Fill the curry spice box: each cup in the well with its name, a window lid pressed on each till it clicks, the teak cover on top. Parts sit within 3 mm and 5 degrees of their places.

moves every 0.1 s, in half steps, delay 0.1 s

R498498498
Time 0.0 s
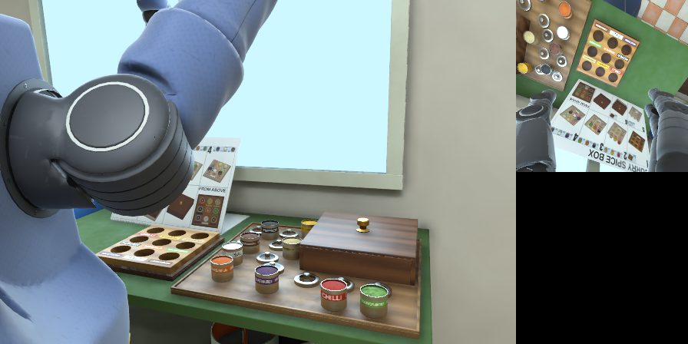C511 R442514517500600499400500504152t500408677i515590678m485590678e524410443

B500501497
B498505489
B497511477
B496517465
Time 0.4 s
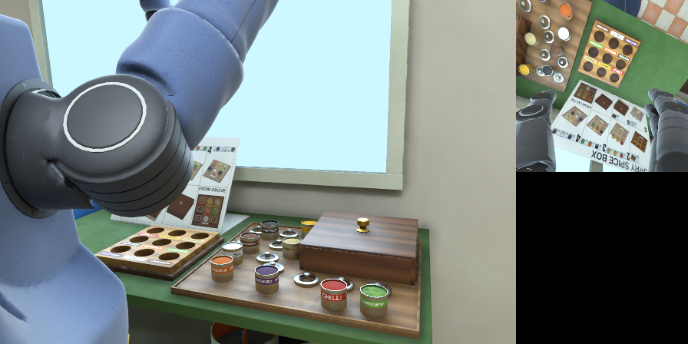C511 R446514515500600499400500507152t500408677i515590678m485590678e524410438

B495521454
B494526444
B493530436
B492533428
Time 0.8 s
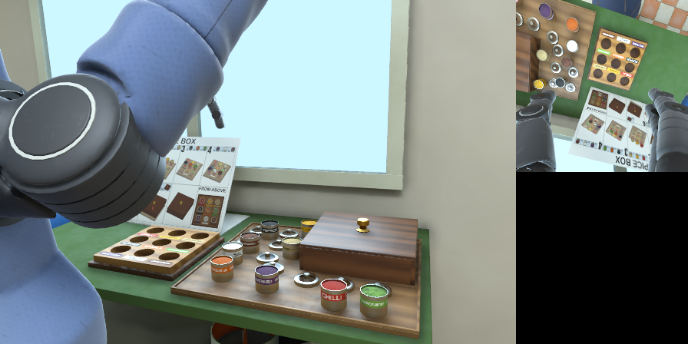C511 R461514505500600499403500522152t500408677i515590678m485590678e526410417

B492536423
B492537420
B491538418
B491538418
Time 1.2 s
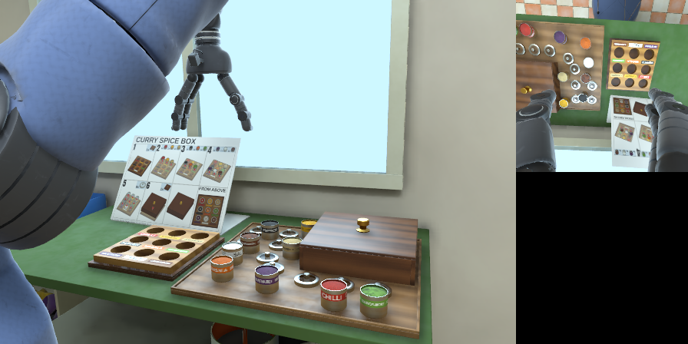C511 R479514486500600499410500544152t500408677i515590678m485590678e524410386

B492538420
B492535424
B492532430
B493529438
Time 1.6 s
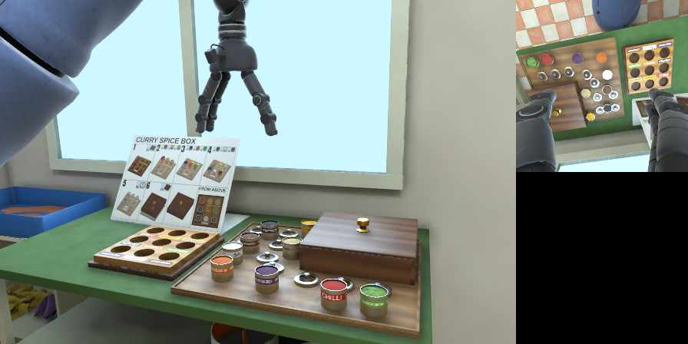C511 R493514464500600500422500562152t500408677i515590678m485590678e514411356

B494525447
B495520458
B496515468
B498509480
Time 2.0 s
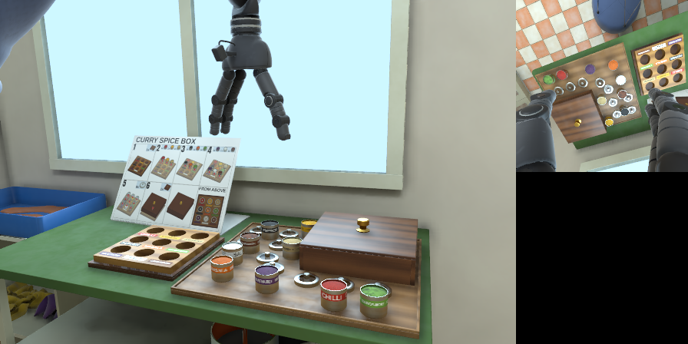C511 R498514450500600500431500572152t500408677i515590678m485590678e506411340

hold
hold
hold
hold
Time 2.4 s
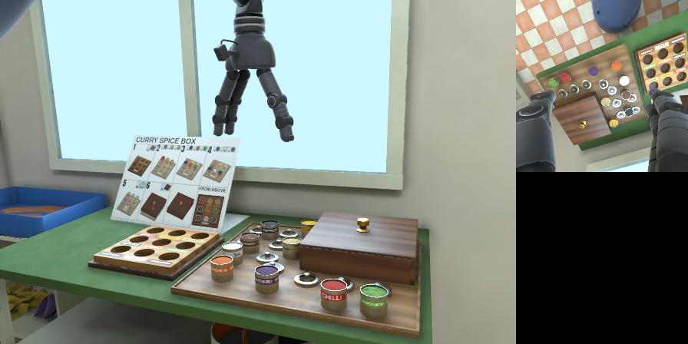C511 R500514449499600500432500573152t500408677i515590678m485590678e505411339

R494496501t500501500i500499500m500499500
R497500504500496500500t500509500i500491500m500491500
R501504506500488500500t500512500i500488500m500488500
R508518513500478500500t500511499i500489499m500489499
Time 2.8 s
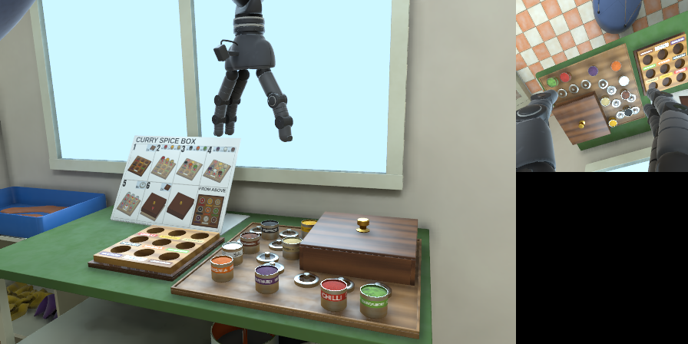C511 R499515449499600500429500570143t500417677i515581679m485581679e505411340

R511530520500468500500t500508499i500490499m500490499
R512538524500462500500t500507500i500489500m500489500
R512538524502462498500t500506500i500488500m500488500e506512527
R513540522502462498500t500506500i500488500m500488500e506512525
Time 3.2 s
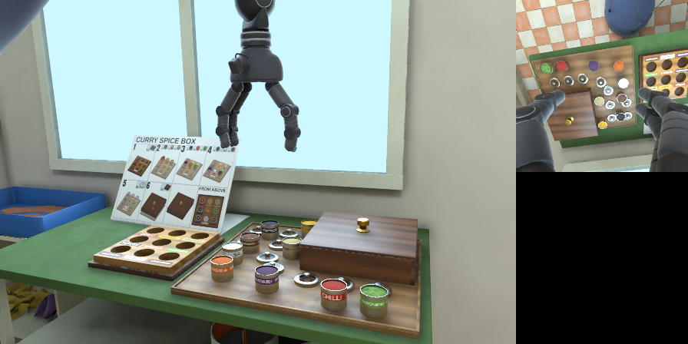C511 R503522454499600499414500550119t500427677i515568678m485568678e506413345

R513540522502462498500t500507500i500488500m500488500
R512542524500462500500t500508500i500488500m500488500
R514542525500462500500t500508500i500488500m500488500
R514544525502462498500t500509500i500490500m500490500e526538528
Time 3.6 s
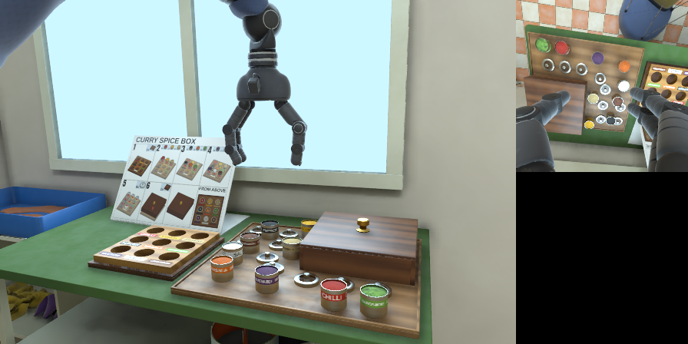C511 R506532459499600499403499525095t500435677i515553678m485553678e507416352

R512540524502462498500t500509500i500495500m500495500e530544525
R513542522502462498500t500510500i500496500m500496500
R515542523500460498500t500510500i500498500m500498500
R512542524500460498500t500499500e513526532
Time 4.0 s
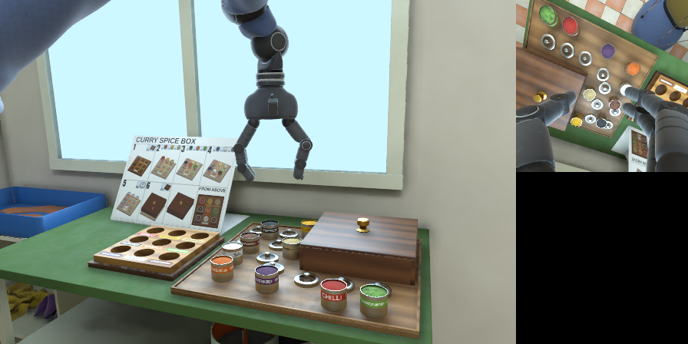C511 R510541464500600499400500496078t500447677i515547678m485547678e511422357

R510540526500462500500t500502500i500496500m500496500e526544528
R512542524502462500500t500503500i500499500m500499500e526546527
R517542523502462498500t500505500i500497500m500497500
R515540523502462498500t500511499i500493499m500493499e511530530
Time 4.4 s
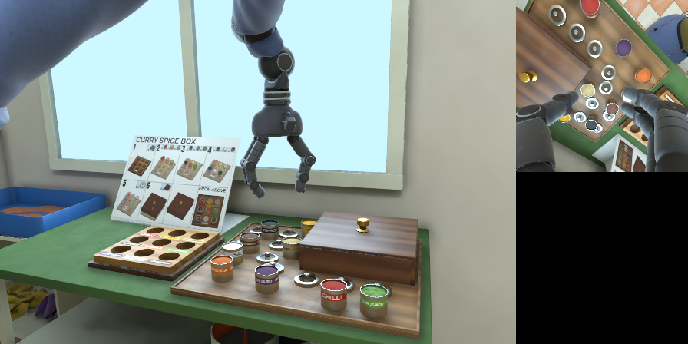C511 R514550469500600500405500469073t500450677i515545678m485545678e514429363

R511540522500462498500t500502500i500501500m500501500e522546528
R512542524500462498500e522548530
R514546525500462498500e511536532
R514544525502462500500
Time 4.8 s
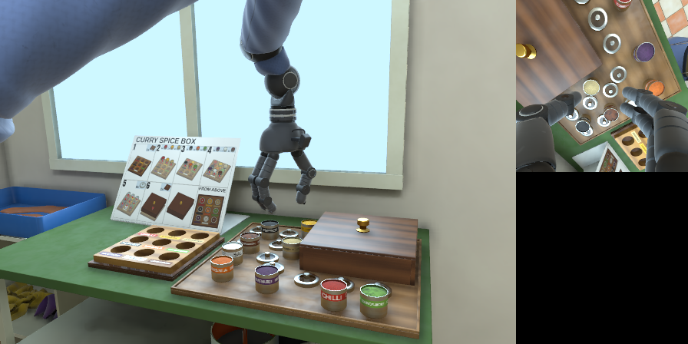C511 R517560474500600499417500444070t500453677i515545678m485545678e517436369

R513546522500462500500e512540528
R513550522500462498500i500501500m500501500e520554528
R511558522500466498500
R508550515502478498500
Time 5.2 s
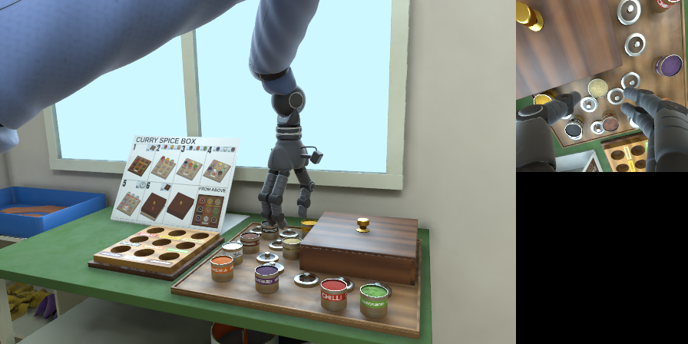C511 R520571478500600499436499424071t500452677i515546678m485546678e520445375

R503538507502488498500
R498522502
R496508499
R496500499
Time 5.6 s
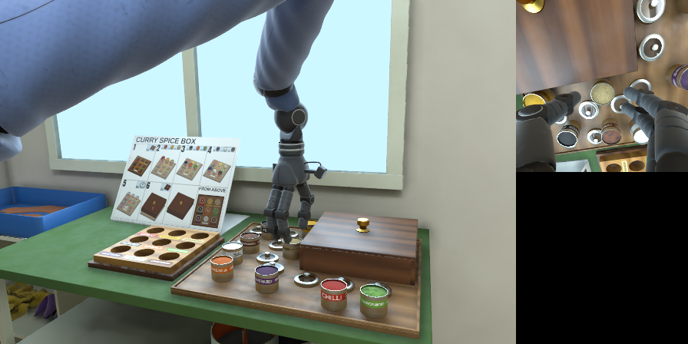C511 R521577479500600500440500420071t500452677i515546678m485546678e521448377

hold
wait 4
R496494499
R494494499
hold
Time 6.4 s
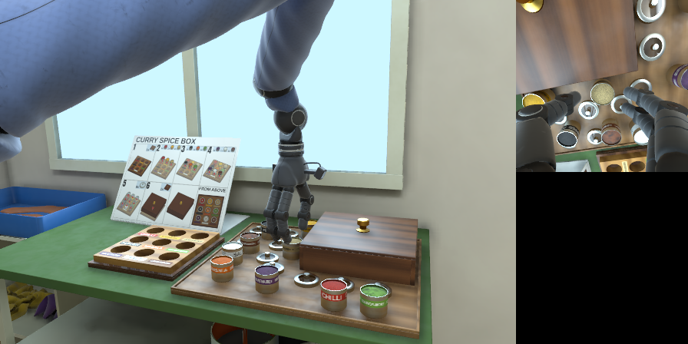C511 R521577479500600500440500420071t500452677i515546678m485546678e521448377

hold
hold
R498500500t500508500i500492500m500492500
R498504500t500512500i500488500m500488500
R500514502t500512500i500488500m500488500
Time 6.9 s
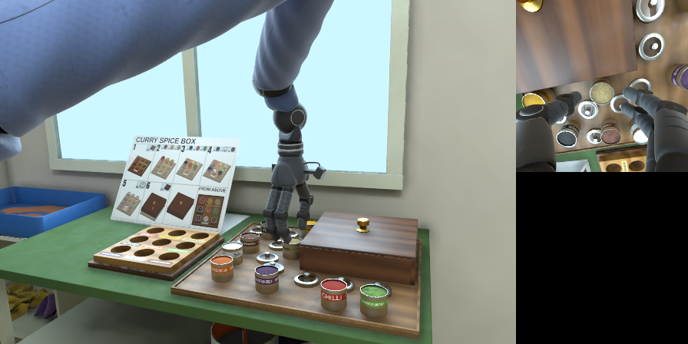C511 R521578479500600500440500420059t500459677i515540678m485540678e521448377

R500524502t500512500i500488500m500488500
R498532502t500501500i500499500m500499500
R498530500t500505499i500497500m500497500
R498520500t500501500i500497500m500497500
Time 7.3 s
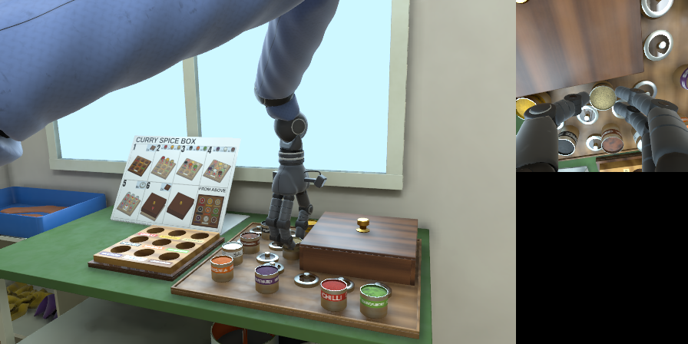C511 R521584479500600500440500420044t500466677i515533678m485533678e522452378

R496508499t500501500i500495500m500495500
R496502499t500501500i500499500m500499500
Rt500505498i500498499m500498499
Rt500509498i500496499m500496499
Rt500510497i500494498m500494498
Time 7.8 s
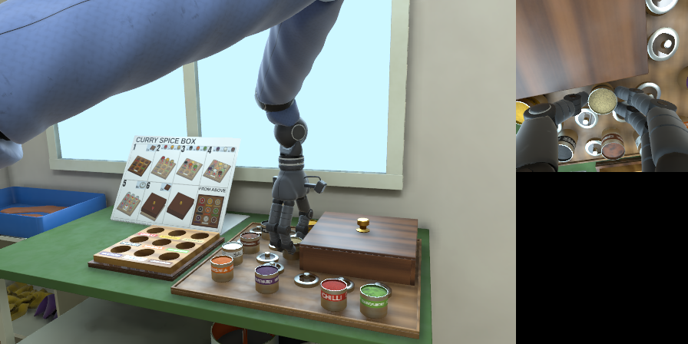C511 R521585479500600500440500420040t500468676i515530678m485531678e523453378

hold
R496494499t500509498m500493499
R496486501
R487470504500502500500e491484505
R474454510500506500500
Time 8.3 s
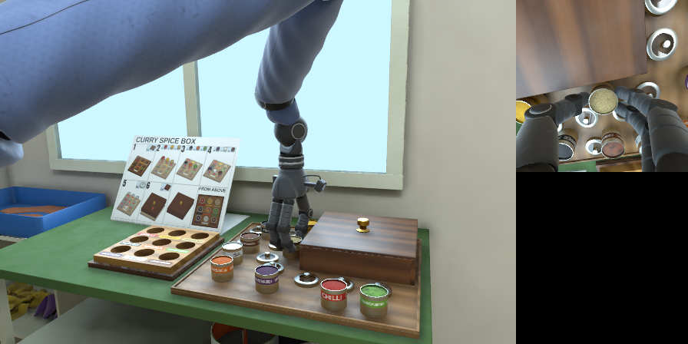C511 R520583480500600500439500421040t500469676i515530678m485531678e522451378

R450440520500512500500
R428438531500516500500
R413444539498520500500
R404452543498524500500e464486547
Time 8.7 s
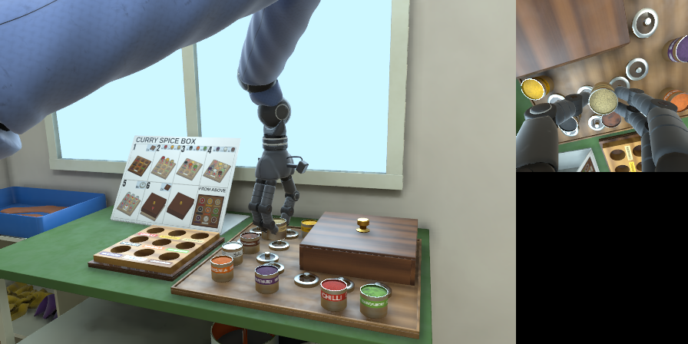C511 R507571486500600500431500428040t500469676i515530678m485531678e517446383

R400462545500526500500e464490549
R398470544500524500500e465498551
R398482544500524502500e466506557
R395494546500526502500e465514563
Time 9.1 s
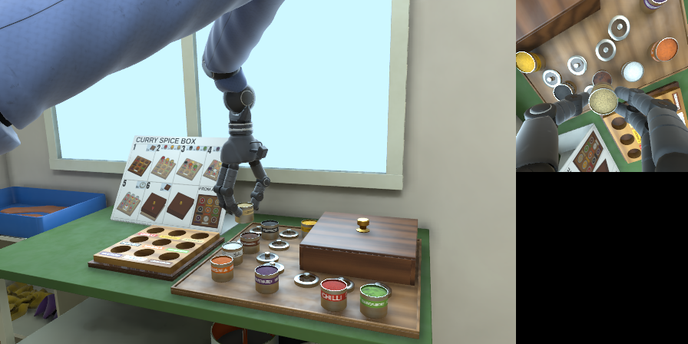C511 R487565495501600500419500442039t500469676i515530678m485531678e509444393

R395506548500526500500e465522567
R397516546500524500500e465528567
R413528539500520500500e470532560
R432532532500516500500e478534549
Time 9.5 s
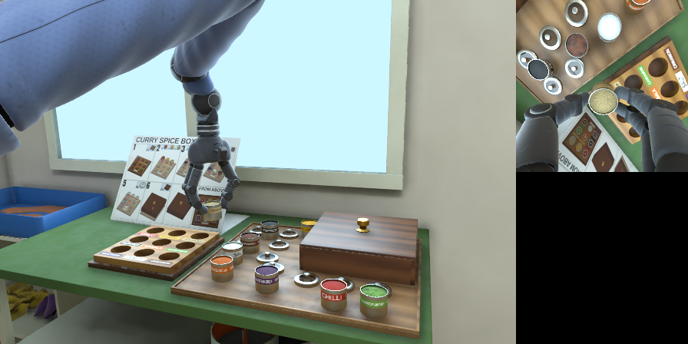C511 R467569505501600500410501457039t500469676i515531678m485531678e502448407

R459534518502510502500e491534533
R479532507502504502500
R494520501502502500500
R498510500
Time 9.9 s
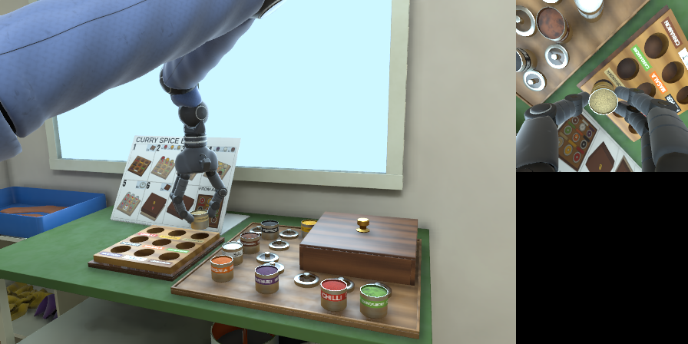C511 R462576508500600500408500461039t500469676i515531678m485531678e501453411

hold
hold
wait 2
R496500499
R496502499
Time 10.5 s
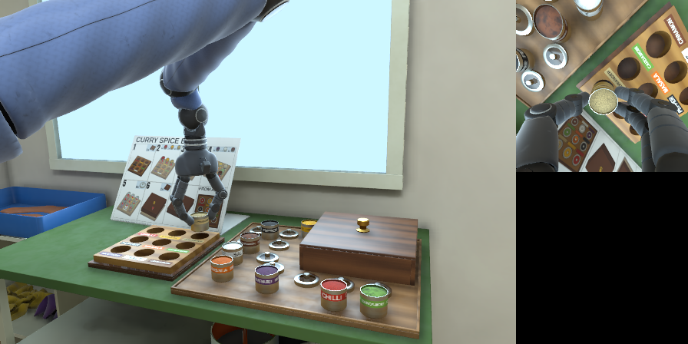C511 R462576508500600500408500461039t500469676i515531678m485531678e501453412

R496510501
R496518501
R496526501
R496528501
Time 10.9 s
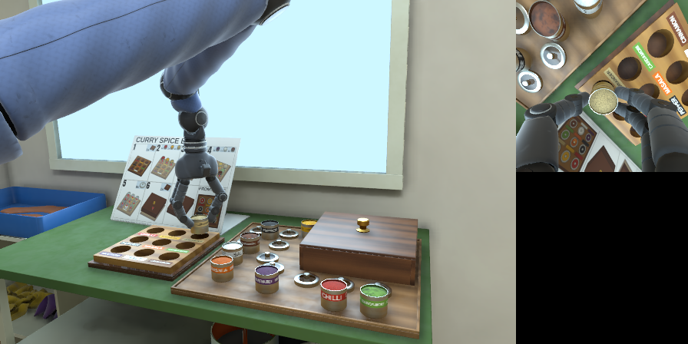C511 R461579508500600500408500461039t500469676i515531678m485531678e501456413

R496528499
R496524499
R498516500
R498508500
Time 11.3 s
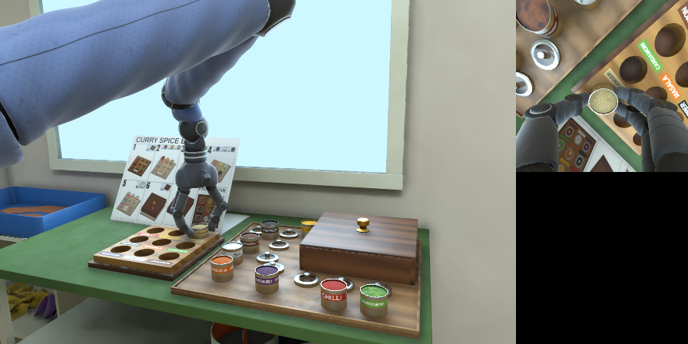C511 R461585508500600500408500461039t500469676i515531678m485531678e502460414

hold
hold
hold
R498500500t500504499i500497500m500496499
Rt500499500i500499500m500499500
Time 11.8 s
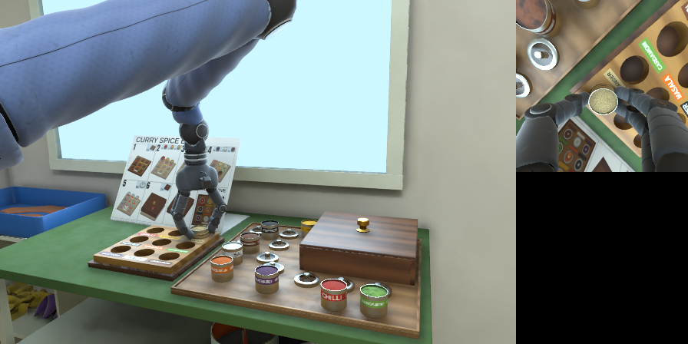C511 R461586508500600500408500461039t500469676i515530678m485531678e502460414

R498498500t500499500i500502500m500502500
R498496500t500498500i500503500m500503500
R498492500t500497500i500505500m500505500
R498484500t500492500i500508500m500509500
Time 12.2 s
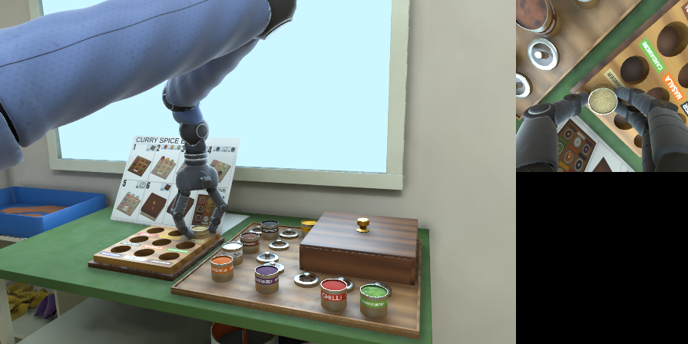C511 R461585508500600500408500461044t500466677i515533678m485533678e502459414

R498468500t500486500i500513500m500513500
R502454500500498500500e491472492
R520448501500494500500t500493500
R544452503498490500500
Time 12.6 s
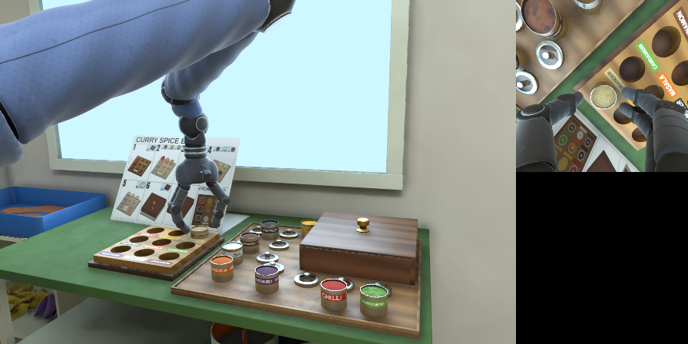C511 R462579508500600500408500460069t500453677i515545678m485545678e501454411

R574460506498482500500
R598470510500476500500
R610476510500474500500
R612482508500474498500e507488485
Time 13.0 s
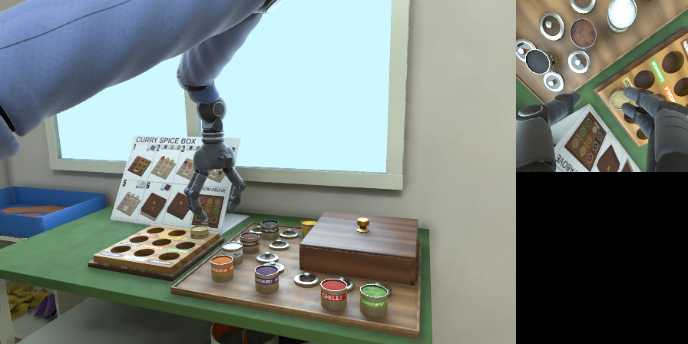C511 R479571509500600500415500448071t500452677i515546678m485546678e503450406

R612486508500474498500
R612490508500472498500
R614494508500472498500
R614498510500474498500
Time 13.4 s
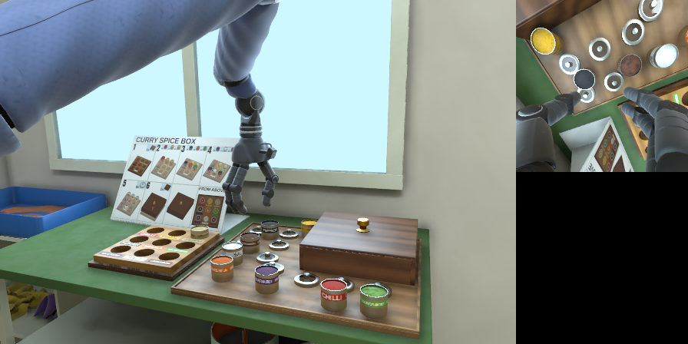C511 R503569511499600500427499432072t500452677i515546678m485546678e504449404

R612502510500474498500e506526511
R608506509500474498500e510538514
R594514507502478498500e512544516
R574522506501482496500e514554516
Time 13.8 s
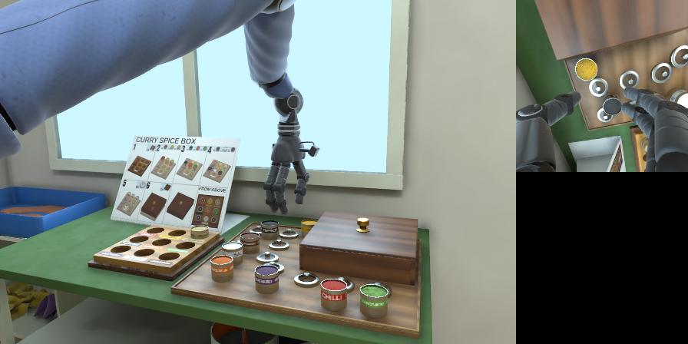C511 R527570512499600500441499419072t500452677i515546678m485546678e506454406

R544526503501488496500e514550514
R518528501
R502520498
R498510500
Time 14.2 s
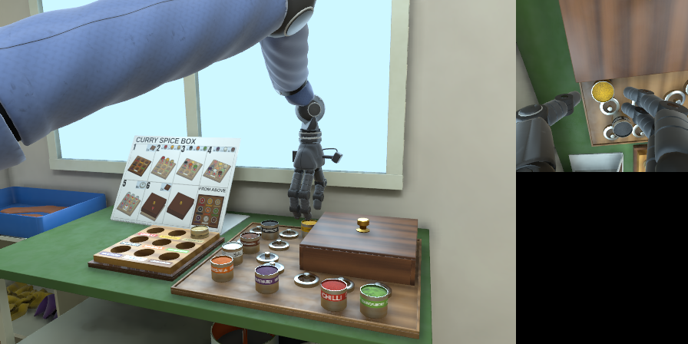C511 R536576512500600500447500415072t500452677i515546678m485546678e509461407

hold
hold
hold
R494500499t500509500i500492500m500492500
R494504499t500512500i500488500m500488500
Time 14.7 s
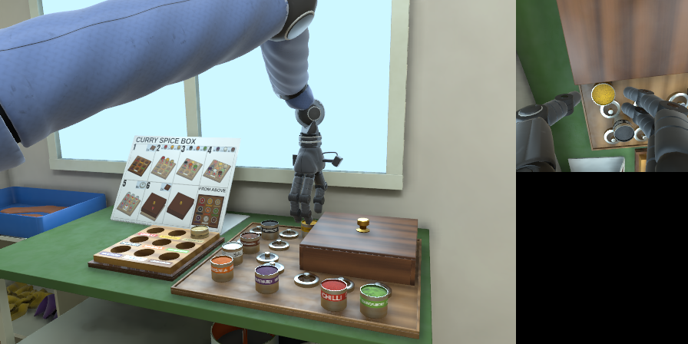C511 R536577513500600500447500415071t500452677i515546678m485546678e509461407

R494514499t500512500i500488500m500488500
R494524499t500512500i500488500m500488500
R496530499t500501500i500499500m500499500
R498530500t500504499i500497499m500496499
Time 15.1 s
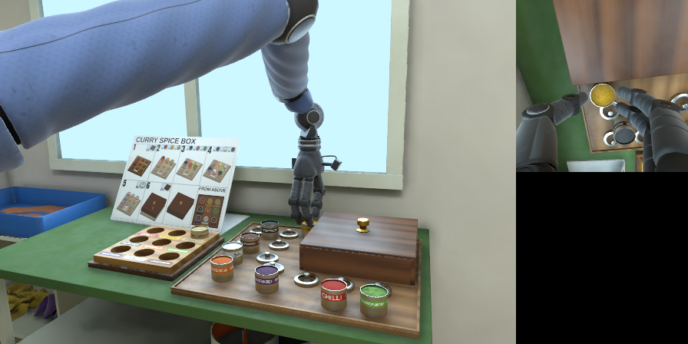C511 R535581512500600500447500415042t500468677i515532678m485532678e510464408

R498520500t500506498i500496499m500495499
R496508499t500508498i500494499
R496500499t500507499i500494499m500494499
Rt500507499i500494499
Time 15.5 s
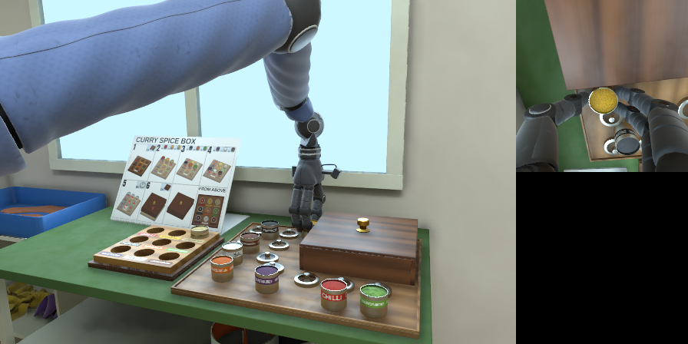C511 R535585512500600500447500415040t500468676i515531678m485531678e510466408

Rt500508498i500494499m500494499
Rt500509498i500493499m500493499
hold
R496496499
R494488499
R488470500
R476450500500504500500
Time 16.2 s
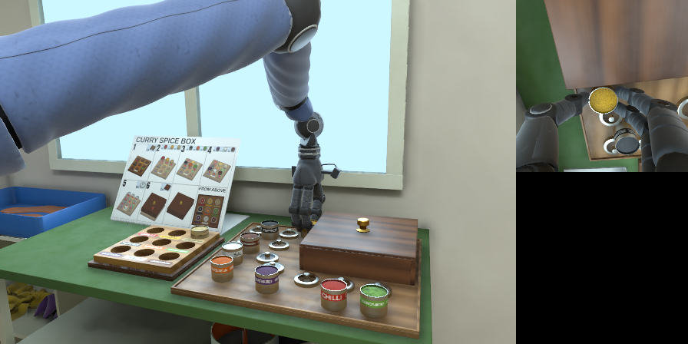C511 R535584512500600500447500415039t500469676i515531678m485531678e510464408

R448438498500510500500
R421436497500514500500
R403442498500518500500
R395452499500520500500e484472501
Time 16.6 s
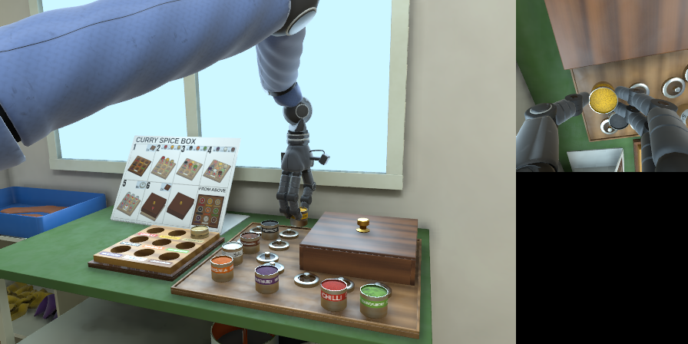C511 R524572512501600501440501420039t500469676i515531678m485531678e509457405

R387466500498522502500
R385476500498522502500
R382486501500522502500
R382492501500522502500e483500519
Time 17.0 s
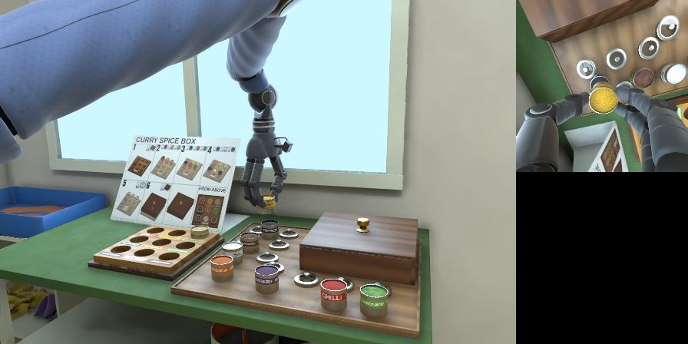C511 R501566513501600500429501430039t500469676i515531678m485531678e506453405

R382498501500522502500e467484527
R380502501498522502500e463484530
R380502501500522502500e471498532
R382508501500522502500
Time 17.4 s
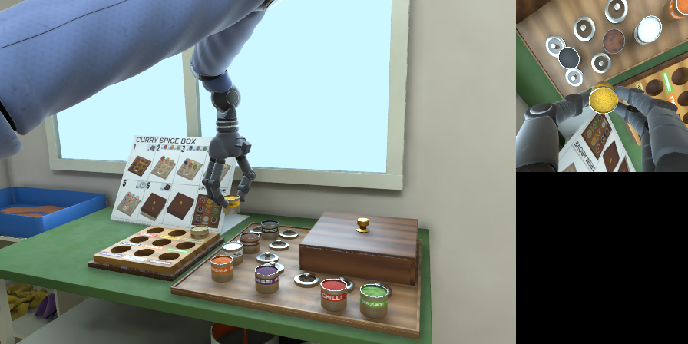C511 R476566514501600500418501442039t500469676i515531678m485531678e499450411

R384512502500522502500
R386516504500520502500
R400520504500518500500
R419524501500514500500
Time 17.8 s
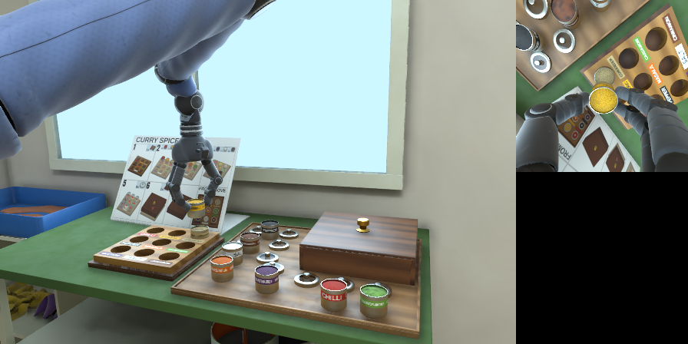C511 R453569515500600500410500456039t500469676i515531678m485531678e494454419

R451526500500508502500
R476526498500504502500
R494518499
R498510500
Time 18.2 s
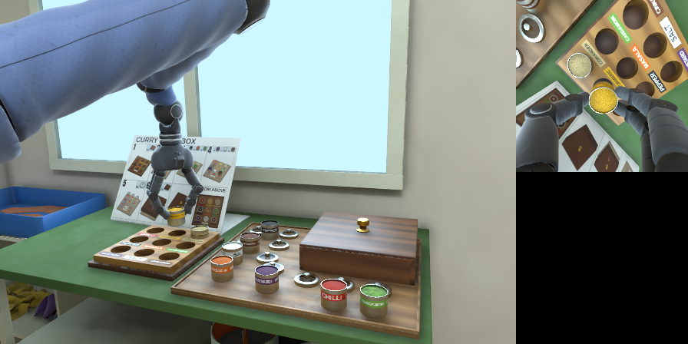C511 R444575515500600500408500461039t500469676i515531678m485531678e493458422

hold
hold
hold
R498500500
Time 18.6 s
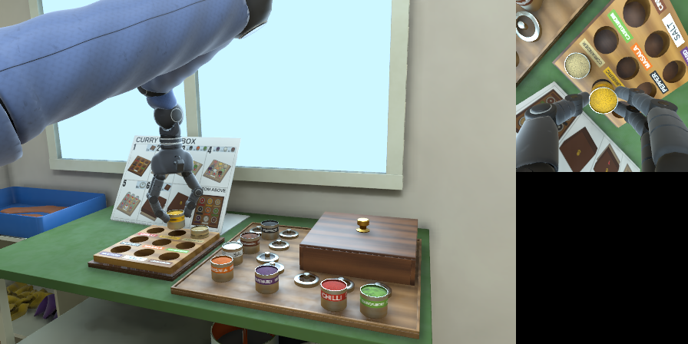C511 R444576515500600500408500461039t500469676i515531678m485531678e493458422

R498504500
R498512502e497506506
R498518502
R498524502
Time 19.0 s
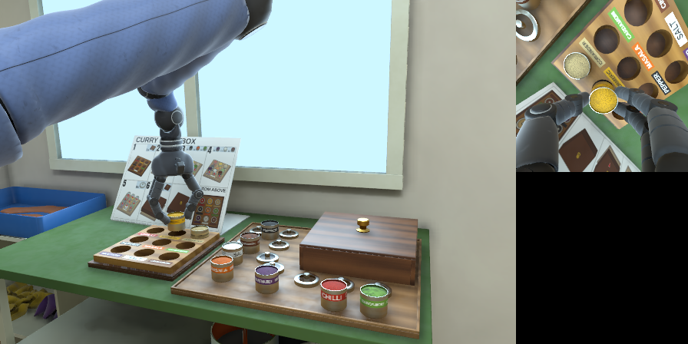C511 R445578515500600500408500461039t500469676i515531678m485531678e493459423

R498528500
R498528500
R496524499
R496514499
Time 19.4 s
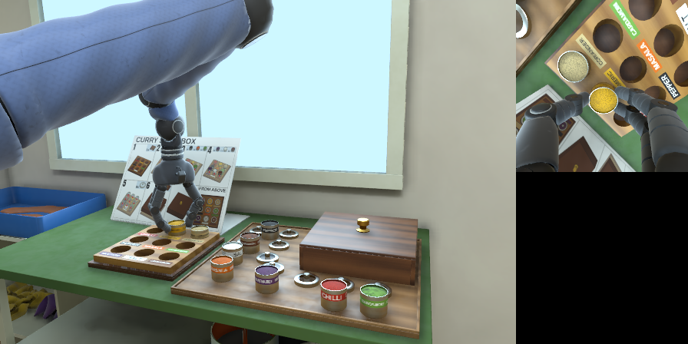C511 R445584515500600500408500461039t500469676i515531678m485531678e494463424

R498506500
R498500500
hold
hold
hold
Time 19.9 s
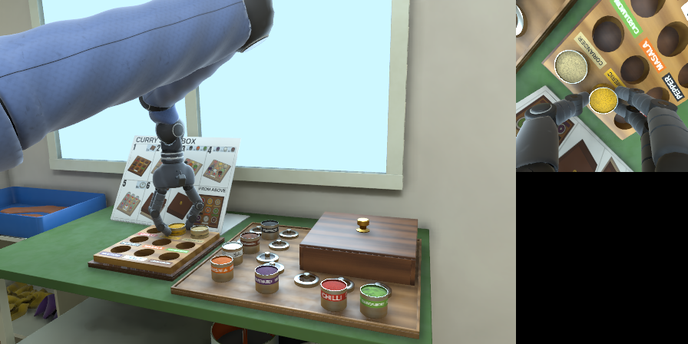C511 R445585515500600500408500461039t500469676i515531678m485531678e494463424

hold
R498500500
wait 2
Rt500506499i500494499m500495499
R498498500t500502500i500498500m500498500
Rt500499500i500501500m500501500
R498496500t500498500i500502500m500502500
R498492500t500497500i500503500m500503500
R498486500t500496500i500504500m500504500
R498472500t500489500i500511500m500511500
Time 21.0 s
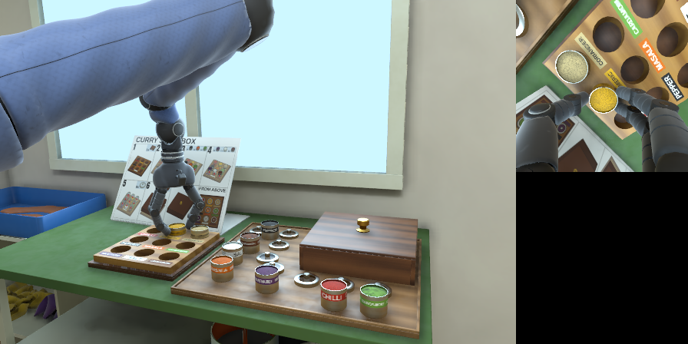C511 R445584515500600500408500461046t500465677i515534678m485534679e494463424

R501458496t500487500i500512500m500513500
R510452485
R525458470
R549466449e539472448
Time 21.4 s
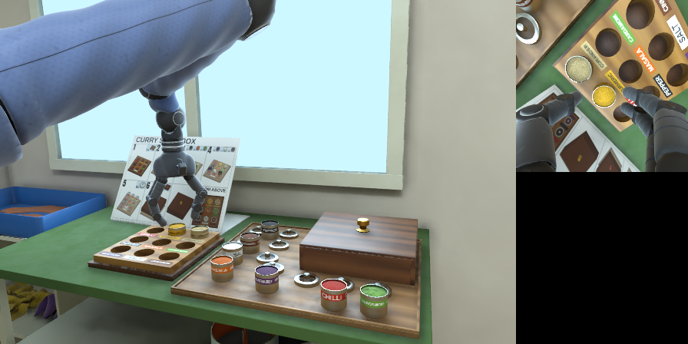C511 R448576512500600500408500461070t500453677i515545678m485546679e496458419

R565474434
R575482423
R578490419
R578494419
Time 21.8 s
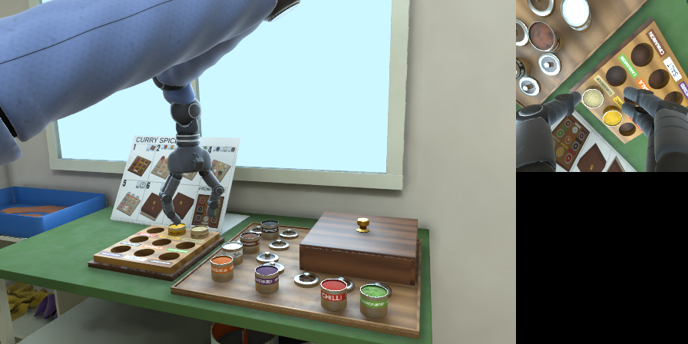C511 R463572497500600501408500461071t500453677i515546678m485547679e509454402

R578496421e556494418
R578496421e550492417
R576494421e548496415
R578496419e549502411
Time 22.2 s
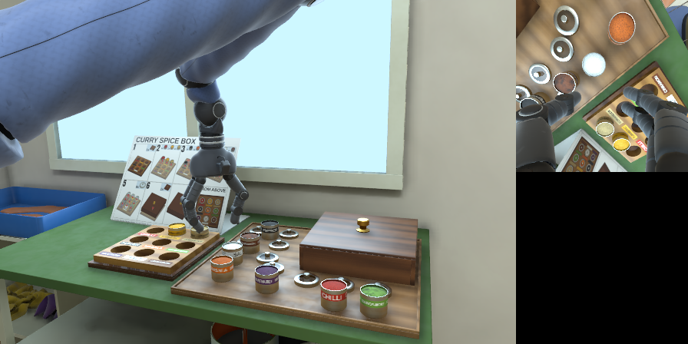C511 R479572480500600501408500461071t500453677i515546678m485547679e520452384

R580496420e545502410
R578496419e541504409
R576496421e537504411
R578496421e533506410
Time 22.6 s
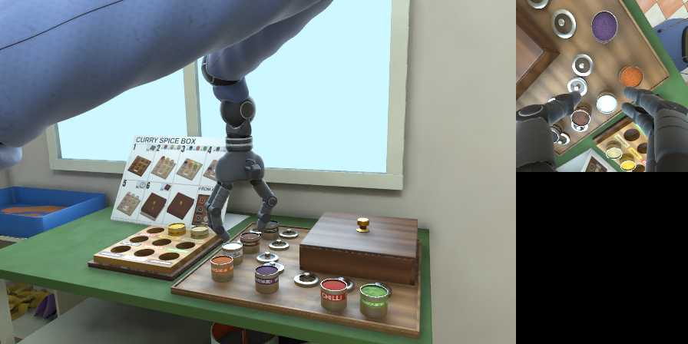C511 R496572463500600501408500461071t500453677i515546678m485547679e528452363

R578494421e529506409
R578494421e525508407
R578496419e523510408
R578498419e518510412
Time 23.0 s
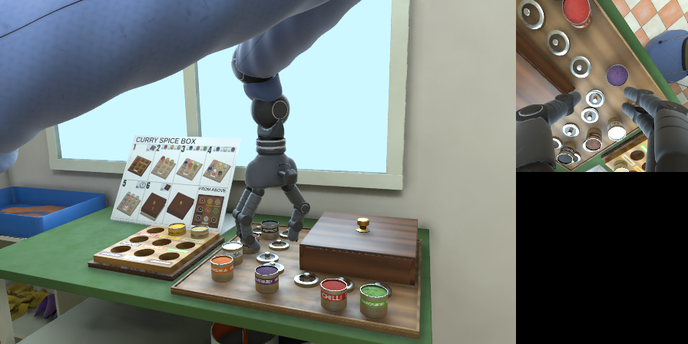C511 R512571446499600501408500461071t500453677i515546678m485547679e533453343

R578496421
R578500421
R573504423
R563510433e509518433
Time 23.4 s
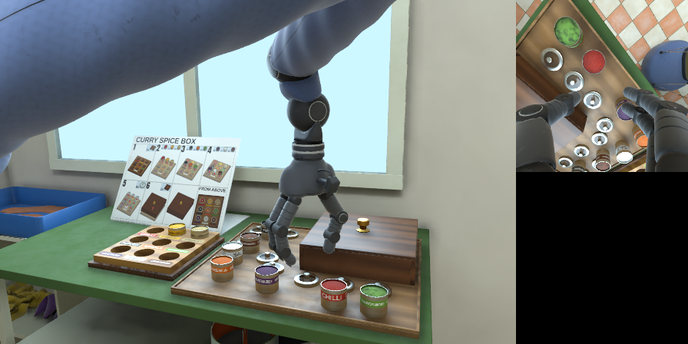C511 R528572429499600501408500461071t500453677i515546678m485547679e536457324

R549516447e506516450
R527520470
R510522487
R502516498
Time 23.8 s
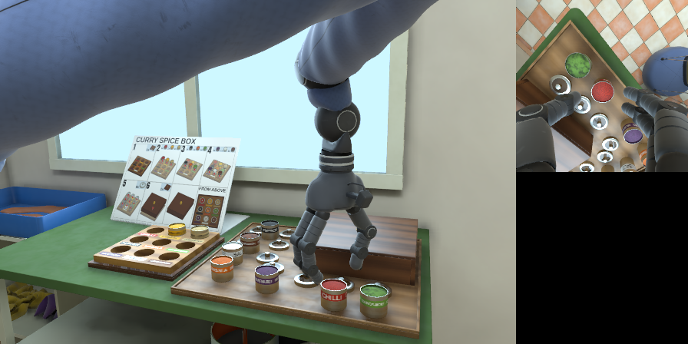C511 R535576421499600500408499461071t500453677i515546678m485547679e537460317

R498506500
R496500499
hold
hold
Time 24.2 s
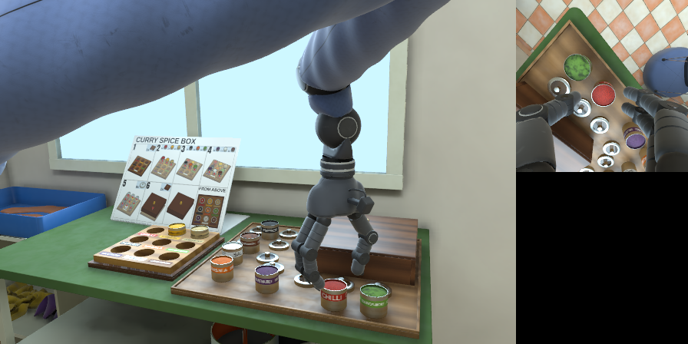C511 R536578421500600500408500461071t500453677i515546678m485547679e537460317

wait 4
R496494499
hold
hold
hold
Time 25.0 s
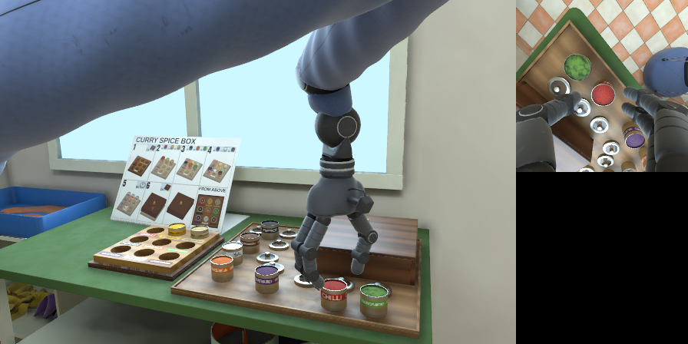C511 R536577421500600500408500461071t500453677i515546678m485547679e537460317

R498500502t500504500i500496500m500495500
R496506501t500512500i500488500m500488500
R493514503t500512500i500488500m500488500
R493524503t500512500i500488500m500487500
R496528501t500504500i500497500m500496500
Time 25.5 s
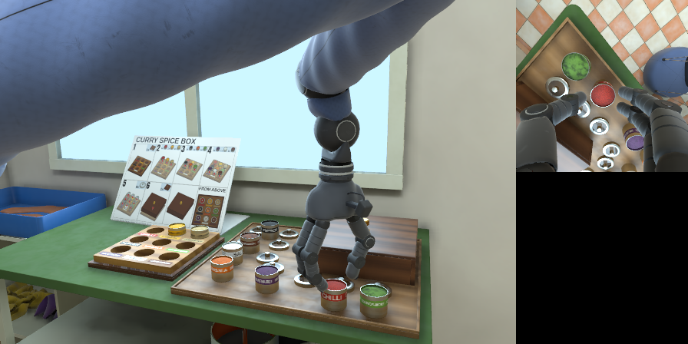C511 R535580422500600500408500461047t500465677i515534678m485534679e538462318

R498528502t500505499i500496499m500496499
R498518500t500504500i500496500m500495500
R496510499t500505500i500495500m500494500
Rt500503499i500498499m500497499
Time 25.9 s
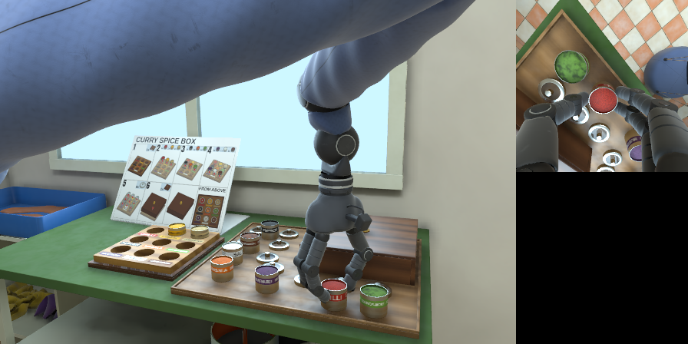C511 R535585422500600500408500461041t500468677i515531678m485531679e539464319

Rt500506498i500496499m500496498
Rt500510497i500494498m500494498
hold
Rm500493498
R498494500e498496502
R496488501
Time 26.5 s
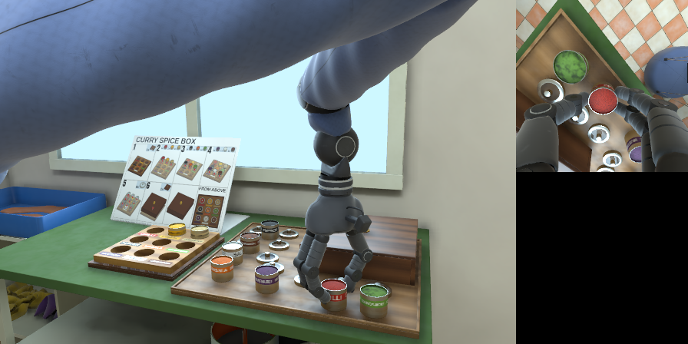C511 R535585422500600500408500461039t500469676i515531678m485530678e539464319

R491470507
R482456513
R465448531
R444448548
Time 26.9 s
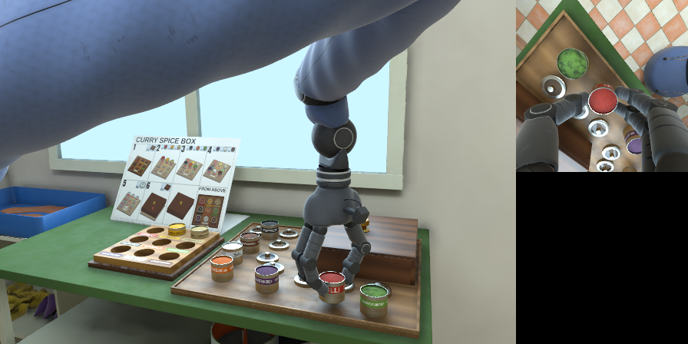C511 R533579423500600500408500461039t500469677i515531678m485530678e537460321

R427456563e487470567
R420468570e485472579
R417476574e484480585
R415482573e482486586
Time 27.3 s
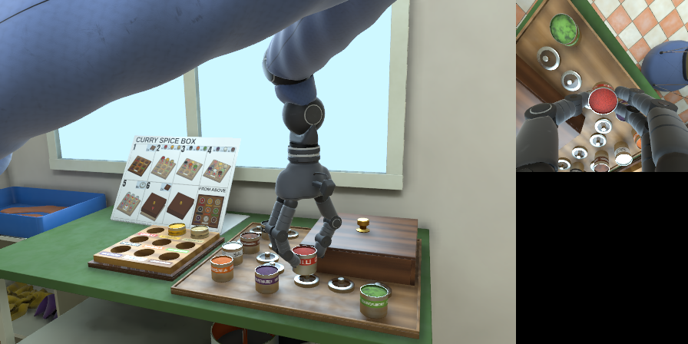C511 R519572437500600500408500461039t500469677i515531678m485530678e534454337

R413486575
R413488575
R415490575e477496590
R415490575e471494589
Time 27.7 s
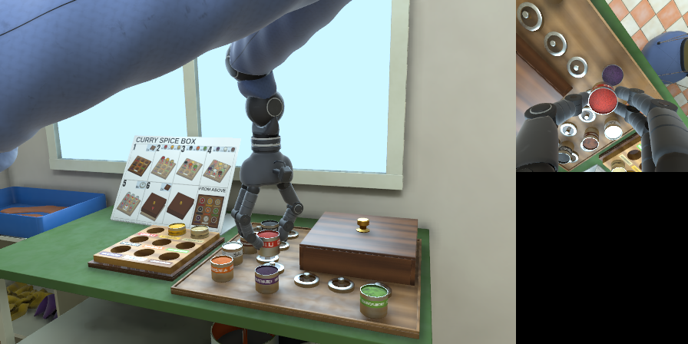C511 R502569453500600500408500461039t500469677i515531678m485530678e530451356

R413492575e469498590
R413494573e468502588
R415494575e463500589
R413494575e459502589
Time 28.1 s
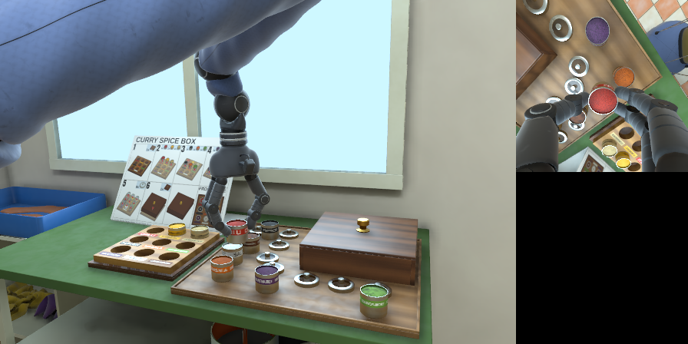C511 R485568469500600499408500461039t500469677i515531678m485530678e522449376

R413494573e455504588
R413494573e454506586
R413494575e450506585
R413496575e446508584
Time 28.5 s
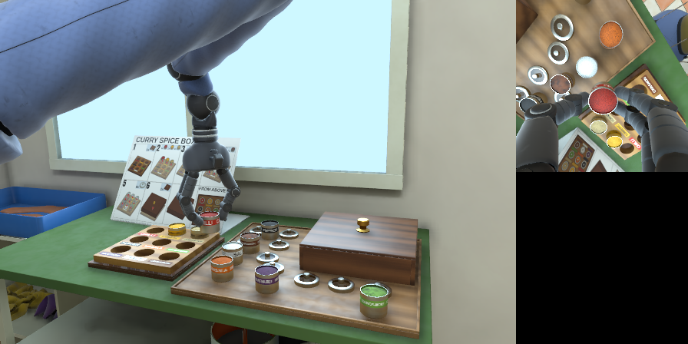C511 R467568485500600499408500461039t500469677i515531678m485530678e512449394

R415498575e442510582
R415498575e439510579
R413500575e434512581
R415502573e433514576
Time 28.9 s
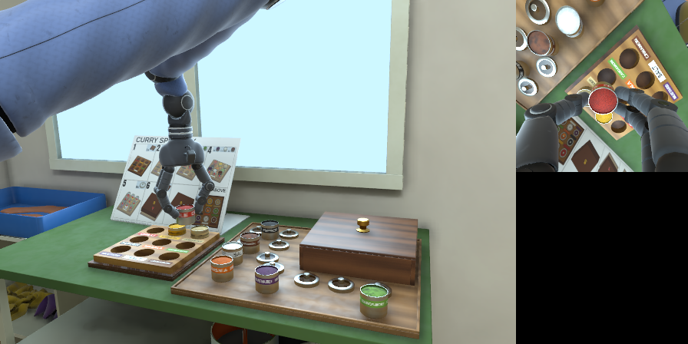C511 R450568501500600499408500461039t500469677i515531678m485530678e499450412

R415506573
R418510570
R430514560
R444520546
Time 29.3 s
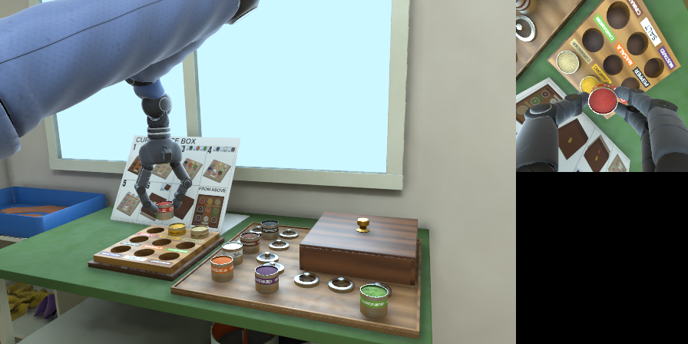C511 R434570517500600499408500461039t500469676i515531678m485530678e485454427

R467524527
R484524512
R496518501
R498510498
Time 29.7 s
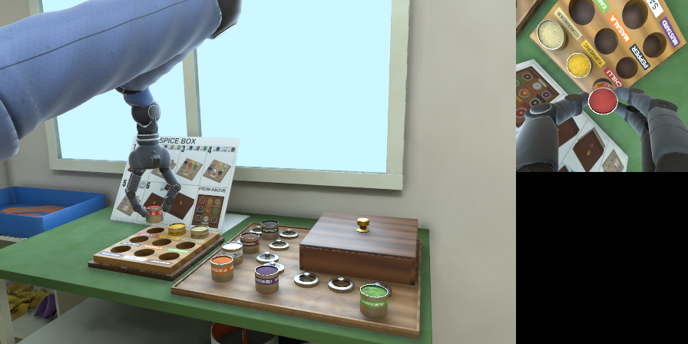C511 R428575522500600500408500461039t500469677i515531678m485530678e481458431

hold
hold
R498496500
hold
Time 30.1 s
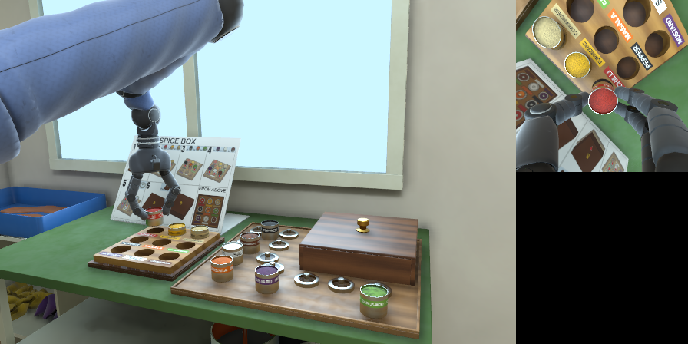C511 R428576522500600500408500461039t500469677i515531678m485530678e481458431

hold
hold
R498498498
R500498498
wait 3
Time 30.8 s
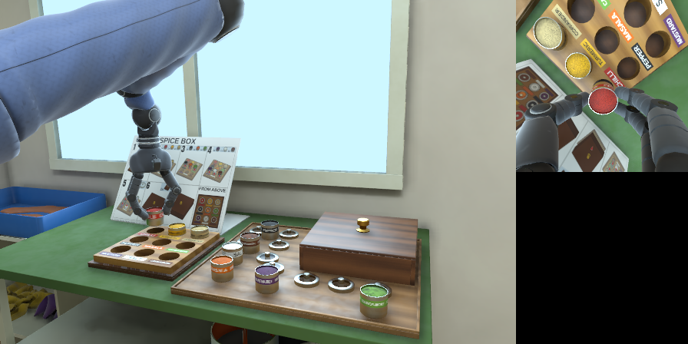C511 R428576522500600500408500461039t500469677i515531678m485530678e482458431

R498500500
R496502499
R496508499
R496512499e497506506
R498518500
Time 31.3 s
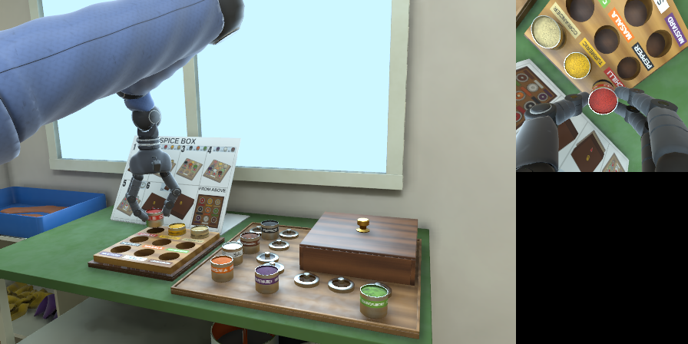C511 R428578522500600500408500461039t500469677i515531678m485530678e482459432

R498522500
R498526498
R498526498
R498522500
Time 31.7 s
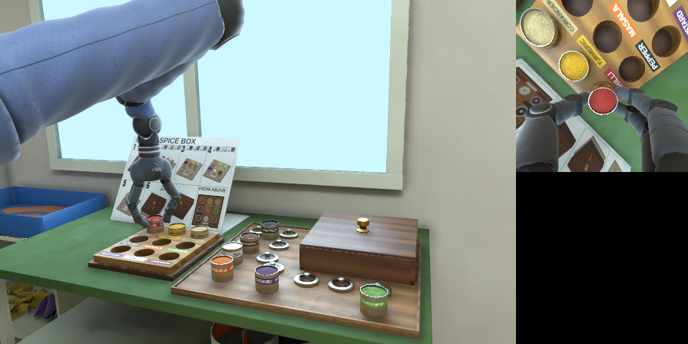C511 R428583522500600500408500461039t500469677i515531678m485530678e482462433

R498516500
R498508500
R498504500
hold
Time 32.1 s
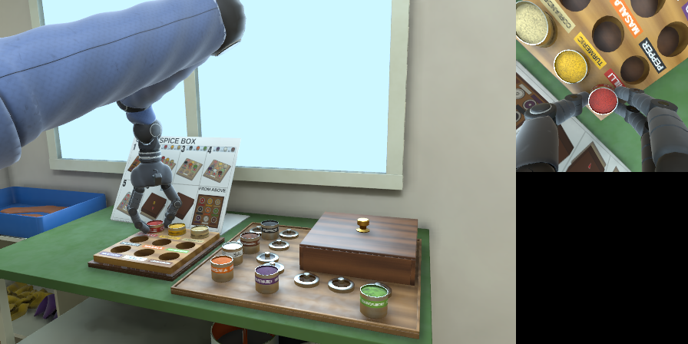C511 R428586522500600500408500461039t500469676i515531678m485530678e482464433

hold
Rt500505499i500497500m500497500
R498500500t500499500i500499500m500499500
Rt500498500i500502500m500502500
R498498498t500497500i500503500m500503500
R498494498t500497500i500505500m500505500
R498488500t500492500i500509500m500509500
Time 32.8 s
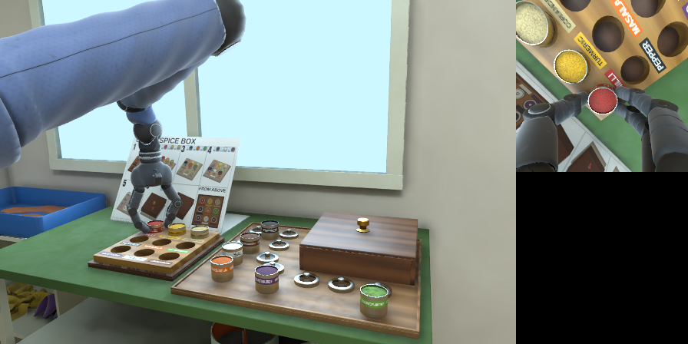C511 R428586522500600500408500461044t500466677i515533678m485532678e482464433

R498472500t500487500i500513500m500514500
R501458496m500511500
R512454486t500493500
R529460472
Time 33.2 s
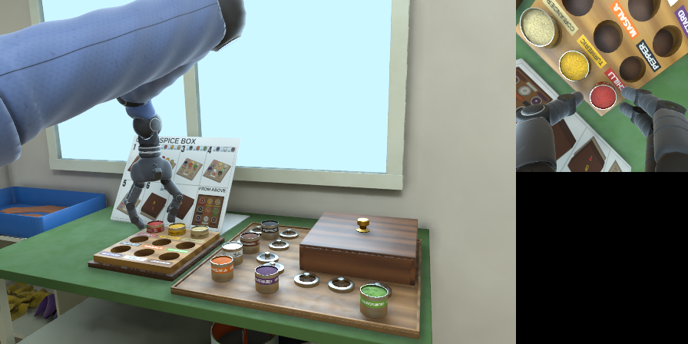C511 R429579522500600500408500461069t500454677i515545678m485545678e483460431

R552466456e544474454
R570470440e561474439
R580478430e570480430
R584486429e573488427
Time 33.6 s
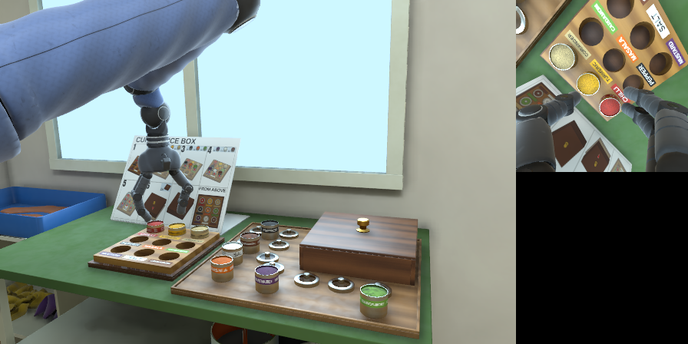C511 R440573511500600501408500461071t500452677i515546678m485546678e495454418

R584492429e569492426
R584494429
R583496428
R583496428
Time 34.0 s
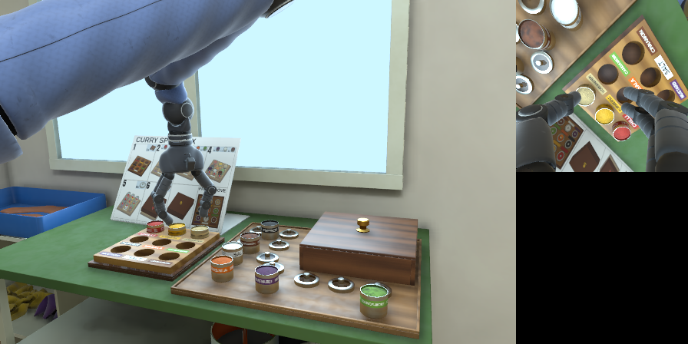C511 R458572496500600501408500461071t500452677i515546678m485546678e509452401

R584496429e553496421
R584496429e550494419
R583496428e548498419
R583496428e546502416
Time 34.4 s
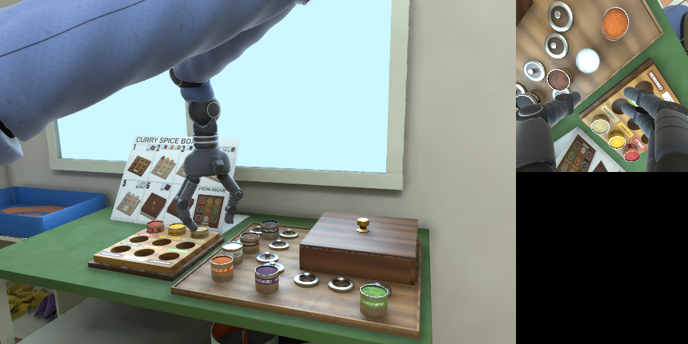C511 R476572481500600501408500461071t500452677i515546678m485546678e520451383

R584496429e540502417
R584496429
R584496429
R583496428
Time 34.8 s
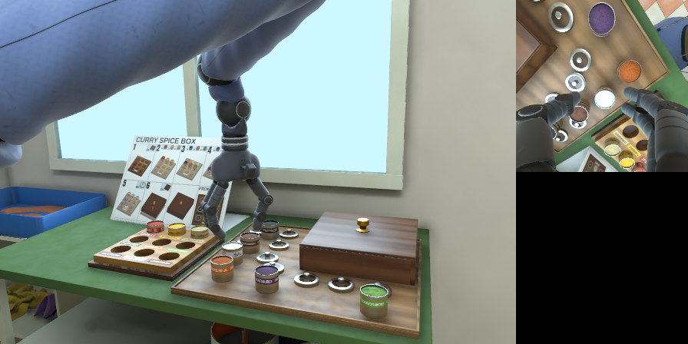C511 R494571465500600500408500461071t500452677i515546678m485546678e528452364

R582496430e526502417
R583496428
R582494430
R583496428
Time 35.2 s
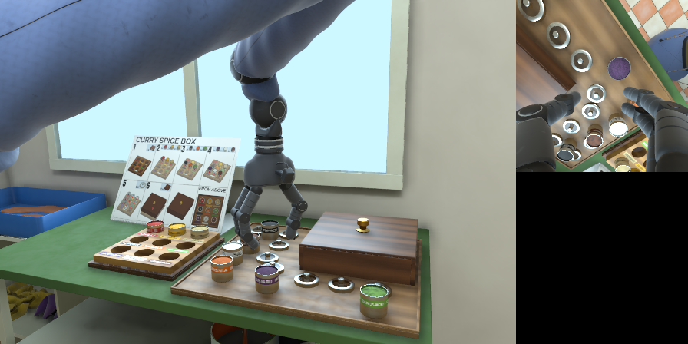C511 R511571450499600500408500461071t500452677i515546678m485546678e533453345

R584496429e515508419
R584496429e510506423
R582496430e510510425
R583498428e510516427
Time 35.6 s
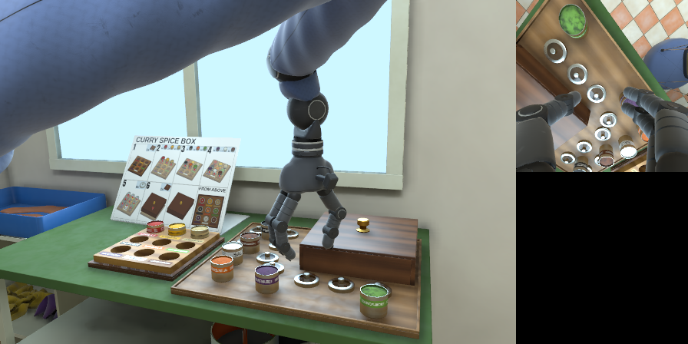C511 R529571434499600500408499461071t500452677i515546678m485546678e535454327

R582502430e507516430
R580506432
R568510440
R552514456
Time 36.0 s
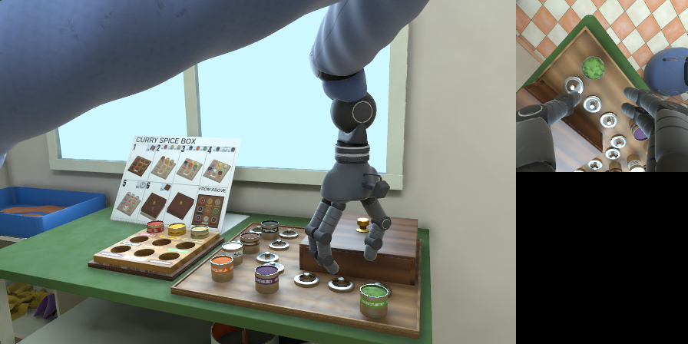C511 R546572420499600500408499461071t500452677i515546678m485546678e536458313

R530518475
R512520488
R501514496
R498508500
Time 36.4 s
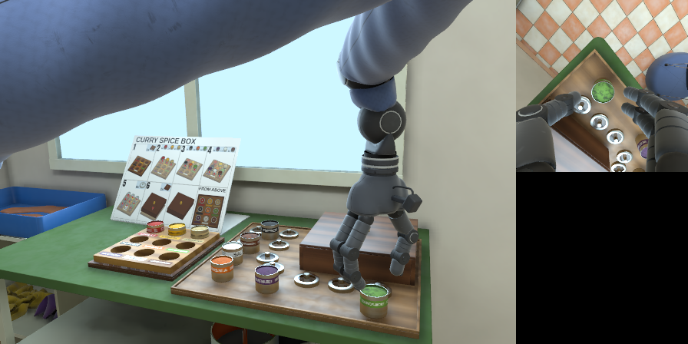C511 R552576415499600500408499461071t500452677i515546678m485546678e537461311

hold
hold
hold
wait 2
R494496501
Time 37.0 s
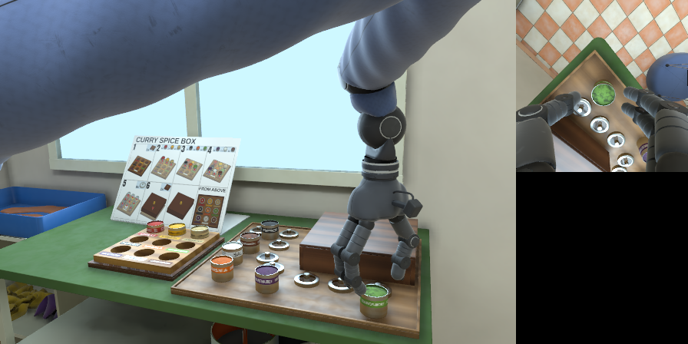C511 R552577415500600500408500461071t500452677i515546678m485546678e537461311

hold
hold
hold
R498498500t500508500i500492500m500492500
R496504499t500512500i500488500m500488500
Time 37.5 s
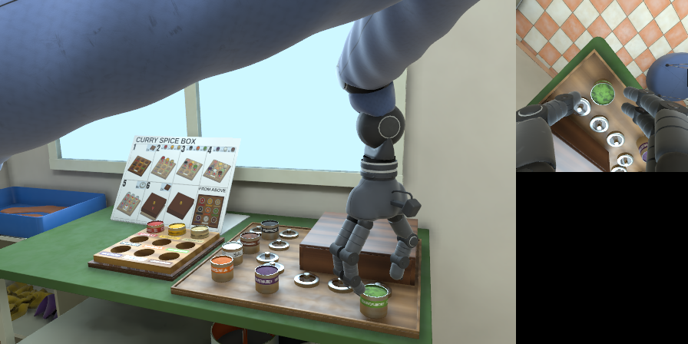C511 R552577415500600500408500461069t500454677i515545678m485545678e537461311

R496514501t500512500i500488500m500488500e503506507
R496524501t500512500i500488500m500488500
R498528502t500504500i500498500m500498500
R498526500t500504499i500497499m500497499
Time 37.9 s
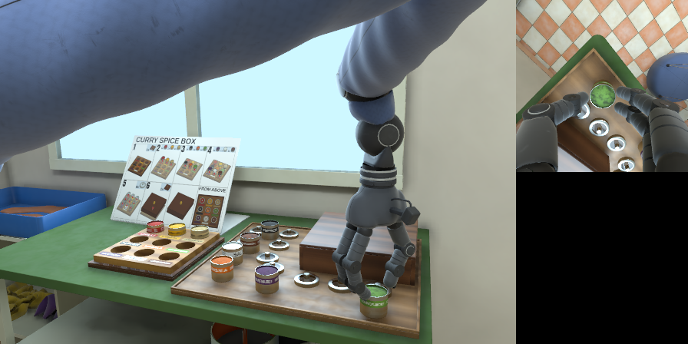C511 R552582415500600500408500461041t500468677i515531678m485531678e538463312

R498518500t500505498i500496499m500496499
R496510499t500507498i500494499m500494499
hold
Rt500507499i500494499m500494499
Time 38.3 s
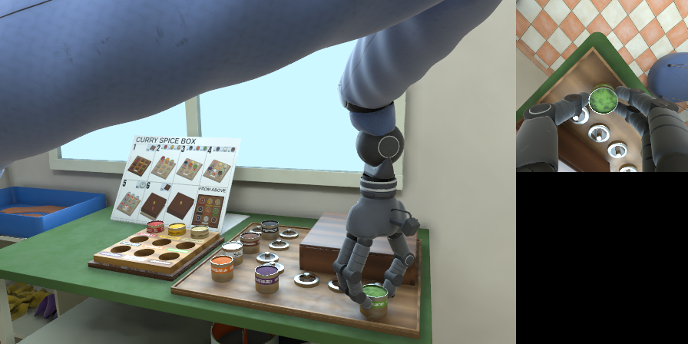C511 R552585415500600500408500461039t500469676i515531677m485531678e539464312

Rt500508498m500494499
Ri500494499m500493499
hold
R496496499
R496488501
R489474504
R480458513
R457452529e492474525
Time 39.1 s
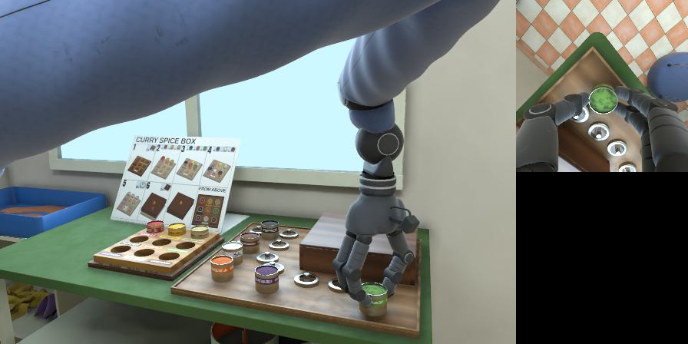C511 R551582415500600500408500461040t500469676i515531678m485531678e538463312

R436454546e491470543
R421462560e491474555
R413470565e492478563
R410478567
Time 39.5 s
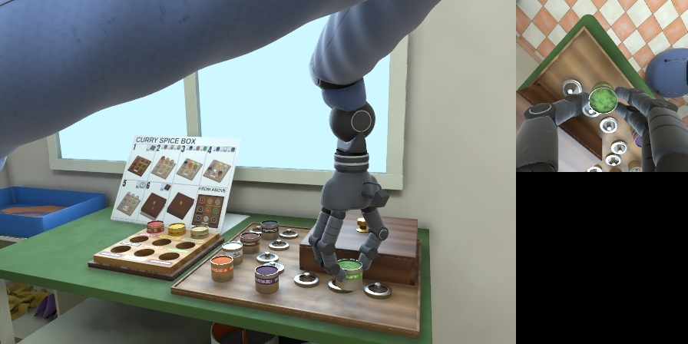C511 R538574426500600500408500461040t500469676i515531678m485531678e536456323

R408482566
R408488566
R408486566e486488577
R408488568e483486580
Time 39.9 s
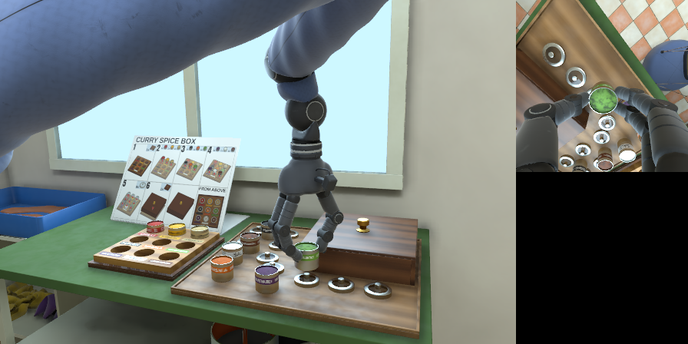C511 R520571440500600500408500461040t500469676i515531678m485531678e534453339

R408488568e481490580
R408490566e481496580
R408492566e477498581
R408494566e474498583
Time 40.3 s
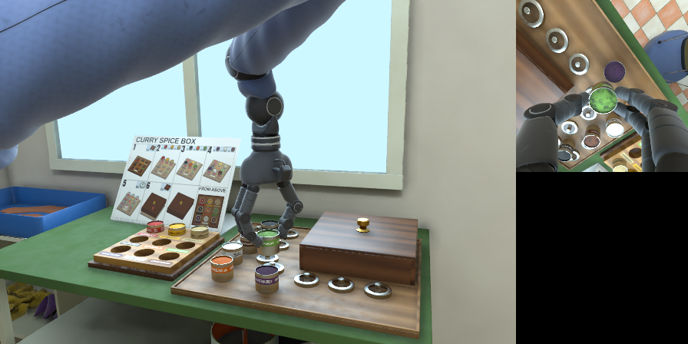C511 R501569454500600500408500461040t500469676i515531678m485531678e529450357

R408494566e470498584
R408494568e468500586
R406496568e466504586
R408498568e462506587
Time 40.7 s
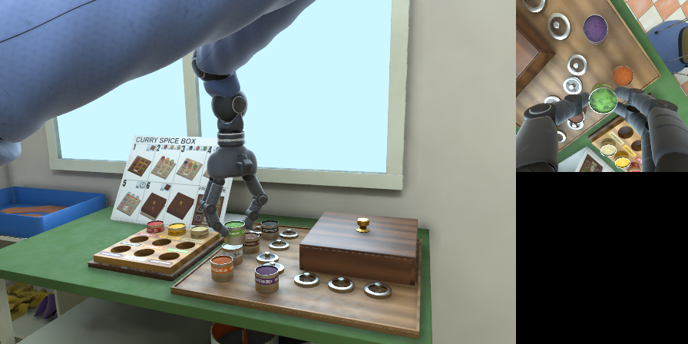C511 R483569469500600500408500461040t500469676i515531678m485531678e522449376

R408498566e458506584
R411502565e456508582
R411506565e454512582
R424512555
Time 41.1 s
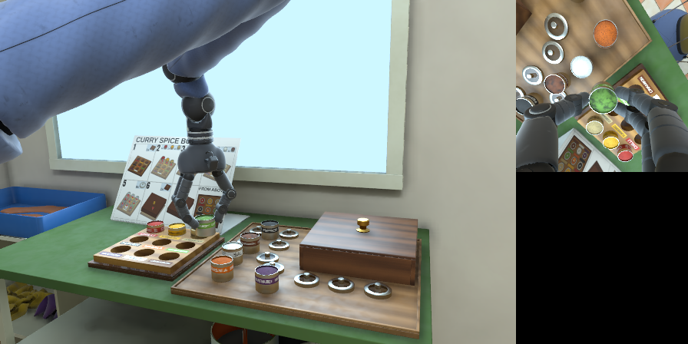C511 R465569483500600500408500461040t500469676i515531678m485531678e512449394

R441518541
R466520523
R484522510
R493516503
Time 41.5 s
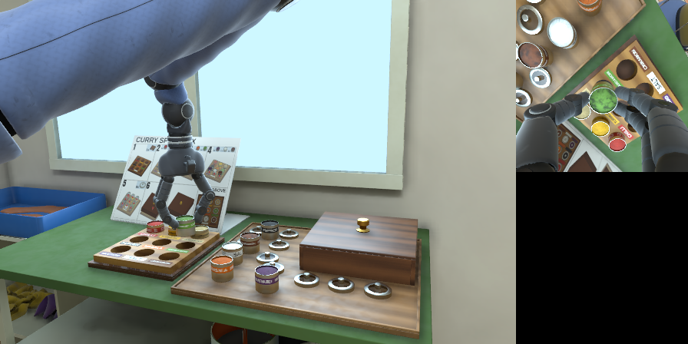C511 R455573491500600500408500461040t500469676i515531678m485531678e508453403

R496508501
hold
R496498499
hold
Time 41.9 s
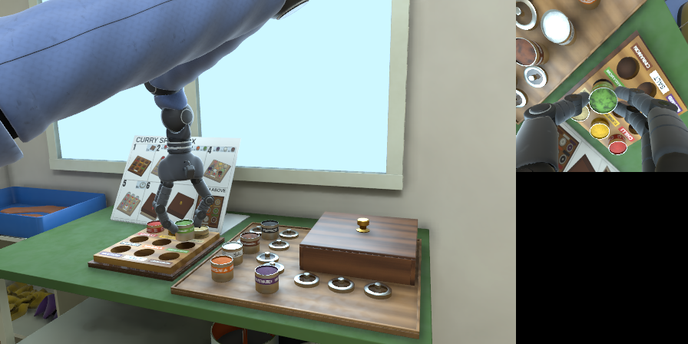C511 R454575491500600500408500461040t500469676i515531678m485531678e508454403

hold
R498498500
hold
R498498500
R498500500
hold
R498498500
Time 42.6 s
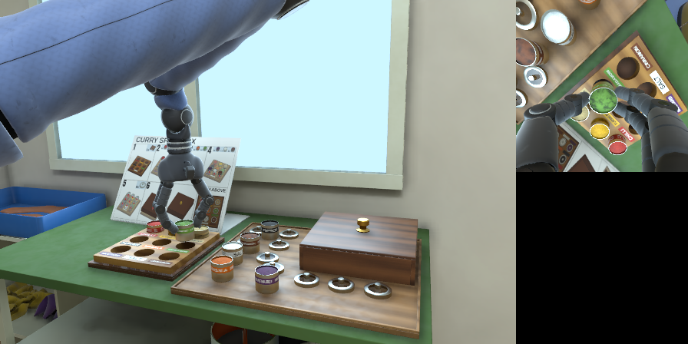C511 R454576491500600500408500461040t500469676i515531678m485531678e508454403

hold
hold
R496500499
R496504499
R496510501
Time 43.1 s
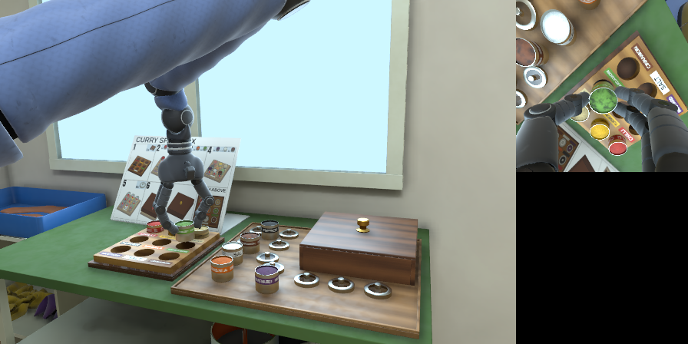C511 R454576491500600500408500461040t500469676i515531678m485531678e508454403

R498518502
R498524502
R498528500
R496528499e501516508
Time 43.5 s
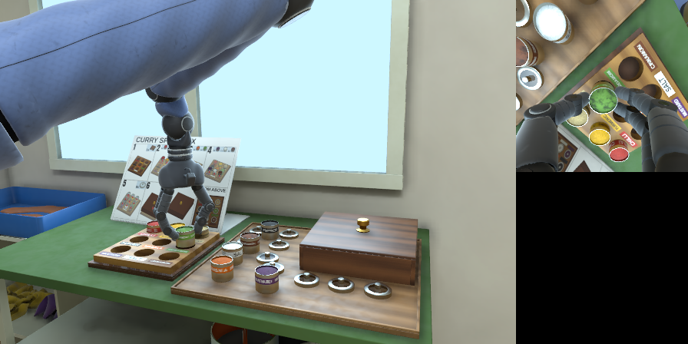C511 R454581492500600500408500461040t500469676i515531678m485531678e509458405

R496524499
R498514500
R498504500
R498500500
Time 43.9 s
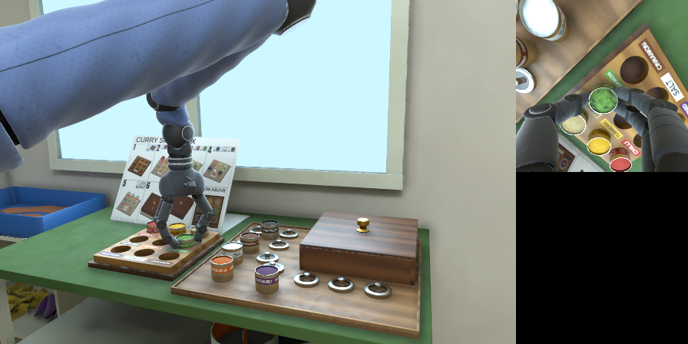C511 R454585491500600500408500461040t500469676i515531678m485531678e509459406

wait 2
Rt500506499i500495499m500495498
R498496500t500502500i500498500m500498500
Rt500499500i500501500m500501500
R498494500t500498500i500502500m500502500
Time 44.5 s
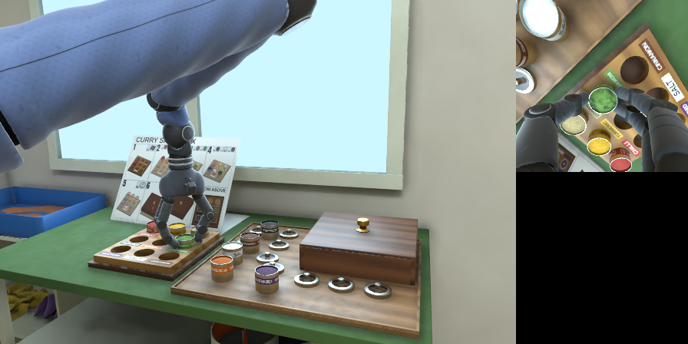C511 R454585491500600500408500461041t500468677i515531678m485531678e509459406

R496492499t500497500i500504500m500503500
R496484499t500496500i500504500m500504500
R498470500t500489500i500512500m500512500
R501454496t500488500i500512500m500513500
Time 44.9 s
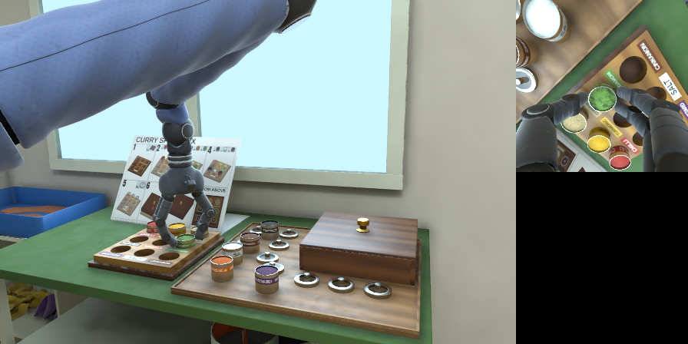C511 R454582491500600500408500461052t500462677i515537678m485537678e509458405

R509446483t500490500m500510500
R520444467
R539448446e529466436
R553456425
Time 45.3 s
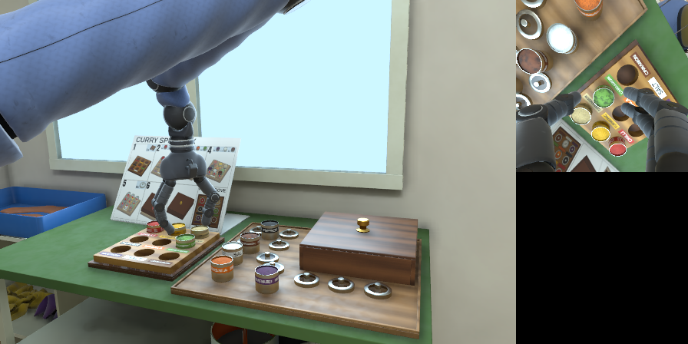C511 R459571485500600500408500461071t500452677i515546678m485546678e512451395

R561472413
R561488411
R563502411e547502408
R560512415e542506414
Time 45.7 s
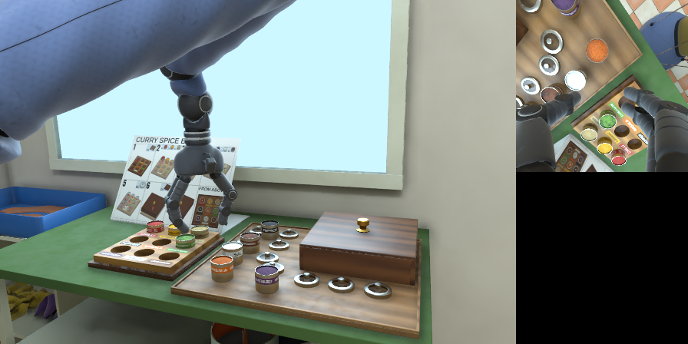C511 R472568466500600501408500461071t500452677i515546678m485546678e522449375

R550522427e538516427
R537530445e531524448
R522534467
R508530487
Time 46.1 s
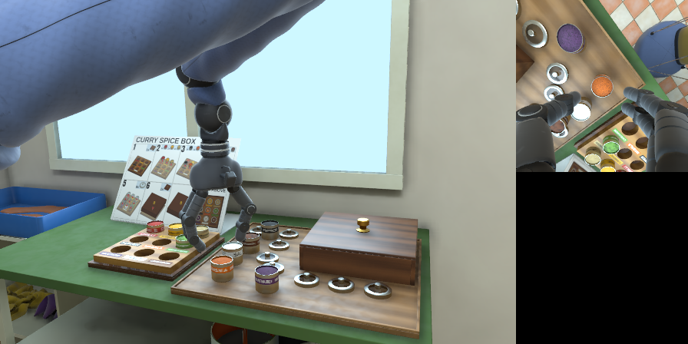C511 R481574454500600500408500461071t500452677i515546678m485546678e528452363

R498520498
R496508499
hold
R498498500
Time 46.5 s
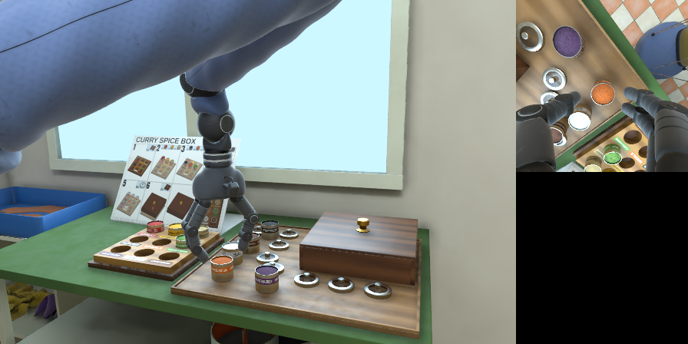C511 R481577453500600500408500461071t500452677i515546678m485546678e529454363

hold
hold
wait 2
R496498499
hold
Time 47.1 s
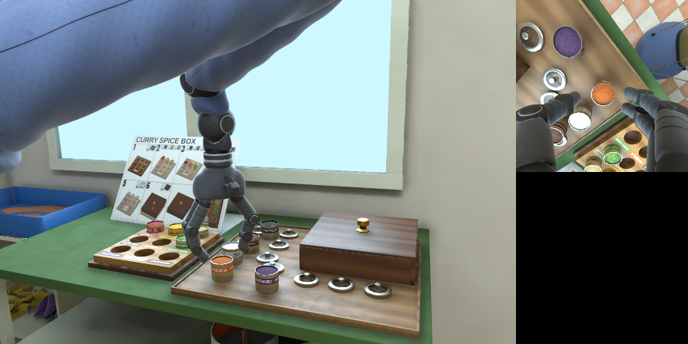C511 R481577453500600500408500461071t500452677i515546678m485546678e529454363

R496496499
hold
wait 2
R496502501t500508500i500492500m500492500
R496506501t500512500i500488500m500488500
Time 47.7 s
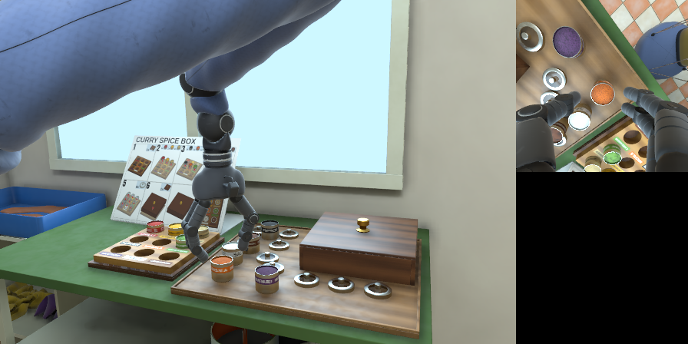C511 R481577453500600500408500461071t500452677i515546678m485546678e529454364

R496516501t500512500i500488500m500488500
R498524502t500512500i500488500m500488500
R498528502t500501500i500499500m500499500
R498526500t500504499i500497499m500497499
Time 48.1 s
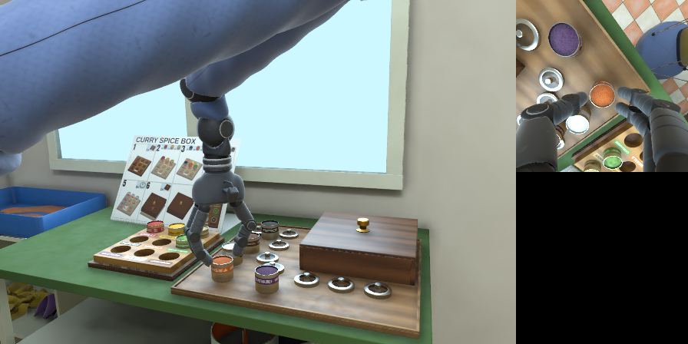C511 R481581454500600500408500461042t500467677i515532678m485532678e530457365

R496520499t500507498i500495499m500494499
R496510499t500511498i500492499m500491499
R498502500t500509498i500493499m500493499
R498500500
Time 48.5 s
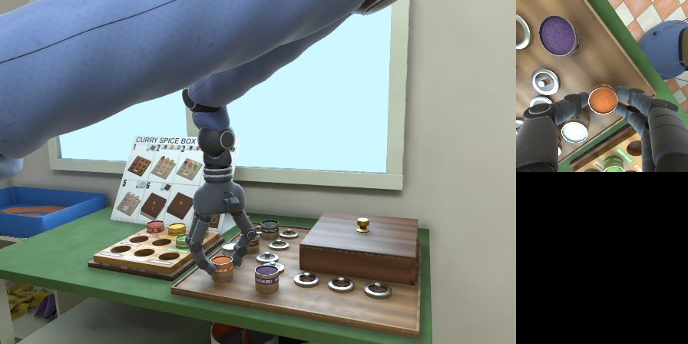C511 R481585454500600500408500461039t500469676i515531678m485530678e530459366

hold
hold
R496496499
R496490501
R493474505e492480499
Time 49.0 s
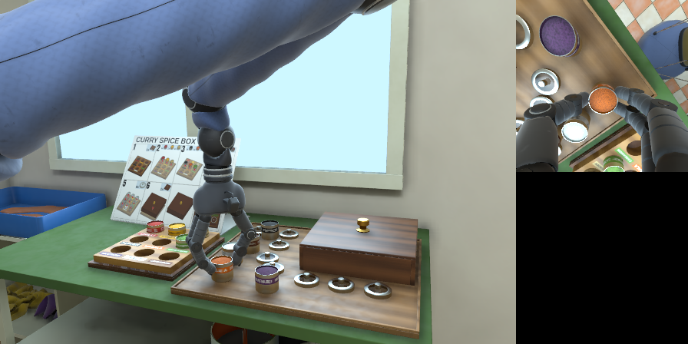C511 R480585454500600500408500461039t500469676i515531678m485530678e530459366

R486456512e487472504
R467448529e478472525
R448450548e470476548
R433456566e461478569
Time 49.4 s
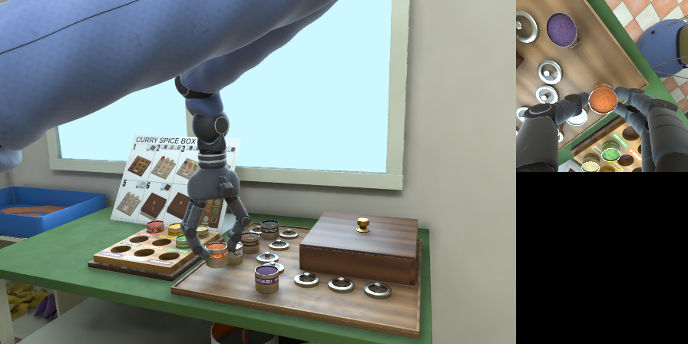C511 R475576459500600500408500461039t500469676i515531678m485530678e526452371

R425464573e455484580
R421474574e452490581
R421478576e448494583
R418482578e446498584
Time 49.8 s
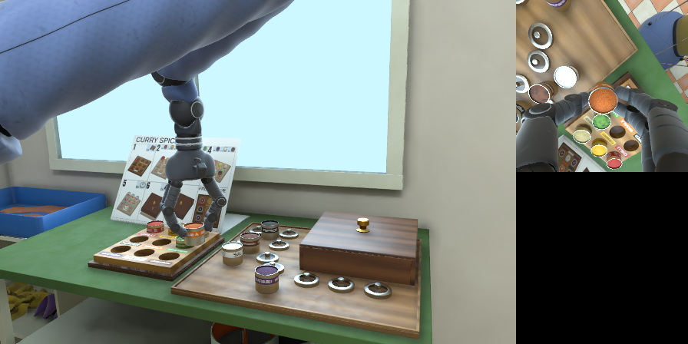C511 R460570475500600500408500461039t500469676i515531678m485530678e515449389

R418488578e444502584
R421496576e442508584
R423502573e443512578
R436510560
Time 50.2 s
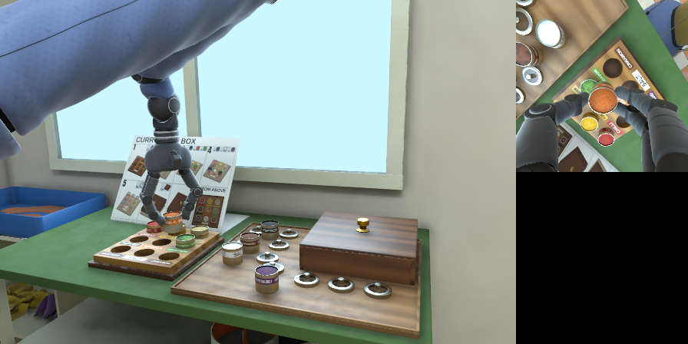C511 R444569492500600499408500461039t500469676i515531678m485530678e503449406

R452520545
R472526526
R486526510
R496518501
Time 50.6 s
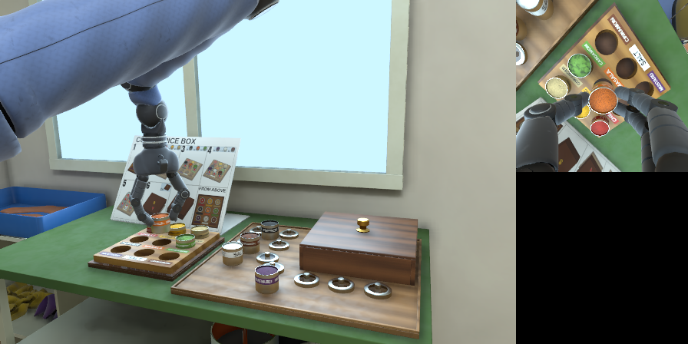C511 R438574498500600499408500461039t500469676i515531678m485530678e498453414

R498508500
hold
hold
R498498500
hold
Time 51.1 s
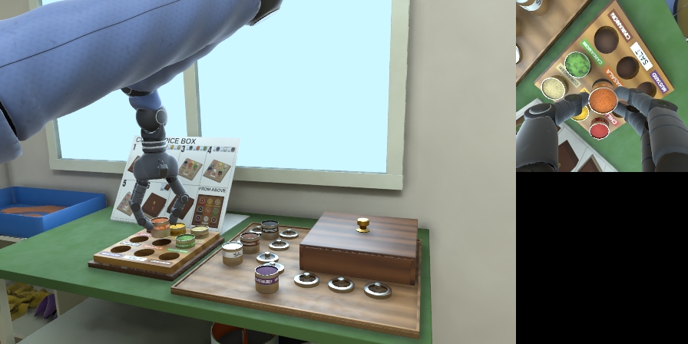C511 R438576498500600500408500461039t500469676i515531678m485530678e498454415

hold
hold
R496500499
R496504499
R496512501
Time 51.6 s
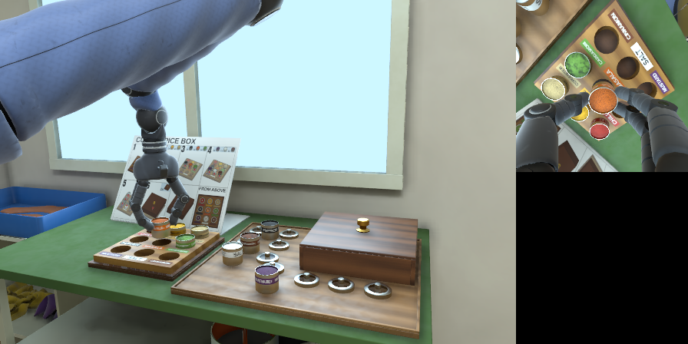C511 R438576498500600500408500461039t500469676i515531678m485530678e499455415

R498520502
R498526500
R498528500
R496528499e501516508
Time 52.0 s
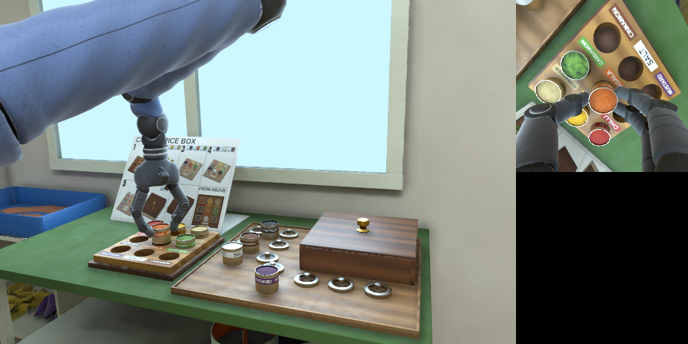C511 R438582498500600500408500461039t500469676i515531678m485530678e499458416

R496524499
R496516499
R498506500
R498502500
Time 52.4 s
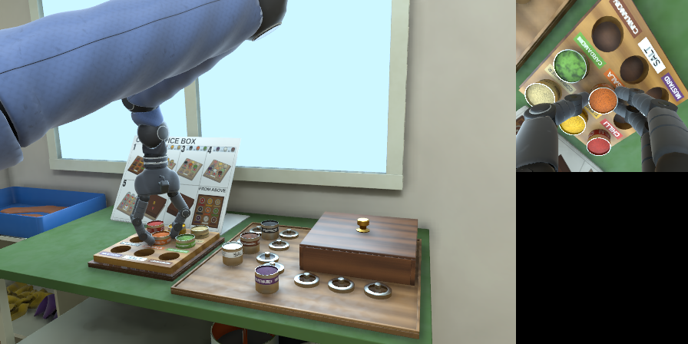C511 R438586498500600500408500461039t500469676i515531678m485530678e499460417

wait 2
Rt500506499i500495499m500495499
R498498500t500502500i500498500m500498500
R498496500t500499500i500501500m500501500
Rt500498500i500502500m500502500
R496492501t500497500i500503500m500503500
R496484501t500496500i500504500m500504500
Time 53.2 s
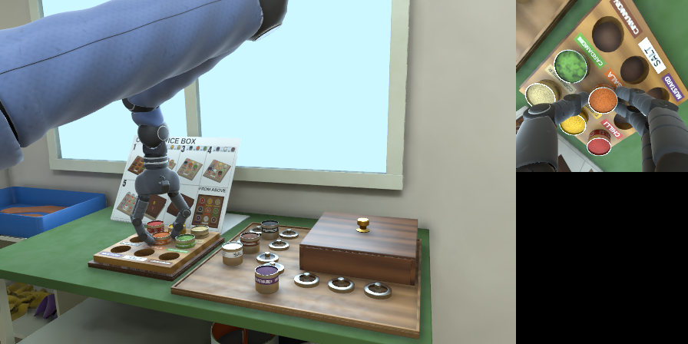C511 R438585498500600500408500461044t500466677i515533678m485532678e499460417

R498470500t500488500i500512500m500512500
R502456500t500488500i500512500m500513500
R519450505500498500500t500490500i500510500
R541452511500496500500
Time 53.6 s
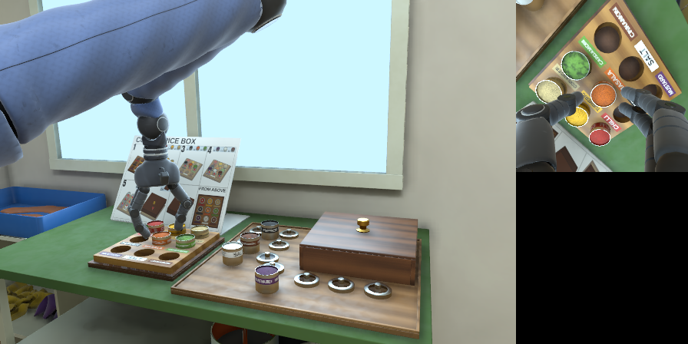C511 R439577499500600500408500460068t500454677i515545678m485545678e499455415

R568460515500492500500
R590468521500490500500e515478472
R605476525498490498500
R607480525500490498500
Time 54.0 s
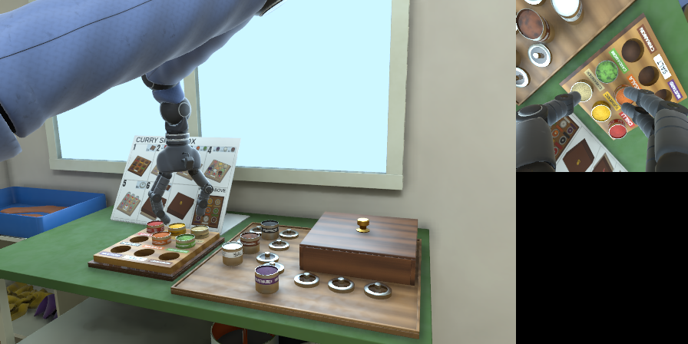C511 R457571503500600500411500455072t500452677i515546678m485546678e502450408

R607486525500488498500
R609490526500488498500
R609494526500488498500e507504493
R607500525500488498500e505506497
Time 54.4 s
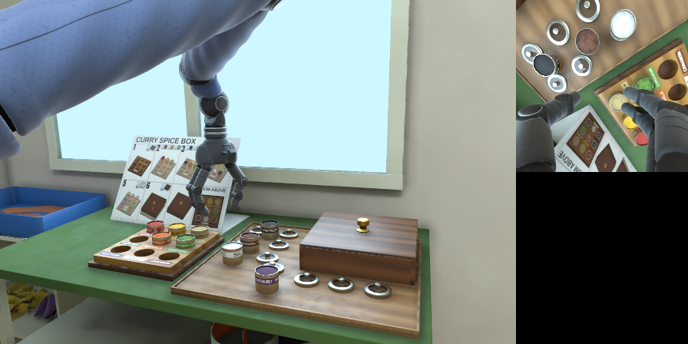C511 R481569507500600499415499447072t500452677i515546678m485546678e505450405

R607502525502488498500e504510503
R603508525502488498500
R588514520500490498500
R568522515500494498500
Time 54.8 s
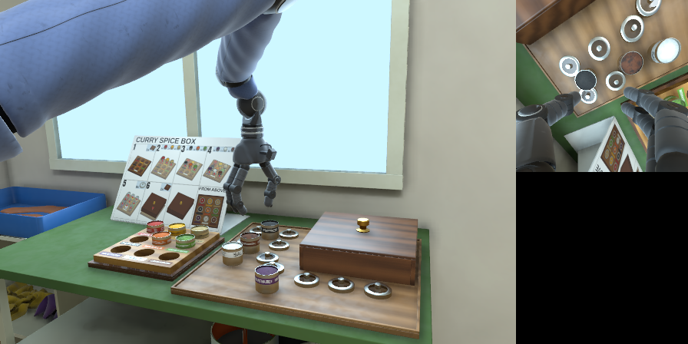C511 R503571512499600500420499440072t500452677i515546678m485546678e506453406

R539526510500496498500
R515528505
R502518500
R498508500
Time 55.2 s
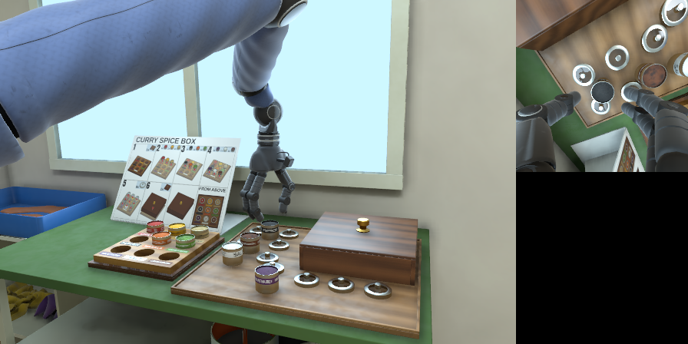C511 R509577513499600499421499438072t500452677i515546678m485546678e507457407

R498502500
hold
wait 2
R496500499t500508500i500492500m500491500
R496504499t500512500i500488500m500488500
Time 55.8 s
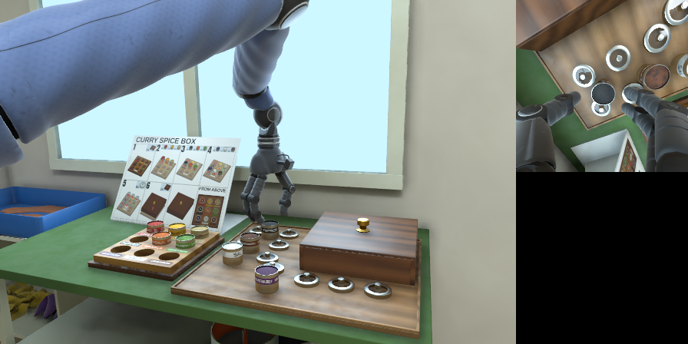C511 R509577513500600500421500439071t500452677i515546678m485546678e507457407

R496514499t500512500i500488500m500488500
R496524499t500512500i500488500m500488500
R496530499t500501500i500499500m500499500
R496528499t500504499i500497499m500496499
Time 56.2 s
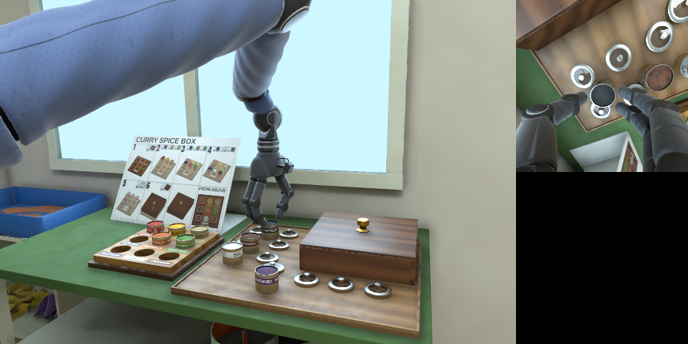C511 R508581513500600500421500439042t500467677i515532678m485531678e508460408

R496518499t500501500i500496500m500496500
R496508499t500501500
R498502500i500501500m500499500
R498500500t500505499i500499499m500499499
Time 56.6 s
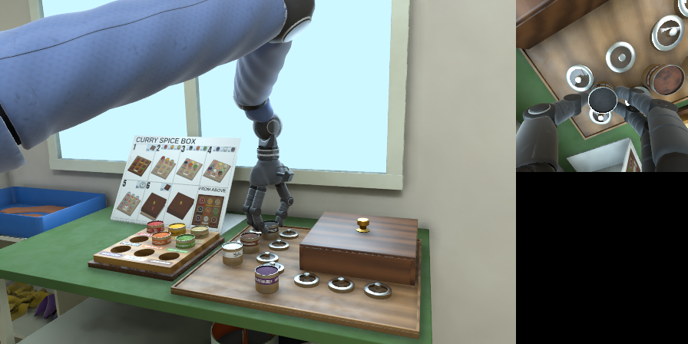C511 R508585513500600500421500439041t500466677i515530678m485529679e508462408

Rt500509498i500497499m500496499
Rt500510497i500494498m500495498
Rt500508498i500494499m500494499
R496494499t500508498i500493499m500493498
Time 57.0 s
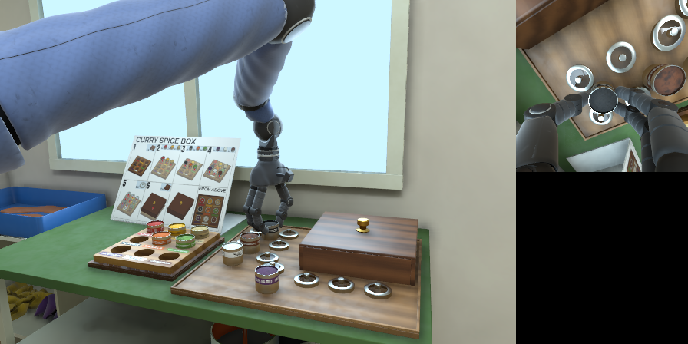C511 R508585513500600500421500439039t500469676i515531678m485530678e508462408

R496486499
R492468499e492484501
R482452497500502498500e488474498
R458444495500504498500e486470498
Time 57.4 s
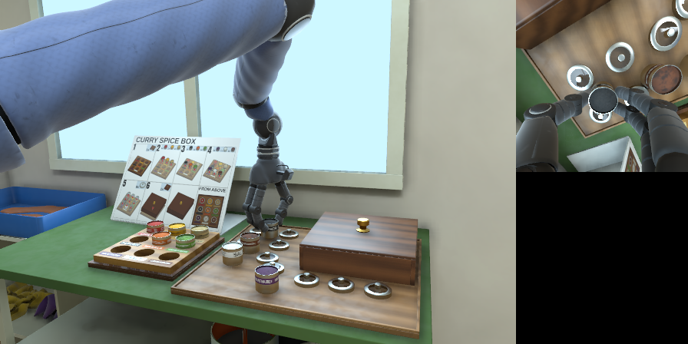C511 R508582513500600500421500439039t500468676i515531678m485530678e507458407

R434450493500504500500e486474500
R412460492500506500500
R394472489500508500500
R387484488498510502500
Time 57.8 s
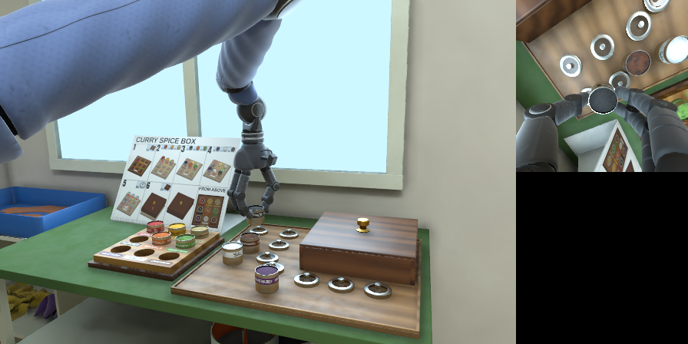C511 R493573512501600501419501442039t500468676i515531678m485530678e505452406

R385488487498510502500
R385490487500510502500e480498521
R385492487500510502500e478498523
R383492487500510502500e475502528
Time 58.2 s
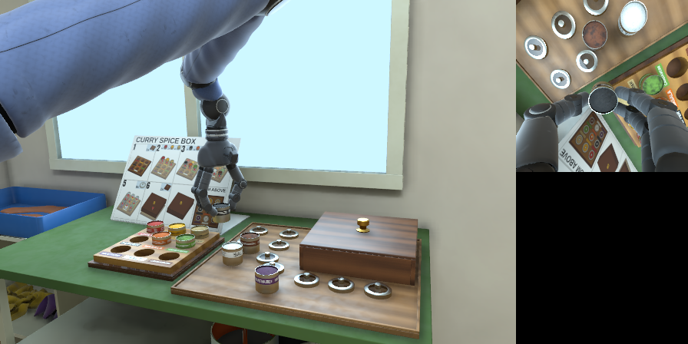C511 R470570510501600500415501448039t500468676i515531678m485530678e501451410

R385492487500510500500e473504530
R385492487500510500500e470504534
R383494487498510502500e466506537
R387496488498510502500e466508537
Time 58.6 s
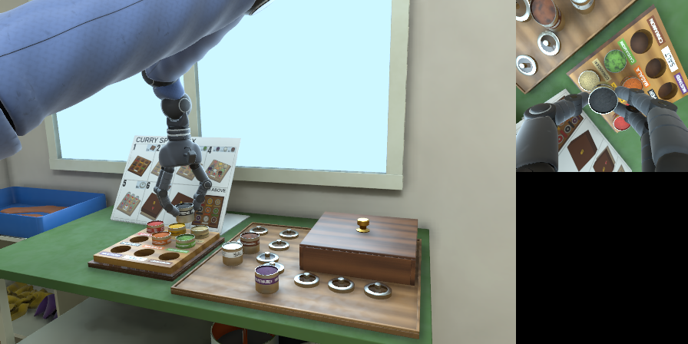C511 R446569507501600501411501455039t500468676i515531678m485530678e495450416

R388502488500508502500e464510537
R404508491500506502500
R426516492500506502500
R454524495
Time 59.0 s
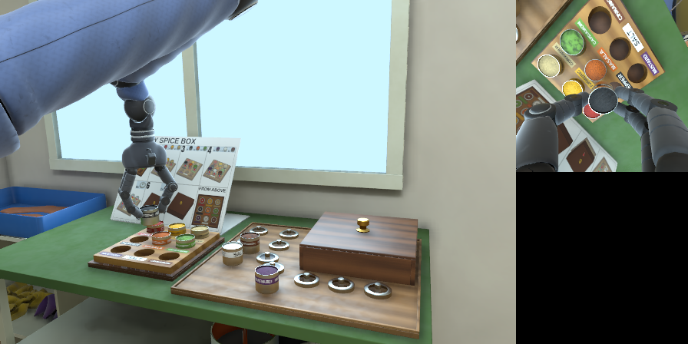C511 R425570506501600500408500460039t500468676i515531678m485530678e488452423

R478526496500502500500
R492518499
R498508500
R498502500
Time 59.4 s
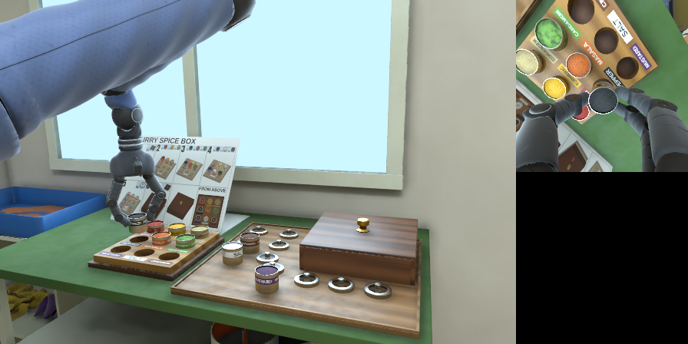C511 R421575505500600500408500461039t500468676i515531678m485530678e487455426

hold
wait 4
R500498500
hold
hold
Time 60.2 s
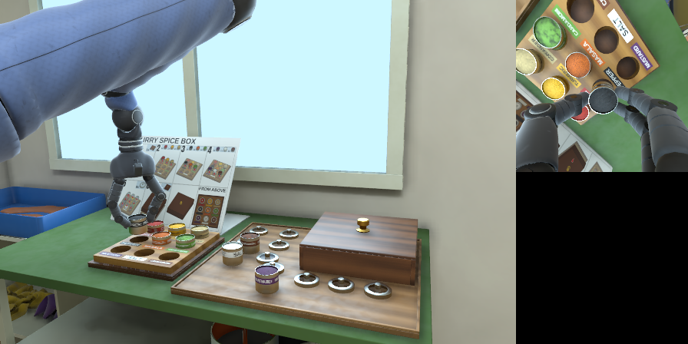C511 R421576505500600500408500461039t500468676i515531678m485530678e487455425

hold
R498500500
R496502499
R496508499
R496512499
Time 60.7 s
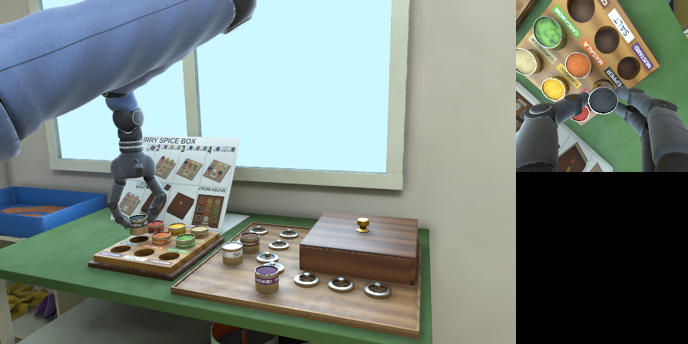C511 R421577505500600500408500461039t500468676i515531678m485530678e487456426

R496520499
R496524499
R498526500
R498524500
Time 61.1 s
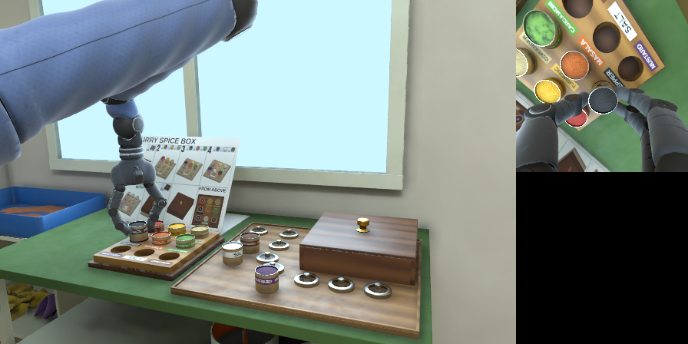C511 R421582505500600500408500461039t500468676i515531678m485530678e488459427

R498520500
R498516498
R498510498
R498504500
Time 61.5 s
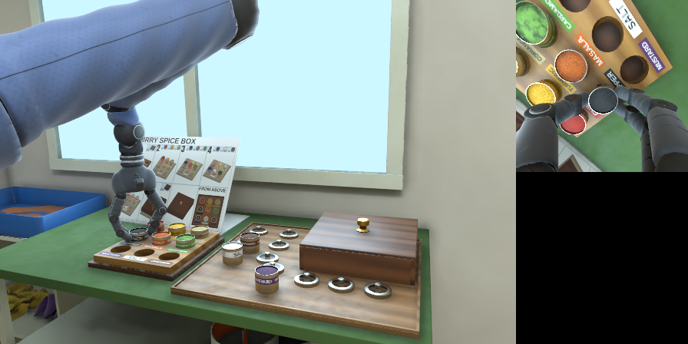C511 R421586505500600500408500461039t500468676i515531678m485530678e488462428

hold
R498502500
hold
hold
R498500500t500504499i500496499m500497499
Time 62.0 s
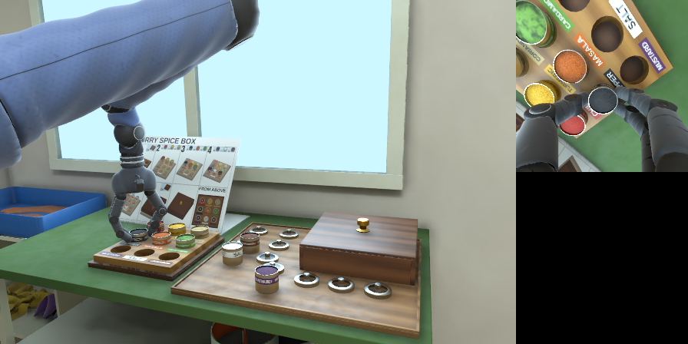C511 R421586505500600500408500461040t500468676i515531678m485530678e488462428

Rt500501500i500500501m500500501
R498498500t500499500i500502500m500502500
R498496500t500497500i500503500m500503500
R498494500t500496500i500504500m500504500
R498488500t500492500i500508500m500508500e496488497
R498474500t500487500i500513500m500514500
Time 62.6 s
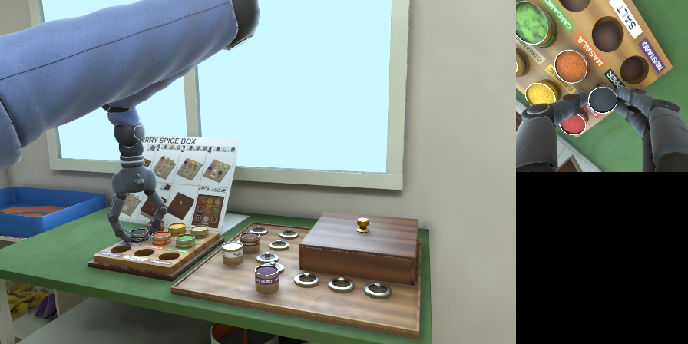C511 R421585505500600500408500461050t500463677i515535678m485534678e488461428

R498460498
R513454496500502500500
R531456495500504500500
R558460489500508500500
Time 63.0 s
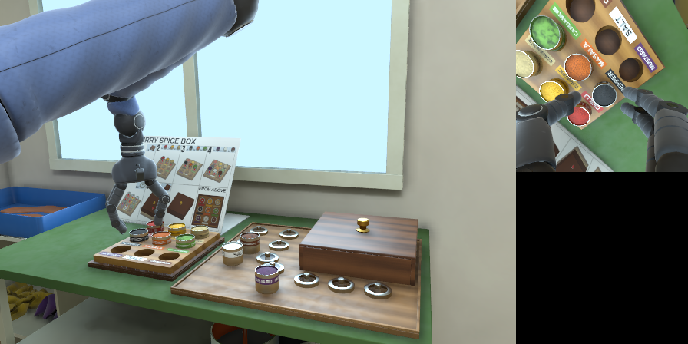C511 R424576505500600500407500462071t500452677i515546678m485546678e489456424

R579468485500512500500
R594474481500514500500
R601480480498514500500e551492446
R602484480498514500500e547492447
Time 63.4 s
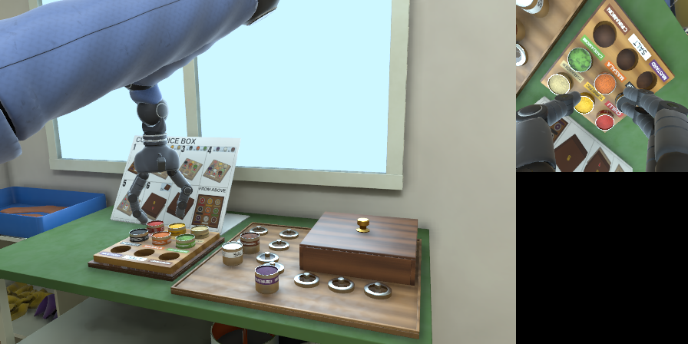C511 R443571501500600500404500471071t500452677i515546678m485546678e500453413

R604488480500514500500e547496447
R602492480500514498500e537482445
R602494480500514498500e524470449
R602494482500514498500e526482454
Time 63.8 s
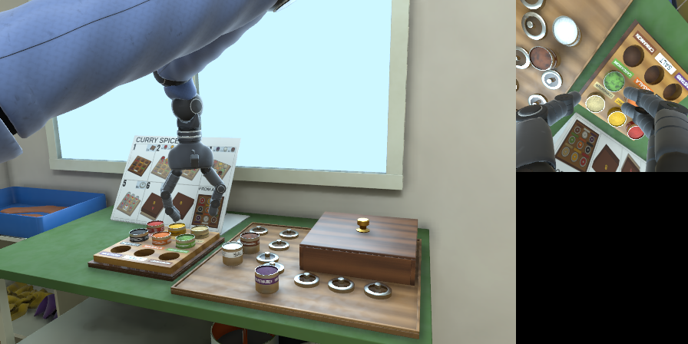C511 R465570496500600500402500481071t500452677i515546678m485546678e507449401

R602498482500514500500e534500455
R601504480500514500500
R598510481500514498500
R579516485500512498500
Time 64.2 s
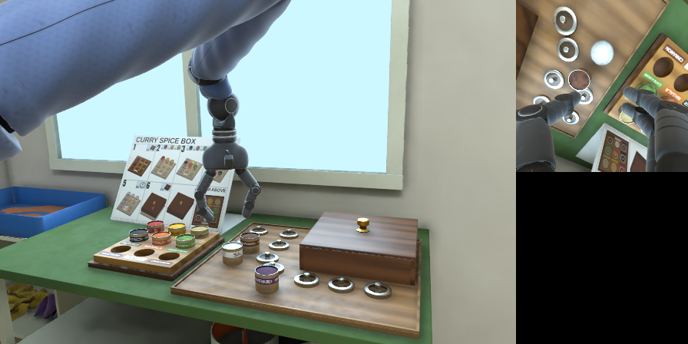C511 R487571492500600500400500491071t500452677i515546678m485546678e515450391

R557522489498508498500
R529524495
R511522498500502498500
R500516498
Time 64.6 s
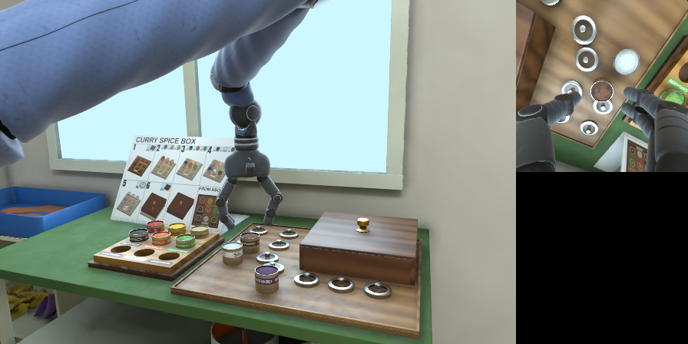C511 R495576490500600500400500495071t500452677i515546678m485546678e518454389

R498508500
hold
hold
hold
hold
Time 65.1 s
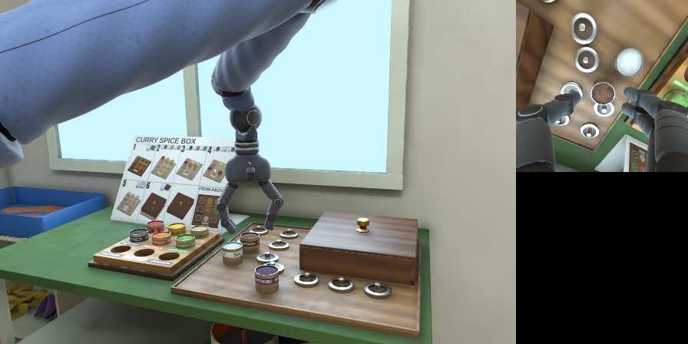C511 R495577490500600500400500495071t500452677i515546678m485546678e518454389

hold
hold
R496496499
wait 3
R498502500t500508500i500492500m500492500
R498506500t500512500i500488500m500488500
R498516500t500512500i500488500m500488500e501510506
R498524500t500512500i500488500m500488500
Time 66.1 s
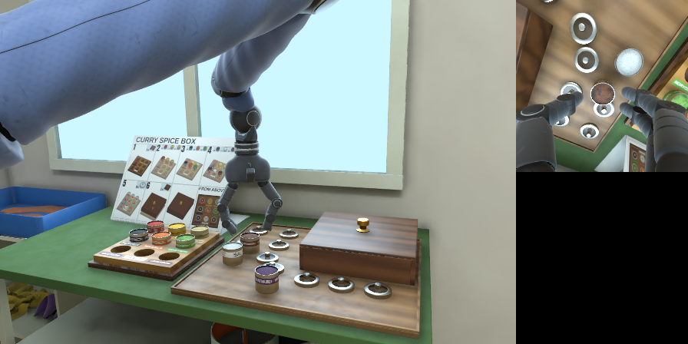C511 R495578490500600500400500495055t500461677i515538678m485538678e518455389

R496530499t500501500i500499500m500499500
R498528500t500504499i500497499m500497499
R498520500t500506498i500496499m500496499
R498510500t500508498i500494499m500494499
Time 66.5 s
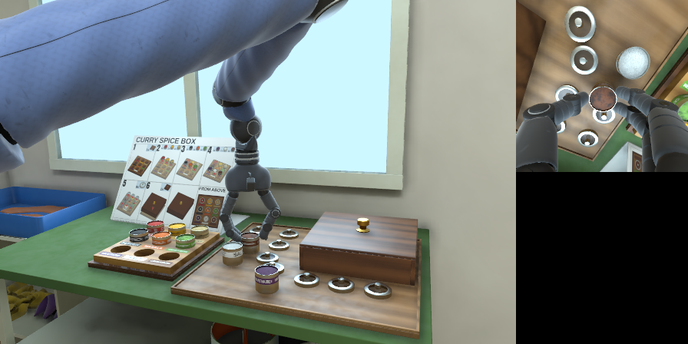C511 R495584490500600500400500495043t500467676i515532678m485532678e519459391

Rt500507499i500494499m500494499
Rt500507499i500494499m500494499
Rt500508499m500493499
Rt500508498i500494499
hold
R496496499
R496490499
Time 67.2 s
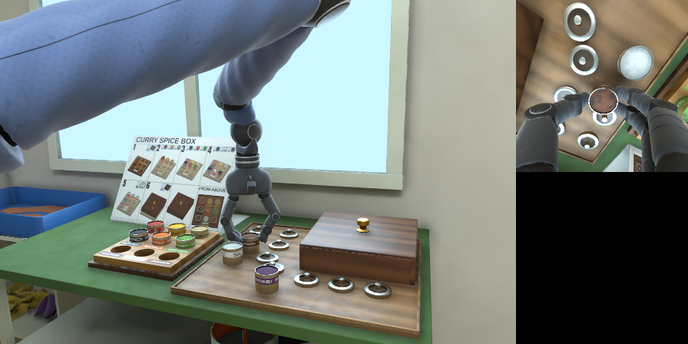C511 R495585490500600500400500495039t500469676i515531678m485531678e519459391

R490472500500498500500
R480454499500496500500
R454440497500492500500e482464501
R430438495500488500500e475458506
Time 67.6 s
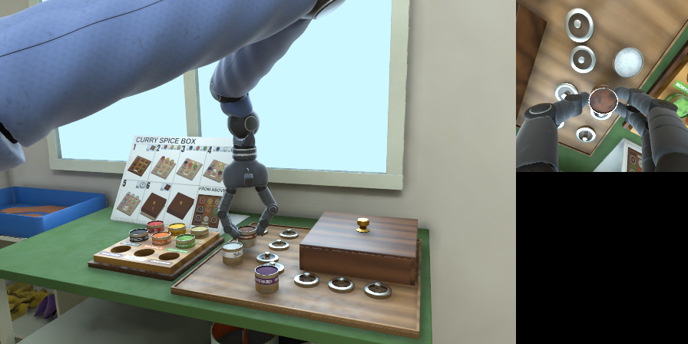C511 R491578490500600500400500492040t500469676i515531678m485531678e517454390

R409444489500482500500
R400456482498480500500
R396472469498478500500
R395484461500478500500e485482508
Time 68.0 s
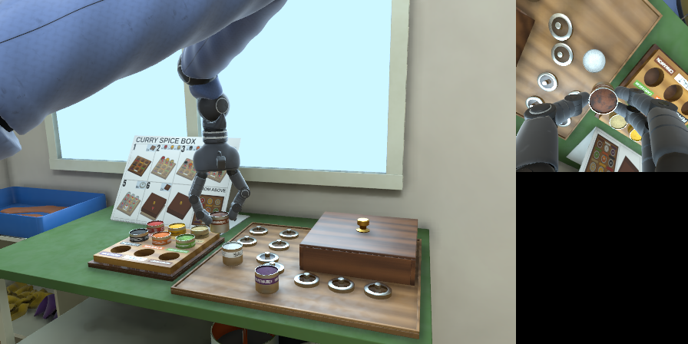C511 R472568486501600500402501478040t500469676i515531678m485531678e512446391

R398496453500478502500e489488504
R402504452498480502500e488494510
R418516458498484502500e493506515
R436524469500486502500e497512516
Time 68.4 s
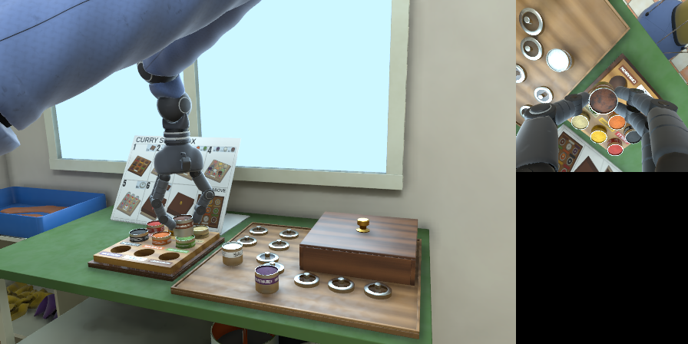C511 R452569477501600500406501465040t500469676i515531678m485531678e509444393

R464528482
R485528492498496502500
R494520497
R496510499
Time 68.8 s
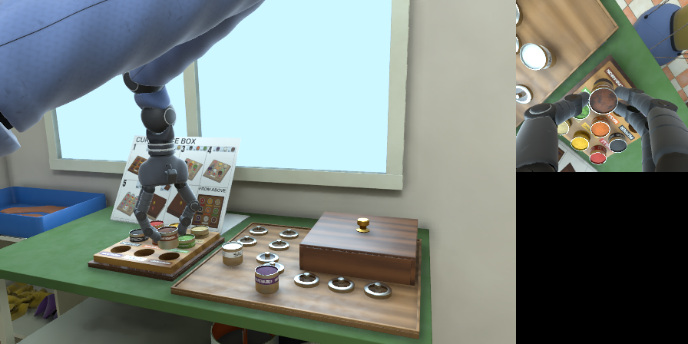C511 R448575475500600500408500461040t500469676i515531678m485531678e510447396

hold
hold
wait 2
R498500500
R498504500
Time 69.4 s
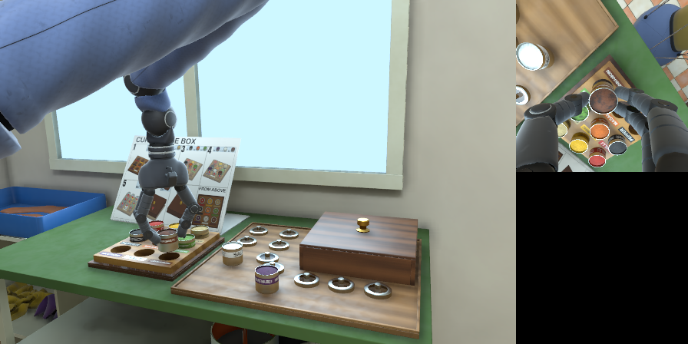C511 R448576475500600500408500461040t500469676i515531678m485531678e510447396

R496512499
R496520501
R496526501
R498528502
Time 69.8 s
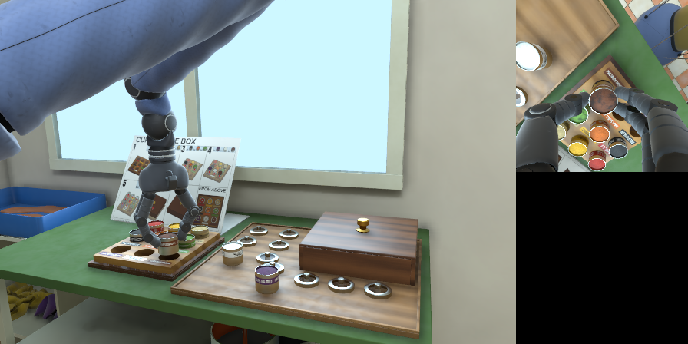C511 R448579475500600500408500461040t500469676i515531678m485531678e510450398

R498526500
R496522499
R496516499
R496508499
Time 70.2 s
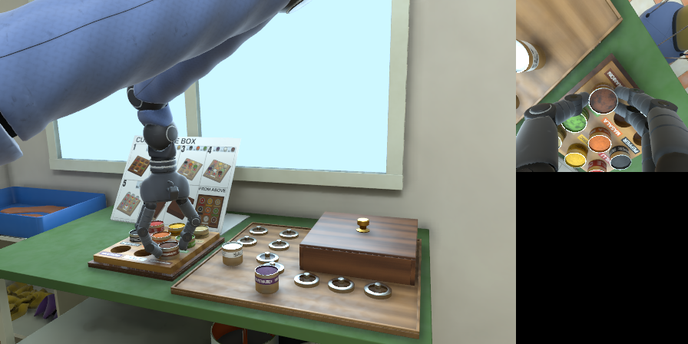C511 R447585475500600500408500461040t500469676i515531678m485531678e511454399

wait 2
Rt500504499i500497499m500496499
Rt500500499i500499500m500499500
R498496500t500498500i500502500m500502500
R498494500t500497500i500503500m500503500
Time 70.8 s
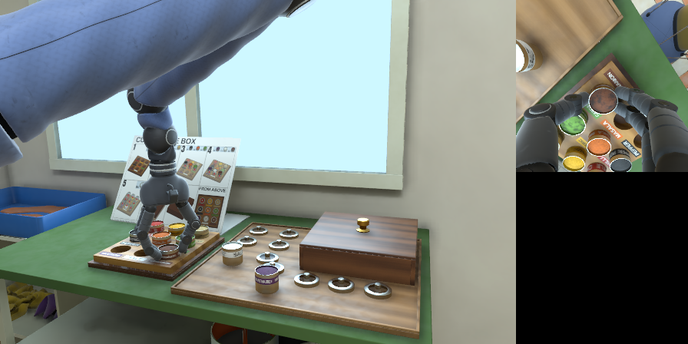C511 R447585475500600500408500461041t500467676i515531678m485531678e511454399

R498490500t500497500i500504500m500504500
R498484500t500492500i500508500m500508500
R498468500t500487500i500513500m500513500e496480489
R502452500e495468481
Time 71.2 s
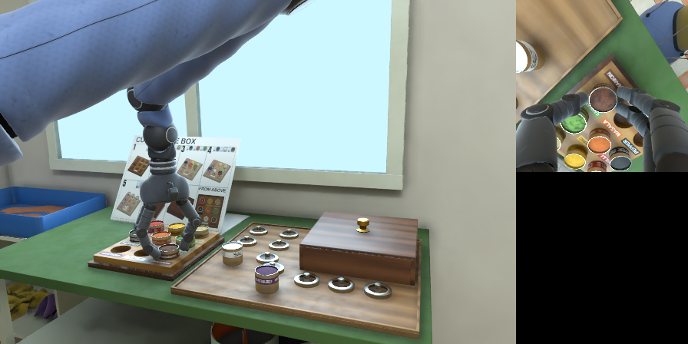C511 R448583475500600500408500461054t500461676i515537678m485537678e511451398

R520440501
R544438501
R575446500
R597458500
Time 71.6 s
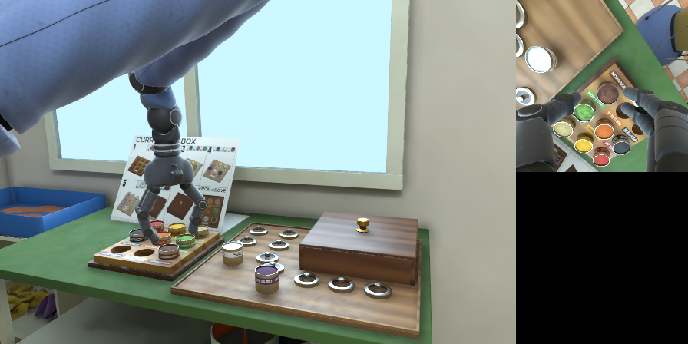C511 R454572475500600500408500461071t500453676i515546678m485546678e512445389

R611480500e531494444
R609500499e528502454
R593518501500500498500
R571530501
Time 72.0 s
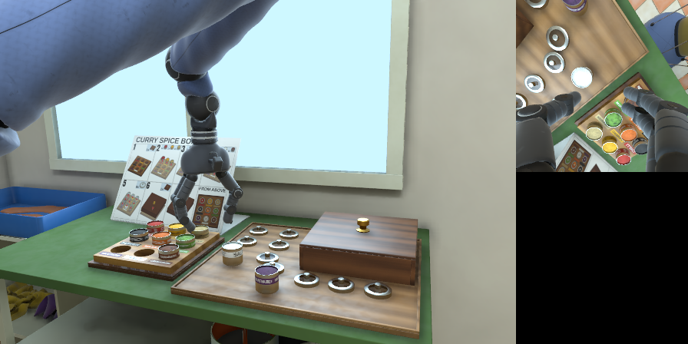C511 R477569474499600500408499461071t500453676i515546678m485546678e518445379

R540534500
R516532499
R500522498
R498512500
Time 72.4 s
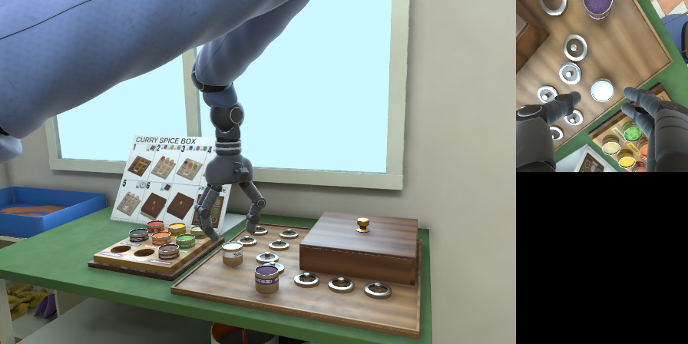C511 R485576474500600500408499461071t500453676i515546678m485546678e521449379

hold
hold
hold
R496500499t500508500i500492500m500492500
R496504499t500512500i500488500m500488500
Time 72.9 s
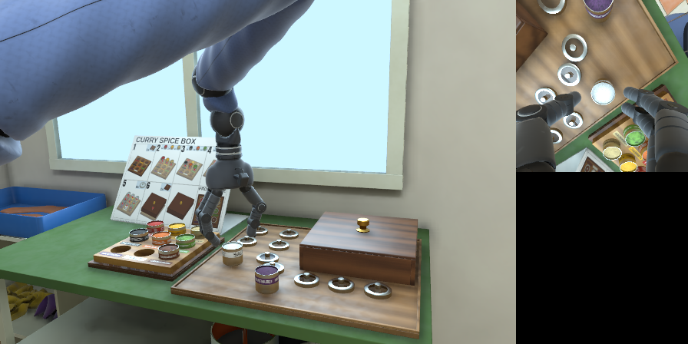C511 R485577474500600500408500461071t500453676i515546678m485546678e521450379

R496514499t500512500i500488500m500488500
R496524499t500511500i500488500m500488500
R496530499t500503500i500498500m500497500
R498530500t500503500i500498500m500497500
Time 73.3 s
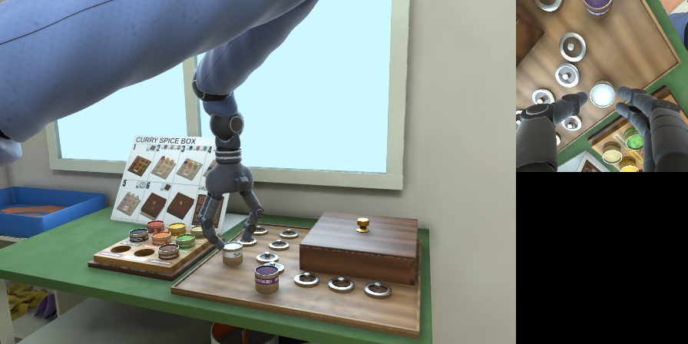C511 R485581474500600500408500461042t500467676i515532678m485532678e522453380

R498520500t500499500i500497500m500497500
R496508499i500495500m500495500
R496500499i500499500m500500499
Rt500504500m500499500
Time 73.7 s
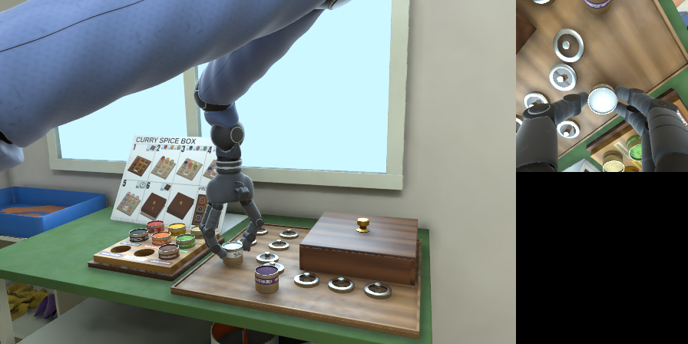C511 R485585474500600500408500461041t500466676i515530678m485530678e522455381

Rt500508498i500498499m500497499
Rt500510498i500495499m500494499
Ri500494498
R498494502i500493498m500493498
R496488501e496492499
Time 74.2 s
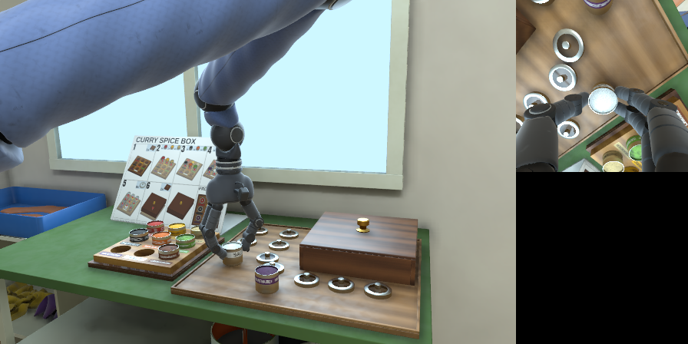C511 R485585474500600500408500461039t500469676i515530678m485530678e522455381

R486472502
R471454501t500508498i500494499
R444444505
R419446509
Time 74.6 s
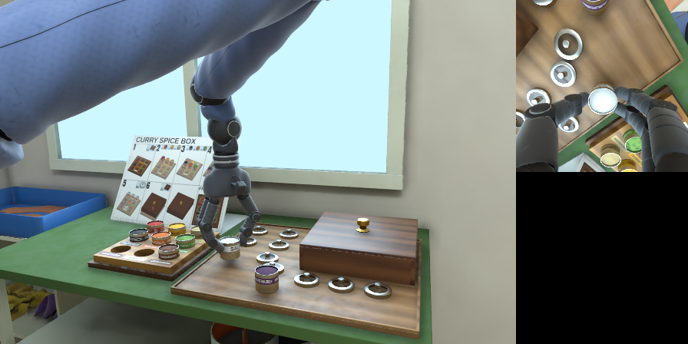C511 R481579474500600500408500461039t500469676i515530678m485530678e520450381

R400454514e463472539
R390464515e460476546
R386474514e459486552
R386482514e459492554
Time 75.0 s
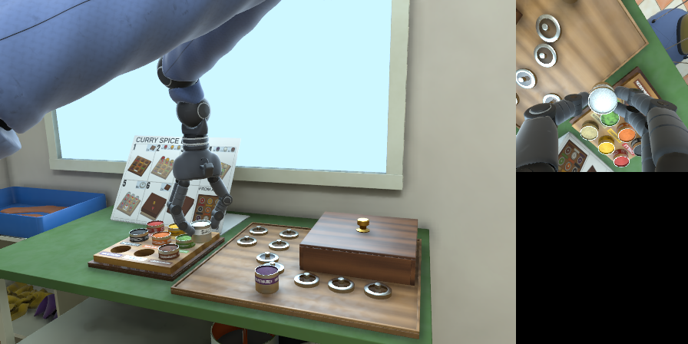C511 R461570477501600500408501461039t500469676i515530678m485530678e511444391

R387490512e458498558
R391498513e458504558
R405508511e463512555
R426518508e472518546
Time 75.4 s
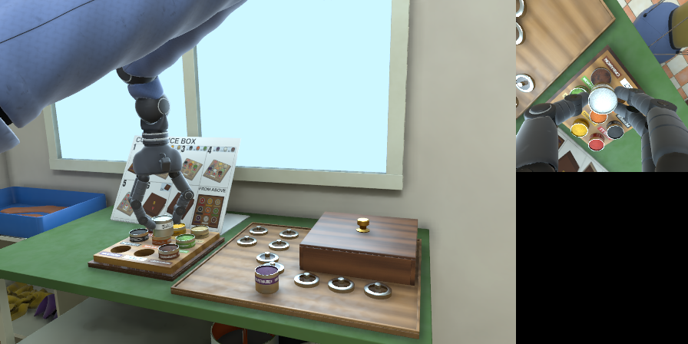C511 R439569481501600500408501461039t500469676i515530678m485530678e502444403

R455524505e487520532
R480526501
R494520499
R498510500
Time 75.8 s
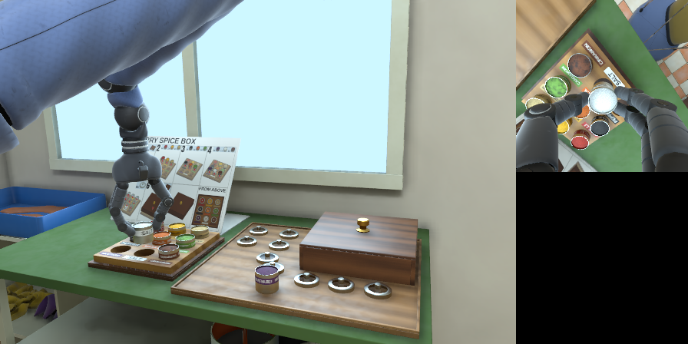C511 R431574482500600500408500461039t500469676i515530678m485530678e500447408

hold
hold
hold
R496500499
R496502499
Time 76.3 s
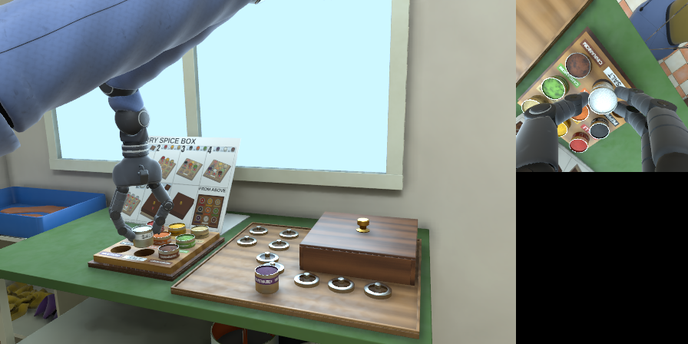C511 R431575482500600500408500461039t500469676i515530678m485530678e500447409

R496508499
R498512502
R498520502
R498524500
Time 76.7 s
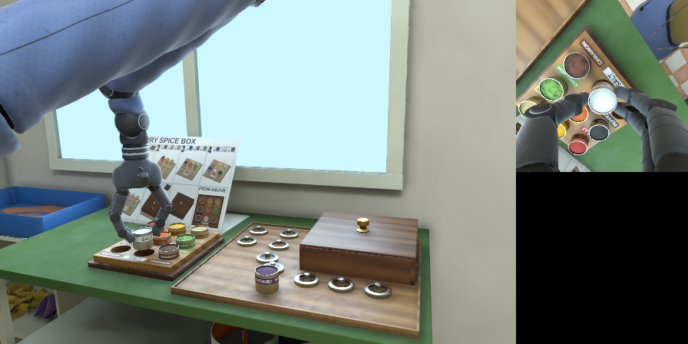C511 R431578482500600500408500461039t500469676i515530678m485530678e500450410

R496526499
R498524500
R498522500
R498516500
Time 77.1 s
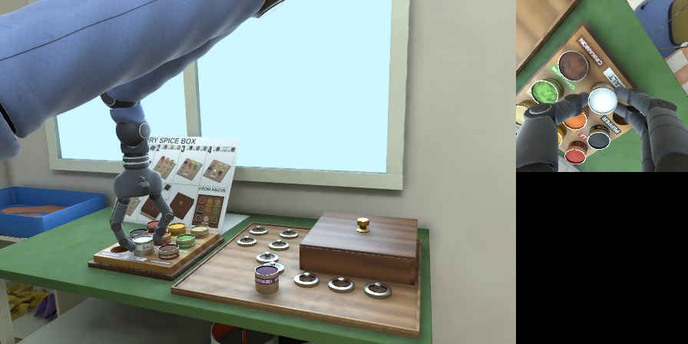C511 R431583482500600500408500461039t500469676i515530678m485530678e501453412

R496508499
R496504499
hold
hold
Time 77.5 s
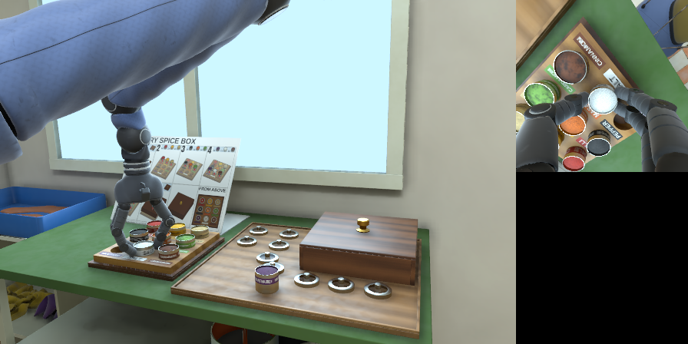C511 R431586482500600500408500461039t500468676i515530678m485530678e501454412

Rt500504499i500497499m500497499
R498498500t500501500i500500501m500499500
R498496500t500498500i500502500m500502500
Rt500497500i500503500m500503500
R496492501t500496500i500504500m500504500
R496484501t500493500i500508500m500508500e497488495
R498470500t500487500i500514500m500513500
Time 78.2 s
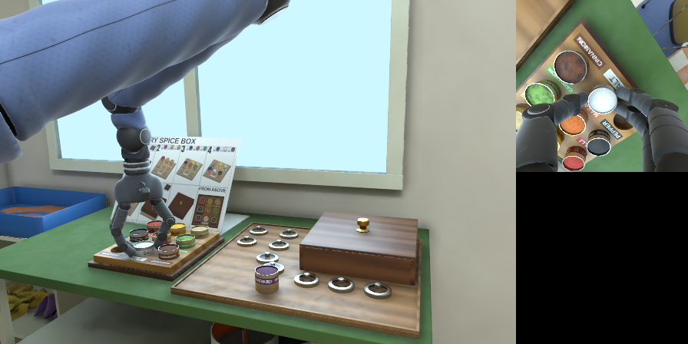C511 R431585482500600500408500461047t500464676i515533678m485534678e501453412

R503456496
R518452489
R538456480m500503500
R563464464e541478436
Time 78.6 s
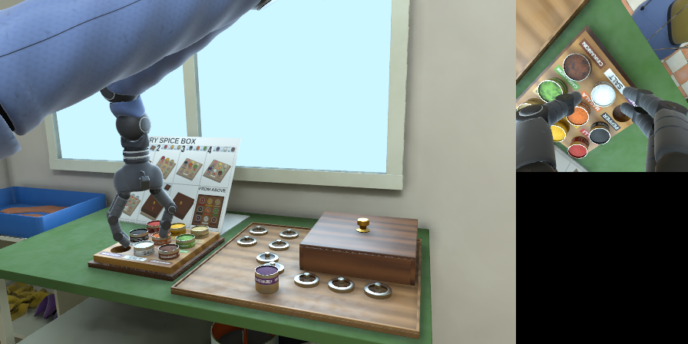C511 R433576480500600500408500461070t500453676i515546678m485545678e503448405

R583470453e551482421
R594478446e557488412
R598484445e555496410
R598490445e553500409
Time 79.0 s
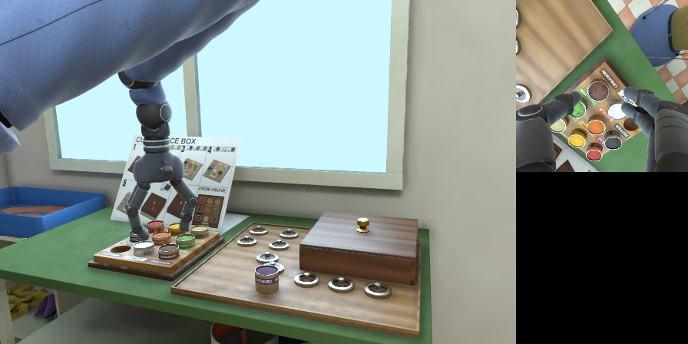C511 R451571470500600501408500461071t500452676i515546678m485546678e514444387

R598492447e549502411
R598492447e545502410
R598494445e541504409
R596496445e539508411
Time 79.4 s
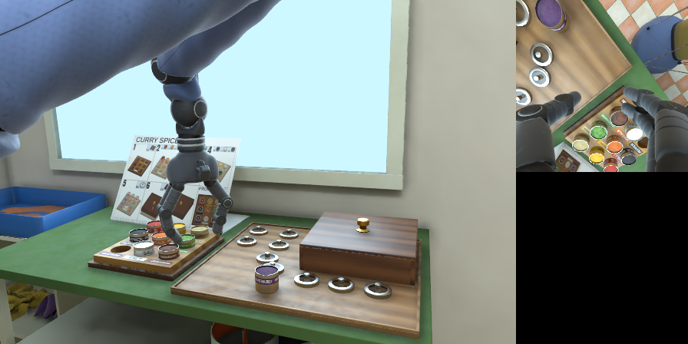C511 R472570458500600500408500461071t500452676i515546678m485546678e523444367

R598498445e535510410
R598500445e530512416
R596504447e527516421
R580512454e525520433
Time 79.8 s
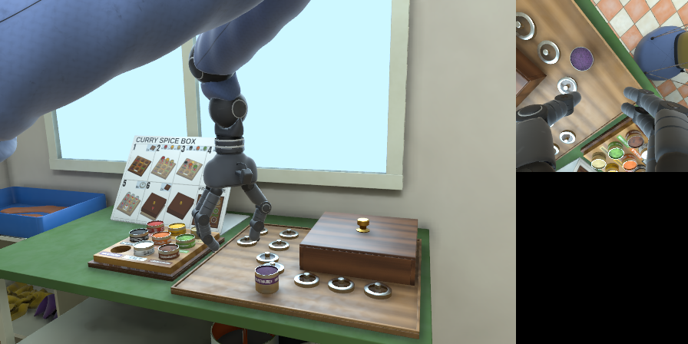C511 R492570446499600500408500461071t500452676i515546678m485546678e529446348

R563520464e520524453
R538524480
R515524492
R502518498
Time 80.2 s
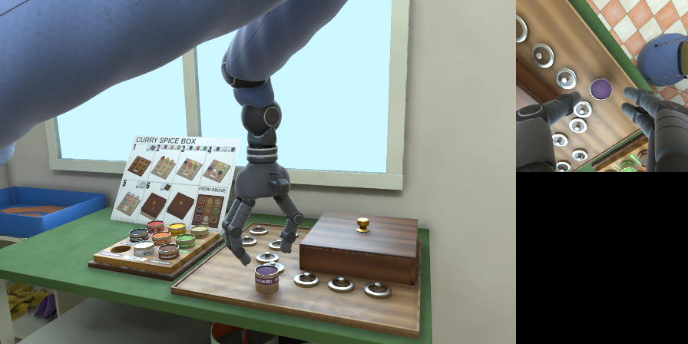C511 R504575440499600500408500461071t500452676i515546678m485546678e532451342

R498508500
hold
R496498499
hold
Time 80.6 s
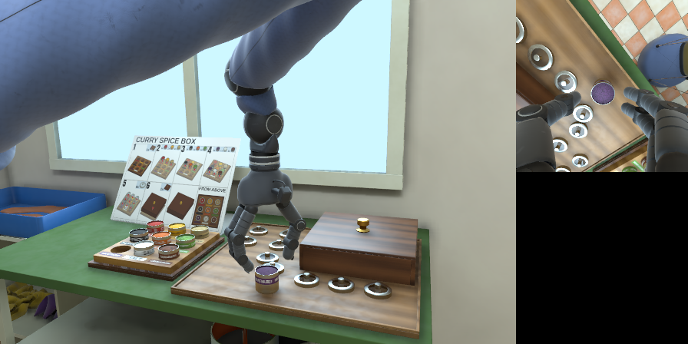C511 R505577439500600500408500461071t500452676i515546678m485546678e533451342

hold
R498500500t500504500i500496500m500496500
R498506500t500512500i500488500m500488500
R498516500t500512500i500488500
R496524501t500512500i500488500m500488500
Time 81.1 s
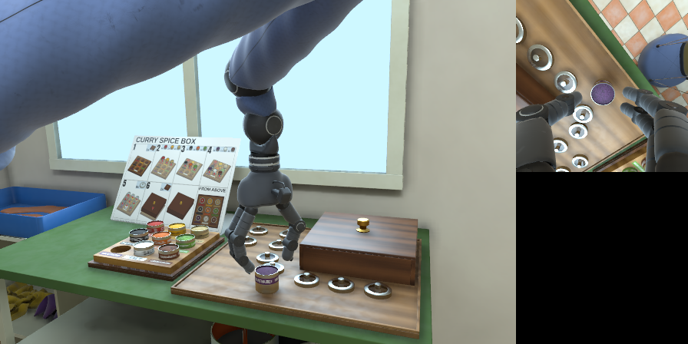C511 R505578439500600500408500461058t500459677i515540678m485539678e533452342

R496530501t500511500i500488500m500488500
R498530500t500503500i500498500m500498500
R498520500i500499500m500500501e505512505
R496510499t500504499i500497499m500497499
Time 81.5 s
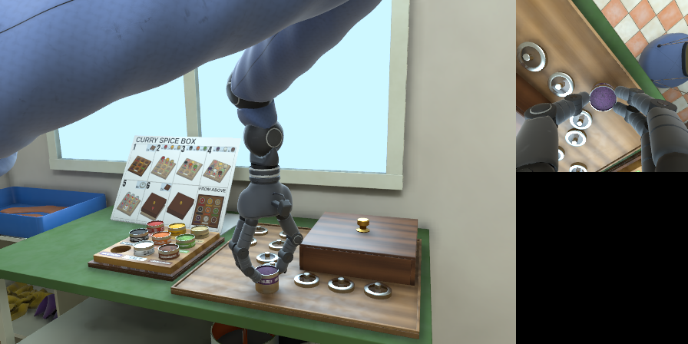C511 R505584439500600500408500461042t500467677i515532678m485532678e534456344

R496502501t500508498i500494499m500493498
Rt500510497i500493498m500492497
Rm500493498
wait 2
R498494500
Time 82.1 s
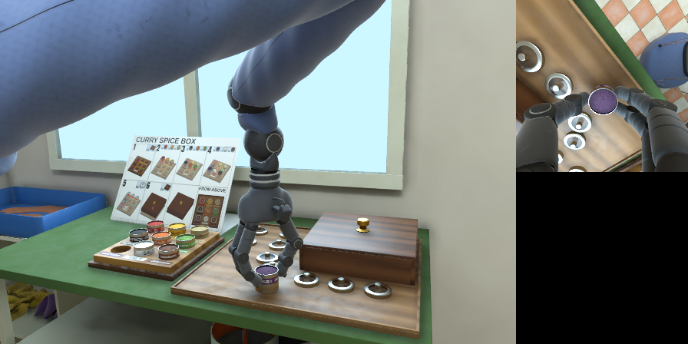C511 R504585439500600500408500461039t500469676i515530678m485530678e534456344

R496486499
R489470504
R478456511
R454450523
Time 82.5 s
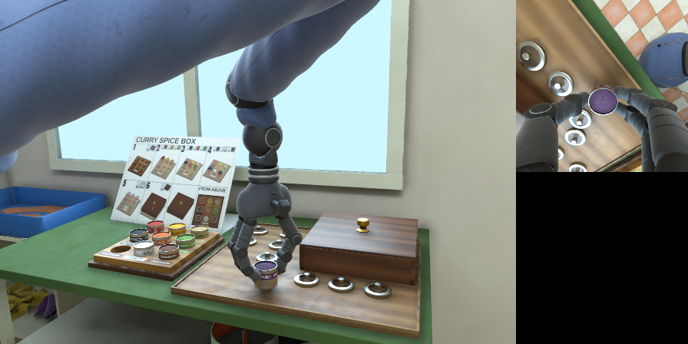C511 R503581440500600500408500461039t500469676i515530678m485530678e533453344

R429454535e477470543
R409464546e471472564
R401474551e469480576
R396482552e470488582
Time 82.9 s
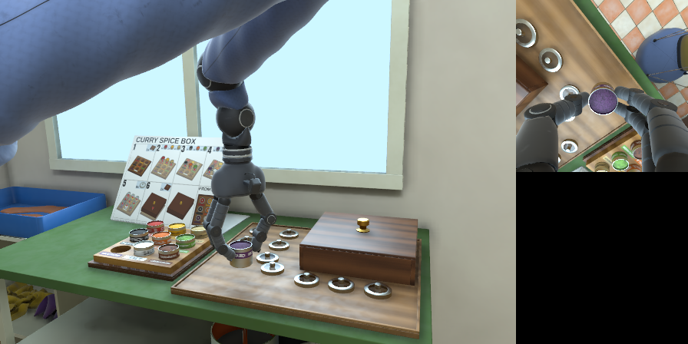C511 R486573449501600500408501461039t500469676i515530678m485530678e527447357

R396488552e468492584
R394490552e464496585
R394492552e462498585
R396492552e458498582
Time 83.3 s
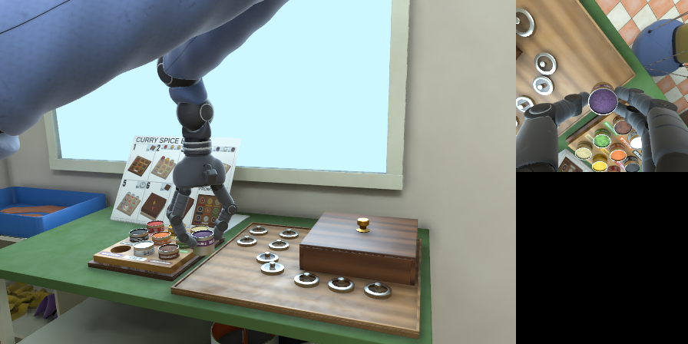C511 R466571460501600500408500461039t500469676i515530678m485530678e519445376

R396492554e454498584
R396492552e450500583
R396490552e448502581
R394492552e444504580
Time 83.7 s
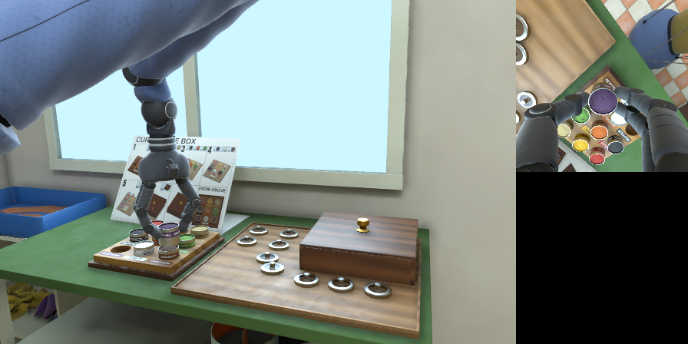C511 R445570472501600500408500461039t500469676i515530678m485530678e508443394

R394492552e441504578
R396494552e437506577
R401500551e438508573
R414508543e447514564
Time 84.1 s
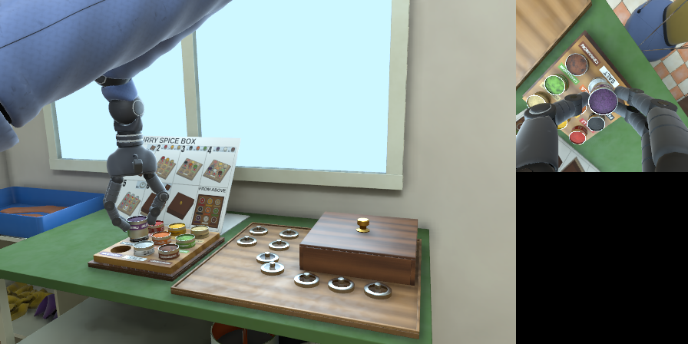C511 R424570484501600499408500461039t500469676i515530678m485530678e494443411

R432516534e459520552
R460522520e478522533
R482524509e493522519
R496518501e503516509
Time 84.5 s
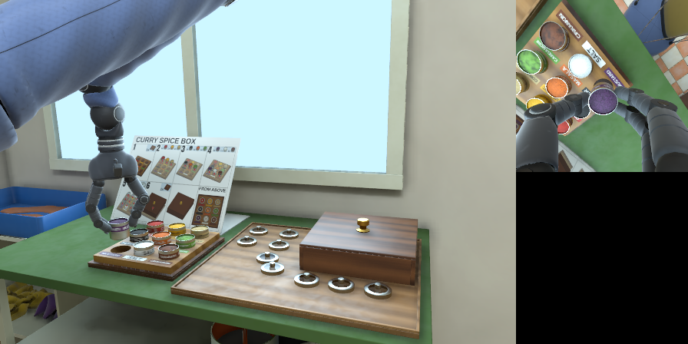C511 R414574489500600499408500461039t500469676i515530678m485530678e488447420

R498510498
hold
R496498499
hold
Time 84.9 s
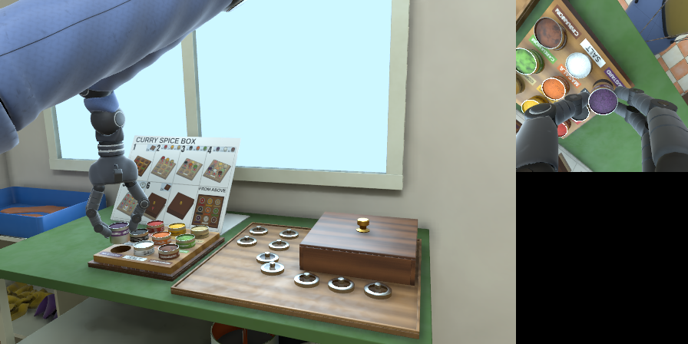C511 R414576489500600500408500461039t500469676i515530678m485530678e488448420

hold
R498500500
R498502500
R496508499
R496514499
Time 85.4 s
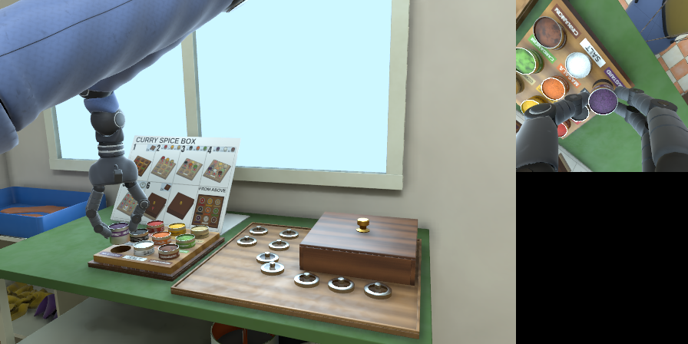C511 R414576489500600500408500461039t500469676i515530678m485530678e488448421

R498520500
R498524500
R498526500
R498526500
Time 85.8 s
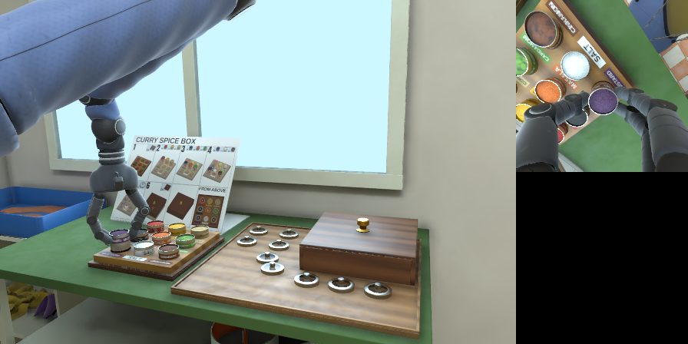C511 R414582489500600500408500461039t500469676i515530678m485530678e489452422

R498522500
R498516500
R498510500
hold
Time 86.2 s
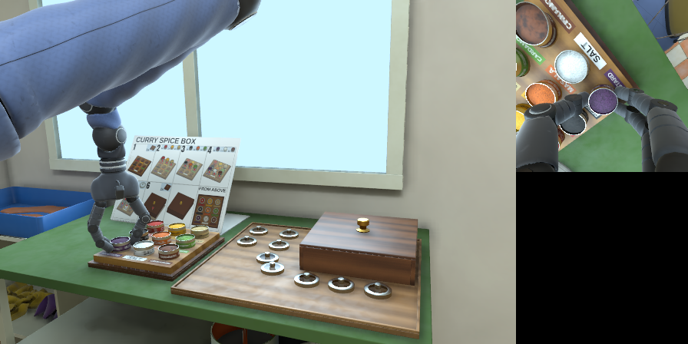C511 R414586489500600500408500461039t500469676i515530678m485530678e489455424

hold
Rt500505499i500497499m500496499
Rt500501500i500500501m500499500
R496498499t500498500i500502500m500502500
Rt500497500i500503500m500503500
R496494499t500496500i500504500m500504500
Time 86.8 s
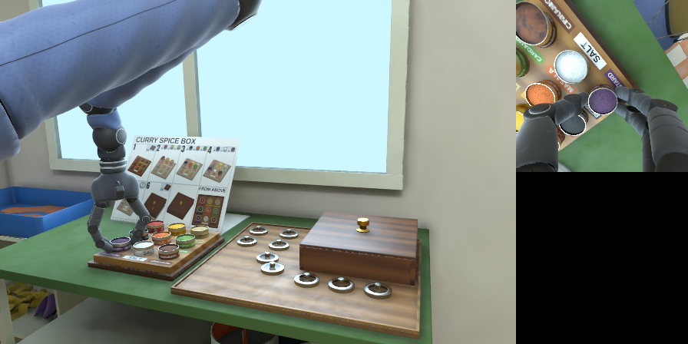C511 R414586489500600500408500461043t500466676i515531678m485532678e489455424

R498484500t500492500i500509500m500509500
R498466500t500487500i500514500m500513500e498478489
R498450500e497468483
R496442499e497466481
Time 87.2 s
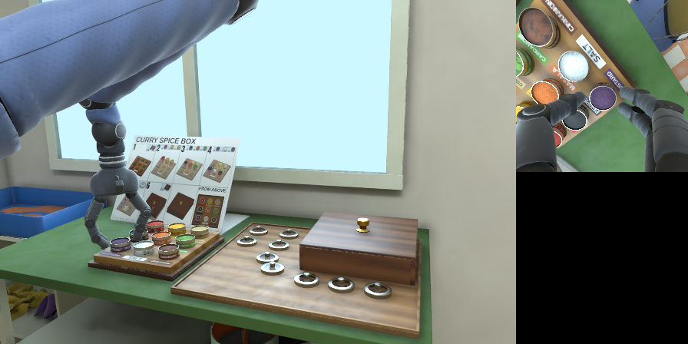C511 R414580489500600500408500461067t500455676i515544678m485544678e489450421

R496446499e499472484
R498460502e500480490
R498478500e501490494
hold
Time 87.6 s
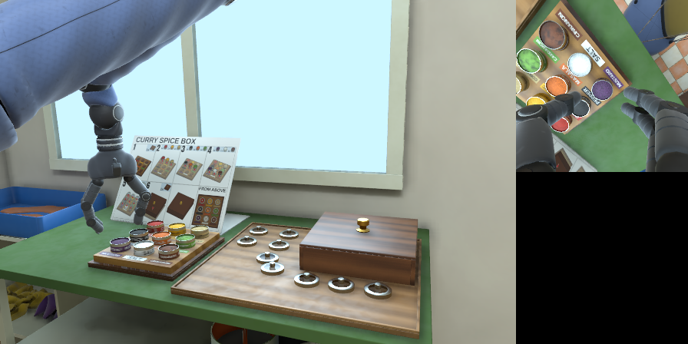C511 R414571488500600500408500461071t500452676i515546678m485546678e488445419

R498496500
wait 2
Ri500501501m500501501
Rt500493502i500507502m500507502
Rt500481504i500520503m500521503
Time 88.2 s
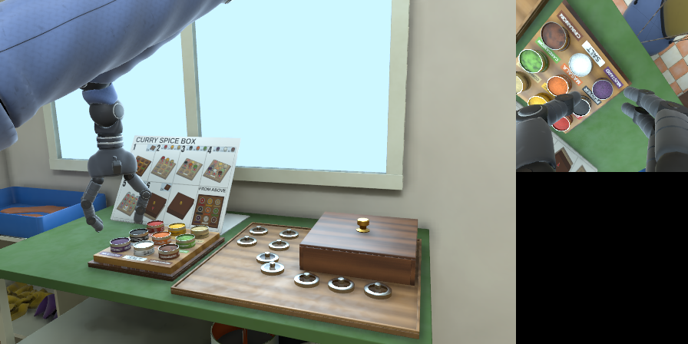C511 R414571488500600500408500461075t500451677i515549679m485548679e488445419

Rt500465502i500528502m500529502
Rt500464498i500535498m500536498
Rt500477497i500525497
Rt500489497
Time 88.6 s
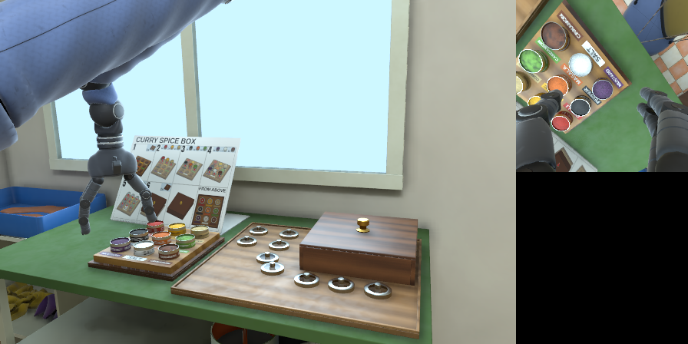C511 R414571488500600500408500461151t500412678i515586679m485586679e488445419

Rt500495499i500505499
Rt500498499
Rt500504500i500496500m500496500
Rt500512500i500488500m500488500
R498496500t500511500i500488500
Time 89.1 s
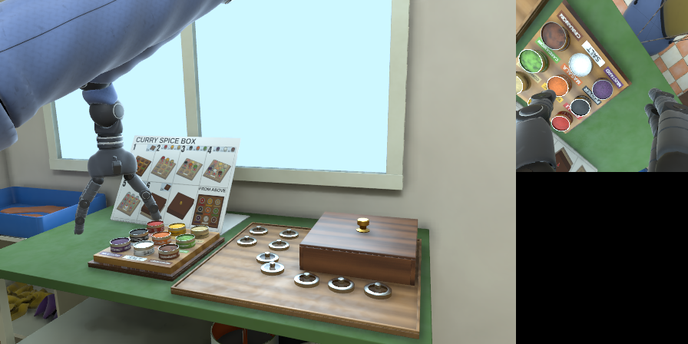C511 R414571488500600500408500461152t500411677i515587679m485587679e488445419

R500494500t500510499i500489499m500490499
R502492502t500508499i500489499m500490499
R508492503t500506500i500489500m500489500
R514492504t500506500i500488500m500488500
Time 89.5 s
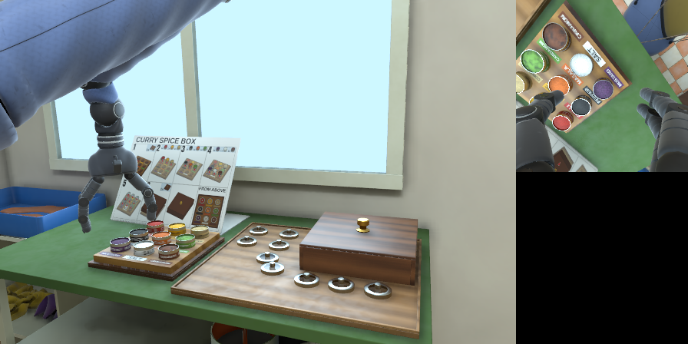C511 R415570489500600500408500461124t500425677i515571678m485572678e489444418

R520492503t500507500i500487500m500487500
R524494504t500508500i500488500m500488500
R529494507t500508500i500488500m500488500
R535496510t500508500i500488499m500488500
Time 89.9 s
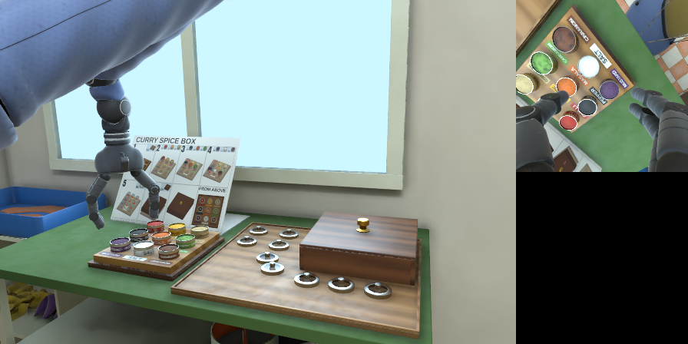C511 R420569490500600500408500461101t500433677i515556678m485557678e491444415

R541496511t500509500i500488494m500488495
R543498511t500510499i500488488m500488489
R545498511t500510500i500487484m500487483e517500484
R545500511t500510499i500489488m500489487e514500486
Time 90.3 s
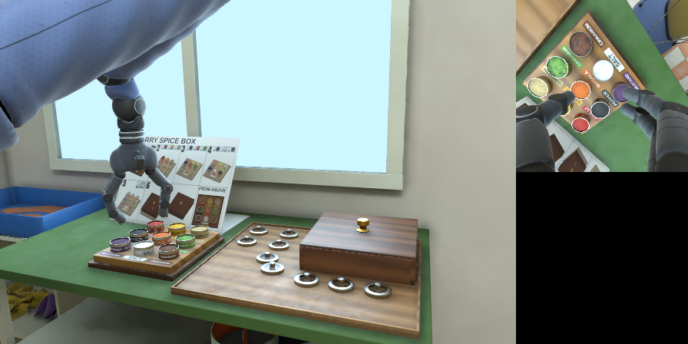C511 R429569492500600500408500461073t500444676i515540669m485540670e495444412

R545500511t500512492i500489494m500489493e516504486
R545502511t500512487i500490498m500490498e516506486
R547502510t500512484i500494499
R547502512t500511489i500495500m500495500
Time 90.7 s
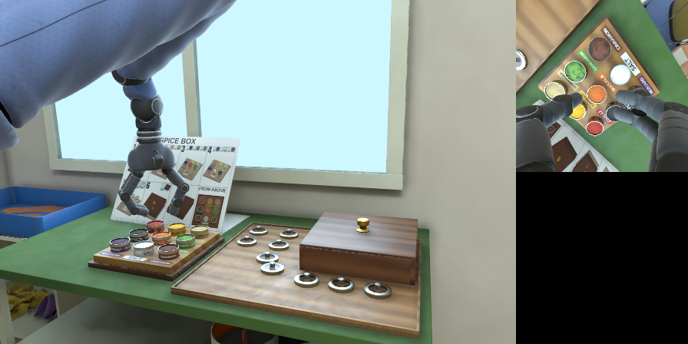C511 R439569494500600500408500461044t500460667i515526660m485527660e498445409

R545502511t500509495i500496500m500495500
R545504511t500507499
R545504509t500505500m500498500
R545504511t500506500i500499500
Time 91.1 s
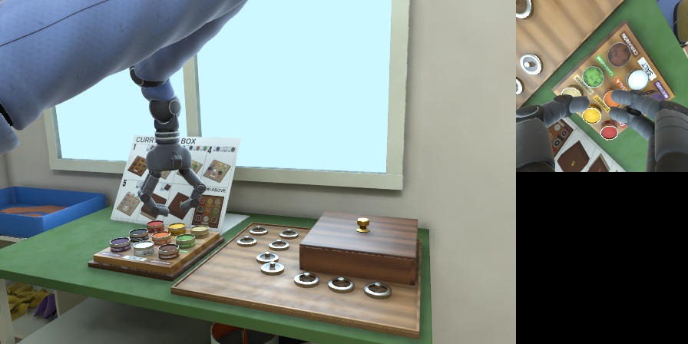C511 R449570496500600500408500461028t500471659i515522660m485521660e501446406

R545504511t500503500m500499500
R545506511t500504498i500497499m500497499e509506495
R545506511t500501500i500499500m500499500e509506493
R545506511t500504499i500497499m500497499e511508494
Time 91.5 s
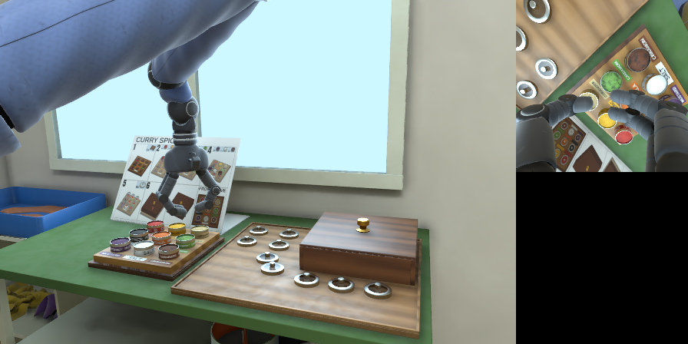C511 R459572498500600500408500461022t500476658i515520660m485520660e503447405

R547508512t500501501i500501501m500502501e511512496
R545508509
R543508511
R543508511i500501500m500501500
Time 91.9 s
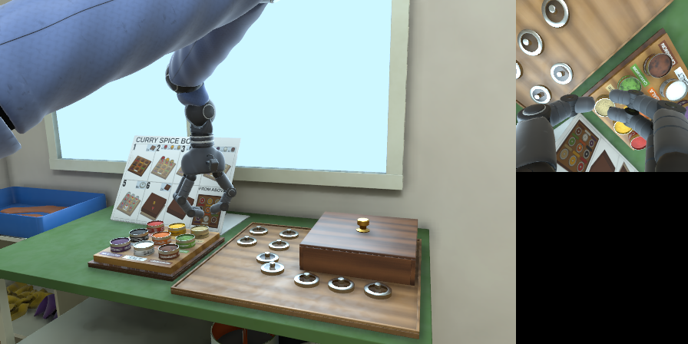C511 R469574500500600500408500461021t500477658i515520660m485521660e505449403

R545510511
R545512511
R543512511
R543514509
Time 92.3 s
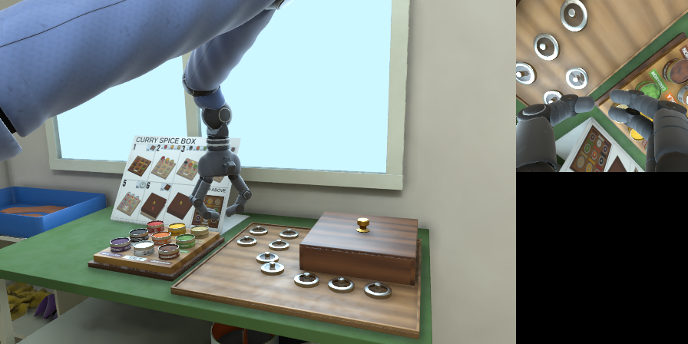C511 R479577502500600500408500461021t500477659i515521660m485521660e507452403

R541514509
R535516510e503514507
R529518509
R523520506
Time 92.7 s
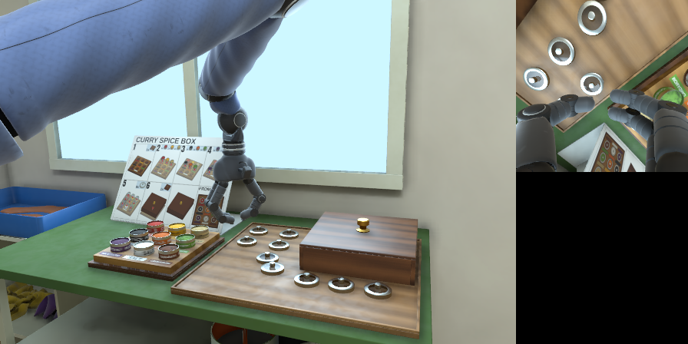C511 R488580504500600500408500461021t500477659i515521660m485521660e508454403

R516520503
R512518502
R506518501
R500514500
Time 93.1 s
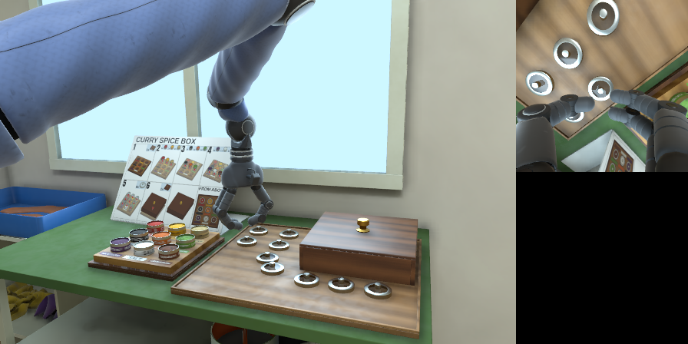C511 R492585505500600500408500461021t500477659i515521660m485521660e509457404

R496512499
R496508501
R498506502
R498502500
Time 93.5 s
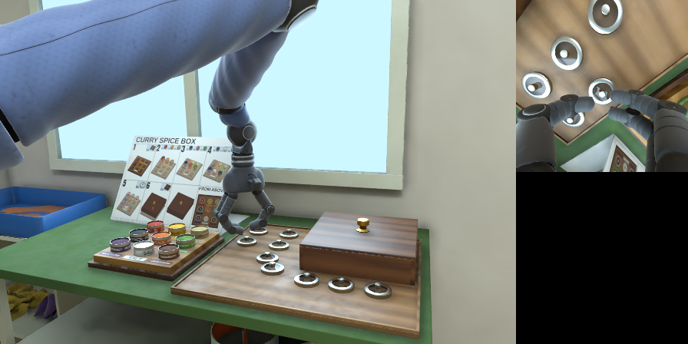C511 R492588505500600500408500461021t500477659i515521660m485521660e510459405

hold
hold
hold
R496506501t500505500i500495500m500495500
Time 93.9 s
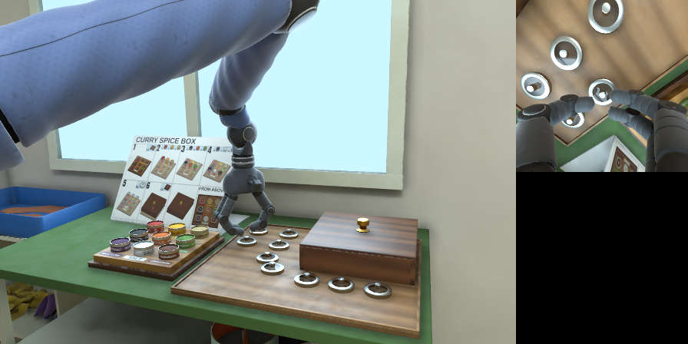C511 R492588505500600500408500461021t500477659i515521660m485521660e510459404

R494512501
R496518501t500505500i500495500m500495500
R498516500t500503500i500495500m500495500
R498512500t500503500i500495500m500495500
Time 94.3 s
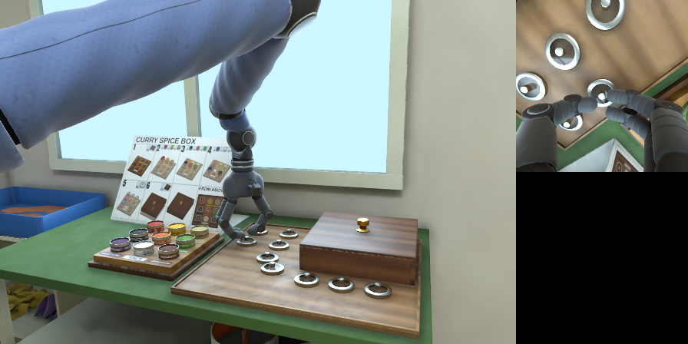C511 R492592505500600500408500461010t500483659i515515660m485515660e510461405

R496506499t500503500i500495500m500495500
R496504499t500504500i500495500m500495500
Rt500499500i500500499m500495500
R498502500t500500499i500499499m500500499
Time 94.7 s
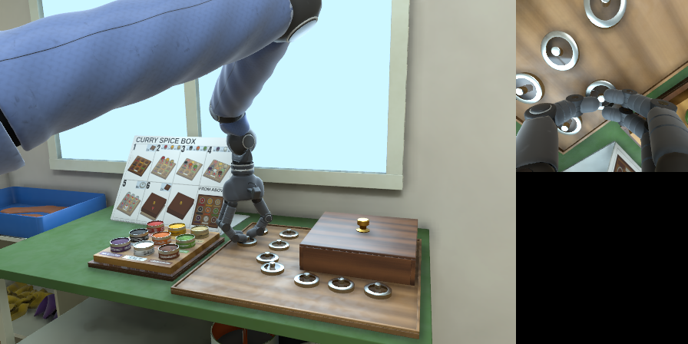C511 R491593505500600500408500461003t500485659i515512660m485509660e510462406

Rt500502498i500498499m500500499
hold
Rm500499499
Ri500497499
R498496500
R496490499
R494476501e494486501
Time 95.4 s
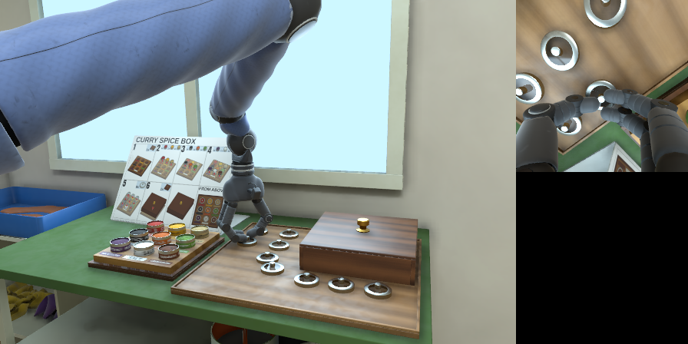C511 R491593505500600500408500461003t500485658i515512660m485509659e510462406

R486460502
R467442503t500501500i500498500m500501501
R446436506
R427438511
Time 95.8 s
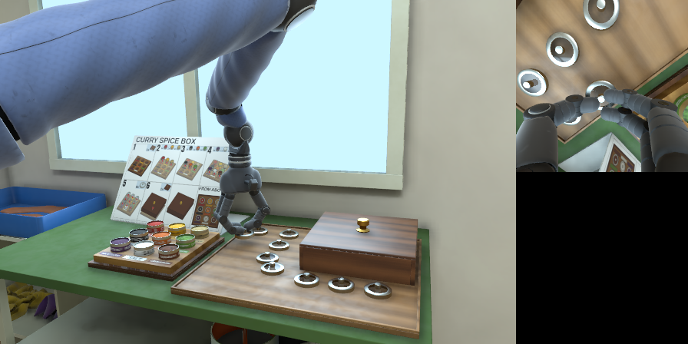C511 R487584506500600500408500461003t500485658i515512660m485509659e508455405

R413442512t500502499
R407452513e462474524
R411462512
R425478510
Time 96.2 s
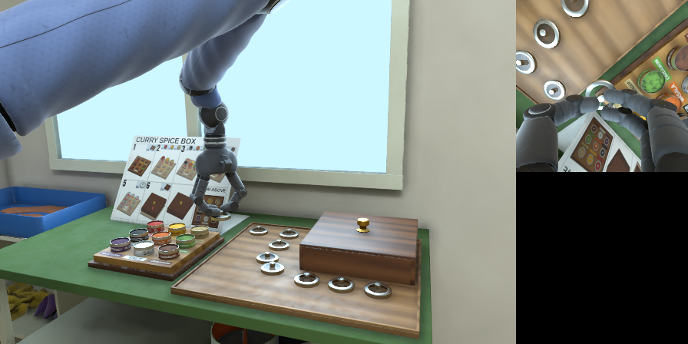C511 R470573508501600500408501461003t500485658i515512660m485509659e500449410

R444494507
R465512504
R479522503
R490522500
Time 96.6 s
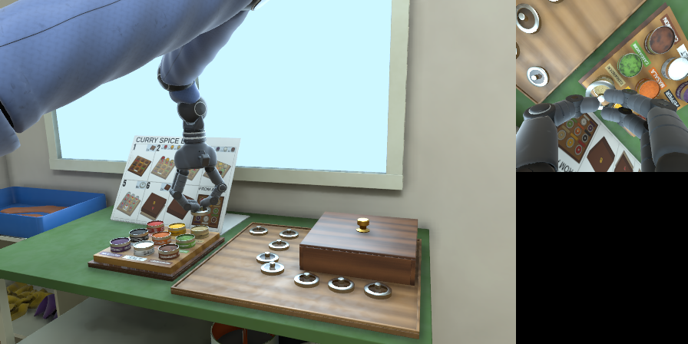C511 R460573510500600500408500461003t500485658i515512660m485509659e497451413

R496516499
hold
R498502500
hold
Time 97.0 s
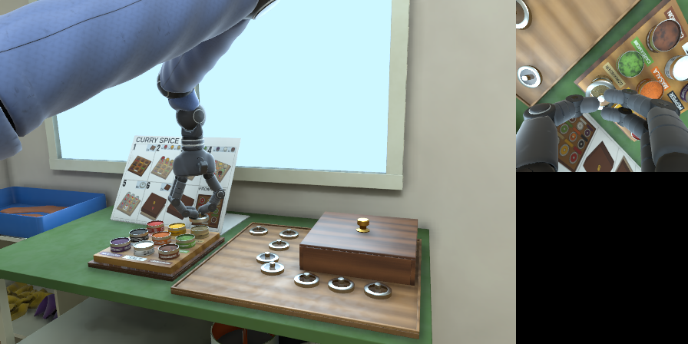C511 R460577510500600500408500461003t500485658i515512660m485509659e498452414

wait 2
R498504500
R496508497
R496512497
R498512500
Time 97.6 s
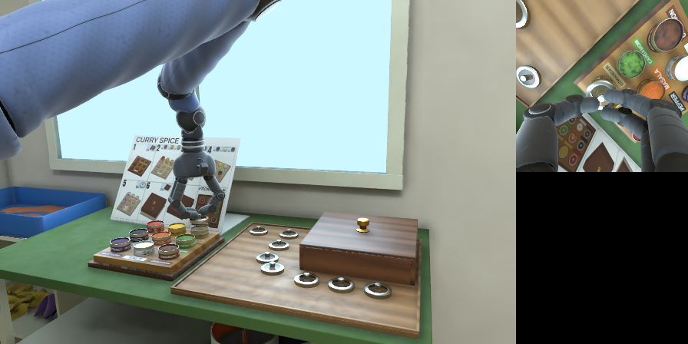C511 R460578510500600500408500461003t500485658i515512660m485509659e498453414

R498514500
R496516499
R496518499e499512508
R498518502e499512508
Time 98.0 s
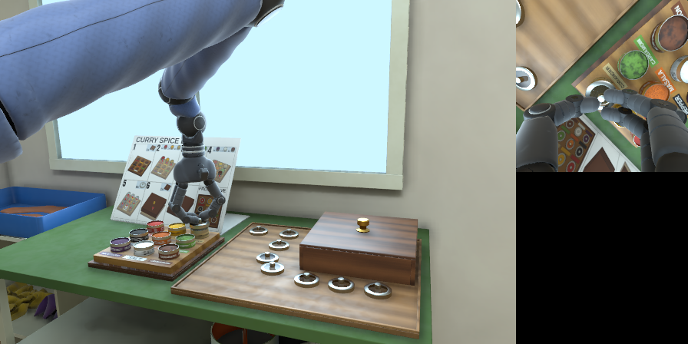C511 R460582510500600500408500461003t500485658i515512660m485509659e499455415

R498516502e501512506
R498514500
R498512498
R498516500
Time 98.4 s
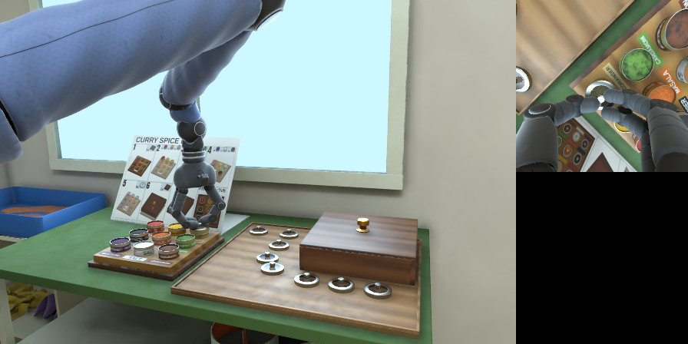C511 R460585510500600500408500461003t500485658i515512660m485509659e499456416

R498516500
Rt500502500i500497500m500499500
R498508500t500503500
R498500500
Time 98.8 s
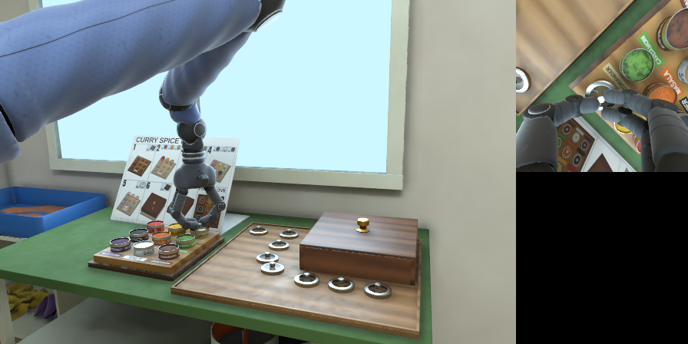C511 R460585510500600500408500461003t500485658i515512659m485509659e499457416

R498492500m500499500
R496484499i500496499
R496482497
R496486497
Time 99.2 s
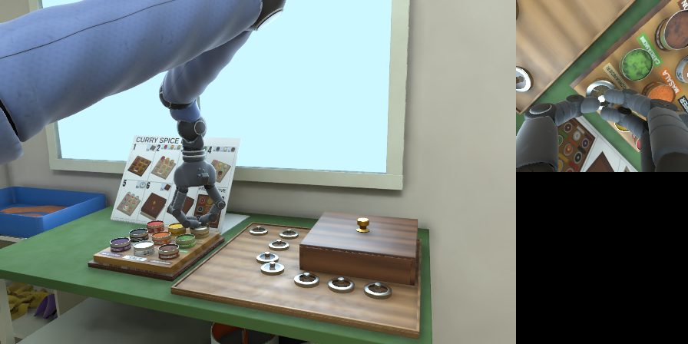C511 R460583510500600500408500461002t500485659i515512660m485508659e499455415

R498492500
Rt500502499
hold
hold
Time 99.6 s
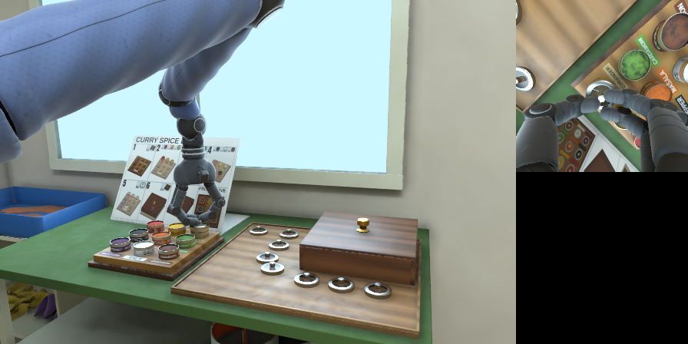C511 R460582510500600500408500461002t500485659i515512660m485508659e499455415

R496504499
R496510499
R498512500
R498508500
hold
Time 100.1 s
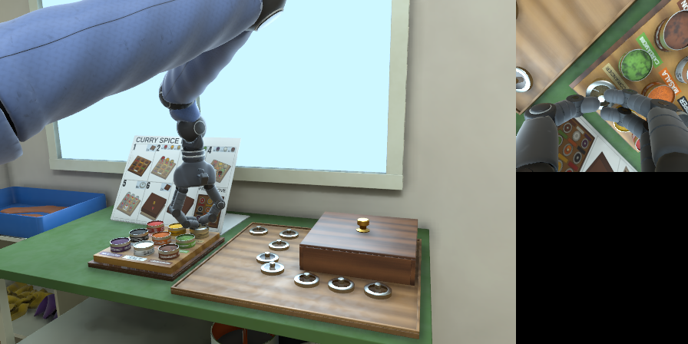C511 R460584510500600500408500461002t500485659i515512660m485508659e499457416

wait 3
Ri500497499
R496498499t500501500i500499500
R496496499t500499500i500501500m500501500
Rt500498500i500502500m500503500
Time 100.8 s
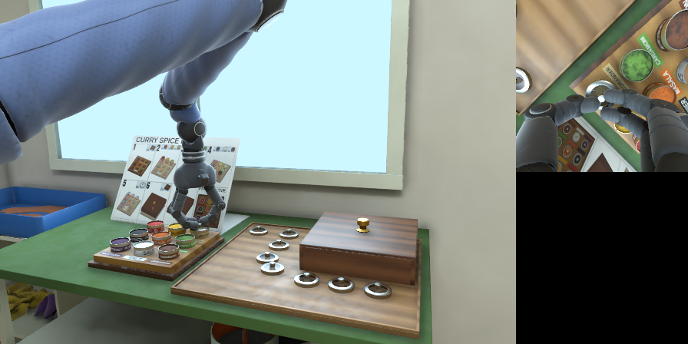C511 R460584510500600500408500461002t500485659i515512660m485508659e499456416

R498494502t500496500i500504500m500504500
R498488502t500495500i500505500m500505500
R500474500t500494500i500507500m500510501
R504462501
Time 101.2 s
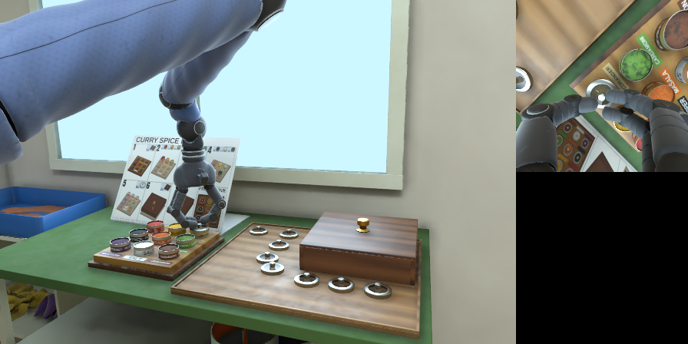C511 R460583510500600500408500461012t500481659i515516660m485513659e499455415

R521458509
R540462517e495484495
R563472526m500501500e496490497
R582480533e498500502
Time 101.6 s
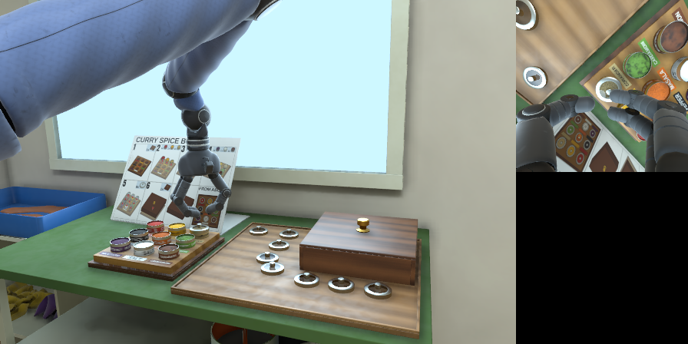C511 R466575512500600500408500461021t500477659i515521660m485520660e498451413

R593494537e499512508
R593508537
R591522537
R586534534
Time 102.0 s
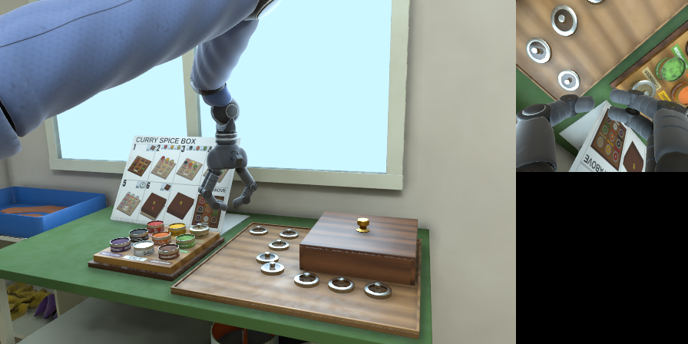C511 R486575519499600500408499461021t500477659i515521660m485521660e498455415

R569542527
R545544520
R523540510
R508530503
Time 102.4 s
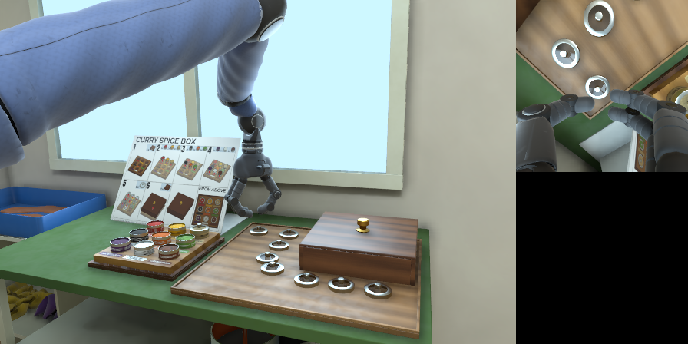C511 R499584524499600499408499461021t500477659i515521660m485521660e499463419

R498518500
R498508500
R498502500
hold
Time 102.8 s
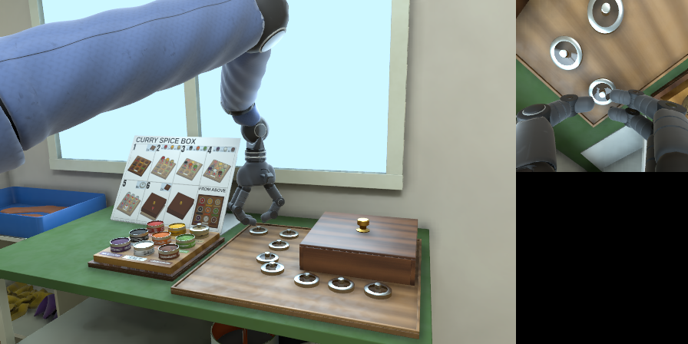C511 R500588525500600500408500461021t500477659i515521660m485521660e499464419

hold
hold
R496504501t500506500i500495500m500495500
R494510501
R494516501i500495500m500495500
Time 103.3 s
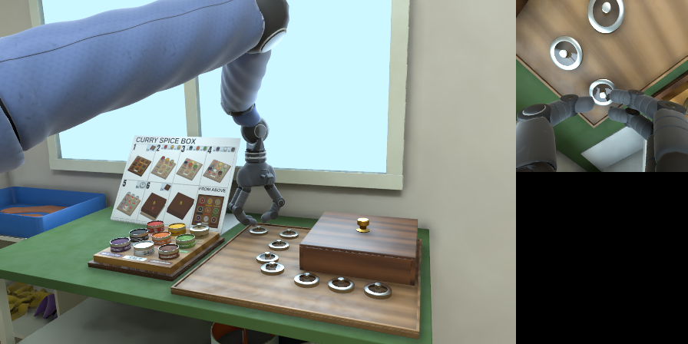C511 R500589525500600500408500461016t500480659i515519660m485519660e499465420

R496516499t500503500i500495500m500495500e496512510
R496512499t500503500i500495500m500495500
R496508499t500503500i500495500m500495500
Rt500504500i500494500m500495500
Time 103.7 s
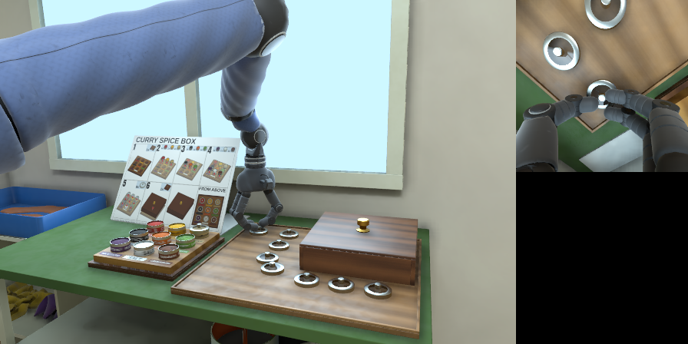C511 R499592525500600500408500461006t500484659i515513660m485513660e499466420

R498502500t500499500i500500499m500495500
Rt500501499i500499499m500500499
Rt500502498i500497498m500500499
hold
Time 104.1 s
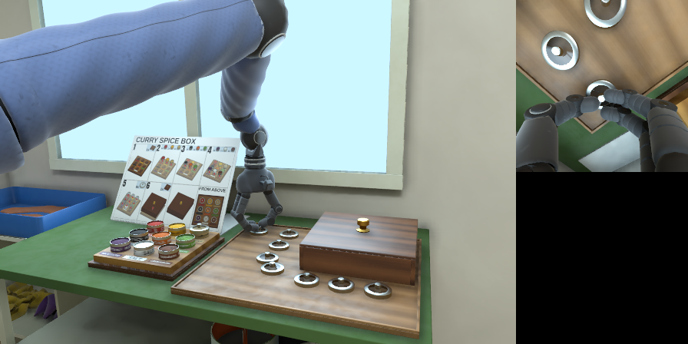C511 R499593525500600500408500461003t500485658i515512660m485509659e499467420

Rt500503499i500496499m500499500
hold
R498496500
R496488497
R490468496
R481448495
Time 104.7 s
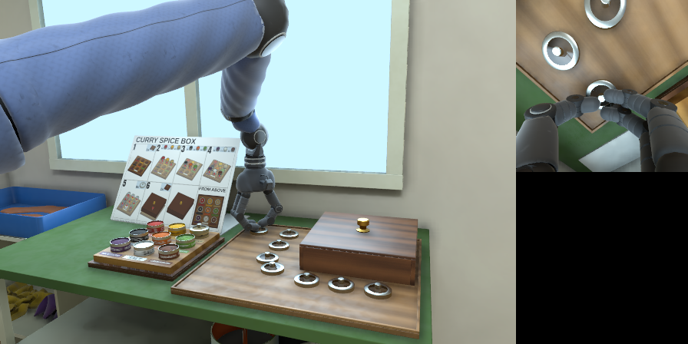C511 R499591525500600500408500461002t500485659i515512660m485508659e499465420

R459436491
R435434487
R412442482
R398450479e480466499
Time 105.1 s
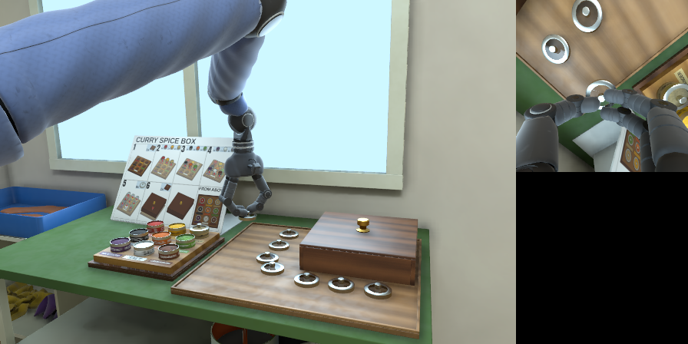C511 R487578522501600501408501461002t500485659i515512660m485508659e498456417

R390462480e477472504
R387468482e476478510
R385476483e475488516
R387482486e472492520
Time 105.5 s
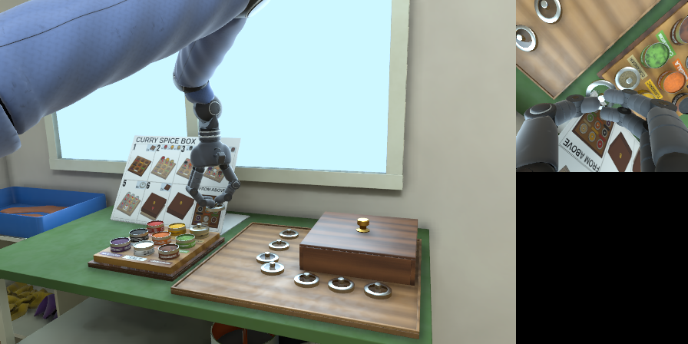C511 R464571519501600500408501461002t500485659i515512660m485508659e493450417

R390492488e472500524
R404502491e473506526
R432518493
R458526497
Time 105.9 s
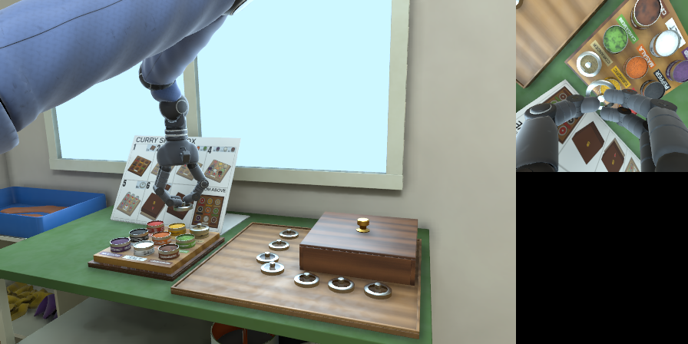C511 R445572517501600500408501461002t500485659i515512660m485508659e488450422

R480526499
R492520499
R498512498
hold
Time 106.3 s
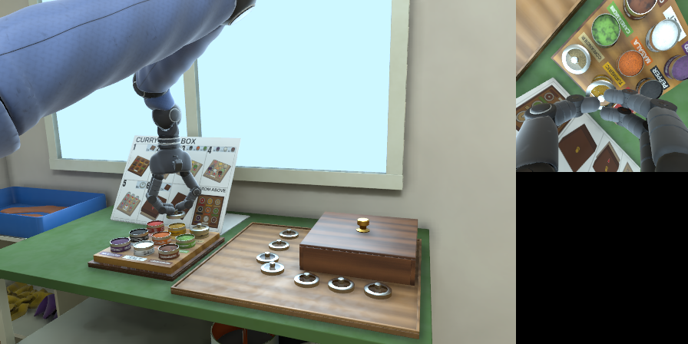C511 R443577517500600500408500461002t500485659i515512660m485508659e488453424

R498500500
hold
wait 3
R498502500
R498506498
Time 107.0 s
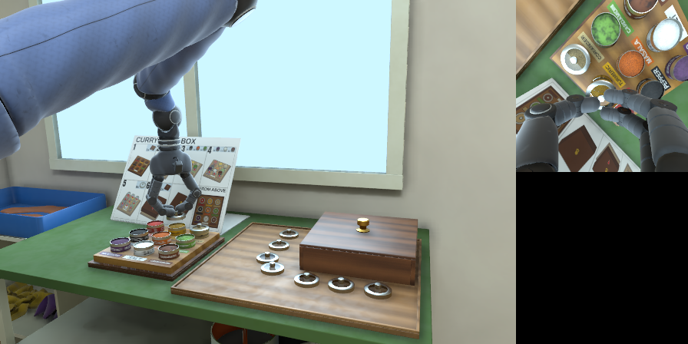C511 R443577517500600500408500461002t500485659i515512660m485508659e488453424

R498510498
R498512500
R498514500
R498516500
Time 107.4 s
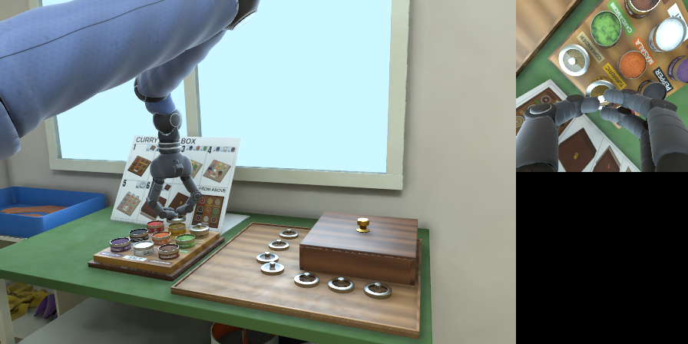C511 R443580517500600500408500461002t500485659i515512660m485508659e489455424

R498516500
R496518499
R496516499
R498514500
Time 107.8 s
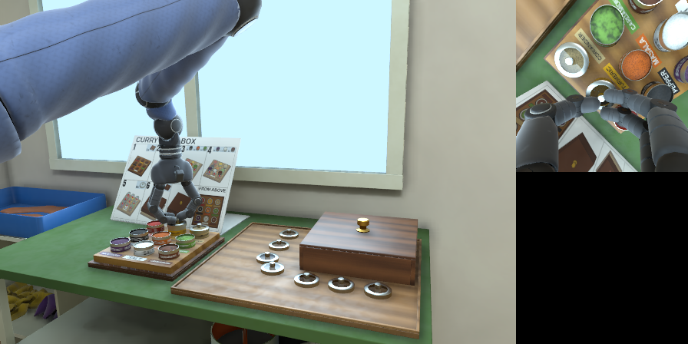C511 R443584517500600500408500461002t500485659i515512660m485508659e489458425

R498512500
R498516500
R498516500
hold
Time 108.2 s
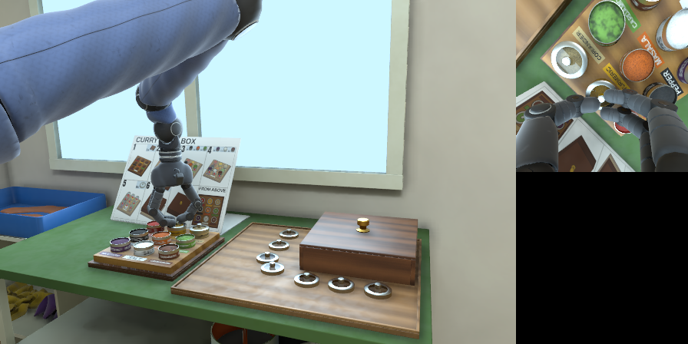C511 R443585517500600500408500461002t500485658i515512659m485508659e489459426

R498506500
R498498500
R498490500
R496484499e496488497
R496482499
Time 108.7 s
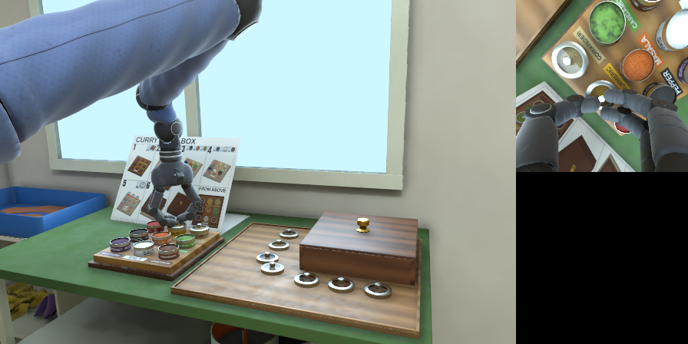C511 R443584517500600500408500461002t500486659i515512660m485508659e489457425

R496484499
hold
R498496500
hold
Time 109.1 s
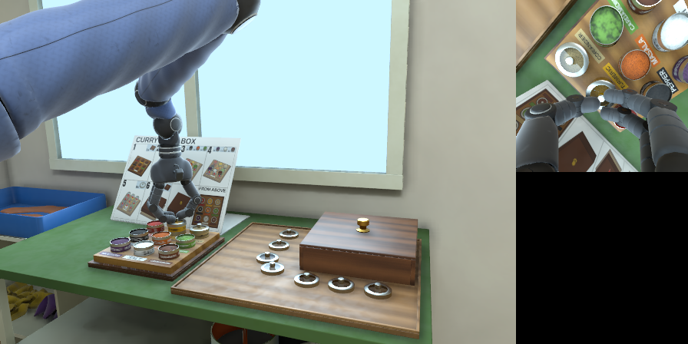C511 R443582517500600500408500461002t500485659i515512660m485508659e489456425

hold
R498504500
R498510500
R498512500
R496508499
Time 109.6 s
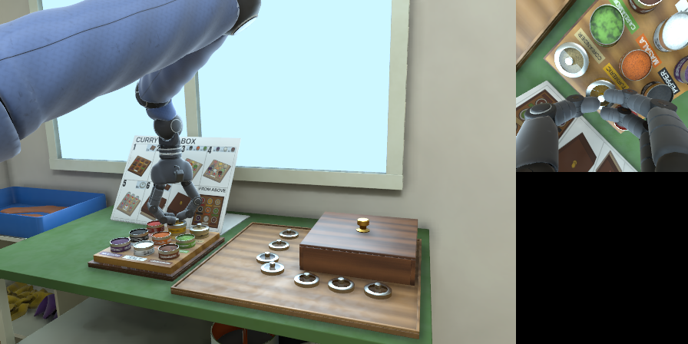C511 R443584517500600500408500461002t500485659i515512661m485508659e489457425

hold
hold
hold
hold
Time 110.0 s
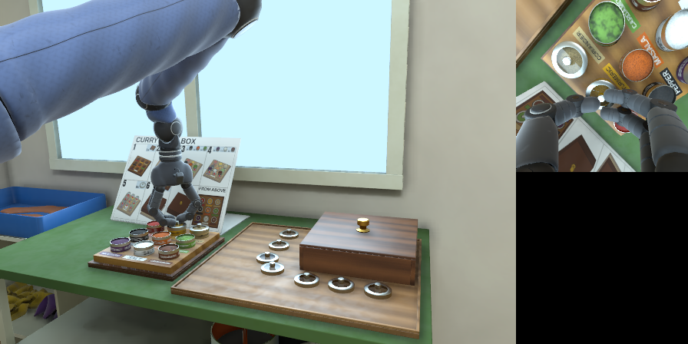C511 R443584517500600500408500461002t500485659i515512660m485508659e489458425

hold
R498500500
hold
R498500500
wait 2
Rt500501499i500498499
R498498500t500500501i500499500
Rt500498500i500502500m500502500
R498496500t500497500i500503500m500503500
R498492500t500496500i500504500m500505500
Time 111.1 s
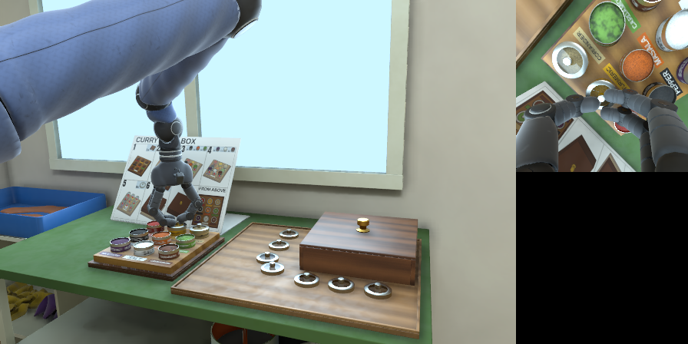C511 R443584517500600500408500461005t500484659i515513660m485510659e489458425

R498486500t500492500i500508500m500510501
R500476498t500495500m500510501
R505466495
R525464482
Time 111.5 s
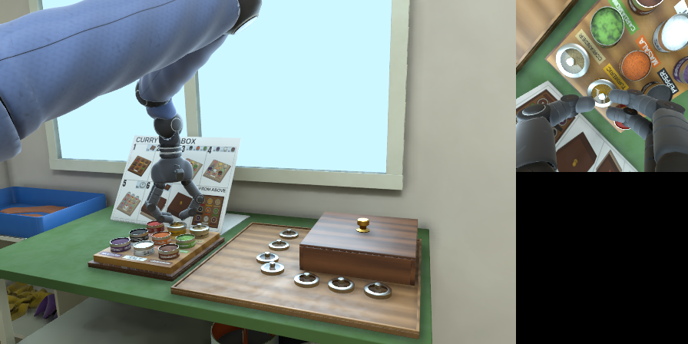C511 R444580516500600500408500461020t500478659i515521661m485520660e489455424

R548470469
R570480455e547484449
R584488445e554486440
R593492440e560492433
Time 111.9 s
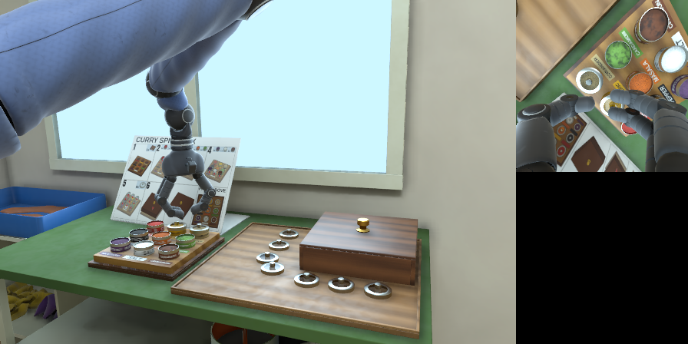C511 R457576508500600500408500461021t500477659i515521661m485521660e498451413

R595498440e560498433
R592502442e555500434
R590504442e553502436
R590508442e551506435
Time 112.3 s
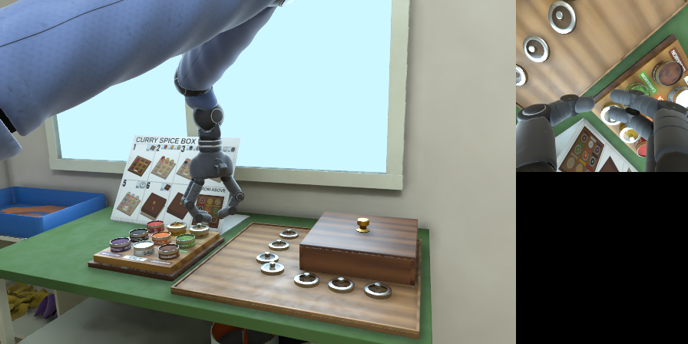C511 R477576495500600500408500461021t500477659i515521661m485521660e510450398

R592510442e547506435
R592516442e544512438
R588520443e542516442
R575526451e536520453
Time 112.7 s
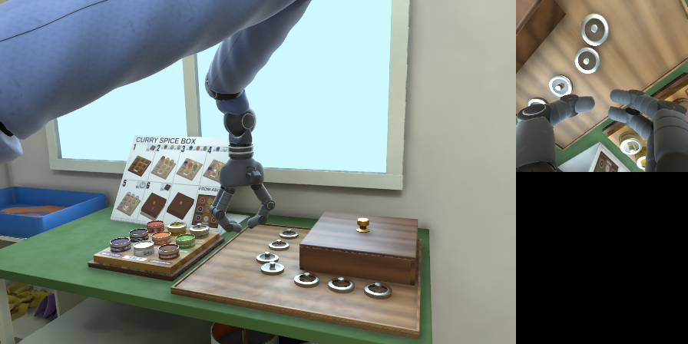C511 R496580482500600500408500461021t500477659i515521661m485521660e520451383

R557530463e528522466
R532532479e518524487
R511528492e510520500
R500518498
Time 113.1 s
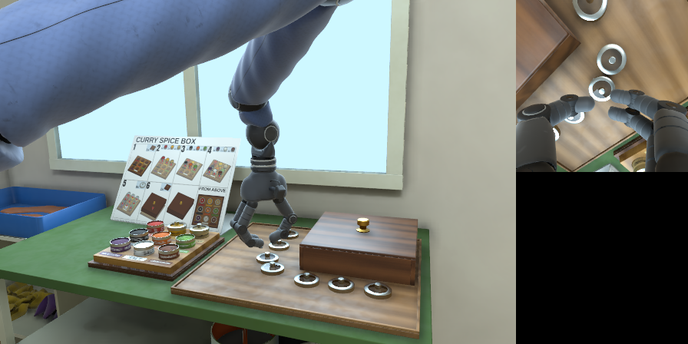C511 R505587477500600500408500461021t500477659i515521661m485521660e524455379

R498508500
hold
hold
hold
hold
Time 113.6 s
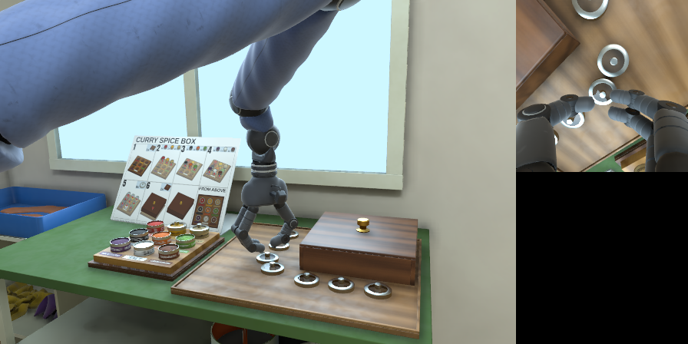C511 R505588477500600500408500461021t500477659i515521661m485521660e524456379

hold
R496496499
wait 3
R496504501t500506500i500494500m500495500
R496512501
R496518501t500506500m500495500
R498518500t500504500i500494500m500495500
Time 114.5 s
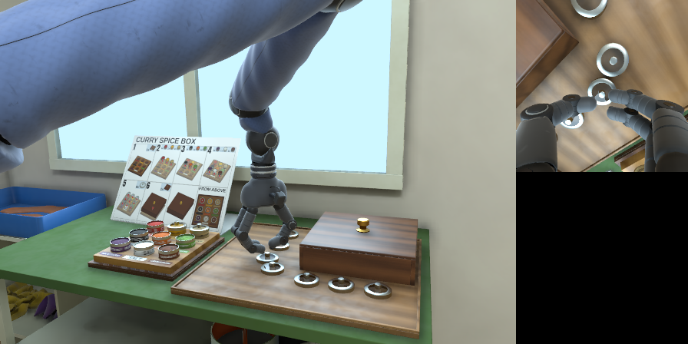C511 R504590477500600500408500461012t500482659i515517661m485517660e524457380

R498512500i500494500m500495500
R498508500t500503500i500494500m500495500
Rt500499499i500499499m500495499
R496502499m500495499
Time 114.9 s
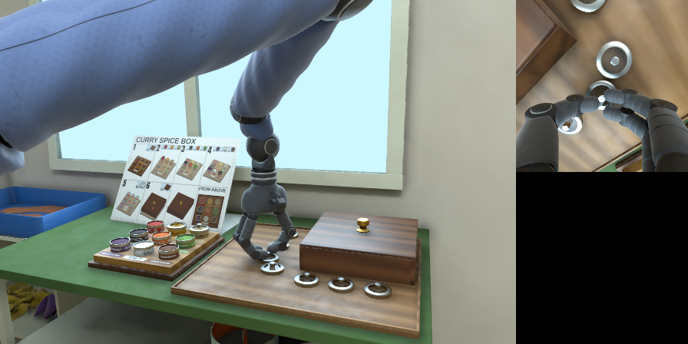C511 R504593477500600500408500461004t500485659i515512661m485511660e525459380

Rt500501499i500498499m500500499
Rt500504498i500497499m500500499
Rt500504499
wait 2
R498496500
R496490499
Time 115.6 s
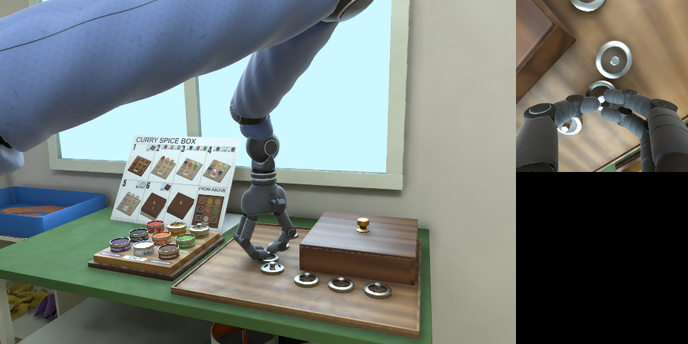C511 R504593477500600500408500461003t500485658i515512660m485509659e525459380

R491472503
R483454507
R462444520e479470515
R440446533e471472530
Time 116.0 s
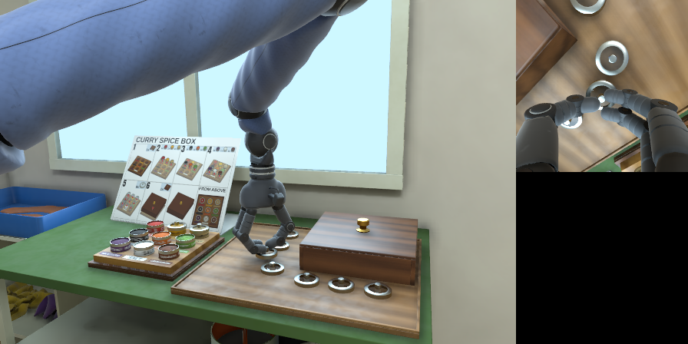C511 R503587478500600500408500461003t500486658i515512660m485509659e523454381

R420454546e462478549
R409466550e460488558
R402474553e457494566
R402478555e455498568
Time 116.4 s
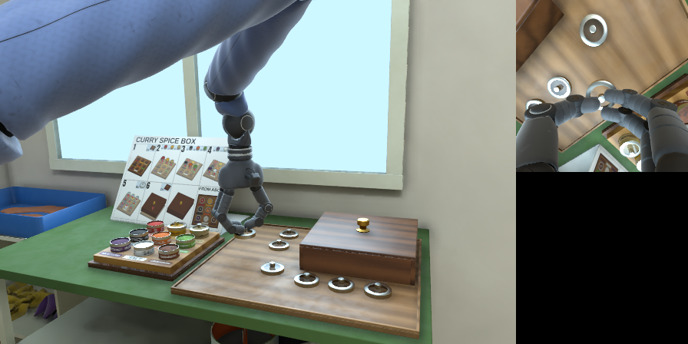C511 R486578488500600500408500461003t500486658i515512660m485509659e514450392

R402482555e451500567
R400482555e448502569
R398482554e446504568
R400482557e442504568
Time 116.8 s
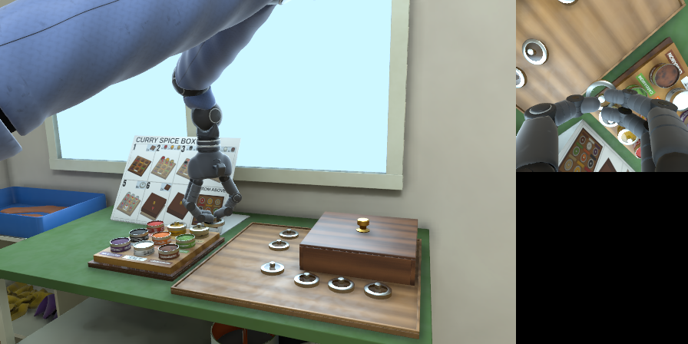C511 R466575500500600500408500461003t500486658i515512660m485509659e503449406

R400486555e438506567
R402486555e437506565
R402486555e435506562
R402490555e433510562
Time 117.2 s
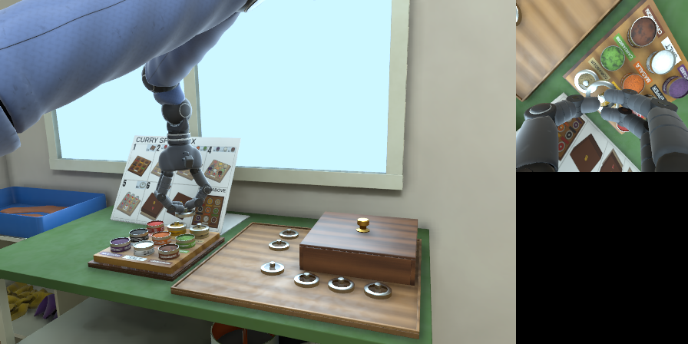C511 R446572512500600500408500461003t500486658i515512660m485509659e489449420

R409496550e436514558
R422504544e443516550
R445512530
R467520519
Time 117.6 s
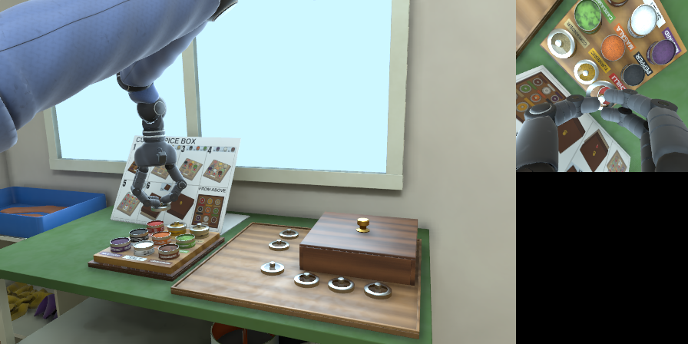C511 R429572522500600499408500461003t500486658i515512660m485509659e477451431

R485520508
R496518501
R498512498
R498506498
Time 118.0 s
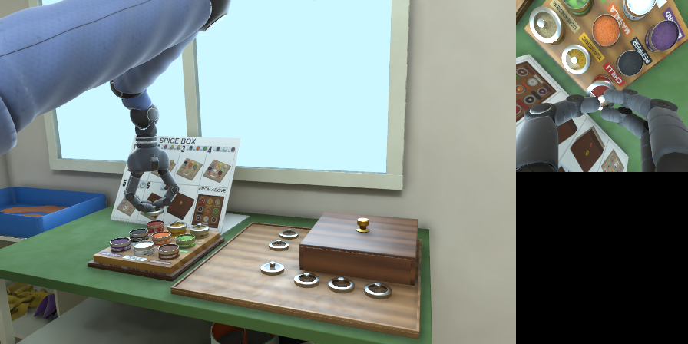C511 R427577524500600500408500461003t500486658i515512660m485509659e477454433

hold
hold
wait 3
R500498498
hold
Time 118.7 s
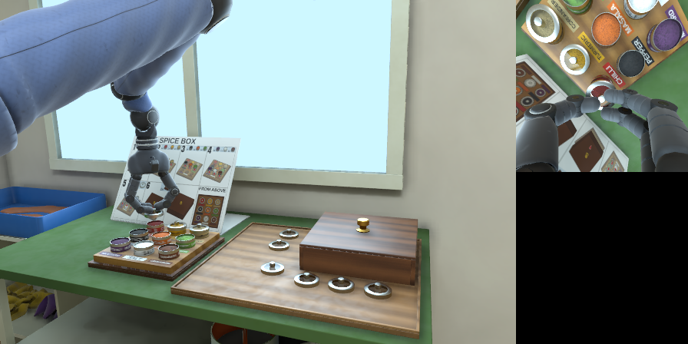C511 R427577524500600500408500461003t500486658i515512660m485509659e477455433

hold
hold
R498502498
R500506498
R500510498
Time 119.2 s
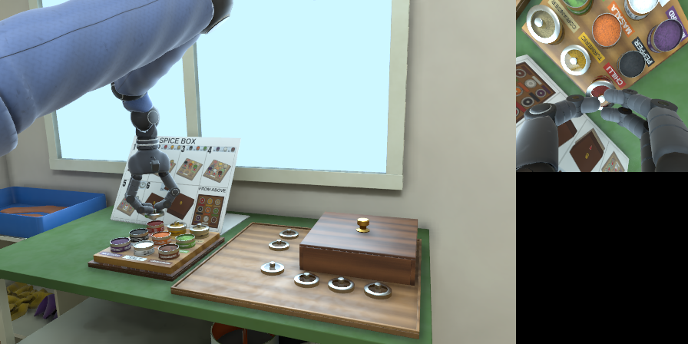C511 R427578524500600500408500461003t500486658i515512660m485509659e477455433

R498512500
R498514500
R498516500
R498516498
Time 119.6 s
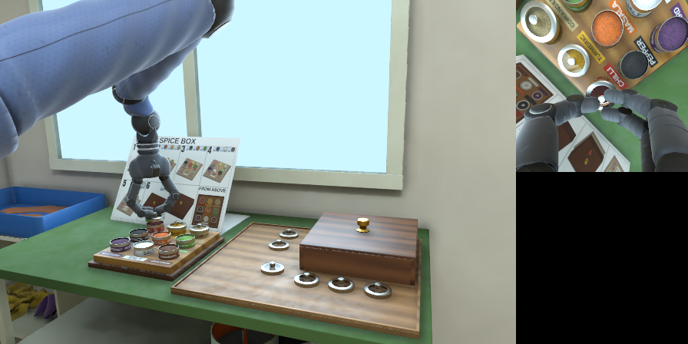C511 R427581524500600500408500461003t500486658i515512660m485509659e478457434

R498518498
R498516498
R498514500
R498512500
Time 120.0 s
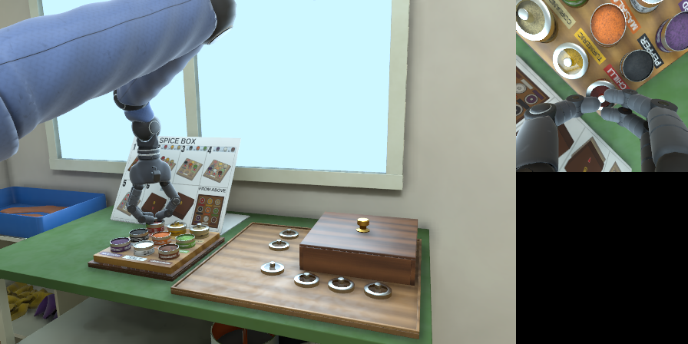C511 R427584524500600500408500461002t500486658i515512660m485509659e478459434

R498516500
R498516500
hold
R498506500
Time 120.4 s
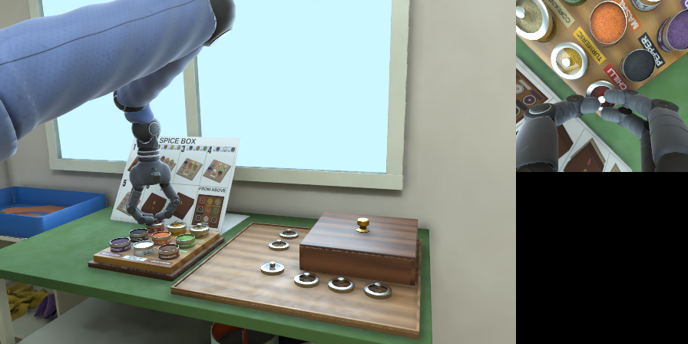C511 R427585524500600500408500461003t500486657i515512659m485509659e478460435

R498498498
R498490498
R498484500
R498482500
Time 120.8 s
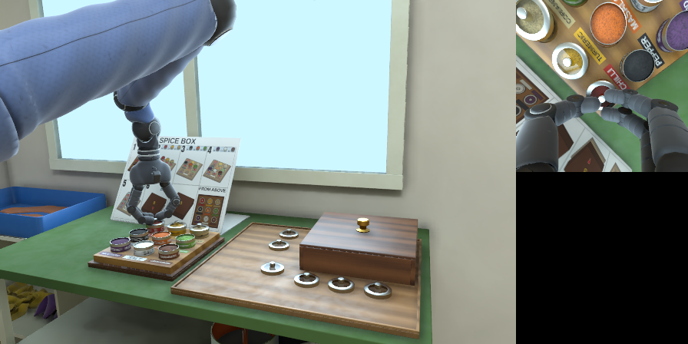C511 R427584524500600500408500461003t500486658i515512660m485509659e478459434

R498484498e496490497
hold
hold
hold
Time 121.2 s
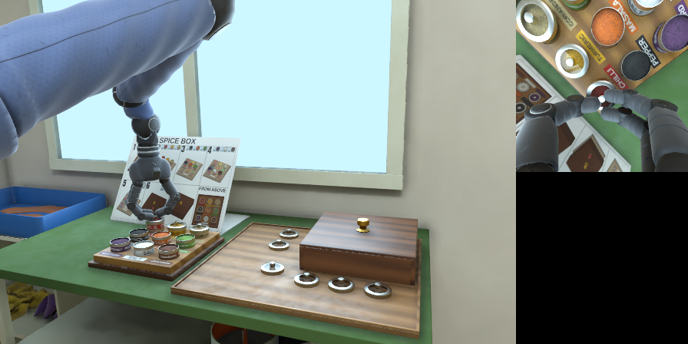C511 R427582523500600500408500461003t500486658i515512660m485509659e478457433

R498506500
R498512500
R498512500
R498506500
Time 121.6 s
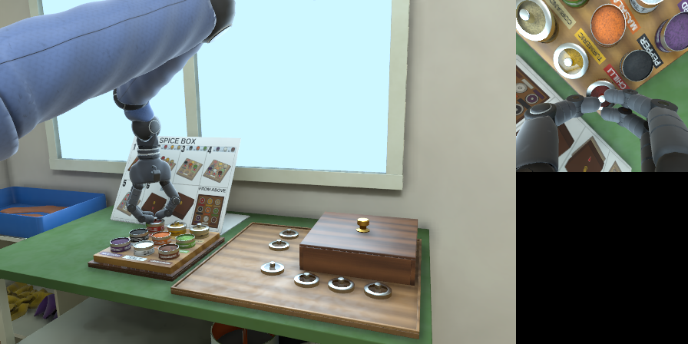C511 R427584524500600500408500461003t500486658i515512660m485509659e478459434

Ri500495498
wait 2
Rt500501499i500498499
R498498498t500501500i500500501
R498496498t500498500i500502500m500502500
R498494500t500497500i500503500m500503500
R498492500t500496500i500504500m500505500
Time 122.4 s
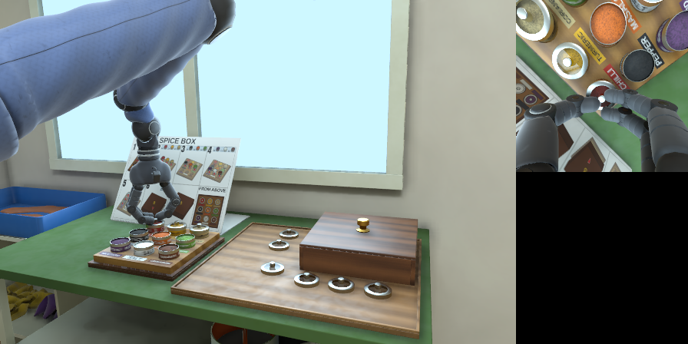C511 R427584524500600500408500461005t500485659i515513661m485510659e478459434

R498486498t500493500i500507500m500509501
R503476496m500508501
R511466496m500506501
R534466489t500499500
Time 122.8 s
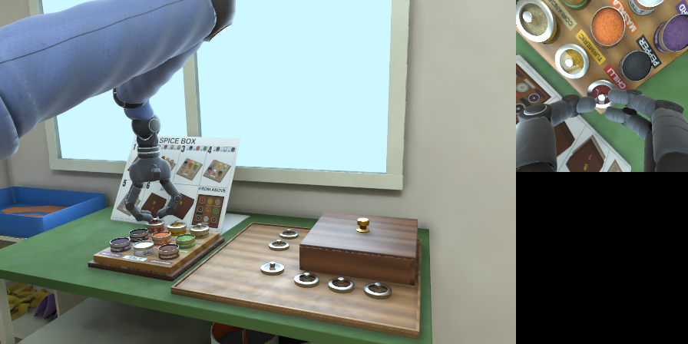C511 R428581523500600500408500461019t500478659i515520661m485518660e478456432

R560470481m500502500
R585480473e549486457
R600490468m500501500e556490452
R609496467e559496451
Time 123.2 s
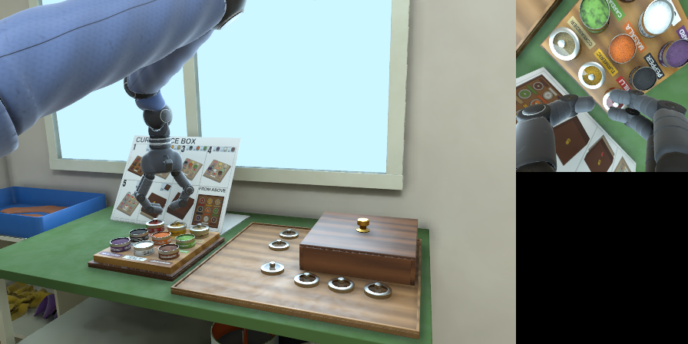C511 R441576519500600500408500461021t500477659i515521661m485521660e488452423

R611500467e559500451
R609502467e554502452
R609504467e550502451
R609504467e548504453
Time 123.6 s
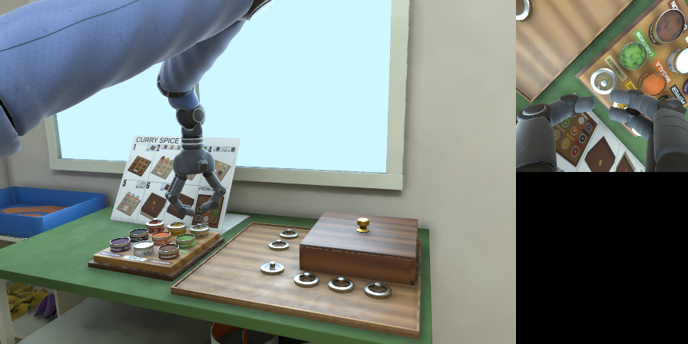C511 R465576512500600500408500461021t500477659i515521661m485521660e500452412

R609504467e546506455
R609506467e542506456
R607510467
R606512469
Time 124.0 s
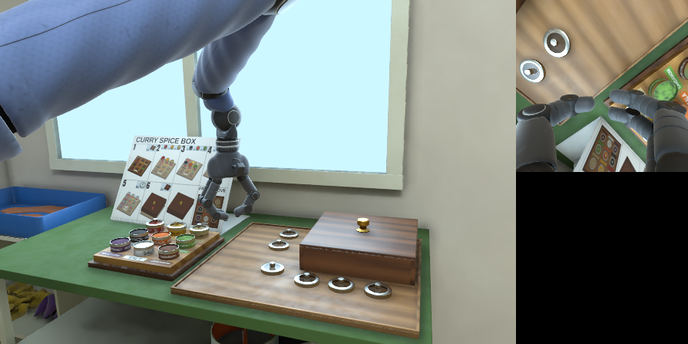C511 R488578504500600500408500461021t500477659i515521661m485521660e509452401

R604514468
R592520472
R573526477e521518483
R543530487
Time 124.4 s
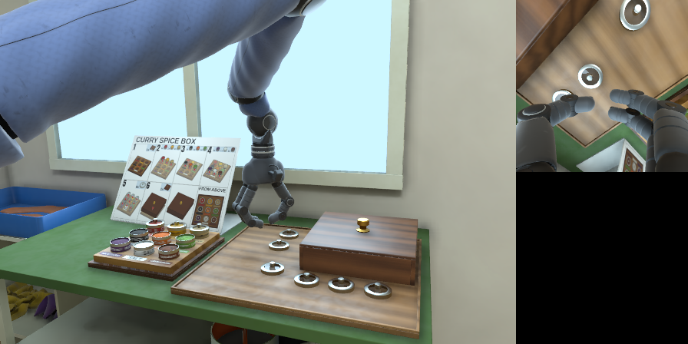C511 R509582498499600500408499461021t500477659i515521661m485521660e515456394

R517526495
R502520498
R498508500
hold
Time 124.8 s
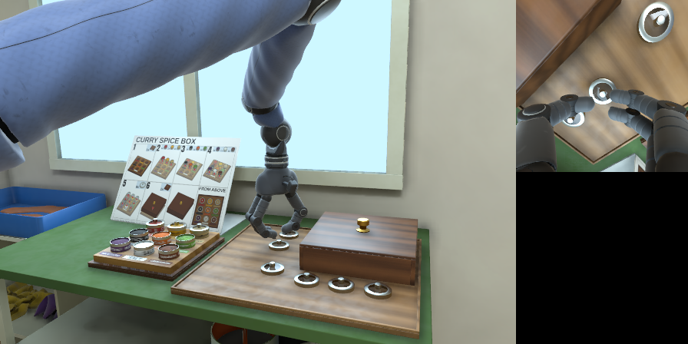C511 R513588496500600500408500461021t500477659i515521661m485521660e517458394

R496498499
hold
hold
hold
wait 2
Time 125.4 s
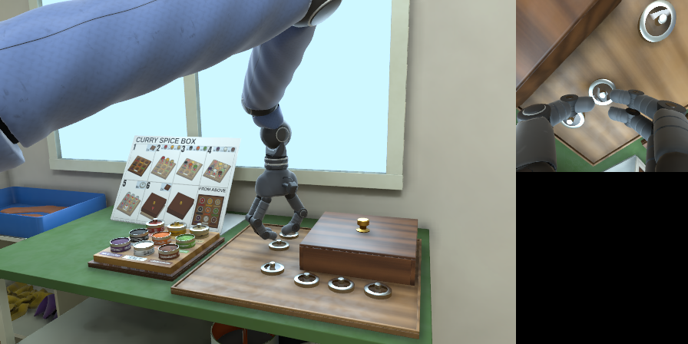C511 R513588496500600500408500461021t500477659i515521661m485521660e517458394

R496496501
hold
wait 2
R496506499t500505500i500494499m500495500
R496514499
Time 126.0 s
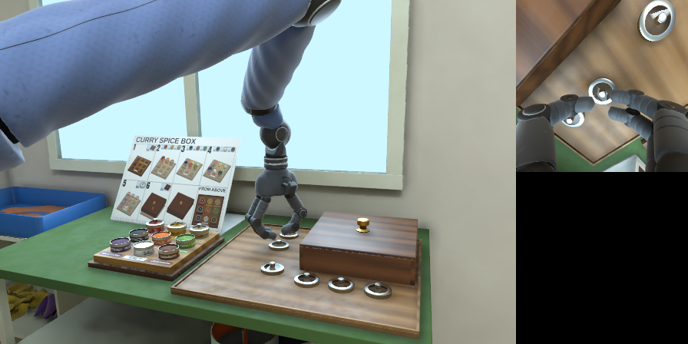C511 R512588497500600500408500461019t500478659i515520660m485520660e516458395

R496518499t500505500
R496516499t500504500i500495500m500495500
R496512499t500503500i500496500m500495500
R498508500t500503500i500495500m500495500
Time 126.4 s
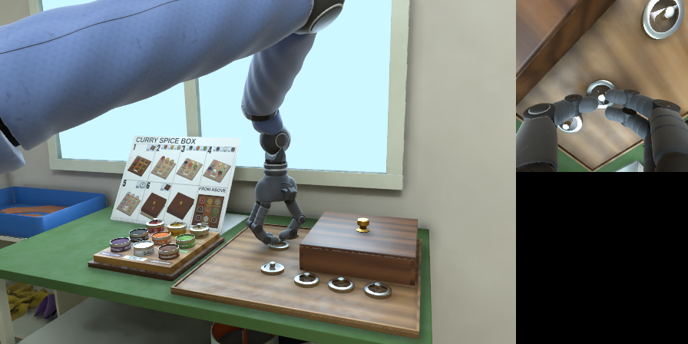C511 R512592496500600500408500461007t500484659i515513660m485514660e517461395

R498504500t500504500i500495500m500495500
Rt500499500i500501500m500495500
Rt500500499i500499500m500501500
Rt500502498i500498499m500500499
Ri500497499m500500499
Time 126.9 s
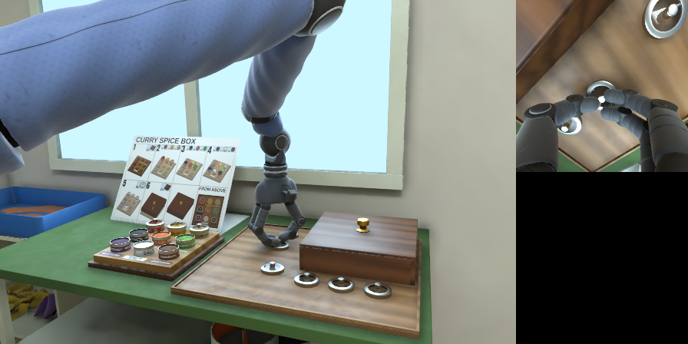C511 R512593496500600500408500461003t500485658i515512660m485509659e517461395

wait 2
R498496500
R496490499
R492476499
R484458499
R464448498
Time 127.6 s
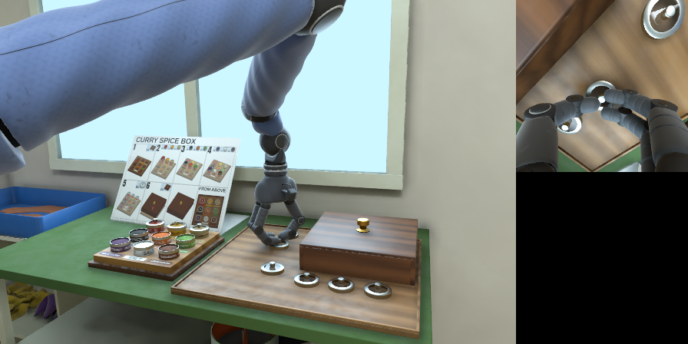C511 R512590496500600500408500461003t500485658i515512660m485509659e517459394

R444446497e484468501
R420452495e481468505
R404458495
R396468493
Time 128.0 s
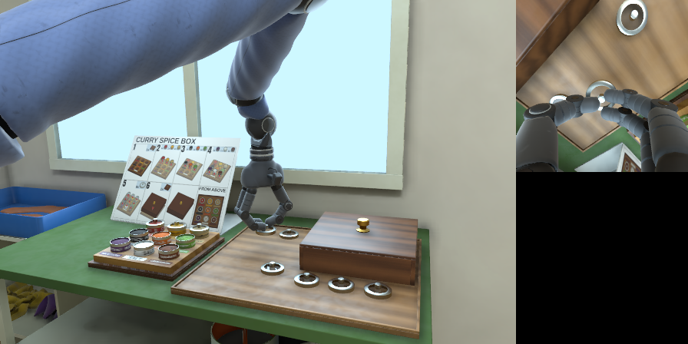C511 R499580496500600500408500461003t500485658i515512660m485509659e513452394

R395470495
R392474493
R394476491e474484522
R394478491
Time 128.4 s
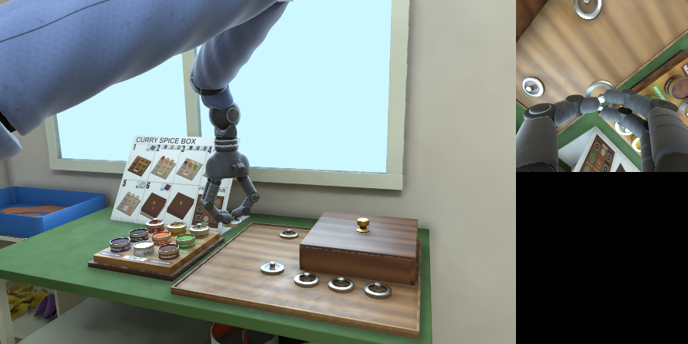C511 R477575495501600500408501461003t500485658i515512660m485509659e509448398

R396480491
R410490492
R426500494
R452514496
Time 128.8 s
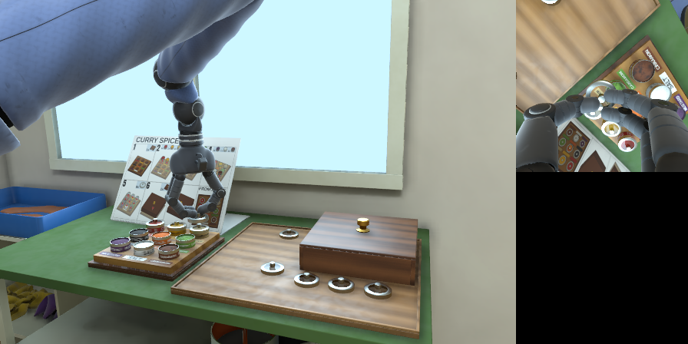C511 R458572493501600500408501461003t500485658i515512660m485509659e504446403

R472520499
R488522498e500514510
R494516499
R496508499
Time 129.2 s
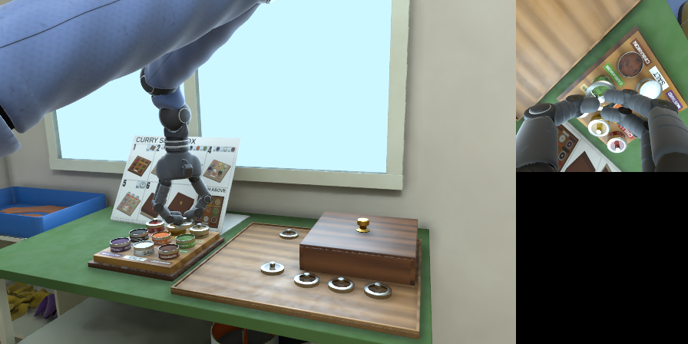C511 R453576493500600500408500461003t500485658i515512660m485509659e503448405

R496504499
R498500500
hold
hold
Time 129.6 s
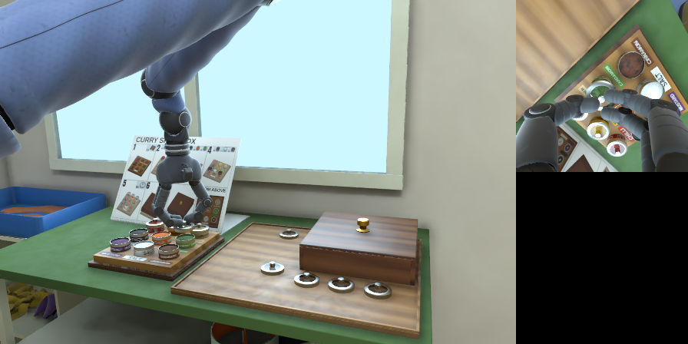C511 R453577493500600500408500461003t500485658i515512660m485509659e504449405

hold
R498502500
R498506500
R498512500
R498514500
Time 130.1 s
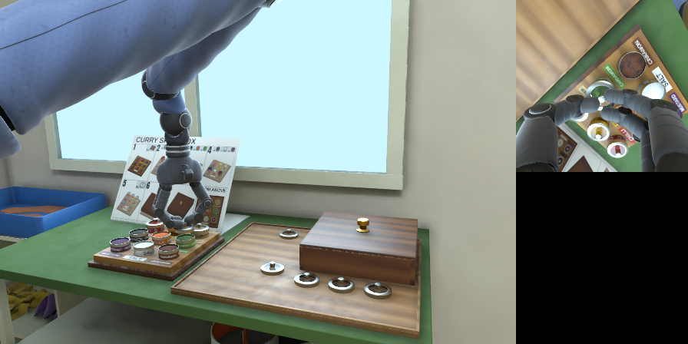C511 R453579493500600500408500461003t500485658i515512660m485509659e504450406

R498514500
R498514500
R498516500
R498518500
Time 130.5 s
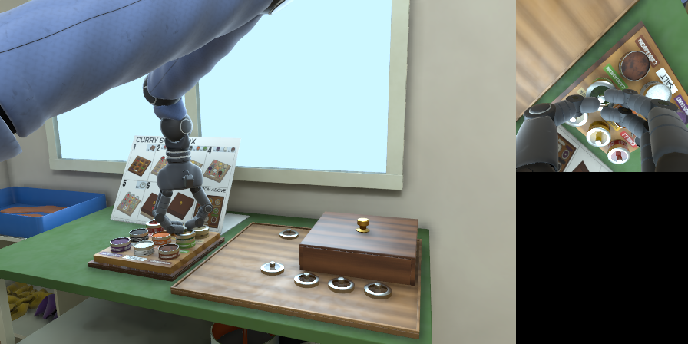C511 R453582493500600500408500461003t500485658i515512660m485509659e505452407

R498516500
R498514500
R498512500
R498516500
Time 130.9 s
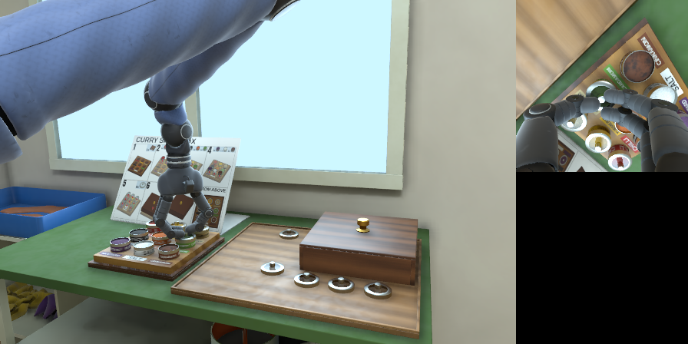C511 R453585493500600500408500461003t500485658i515512659m485509659e505454408

R498516500
R498514500
R498506500
R498498500
R498490500e496492497
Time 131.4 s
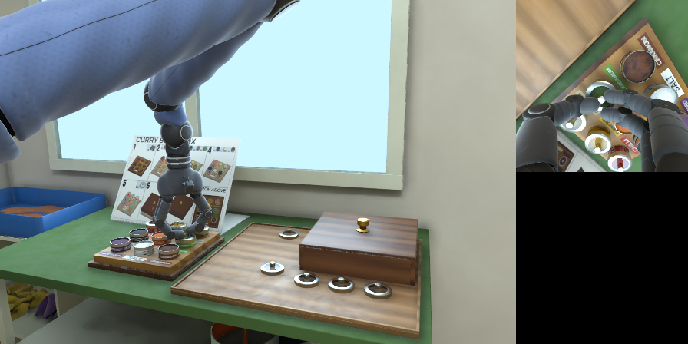C511 R453585493500600500408500461003t500485657i515512659m485509659e505454408

R498484500
R496482499
R496486499
R498492500
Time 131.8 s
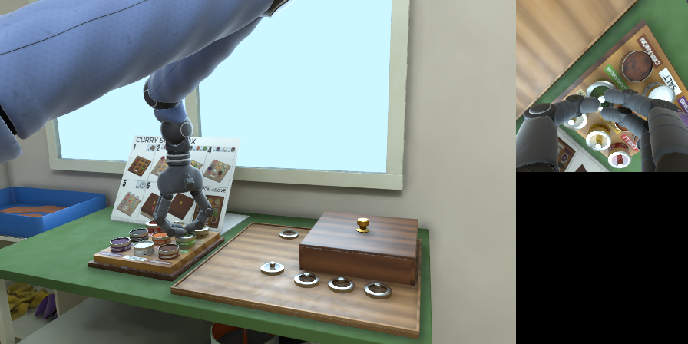C511 R453583493500600500408500461003t500485658i515512660m485509659e504452407

hold
hold
hold
R496504499
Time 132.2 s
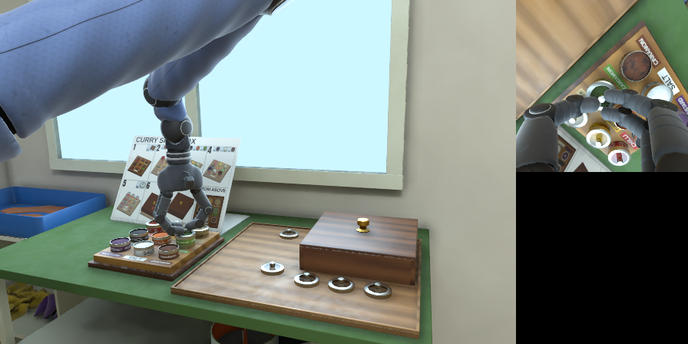C511 R453582493500600500408500461003t500485658i515512660m485509659e504452407

R496510499
R498512500
R498508500
hold
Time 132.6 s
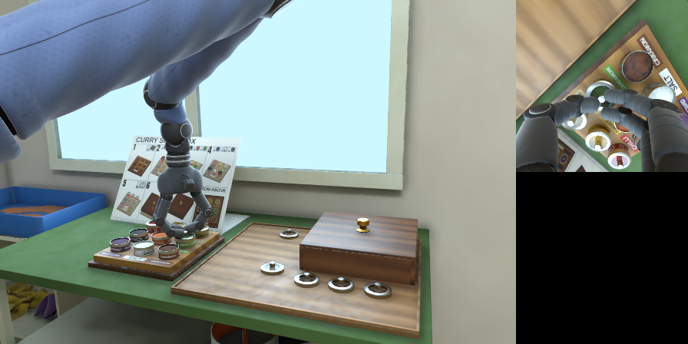C511 R453584493500600500408500461003t500485658i515512660m485509659e505453407

hold
hold
R498498500t500501500i500499500
R498496500t500499500i500501500m500501500
R498494500t500498500i500502500m500503500
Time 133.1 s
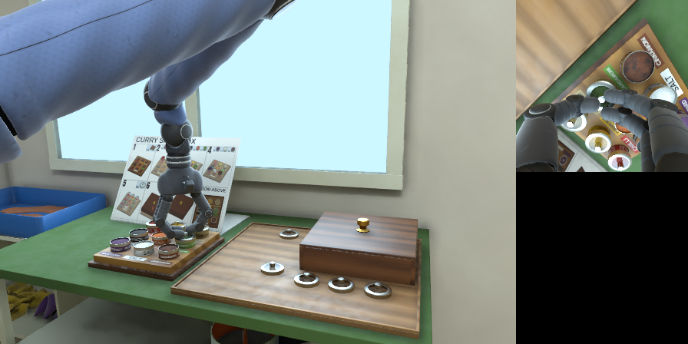C511 R453584493500600500408500461003t500485658i515512660m485509659e505453407

R496492499t500496500i500504500m500504500
R496486499t500495500i500505500m500505500
R500476498t500494500i500507500m500509501
R507466495t500496500
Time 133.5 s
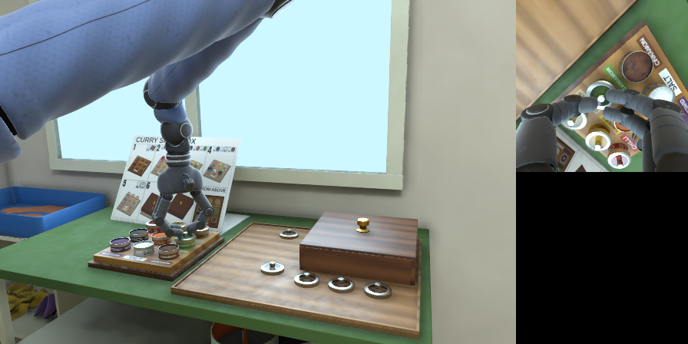C511 R453583493500600500408500461012t500481658i515517660m485514659e505452406

R525462484498498500500
R547466473498496500500e521478457
R571478461500494500500m500501500e536482441
R587486451500492500500e546490430
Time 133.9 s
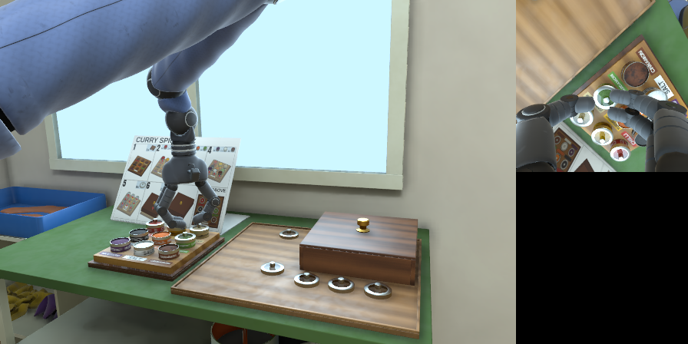C511 R461576489500600500409500459020t500478658i515521660m485520660e509447397

R595494449500490500500e548496427
R596502447500490500500e544500428
R594506446500492500500
R594510446500492498500
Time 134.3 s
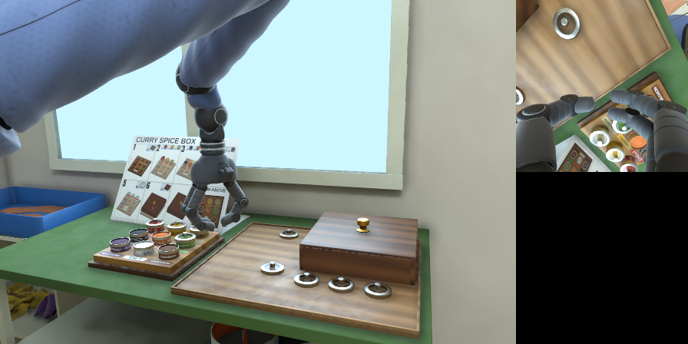C511 R480576477500600500412500453021t500477658i515521660m485520660e518446381

R594518446500490498500
R591524448498492498500e534514443
R576530458498494498500e527518456
R560532469500494498500e521520469
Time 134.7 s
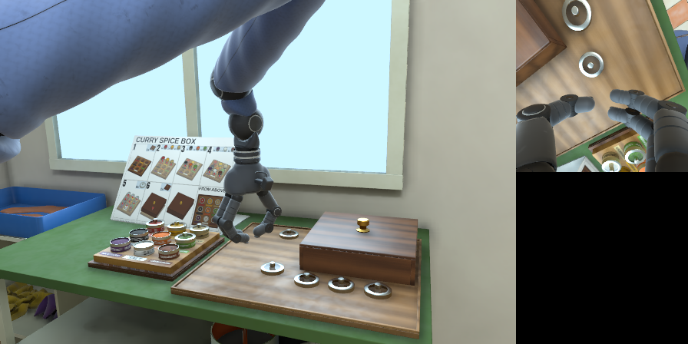C511 R500580466500600500415500448021t500477658i515521660m485520660e525449368

R533534481
R514530490
R500520498
R498510500
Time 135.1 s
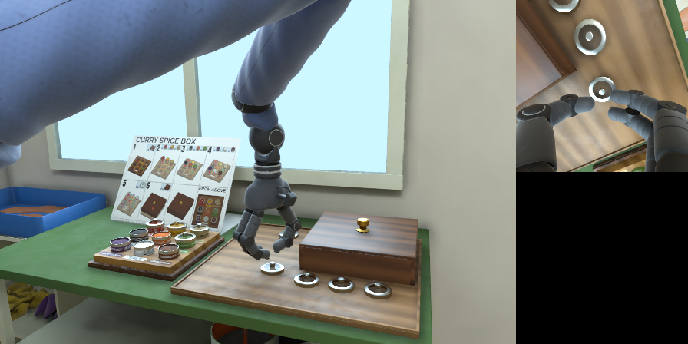C511 R507587462500600500416500446021t500477658i515521660m485520660e528453366

hold
hold
hold
R496504501t500505500i500495500m500495500
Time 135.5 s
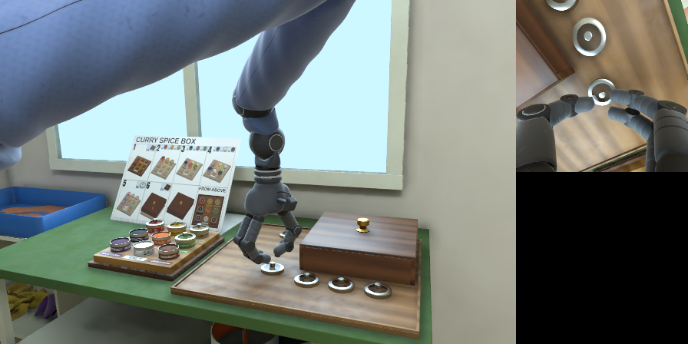C511 R507588462500600500416500446021t500477658i515521660m485520660e528453366

R496510501
R496514501t500505500i500495500
R498514502t500503500i500495500m500495500
R496512501t500503500i500495500m500495500
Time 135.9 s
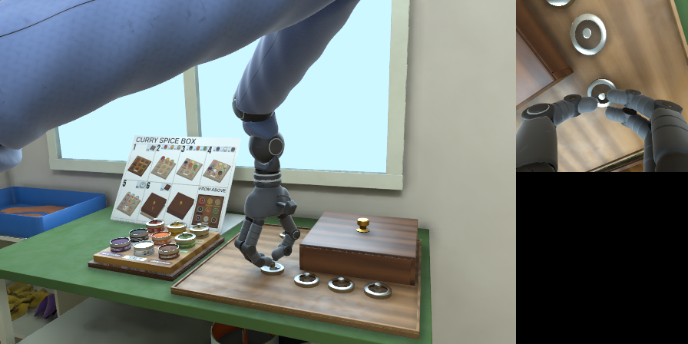C511 R507591463500600500416500446010t500483658i515515660m485515660e528455367

R496508499t500503500i500495500m500495500
R496504499t500504500i500495500m500495500
Rt500499500i500500499m500495500
R498500500t500500499i500499500m500500499
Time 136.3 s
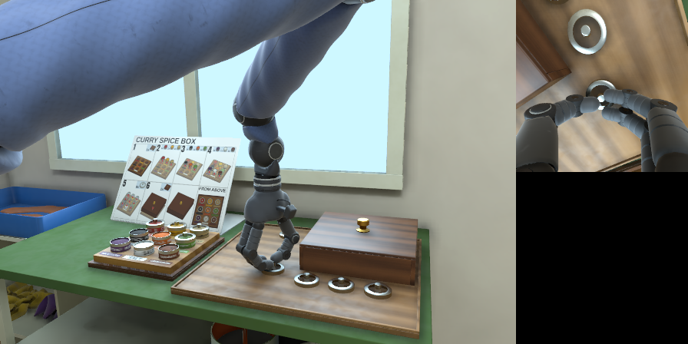C511 R506593463500600500416501446003t500484659i515512660m485508660e529456367

Rt500502498i500498499m500500499
hold
Rt500503499i500497499
Rm500499500
R498494500
R496488499
R491470503i500496499
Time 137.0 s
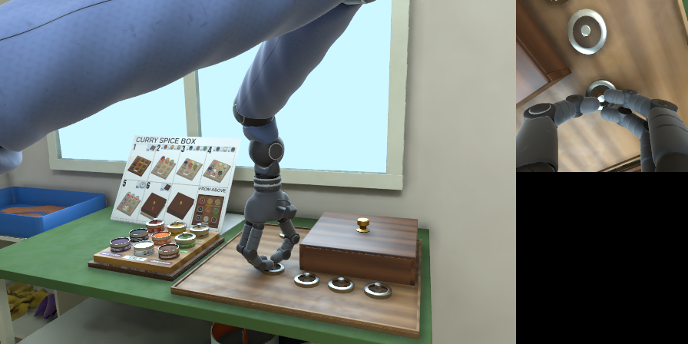C511 R507592462500600500416500446003t500485658i515512660m485508659e529456367

R483454507e487476504
R460446520e479470517
R436448530e474474534
R416458541e470480550
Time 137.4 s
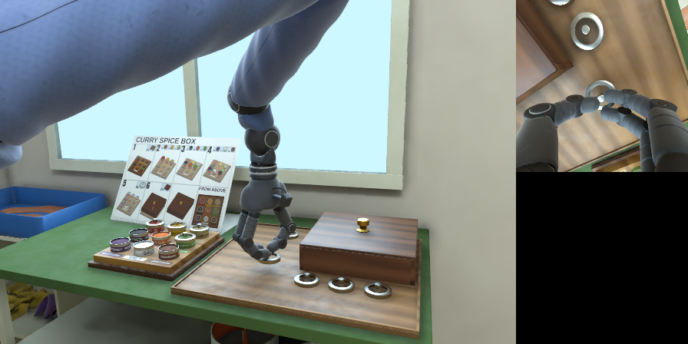C511 R501584465500600501416501446002t500485658i515512660m485508659e525450370

R405468547e466486561
R399476548e463492567
R397478550e461494569
R397480550e456496570
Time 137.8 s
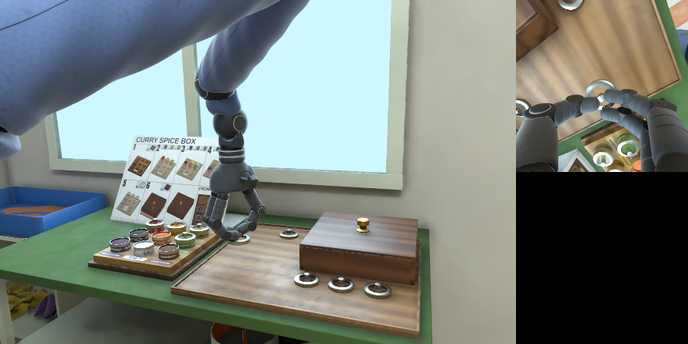C511 R482578475501600500416501446002t500485658i515511660m485508659e517446384

R397480550e454498570
R397480550e453498567
R397480550500500502500e450498569
R399480550e446500568
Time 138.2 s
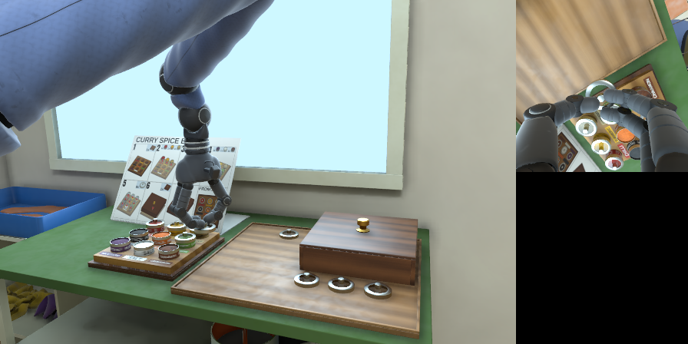C511 R461574486501600500416501446002t500485658i515511660m485508659e506444399

R399482550e445500566
R408490544
R419496540
R441510527
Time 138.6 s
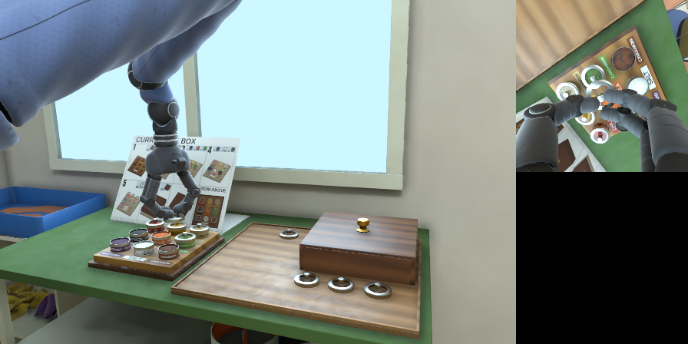C511 R442571497500600500416500446002t500485658i515511660m485508659e495444412

R463520516
R483524507
R495518503
R498510500
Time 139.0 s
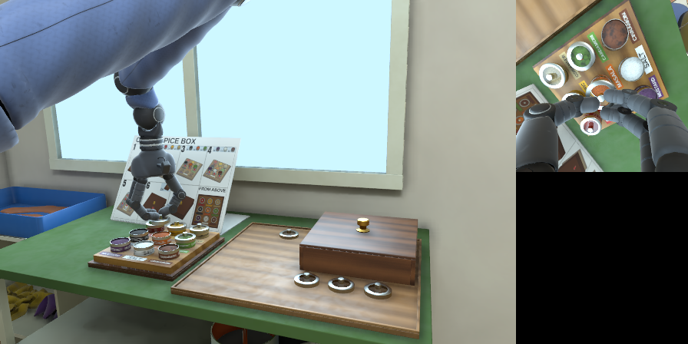C511 R436576500500600500416500446002t500485658i515511660m485508659e493448416

R498504498
hold
hold
hold
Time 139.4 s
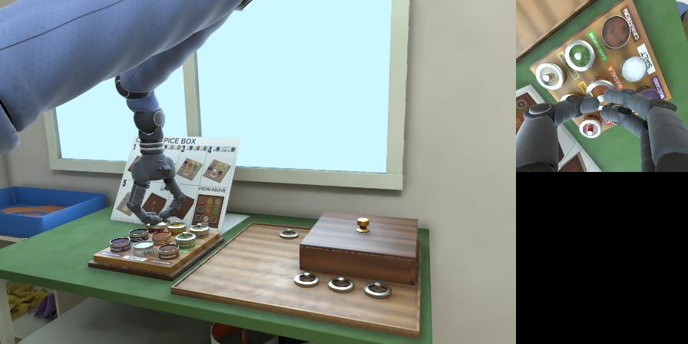C511 R436577500500600500416500446002t500485658i515511660m485508659e493448416

R498504500
R498508500
R498512500
R498512500500500498500
R498514500
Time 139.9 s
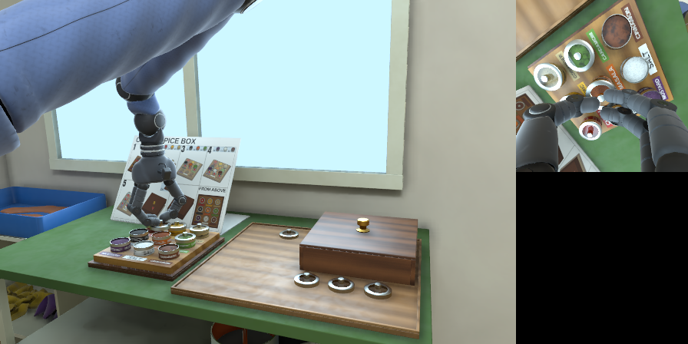C511 R436579500500600500416500446002t500485658i515511660m485508659e493450417

R496516499
R498520500e499512508
R498520500
R498516500
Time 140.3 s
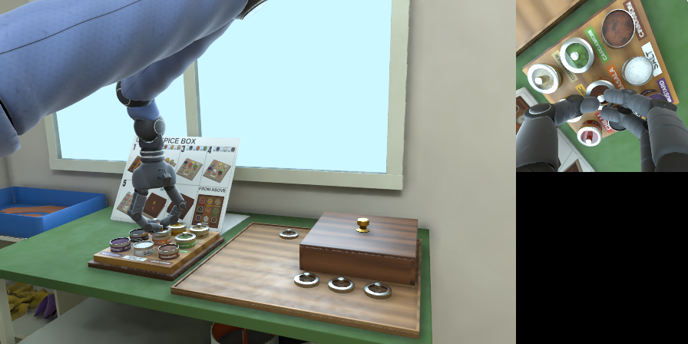C511 R436583500501600500416501446002t500485658i515511660m485508659e493452418

R496514499
R496512499
R496516499
R498516500
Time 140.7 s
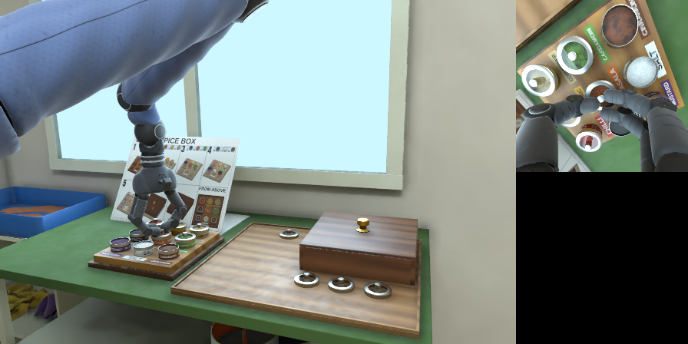C511 R436585500501600500416501446002t500485658i515511659m485508659e493453419

R498514500
R498508500
R498498500
R498490500
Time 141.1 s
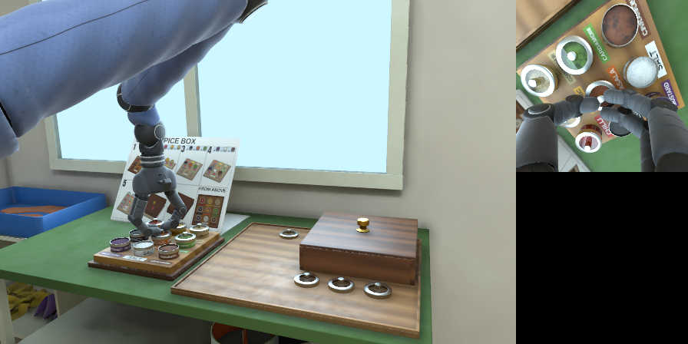C511 R436585500501600500416501446002t500485658i515511659m485508659e493453419

R498484500
R496482499
R496486499
hold
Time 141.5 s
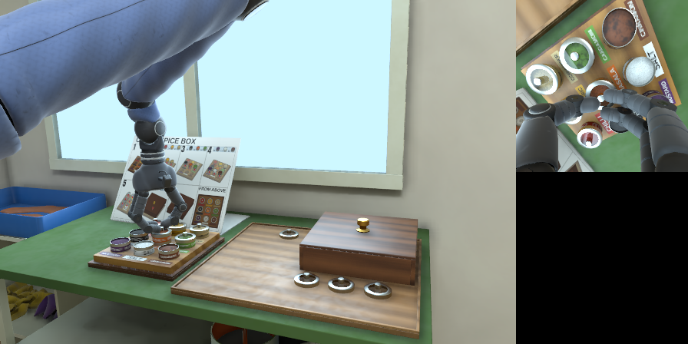C511 R436582500501600500416501446003t500485658i515511660m485508659e493451418

hold
hold
R498504500
R496510499
R496512499
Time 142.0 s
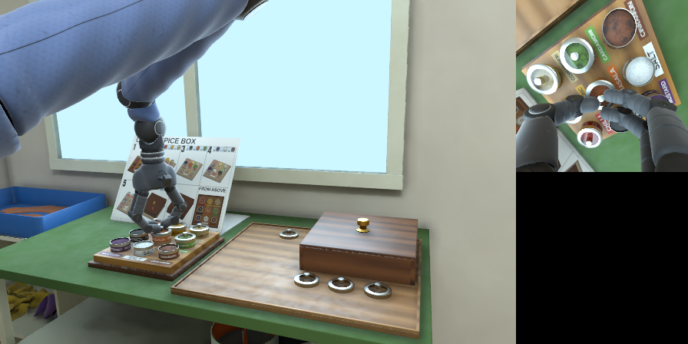C511 R436583500501600500416501446003t500485658i515511660m485508659e494452418

R496508499
hold
R498500500
hold
hold
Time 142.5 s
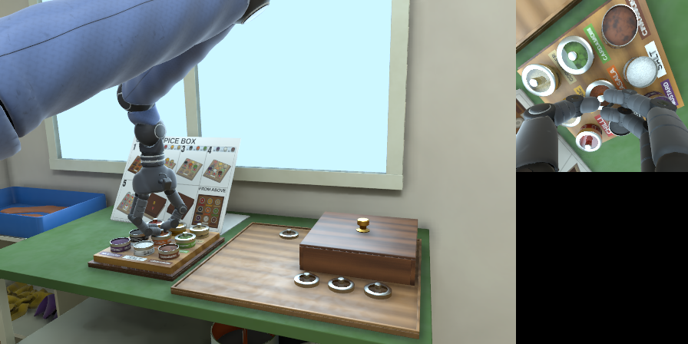C511 R436584500501600500416501446003t500485658i515511660m485508659e494453419

R498498500t500502499i500498499
Rt500500501i500499500
R498496500t500498500i500502500m500502500
Rt500497500i500503500m500503500
R496492499t500496500i500504500m500505500
R496488499t500493500i500508500m500510501
R500476500t500495500m500509501
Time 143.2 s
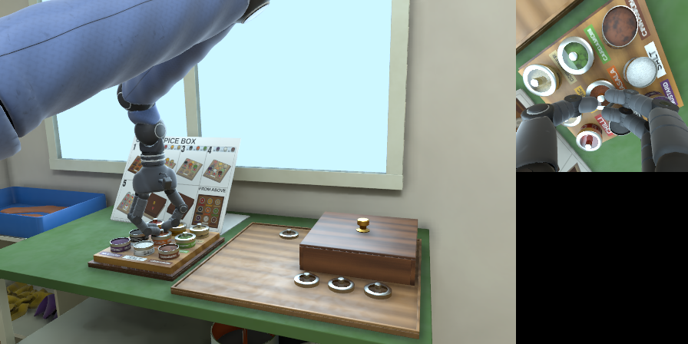C511 R436583500501600500416501446010t500481659i515515660m485512659e494452418

R508468501m500507501e498480489
R531466507
R555472513
R582482519m500501500
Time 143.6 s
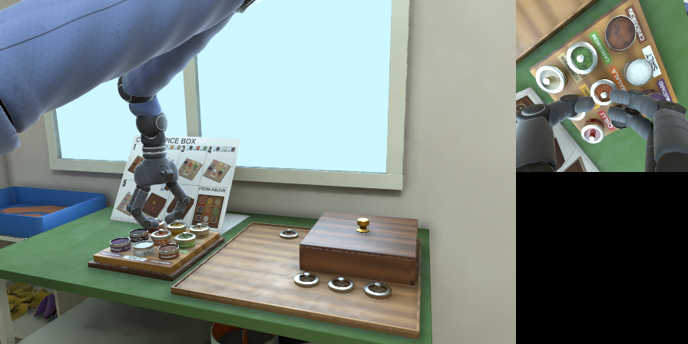C511 R440578501501600500416501446021t500477659i515521660m485520660e495448414

R598490522
R606496523e524504480
R608500524t500501500e519504483
R606500523
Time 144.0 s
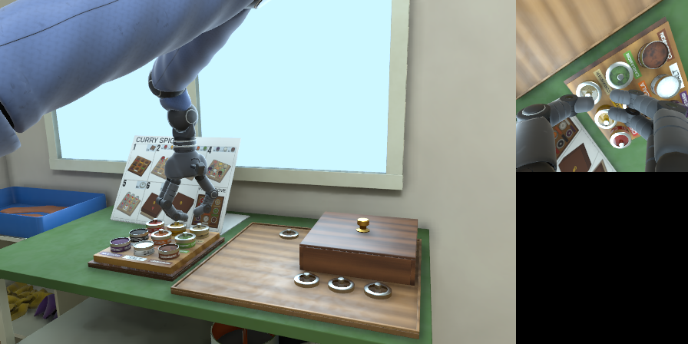C511 R461576505500600500416500446022t500477659i515521660m485521660e500448410

R606502523
R608504524
R606506523
R608508524e507518505
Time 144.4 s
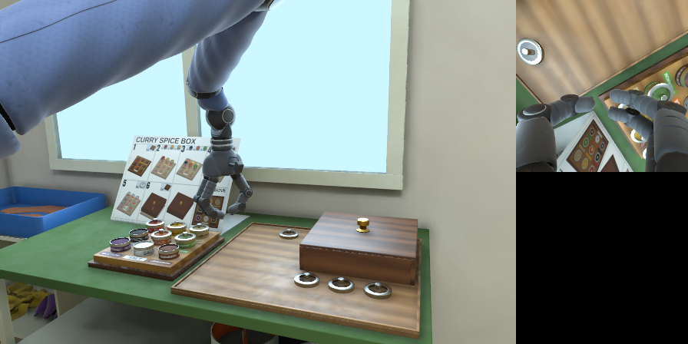C511 R484578509500600500416500446021t500478659i515521660m485521660e504452407

R608508524e505520509
R606510523e504526513
R602514523e503532517
R588522518e501536520
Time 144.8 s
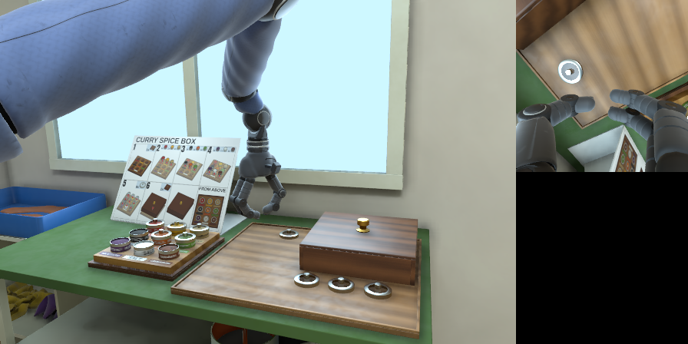C511 R507580514500600500416500446021t500478659i515521660m485521660e505456409

R566526515e507548519
R537528510e516556513
R516526503
R502518500
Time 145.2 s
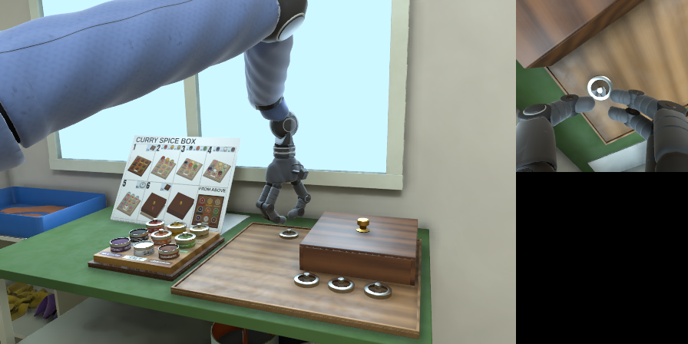C511 R520586516500600500416500446021t500478659i515521660m485521660e507464411

R496508499
R496502499500500500500
R496500499
hold
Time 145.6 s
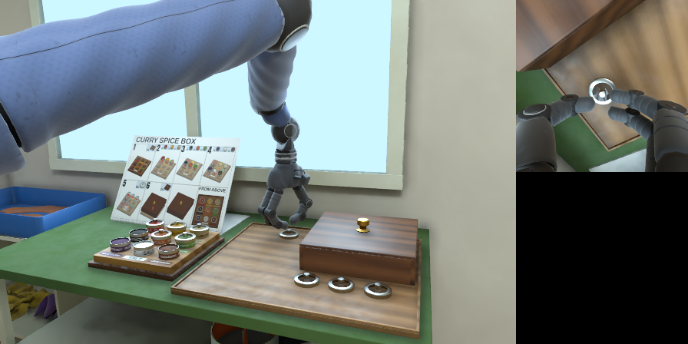C511 R520588516500600500416500446021t500478659i515521660m485521660e507465411

hold
R496502499t500504500i500495500m500496500
R496510499t500505500m500495500
R496516499i500494500m500495500
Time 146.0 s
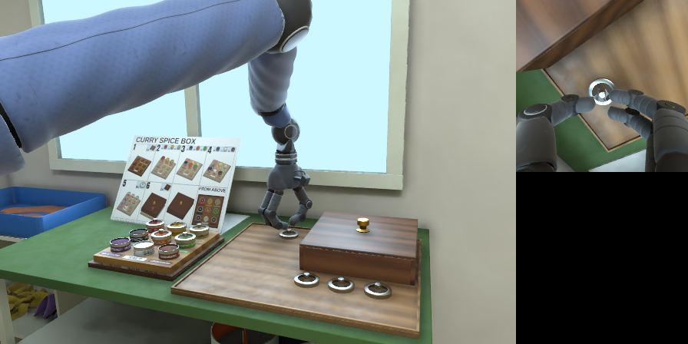C511 R520589516500600500416500446015t500481659i515518661m485518660e508466411

R496516499t500504500i500494500m500495500
R496512499t500503500i500494500m500495500
R498508500t500503500i500494500m500495500
R498504500t500504500i500494500m500495500
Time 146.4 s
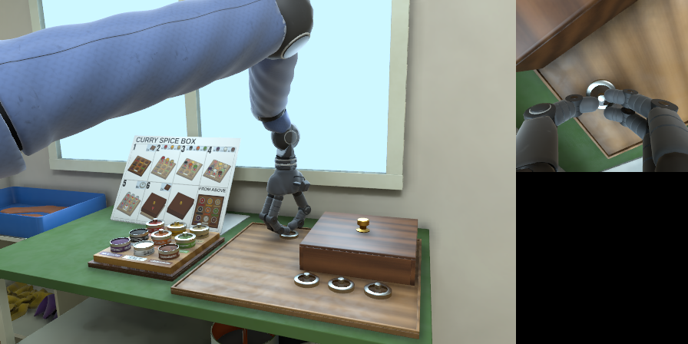C511 R520593516500600500416500446005t500484659i515512661m485512660e508468412

Rt500499500i500500499m500495500
Rt500500499i500498499m500500499
Rt500502498i500497498m500500499
Rm500500499
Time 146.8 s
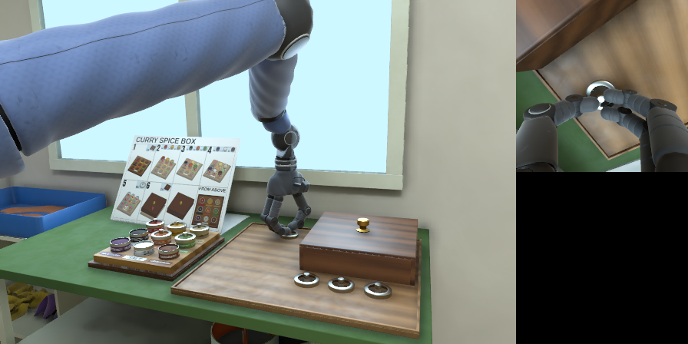C511 R520593516500600500416500446003t500485658i515511660m485509659e508468412

Rt500503499i500496499
hold
R498496502
R496490501
R490472498
R480456497
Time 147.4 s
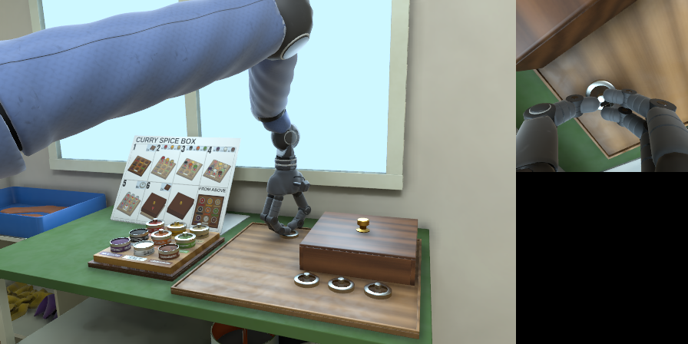C511 R520591516500600500416500446003t500485659i515511661m485509659e508467411

R458446495
R434448493
R411456490
R397468487e486474500
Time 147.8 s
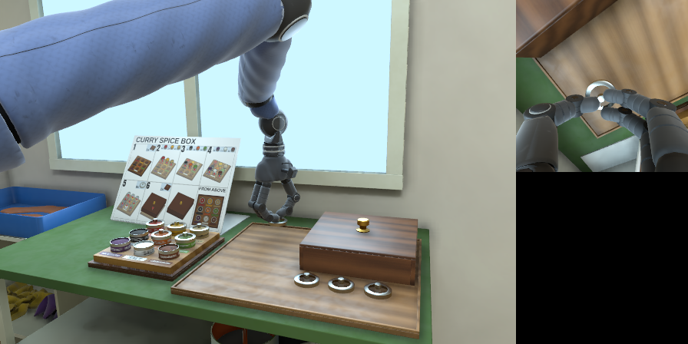C511 R507581515500600500416501446003t500485659i515511661m485509659e507460409

R391476486
R388480488
R387484488
R387484488
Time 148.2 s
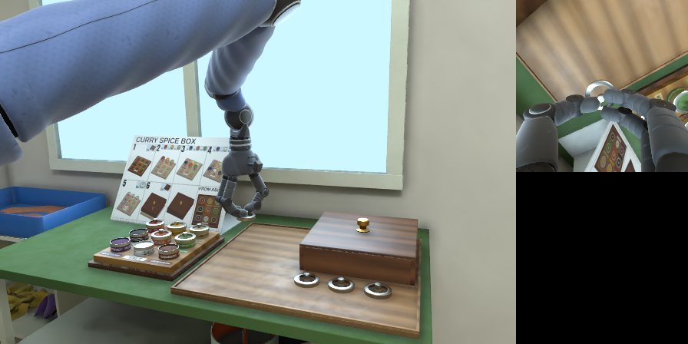C511 R485577513501600500416501446003t500485659i515511661m485509659e504455410

R388486488
R387486488e474490522
R387486488
R387484488
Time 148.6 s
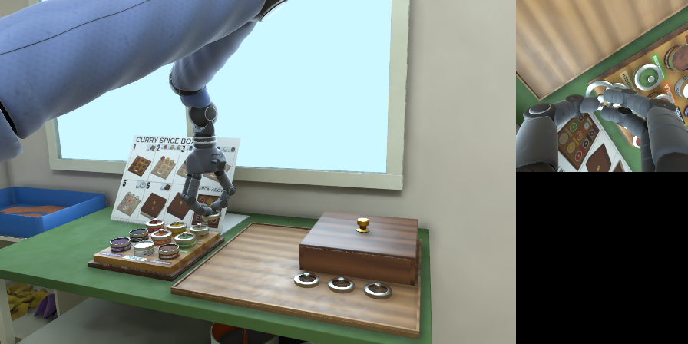C511 R462574511501600500416501446003t500485659i515511661m485509659e499452413

R387486486
R388486488
R387488488e460496532
R390490488e458494532
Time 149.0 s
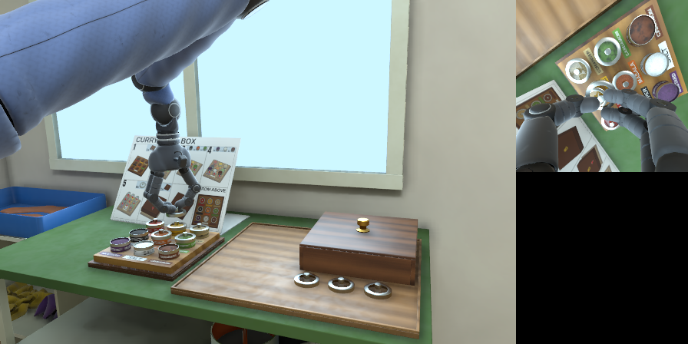C511 R439572508501600500416501446003t500485659i515511661m485509659e492451419

R399494488
R412502490
R440514494
R464522496
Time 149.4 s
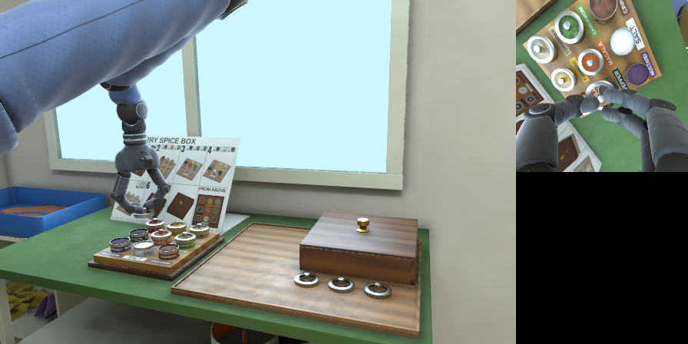C511 R421573507501600500416501446003t500485659i515511661m485509659e485451425

R482520497
R492516499
R498510498
R498506498
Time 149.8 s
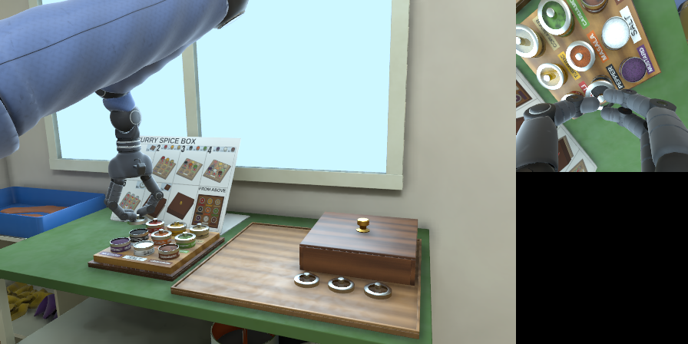C511 R419577507500600500416500446003t500485659i515511661m485509659e484454427

hold
R498498500
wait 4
R498502500
R498506498
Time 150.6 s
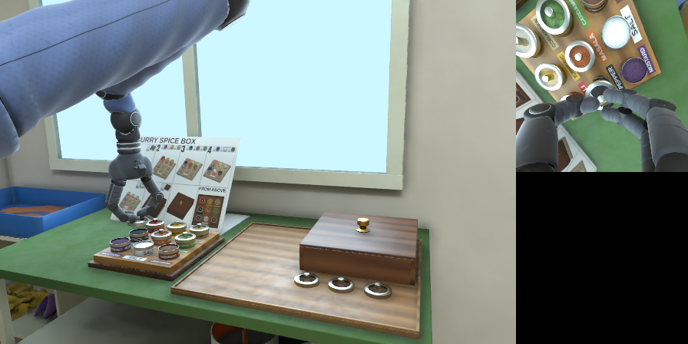C511 R419577507500600500416500446003t500485659i515511661m485509659e485454427

R498512498
R500514498
R498514500
R498516500
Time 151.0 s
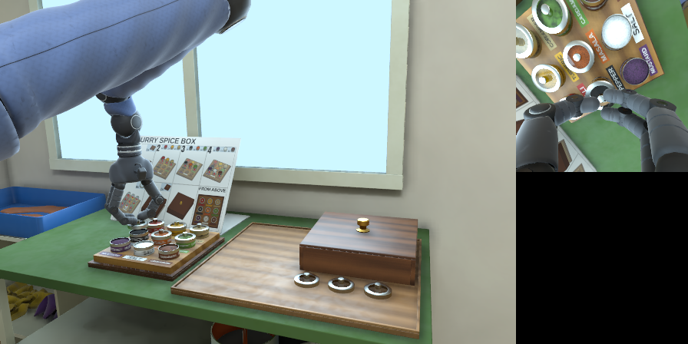C511 R420580506500600500416500446003t500485659i515511661m485509659e485456428

R498518500
R498518500
R496516499
R496514499
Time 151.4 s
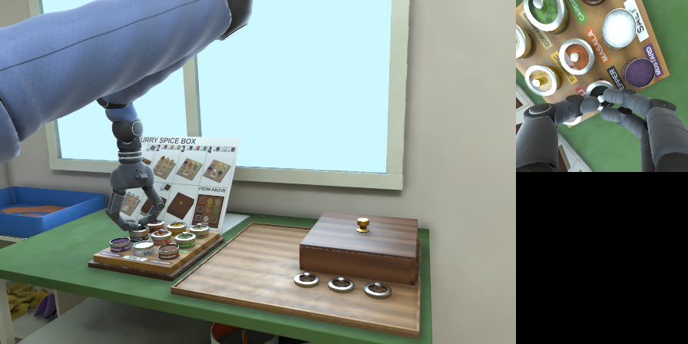C511 R420584507500600500416500446003t500485659i515511661m485509659e485459429

R498512500
R498516500
Re499508504
hold
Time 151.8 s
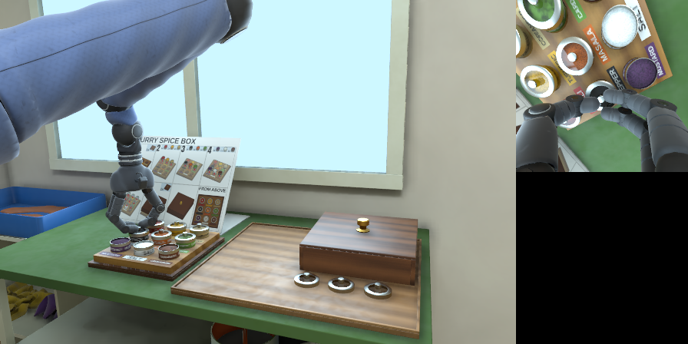C511 R419585506500600500416500446003t500485658i515511659m485509659e485459429

R498506500
R498498500
R498490500
R498484500
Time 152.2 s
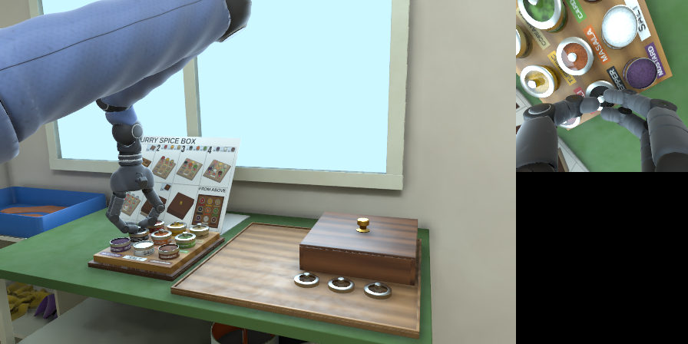C511 R420584506500600500416500446003t500485658i515511660m485509659e485458429

R496482499
R496486497
hold
R498496500
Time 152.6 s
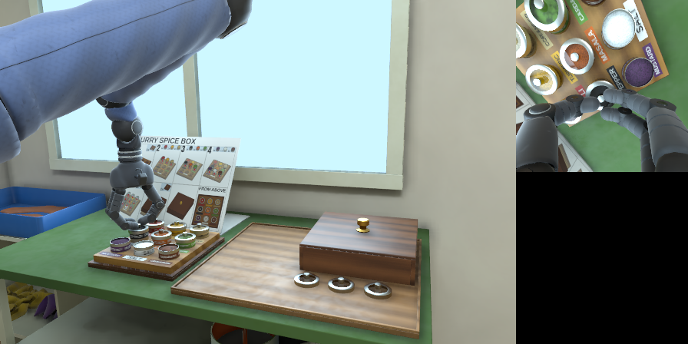C511 R420582506500600500416500446003t500485659i515511661m485509659e485457428

hold
hold
hold
R498504500
R498512500
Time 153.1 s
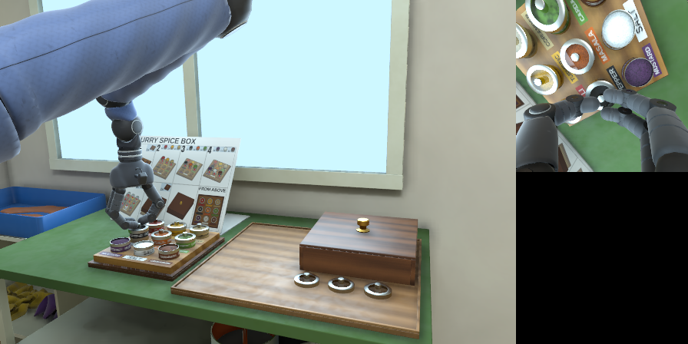C511 R420582506500600500416500446003t500485659i515511661m485509659e485457428

R498512500
R498508500
hold
hold
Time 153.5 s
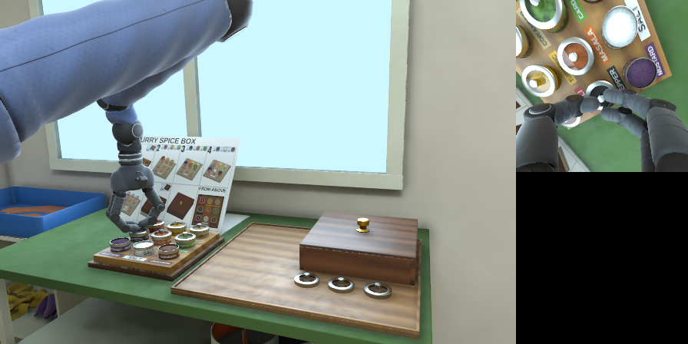C511 R420584507500600500416500446003t500485659i515511661m485509659e485459429

Rt500502499
R498498500t500501500i500499500
R498496500t500499500i500501500m500501500
R498494500t500498500i500502500m500503500
R498492498t500496500i500504500m500504500
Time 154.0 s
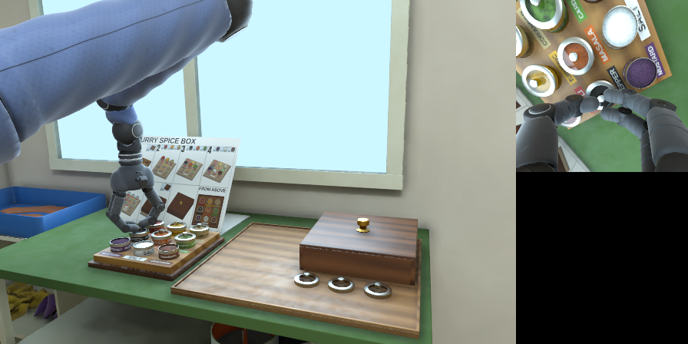C511 R420584507500600500416500446005t500484659i515512661m485510659e485458429

R498486498t500495500i500505500m500505500
R500476498t500494500i500508500m500509501
R507466495500502500500t500497500
R527466482500506500500i500504499e521478473
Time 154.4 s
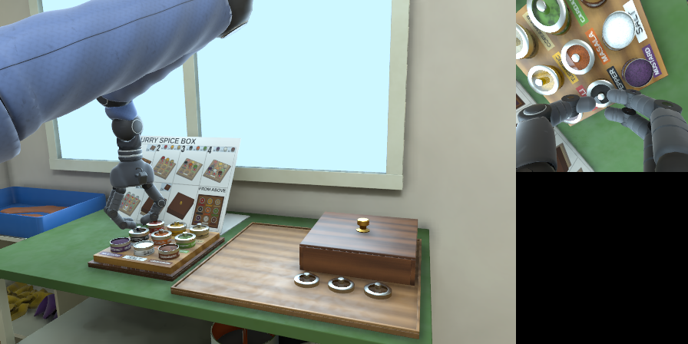C511 R420580506500600500416500446019t500478659i515519661m485518660e486456427

R550470468500510500500m500503500
R574478455500514500500
R590484446500518500500
R596490443500518500500e573498427
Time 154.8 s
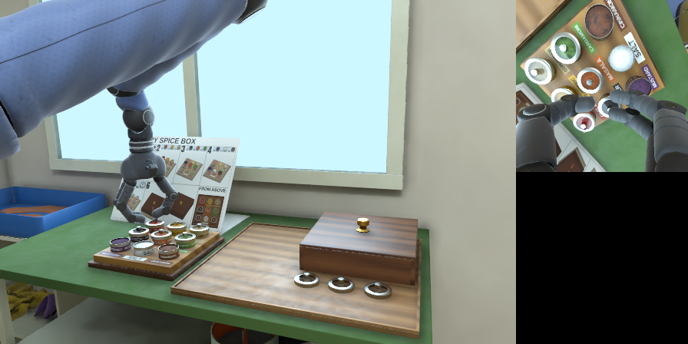C511 R435575497500600501411500455021t500478659i515521660m485521660e497453415

R594494442498518500500e566498428
R596496445498518500500e565500425
R596498447498520500500e563504425
R598498447498520500500e559506422
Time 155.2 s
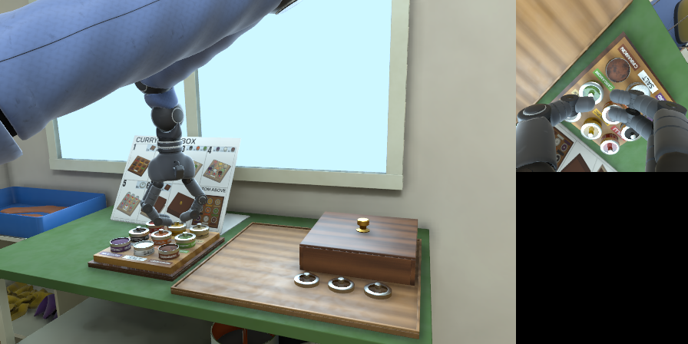C511 R455574485500600500406500467021t500478659i515521660m485521660e511452398

R596500447498518500500e555508422
R598500447500518498500e551508421
R598498447500518498500e549508421
R598498447498518498500e545510422
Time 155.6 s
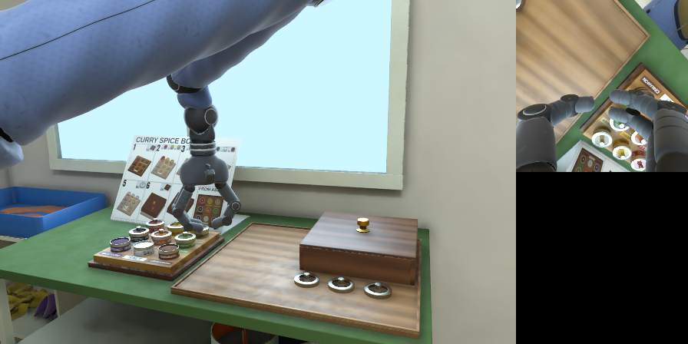C511 R476575474500600501402500480021t500478659i515521660m485521660e522453381

R597500449498520500500e541512424
R599502449498520500500e537512423
R599500451500518498500e535512425
R597504451500518498500e532516428
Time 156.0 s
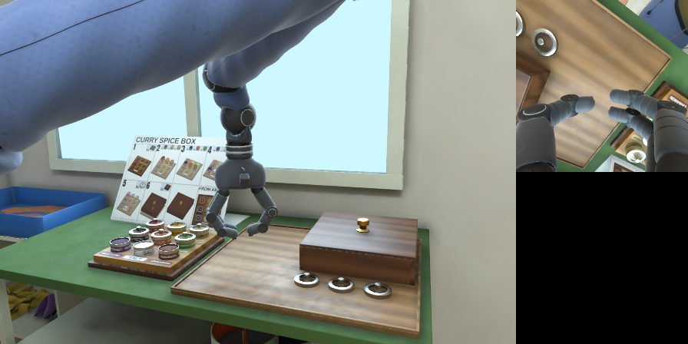C511 R497576463500600500400500493021t500478659i515521660m485521660e529455364

R597506451500518498500e530518430
R597512451498518500500e527522433
R595518453498518500500e524524441
R577530460498516498500e521530455
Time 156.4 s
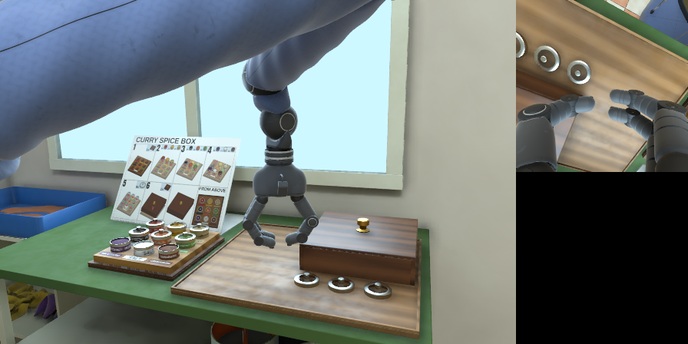C511 R517578452499600500400499506021t500478659i515521660m485521660e535459350

R557538471500512498500e517530470
R531538485500506498500
R511532492
R500520498
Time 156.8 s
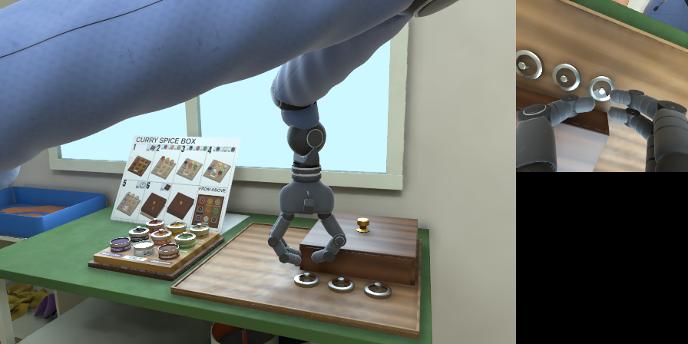C511 R525587447499600500401499512021t500478659i515521660m485521660e537464345

R498508500
R496500501
hold
hold
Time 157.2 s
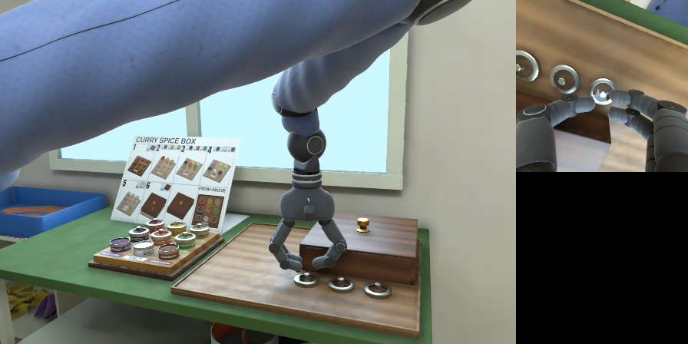C511 R525588447500600500401500512021t500478659i515521660m485521660e538465346

R498498500
Rt500505499i500496500m500496500
R496504499t500506499i500495500m500495500
R494510501t500505500i500495500
R496516501t500503500i500495500m500495500
R498516500t500503500i500495500m500495500
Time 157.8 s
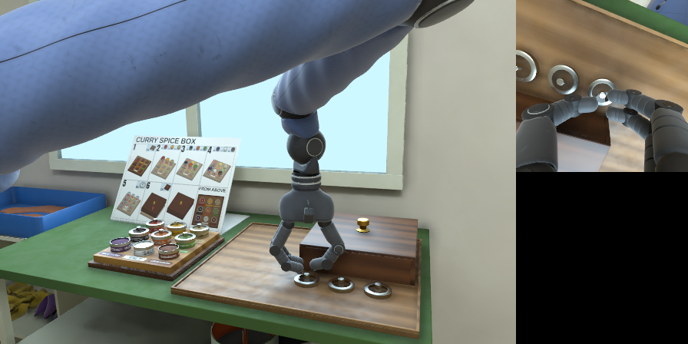C511 R525590448500600500401500512011t500483658i515516660m485517660e538466346

R498514500t500503500i500495500m500495500
R496508499t500503500i500495500m500495500
R496504499t500499500i500499500m500495500
Rm500495500
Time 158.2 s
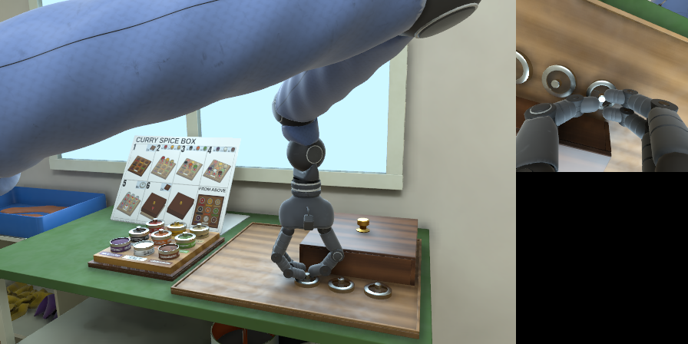C511 R525593448500600500401500512003t500485659i515512660m485511660e538468347

Rt500502499i500498499m500500499
Rt500504499m500501499
R498500500m500501499
Ri500497499
hold
R498496500
R496488499
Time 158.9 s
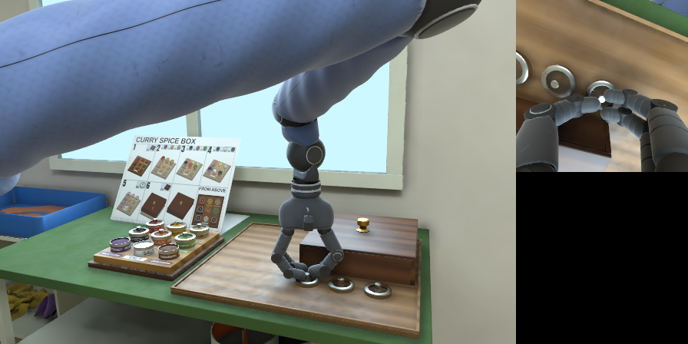C511 R525593448500600500401500512002t500486658i515512660m485509659e538468347

R491472503
R481458505
R455452515e487472516
R427456523e483470532
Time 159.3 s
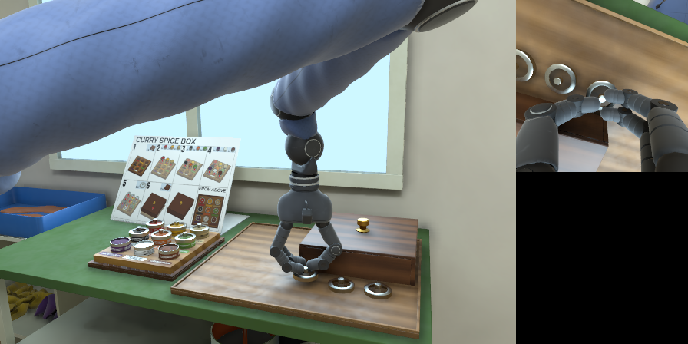C511 R523587448500600500401500512002t500486659i515512660m485509659e537464347

R407460534
R395470538
R390476539
R389478537e475486565
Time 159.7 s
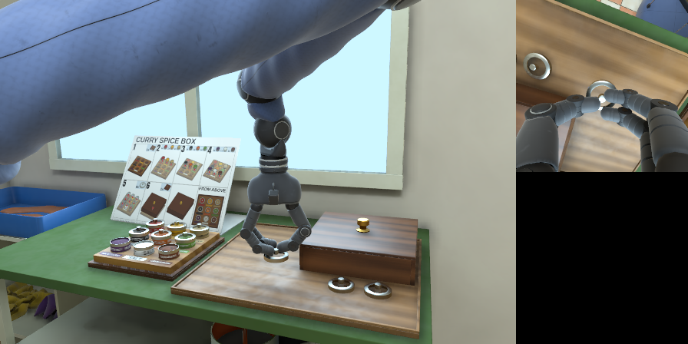C511 R504580456500600500401500512002t500486659i515512660m485509659e533459358

R389476537e471482568
R388476539e468486570
R388478539e466490572
R391480537e464490569
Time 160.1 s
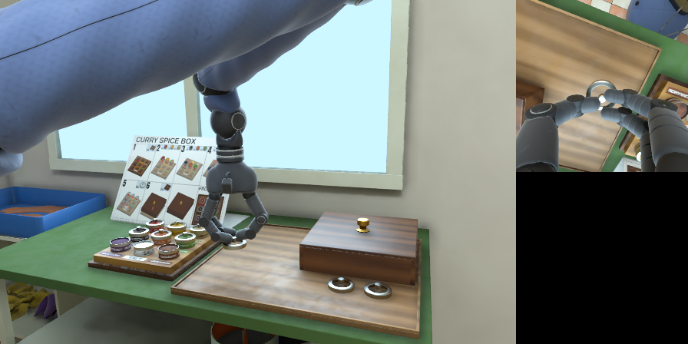C511 R481576464501600500401501512002t500486659i515512660m485509659e526455374

R390478539e462490571
R390480539e458494574
R397486536e458498570
R408496530e461504563
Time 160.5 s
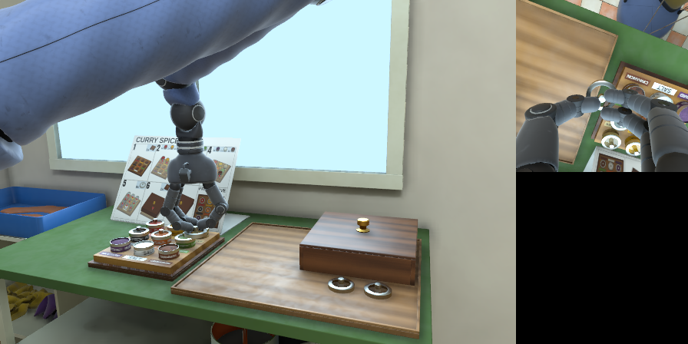C511 R459572472501600500401501512002t500486659i515512660m485509659e517452390

R434508522e474510548
R457518513
R479522507
R491520503
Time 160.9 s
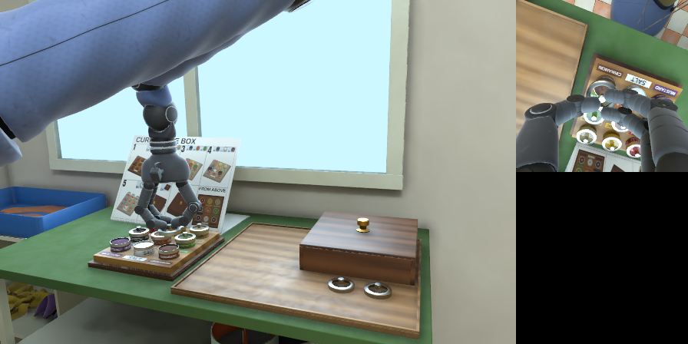C511 R447574477500600500401501512002t500486659i515512660m485509659e513454398

R498512502
R498504500
hold
hold
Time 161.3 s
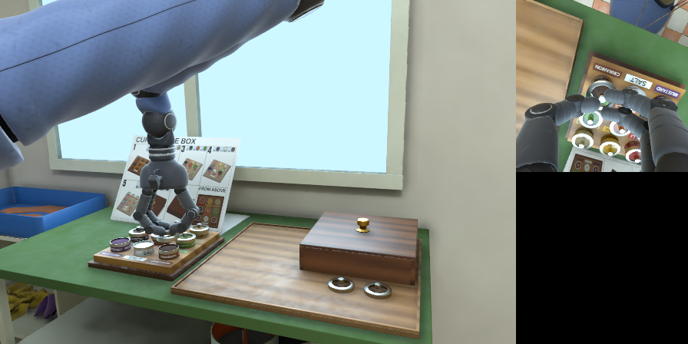C511 R447577477500600500401500512002t500486659i515512660m485509659e513456398

hold
R498502500
R498508500
R496512497
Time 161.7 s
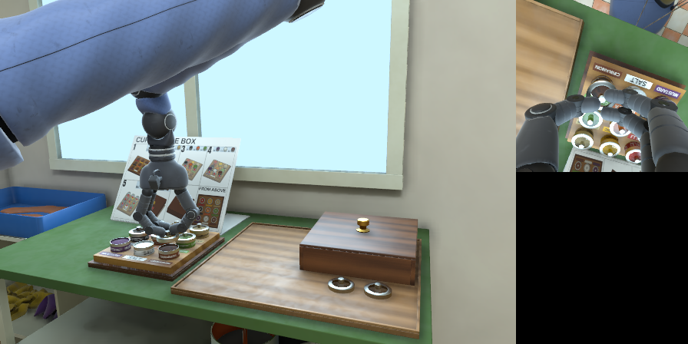C511 R447578477500600500401500512002t500486659i515512660m485509659e513456398

R496512497
R498514500
R498516502
R498518500
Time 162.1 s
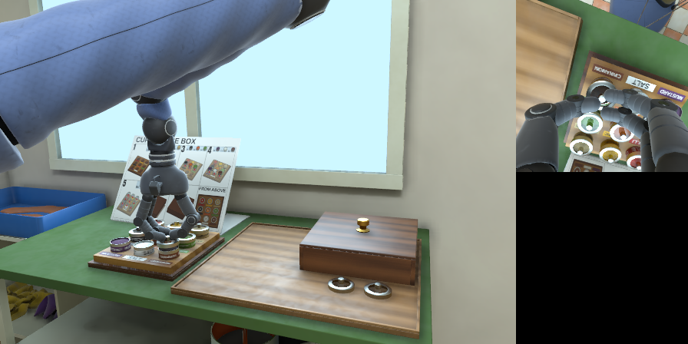C511 R447581477500600500401500512002t500486659i515512660m485509659e514459399

R498518500
R498516500
R496512499
R496512499
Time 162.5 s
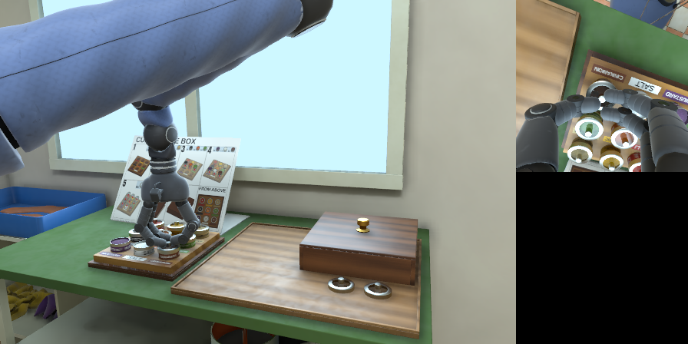C511 R447584477500600500401500512002t500486658i515512660m485509659e514461400

R496516499
R498516500
hold
R498508500
R498498500e498496498
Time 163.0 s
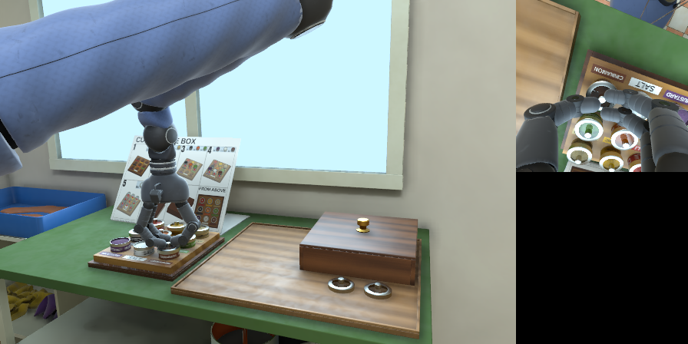C511 R447585477500600500401500512002t500486657i515512659m485509659e514461400

R498490500
R496484499
R496482497
R496486497
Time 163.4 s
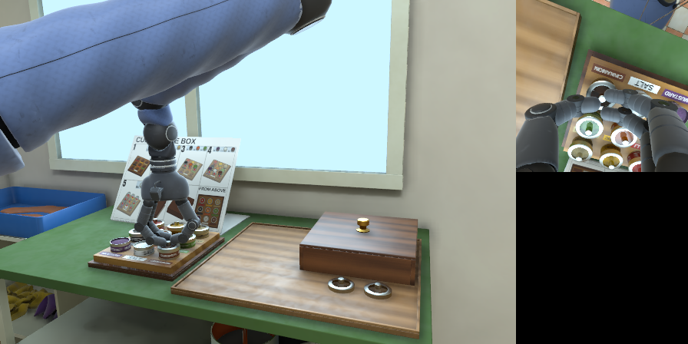C511 R447583477500600500401500512002t500486659i515512660m485509659e514459400

hold
R498496502
hold
hold
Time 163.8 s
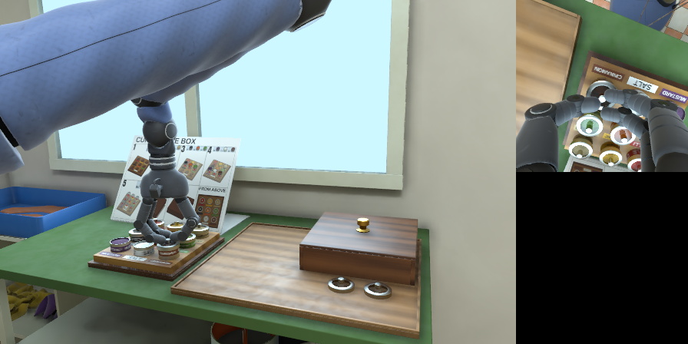C511 R447582477500600500401500512002t500486659i515512660m485509659e514459399

hold
R496504499
R496510499
R498512500
R498508500
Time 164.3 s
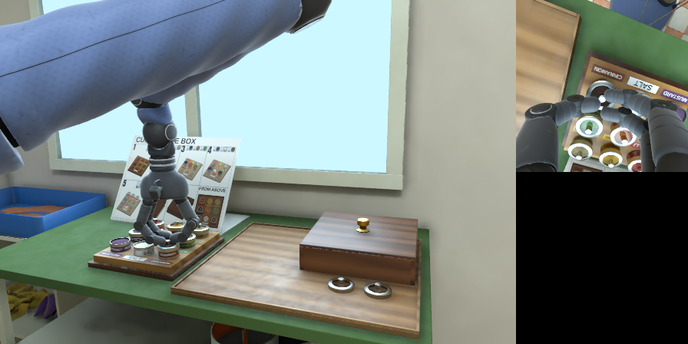C511 R447584477500600500401500512002t500486659i515512660m485509659e514460400

hold
R496500499
hold
hold
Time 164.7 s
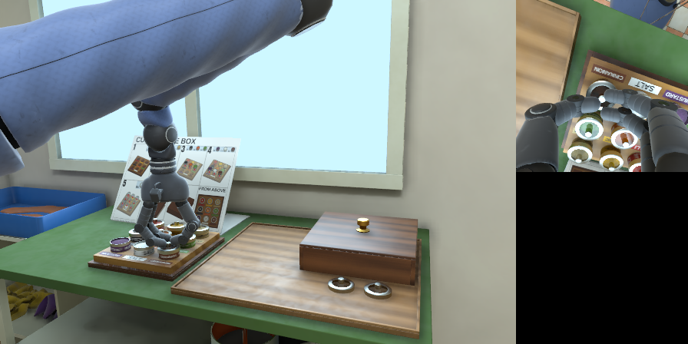C511 R447584477500600500401500512002t500486659i515512660m485509659e514461400

Rt500501499i500498499
R496498499t500501500i500499500
R496496499t500498500i500502500m500502500
Rt500497500i500503500m500503500
R498492500t500496500i500504500m500505500
R498486500t500493500i500508500m500509501
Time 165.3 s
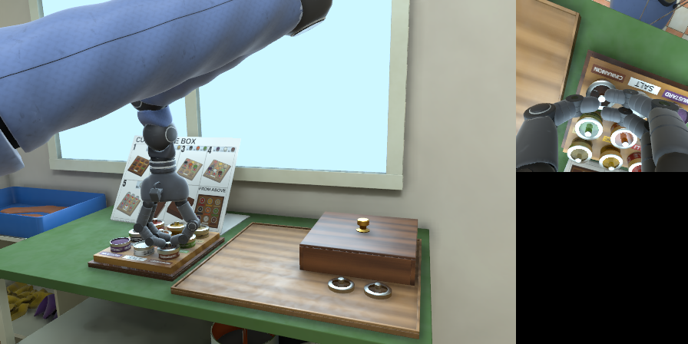C511 R447584477500600500401500512007t500483659i515514660m485511659e514460400

R502476498i500506500m500509501
R509468495
R532466489t500499500
R556472481e526484450
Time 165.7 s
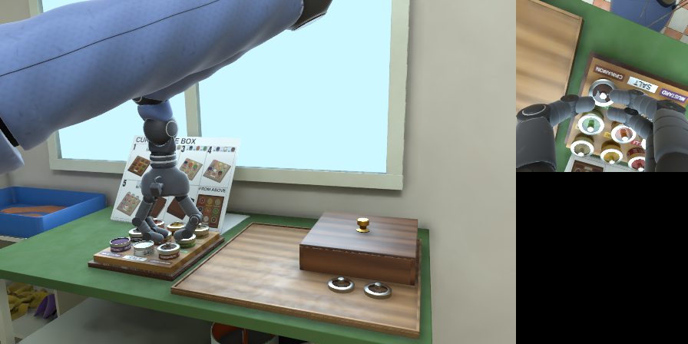C511 R449579476500600500401500512020t500477659i515521660m485520660e515457396

R582484471e537490433
R597492463e543498424
R605498462e545506420
R607502463e543510422
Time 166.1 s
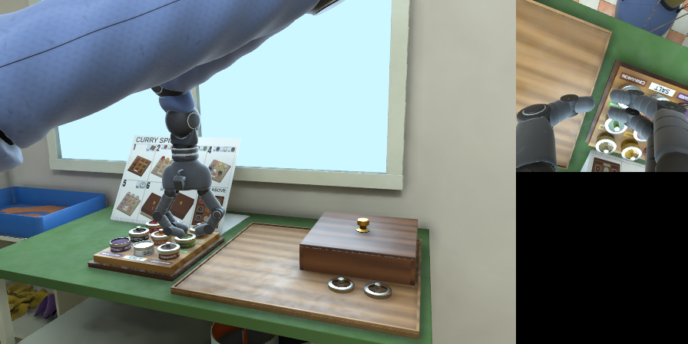C511 R467576469500600500401500512021t500477659i515521660m485520660e523456380

R605504462e539510423
R606504460e534510427
R606502460e532512428
R603504462e529516432
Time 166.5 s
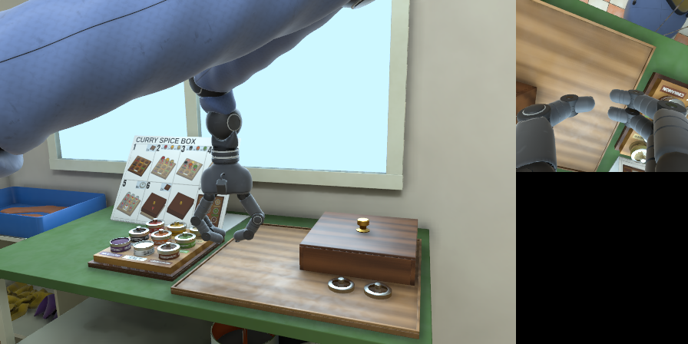C511 R490578461499600500401499512021t500477659i515521660m485520660e531457364

R605506462e525514433
R606506460e520510436
R608502461
R608502461
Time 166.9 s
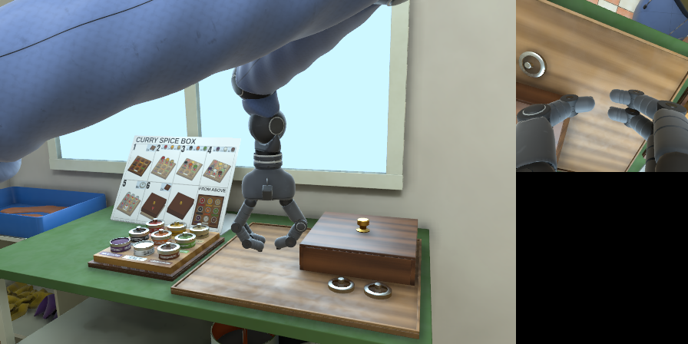C511 R512579452499600500401499512021t500477659i515521660m485520660e535459349

R606508460
R601512464e513516456
R588516468e509514467
R569520475e508514477
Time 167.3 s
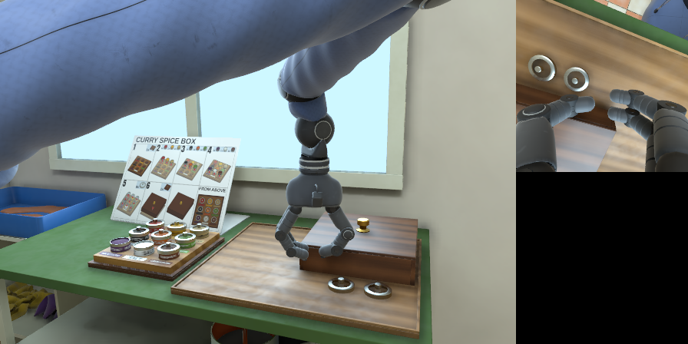C511 R534582444499600500401499512021t500477659i515521660m485520660e538462339

R541526484e508520489
R517526493
R502518498
R498508500
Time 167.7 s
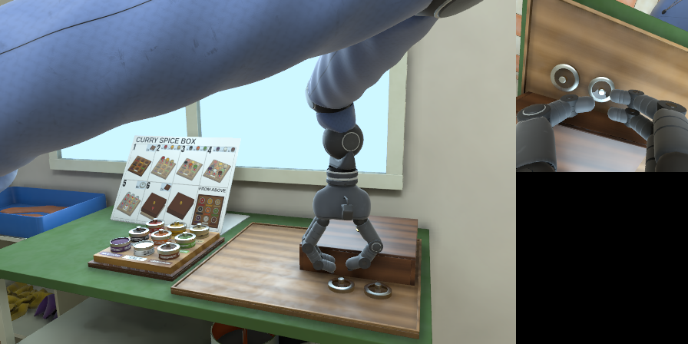C511 R542587441499600500401499512021t500477659i515521660m485520660e539466338

hold
hold
hold
R496504501t500505500i500495500m500496501
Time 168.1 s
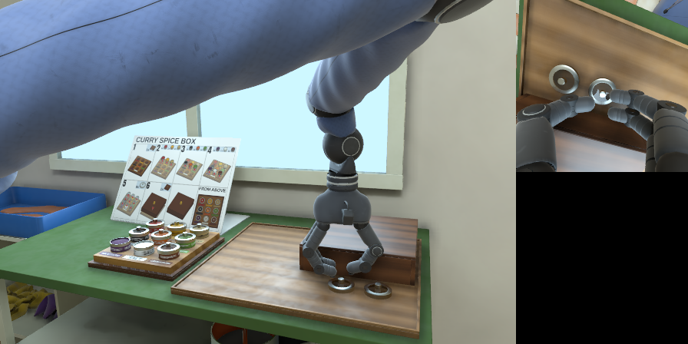C511 R542588441500600500401500512021t500477659i515521660m485520660e539466338

R496512501t500506500
R496516499t500506500i500495500m500495500
R496514499t500504500i500495500m500494500
R496510499t500503500i500495500m500494500
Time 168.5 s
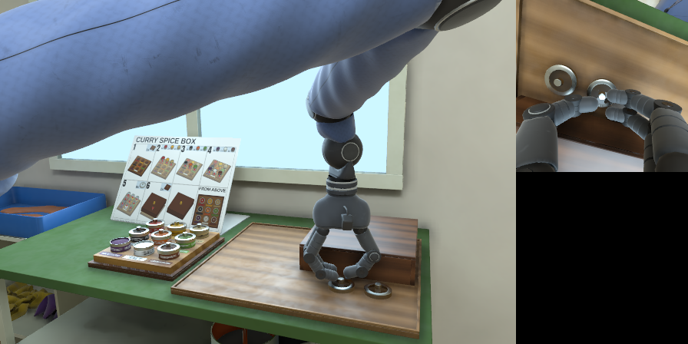C511 R542591441500600500401500512009t500484659i515515660m485515660e539468338

R498508500t500503500i500495500m500495500
R498504500t500504500i500495500m500494500
Rt500500499i500499499m500499499
Rt500501498i500497498m500499498
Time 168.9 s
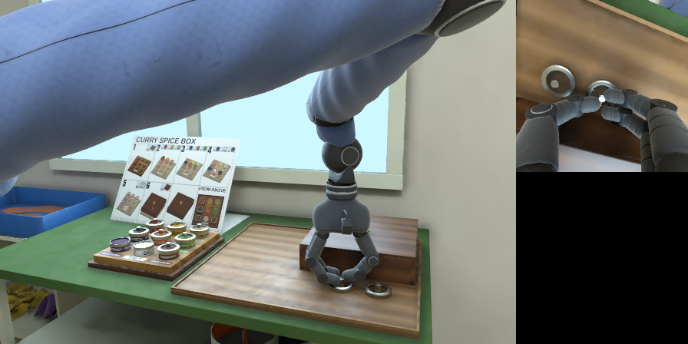C511 R542593441500600500401500512002t500486659i515512661m485509660e540468339

hold
R498500500t500503499i500496499m500498500
Rm500499500
hold
R496496499
R496488499
R489470502
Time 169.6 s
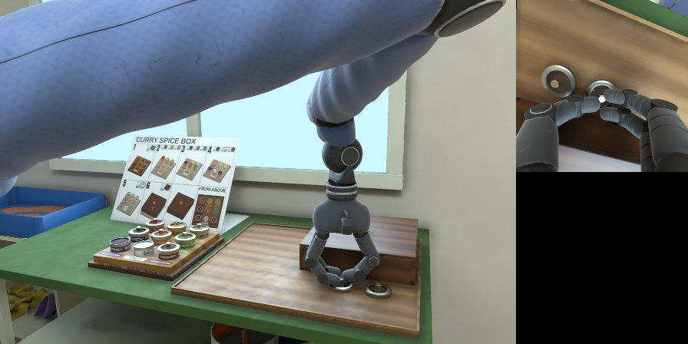C511 R542593441500600500401500512002t500486659i515512660m485508659e540468338

R481450505
R459440514e488468510
R435440524
R410452532
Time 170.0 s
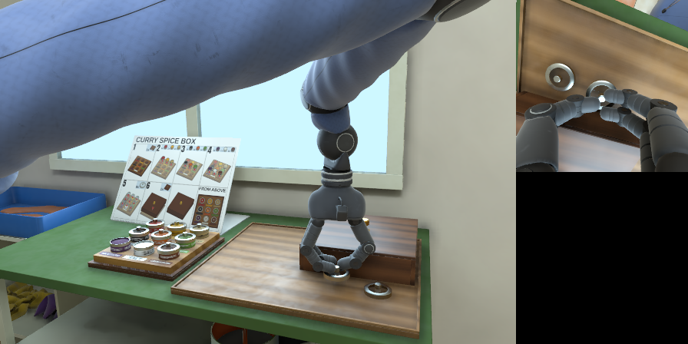C511 R536583443500600500401500512002t500486659i515512661m485508659e537462340

R397466538
R390476539e485484554
R390484541e482486560
R388486541e482490562
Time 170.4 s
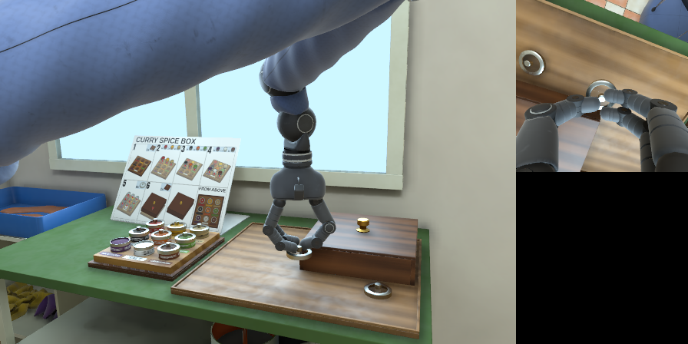C511 R516577451501600500401501512002t500486659i515512661m485508659e534457350

R386490538e482496564
R388488539e479494566
R390488539e475494569
R388488539e472494570
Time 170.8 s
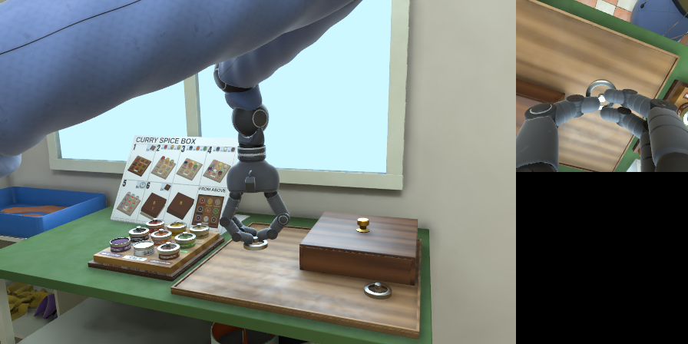C511 R493575459501600500401501512002t500486659i515512661m485508659e529455365

R388488539e470496572
R388490539e466496573
R390490539e462498575
R388488541e459498576
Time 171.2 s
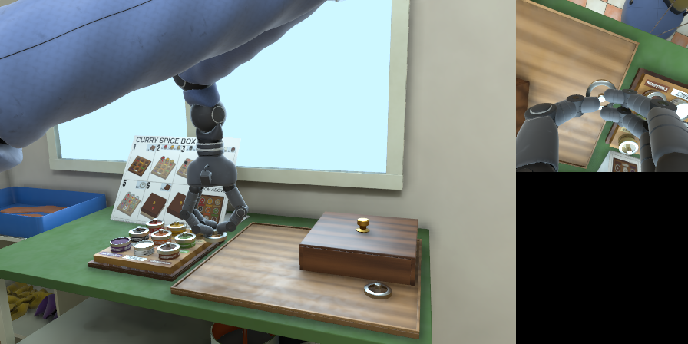C511 R471573468501600500401501512002t500486659i515512661m485508659e521453381

R388488541e455498578
R388490539e451500577
R391494537e449502575
R397498536e450506571
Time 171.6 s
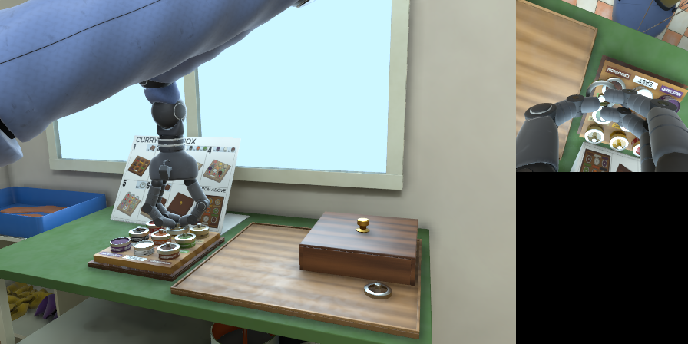C511 R448571477501600500401501512002t500486659i515512661m485508659e511452398

R408504532e455510564
R431514523e468516549
R457520515
R479522507
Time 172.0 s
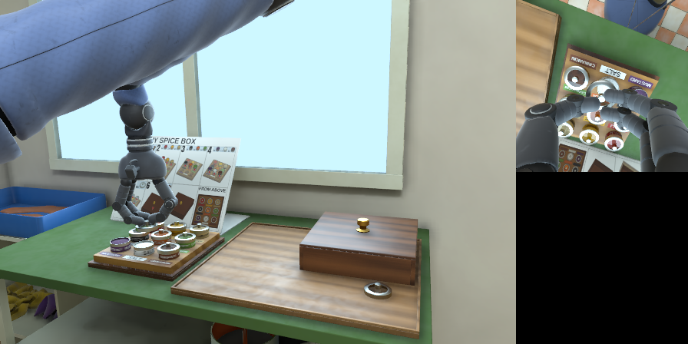C511 R432573483501600500401501512002t500486659i515512661m485508659e503453410

R491518503
R496510499
R498506500
hold
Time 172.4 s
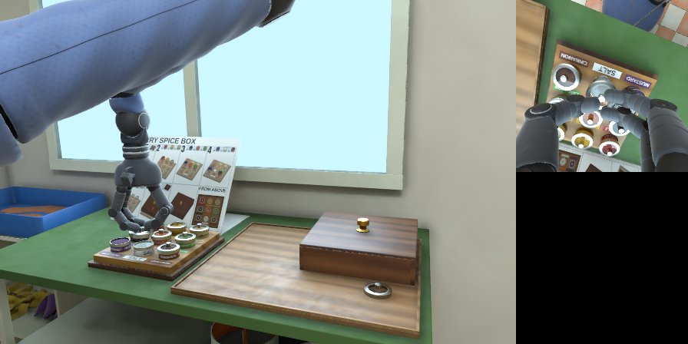C511 R430577484500600500401500512002t500486659i515512661m485508659e503456411

hold
hold
R496504499
R498510500
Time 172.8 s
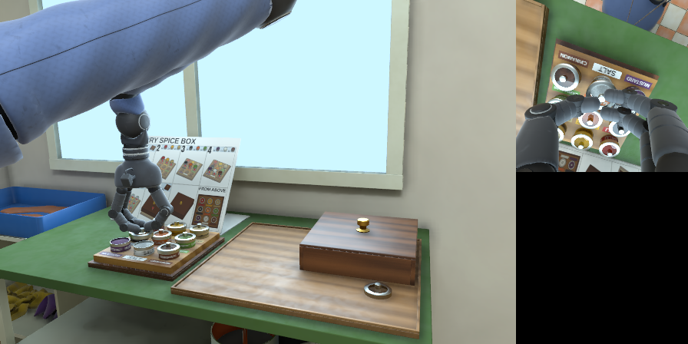C511 R430578484500600500401500512002t500486659i515512661m485508659e503456411

R498516500
R498518500
R498522498
R498522500
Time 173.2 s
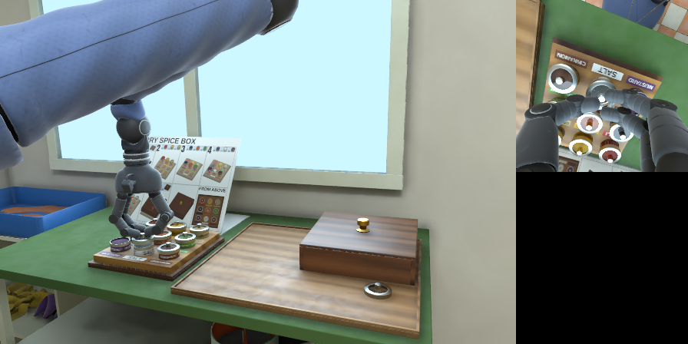C511 R430582484500600500401500512002t500486659i515512661m485508659e503459412

R498520500
R498514500
R498512500
R498516500
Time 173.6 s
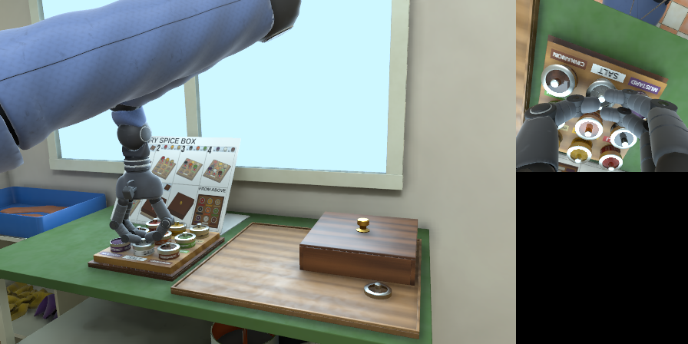C511 R431584484500600500401500512002t500486658i515512660m485508659e504461413

R498516500
hold
R498506500
R498498500e498496498
R498490500
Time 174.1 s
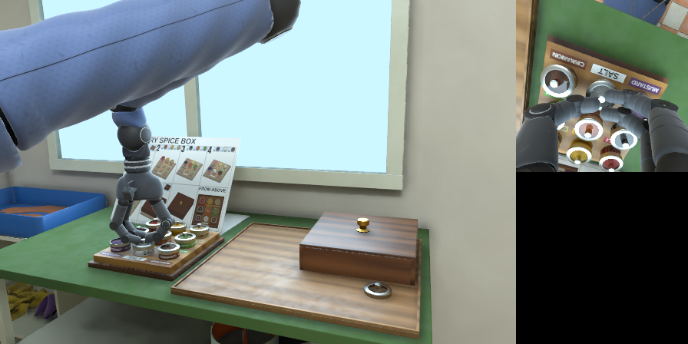C511 R431585484500600500401500512002t500486658i515512660m485508659e504461413

R496484499
R496482499
R496486497
R498492500
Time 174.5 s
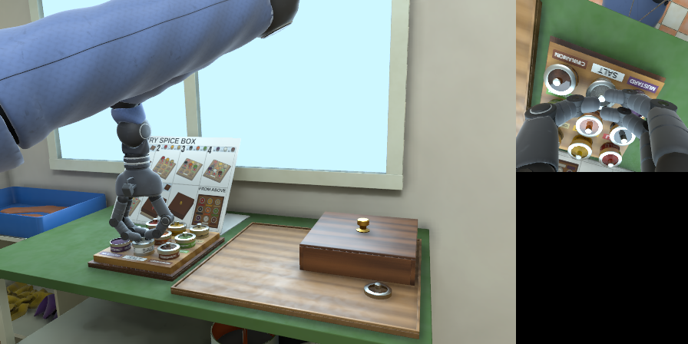C511 R430582484500600500401500512002t500486659i515512661m485508659e503459412

hold
hold
hold
R496504499
R496510499
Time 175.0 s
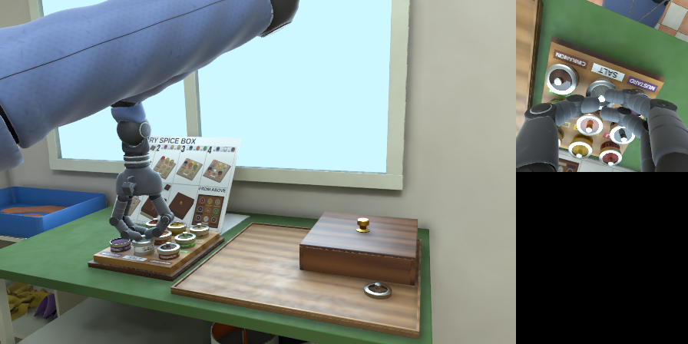C511 R431582484500600500401500512002t500486659i515512661m485508659e503459412

R498512500
R498508500
hold
hold
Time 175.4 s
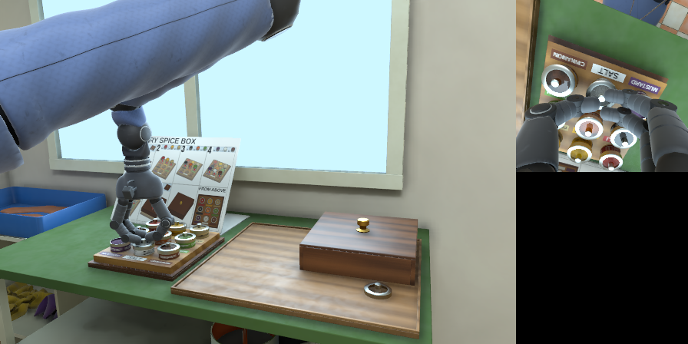C511 R431584484500600500401500512002t500486659i515512661m485508659e504461413

Rt500502498i500497498
R496498499t500501499i500499499
R498496500t500499500i500501500m500501500
R498494500t500498500i500502500m500503500
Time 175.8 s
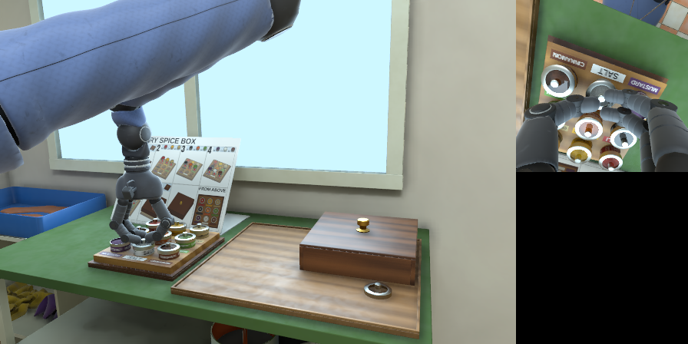C511 R430584484500600500401500512003t500485659i515512660m485508659e504460413

R498492500t500496500i500504500m500504500
R498486500t500495500i500504500m500505500
R500476498t500494500i500507500m500510501
R509468495
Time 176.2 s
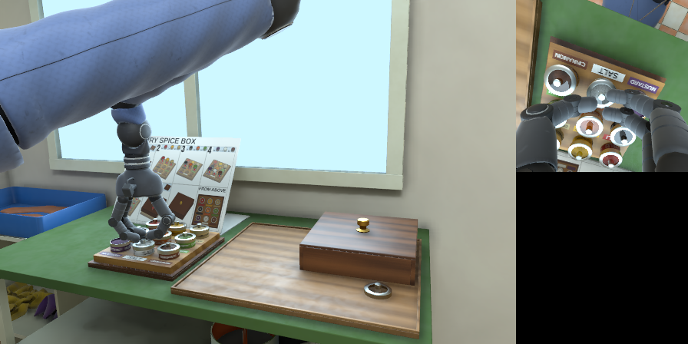C511 R431581483500600500401500512013t500480659i515517661m485514659e504459412

R532468489500502500500e520478467
R556472479
R582480469500502500500m500501500
R597490463m500501500
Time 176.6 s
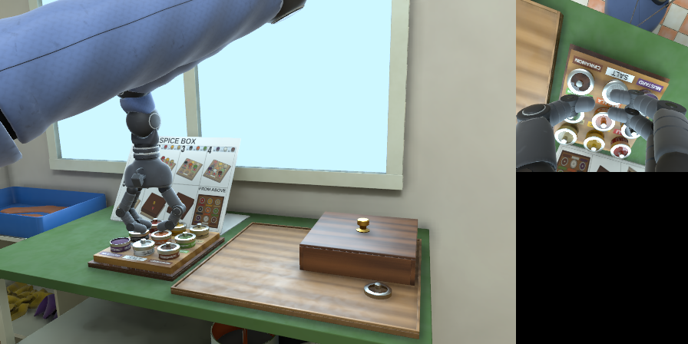C511 R442576479500600500401500513021t500477659i515521661m485520660e510455402

R605496462500502500500e556502420
R605500462e551502421
R606500460498502498500e547504423
R606500460498504498500e545508422
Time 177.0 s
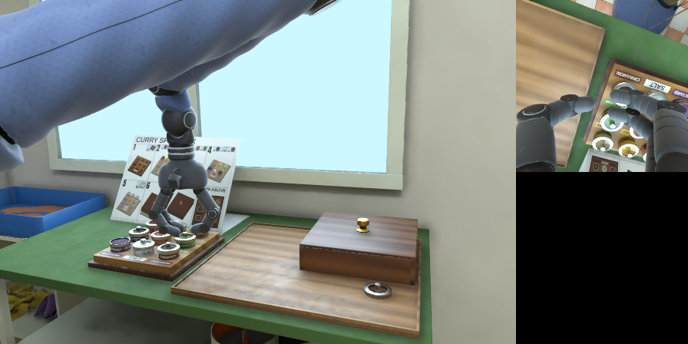C511 R464576471500600500401500514021t500477659i515521661m485521660e521455384

R605504462e543510424
R605504462e541512424
R606504460500502498500e535508425
R606504460
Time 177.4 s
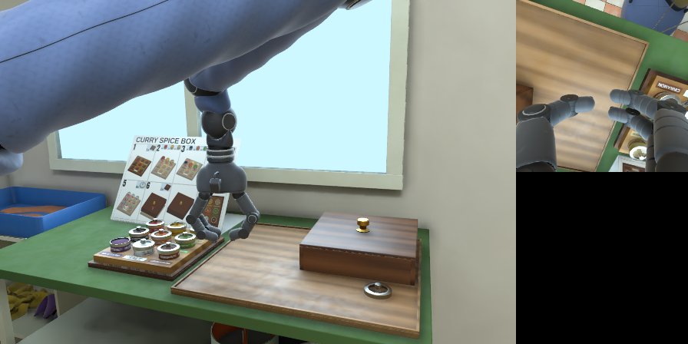C511 R487577462500600500401500516021t500477659i515521661m485521660e529457368

R606502460500502498500
R604502460
R604502460498502498500e520510436
R606502460498504498500e517510442
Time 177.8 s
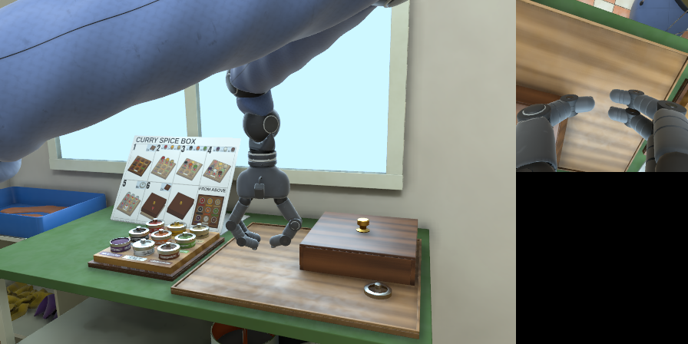C511 R509578453500600500401500517021t500477659i515521661m485521660e534459352

R605502462e515508446
R605502462e515512446
R606502460500502498500e512512449
R604504460e512514453
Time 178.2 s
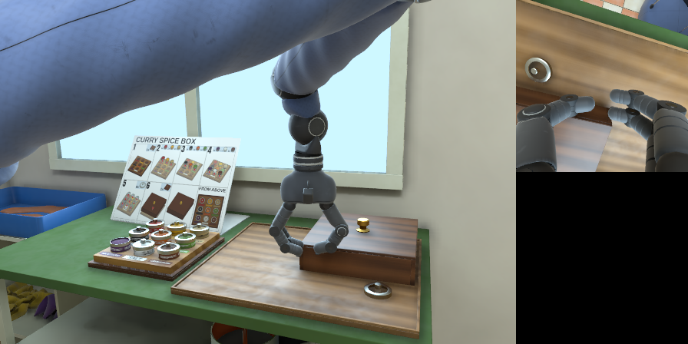C511 R532580445499600500402499519021t500477659i515521661m485521660e537461340

R603506462500502498500e510516461
R601512462e511520469
R589516466500502498500e510520475
R569520473
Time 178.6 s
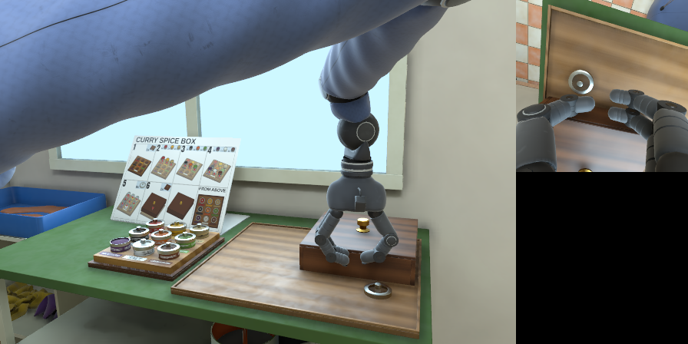C511 R553582436499600500402499520021t500477659i515521661m485521660e539464333

R541522484500502498500
R519522493
R502516498
R498508500
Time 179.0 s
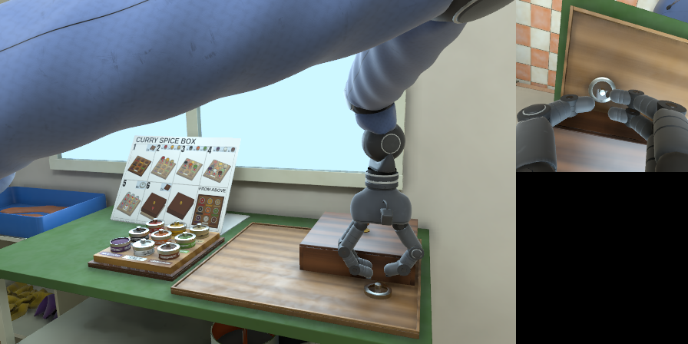C511 R559587434499600500402499521021t500477659i515521661m485521660e540467332

hold
R496498499
hold
hold
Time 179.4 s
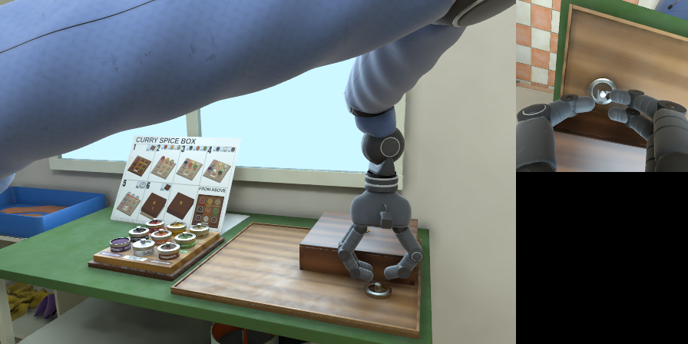C511 R559588434500600500402500521021t500477659i515521661m485521660e540467331

R496504501t500505500i500495500m500496500
R496512501m500495500
R496516501t500505500i500494500m500495500
R498516502t500504500i500494500m500495500
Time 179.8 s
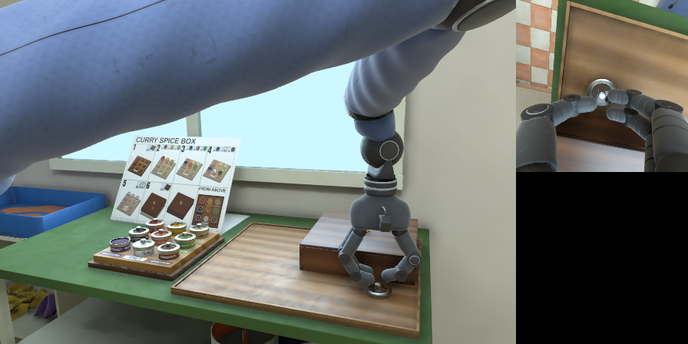C511 R559590434500600500402500521012t500482659i515516661m485517660e540469332

R498512502t500503500i500494500m500495500
R496508499t500503500i500494500m500495500
R496502499t500504500i500498500m500495500
R498502500t500499499i500500499m500495500
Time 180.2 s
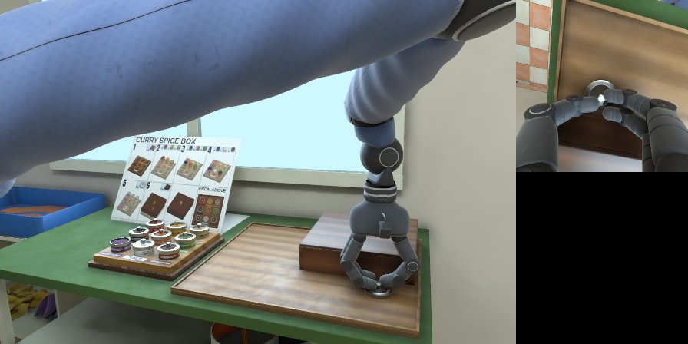C511 R559592434500600500402500521004t500485659i515511661m485511660e541470332

Rt500500499i500498499m500500499
Rt500502498i500496498m500500499
Rt500503499m500500499
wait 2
R496494499
R496488499
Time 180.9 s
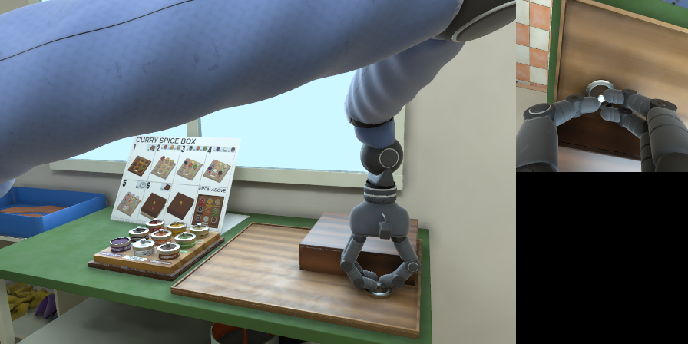C511 R559593434500600500402500521003t500485658i515511660m485509659e541470332

R492474501
R481460505e493478505
R455452515
R429452527
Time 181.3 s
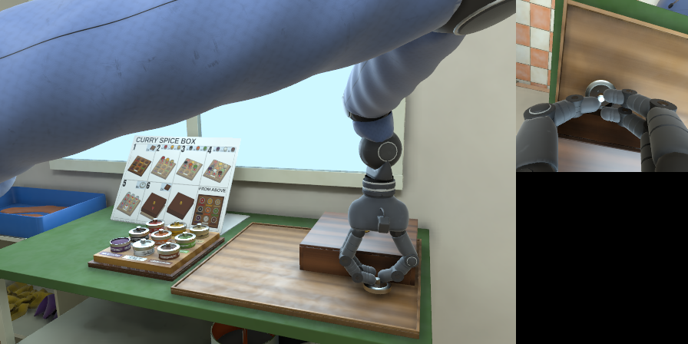C511 R556588435500600500402500521003t500485659i515511660m485509659e539466332

R410464532498500500500
R399472538e490484539
R392478539e489486545
R388480541e488488547
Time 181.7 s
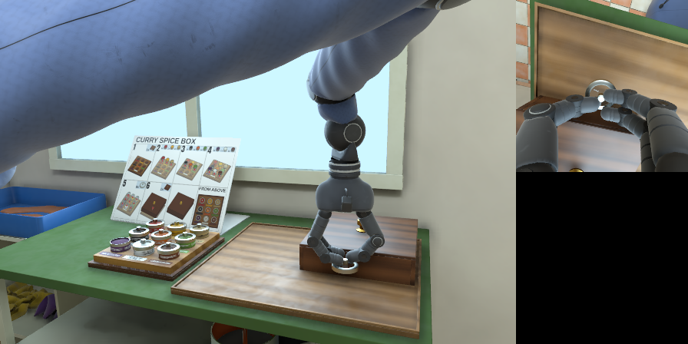C511 R538581442501600500402501521003t500485659i515511660m485509659e537461340

R388486539e490492549
R390488541e489494553
R390490541e487496557
R388488541e484496560
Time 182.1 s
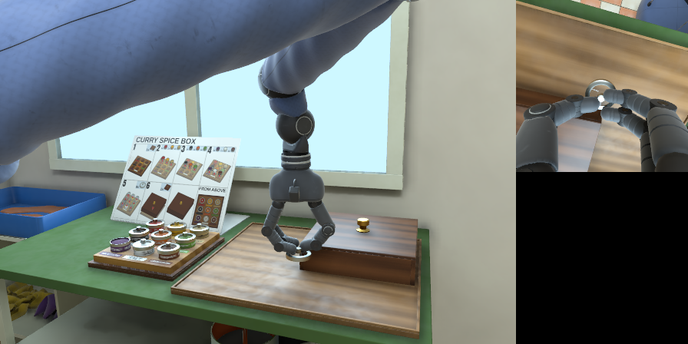C511 R516578451501600500402501521003t500485659i515511660m485509659e534459351

R390488539e482494562
R388488541e479494566
R390490541e475494569
R390490539e473496569
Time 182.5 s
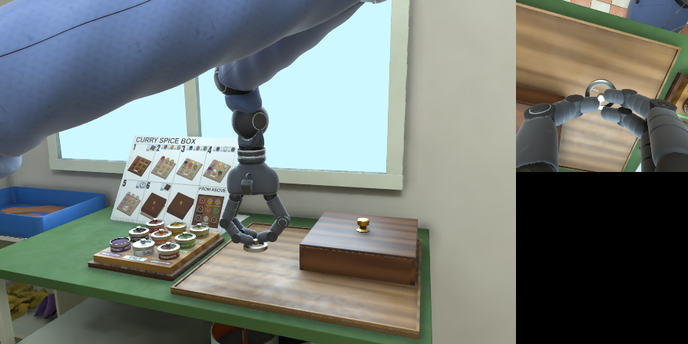C511 R493576460501600500402501521003t500485659i515511660m485509659e529456366

R390488539e470496570
R390488539e468498572
R388488541e464496575
R388490539e460498574
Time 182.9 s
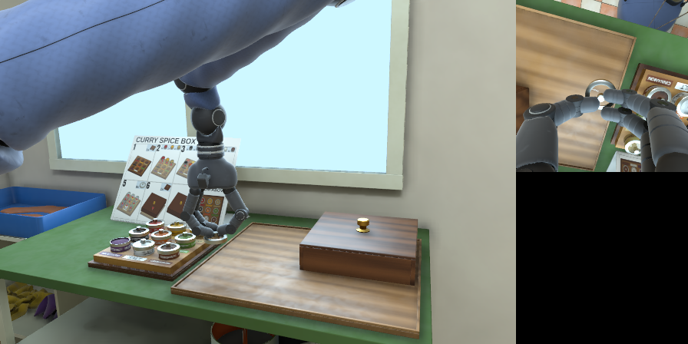C511 R471574469501600500402501521003t500485659i515511660m485509659e522454382

R388488539e456498574
R388490539e451500575
R390488539e450498573
R390490539e434478572
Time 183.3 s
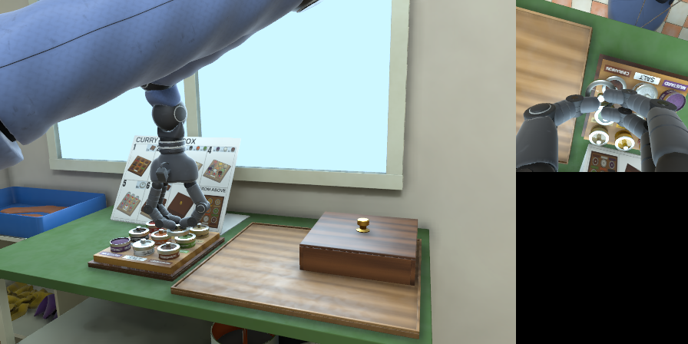C511 R448573477501600500402501521003t500485659i515511660m485509659e511453399

R390492541e422462568
R390494539e424474567
R399498536e439498561
R412504532e448512556
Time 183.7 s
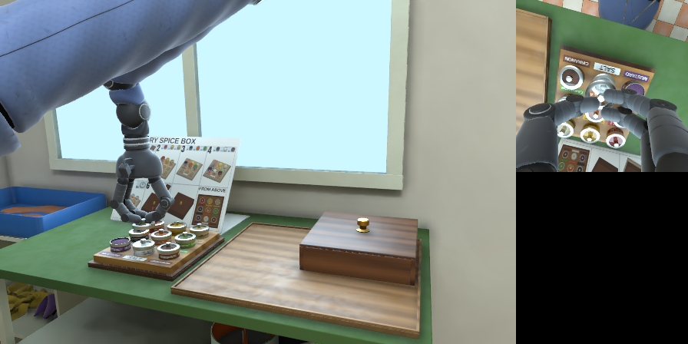C511 R426571486501600499402501521003t500485659i515511660m485509659e495447414

R435514524e463516543
R457518515
R479520507
R492518501
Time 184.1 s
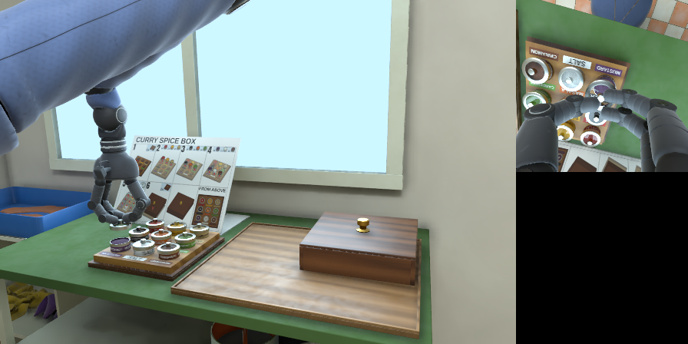C511 R414575491501600499402501521003t500485659i515511660m485509659e488450422

R498512498
R498504500
hold
hold
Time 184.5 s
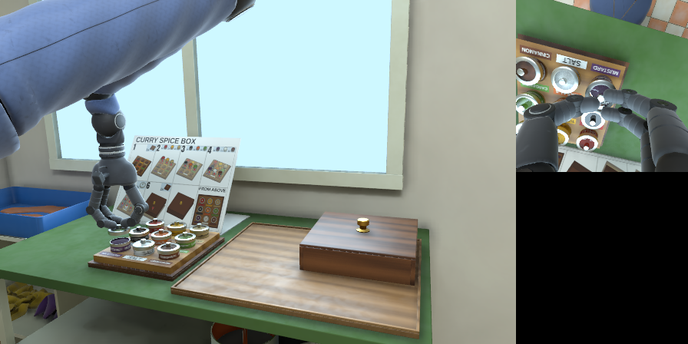C511 R414577491500600500402500521003t500485659i515511660m485509659e488451422

hold
R498504500
R498508500
R498512500
R496512499
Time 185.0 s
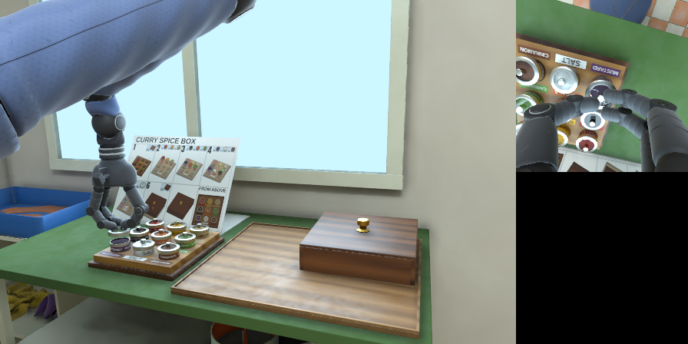C511 R414578491500600500402500521003t500485659i515511660m485509659e489453423

R496514499
R498516500
R498516500
R498516500
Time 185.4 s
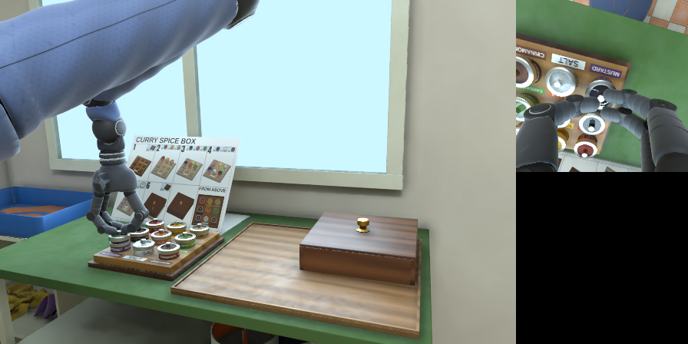C511 R414582491500600500402500521003t500485659i515511660m485509659e489455424

R496516499
R496514499
R498512500
R498516500
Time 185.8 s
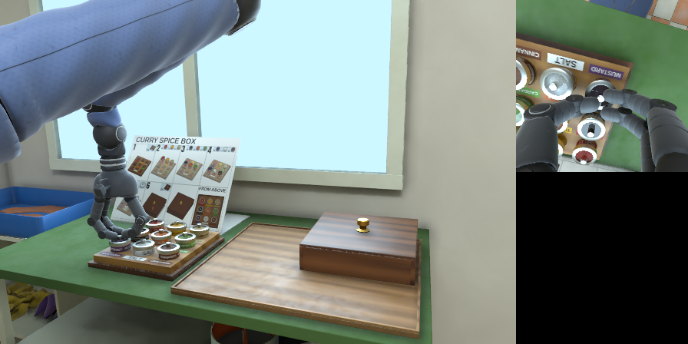C511 R414584491500600500402500521003t500485658i515511659m485509659e489457425

R498516500
hold
R498508500
R498500500e500496498
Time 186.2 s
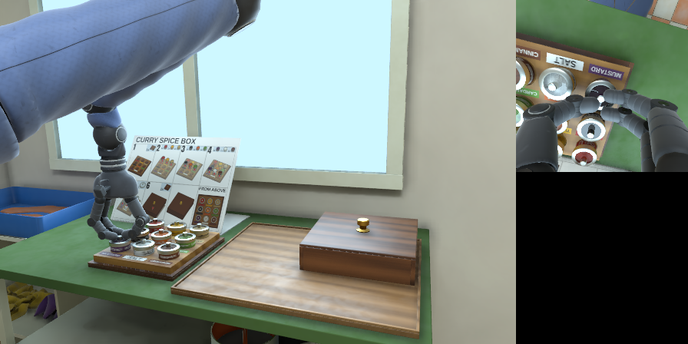C511 R414585491500600500402500521003t500485657i515511659m485509659e489457425

R498492500
R496484499
R496484497
R498486498
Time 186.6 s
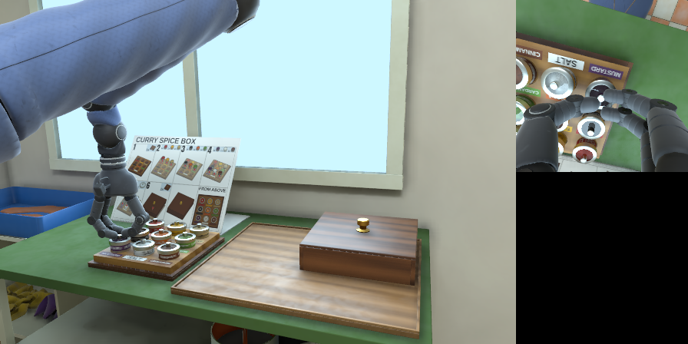C511 R414583491500600500402500521003t500485659i515511660m485509659e489455424

R498492500
hold
hold
hold
R498504500
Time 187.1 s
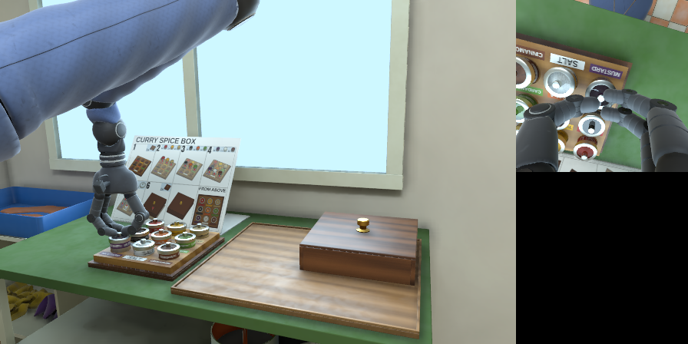C511 R414582491500600500402500521003t500485659i515511660m485509659e489455424

R498510500
R498512500
R498508500
hold
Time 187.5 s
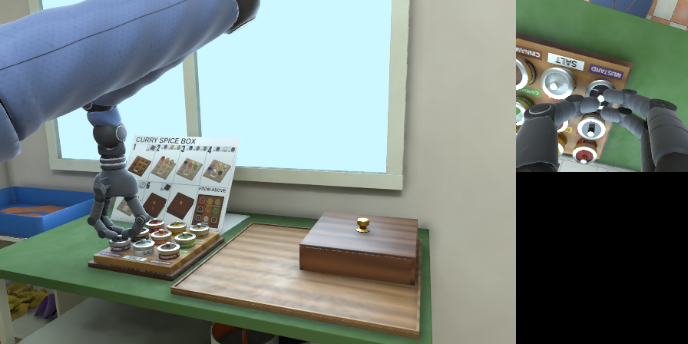C511 R414584491500600500402500521003t500485659i515511660m485509659e489456425

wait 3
Rt500501499i500498499
R498498500t500499500i500499500
Rt500498500i500502500m500502500
R498496500t500497500i500503500m500503500
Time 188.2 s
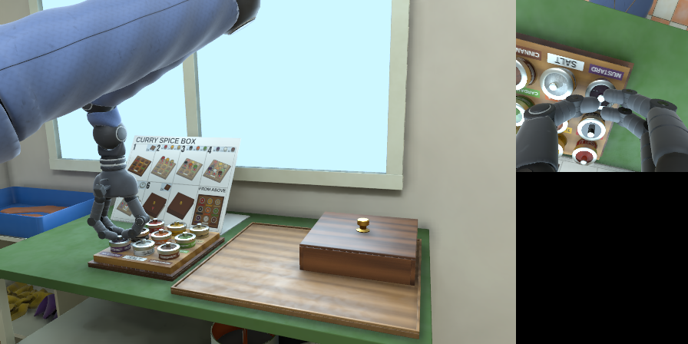C511 R414584491500600500402500521004t500484659i515511660m485509659e489456424

R496492499t500496500i500504500m500505500
R498486500t500493500i500509500m500510501
R502476500t500486501i500516500m500517501
R510466500500498500500t500484500i500519500m500520501
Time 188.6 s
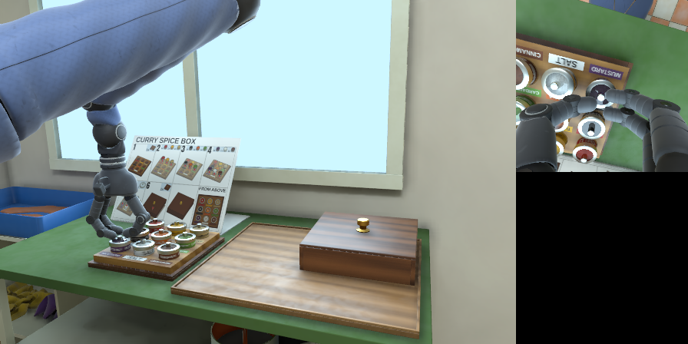C511 R414583491500600500402500521017t500478659i515518660m485517659e489455424

R535460498500496500500
R564462494500492500500i500507500e536474455
R590470492500490500500e546476443
R605478493500488500500e550482439
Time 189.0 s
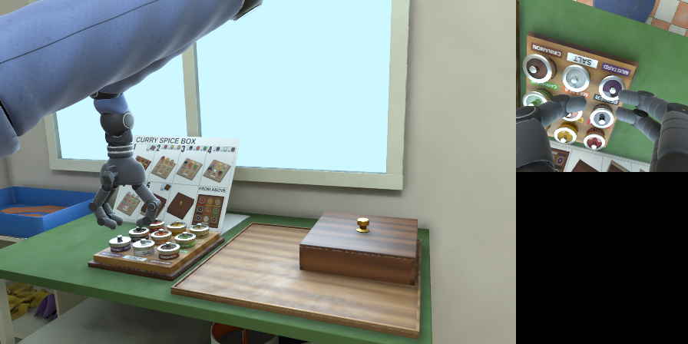C511 R424575490500600500401500517047t500464658i515534660m485534660e495449415

R612482494500488500500e553488438
R614484494500488500500e548490441
R613488492500486498500
R613488492500486498500
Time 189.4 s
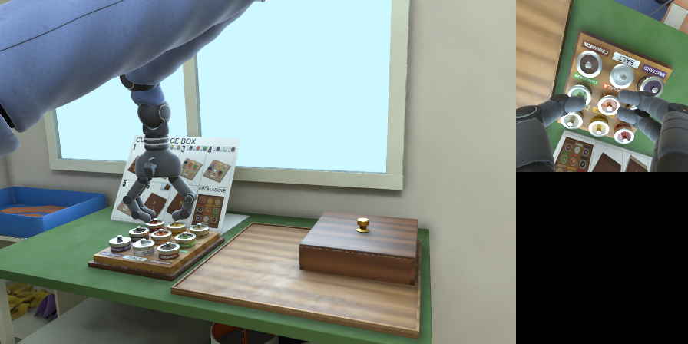C511 R448572488499600500400499508048t500464659i515534660m485534660e506447401

R613488492498488498500
R612486494498488498500
R612488494500486498500e526492454
R610488494500486498500e523492455
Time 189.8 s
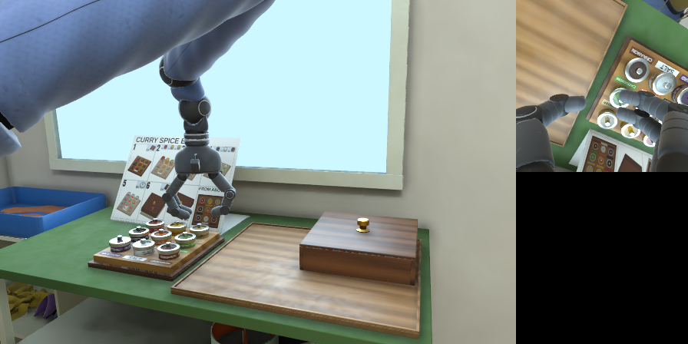C511 R472570486499600500400499498048t500464659i515534660m485534660e513445390

R611488492500488498500e523496459
R613488492500488498500e520498463
R615488492500488498500
R610488494500488498500
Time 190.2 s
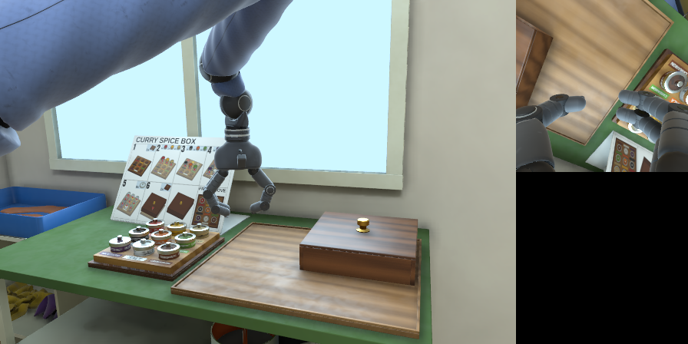C511 R496568484499600500401499488048t500464659i515534660m485534660e517444381

R610488494500488498500
R611488492500486498500
R613488492500486498500e506498489
R613488492501488496500
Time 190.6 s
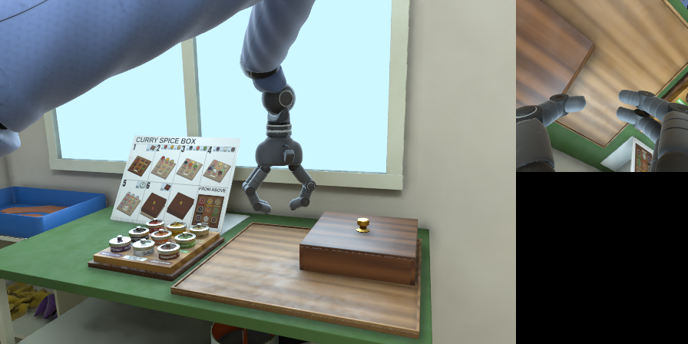C511 R520566482499600500402499479048t500464659i515534660m485534660e519444376

R612486494501488496500
R610488494500486498500e516532501
R613492492500486498500e517538507
R609500491500488498500
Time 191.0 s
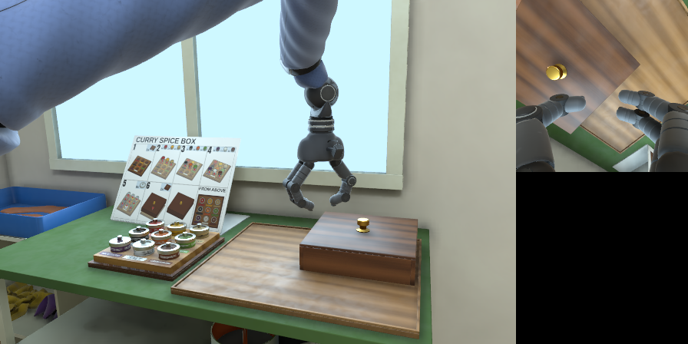C511 R544564480499600500405499469048t500464659i515534660m485534660e522448375

R592504493500490498500
R572508495501492496500
R543516497
R518520499498498498500e510534514
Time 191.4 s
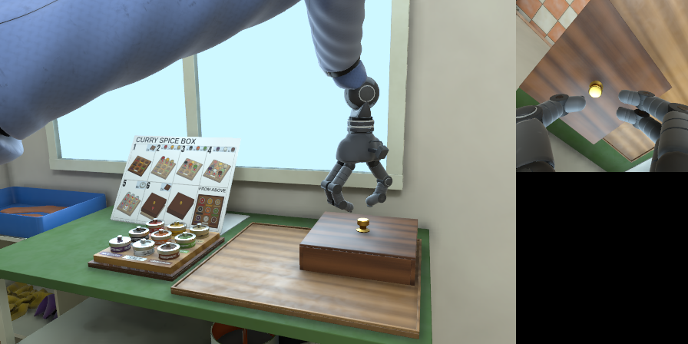C511 R562566478499600500407499463048t500464659i515534660m485534660e523451377

R502516500e513536508
R498508500500500498500e512528504
Re506516503
R496498499
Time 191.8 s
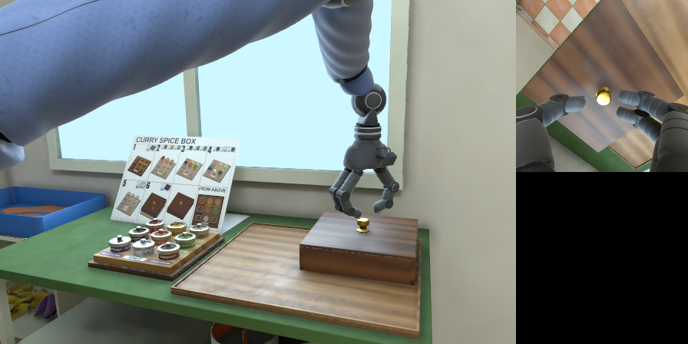C511 R564570478500600500407500462048t500464659i515534660m485534660e525456377

hold
hold
R496500501t500504500i500496500m500496500
R494504501t500505500i500495500m500495500
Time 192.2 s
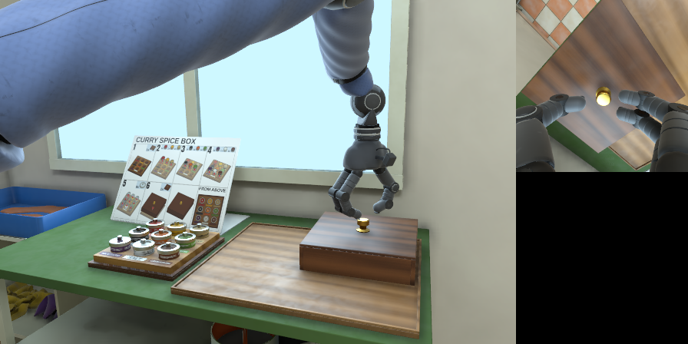C511 R564570478500600500407500462048t500464659i515534660m485534660e525456377

R493512503i500495500m500495500
R493520503t500506500i500495500m500495500
R495524503t500505500i500495500m500495500
R496520501t500504500i500495500m500495500
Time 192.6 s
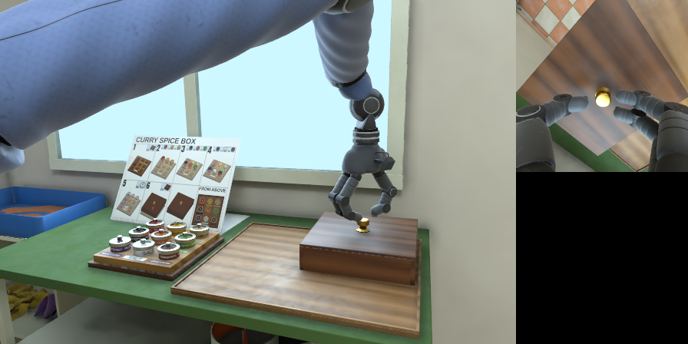C511 R563573479500600500407500462035t500470659i515528660m485528660e525458378

R496512499t500503500i500495500m500495500
R496506499i500495500m500495500
R496502499t500503500i500495500m500495500
Rt500503500i500495500m500495500
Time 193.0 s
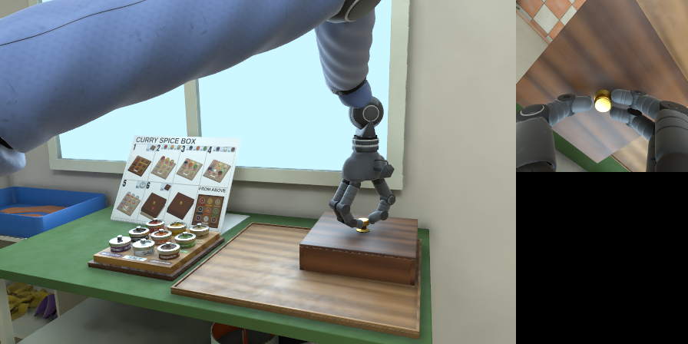C511 R563576479500600500407500462026t500474659i515522660m485522660e526460378

R498498500t500504500i500495500m500495500
Rt500504500i500495500m500495500
Rt500501500i500500499m500501500
Rt500504497i500496497m500496497
Rt500510494i500491495m500491495
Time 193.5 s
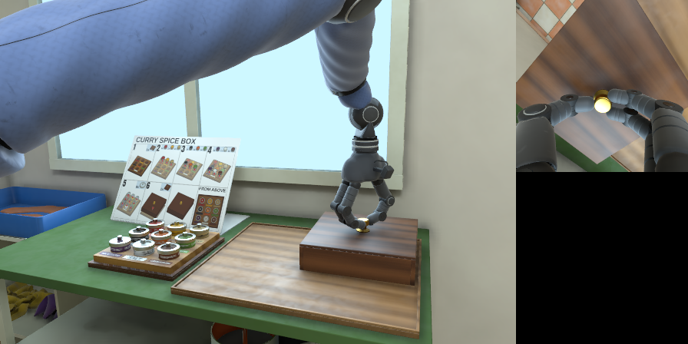C511 R563576479500600500407500462019t500477659i515519660m485519660e526460378

R496494499t500514492i500487494m500487494
R496486499
R494472501t500514493i500487495m500488495
R489456502
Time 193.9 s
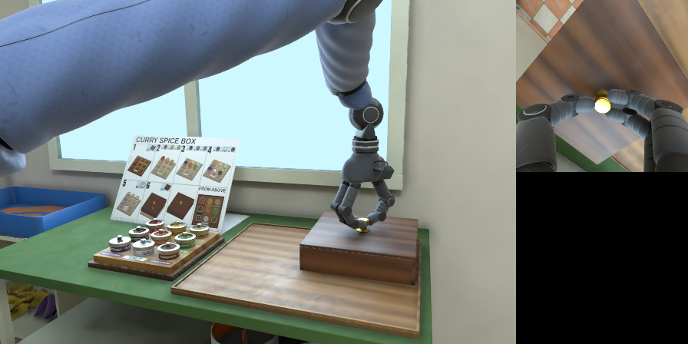C511 R563576479500600500407500462015t500479658i515517660m485516659e526459378

R475448502i500487494
R457444501t500514492
R437446504
R420450507
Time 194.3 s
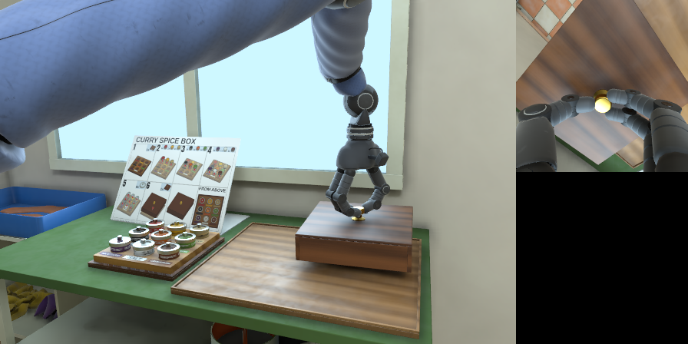C511 R557566480501600500407501462015t500479658i515516660m485516660e524453375

R406462507e487476504
R401466508e487478504
R399472508e489484508
R397476508e488488510
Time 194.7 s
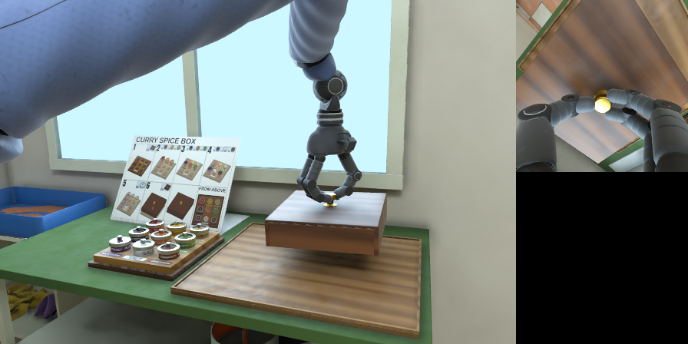C511 R539560482501600500407501462015t500479658i515516660m485516660e522447375

R395478507e488490512
R395480509e487492516
R397482510e487492518
R397482510e486492522
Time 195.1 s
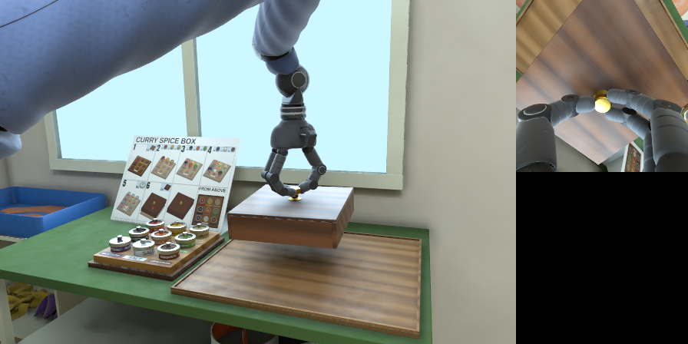C511 R518556484501600500407501462015t500479658i515516660m485516660e519444377

R397484510e484492524
R397484512e471478528
R397484512e461466530
R397484512e465472531
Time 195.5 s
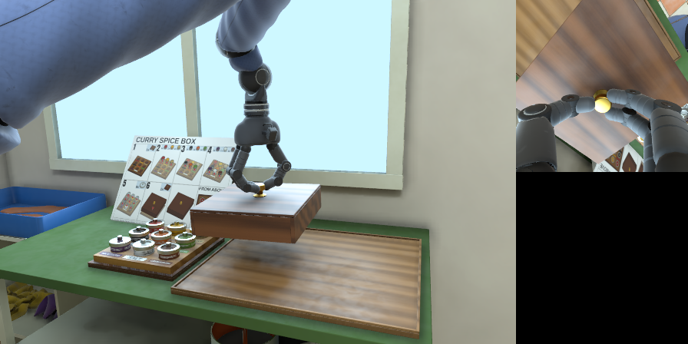C511 R497554486501600500407501462015t500479658i515516660m485516660e513438382

R397486512e472488534
R399488512e476498537
R398490514e474498538
R396492516e471500542
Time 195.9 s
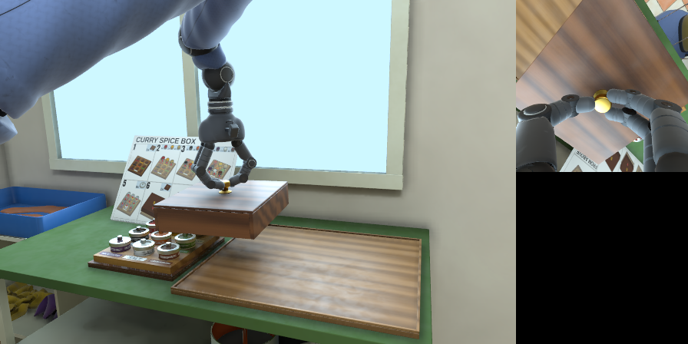C511 R476552489501600500407501462014t500479658i515516660m485516660e507436389

R396492516e468500546
R398494516e466502547
R398498518e466504549
R404504517e466508549
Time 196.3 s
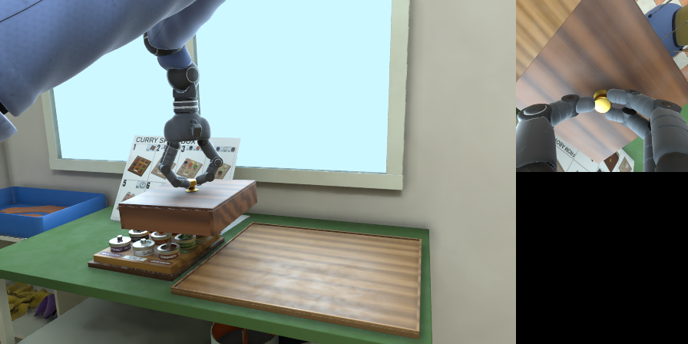C511 R455552493501600500407501463014t500479658i515516660m485516660e499435399

R417508515e471512544
R431512511500502502500e476514537
R452516506e485516528
R471518503
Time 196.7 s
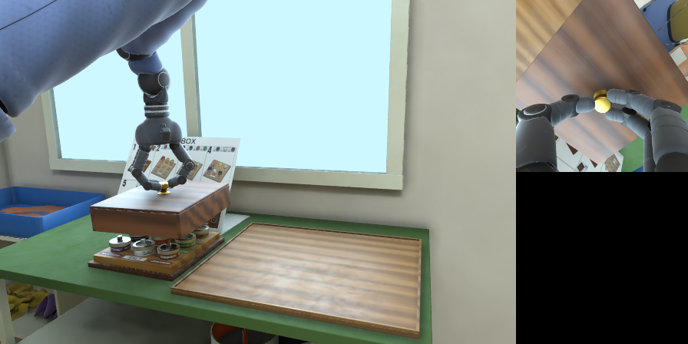C511 R439555496500600500407500463014t500479658i515516660m485516660e494437407

R486518502
R494514501
R498508500
hold
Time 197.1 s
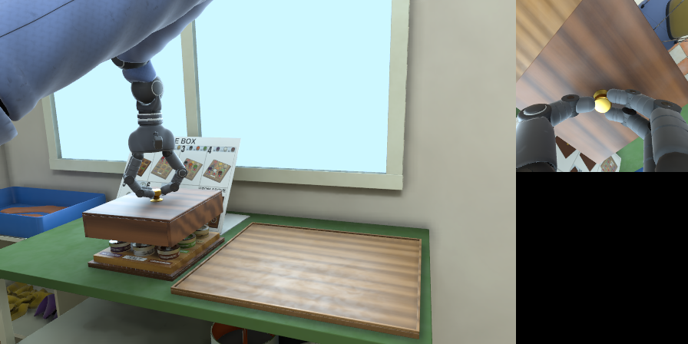C511 R437560497500600500407500463014t500479658i515516660m485516660e494440409

Ri500487492
hold
hold
R498498502
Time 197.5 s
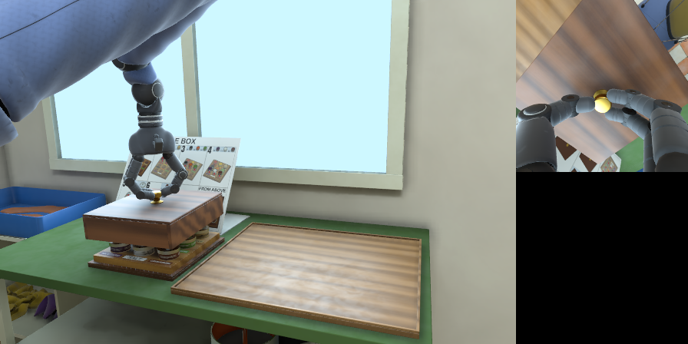C511 R437560497500600500407500463014t500479658i515516660m485515660e494440409

R498502502
R496508499500502502500
R496514499
R498518500500502502500
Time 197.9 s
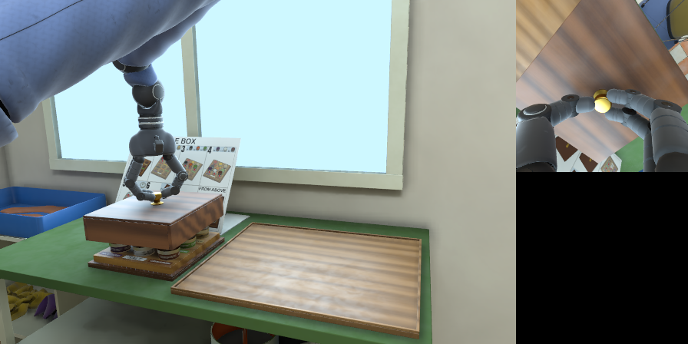C511 R437562497499600500407499464014t500479658i515516660m485515660e495442410

R498518502500502502500
R496520499
R496520499
R496520499
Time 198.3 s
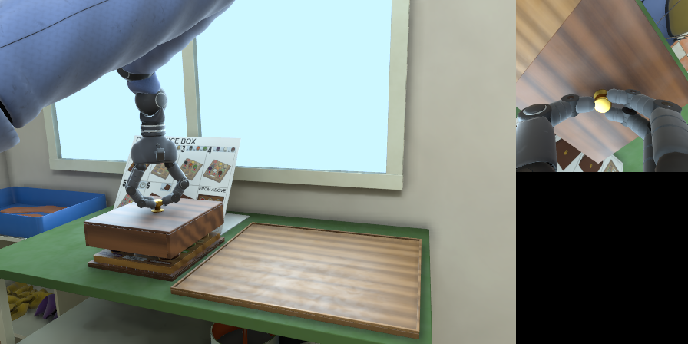C511 R437567497498600499406498465014t500479658i515516660m485515660e497446411

R498520502
R498520500e498512510
R498520500
R498518500
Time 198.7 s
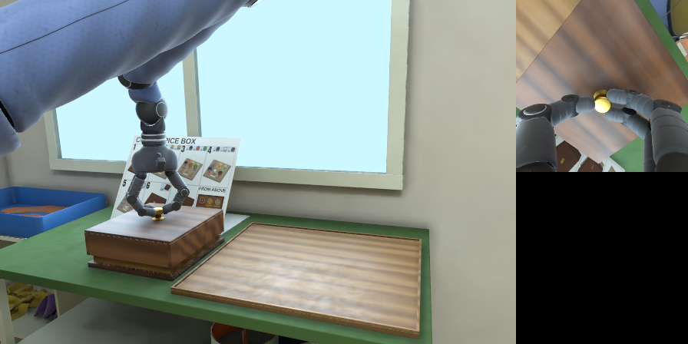C511 R437572497498600499406498465014t500479658i515516660m485515660e497448413

R496516499
R498510500
R498504500
hold
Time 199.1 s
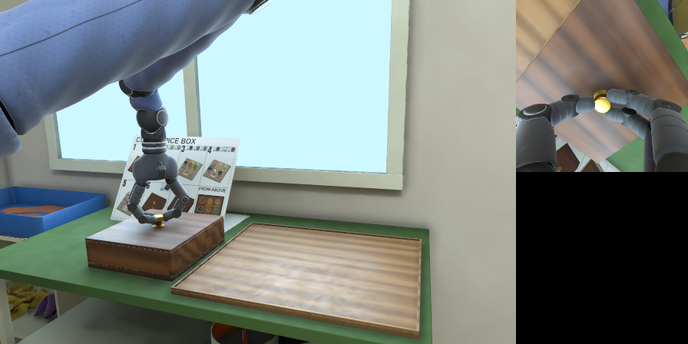C511 R437576497498600500406498465014t500479658i515516660m485515660e497450413

hold
R498502500t500507497i500493497m500494498
Rt500500501i500499500m500499500
Rt500498500i500501500m500501500
Rt500497500i500502500m500503500
Rt500497500i500503500m500504500
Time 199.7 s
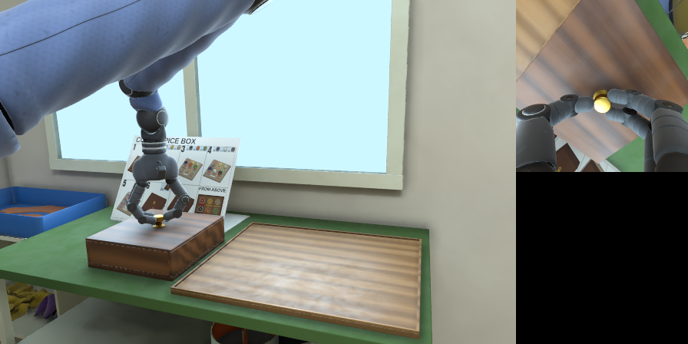C511 R437576497498600500406498465019t500476658i515518660m485517660e497450413

Rt500493500i500509500m500510500
Rt500489500i500516499m500517500
R496498499t500492500m500513500
Ri500507500m500507500
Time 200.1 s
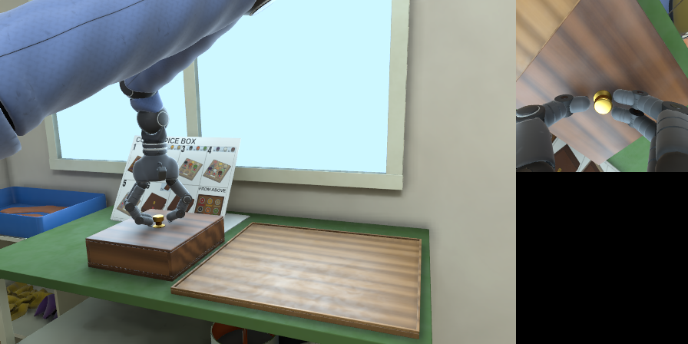C511 R437577497498600500406498465042t500467658i515532660m485532660e498451413

Rm500501500
R496494499
R498490500i500499500
R498478500
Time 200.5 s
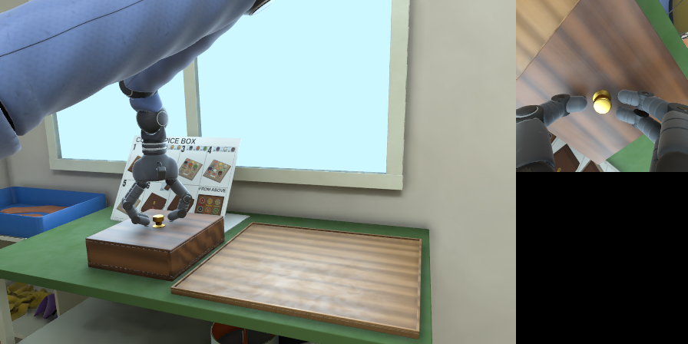C511 R437576497498600500406498465045t500466658i515533660m485533660e497450413

R498462500
R496440499
R496422499e485454481
R496410499
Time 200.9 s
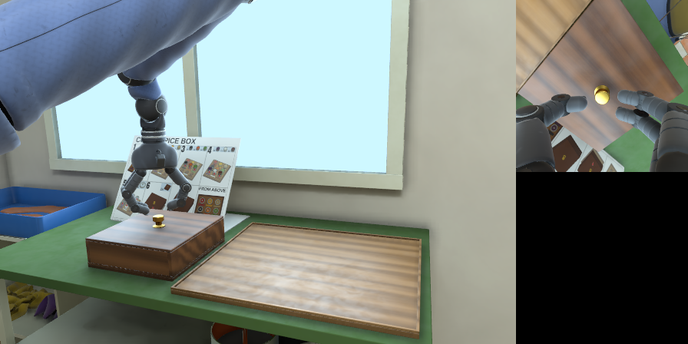C511 R437565497498600500406498465045t500466658i515533660m485533660e496444410

R496406501
R496418501
R498434502
R496452499
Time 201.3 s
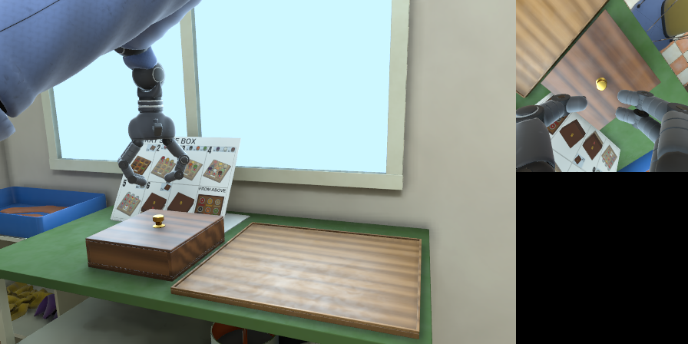C511 R437548497498600500406498465045t500466659i515533660m485533660e493434405

R498470500
R498484500
hold
hold
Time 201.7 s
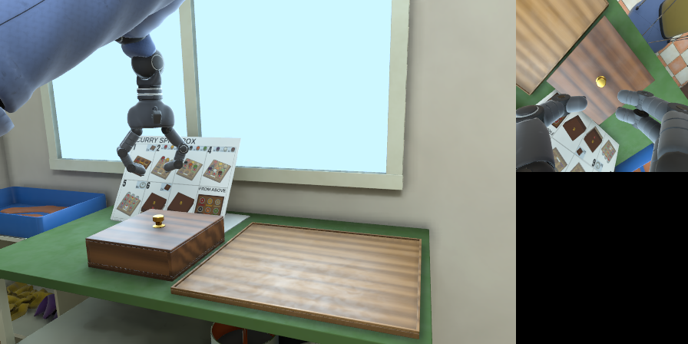C511 R437544497498600500406498465045t500466659i515533660m485533660e492432404

hold
hold
hold
hold
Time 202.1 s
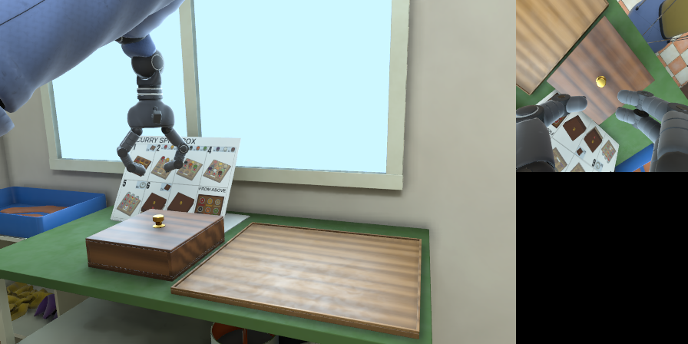C511 R437544497498600500406498465045t500466659i515533660m485533660e492432404

hold
hold
hold
hold
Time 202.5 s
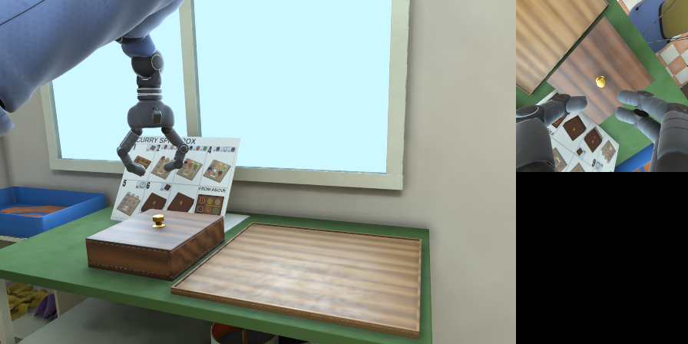C511 R437544497498600500406498465045t500466659i515533660m485533660e492432404

done
